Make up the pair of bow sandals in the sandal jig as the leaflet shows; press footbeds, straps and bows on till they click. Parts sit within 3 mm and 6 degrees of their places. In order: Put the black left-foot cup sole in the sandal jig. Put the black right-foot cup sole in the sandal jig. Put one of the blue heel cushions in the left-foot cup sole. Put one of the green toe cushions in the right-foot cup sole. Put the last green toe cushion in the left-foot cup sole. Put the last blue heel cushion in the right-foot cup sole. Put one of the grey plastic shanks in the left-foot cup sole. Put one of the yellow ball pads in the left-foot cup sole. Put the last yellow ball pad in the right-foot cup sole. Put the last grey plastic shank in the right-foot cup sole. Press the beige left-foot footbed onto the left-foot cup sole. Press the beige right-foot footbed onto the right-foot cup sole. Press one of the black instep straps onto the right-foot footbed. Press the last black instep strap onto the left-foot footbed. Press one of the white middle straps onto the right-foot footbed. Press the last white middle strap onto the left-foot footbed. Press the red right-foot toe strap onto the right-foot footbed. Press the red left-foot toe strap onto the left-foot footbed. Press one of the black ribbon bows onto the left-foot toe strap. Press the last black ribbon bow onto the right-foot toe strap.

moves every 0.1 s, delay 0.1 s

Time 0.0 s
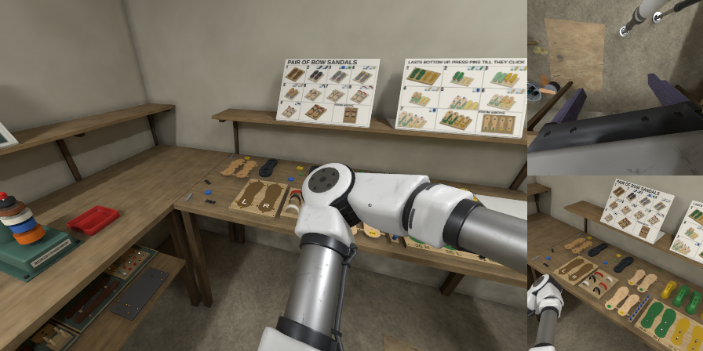C529 R578586248500600500400500502110e531548322 E502529

hold
B502499501
B507495505
B514489511
B521483517
B528479522
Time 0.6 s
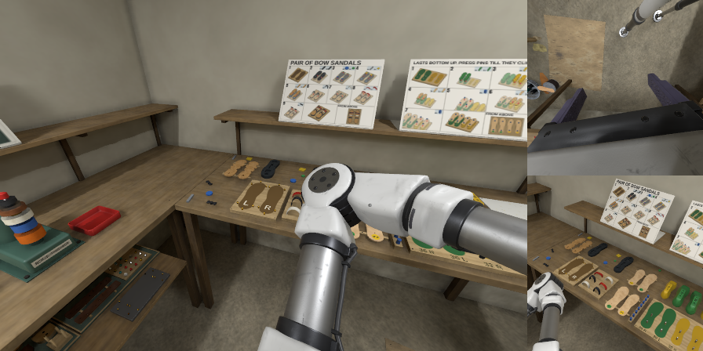C529 R578586248500600501400500502110e531548321 E502529

B535475526
B540471530
B545467534
B549464537
B553462540
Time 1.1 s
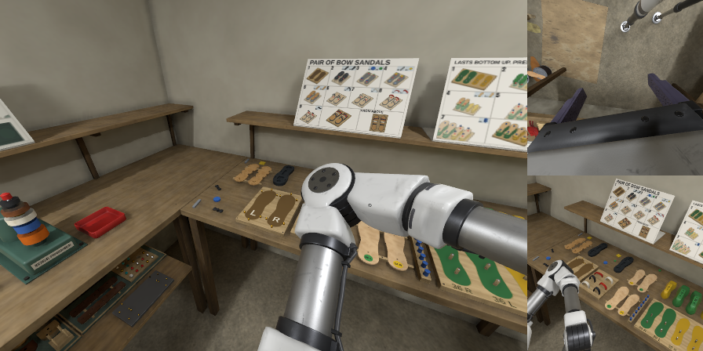C529 R578586248500600500400500502110e531548322 E502529

B555460542
B557459543
B557459544
B557459544
B556460542
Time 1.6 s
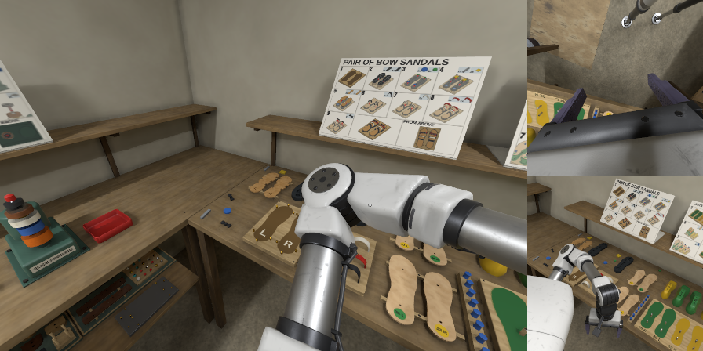C529 R578586248500600500400500502110e531548319 E502529

B554461540
B551464538
B546466536
B541470532
B536473528
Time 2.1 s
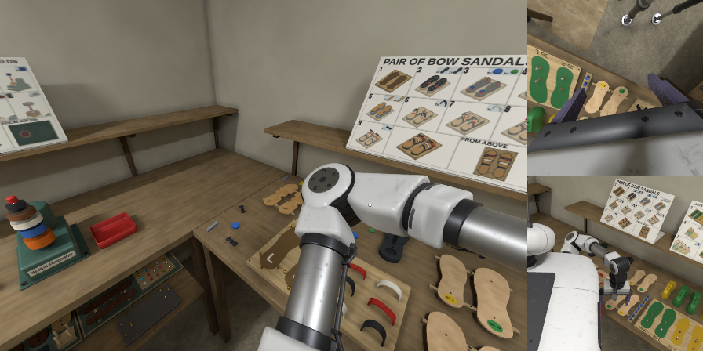C529 R578586248500600500400500502110e531548320 E502529

B530478523
B524482518
B517487513
B510493508
hold
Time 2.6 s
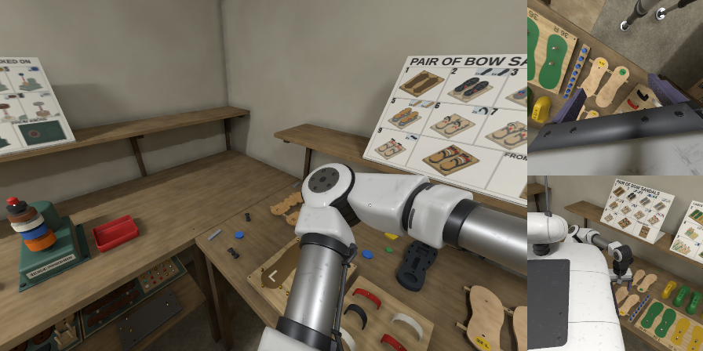C529 R578586248500600500400500502110e531548321 E502529

hold
hold
hold
hold
hold
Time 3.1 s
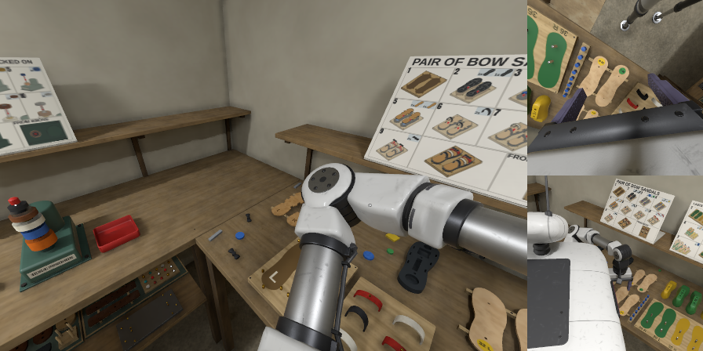C529 R578586248500600500400500502110e531548322 E502529

E499500
E486502
E459506
E425511
E397514
E385516
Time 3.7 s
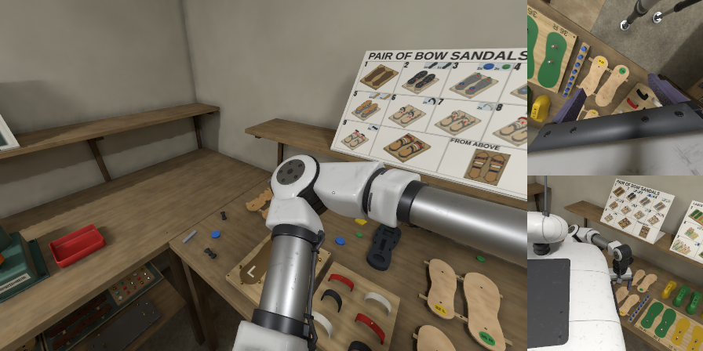C531 R573586263500600500401500483110e512547326 E491530

E393515
E420511
hold
hold
hold
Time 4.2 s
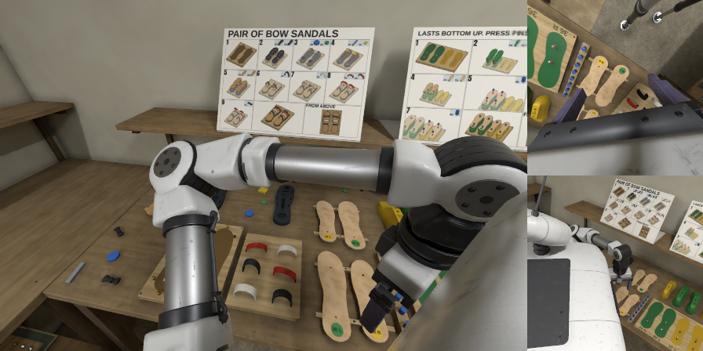C534 R550584291500600500419500442110e467546322 E465534

hold
hold
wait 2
R497501510499494499470
R494503522498486498500
R490507537497476497500
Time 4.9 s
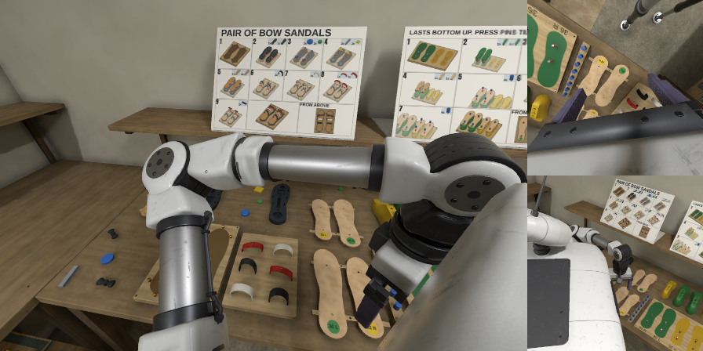C534 R548584293500600500421500438110e465546321 E464534

R488511549496469496500
R486514556496465494500
R485516559497463493500
R485516560498462494500
R485517560499462494500
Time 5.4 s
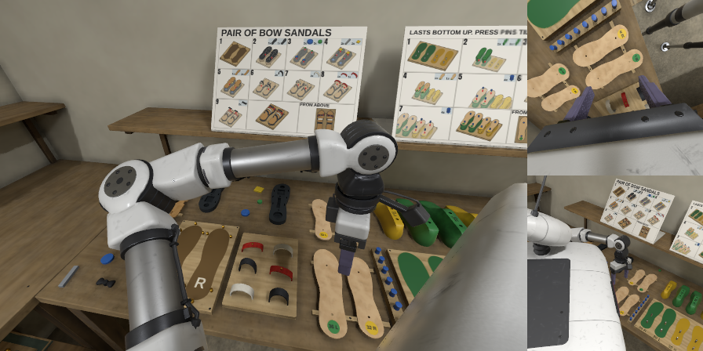C534 R542590318510599496466499406080e448553316 E464534

R485518560501463493500
R485519561502463493500
R485520561502463493500
R485521560503464493500e492510497
R486522554504468495500e495512500
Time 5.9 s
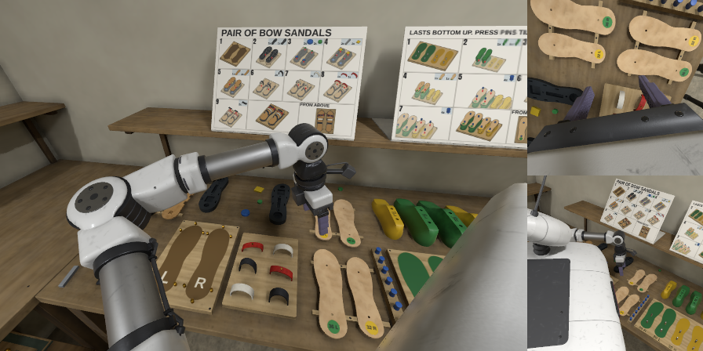C534 R533600350522597507534499406080e438558312 E464534

R487523548504471496500e499510502
R489526545504473496500
R489528544504474496500
R489521543504475497500
R489512540505476498500
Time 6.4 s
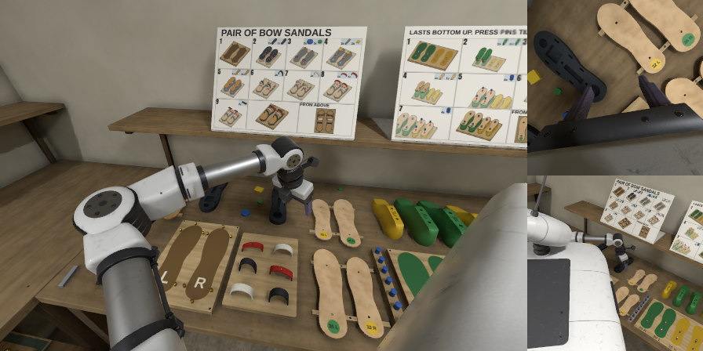C534 R526614376521595525577499436080e438563313 E464534

R490507535505479498500
R492508530504482498500
R492513529503483499500
R492516528503483499500
R494510522503486499500
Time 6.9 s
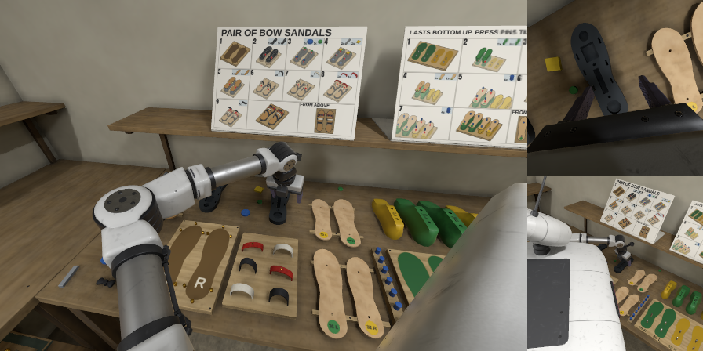C534 R520620394512592537595500469080e442565316 E464534

R496501515503491500500
R498497508502495500500
hold
R500500500500500500500
hold
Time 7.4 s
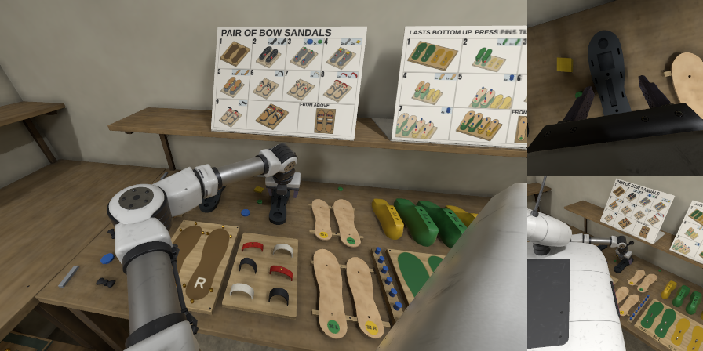C534 R518622401507591542599499485080e445566318 E464534

hold
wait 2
R496506500
R493512500500499501500
R492514500
R493513500
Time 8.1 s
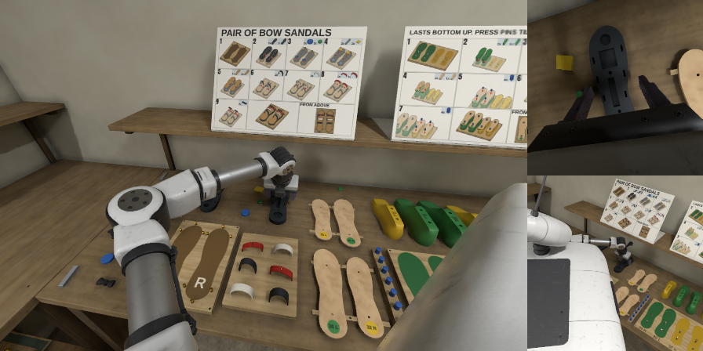C534 R516625401506591542599500485080e444567318 E464534

R495515500
R498516500
R500511500
hold
hold
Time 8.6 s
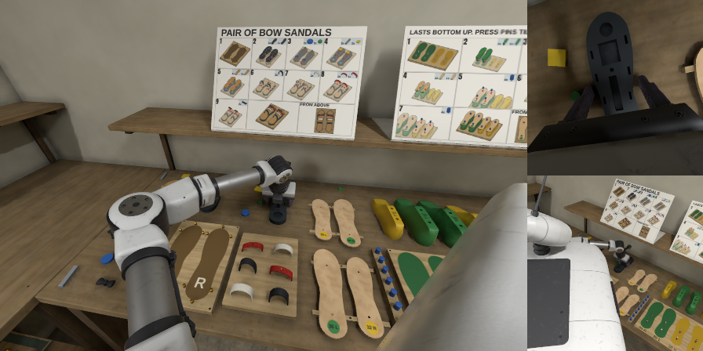C534 R514632401506591542599500485080e443570318 E464534

R500499500500500500461
hold
R500500500
hold
hold
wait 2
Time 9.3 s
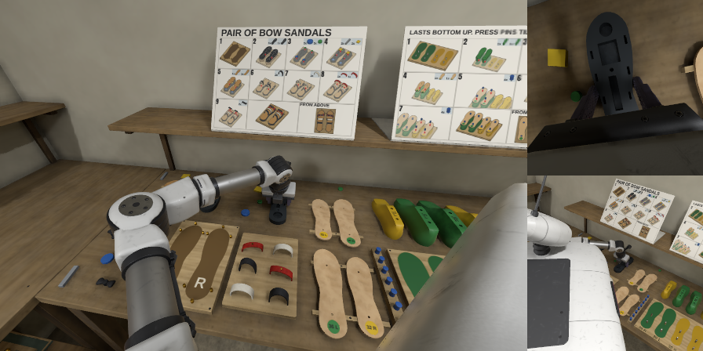C534 R514632401506591542599500485062e443570318 E464534

hold
hold
hold
hold
R496486497
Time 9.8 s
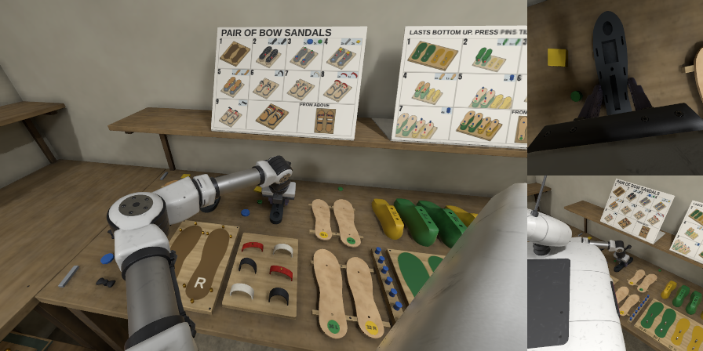C534 R514632401506591542599500485046e443570318 E464534

R490473493500500500494
R478468483
R466472474
R455477467500499500500
R450481462
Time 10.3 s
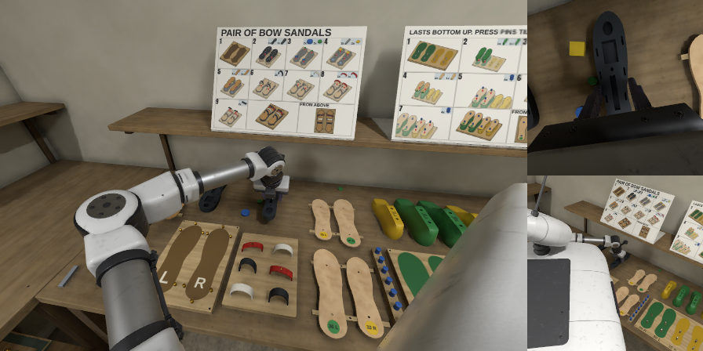C534 R505620395506591542599500485046e434564310 E464534

R448484460
R448487460500500500500
R448493460
R447498460500499500500
R446502460
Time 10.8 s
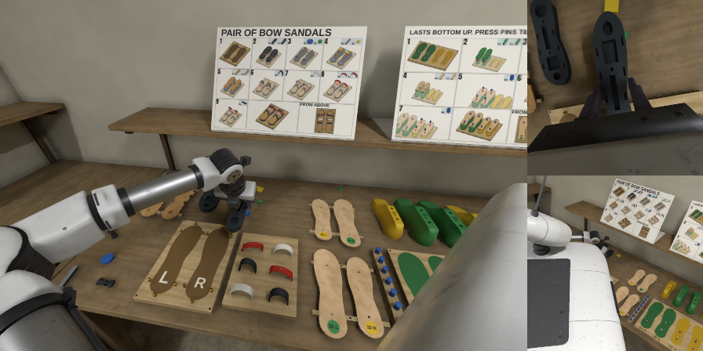C534 R479613374506590543599500486045e413560284 E464534

R447504460
R447506459
R448508460500499500500
R451510463
R458513468
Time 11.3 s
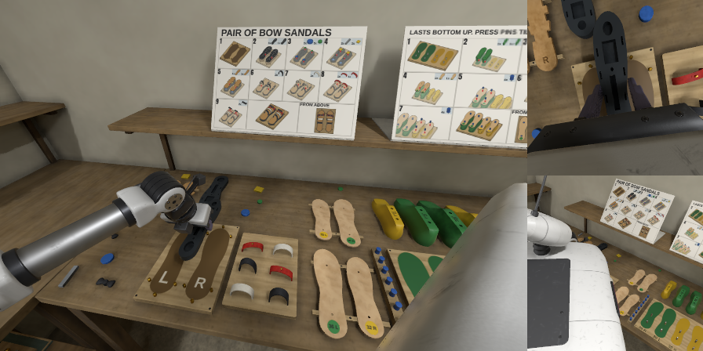C534 R451615353505590543599500487045e402565250 E464534

R471516478
R484517488
R493511495
hold
hold
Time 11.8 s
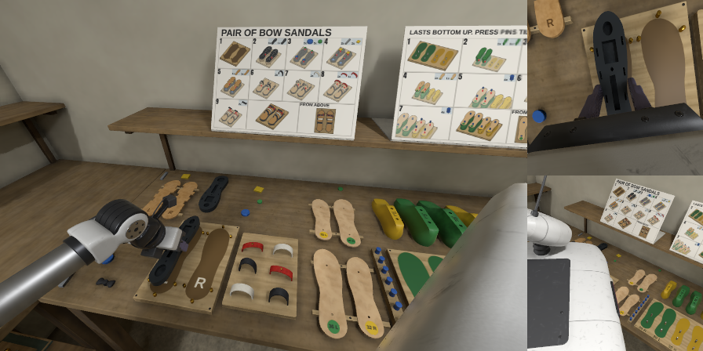C534 R438622342505590543599500488045e401571233 E464534

R500500500
hold
R500500500501500500500
hold
hold
hold
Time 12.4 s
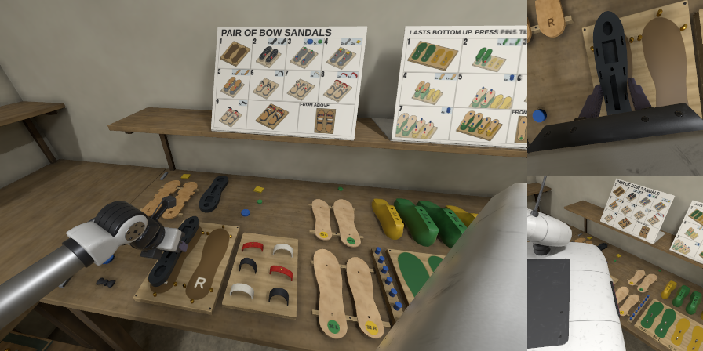C534 R437623342505590543599500488045e401571233 E464534

R501503497500498500500
R501506494500497500500
R500508495
R500508498
R500508500
R500506501
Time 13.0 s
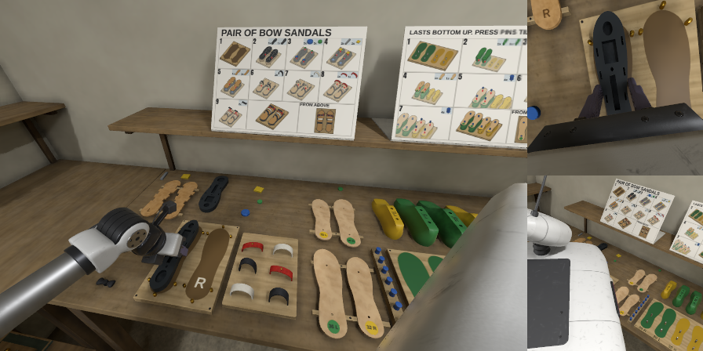C534 R438626340504590543600500490045e401573231 E464534

R500503500
R500501500
hold
hold
R500501500500500500524
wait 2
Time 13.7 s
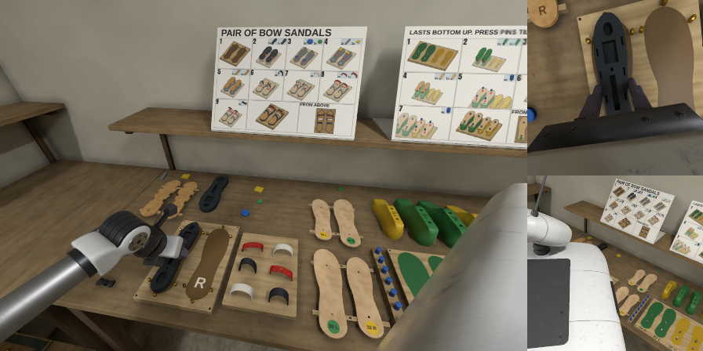C534 R438627341504590544600500490045e401573232 E464534

hold
hold
hold
R500495500
R500487500
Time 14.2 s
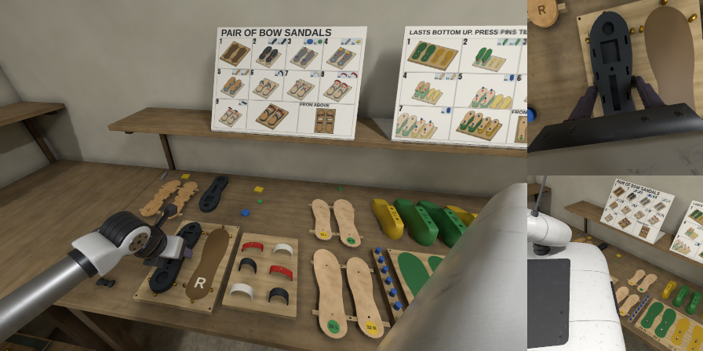C534 R438628340504590543600500490069e401574232 E464534

R501481507500500500511
R503478519
R505481536501501500500
R508488553502502500500
R510494564503502500500
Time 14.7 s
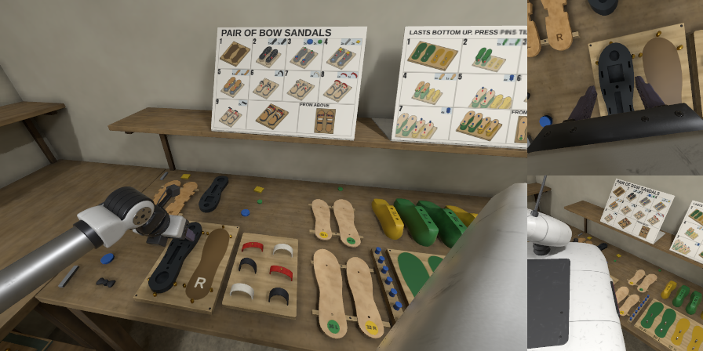C534 R439618351505590544599500489075e401569240 E464534

R510497568503502499500
R510499569503501499500
R510501569503501500500
R510504569504502500500
R510506568504502500500
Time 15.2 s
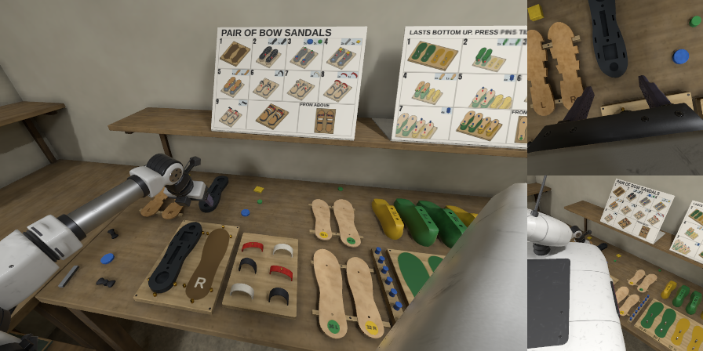C534 R445617391507587548599500486080e408571278 E464534

R509511565503501500500
R509516561503501500500
R507519549503501500500
R504517534
R501511520
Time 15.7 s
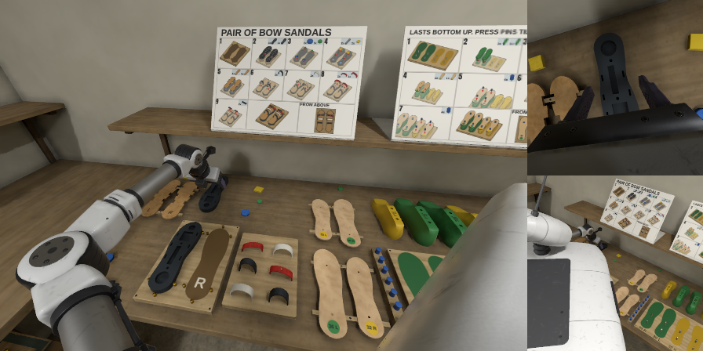C534 R449624417509586551599499483080e421576299 E464534

R500505508
R500502502501500500500
hold
hold
hold
hold
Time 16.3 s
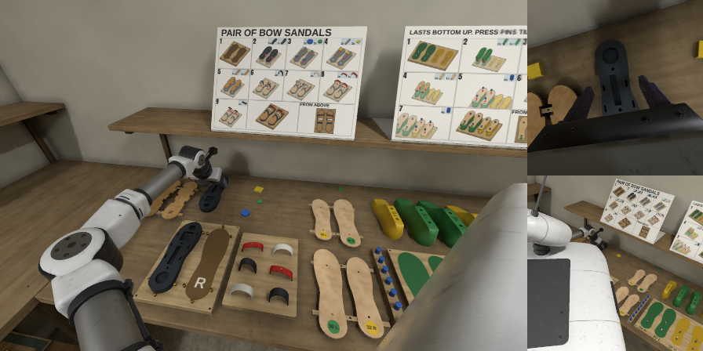C534 R449626421509585552599500483080e424578303 E464534

hold
R498505497
R497510495
R498513497
R499511499
R500507500
hold
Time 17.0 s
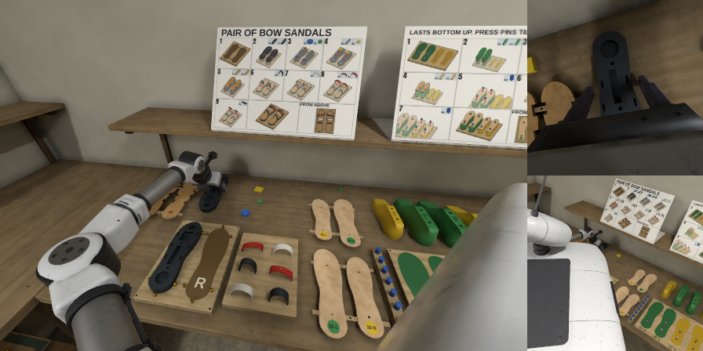C534 R448631420509585552599500483080e423580301 E464534

hold
R500500500500500500462
hold
hold
hold
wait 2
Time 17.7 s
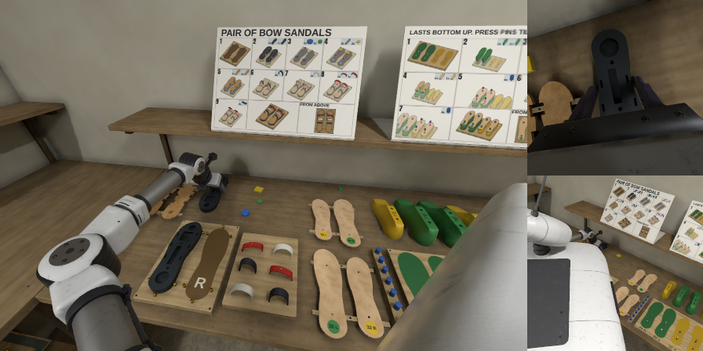C534 R448631420509585552599500483062e423581301 E464534

hold
hold
hold
hold
R500488494500500500493
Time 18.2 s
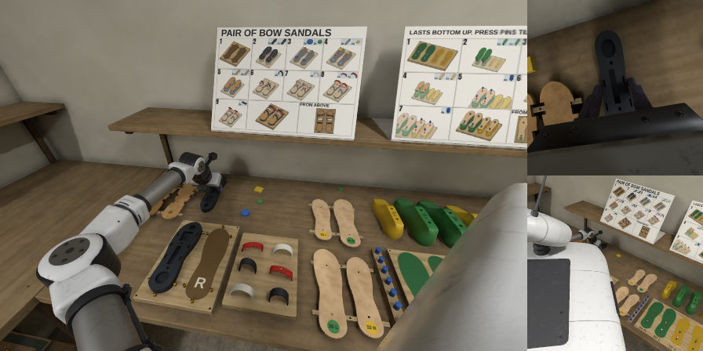C534 R448631420509585552599500483046e423580301 E464534

R500475486
R501466470
R502469454e474486463
R502476442e471487453
R503483438500501500500
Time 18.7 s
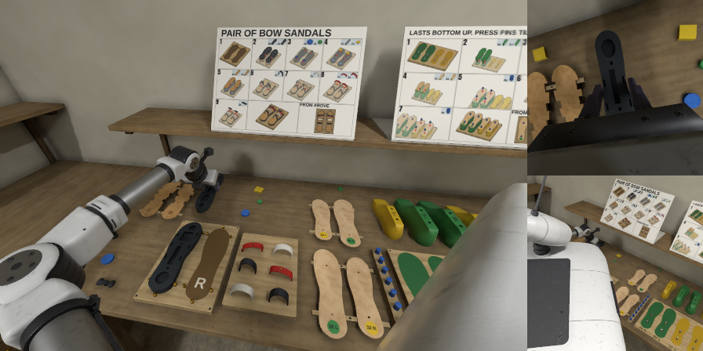C534 R449619405509585553599500484045e415575291 E464534

R505489442500505500506
R506491449499509500500
R506494459499518500500
R506495466499526500500
R507496469500533500500
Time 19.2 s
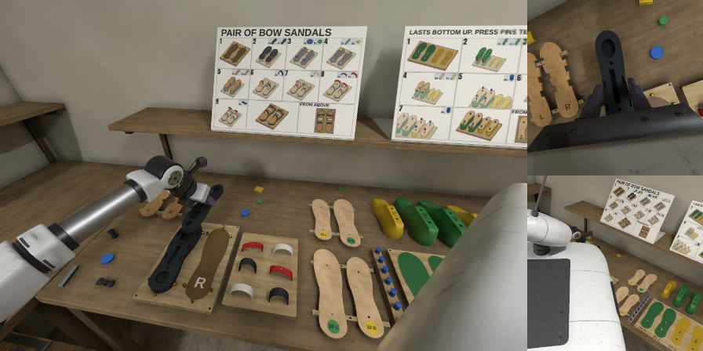C534 R452613378518585550594501465044e405572268 E464534

R508495470500537500500
R508496471500539500500
R507496471500540499500
R507496472500540499500
R507496473500540500500
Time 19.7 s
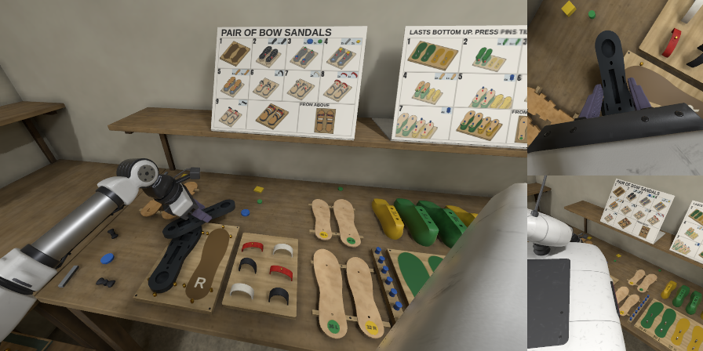C534 R456611362546585528551500414045e402581262 E464534

R507497474500540501500
R506498475500540500500
R505498476499540500500
R505498477499540500500
R505500479500540500500
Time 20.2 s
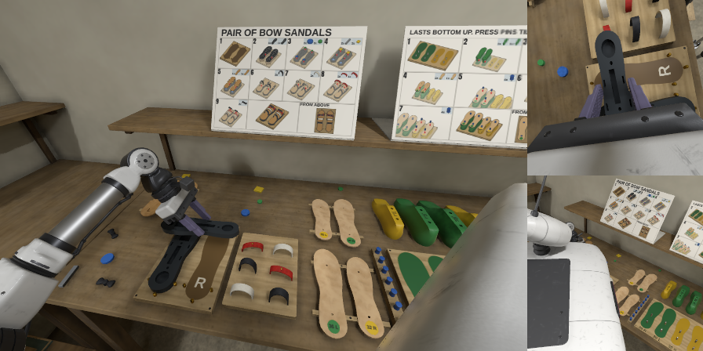C534 R459610349552585491482500402045e405584269 E464534

R504501481500540500500
R504502483500539500500
R503504484500539500500
R503507486500539500500
R502509488499539501500
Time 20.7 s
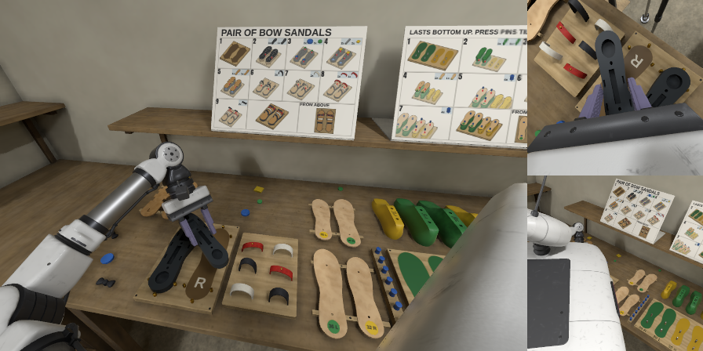C534 R461611339533585459421501438045e409584281 E464534

R502509490500539501500e516405509
R502510492500538500500e519410508
R500511494501535500500e520441510
R500514497501529500500e513480511
R500516499500519500500e506499509
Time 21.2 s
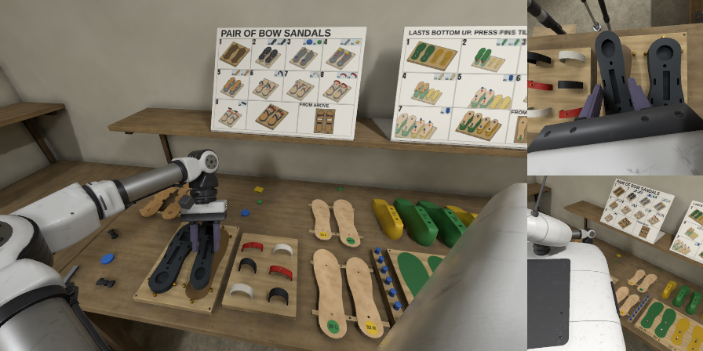C534 R462617335500585447400500500045e417556288 E464534

R501516499500512500500e502506506
R501511500e501504503
R500504500500502500500e500502501
hold
hold
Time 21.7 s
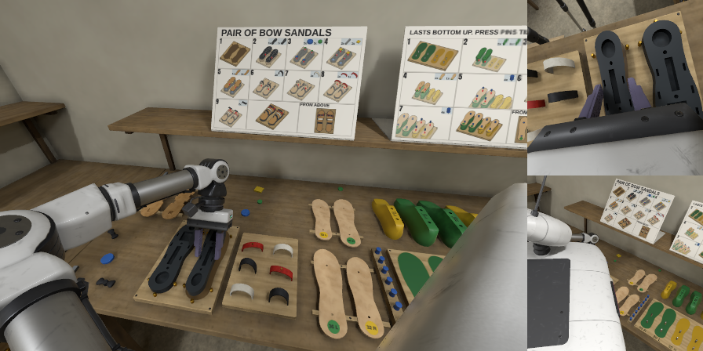C534 R462622335492585447401500516045e419556291 E464534

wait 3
R501502499
R501505499
R501507499
R501507499
R500507499
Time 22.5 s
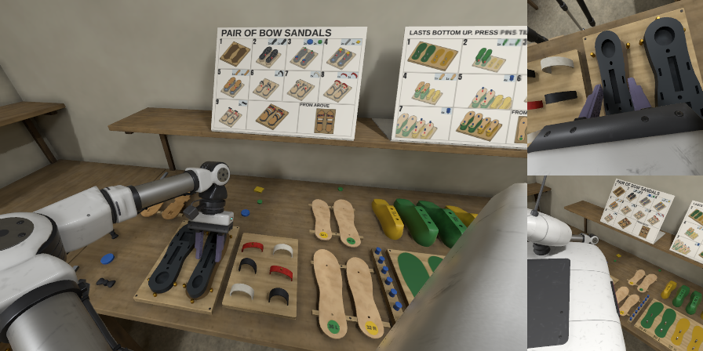C534 R462624334492585447401500515045e418558291 E464534

R500506500
hold
R500501501
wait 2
R500502500500500499524
hold
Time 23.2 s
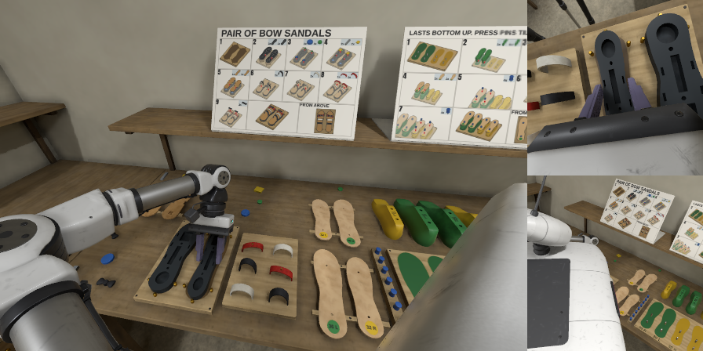C534 R462626334492584447401500516045e418559291 E464534

hold
hold
hold
hold
hold
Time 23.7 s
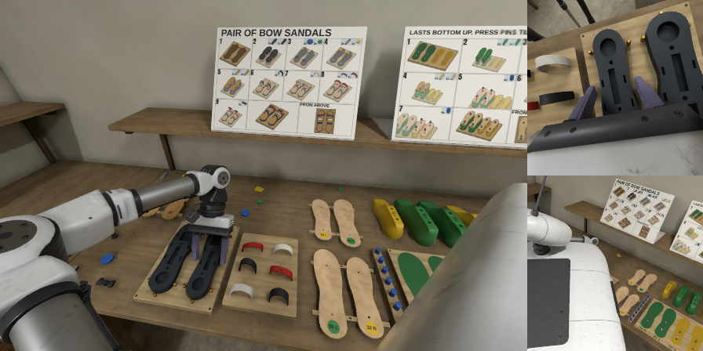C534 R462627334492584447401500516069e418559291 E464534

hold
R500495500
R500487500
R496481500501497501485
R488479501501492501500
R475482502501485500500
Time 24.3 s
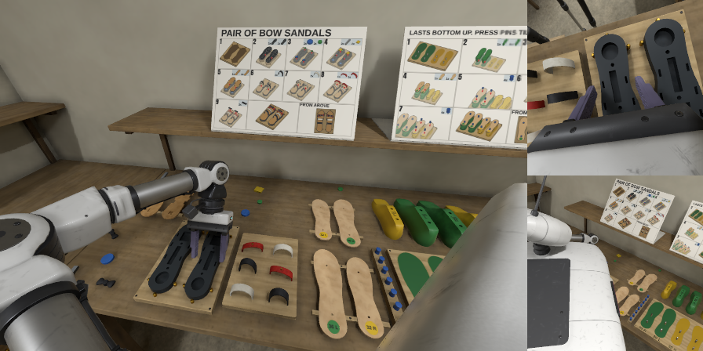C534 R462622334493585448401500514069e418557290 E464534

R461488502502476499500e486493472
R451493503502470500500e484496467
R446497504502466501500e485499468
R443500505502465501500e487502471
R442501505503464501500
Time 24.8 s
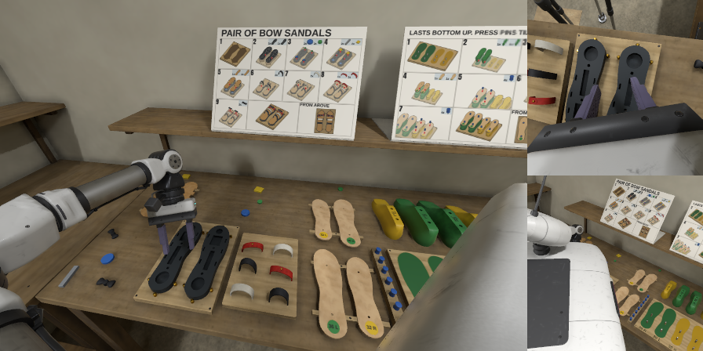C534 R441616335515587452405500470054e411554276 E464534

R442503505502465502500
R442506506502465502500
R441509507502465502500
R441511506502465503500
R446513506501468503500
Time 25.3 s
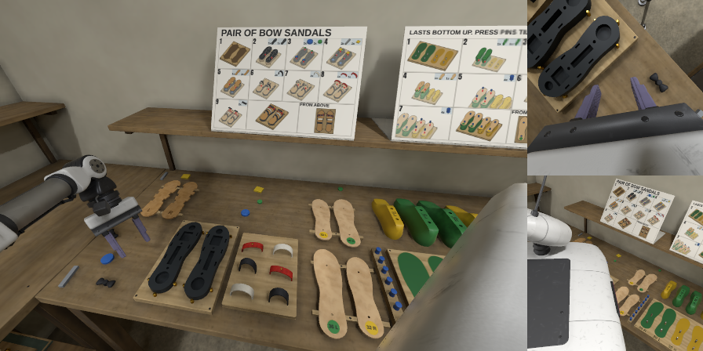C534 R410618338538589474443500418054e406558265 E464534

R454516505500473502500e498510499
R466518505500480502500
R479518503501488502500
R491514502501495501500
R497507501500498501500
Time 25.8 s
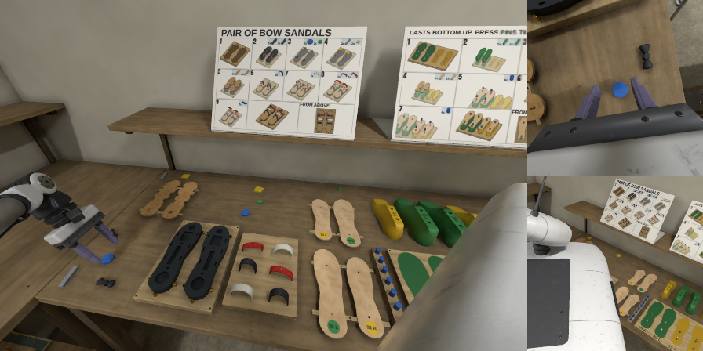C534 R388626340542590493484500401054e405564264 E464534

R500502501
hold
hold
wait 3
R501504497
R501508495501501500500
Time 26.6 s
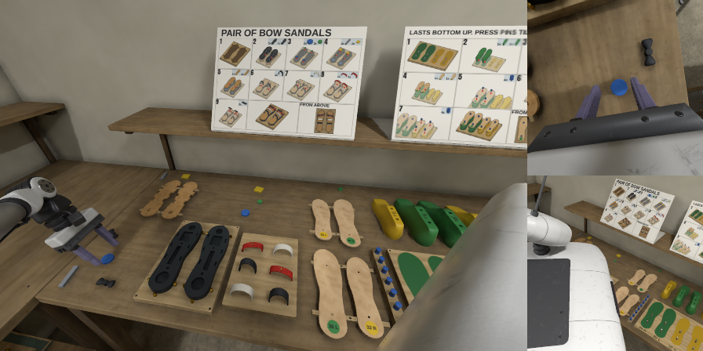C534 R387628340542591494485500401054e404565264 E464534

R500508496
R500505498
hold
hold
R500500500500500500472
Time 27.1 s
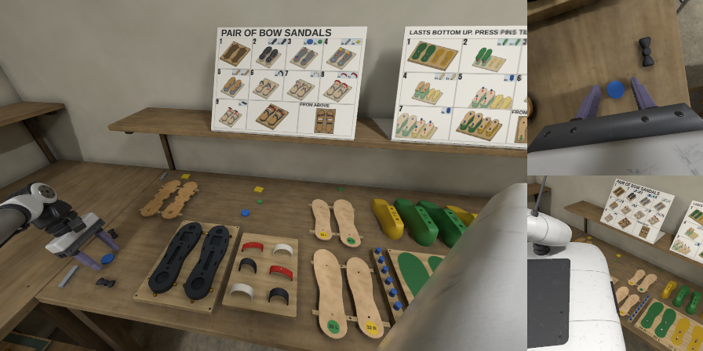C534 R388631339542591494485501401054e404566262 E464534

hold
hold
hold
hold
hold
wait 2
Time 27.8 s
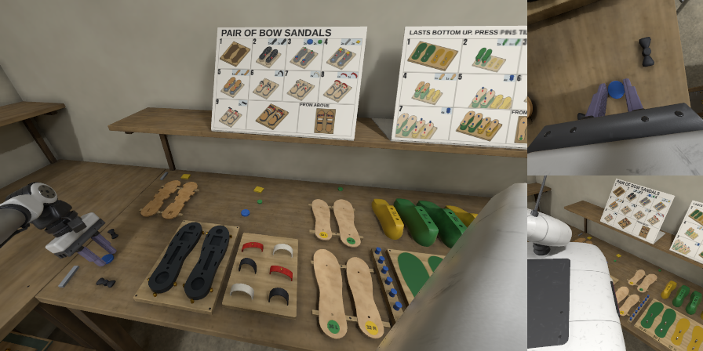C534 R388631339542591494485501401029e404566262 E464534

hold
R500500500500500500495
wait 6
R504488499
R511476496
R524472491
R538476486
R549481482e502475468
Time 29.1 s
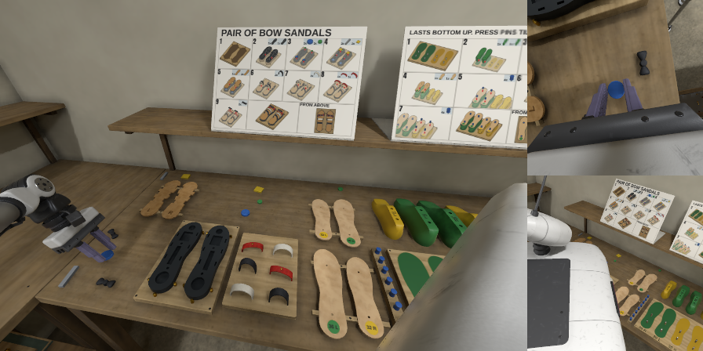C534 R393623337541591494485501401029e404561258 E464534

R556485480e504475468
R560490478e503484469
R560493478e500497471
R554497481e500500477
R546502484
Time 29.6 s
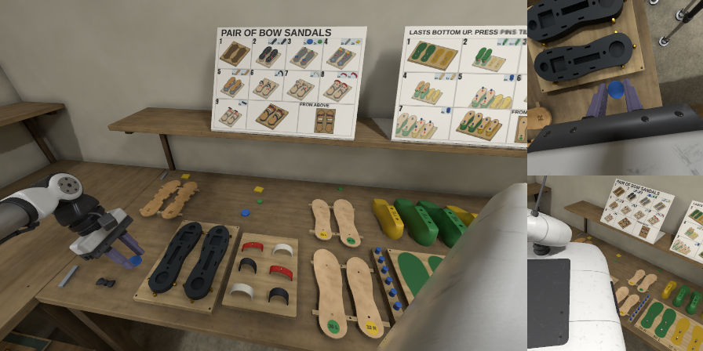C534 R422616327541591494485501401029e405551241 E464534

R532508489
R519513493
R508510497
hold
R500500500
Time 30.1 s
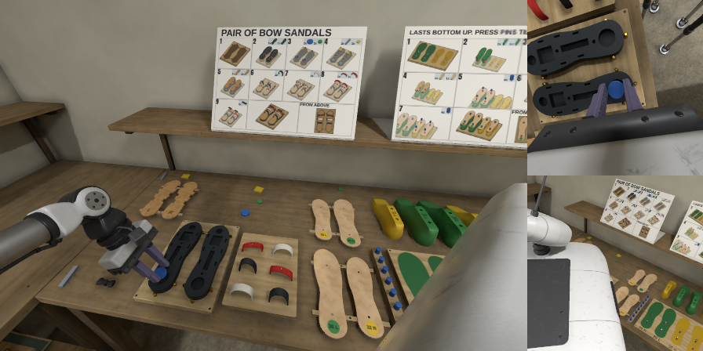C534 R437620321542591494485501401029e405552236 E464534

hold
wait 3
R501504500
R501507499
R501508499
R500507500
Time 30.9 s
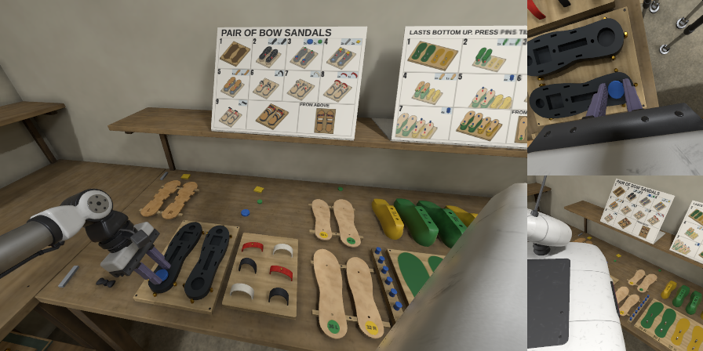C534 R437622321542591494485501401029e405553236 E464534

hold
R500502500
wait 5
R500500500500500500510
hold
hold
hold
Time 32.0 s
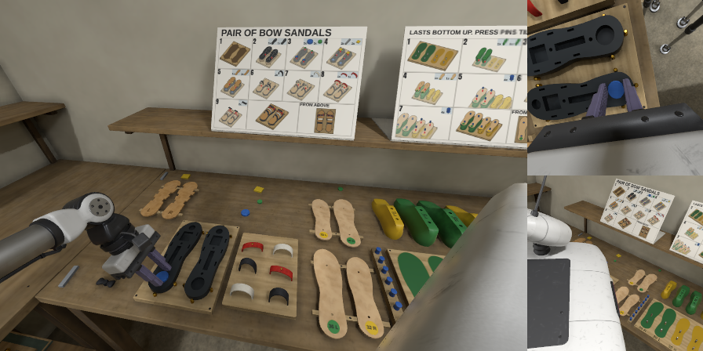C534 R437624321542591494485501401029e404554236 E464534

hold
hold
R503495504500498500503
R508486511500496500500
R517483523500492500500e500498516
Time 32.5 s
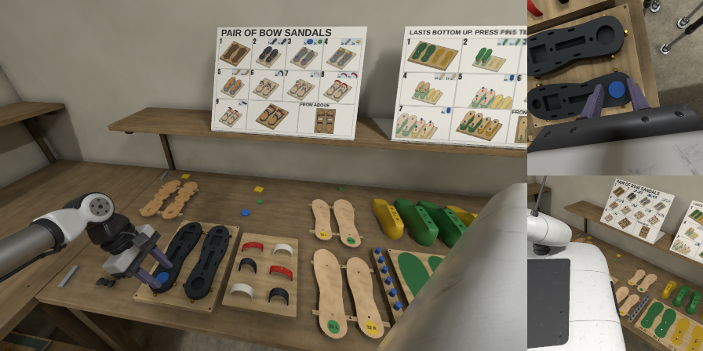C534 R437623322542591495486501401042e404553237 E464534

R527486536500487500500e499503527
R535491546499483500500
R539494551500481500500
R540495552500480500500e505502544
R539497553500480500500
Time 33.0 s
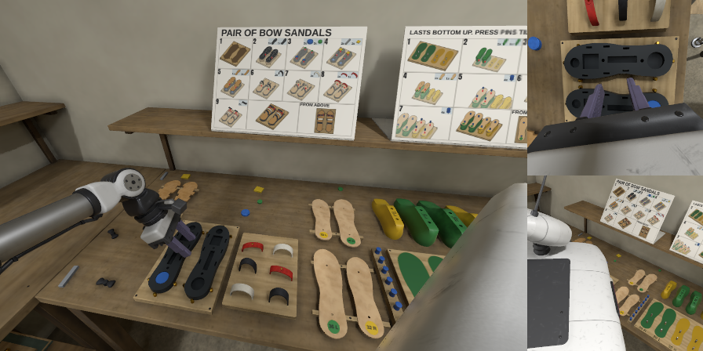C534 R452617341541591504510500401042e406551252 E464534

R539499553500480499500
R539500553501480500500e515502547
R539502553501480500500e518503547
R539506553501480500500e524498548
R539508553501480500500e530493548
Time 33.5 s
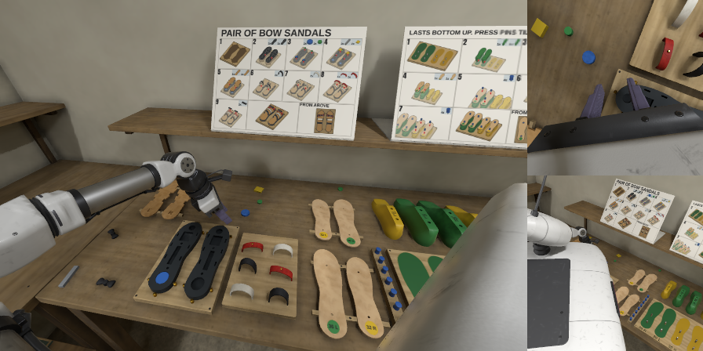C534 R472616369538591518545499411042e413552278 E464534

R539511552501480500500e534494547
R535515549500481500500e536497545
R531520544500483500500e535502540
R525521535501487500500e529505532
R517518525501491500500
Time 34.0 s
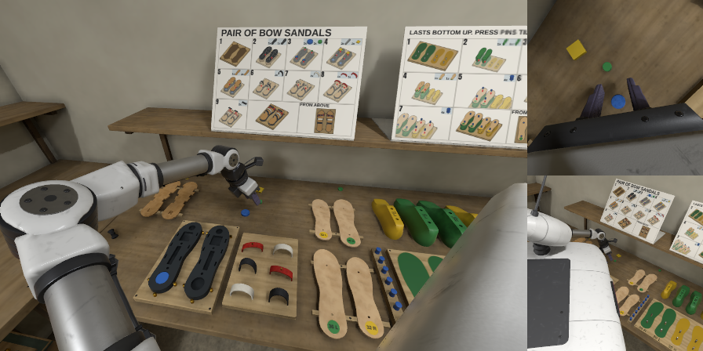C534 R492623396529591529572499431042e430551302 E464534

R509511515501494500500
hold
hold
hold
hold
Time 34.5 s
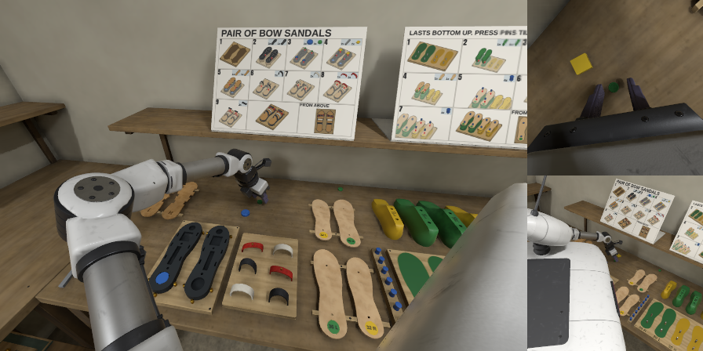C534 R497628403527591533578500438042e436553308 E464534

hold
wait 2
R500505503
R499510505
R499509504
R500505502
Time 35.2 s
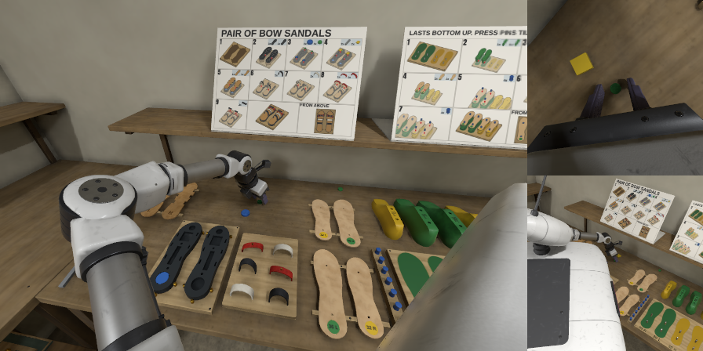C534 R496631404527591533578500438042e436555309 E464534

hold
hold
R500500500500500501472
R500500500
R500500500500500500500
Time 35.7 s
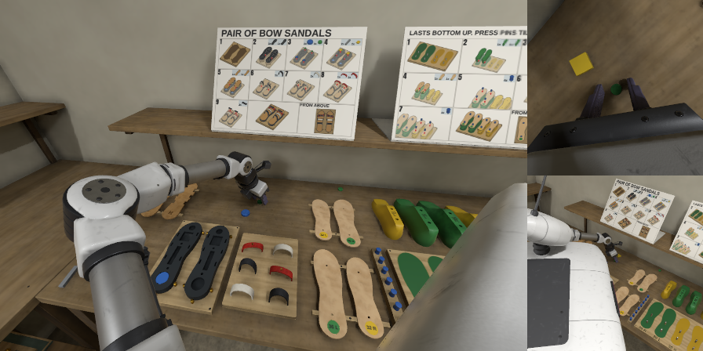C534 R496632404526591533578500438039e437555310 E464534

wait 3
R500500500500500500494
hold
hold
R495490492
R488481482
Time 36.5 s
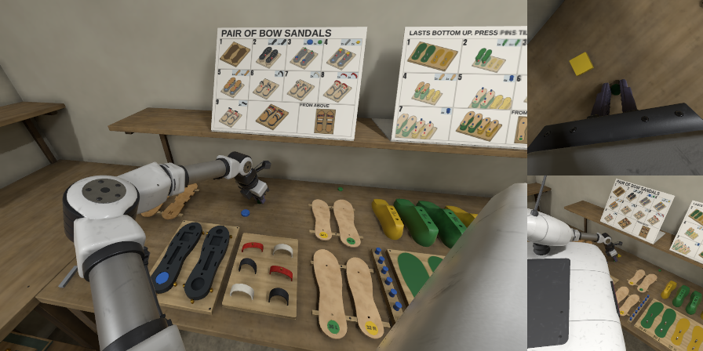C534 R496631404526591533578500438018e437555310 E464534

R480474471e474489471
R474475464e465499464
R468481458e462502457
R466487453e464500452
R465492450e464507448
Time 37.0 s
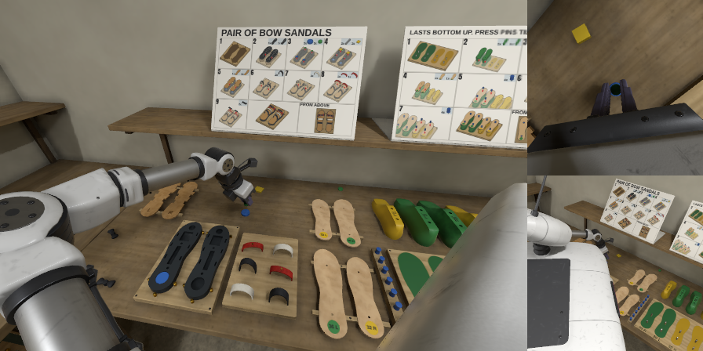C534 R483620386526591533578500438018e423551294 E464534

R465495450e468508447
R468498455
R474500463
R482506474
R489509485
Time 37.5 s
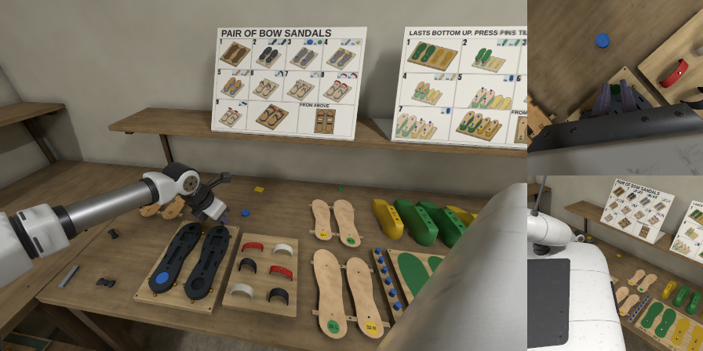C534 R467618363526591533578500438018e409553268 E464534

R495507494
R499503498
hold
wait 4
R499505500
R499509500
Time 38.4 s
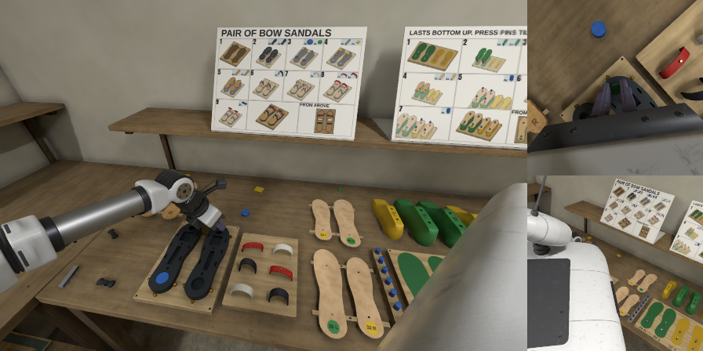C534 R466620361526591533578500438018e407554263 E464534

R500510500
R500507501
hold
hold
hold
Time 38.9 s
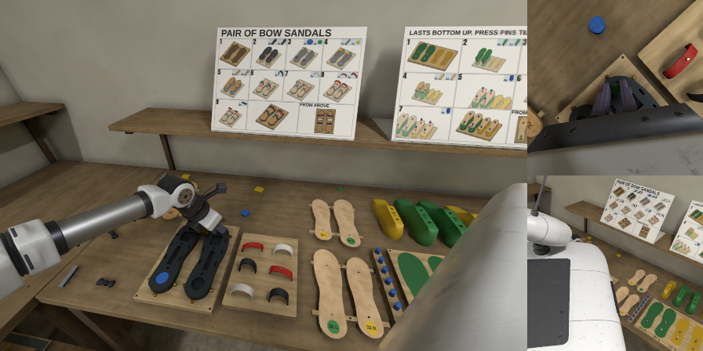C534 R465624361526591533578500438018e407555264 E464534

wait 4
R500501499
R500501499500500500510
R500500499500500500509
hold
hold
hold
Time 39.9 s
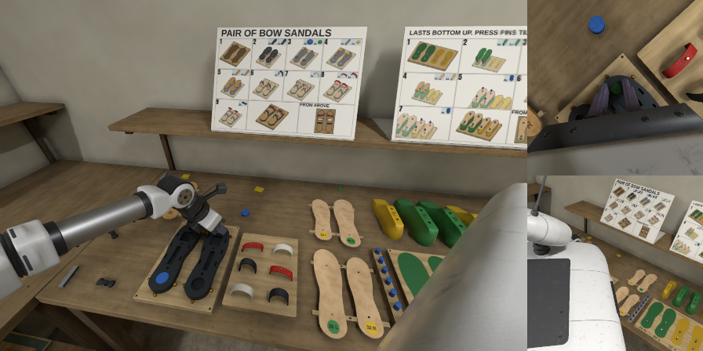C534 R466624360526591533578500438027e406555264 E464534

hold
R501499501500500500515
R509492505
R519484510501500499500
R535485519502500499500
R548490526502500498500
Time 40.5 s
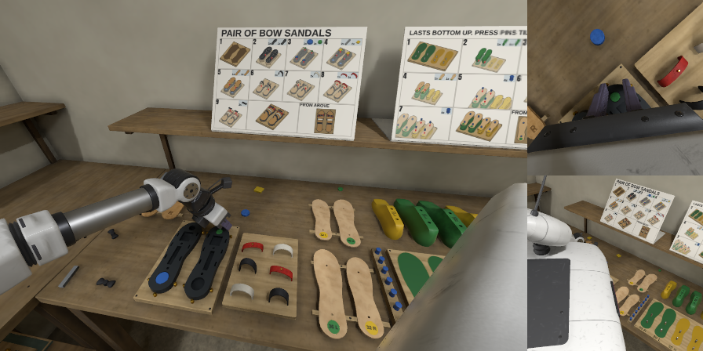C534 R471620363527590534578500438030e408554267 E464534

R556495531502500498500
R557497532503500498500
R559497532504500498500
R559498531503500497500
R558499532503500497500
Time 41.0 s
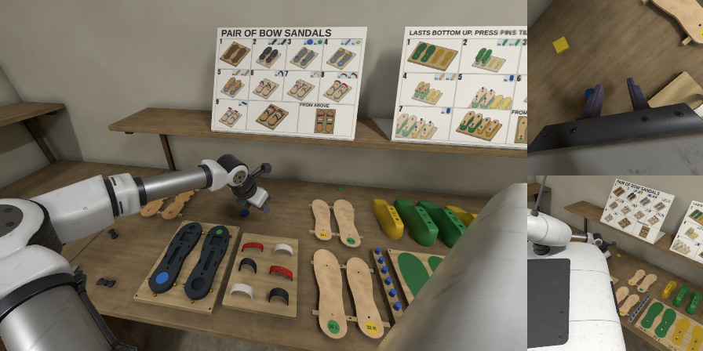C534 R501618380530588538578500438042e420551291 E464534

R558500532503500498500
R558502532504500498500
R558505532504500497500
R556513531503500497500
R554520530503500498500
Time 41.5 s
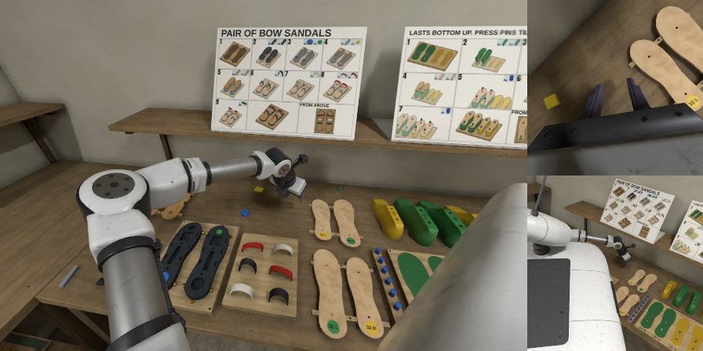C534 R531619397534584542578500438042e441554313 E464534

R554521531503500498500
R555516531503500498500
R557509532503500498500
R557503532504499497500
R554501530504499497500
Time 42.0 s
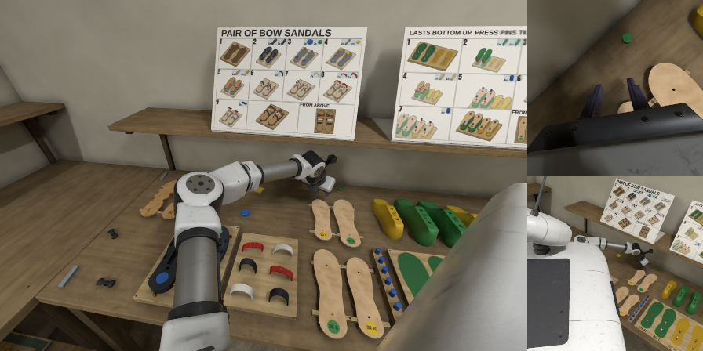C534 R561627414537581545578499437042e468565328 E464534

R548501528503500498500
R536503522502500499500
R524504515502500499500
R511503508
hold
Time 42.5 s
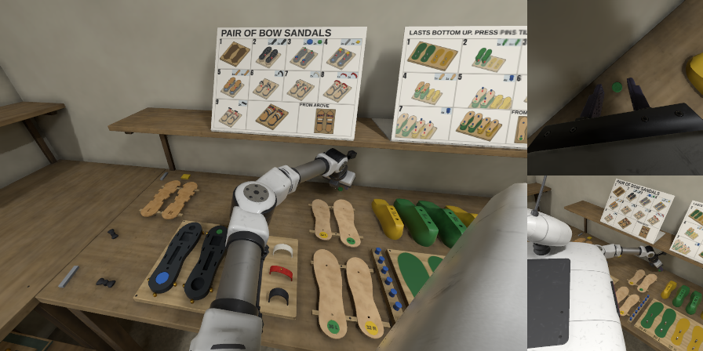C534 R581628425539578548578499437042e495574332 E464534

hold
hold
hold
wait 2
R501504501
R502508501501499500500
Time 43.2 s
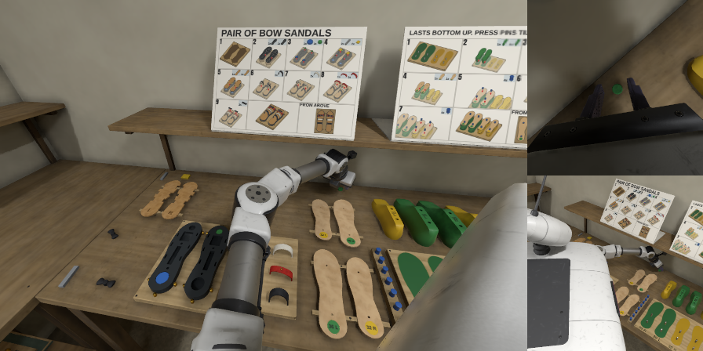C534 R581628425539578549578500437042e496574332 E464534

R502508501
R501504500
hold
hold
R500500501
R500500501500500500472
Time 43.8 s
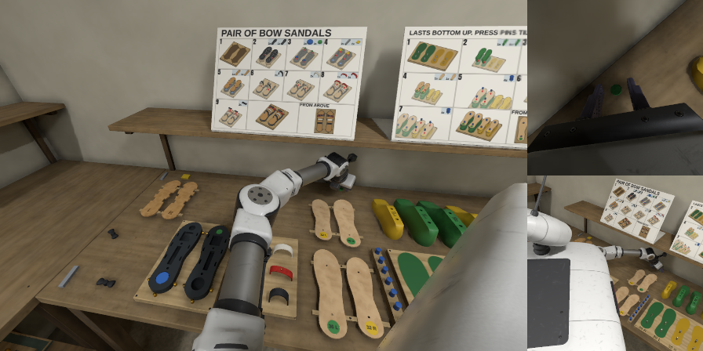C534 R582631425539577550579500438042e497576332 E464534

hold
hold
hold
hold
hold
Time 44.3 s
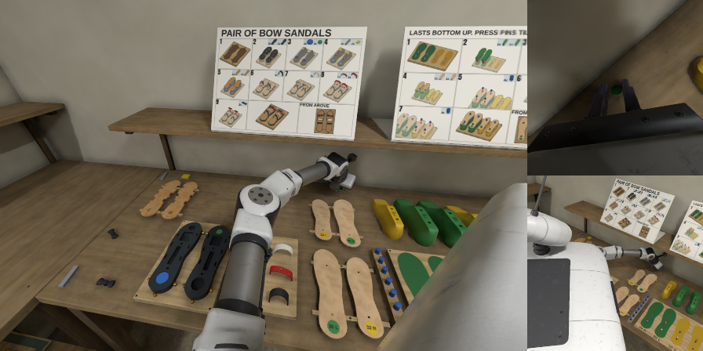C534 R582631426539577550579500438019e497576332 E464534

hold
R500500500500500500494
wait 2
R491492496500498500500
R480484491500494500500
R462485485500489500500
R448493479499485500500
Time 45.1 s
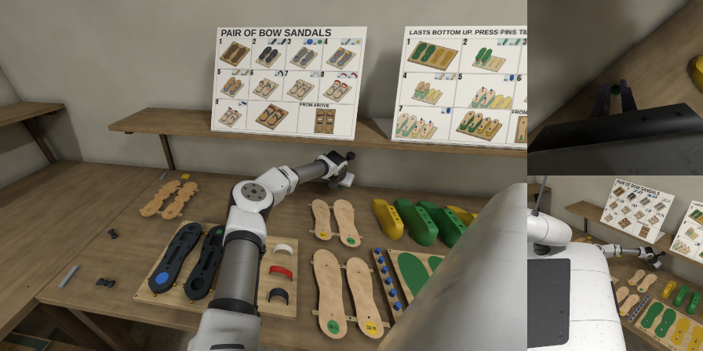C534 R578627424537577552581500441018e491572331 E464534

R438495475499483500500
R436491474499483500500e451462482
R437484474499482501500e454467479
R438479475499482501500e453482479
R437483475499482500500e449498479
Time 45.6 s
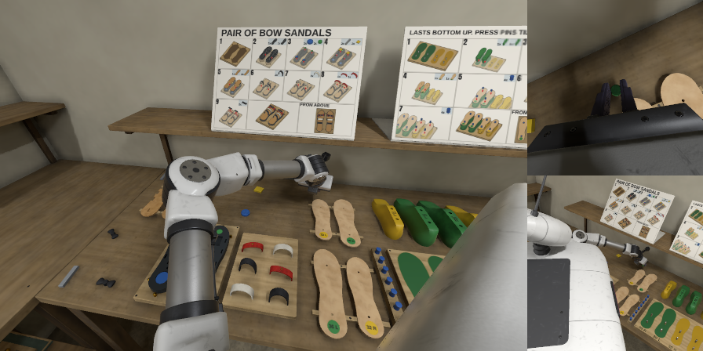C534 R547622411520577560595500468018e465554324 E464534

R435490474499482500500e450505478
R434495473500481500500e453506476
R434497473500481501500
R434498473499481501500e461498470
R434496473499481500500e461506469
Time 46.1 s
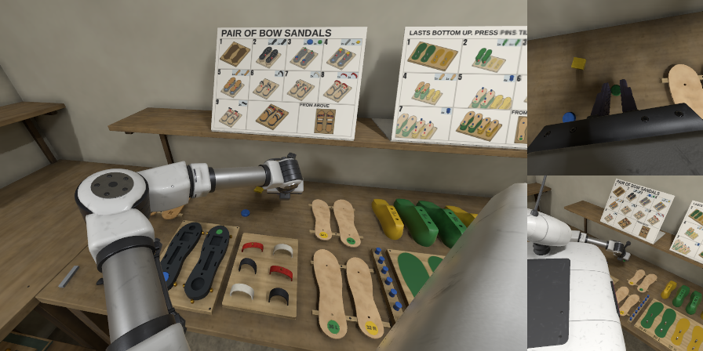C534 R513616397500577564600500501018e439553311 E464534

R433496473499481500500
R433497473500481500500
R434499472500481501500
R434500471499481501500
R434501472499481500500
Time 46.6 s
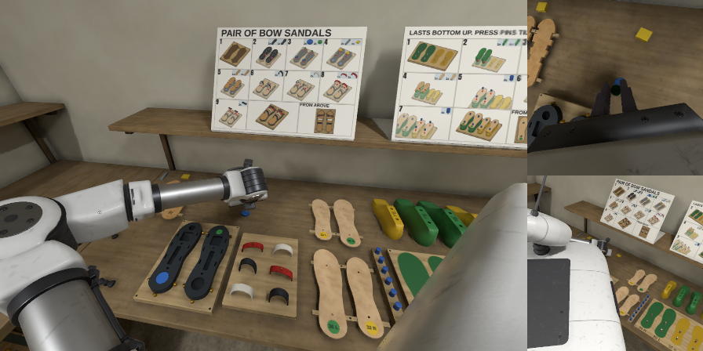C534 R479615382479577560594500534018e421553292 E464534

R435501472500481500500
R440503474500482500500e483497463
R448506477499485500500e488497469
R464512484499489500500
R479515491500494500500
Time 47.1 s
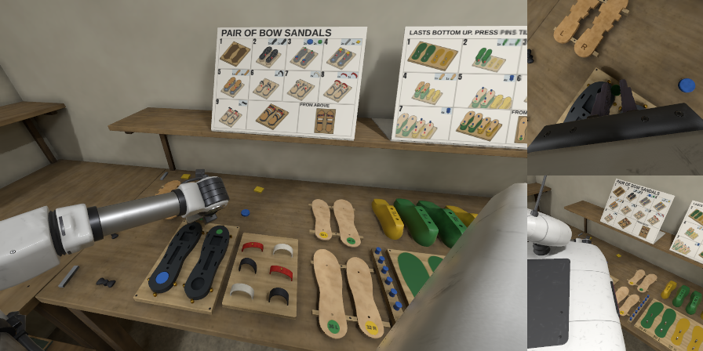C534 R447616367461578550579500562018e411552272 E464534

R491511496500497501500
hold
hold
R500500500
hold
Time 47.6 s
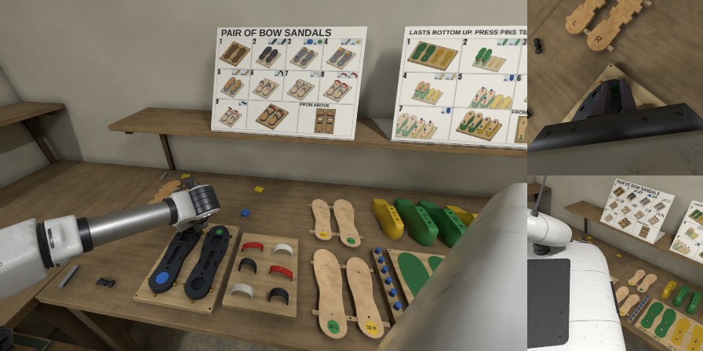C534 R441620365458577547575500567018e409553270 E464534

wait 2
R500503500
R499506500
R499507500
R500506500
hold
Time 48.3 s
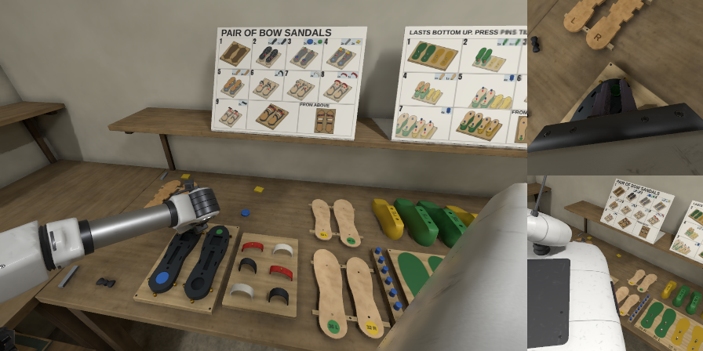C534 R441622364458577547575500567018e409554270 E464534

hold
R500503500
hold
hold
hold
hold
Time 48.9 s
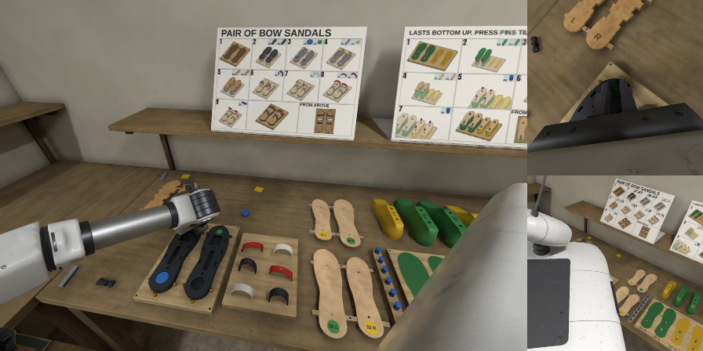C534 R441623365457577548575500567018e409555271 E464534

hold
hold
R500500500
R499499500
R499500501
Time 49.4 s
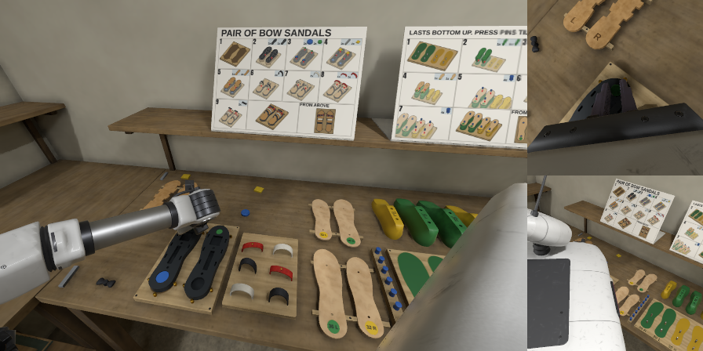C534 R441623364458577547575500566018e409555270 E464534

R500503501
hold
R500503500
hold
hold
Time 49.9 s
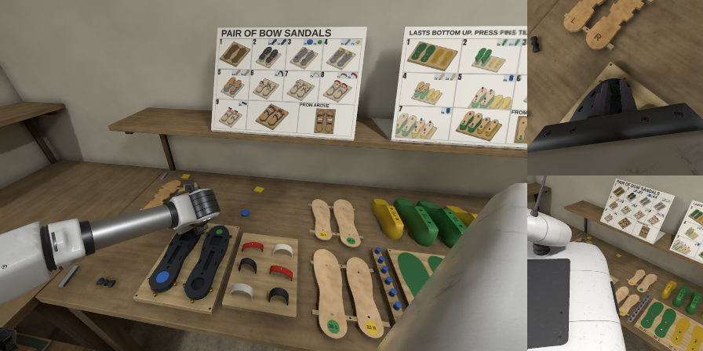C534 R441623365457577547575500567018e409555271 E464534

hold
hold
hold
hold
hold
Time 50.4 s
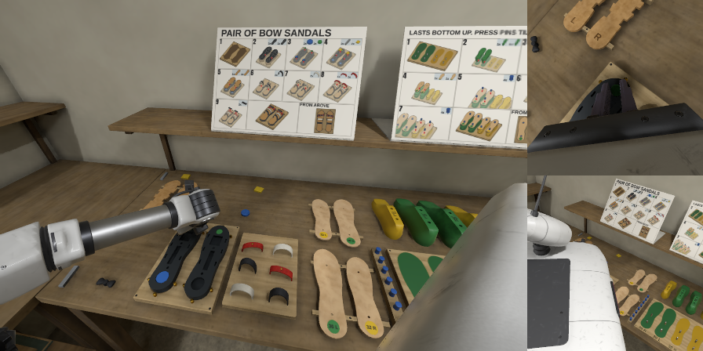C534 R440623365457577547575500567018e409555271 E464534

R500501500
R500497500
R500499500
R500503500
hold
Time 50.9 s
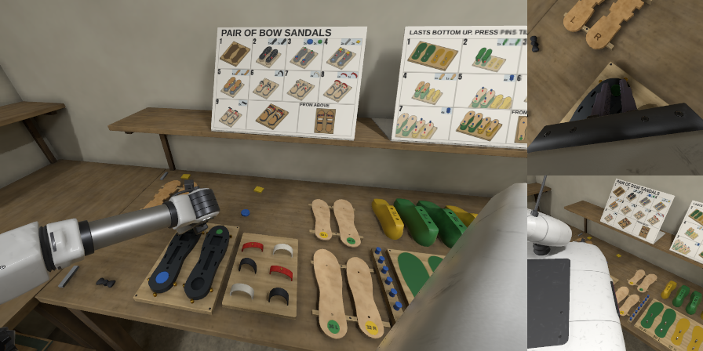C534 R441623364458577547575500567018e409555270 E464534

R500504500
hold
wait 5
R500500500500500500510
R500500500500500500509
hold
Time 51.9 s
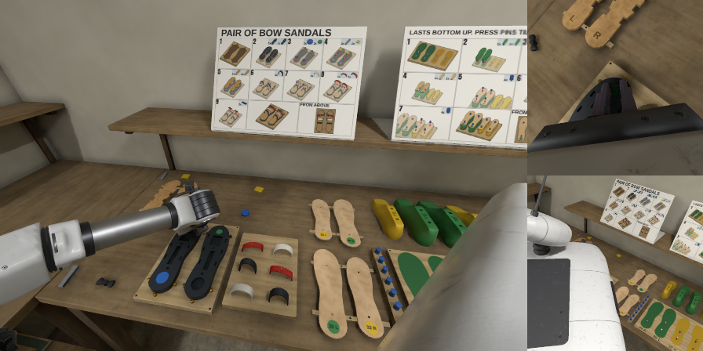C534 R441624364458577547575500567018e409555270 E464534

hold
hold
hold
R502499501500500500526
R509492505499499499500
R519484512498498498500
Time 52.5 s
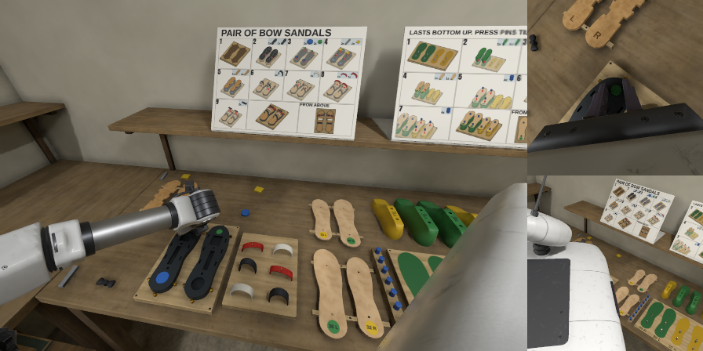C534 R441623364458577547575501567027e409555271 E464534

R534485521496496496500
R548492528494494494500
R556500533493493493500
R557506534493493492500
R554512531493494493500
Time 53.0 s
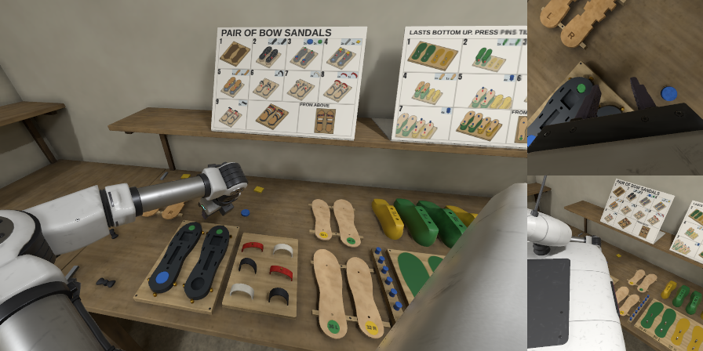C534 R460618376461584537569500573053e420555292 E464534

R547518527494495494500
R533520519497497495500
R518520511499498497500
R506512504
R502504501
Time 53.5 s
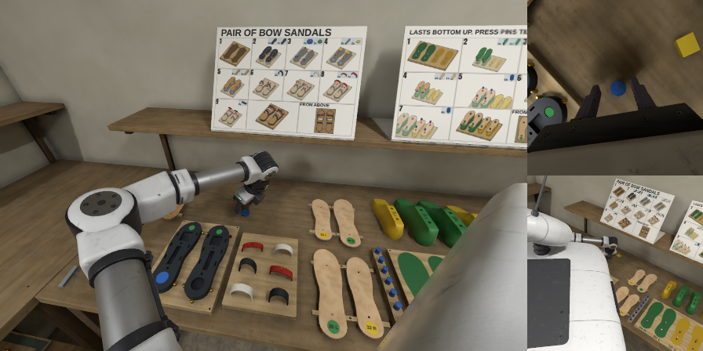C534 R481627389467591526562500578053e436563311 E464534

hold
hold
hold
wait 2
R499505500
R499509499
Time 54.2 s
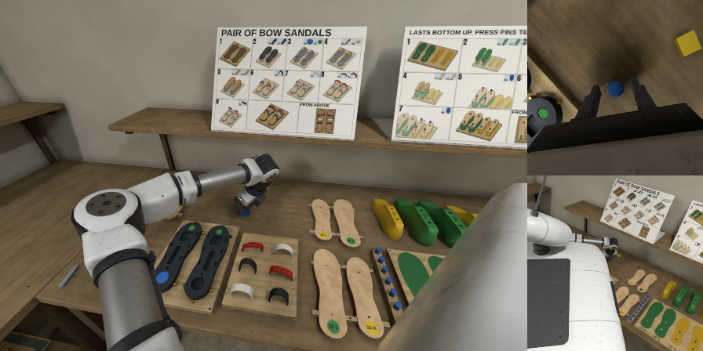C534 R482628389467591527562500578053e436563312 E464534

R499509499
R499505500
hold
hold
R500500500500500500472
hold
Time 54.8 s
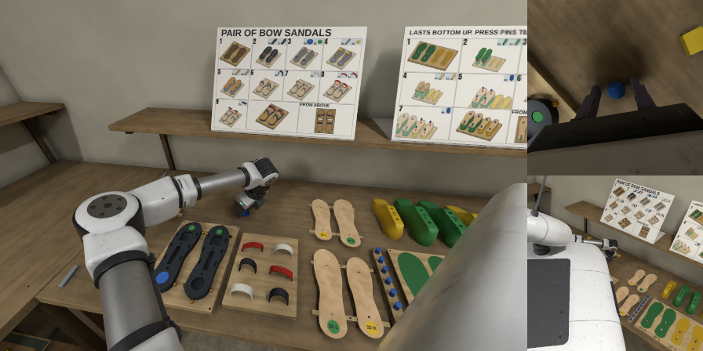C534 R481631389467591527562500578053e436565312 E464534

hold
hold
hold
hold
hold
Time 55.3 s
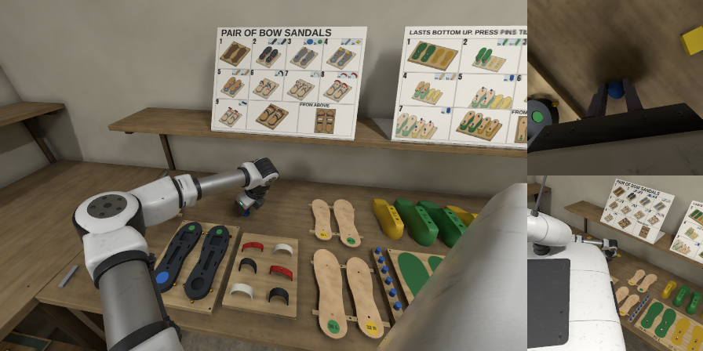C534 R481631389467591527562500578029e436565312 E464534

R500500500500500500495
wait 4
R498486495500498500500
R495472487500495500500
R489467471500490500500
R484472455499484500500
R479480443499479500500
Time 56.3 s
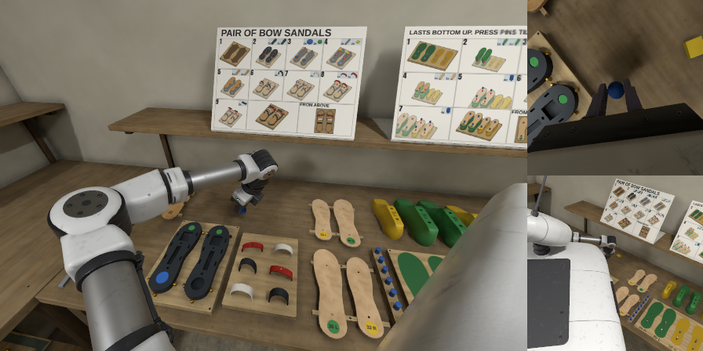C534 R478621380465590524554499584029e433559308 E464534

R477486437499477500500
R476491433499476500500
R476495432499475500500
R476498432499475500500
R476501433499476500500
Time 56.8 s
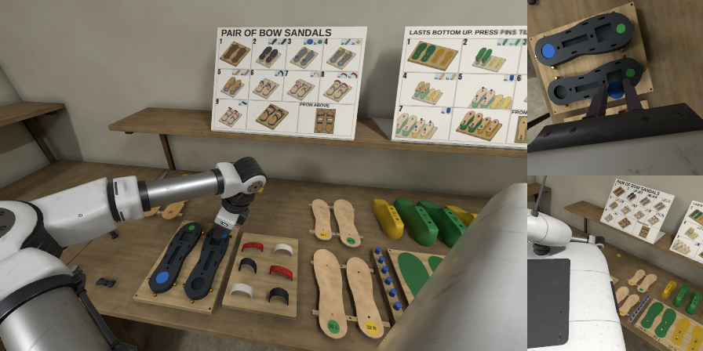C534 R466615346459591507515499599029e420552290 E464534

R478504438499478500500
R482507446499480500500
R488512462498486500500
R493516478499492500500
R497512491499496500500
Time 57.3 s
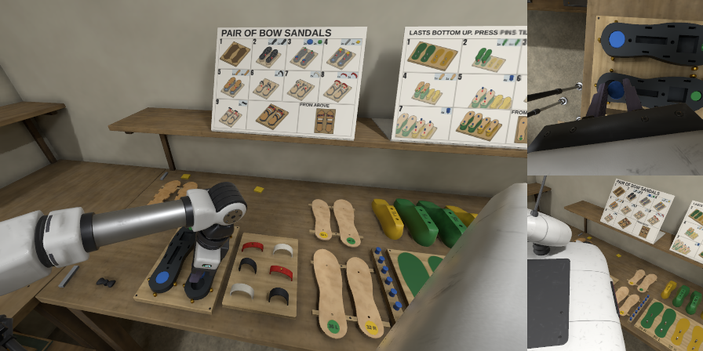C534 R457618320458591493482499598029e411550271 E464534

hold
hold
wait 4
R500504499
R500507498
R501508498
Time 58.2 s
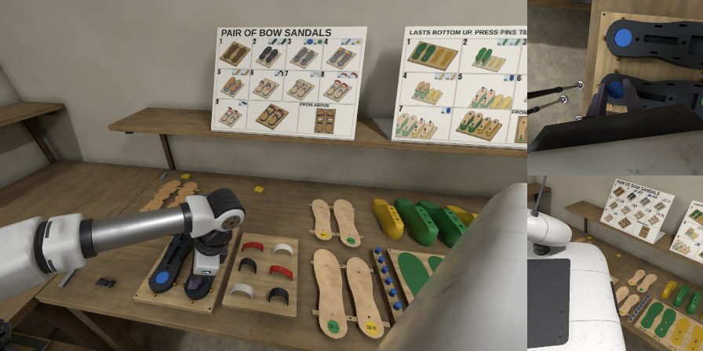C534 R457621318459591492480500598029e410551270 E464534

R501506499
R500504500
hold
hold
hold
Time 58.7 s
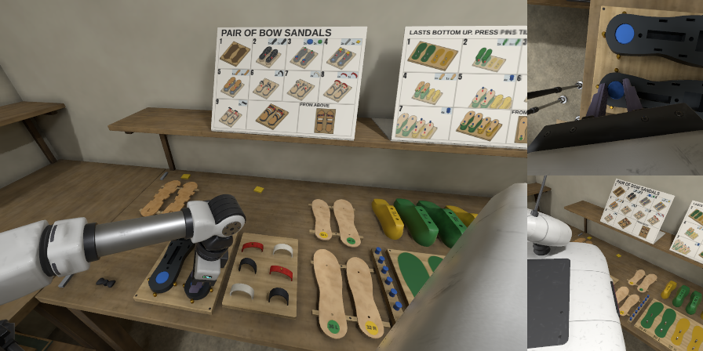C534 R457624318459591492480500598029e410552271 E464534

hold
hold
hold
R500500500500500500510
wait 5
R494495500500500500540
R484486501500501500540
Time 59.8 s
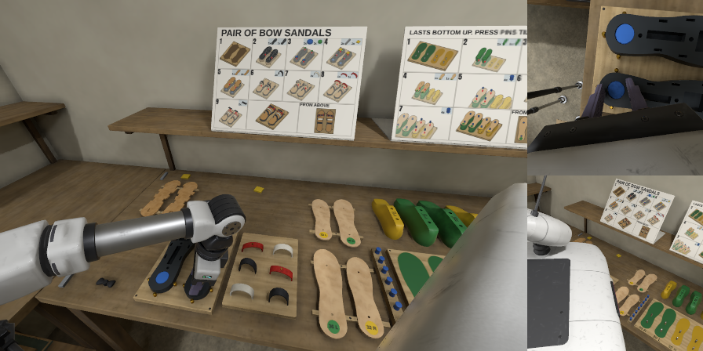C534 R457624318459591492480500598046e410552271 E464534

R468482504500502500527
R451486506500502500500
R439491508501503500500
R434494508501504500500
R432497508500504501500
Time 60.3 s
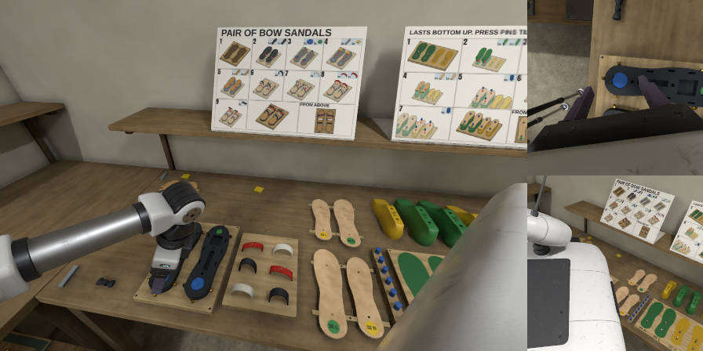C534 R434617320459591494484500599080e406551254 E464534

R432501508500503501500
R432504508500503501500
R432506508501503500500
R432507509501504500500
R433509509500504501500
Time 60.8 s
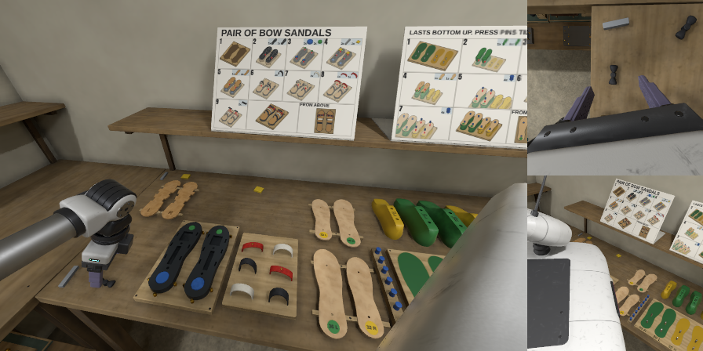C534 R398618324459591496490500599080e404555239 E464534

R436512508500504501500
R441514508501503501500
R453517506501502501500
R471519505
R486516503500501500500
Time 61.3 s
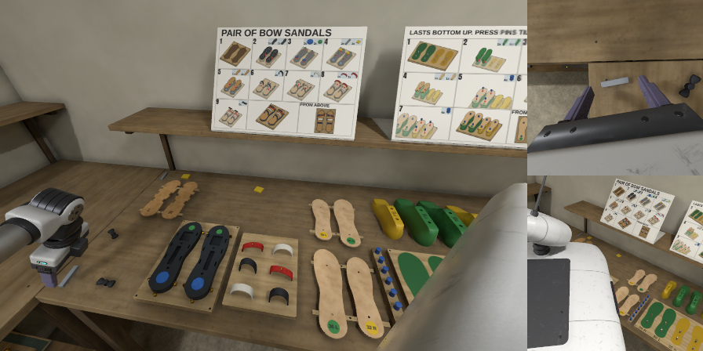C534 R368625327458591498495500600080e402562239 E464534

R495508502
hold
hold
hold
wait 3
R501505498501500501500
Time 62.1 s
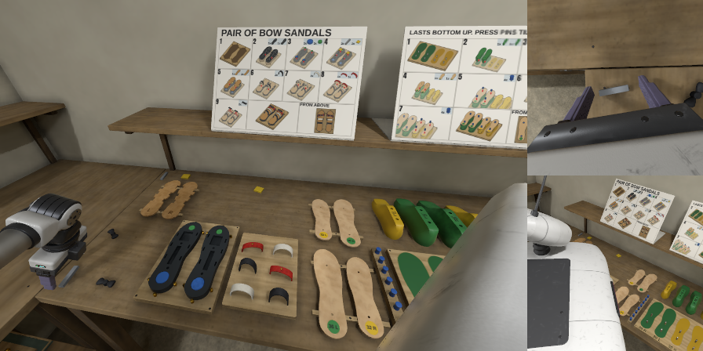C534 R366628327458591498495500600080e402564240 E464534

R502509496
R502508496
R501504498
hold
hold
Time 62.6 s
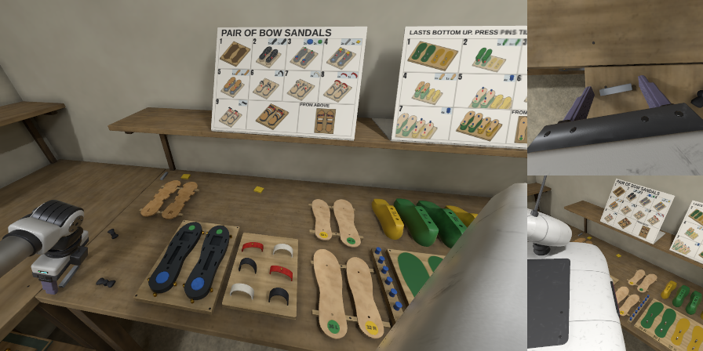C534 R367631326457590499495499600080e401566238 E464534

R500500500500500500472
hold
hold
hold
hold
hold
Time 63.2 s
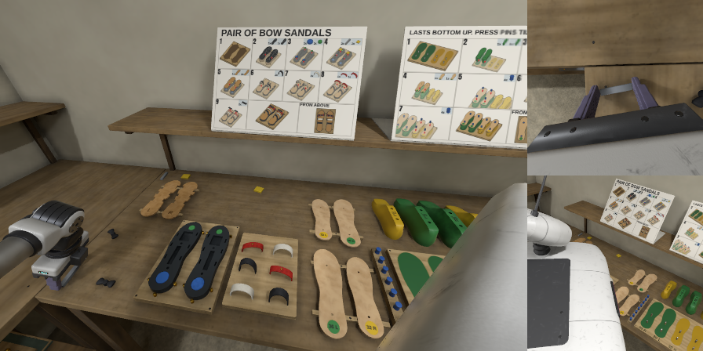C534 R367631326457590499495499600057e401566238 E464534

hold
R500500500500500500493
hold
hold
R500500500500500500504
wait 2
R505487501
R513474502500501500500
R528471505500502500500
R542477507499503500500
R554483510499504500500
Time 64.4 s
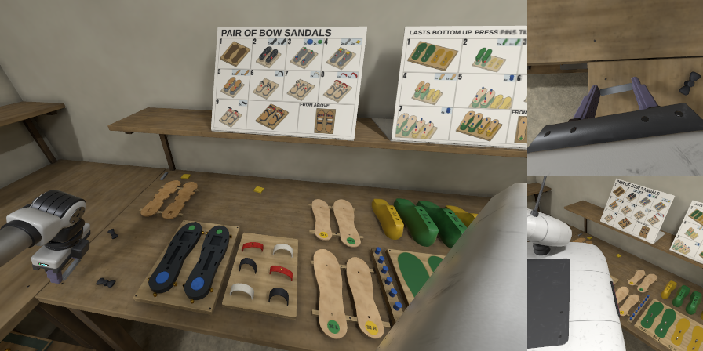C534 R375622327457590500497499600057e403559238 E464534

R561487511500505500500
R565491511500505499500
R566492512499505499500
R566495512499505499500e503495529
R565497512500505499500e504497532
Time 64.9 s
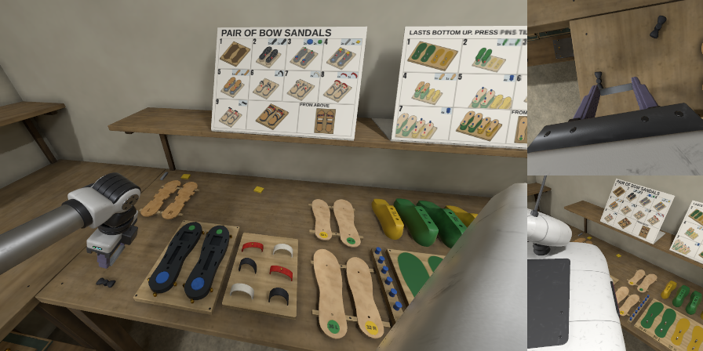C534 R404616333457590503506500600057e404554245 E464534

R560501511500504499500e505498533
R551504509500504500500e506499533
R536511506
R521514504500502500500
R510510502
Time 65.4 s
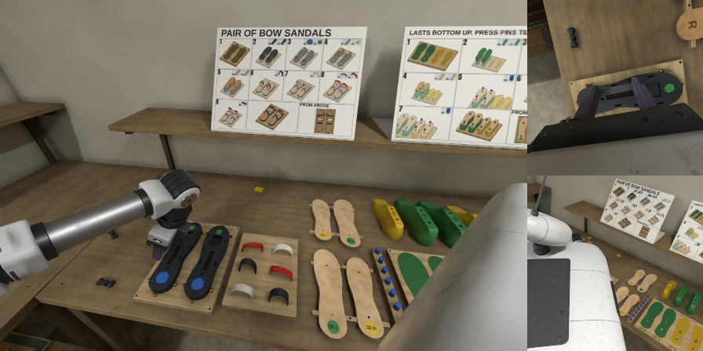C534 R433618338457590506513500599057e406554261 E464534

hold
R500501500
hold
hold
hold
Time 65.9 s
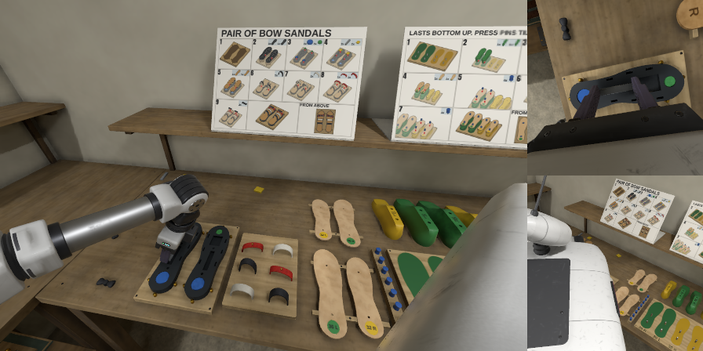C534 R435620339458590506514500599057e407555263 E464534

hold
R500503499
R500507498
R500509499
R500508500
hold
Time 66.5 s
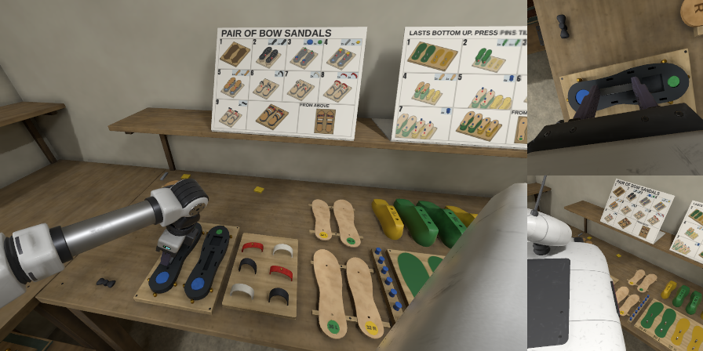C534 R435623338457590506514500599057e406556263 E464534

R500503500
R500502500
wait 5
R500500500500500500510
R500500500500500500508
hold
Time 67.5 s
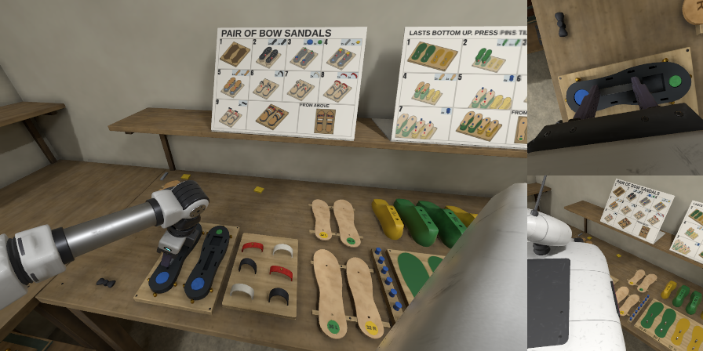C534 R435624338458590506514500599057e406557264 E464534

hold
hold
hold
R500498500
R500489500
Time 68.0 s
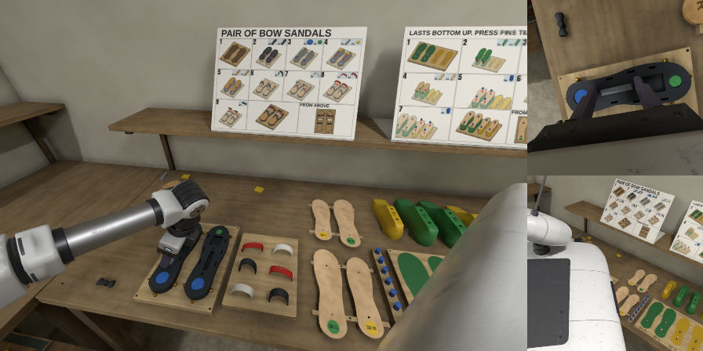C534 R435624338458590506514500599065e406557264 E464534

R500481500
R500485500
hold
hold
hold
hold
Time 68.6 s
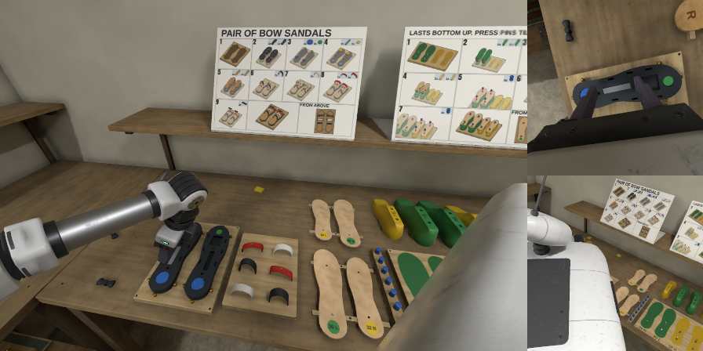C534 R435618338458590506514499599065e407554263 E464534

B502503500
B506508500
B511514500
B516519500
B521524500
B525528499
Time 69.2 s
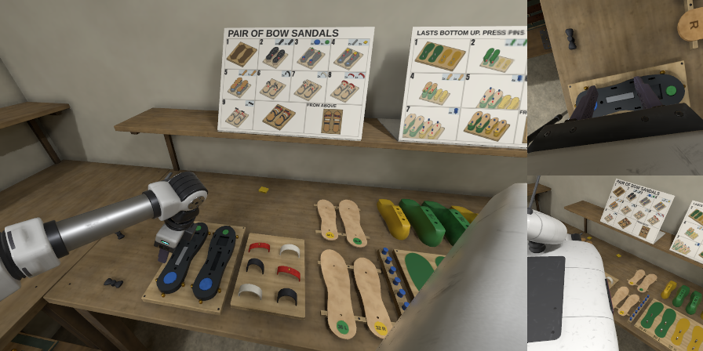C534 R435618338458590506514500599065e407554263 E464534

B528533499
B531536500
B534539500
B536541500
B536543499
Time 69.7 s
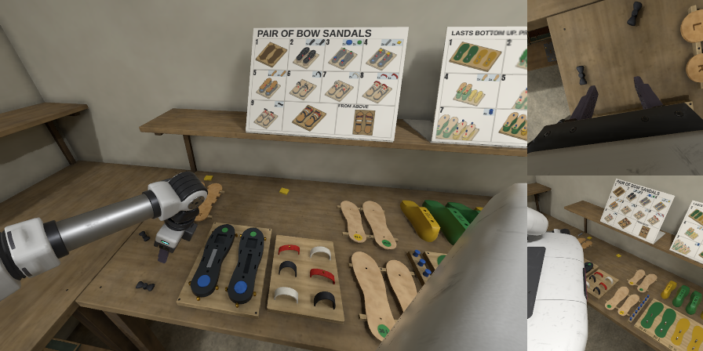C534 R435618338458590506514499599065e407554263 E464534

B537543499
B537543499
R500500500 B537542500
B535541500
B533539500
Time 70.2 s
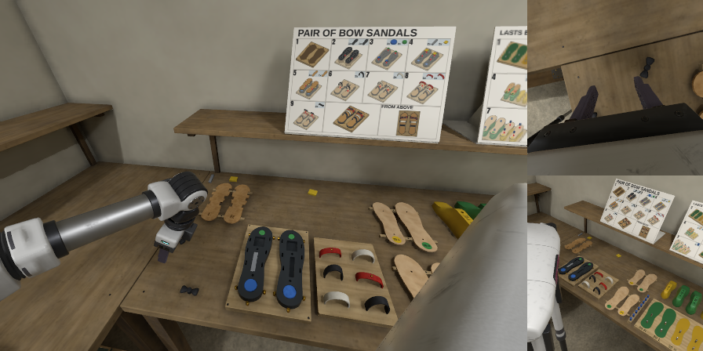C534 R435618338458590506514500599065e407554263 E464534

B530536500
B528532500
B524528499
B520524499
B516519500
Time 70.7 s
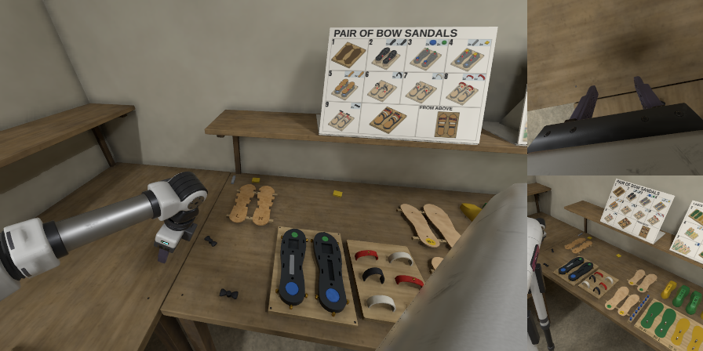C534 R435618338458590506514500599065e407554263 E464534

B511513500
B506507500
hold
hold
hold
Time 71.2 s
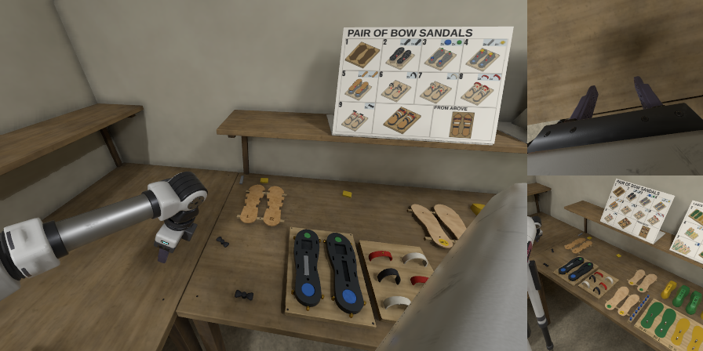C534 R435618338458590506514500599065e407554263 E464534

hold
hold
R505492509500504501491
R512486521500509501500
R522488536501515502500
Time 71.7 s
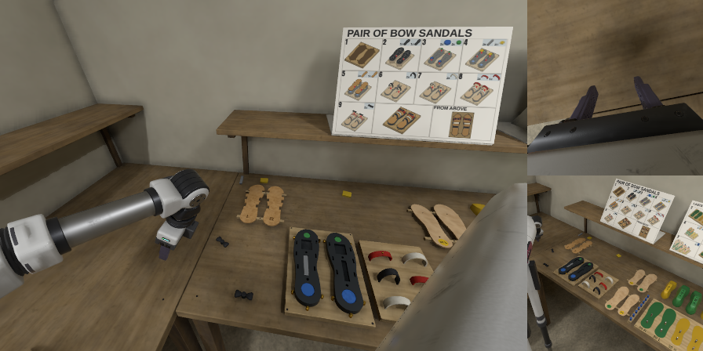C534 R437616341457590508518500598064e407553264 E464534

R530494549501520503500
R534498556502524504500
R536500559502525504500
R537501559503526503500
R537502559503526503500
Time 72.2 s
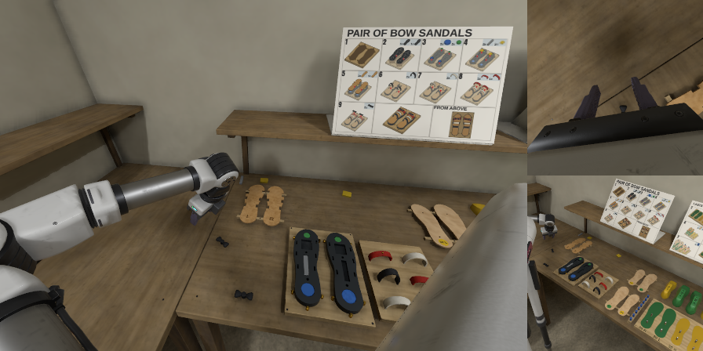C534 R453614368459587526554500584056e416553284 E464534

R537505559504525503500
R537507558504525502500
R535510555504524502500
R533509552504523502500
R534507553504523501500
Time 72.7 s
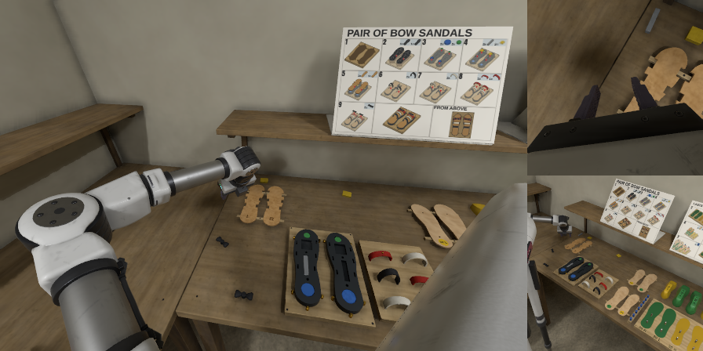C534 R472617398471584546585500552056e428559303 E464534

R536506555504524501500
R537514554505524501500
R535522552505523500500
R533520550505522500500
R531513547504521500500
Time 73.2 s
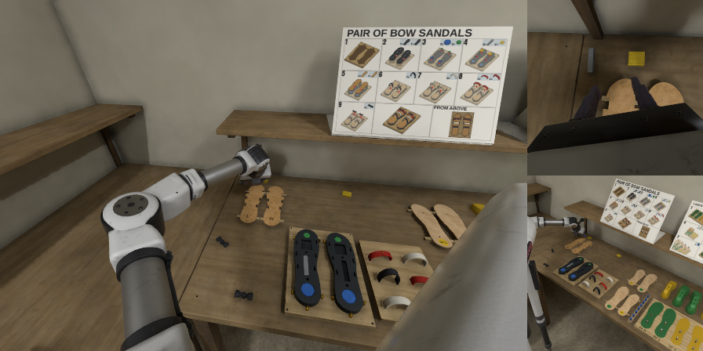C534 R490624426493580559599500513056e442569317 E464534

R525507537504517500500
R516506524503511499500
R507503512502505499500
hold
hold
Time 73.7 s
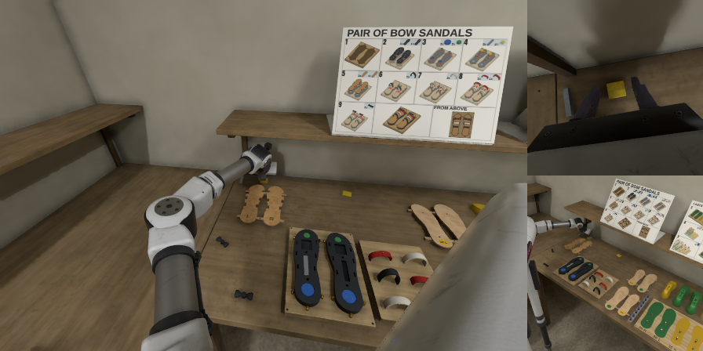C534 R500628440506578563600499491056e454577324 E464534

hold
hold
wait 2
R500506501500501501500
R500510502
R500510502
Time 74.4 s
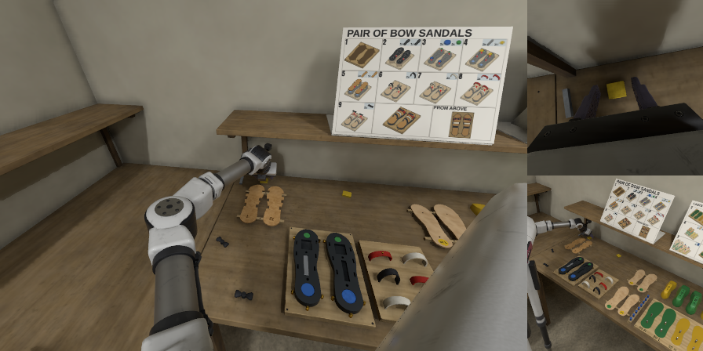C534 R500629441506578563600500490056e454578324 E464534

R500505501
R500502500
hold
R499501500499500500472
hold
R500500500500500500500
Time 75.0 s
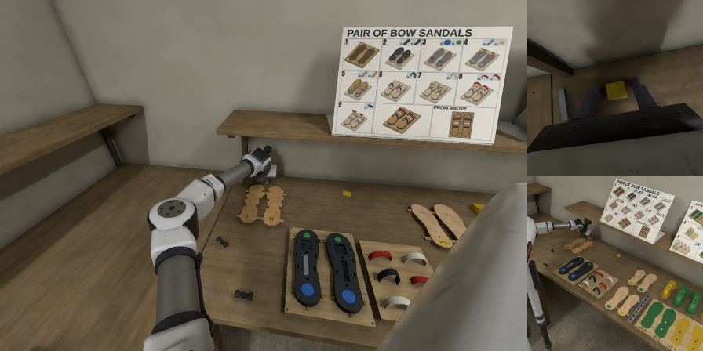C534 R500631441506578562600500490056e455579324 E464534

hold
hold
hold
hold
hold
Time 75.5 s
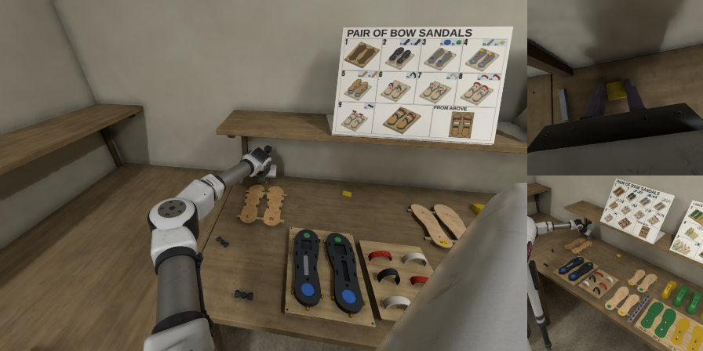C534 R500631441506578562600500490032e455579324 E464534

R500500500500500500494
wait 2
R503491493500504500500
R507483483500508500500
R512481468500516500500
R517484455500523500500
R520481447500527500500
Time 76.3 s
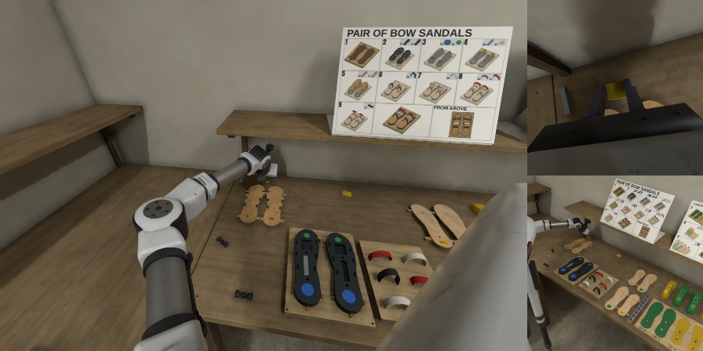C534 R503626434513578561598501478032e448576321 E464534

R522476443500529499500
R523480440499531499500
R523487437499532500500
R523492436499532500500
R523494434500533500500
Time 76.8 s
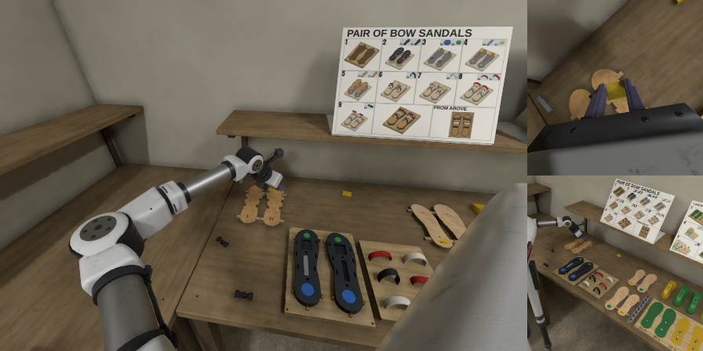C534 R514617404542578547573501432032e430576309 E464534

R523496434500533499500
R522498434499533499500
R521500433499533500500
R520501434499532500500
R517504442499528500500
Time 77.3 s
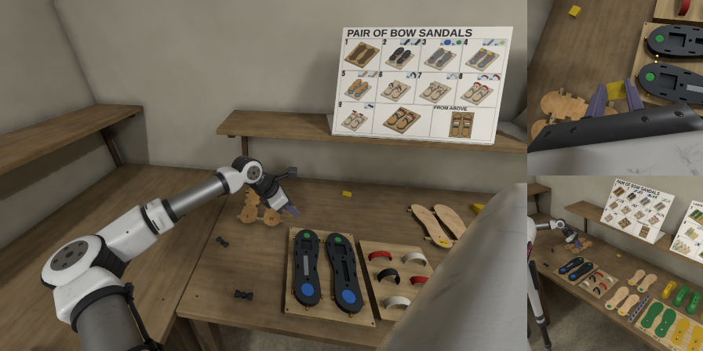C534 R527615366562578512518501402032e423584301 E464534

R514507452499524500500
R510512468499517500500
R506514481500510500500
R503510492
R501504498500501500500
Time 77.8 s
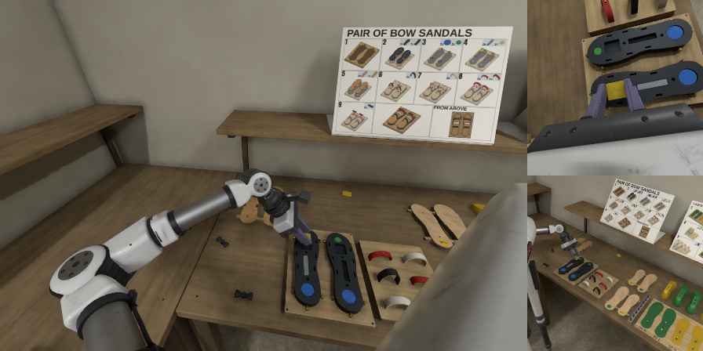C534 R532619348562578492487500401032e423589301 E464534

hold
hold
hold
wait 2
R501505500
R503510500
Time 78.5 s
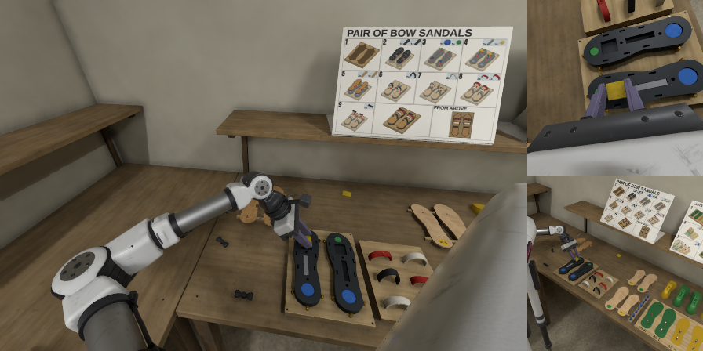C534 R533620347562578491486500401032e423590301 E464534

R502510500
R501507501
hold
R500501500
hold
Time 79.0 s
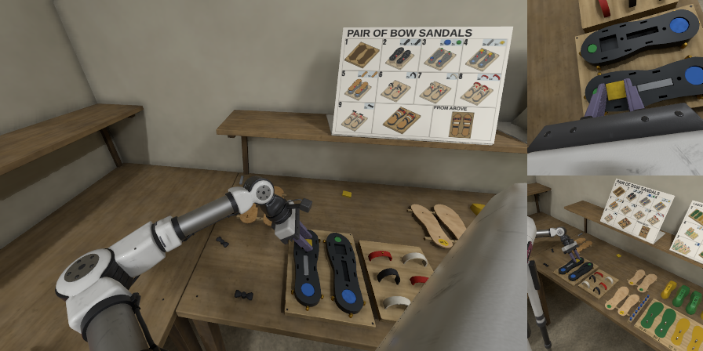C534 R533624347562578491486500401032e424592301 E464534

hold
hold
hold
hold
R500500500500500500510
R500500500500500500509
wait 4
R503495504500498500515
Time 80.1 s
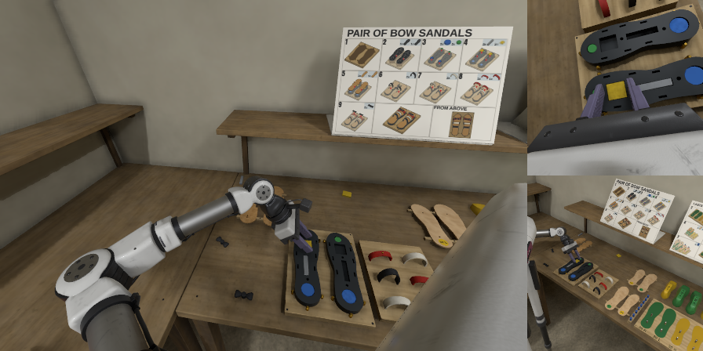C534 R533624347562578491486500401041e424592301 E464534

R508486510500495500500
R517483522500489501500
R528486536500481502500
R536491547499476502500
R540494552499473502500
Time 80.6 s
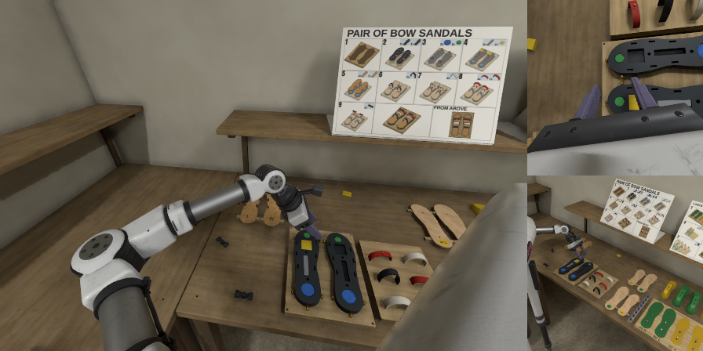C534 R542618359561579504507499400056e429585308 E464534

R541497553500472502500
R541500553500471503500e549477529
R541504554499471502500e556482528
R541507554499471502500e561486525
R538513552499472502500e564490521
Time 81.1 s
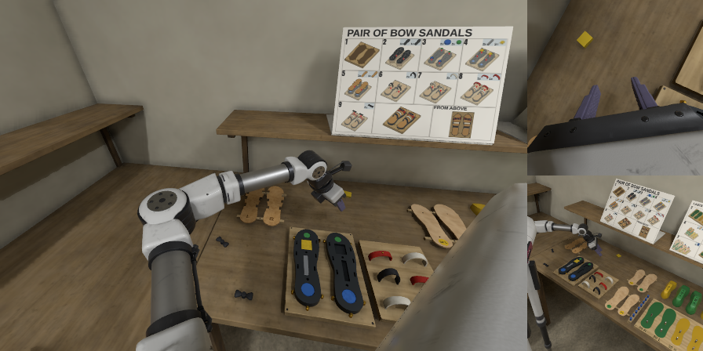C534 R563618387549582530554499416056e453572323 E464534

R536523548499474502500e565502517
R534527545499475502500e566509512
R532525543499476502500e570510507
R526515536500480501500
R519504526500485501500
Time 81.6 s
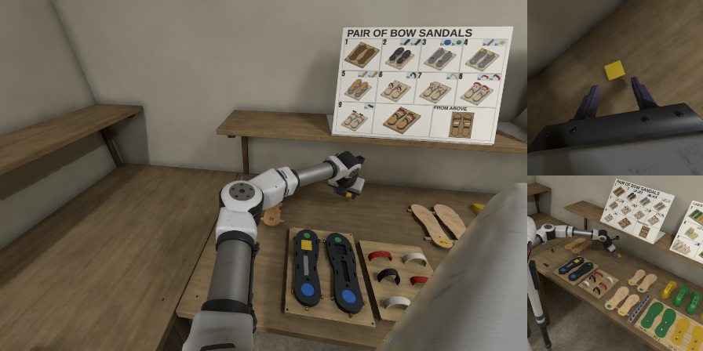C534 R583629413527585546587499451056e495574332 E464534

R511498516500491501500
R505498507
hold
hold
hold
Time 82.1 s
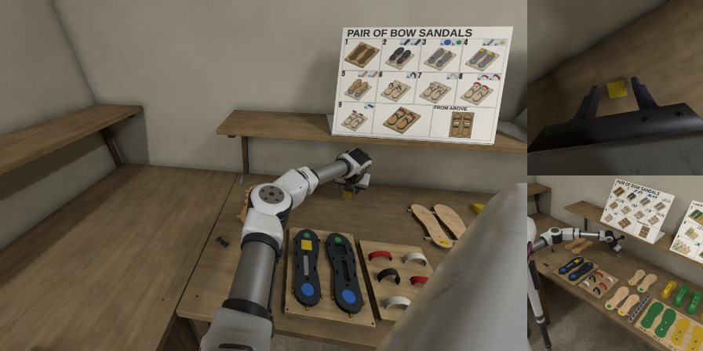C534 R586628417523585548591500458056e503574331 E464534

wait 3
R500505500500499500500
R500509500
R501509500
R501505501
hold
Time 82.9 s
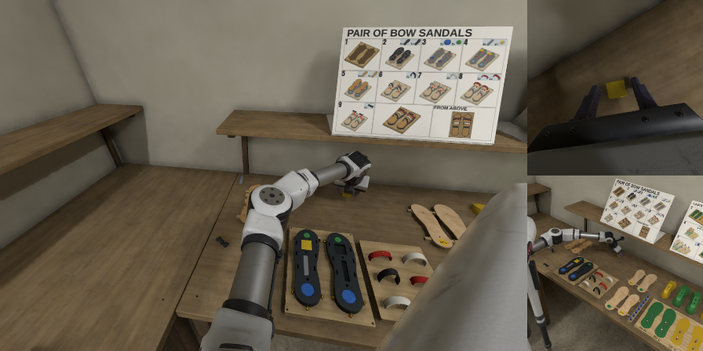C534 R586631417522585548591500459056e504575331 E464534

hold
R500500500500500500472
hold
hold
hold
hold
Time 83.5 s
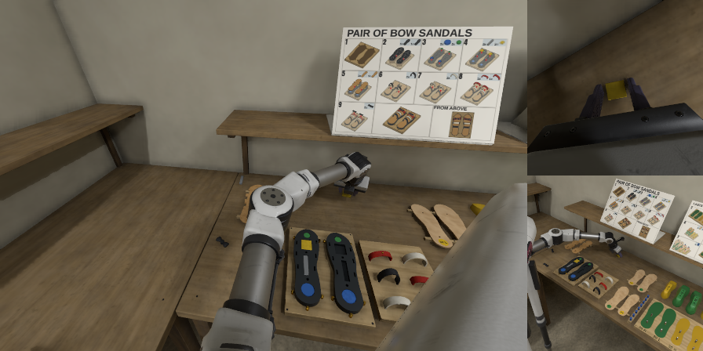C534 R586631417522585548591500459036e504576331 E464534

hold
hold
R500500500500500500494
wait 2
R500496500
R499493498500501500500
R496494491500505500500
R493496481500510500500
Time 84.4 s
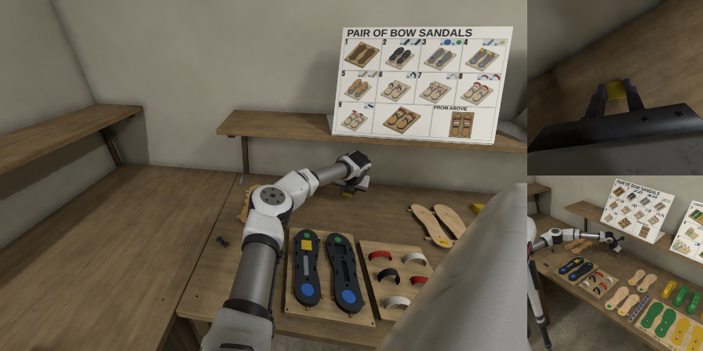C534 R586630417522585548591500458032e503575331 E464534

R488494469500516500500
R485488459500521500500
R483481457500522499500
R483477457499522500500
R482481454499524500500
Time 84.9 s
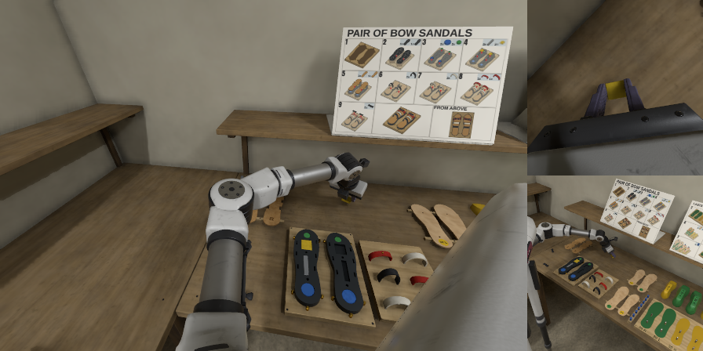C534 R580625400535584541575500434032e481571331 E464534

R480488448499527500500
R478493442499530500500
R476495438500532500500
R475497436500533500500
R474500437499532500500
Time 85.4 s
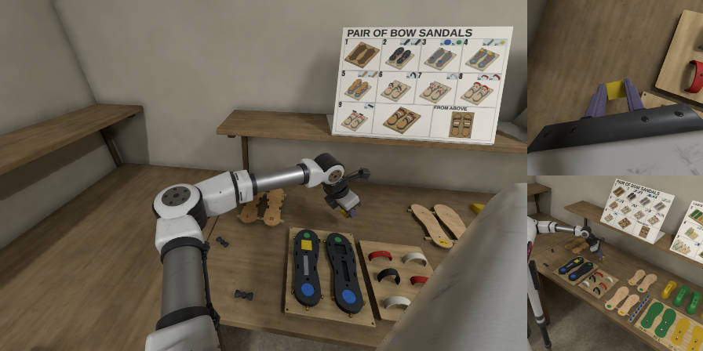C534 R569618372550585519534501406032e457572325 E464534

R477502443499529500500
R480503453499524500500
R487505468499517500500
R493507481499510500500
R497506492
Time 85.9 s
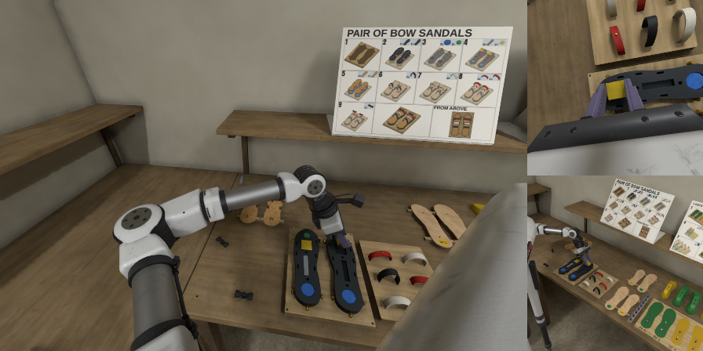C534 R558619346553584494489500401032e443579318 E464534

hold
R500500500
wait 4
R500503500
R500507500
R500508500
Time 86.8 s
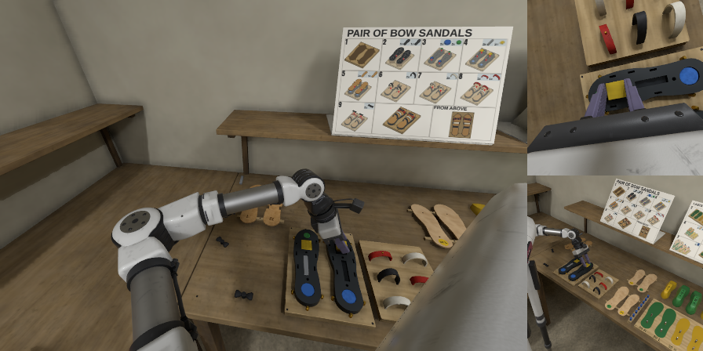C534 R557621344553585492485499401032e442580318 E464534

R500506500
R500504500
hold
hold
hold
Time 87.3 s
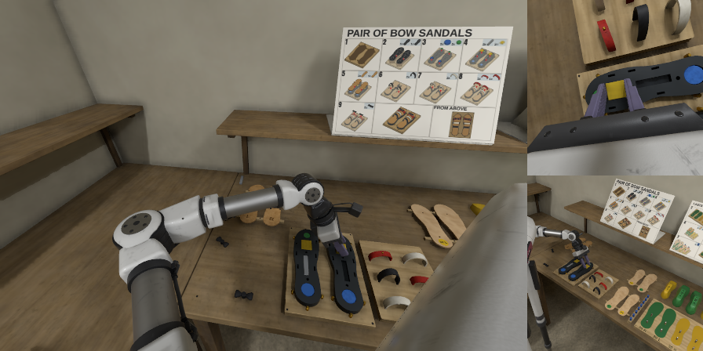C534 R557624344553584492485499401032e442582318 E464534

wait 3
R499500500
R499500500500500500510
R500500500500500500509
hold
hold
R499498502500499500492
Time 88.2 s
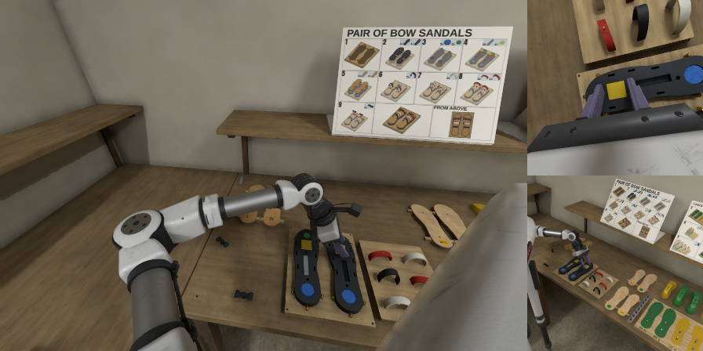C534 R557624344553585492485499401041e442582318 E464534

R494491507500496500500
R488484514500493500500
R479485527500487499500
R470490540500481498500
R463494548500477498500
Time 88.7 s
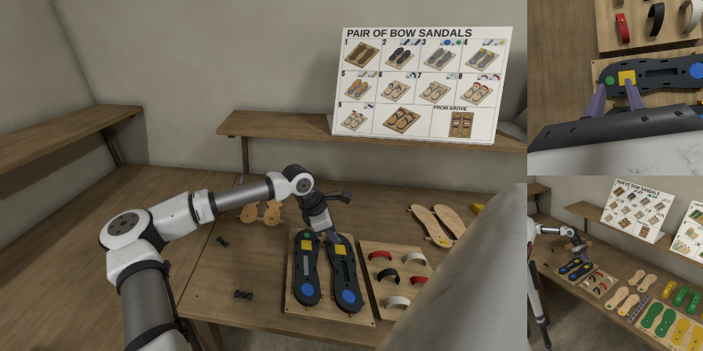C534 R550619352554584500500499400034e438579315 E464534

R460495550500476499500
R459496551500475499500
R459498551501475498500
R459499552501475498500
R458500551501475499500
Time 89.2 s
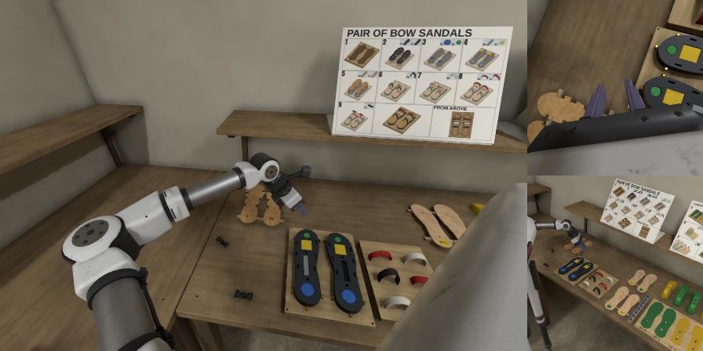C534 R529617379552582524543499410034e430576308 E464534

R458502551501475499500
R458503551502475499500
R458504551502475499500e503501503
R458505550502475499500e506502506
R458508550502475499500e508500507
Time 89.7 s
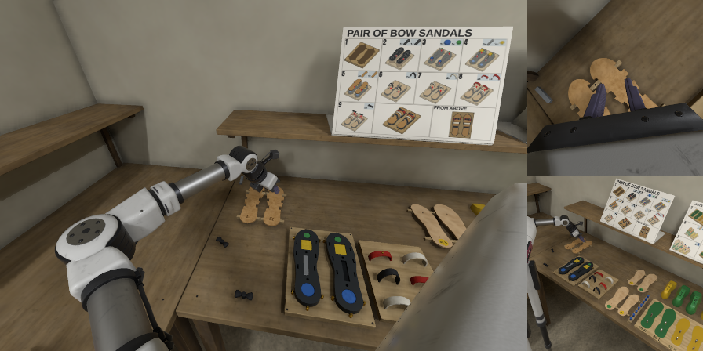C534 R506618406537581546579499438034e429574307 E464534

R458510549502476499500
R459517548502476500500
R460523545502477500500
R463522542502479500500
R466515538501480500500
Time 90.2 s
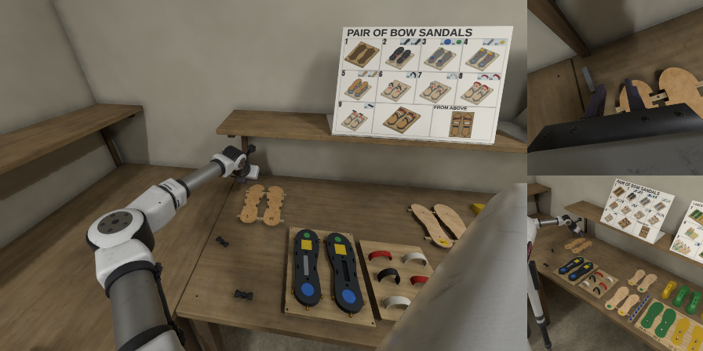C534 R484626430515579560597499477034e435576313 E464534

R475506530501484500500
R484500520501490500500
R492499510501495501500
hold
hold
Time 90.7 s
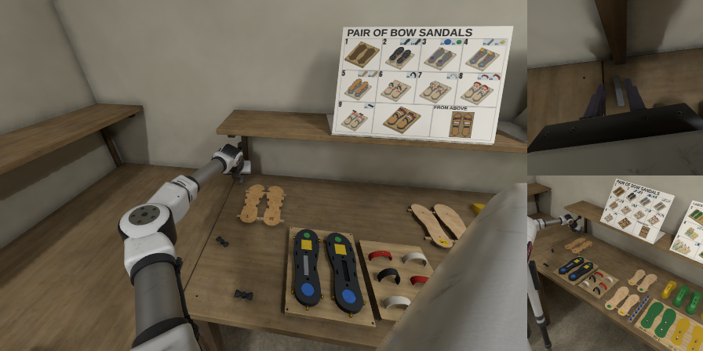C534 R473628442502578563600500497034e444578319 E464534

hold
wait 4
R501505500
R502509500500501500500
R502509501
R501504501
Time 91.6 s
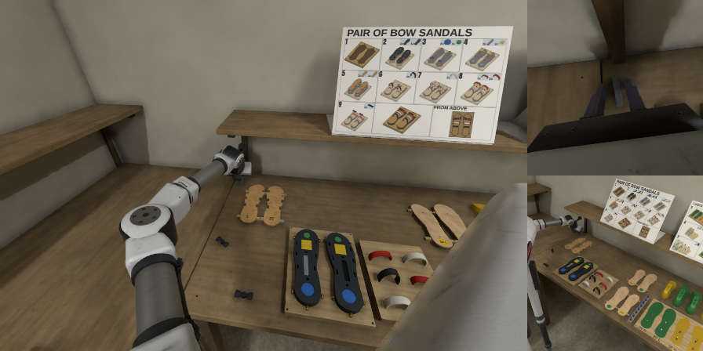C534 R474630442502578563600500497034e444579319 E464534

R500501500
hold
R500500500500500500474
hold
hold
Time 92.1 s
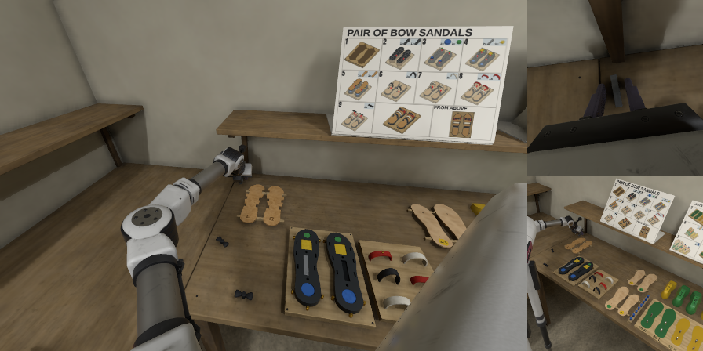C534 R474631442502578563600500496034e445580319 E464534

hold
hold
hold
hold
R500500500500500500496
R500500500500500500504
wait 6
R500496500
R501493498
R507494490
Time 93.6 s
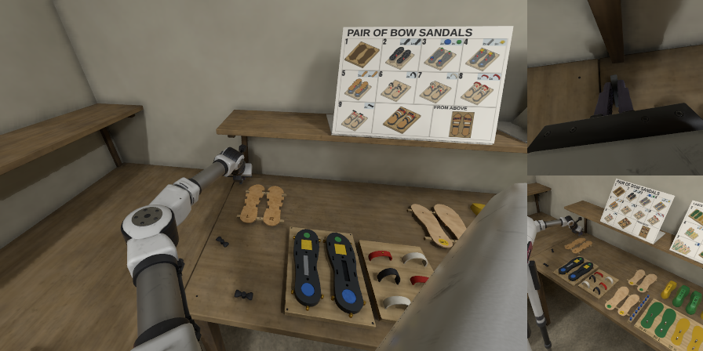C534 R474630442502578563600500497011e445579319 E464534

R514496480
R521489469
R526480462
R530478457
R532482454
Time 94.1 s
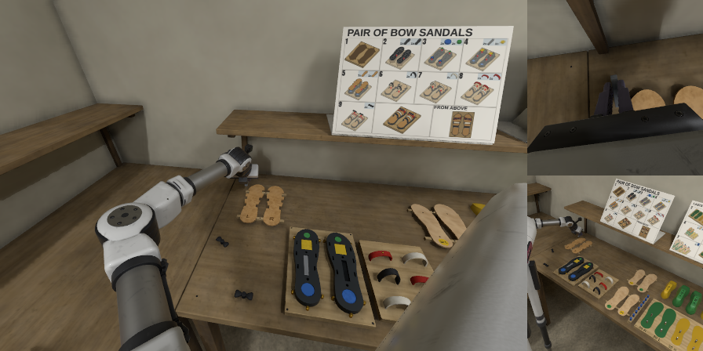C534 R483624430502577564600500497011e437573314 E464534

R534488451
R536492448
R538494447499501500500
R538495447499502500500
R538495447499502500500
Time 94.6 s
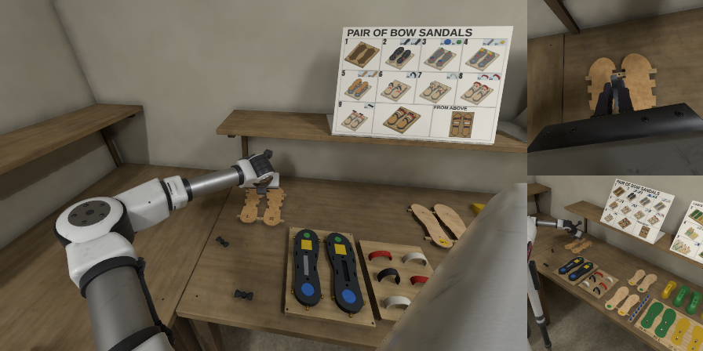C534 R501618404502577563600500496011e431565308 E464534

R538496447499502500500e503488500
R538497447499502500500e507487503
R538498447499503500500e511489506
R538499447
R538499447500502500500
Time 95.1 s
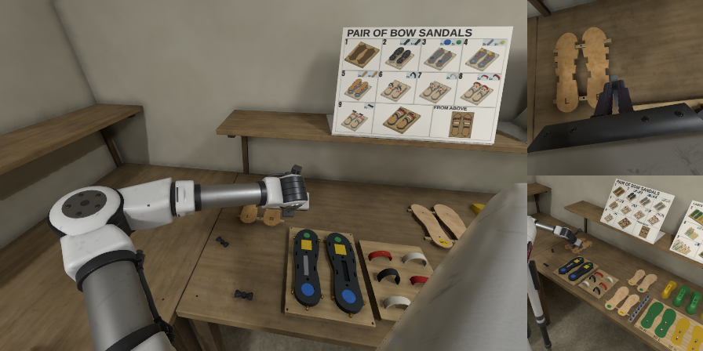C534 R523616373505577563600500492011e435558310 E464534

R538501447500502500500
R538502447499503500500
R538502447
R537502448500502500500e542492521
R533503452500502500500
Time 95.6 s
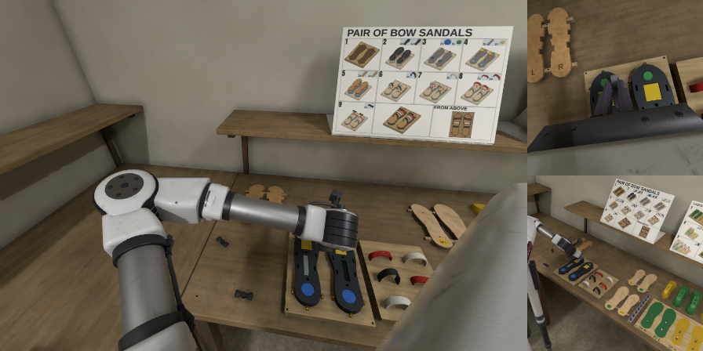C534 R541616348508578563599499488011e447556317 E464534

R528505460
R519508472499501500500
R512510484
R505507493500501500500
hold
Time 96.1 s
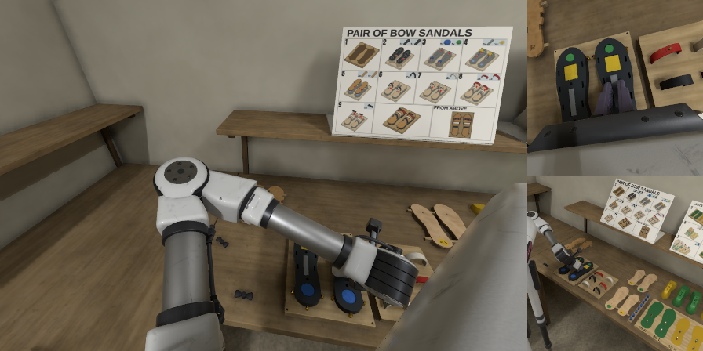C534 R554619330509577563599499486011e466555325 E464534

R500500500
hold
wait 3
R500503500
R501507500500499500500
R501508500
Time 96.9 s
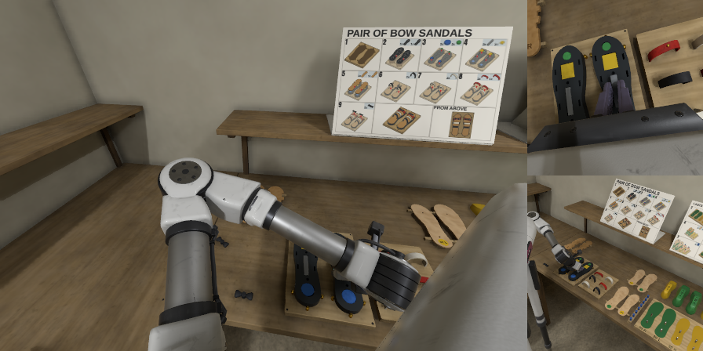C534 R554620330510577563599500486011e467556325 E464534

R500507500
hold
R500503500
hold
hold
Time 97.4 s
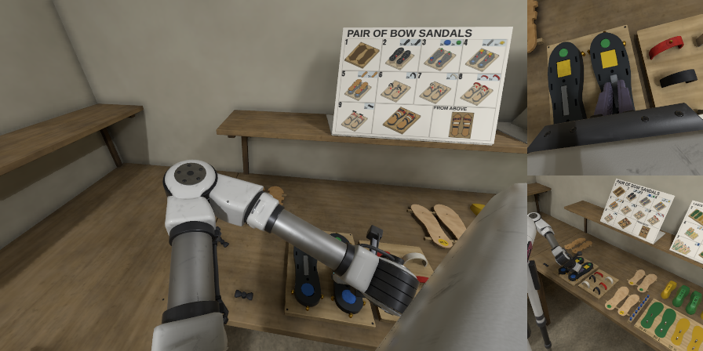C534 R554623330509577563599499486011e468557326 E464534

hold
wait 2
R500498501
R500497501
R500499501
R500502501
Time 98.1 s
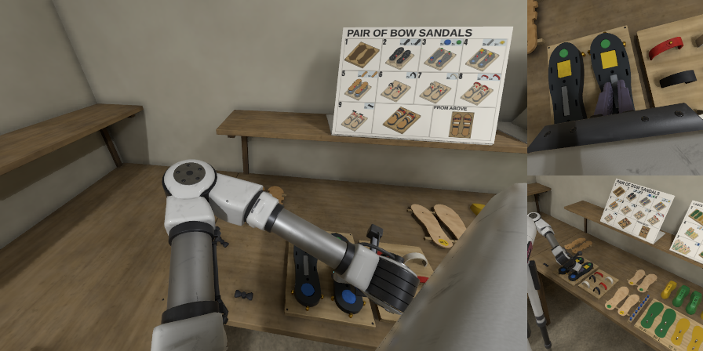C534 R554623330509577563599500486011e467557326 E464534

R500503500
hold
hold
hold
hold
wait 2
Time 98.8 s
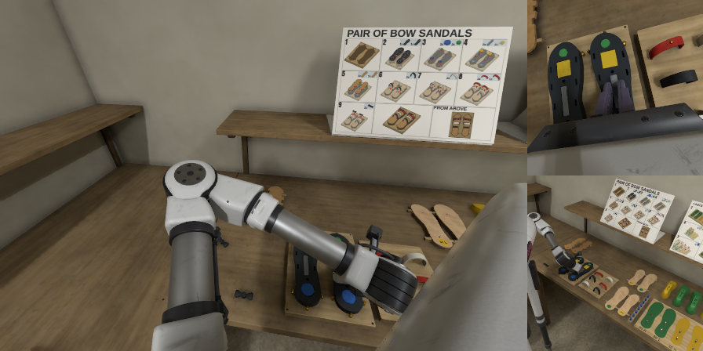C534 R554623330509577563599500486011e468557326 E464534

R500499501
R500497501
R500499502
R500502501
R500503500
hold
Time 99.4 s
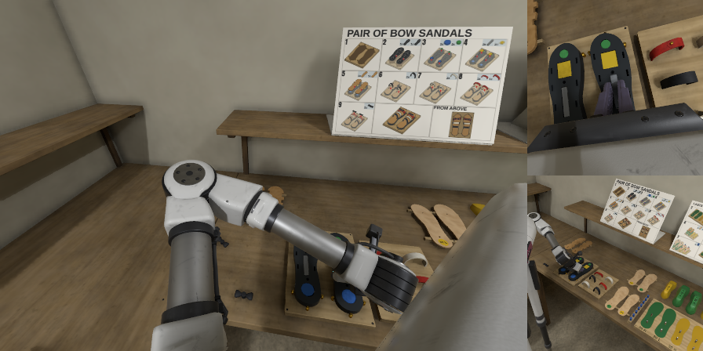C534 R554623330509577563599500486011e467557326 E464534

hold
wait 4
R500498499
R500497498
R500499499
R500503500
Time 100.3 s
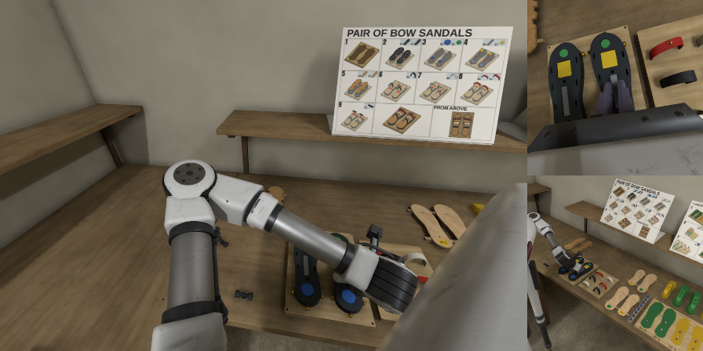C534 R554623330509577563599500486011e467557326 E464534

hold
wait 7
R500500500500500500510
R500500500500500500508
hold
hold
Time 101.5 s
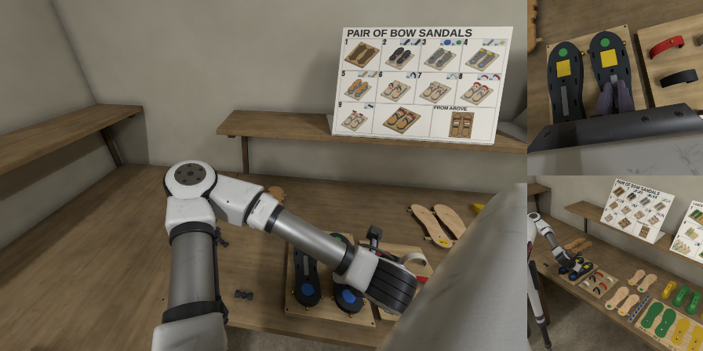C534 R554623330509577563599500486011e468557326 E464534

hold
hold
R499499501500500500525
R494491507
R487484515499500500500
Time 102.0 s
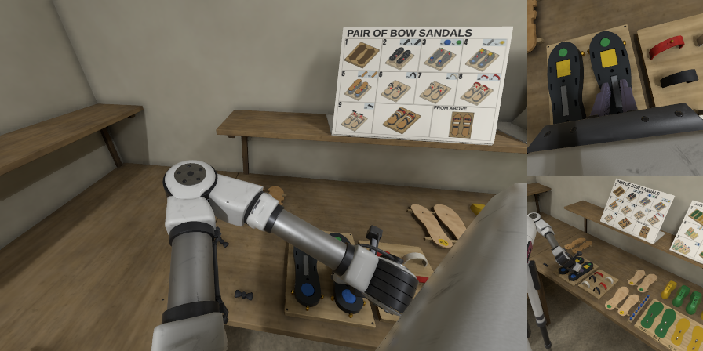C534 R554623330509577563599500486019e467557326 E464534

R475484527497500500500
R465489537496500501500
R460493543496500501500
R458495545496501500500e452503471
R457496546496501500500
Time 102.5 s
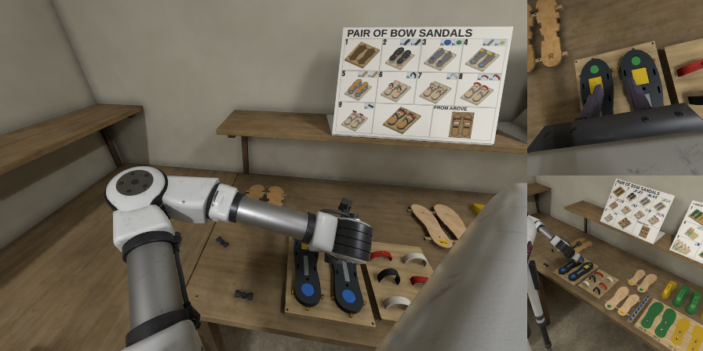C534 R540617345508581559599500486044e446556316 E464534

R457497546496500501500
R458500546495500501500
R458503546495500501500
R457505546496500500500
R457506545496500500500
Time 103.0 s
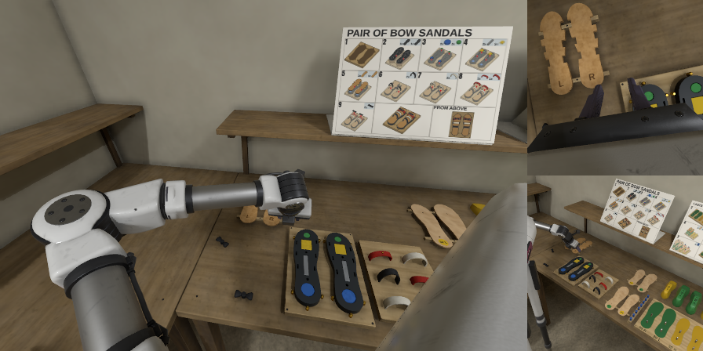C534 R515616371508586550599500486044e428561304 E464534

R457507545496500501500
R458509545496500501500
R462512541496500501500
R467514535497500501500
R478516524
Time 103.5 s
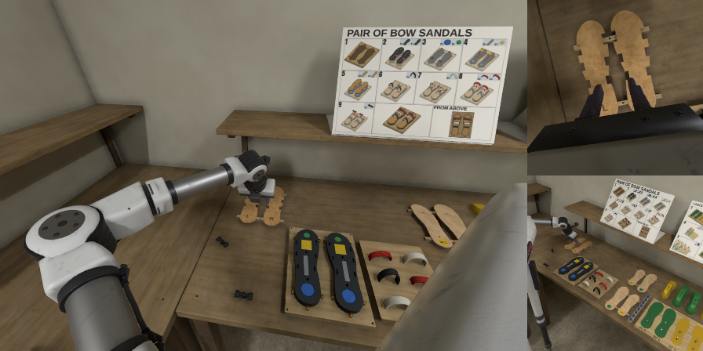C534 R495621392507590543599499485044e426566303 E464534

R488516513499500500500
R496510505
hold
hold
R500500500
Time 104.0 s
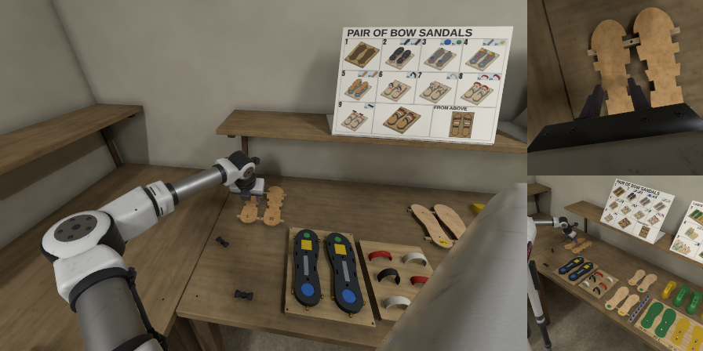C534 R488627399507591541599499485044e427570305 E464534

hold
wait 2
R500505499
R499510498500500501500
R499510498
R499505499
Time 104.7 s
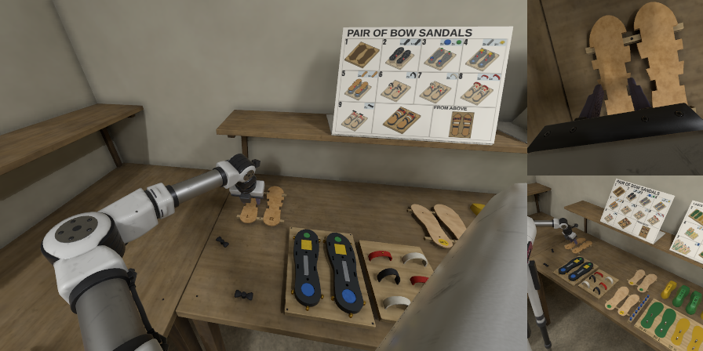C534 R488629399506591542599500485044e427571305 E464534

R500502500
R500502500
R500502500500500500482
hold
hold
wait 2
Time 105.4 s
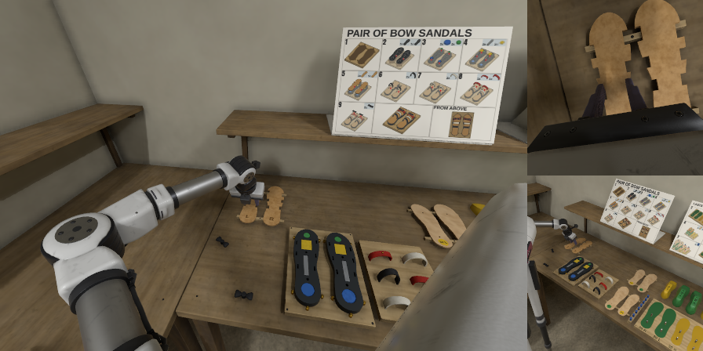C534 R488630399506590542599501485036e426571305 E464534

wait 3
R503488496
R506476491
R514471479
R522476467
R529482456500499500500
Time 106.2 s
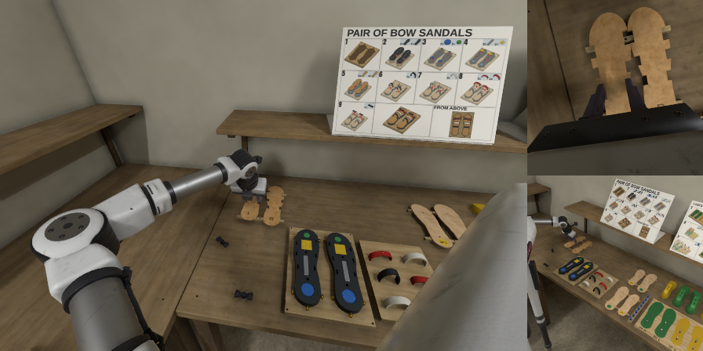C534 R491622394506590542599500485036e426567303 E464534

R534487450
R536490447
R536491446
R536494445499499500500
R537496445
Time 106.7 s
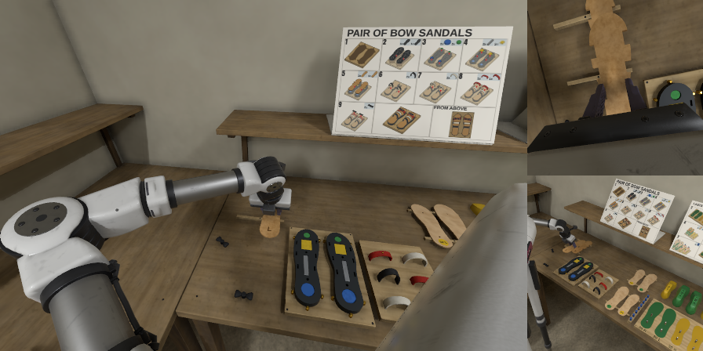C534 R508615369506590543599500486036e426558300 E464534

R537498446
R536500447500500500500
R533503451
R529507457500499500500
R520512470
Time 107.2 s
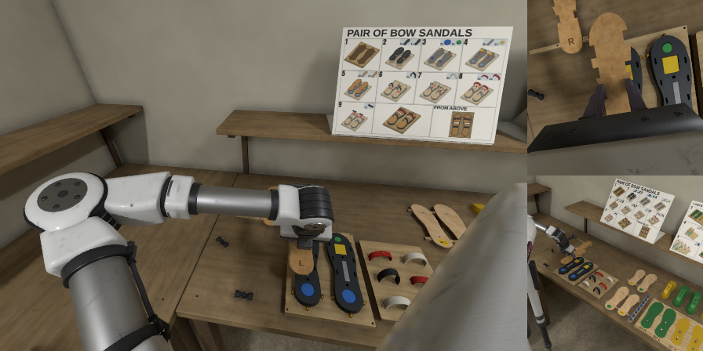C534 R527614341505590543599501487036e435550306 E464534

R512515483
R505510493
hold
hold
hold
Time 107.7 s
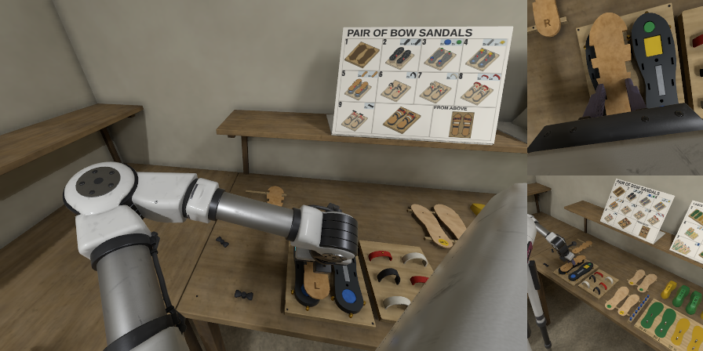C534 R533619332505590543599500488036e442550311 E464534

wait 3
R496503500
R492505500499500500500
R489505500
R490505501
R494508501
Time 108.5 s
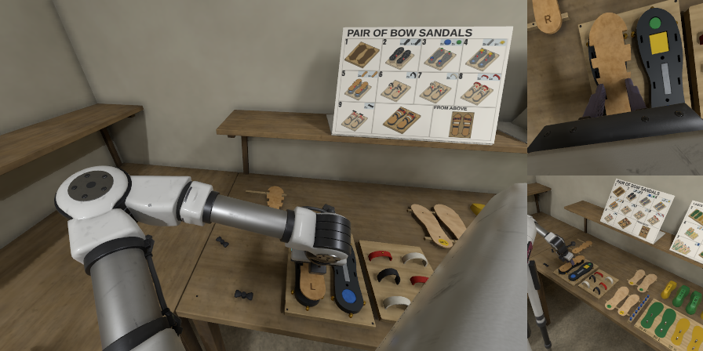C534 R530620332505590542599500488036e439551309 E464534

R498510501
R500508500
hold
hold
hold
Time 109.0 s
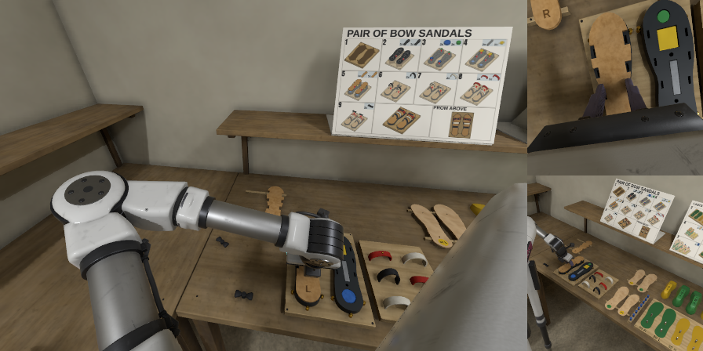C534 R529623333505590543599500488036e437553309 E464534

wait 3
R500505501
R500507501
R500510502
R500512502
hold
hold
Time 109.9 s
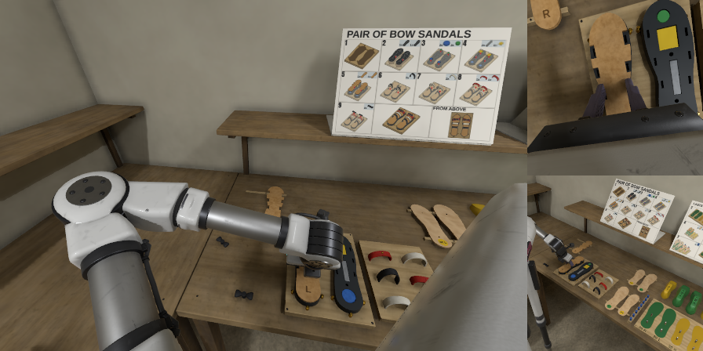C534 R529624333505590543599500488036e437553310 E464534

R500506501
R500502500
R500499500
R500498500
hold
R500498500
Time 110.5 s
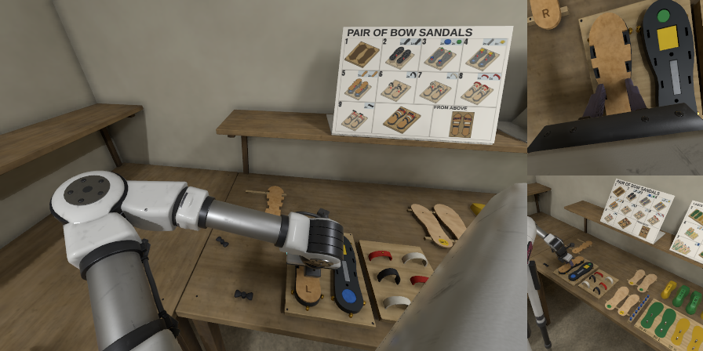C534 R529623332505590542599500488036e437553309 E464534

hold
hold
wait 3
R500501500
R500502500500501500510
R500501500500500500509
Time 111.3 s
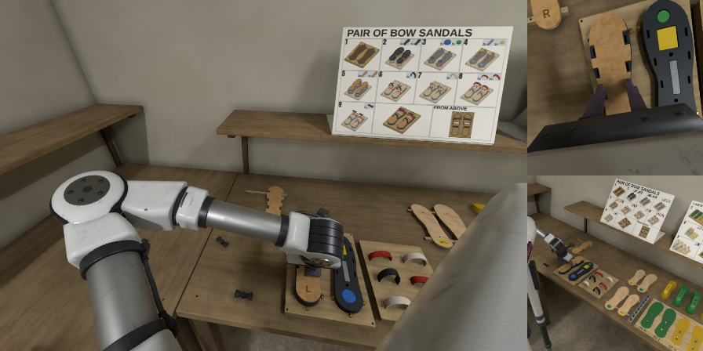C534 R529623332505591542599500488036e437553309 E464534

R500500500500500500500
hold
hold
hold
R500499501
R499491505
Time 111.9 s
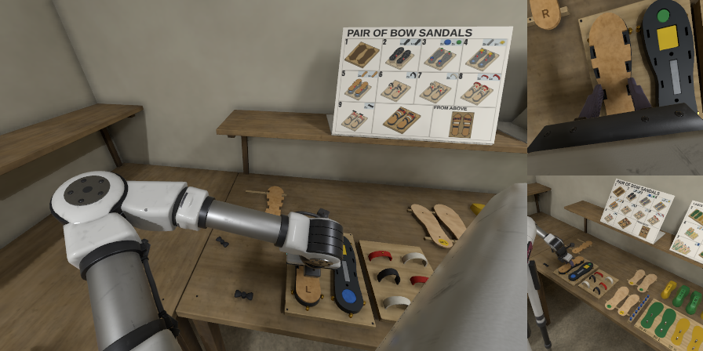C534 R529623332505591542599500488045e437553309 E464534

R496484512
R491484528
R488489543
R485494553
R483496558
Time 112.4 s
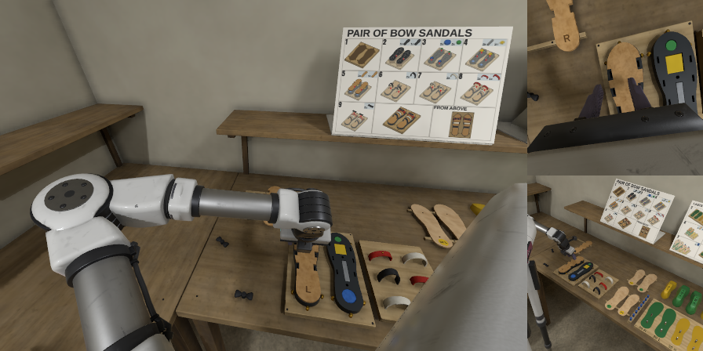C534 R525617346505591542599500488045e434552306 E464534

R482499560500501499500
R482502560
R482507560
R483511558
R485514553
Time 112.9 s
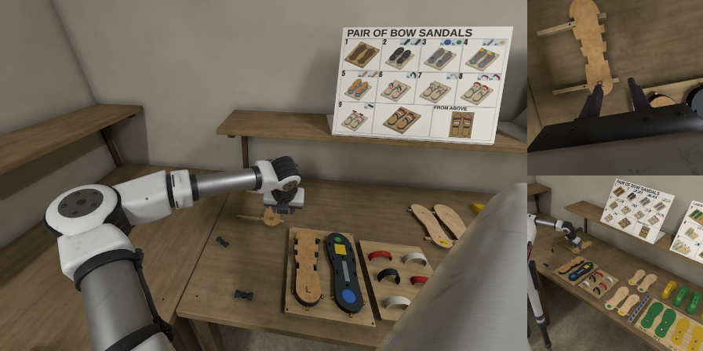C534 R515618378506591541599499487045e433558308 E464534

R487515546
R491516532
R495515518
R498510507
R500504502
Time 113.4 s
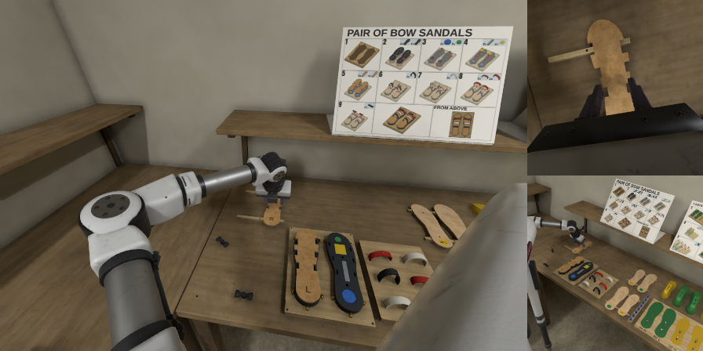C534 R509626395506591541599500487045e437566313 E464534

R501501500501500500500
hold
hold
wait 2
R500505500500501500500
R500510500
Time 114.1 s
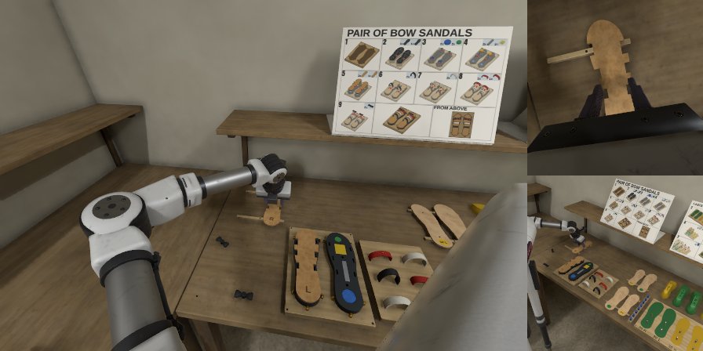C534 R509627395506590542599500487045e437566313 E464534

R500509500
R501505500
hold
hold
R500501500500500500481
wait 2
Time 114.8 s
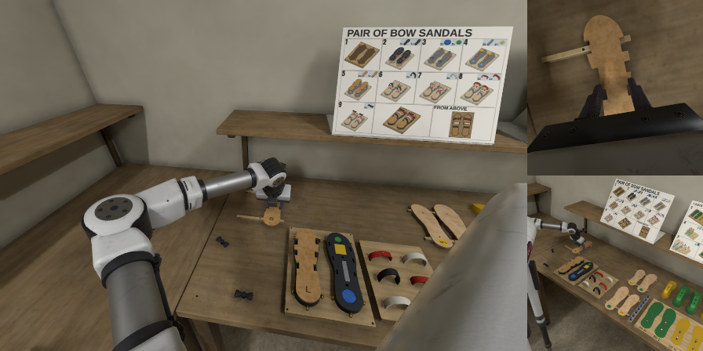C534 R509630395506590542599500486045e437568313 E464534

hold
hold
hold
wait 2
R502488497
R506474492
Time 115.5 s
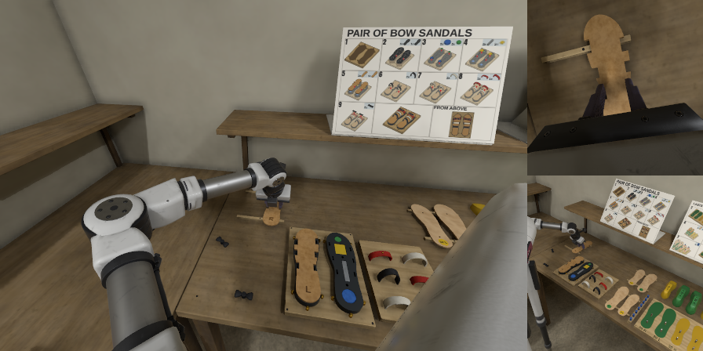C534 R509630395506591542599500486036e437568313 E464534

R513467480
R519468467
R525475456
R529483450
R532490447
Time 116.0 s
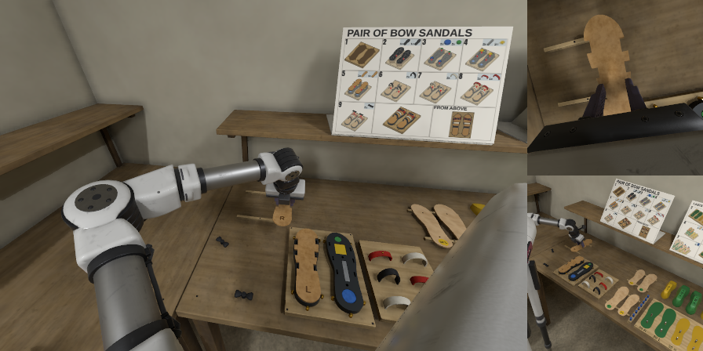C534 R519615380506590543599500486036e437558311 E464534

R533495446
R533498446
R533500446
R533501446e523492512
R532503446e526508519
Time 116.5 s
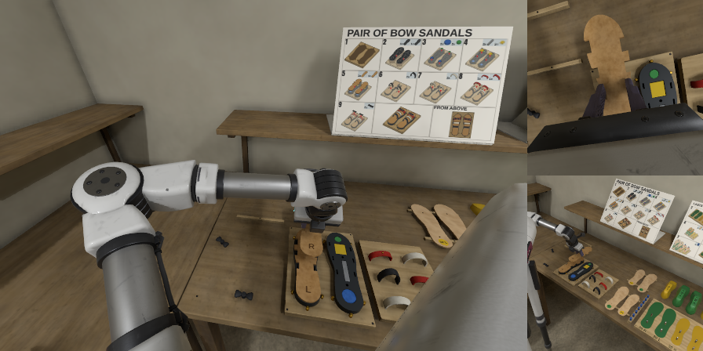C534 R537613351506590543599500486036e443551312 E464534

R529507451e529512520
R525511459499499500500e530506517
R517514472e524503512
R510514484500500500500
R504510493
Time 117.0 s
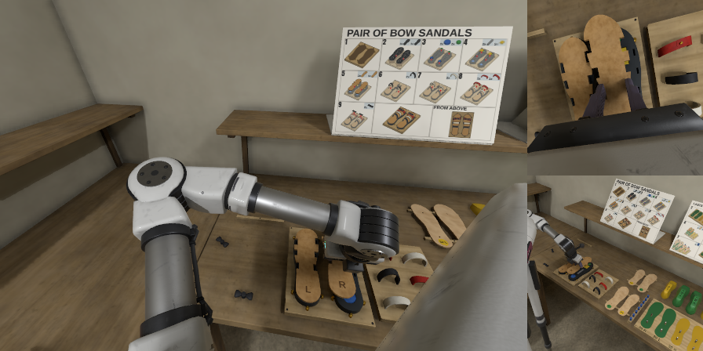C534 R549617331506590542599500487036e457553321 E464534

hold
hold
hold
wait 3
R504502499
R508504498
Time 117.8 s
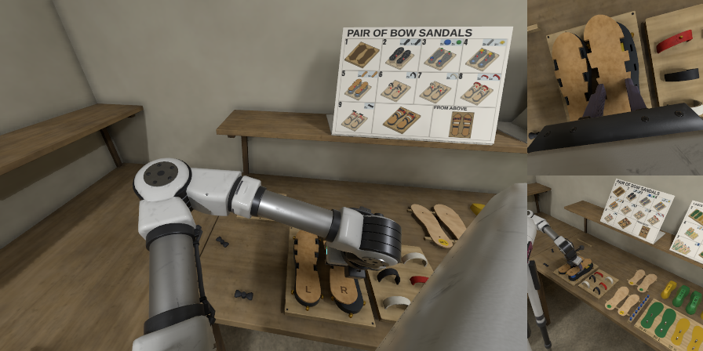C534 R550619329506590543599500487036e459554322 E464534

R510505498
R509505498
R506508499499499500500
R502510500
R500507500
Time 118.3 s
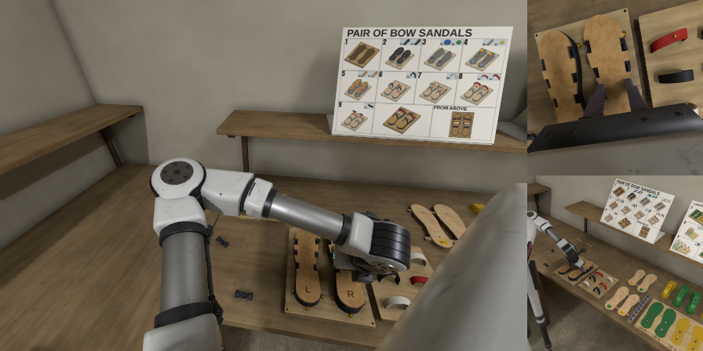C534 R554622329505591542599500488036e464555324 E464534

hold
hold
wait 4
R500504501
R501507501
R501509502
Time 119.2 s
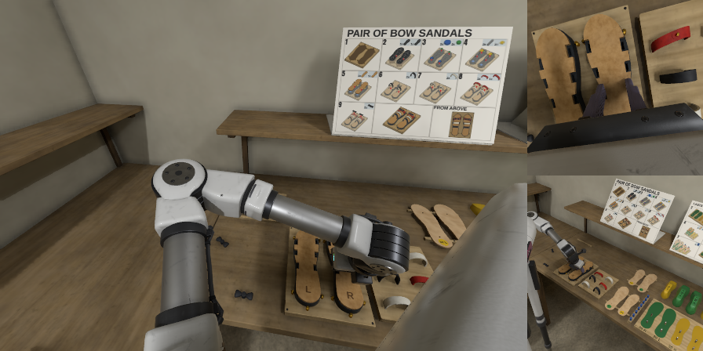C534 R554624329505591542599500488036e464556325 E464534

R501512502
hold
R501510503
R500506501
R500501500
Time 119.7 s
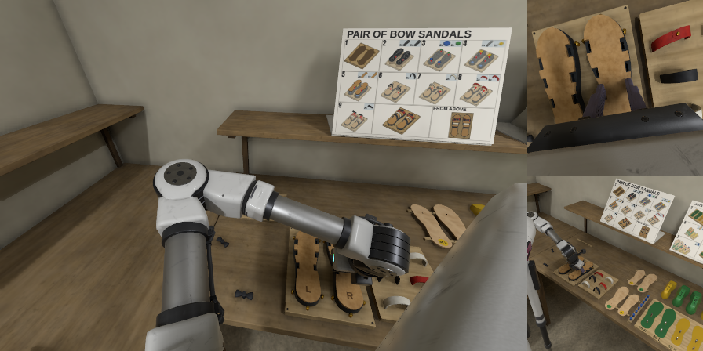C534 R554624329505590543599500488036e465556325 E464534

R500499500
R501497500
hold
hold
hold
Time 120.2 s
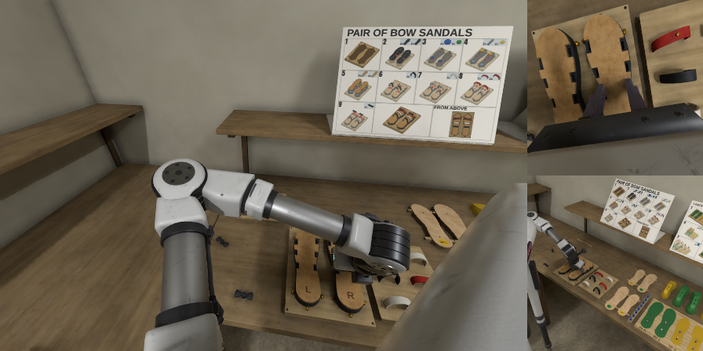C534 R554623328505591542599500488036e464556324 E464534

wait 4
R500500500
R500500500501501499510
R500500500501501499509
R501500500500500500500
R501500500500500500500
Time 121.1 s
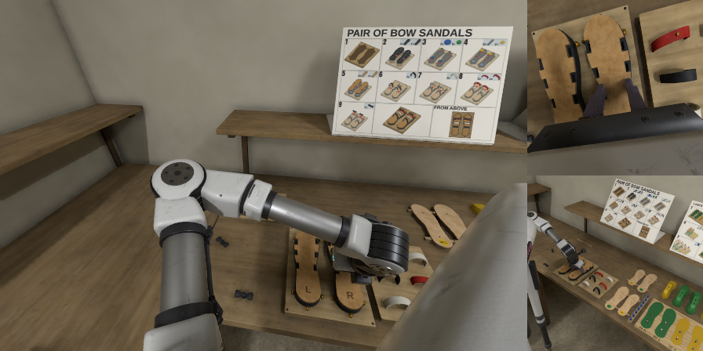C534 R554623329506591542599499487038e464556324 E464534

hold
hold
R500498500500501500491
R504489498499504500500
R510479494498509501500
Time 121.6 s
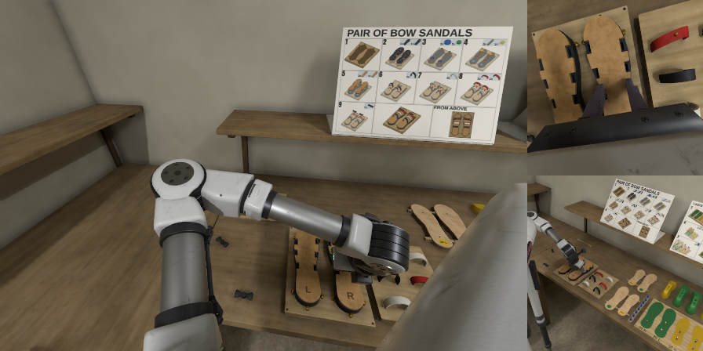C534 R554623328506591542599500486037e464556324 E464534

R521478489495518501500
R529483485493526502500
R533488482492532504500
R536491479492535505500
R538494479492536506500
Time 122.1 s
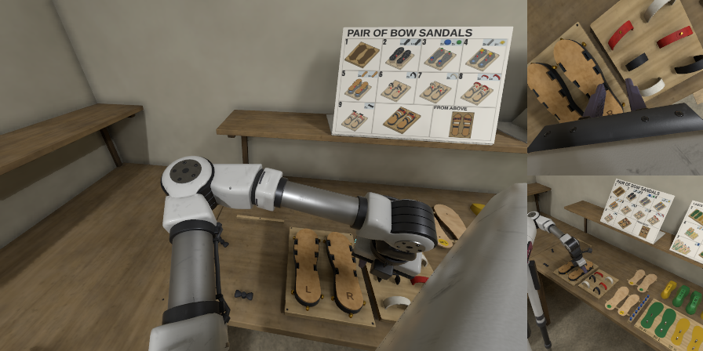C534 R568613321516595526584500446036e469555325 E464534

R537496479493536507500
R535497479494536507500
R535498480495536508500e547510505
R535500481496536509500e552509502
R533502481498536509500e552506498
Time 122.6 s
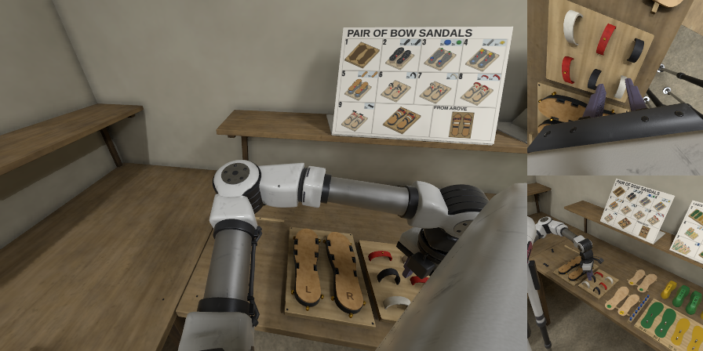C534 R587612310512599504534500406036e489559329 E464534

R528504484499531508500e544505496
R523506487500525506500
R516511492500517504500
R510515496500510502500
R504510498500504501500
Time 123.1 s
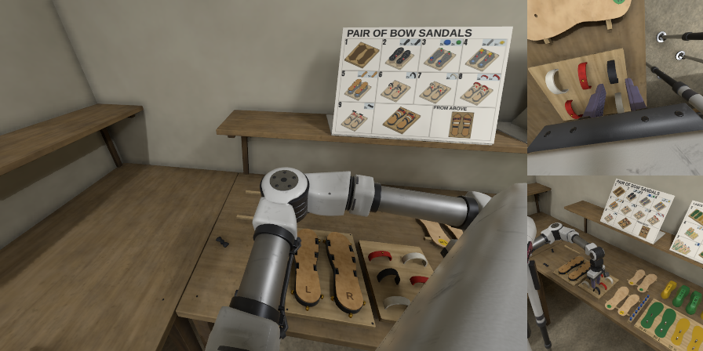C534 R599616304500600499488499401036e511562328 E464534

R501504499
hold
hold
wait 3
R502504502501500500500
R503508503
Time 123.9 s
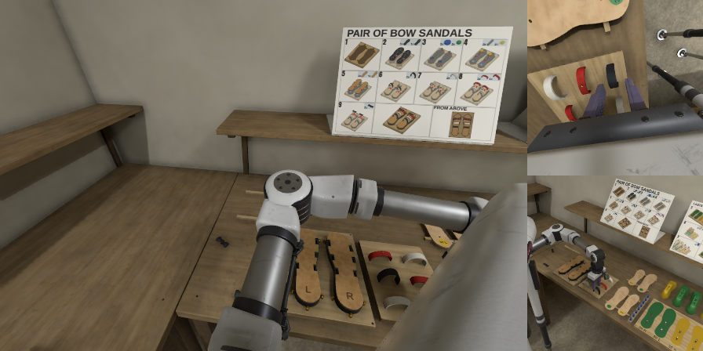C534 R600617303500600499486499401036e513564328 E464534

R503510502
R501509501
R500506500
hold
hold
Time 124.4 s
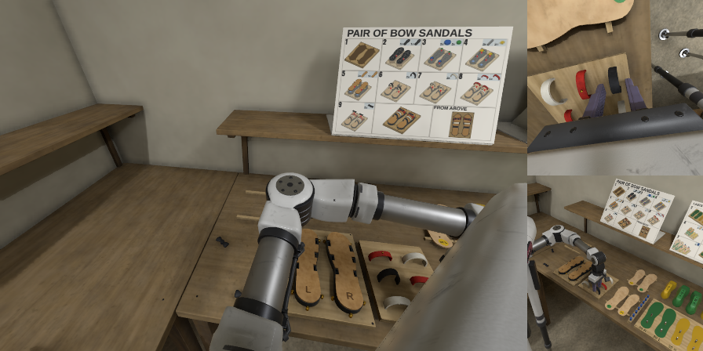C534 R601622304500600500486500401036e514565328 E464534

R500500500500500500471
hold
hold
hold
hold
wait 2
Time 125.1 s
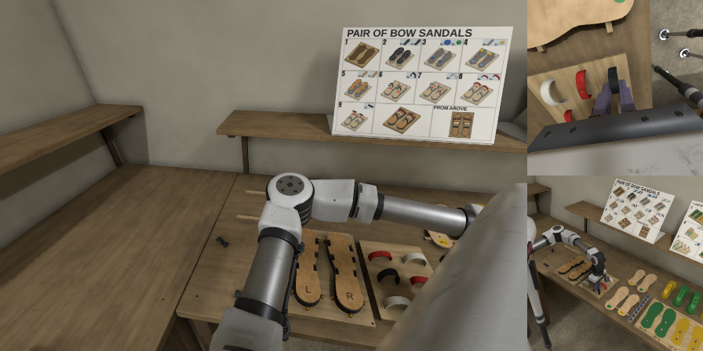C534 R601622304500600500486500401016e514565328 E464534

hold
R500494500
R499486501
R493474503
R485466507
R472466513
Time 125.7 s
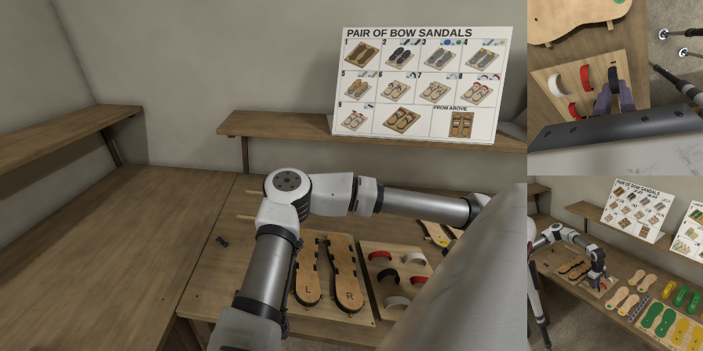C534 R598612306500600500486500401016e510561327 E464534

R460471519
R450480523
R445489525
R443498526e441508501
R443505526
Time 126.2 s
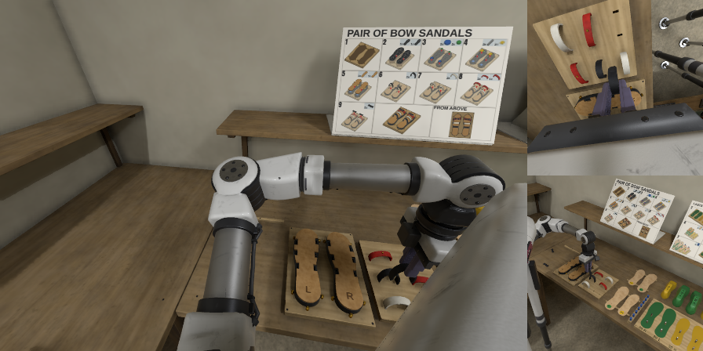C534 R575603316501600500486500401016e490557329 E464534

R448513524
R456518520
R471520514
R484518507
R494512503
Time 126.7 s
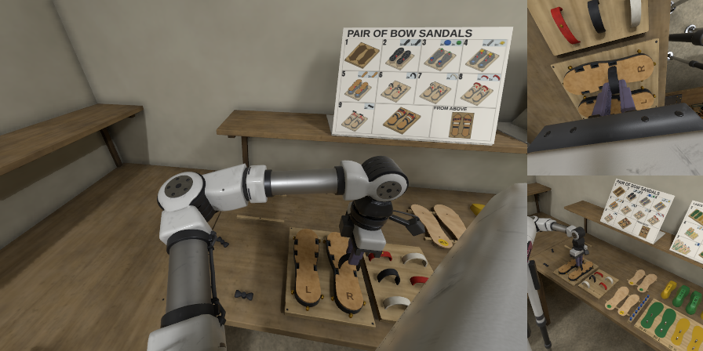C534 R553610326500600500486500401016e464564326 E464534

R498504501
hold
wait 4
R503502499
R506504498
R505507498
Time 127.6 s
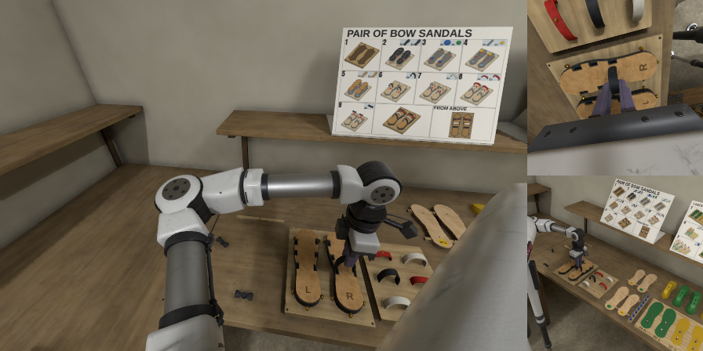C534 R552613326500600500486500401016e463566326 E464534

R502509499
R500510500
R500509500
hold
hold
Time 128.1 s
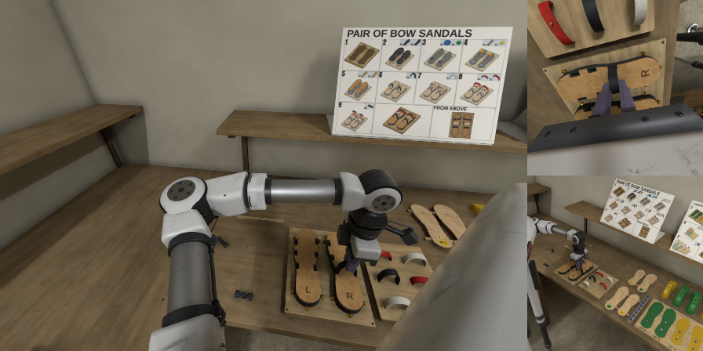C534 R553617326500600500486500401016e464568327 E464534

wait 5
R500505500
R500507500
R500508500
R500510500
hold
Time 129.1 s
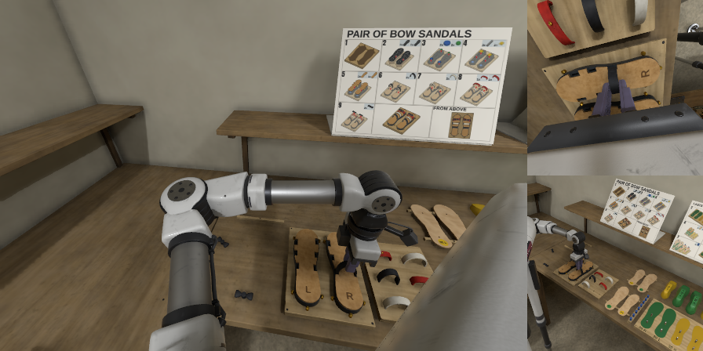C534 R553617326500600500486500401016e464568327 E464534

hold
R500505500
R500501500
R500499500
R500498500
R500497500
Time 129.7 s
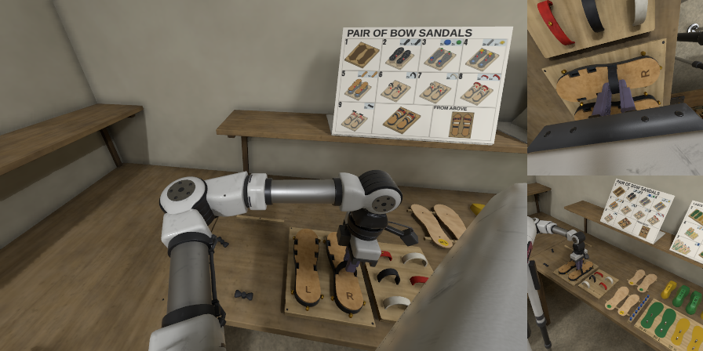C534 R553617326500600500486500401016e464568327 E464534

hold
hold
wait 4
R500501500
R500502500500500500510
R500502500500500500508
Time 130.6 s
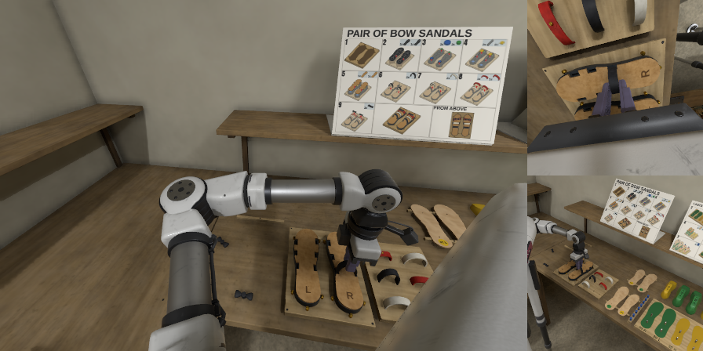C534 R553617326500600500486500401016e464567327 E464534

hold
hold
R500499500
R500493500
R502487500500500500513
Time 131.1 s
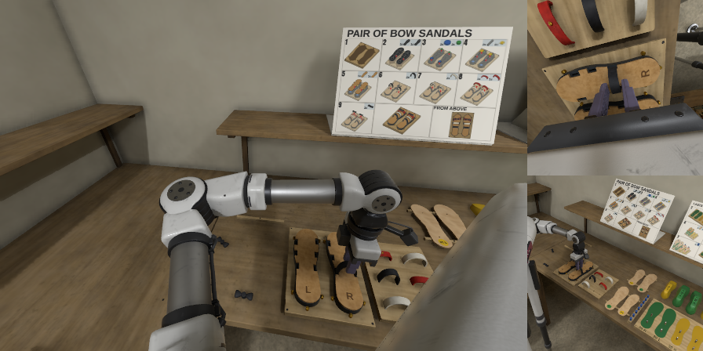C534 R553617326500600500486500401024e464568327 E464534

R510483499
R521483499
R536489497
R547499496e547498508
R548508497e547504507
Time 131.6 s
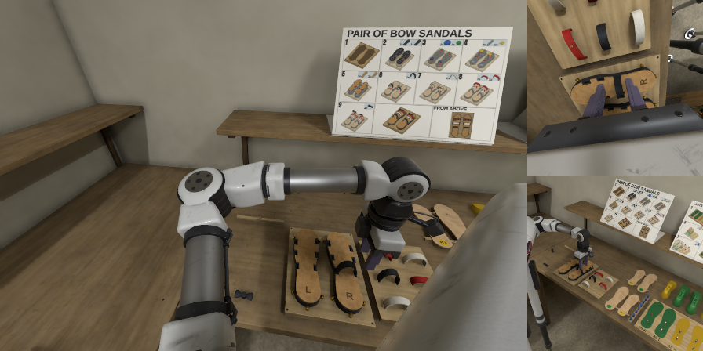C534 R565609325500600500486500401037e473563328 E464534

R542514497
R529517498500500499500
R516516499
R506510500
hold
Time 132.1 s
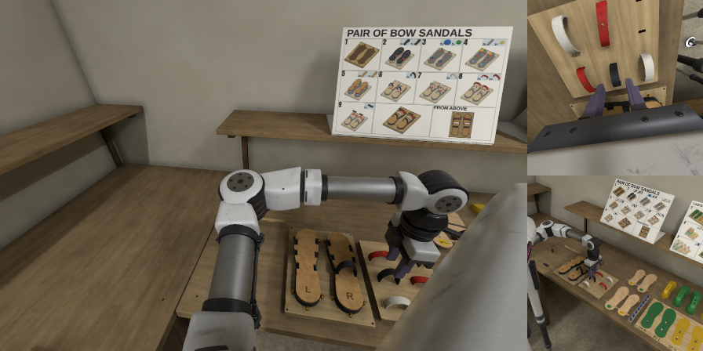C534 R581616324500600499486499401037e491566331 E464534

R500501500
hold
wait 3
R499507499
R499514499
R499513499
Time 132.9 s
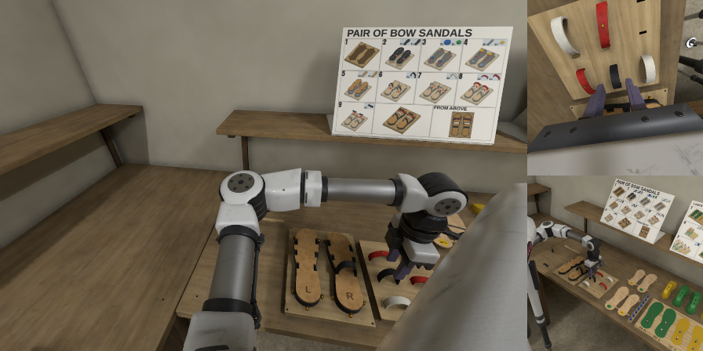C534 R581618324500600500486500401037e491567331 E464534

R500507500
hold
hold
R500500500500500500471
hold
hold
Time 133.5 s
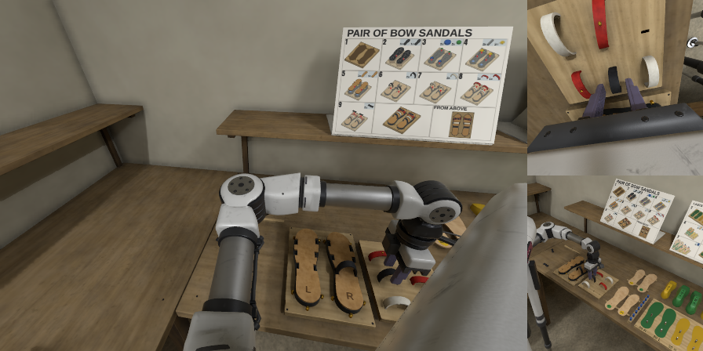C534 R581622324500600500486500401037e491568331 E464534

hold
hold
hold
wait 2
R500494500
R499486500
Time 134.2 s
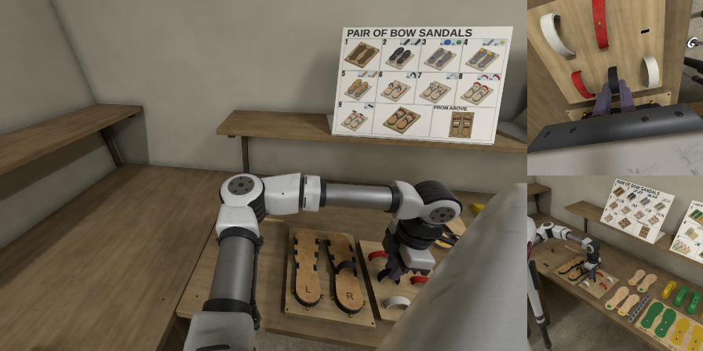C534 R581622324500600500486500401016e491568331 E464534

R494475500
R487466501
R476460503
R466459505
R457468505
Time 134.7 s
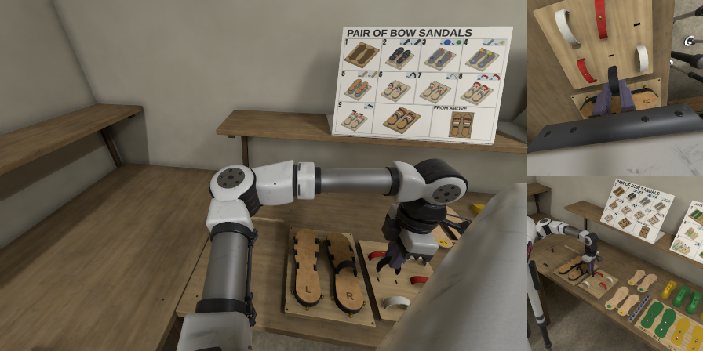C534 R575607324501600500486500401016e485561330 E464534

R452479505500500501500e454486489
R446491506500499501500e447487484
R443499507e444494481
R442508507e444509481
R445516507
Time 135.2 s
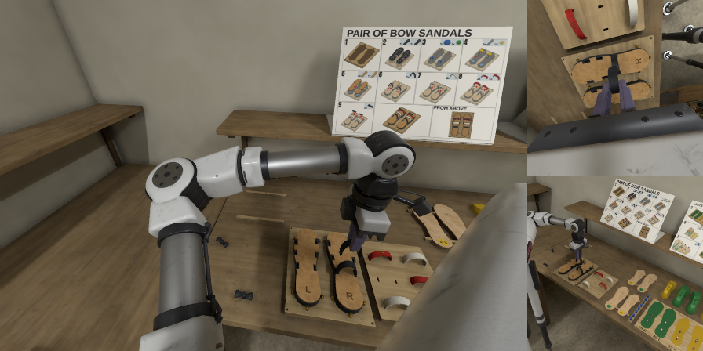C534 R549598327500600500487500401016e460555323 E464534

R454524506500499500500
R465529504
R478527502
R488520501
R495511501
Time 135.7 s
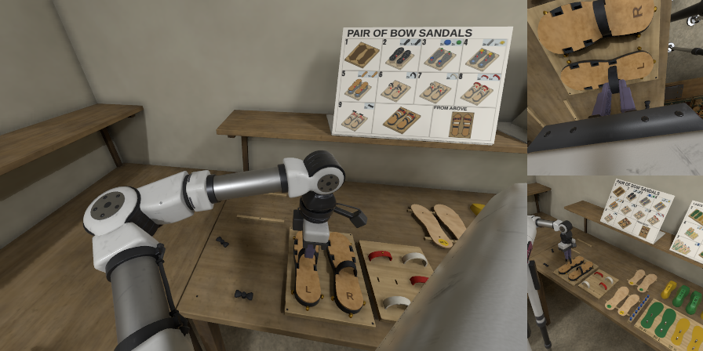C534 R527610329501600500488500401016e439565314 E464534

hold
R501500500
hold
hold
hold
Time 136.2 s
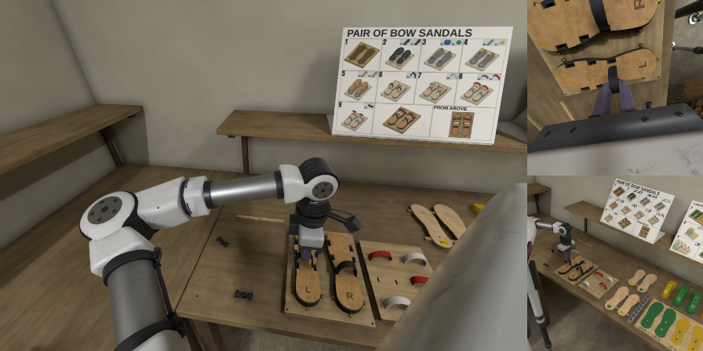C534 R526612330500600500488500401016e438566314 E464534

hold
R504502500
R507504499
R506507499
R502508500
R500509500
R500508500
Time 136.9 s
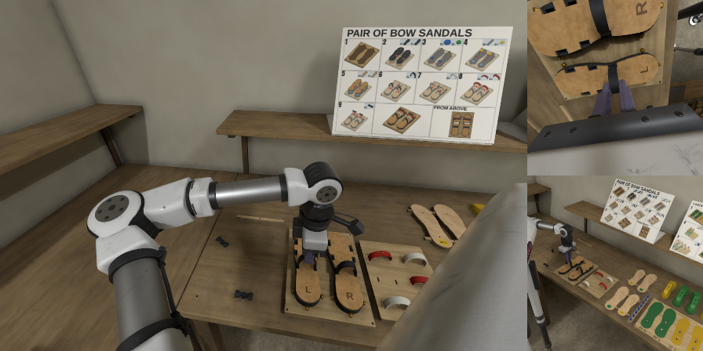C534 R528615329500600500488500401016e439567315 E464534

R500505500
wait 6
R500505500
R500507500
R500509500
R500510500
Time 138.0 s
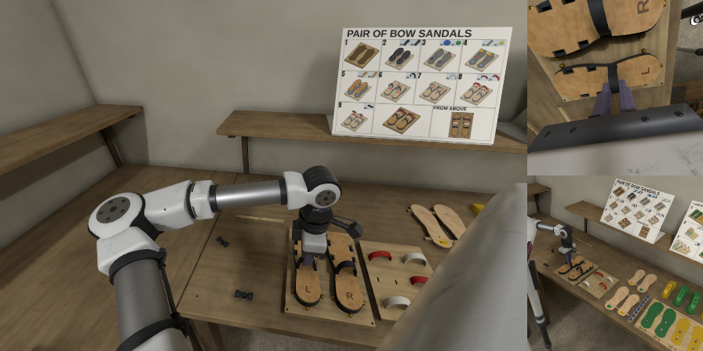C534 R528617330501600500488501401016e439568315 E464534

hold
hold
R500505500
R500501500
R500499500
R500498500
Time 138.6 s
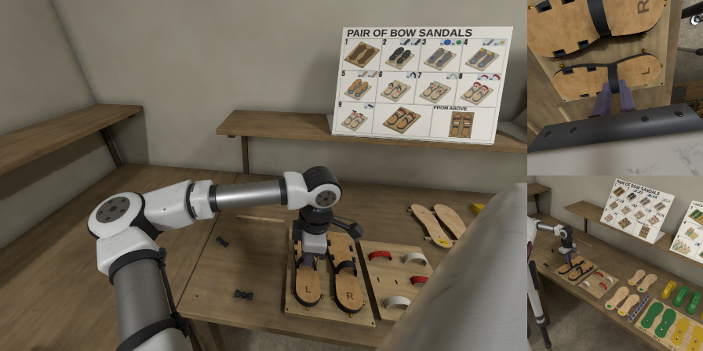C534 R528617329500600501488501401016e439568315 E464534

hold
R500498500
hold
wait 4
R500501500
R500502500500500500510
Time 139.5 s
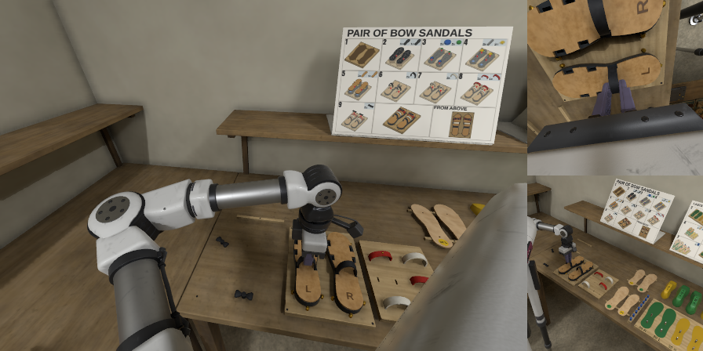C534 R528616329500600500488500401016e439568315 E464534

R500501500500500500508
hold
hold
R500499500
R500494500
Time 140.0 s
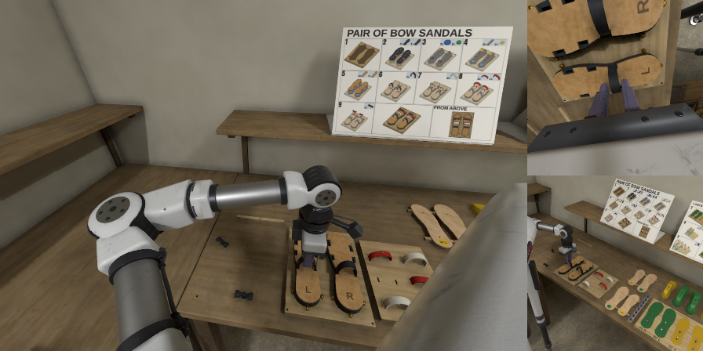C534 R528617329500600500488500401024e439568315 E464534

R502487500500500500513
R512481501
R526479502
R544484504
R559491505500501500500
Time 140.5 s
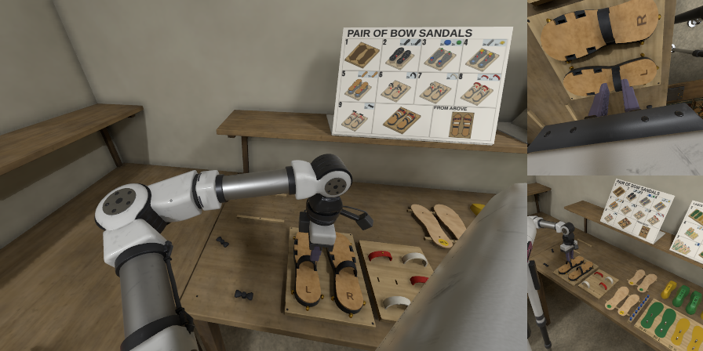C534 R533609330500600500488500401024e445563318 E464534

R566496505e564493524
R567499505e566498520
R567503506500500500500
R568506506
R568510506
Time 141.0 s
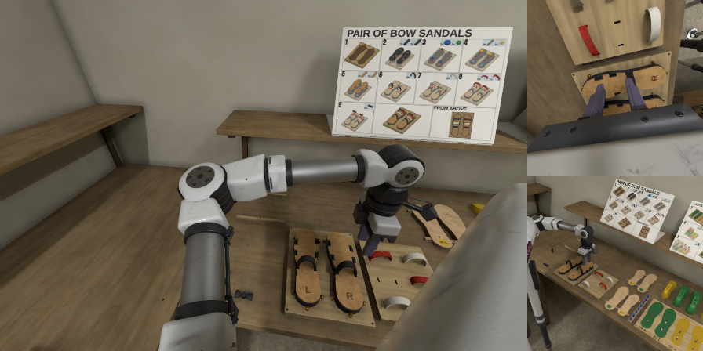C534 R567607333500600500487499401037e477560329 E464534

R566513506500501499500
R561516505
R554518505
R538520504
R521520502
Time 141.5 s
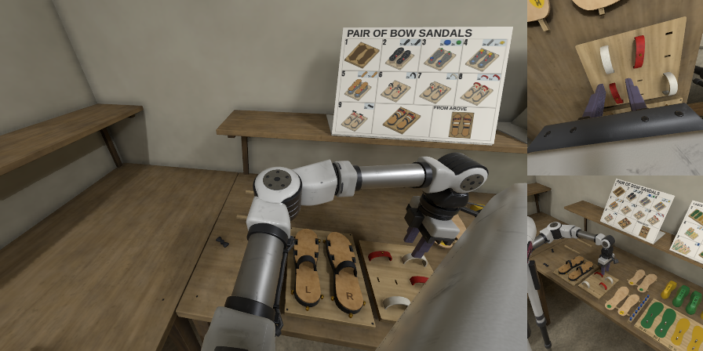C534 R600614336500600499486499401037e510563328 E464534

R508513502
hold
hold
hold
hold
hold
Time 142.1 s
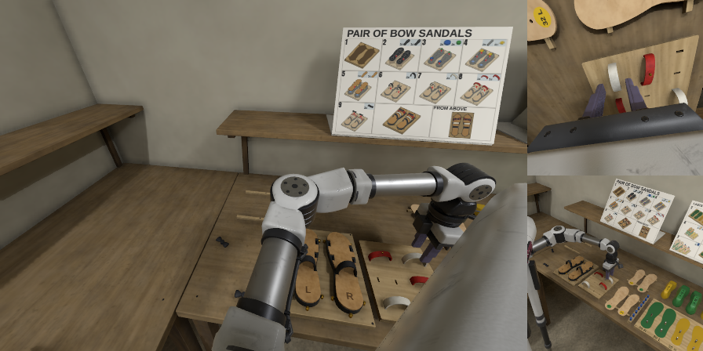C534 R605619336500600499486500401037e516566327 E464534

hold
R500507500
R500513500
R500512500
R500506499
R500502499
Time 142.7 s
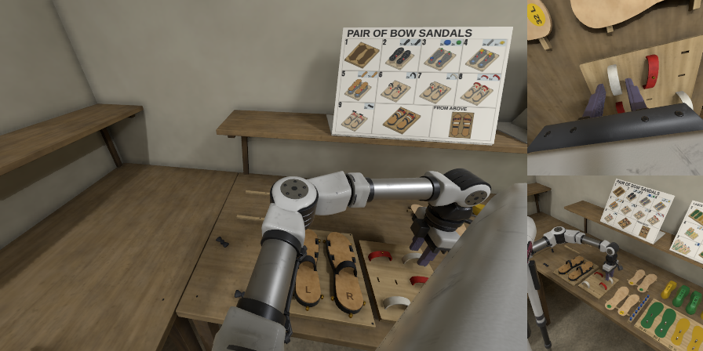C534 R605623337500600499486499401037e515568327 E464534

R500501500
R500500500501500500471
R500500500
hold
hold
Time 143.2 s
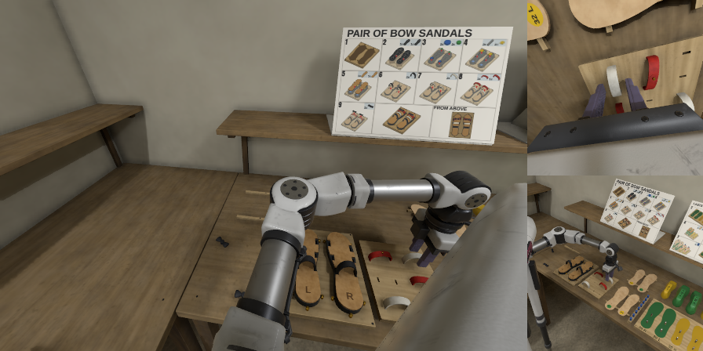C534 R605624336500600500486500401034e515568328 E464534

hold
hold
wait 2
R500494500
R499486500
R494475500
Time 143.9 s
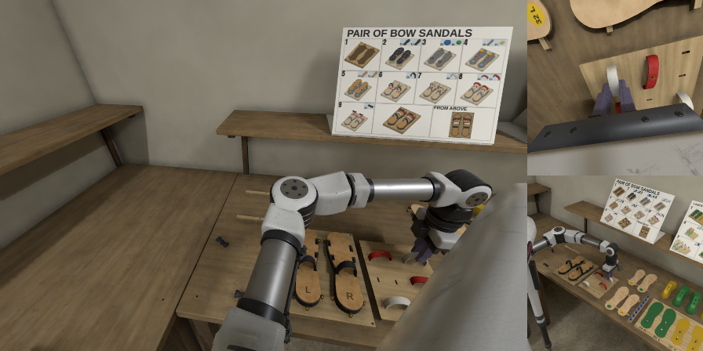C534 R605622336500600500486500401015e515568327 E464534

R487468500
R474470500
R460478500
R447488500
R440494500e443501505
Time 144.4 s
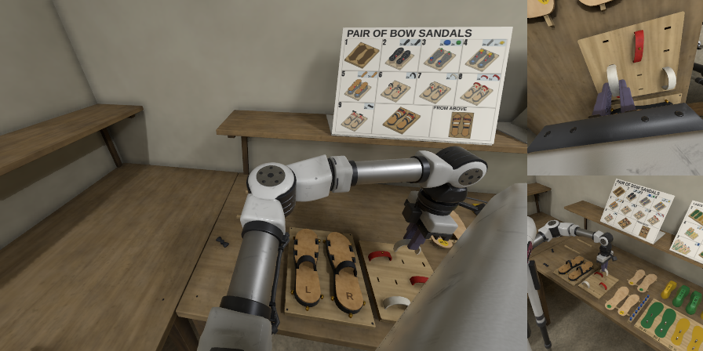C534 R592609336501600501486501401015e505560328 E464534

R437499500e439503501
R437503500
R442507499499500501500
R450511499
R466514500
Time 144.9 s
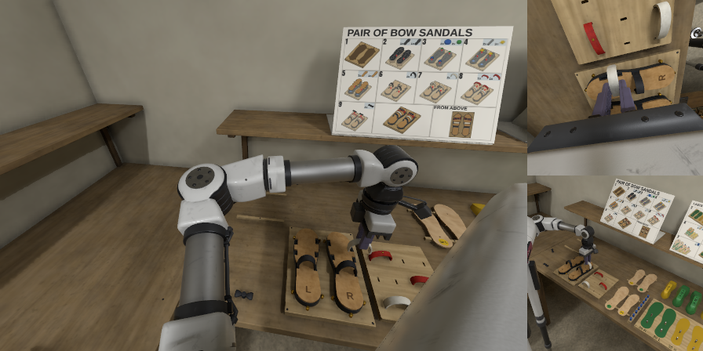C534 R561609336501600500486500401015e474561328 E464534

R480515500
R492511500
hold
hold
R500500500
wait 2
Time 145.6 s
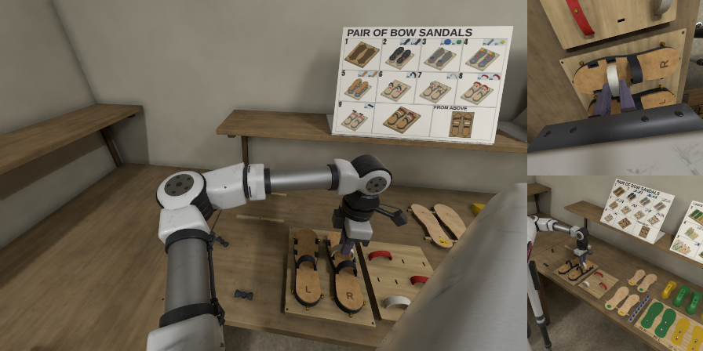C534 R553614336500600500486500401015e464564326 E464534

hold
R503502499
R505504499
R504507499
R502509499
R501509500
R500508500
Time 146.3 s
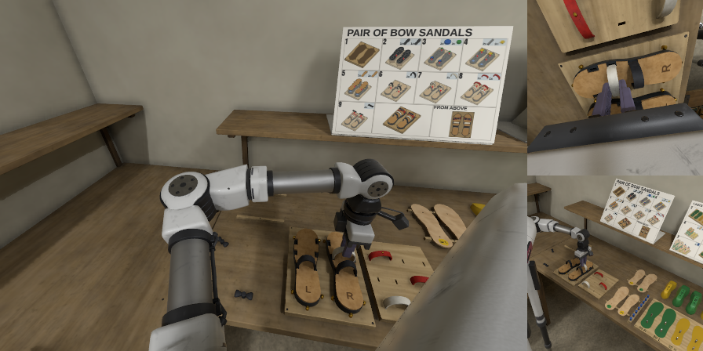C534 R554617335500600500486500401015e465565327 E464534

R500506500
hold
R500503500499500500500
hold
hold
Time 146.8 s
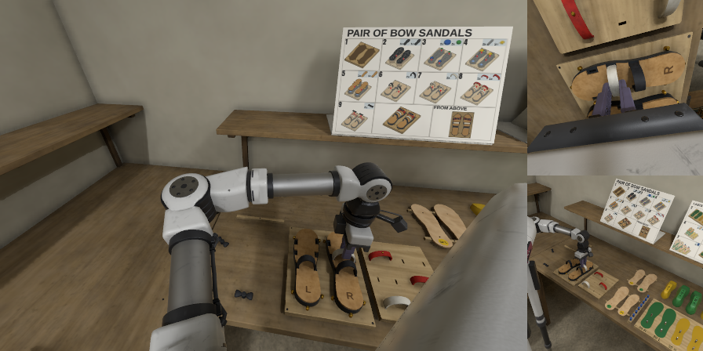C534 R555619336500600500486500401015e465566327 E464534

hold
hold
R500505500
R500507500
R500509500
R500510500
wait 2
R500505500
R500501500
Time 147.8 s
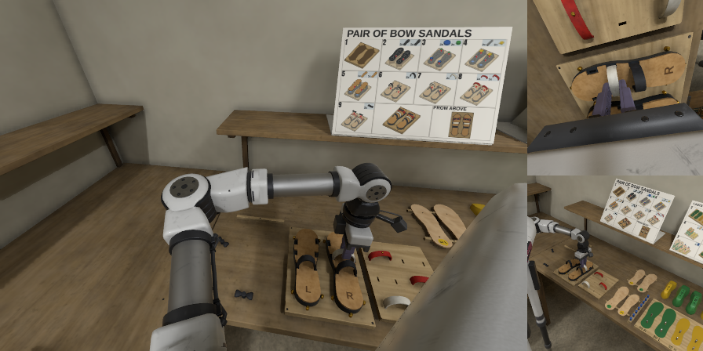C534 R555619336500600500486500401015e465566327 E464534

R500499500
R500498500
hold
R500498500
hold
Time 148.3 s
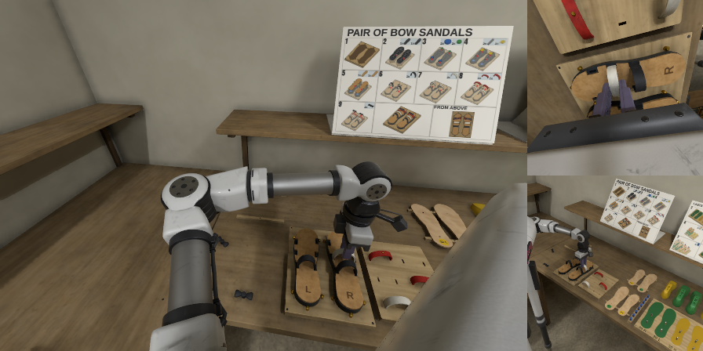C534 R555618336500600499486499401015e465565327 E464534

hold
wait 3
R500501499
R500502499500500500510
R500501500500500500508
hold
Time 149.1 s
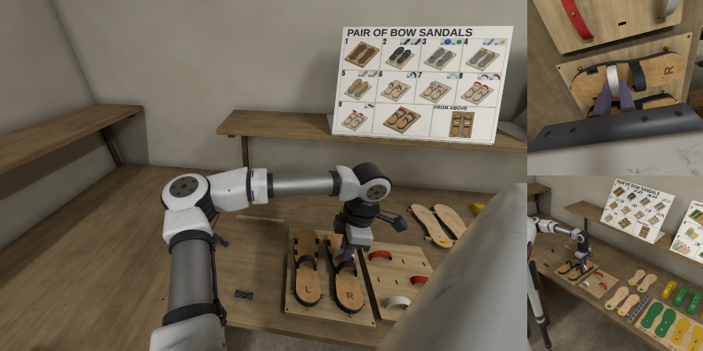C534 R555619335500600499486499401015e465566327 E464534

hold
hold
hold
R500499500
R500494500
R500487499500500500513
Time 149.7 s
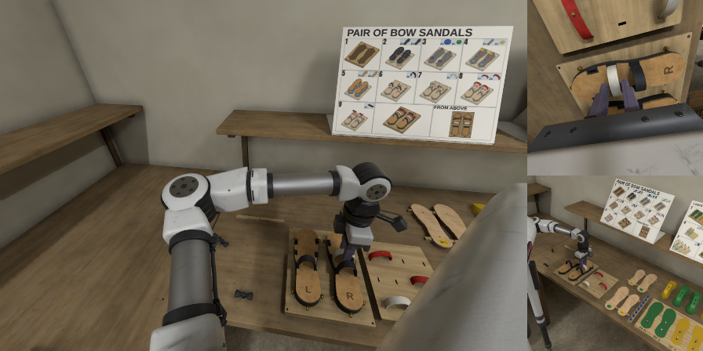C534 R555618335500600499486499401023e465565327 E464534

R505481493
R511479486
R520483475500499500500
R527491465
R533501458500499500500e535496506
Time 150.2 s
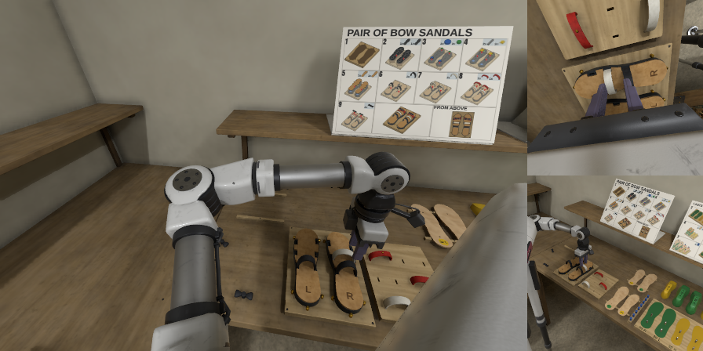C534 R561609328500600500487500401036e472559327 E464534

R534508457e538500506
R530515462e535504505
R524519468500499500500
R516519479
R509516489
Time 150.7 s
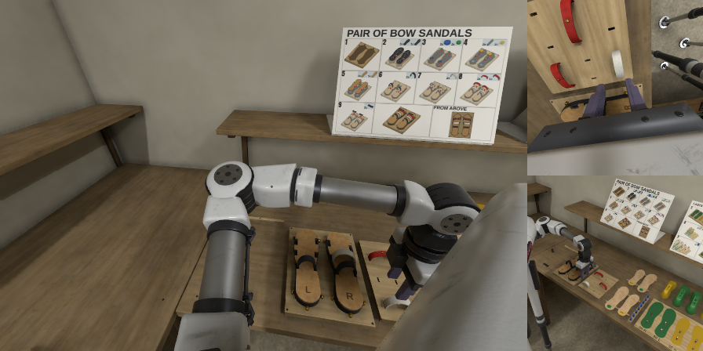C534 R575615309500600500488500401036e487560330 E464534

R504510496
hold
R500500500
hold
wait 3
R501504502500501500500
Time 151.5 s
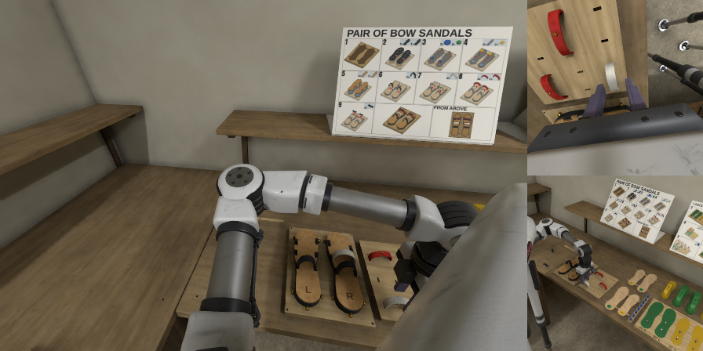C534 R578619306500600500489500401036e490562330 E464534

R502509504500502500500
R502511503
R501510501
hold
R500502500
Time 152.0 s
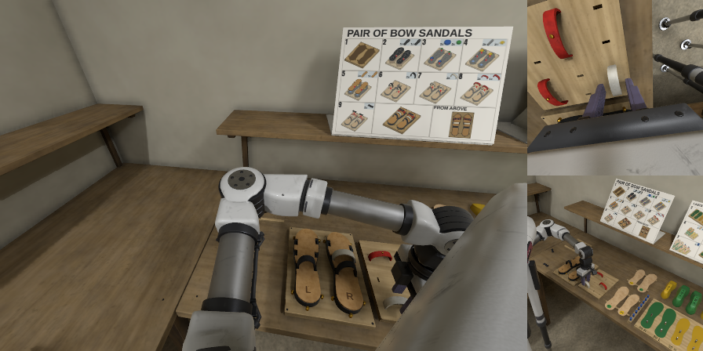C534 R578624308500600500487500401036e491564330 E464534

hold
R500500500500500500471
hold
hold
hold
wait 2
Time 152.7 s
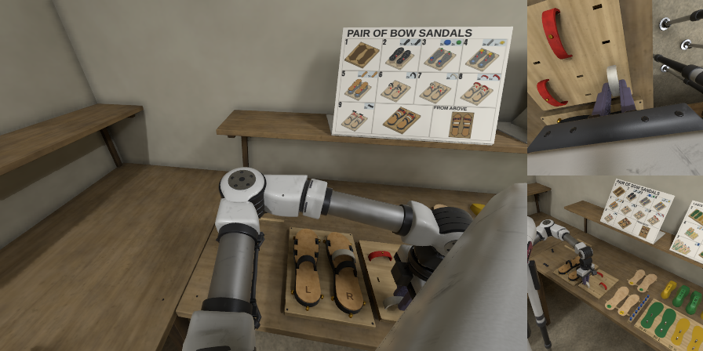C534 R578624307500600500487500401016e491564330 E464534

hold
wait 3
R500494500
R499486501
R493473505
R484463510
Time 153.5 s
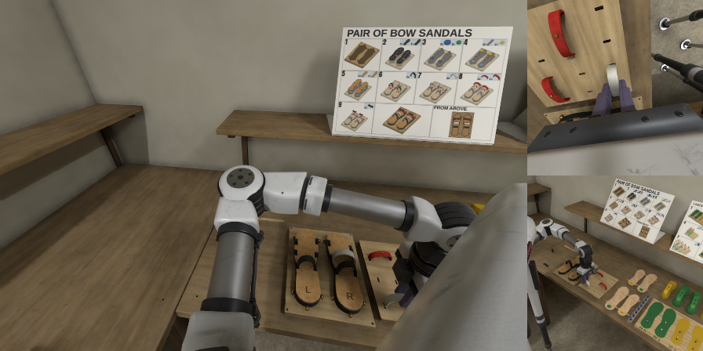C534 R578620308500600500487500401015e491563330 E464534

R473457517
R464458523
R456469528
R450483531
R446494534e449509488
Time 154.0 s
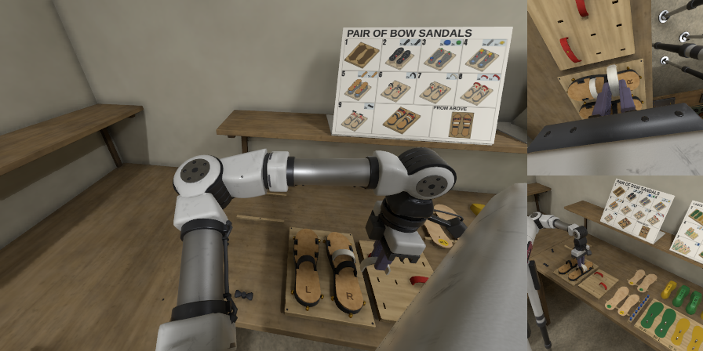C534 R560600319501600500487500401015e474555327 E464534

R445500535e449511485
R448505534e451499479
R452511531e457497478
R463521524e468509485
R475530516
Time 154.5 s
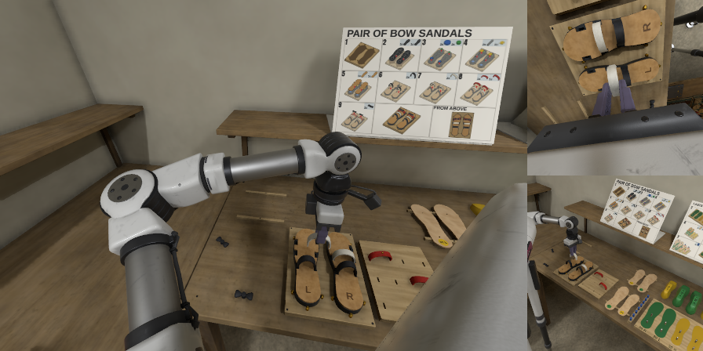C534 R533603336500600499487499401015e447557318 E464534

R487530509
R494524504
R498514501
hold
hold
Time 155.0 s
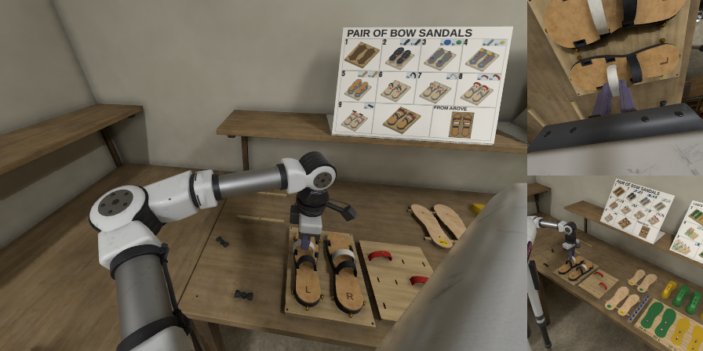C534 R527615339500600499487499401015e441564315 E464534

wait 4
R504502499
R507504499
R506507500
R502509500
R500509500
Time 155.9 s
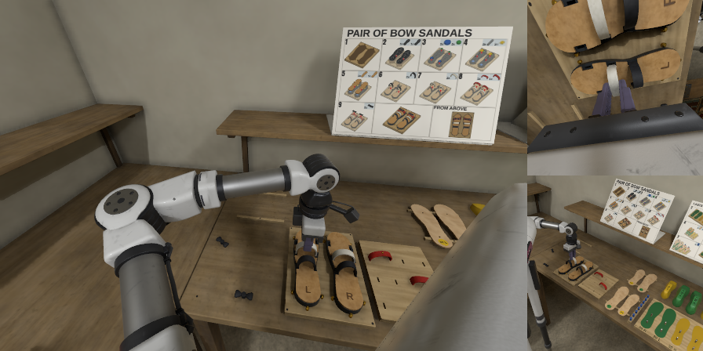C534 R529616339500600499487499401015e442565317 E464534

R500508500
R500505500
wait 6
R500505500
R500507500
R500509500
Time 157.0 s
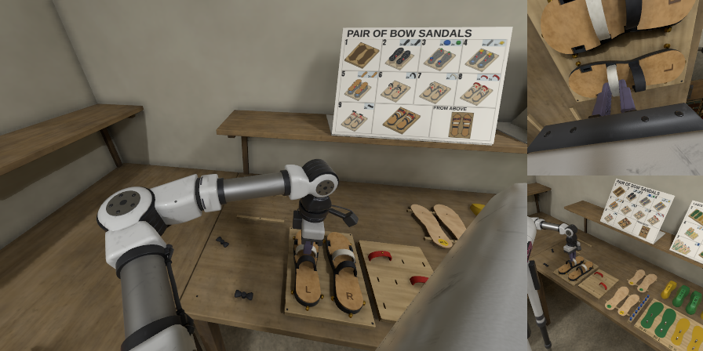C534 R530619339500600500487500401015e442566317 E464534

R500510500
R500510500
R500509500
R500505500
R500501499
R500499499
R500498500
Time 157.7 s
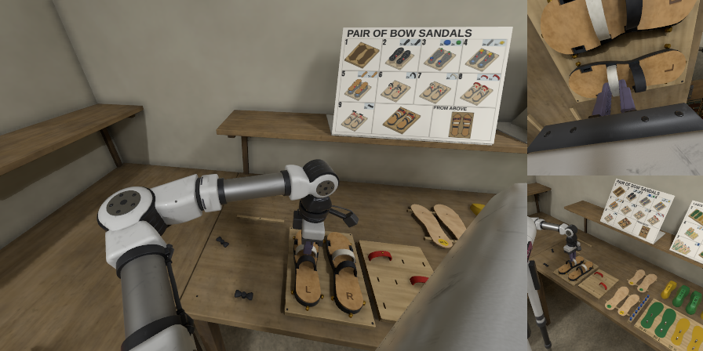C534 R530619339500600500487500401015e442566317 E464534

hold
R500498500
hold
hold
hold
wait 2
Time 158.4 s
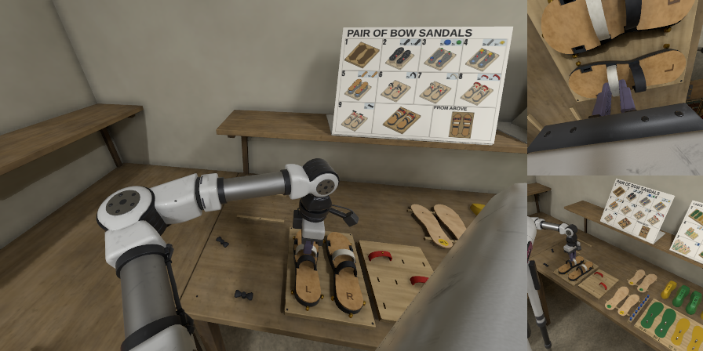C534 R530618339500600499487499401015e442566317 E464534

R500501500
R500502500500500500510
R500501500500500500508
hold
hold
R500499500
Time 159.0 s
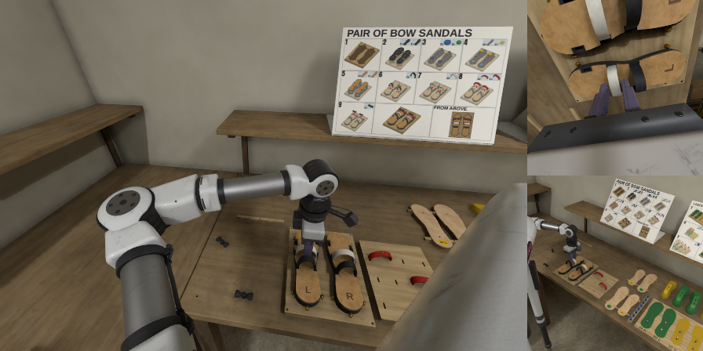C534 R530619339500600500487500401023e442566317 E464534

R500493500
R502487499500501500513
R510480497
R522477494500501500500
R540481489500503500500
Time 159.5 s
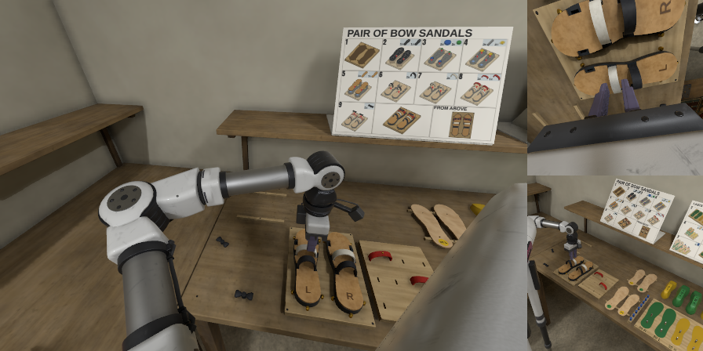C534 R533612338500600500486500401023e444563317 E464534

R555489485500504500500
R563494484500504500500
R564497483500504500500
R564501483500504500500
R564506483500504500500e563503510
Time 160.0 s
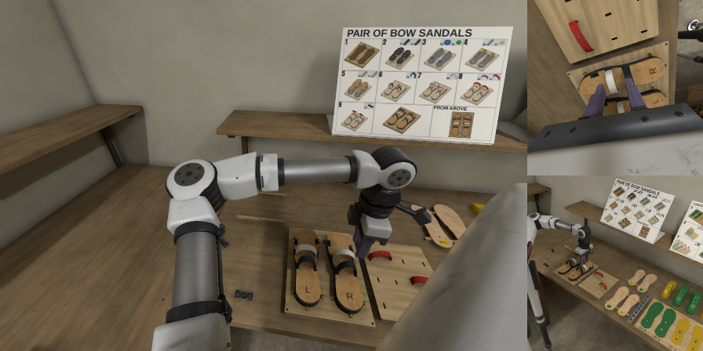C534 R563607331500600499479499402036e470557326 E464534

R564510483500504499500
R563514483500504499500
R558517485500504499500
R551520487500504500500
R535521491
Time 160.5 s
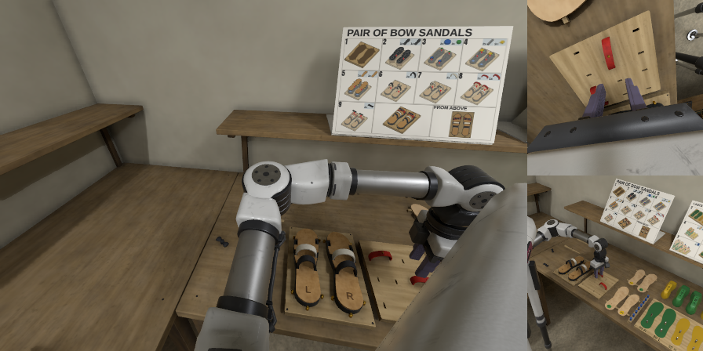C534 R595614322500600499472499404036e503560329 E464534

R519520495501501499500
R507513499
R502505500
hold
hold
hold
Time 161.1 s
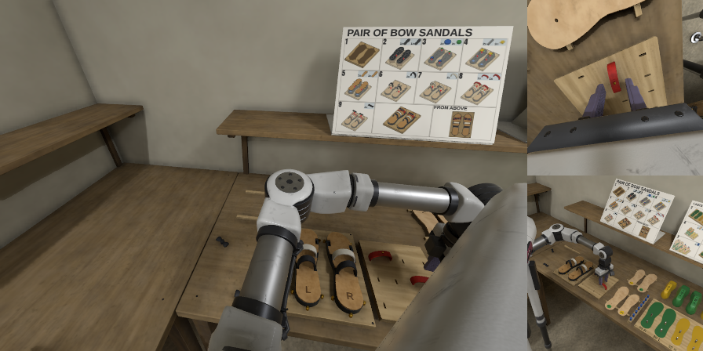C534 R603620320500600500470500404036e513563327 E464534

hold
hold
R500507500500501500500
R501513500
R501514500499501500500
R501511500
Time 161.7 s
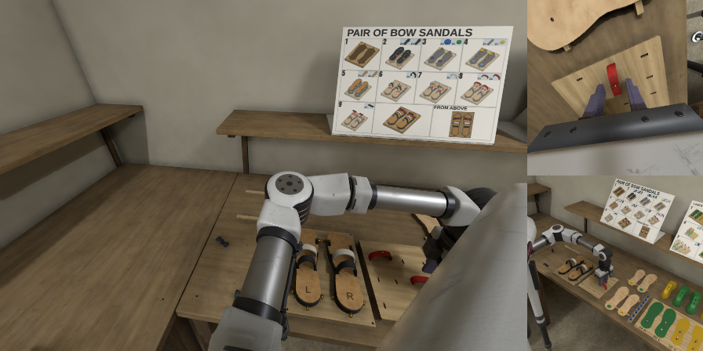C534 R603624320500600500469500405036e513565328 E464534

R500506501
hold
hold
R500500500500500500471
hold
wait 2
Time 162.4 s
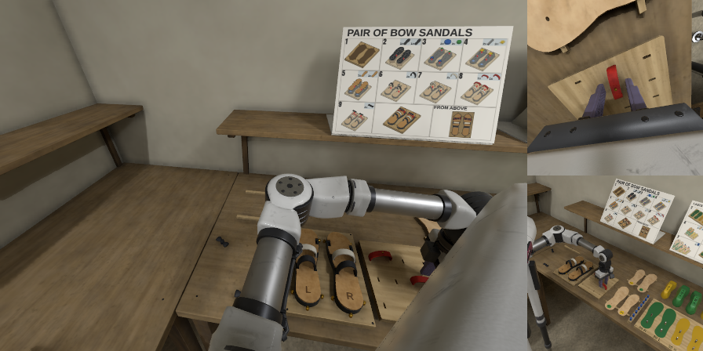C534 R603626320500600499469499405036e513566328 E464534

hold
hold
hold
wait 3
R500494500
R498486500
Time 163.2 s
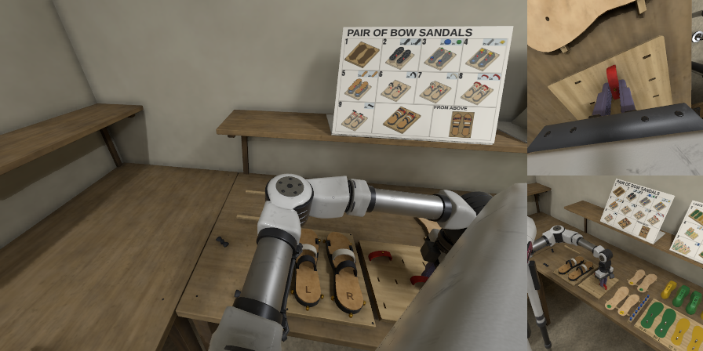C534 R603626320500600499469499405015e513566328 E464534

R490477505
R480471511
R466469519
R455471525
R448475528500500501500
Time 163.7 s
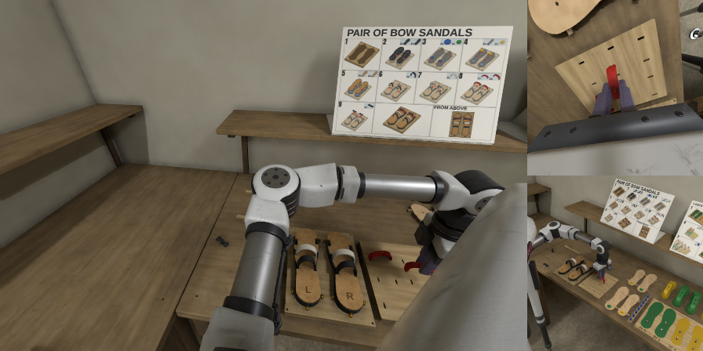C534 R595614325501600499469500405015e504560329 E464534

R446479529
R445489529501499501500
R445500529
R451515526e455514497
R460525522
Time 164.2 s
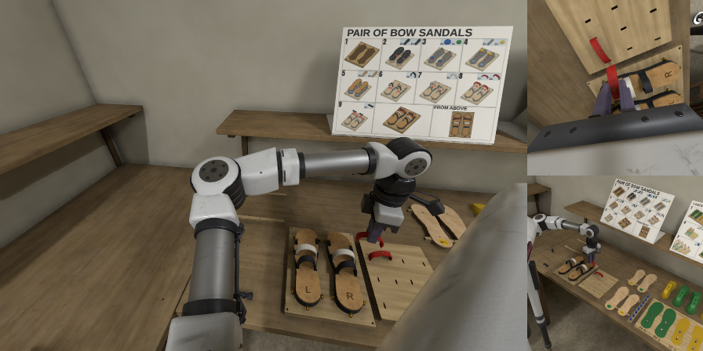C534 R563606341500600500470500405015e473559328 E464534

R475527514
R487522507500500500500
R495512503
R498504501
hold
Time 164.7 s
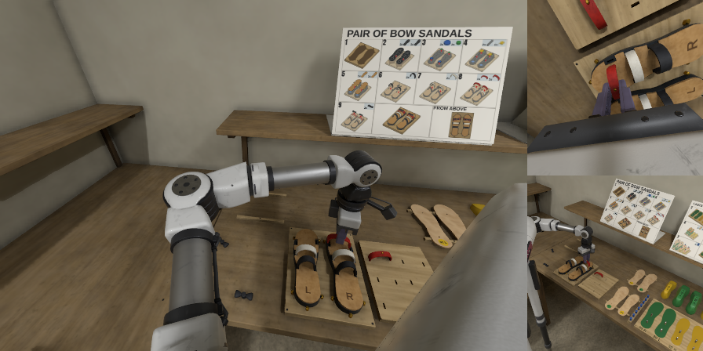C534 R554617346500600500470500405015e466565327 E464534

hold
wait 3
R504501499
R507503499
R506506499
R502508499
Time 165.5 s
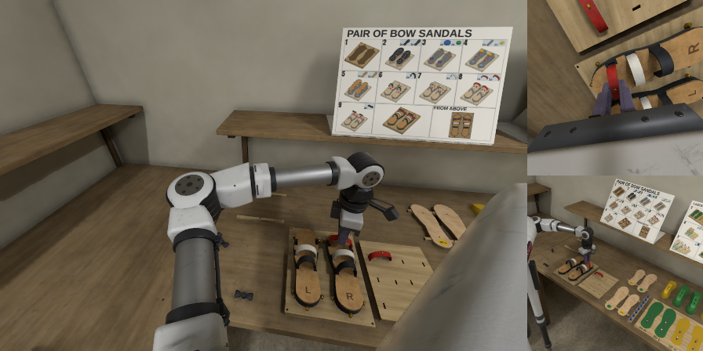C534 R555618346500600500470500405015e467565327 E464534

R500509500
R500509500
R500506500
hold
hold
hold
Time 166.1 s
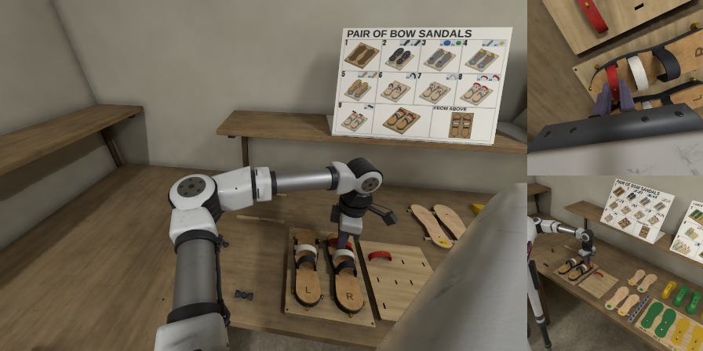C534 R556621346500600500470500405015e467567328 E464534

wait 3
R500504500
R500506500
R500508500
R500510500
hold
hold
R501505500
R501501500
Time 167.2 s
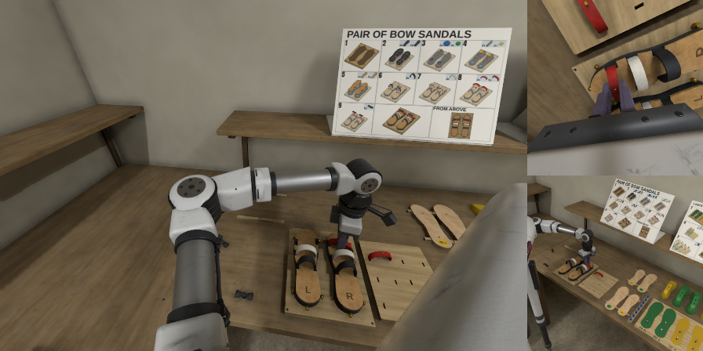C534 R556622346500600500470500405015e467567328 E464534

R501499500500501500500
R501497500
R500497500
R500497500500500500500
hold
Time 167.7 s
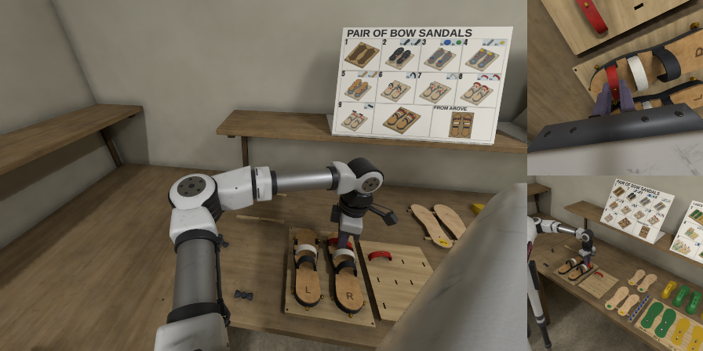C534 R556621346500600500470500405015e467566328 E464534

hold
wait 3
R500501500
R500503500500500500510
R500502500500500500508
hold
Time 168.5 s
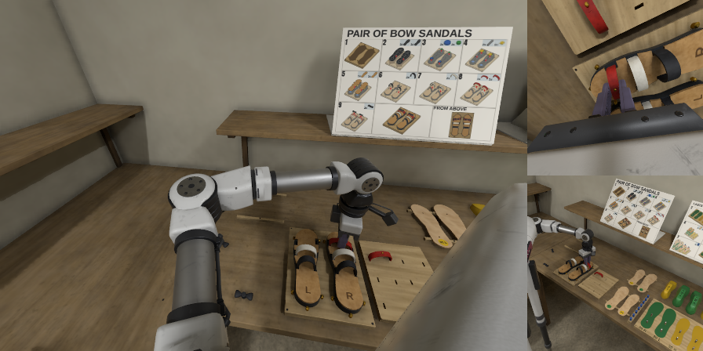C534 R556622346500600501470501405015e467566328 E464534

hold
R500499500
R500491500
R501483499500500500513
R509478497499497500500
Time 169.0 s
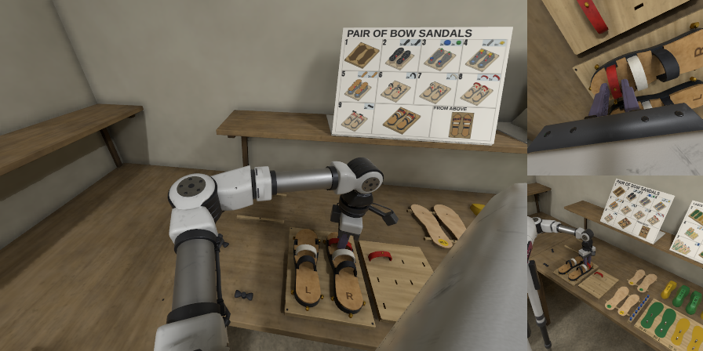C534 R556620346500600501470500405023e467566328 E464534

R520479495499493500500
R536487491500487500500
R547498487500483500500
R549509487500483500500
R542517489500485500500
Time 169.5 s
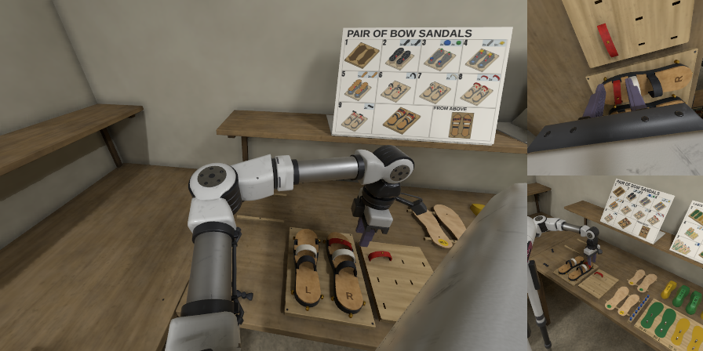C534 R572613342500600500490500401036e485561330 E464534

R528521492500489500500
R515519496500494499500
R506511499
hold
R500500499500500500500
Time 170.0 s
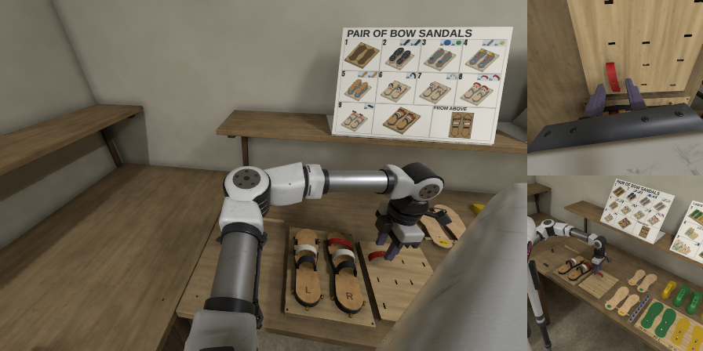C534 R583621339500600500503500400036e493563330 E464534

hold
R500500500
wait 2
R500506502
R500512503
R500514502
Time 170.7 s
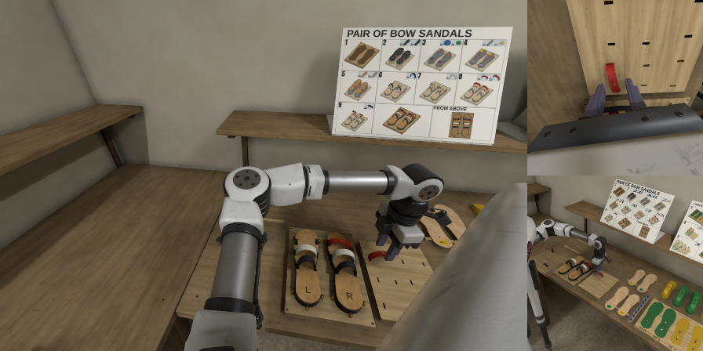C534 R583622339500600500503500400036e493564330 E464534

R500511501
R500506500
hold
hold
R500500500500501500471
hold
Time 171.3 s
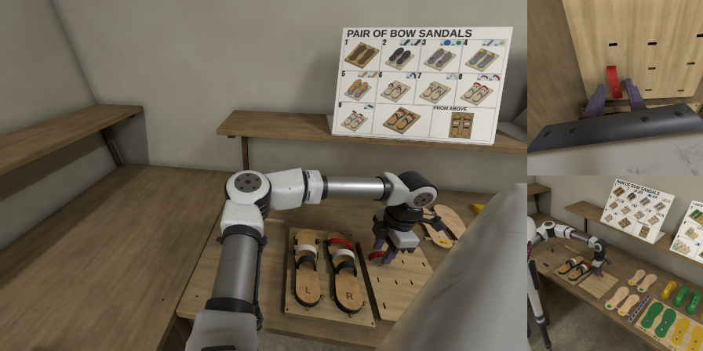C534 R583626340500600500503500400036e493566331 E464534

R500500500500500500500
hold
hold
hold
hold
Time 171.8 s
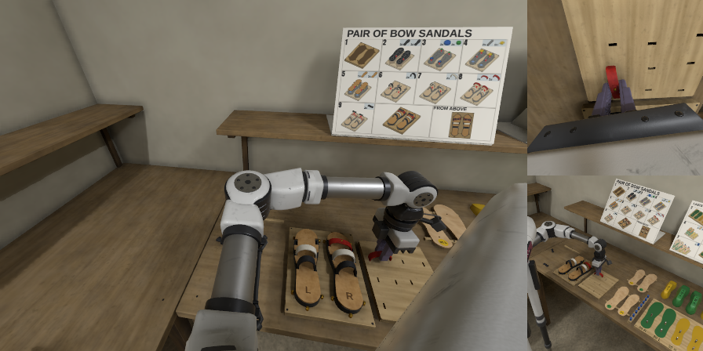C534 R583626340500600500503500400015e493566331 E464534

hold
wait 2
R500494500
R499486500
R493472502
R484462503
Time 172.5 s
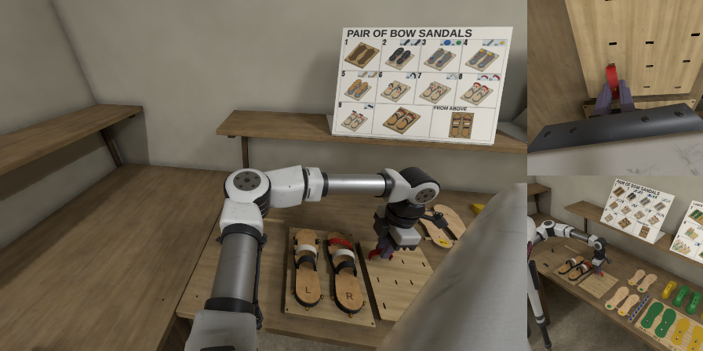C534 R582620340500600500503500400015e492563330 E464534

R470459505
R459463508
R447476510
R439490511e445501490
R435500512
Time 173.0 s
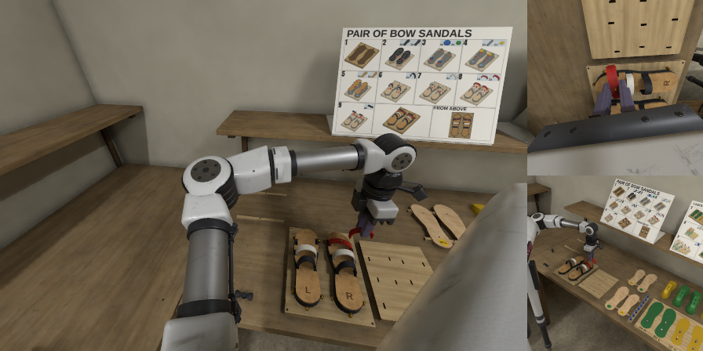C534 R562605343501600500503500400015e476556328 E464534

R435507512
R442516511
R453524509
R470526506500500500500
R485523503
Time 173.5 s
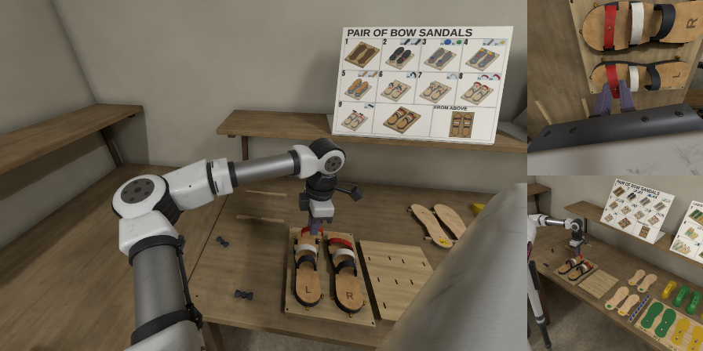C534 R532612349500600499503499400015e449561319 E464534

R494514501
hold
hold
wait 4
R503501500500499500500
R506503500499498500500
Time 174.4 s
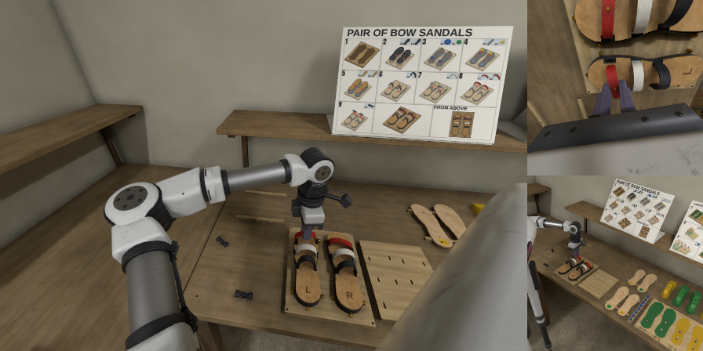C534 R530617349501600500503500400015e445564318 E464534

R505507500
R502509500
R500510500
R500508500
R500506500
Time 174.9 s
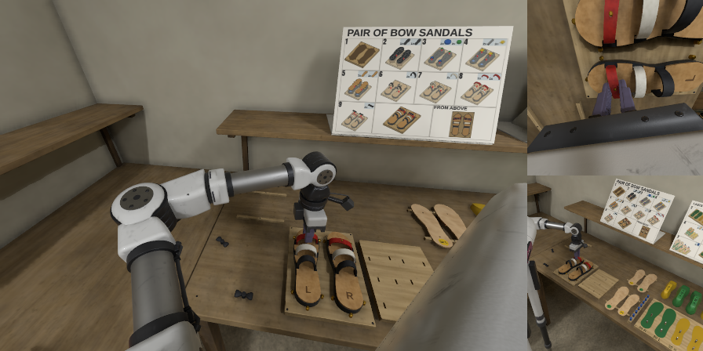C534 R532620349501600499505499400015e447566319 E464534

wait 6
R500504500
R500506500
R500508500
R500510500
hold
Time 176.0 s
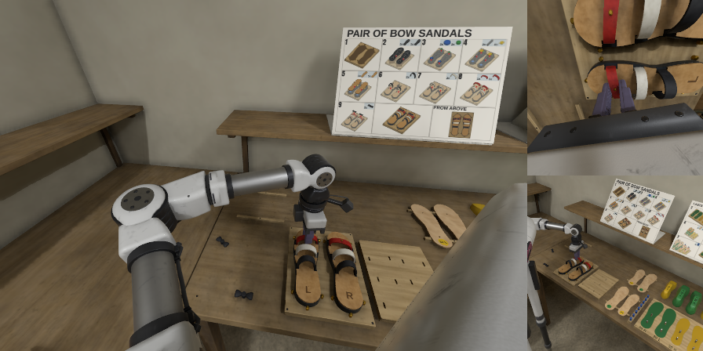C534 R532621350501600499505499400015e447567320 E464534

hold
R500505500
R500501500
R500499500
R500497500
hold
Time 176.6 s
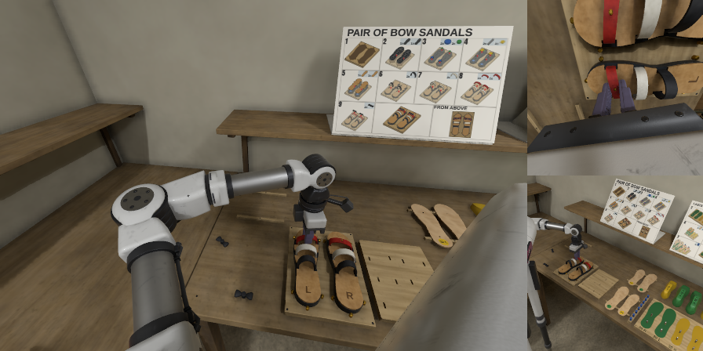C534 R532621349501600499505499400015e446566319 E464534

hold
hold
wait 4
R500501500
R500502500500500500510
R500501499500500500508
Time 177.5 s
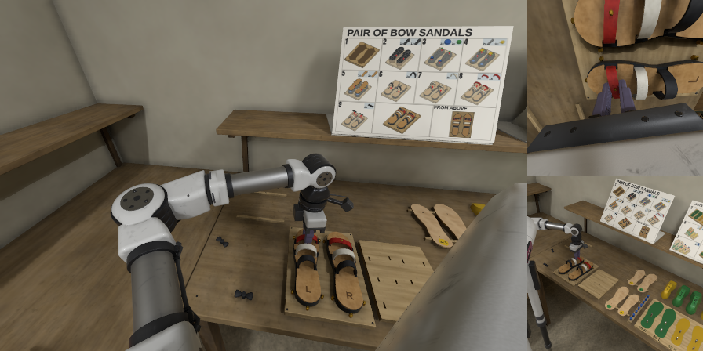C534 R532621349501600499505499400015e446566319 E464534

hold
hold
R500500500
hold
R500499500
R500491500
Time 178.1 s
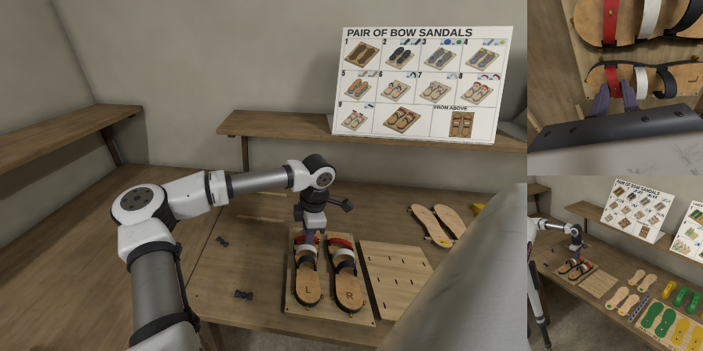C534 R532621349501600499505499400023e446566319 E464534

R498482500500501499509
R491478501500503498500
R480479502500506496500
R465486504500511493500
R453494505499516491500
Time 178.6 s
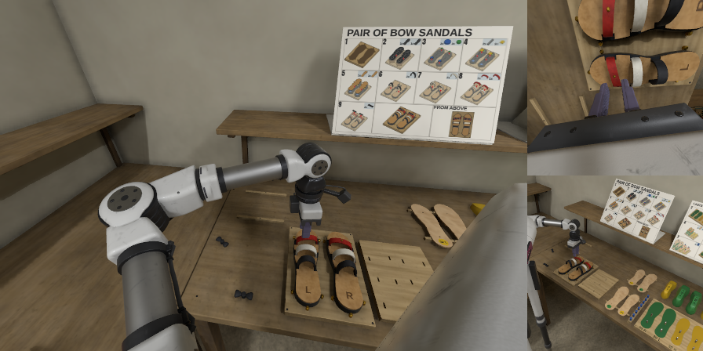C534 R528613350504600499500499400024e442564316 E464534

R445502506499518490500
R443507506498519490500
R442511505497519490500
R442513505496519490500
R442515505496519490500
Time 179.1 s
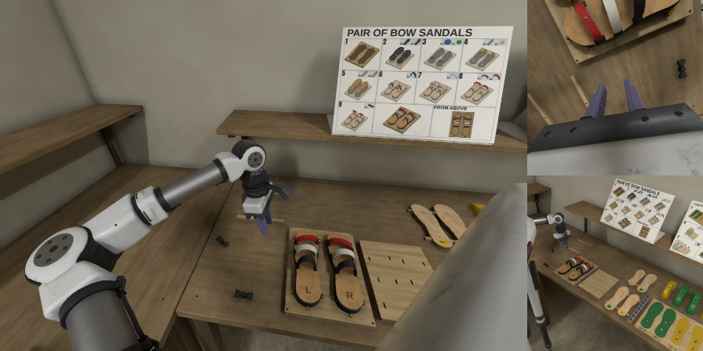C534 R500614352521597492468499405032e421577299 E464534

R444516504495519490500e485512478
R450518503495517492500e488497482
R458519503496514494500e493494489
R471520503497509496500e497501495
R484517502499505498500
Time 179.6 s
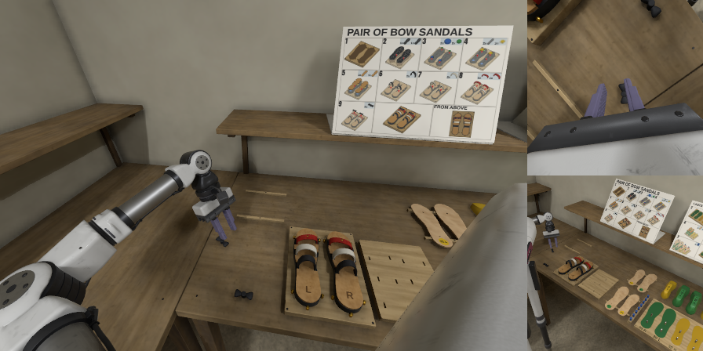C534 R472623354532591476440500420032e413583288 E464534

R494512500
hold
hold
hold
hold
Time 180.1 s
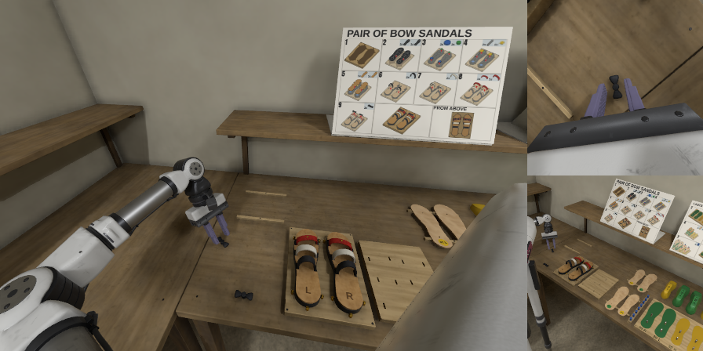C534 R468628354533591473437500422032e413584287 E464534

hold
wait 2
R501507499499501500500
R502513499499502500500
R502512499
R501507500
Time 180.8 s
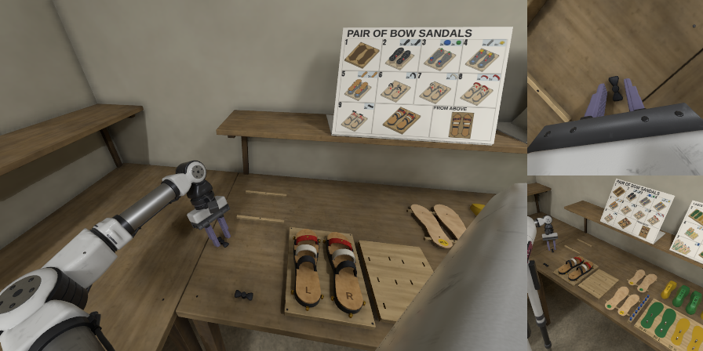C534 R468632354532590472435499424032e413586288 E464534

hold
R500501500
R500500500500500500468
hold
hold
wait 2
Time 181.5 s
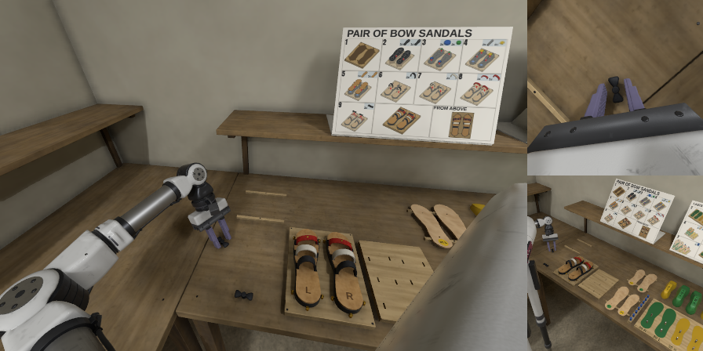C534 R468632354532590472435499424028e413587288 E464534

hold
hold
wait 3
R504487499500499500500
R511474499500497500500
R525469498501494500500
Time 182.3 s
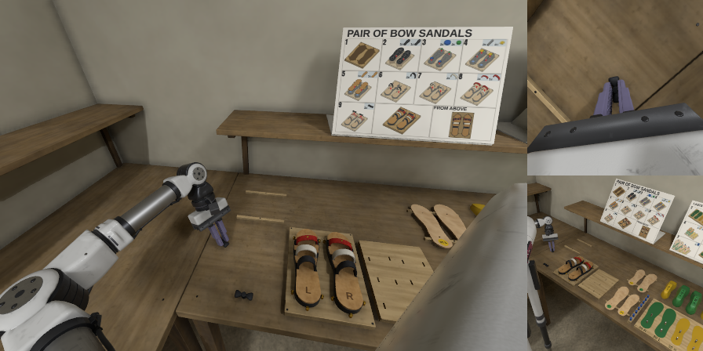C534 R469631354533590472436499423012e413586288 E464534

R540472496500490500500
R552475495500487500500
R559479495499485499500
R562481495500484499500
R563483495500484499500
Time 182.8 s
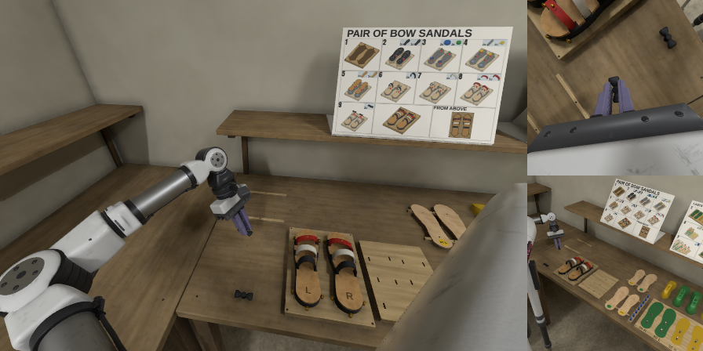C534 R491616352536591479452499412012e416579293 E464534

R564486495500484499500
R563489495500484499500
R557495495500485499500
R549502496500487499500
R534509498500491499500
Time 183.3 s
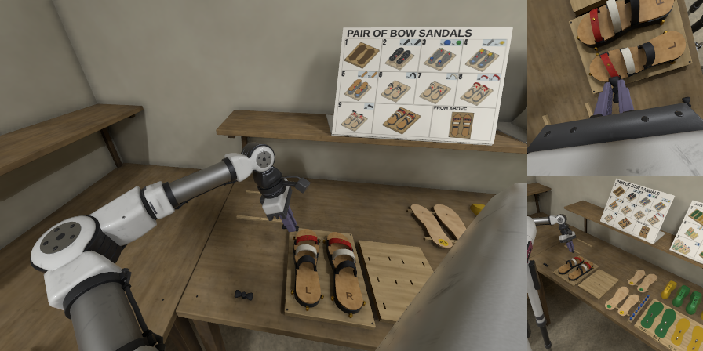C534 R526610349541591491481499402012e428570306 E464534

R520513499500495499500
R508510500
hold
hold
hold
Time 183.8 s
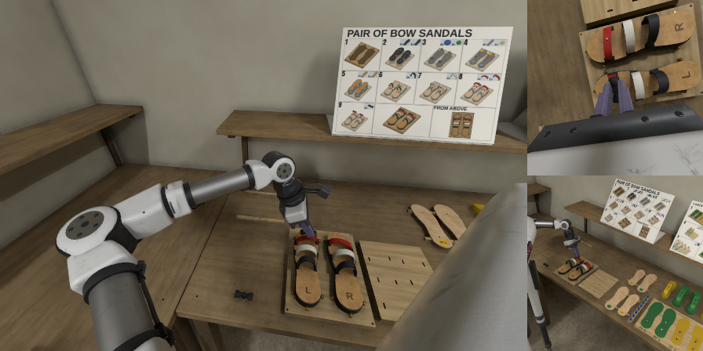C534 R533614349543590494488500401012e430571308 E464534

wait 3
R500503500500500501500
R500507500500501502500
R500509500
R500508500
R500505500
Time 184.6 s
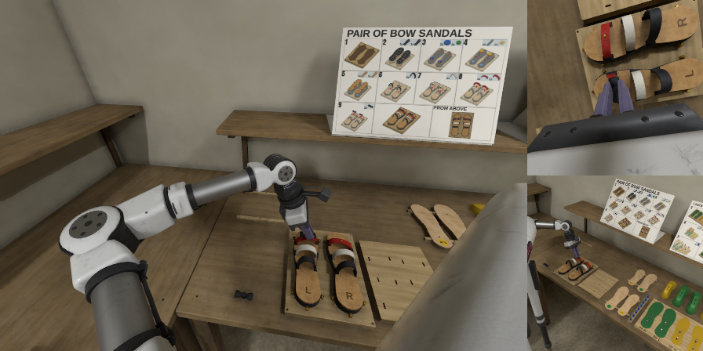C534 R533617349541591494487499401012e431571309 E464534

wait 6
R501504500
R501506500
R501508500
R502509500
R502509500
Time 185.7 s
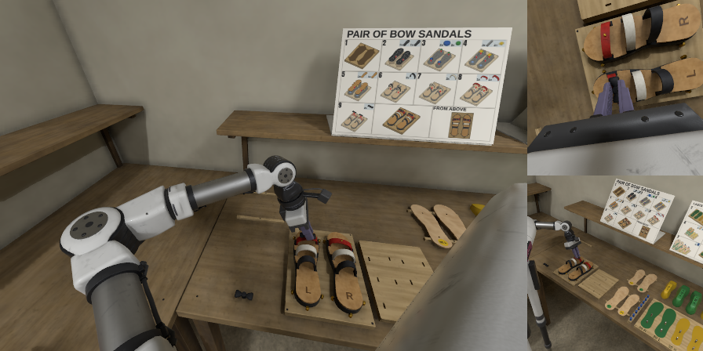C534 R534618349541591494487500401012e431572309 E464534

R501508500
R500505500
R499501500
R500499500
R500497500
hold
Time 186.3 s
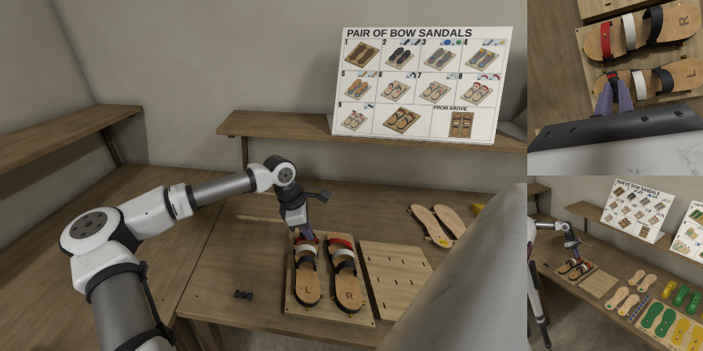C534 R533617349541591494487500401012e431571309 E464534

hold
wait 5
R500501500
R500502500499500500510
R500501500499500500508
hold
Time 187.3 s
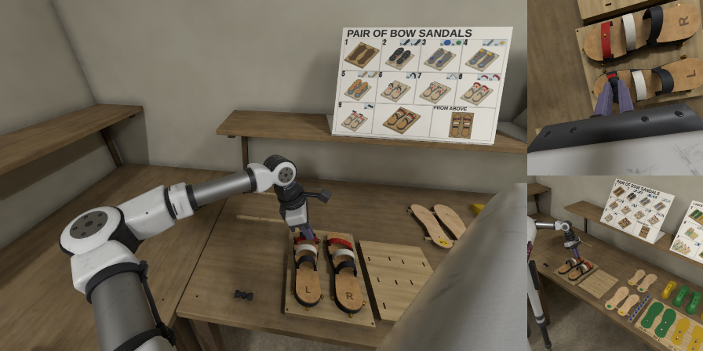C534 R533617349541591494487499401012e431571309 E464534

R499500500500500500500
hold
R500500500
R500499500
R500494500
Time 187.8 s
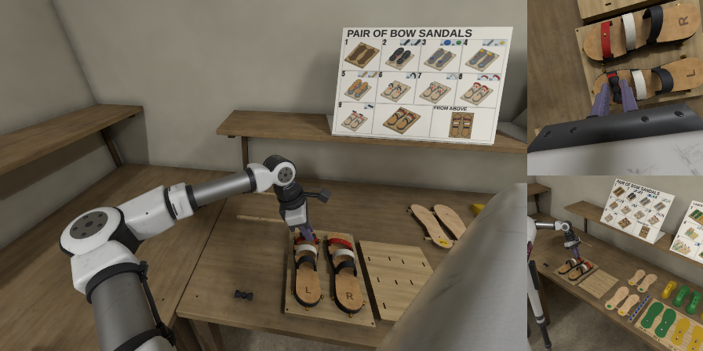C534 R533617349541591494487499401020e431571309 E464534

R498488498500500500513
R491482493
R481480486
R468485475500501500500
R457495467
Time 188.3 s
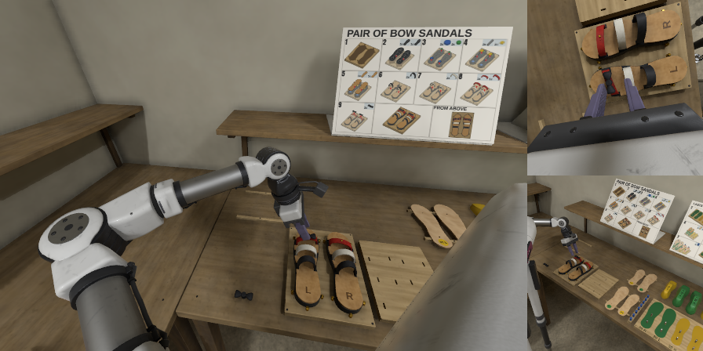C534 R528609345541591494487499401033e427568305 E464534

R451506463500501500500
R450515462500502500500
R452521462
R453524463
R457526467500501500500
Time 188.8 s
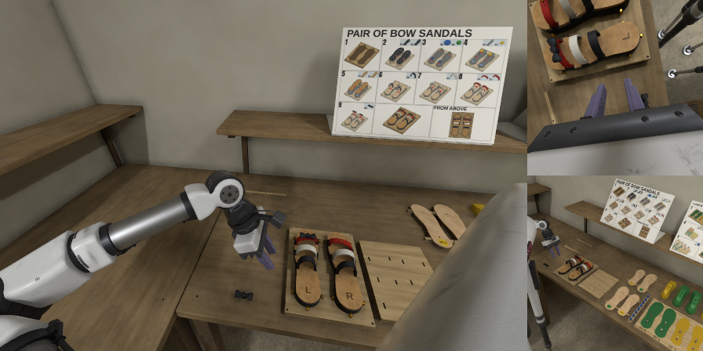C534 R503615325541591493485500401033e408575279 E464534

R464527472500502500500
R476525481
R486521490
R494512496
R498504499
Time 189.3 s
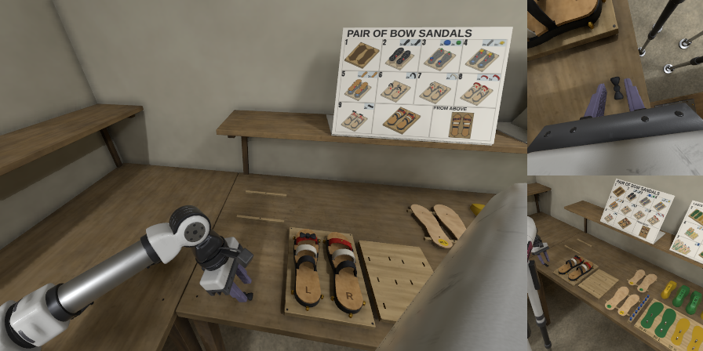C534 R489627314542591493483500401033e401585255 E464534

hold
hold
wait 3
R501507500
R502514501
R502512501
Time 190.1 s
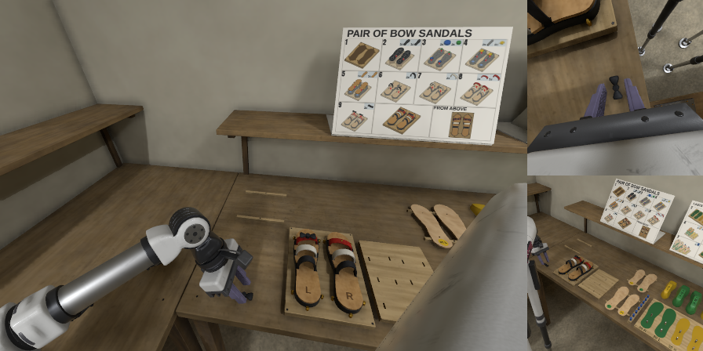C534 R489629314541591493483500401033e401586255 E464534

R501507501
hold
hold
R500500500500500499467
hold
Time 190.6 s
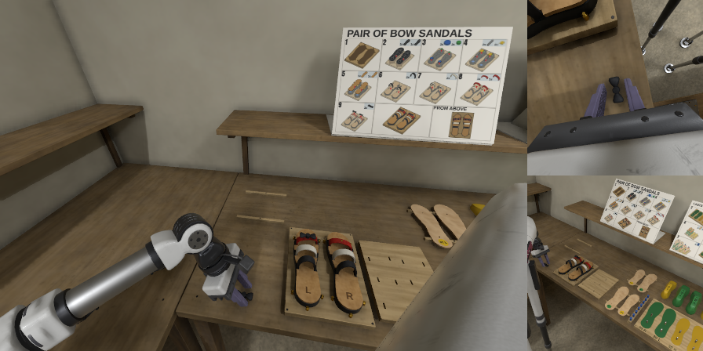C534 R489632315541591493483500402033e402588255 E464534

hold
hold
hold
hold
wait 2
R503486501
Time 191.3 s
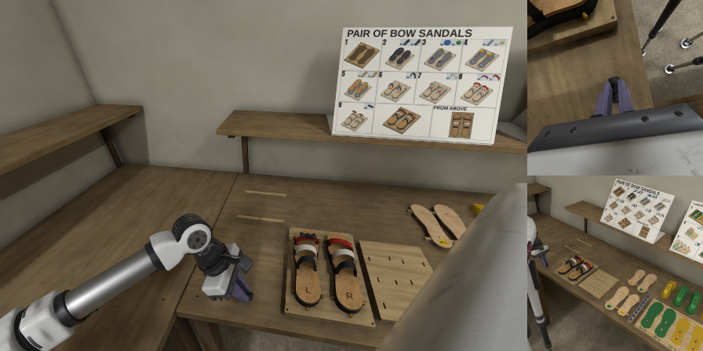C534 R489632314542590492483500402012e401588255 E464534

R509472504
R521463509
R533461515
R542462518
R547465521500499500500
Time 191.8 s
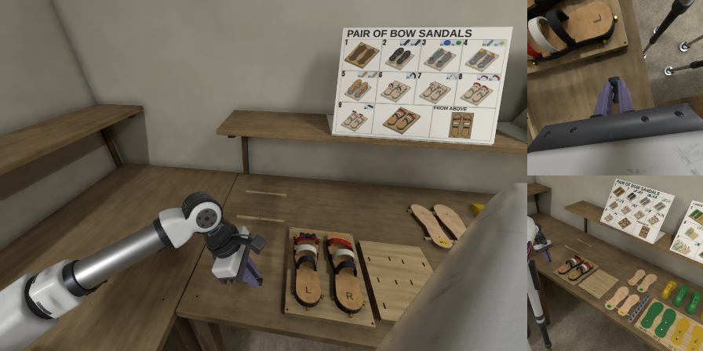C534 R498618318542591493483500401012e404580267 E464534

R551473523
R554481524500499499500
R556491525
R557499526500499499500
R558504526
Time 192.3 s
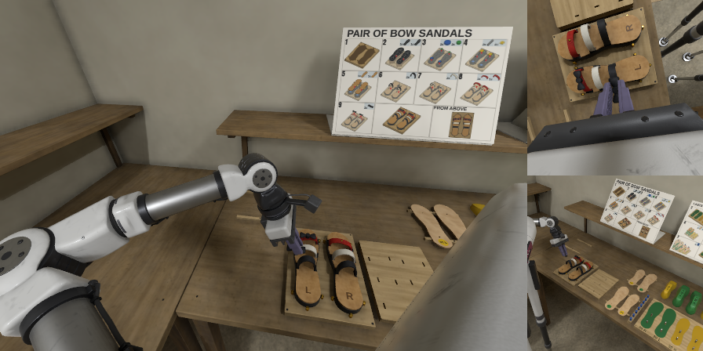C534 R525606331542591493484499401012e420567296 E464534

R557506526
R552510523500499499500
R544514520
R529517514501499500500
R516517509501499500500
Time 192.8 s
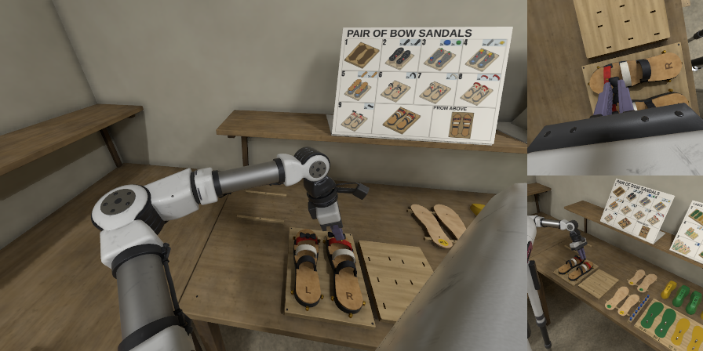C534 R553609343542590492485499401012e443565317 E464534

R506512504
hold
hold
hold
hold
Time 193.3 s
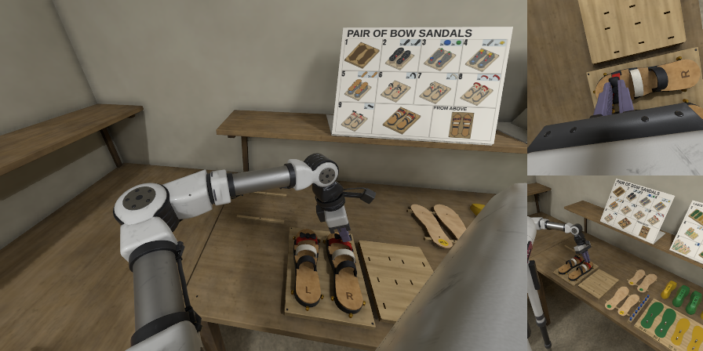C534 R557614345542590493486500401012e447566320 E464534

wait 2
R500503501
R500506502
R500508501
R500508500
R500506500
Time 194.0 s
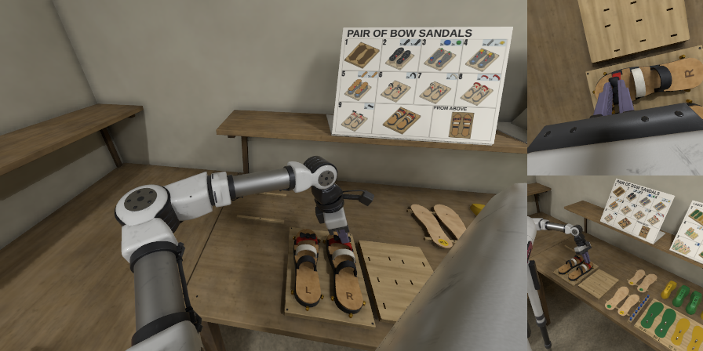C534 R557617346542590493486499401012e447567320 E464534

hold
R500502500
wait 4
R500504500
R501506500
R501508500
R502509500
hold
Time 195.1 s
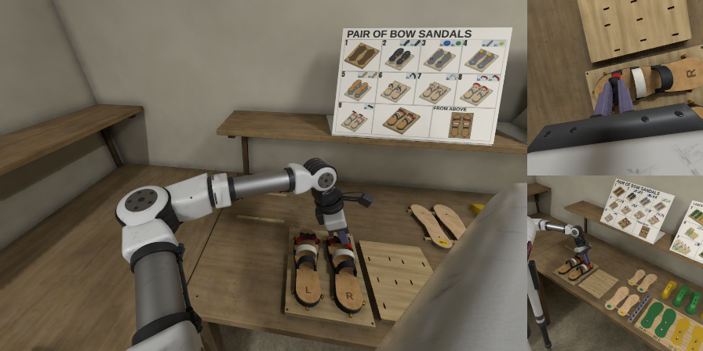C534 R557617346543590494486500401012e447568320 E464534

R501508500
R500505500
R499501500
R499499500
R499497500
hold
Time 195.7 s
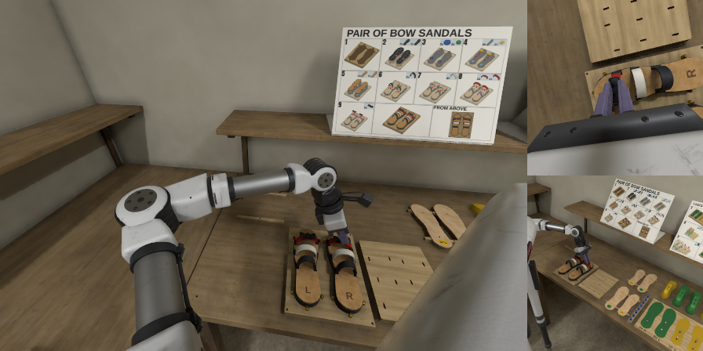C534 R557617346543590494486500401012e447568320 E464534

R500498500
hold
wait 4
R500501500
R500502500499500500510
R500501500499500500508
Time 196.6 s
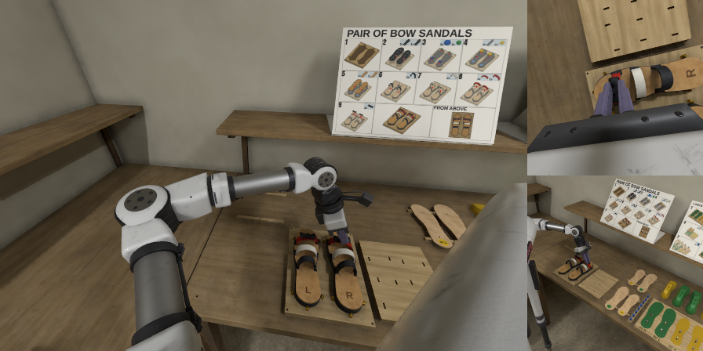C534 R557617346542590494486500401012e447567320 E464534

hold
hold
hold
hold
R500499500
R500488500
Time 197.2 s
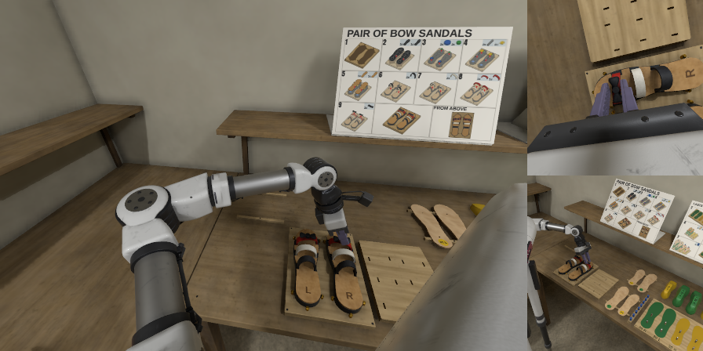C534 R557617346542590493486499401020e447568320 E464534

R499475498
R498466490
R497463481500501500540
R496461474500501500540
R496462472500500500540
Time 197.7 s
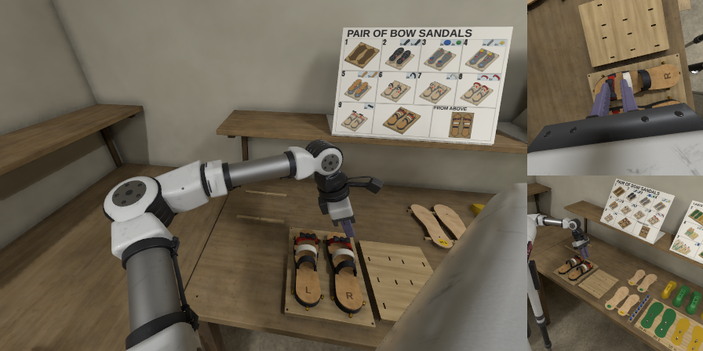C534 R556602341543590493485499401020e446561318 E464534

R496469475500500500540
R497478482500500500540
R498489491500500500535
R500497497
hold
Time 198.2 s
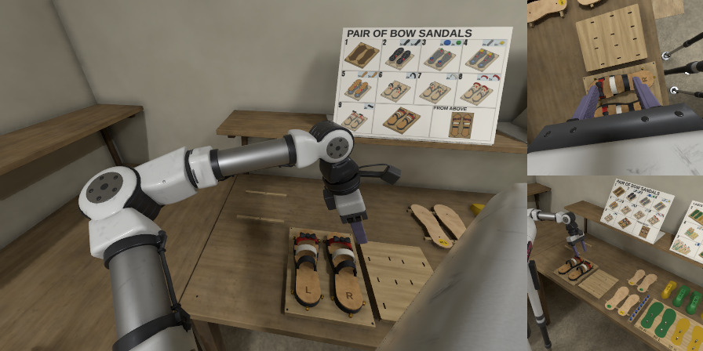C534 R555590331543590494486500401071e444553314 E464534

hold
hold
hold
hold
hold
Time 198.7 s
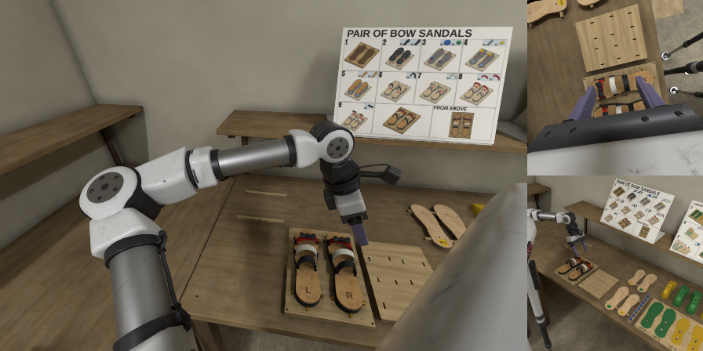C534 R555590331543590493485500401071e444554314 E464534

hold
hold
hold
hold
hold
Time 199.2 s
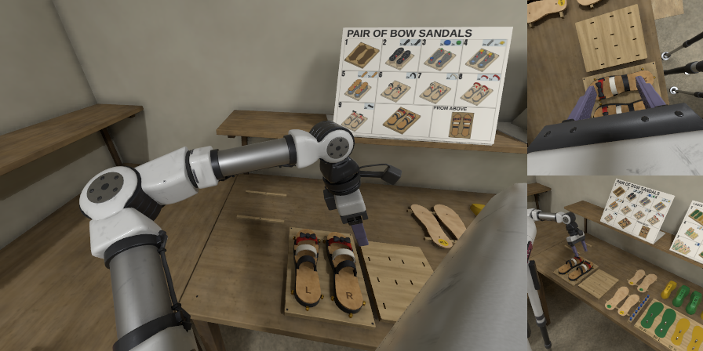C534 R555590331543590493485500401071e444554314 E464534

done
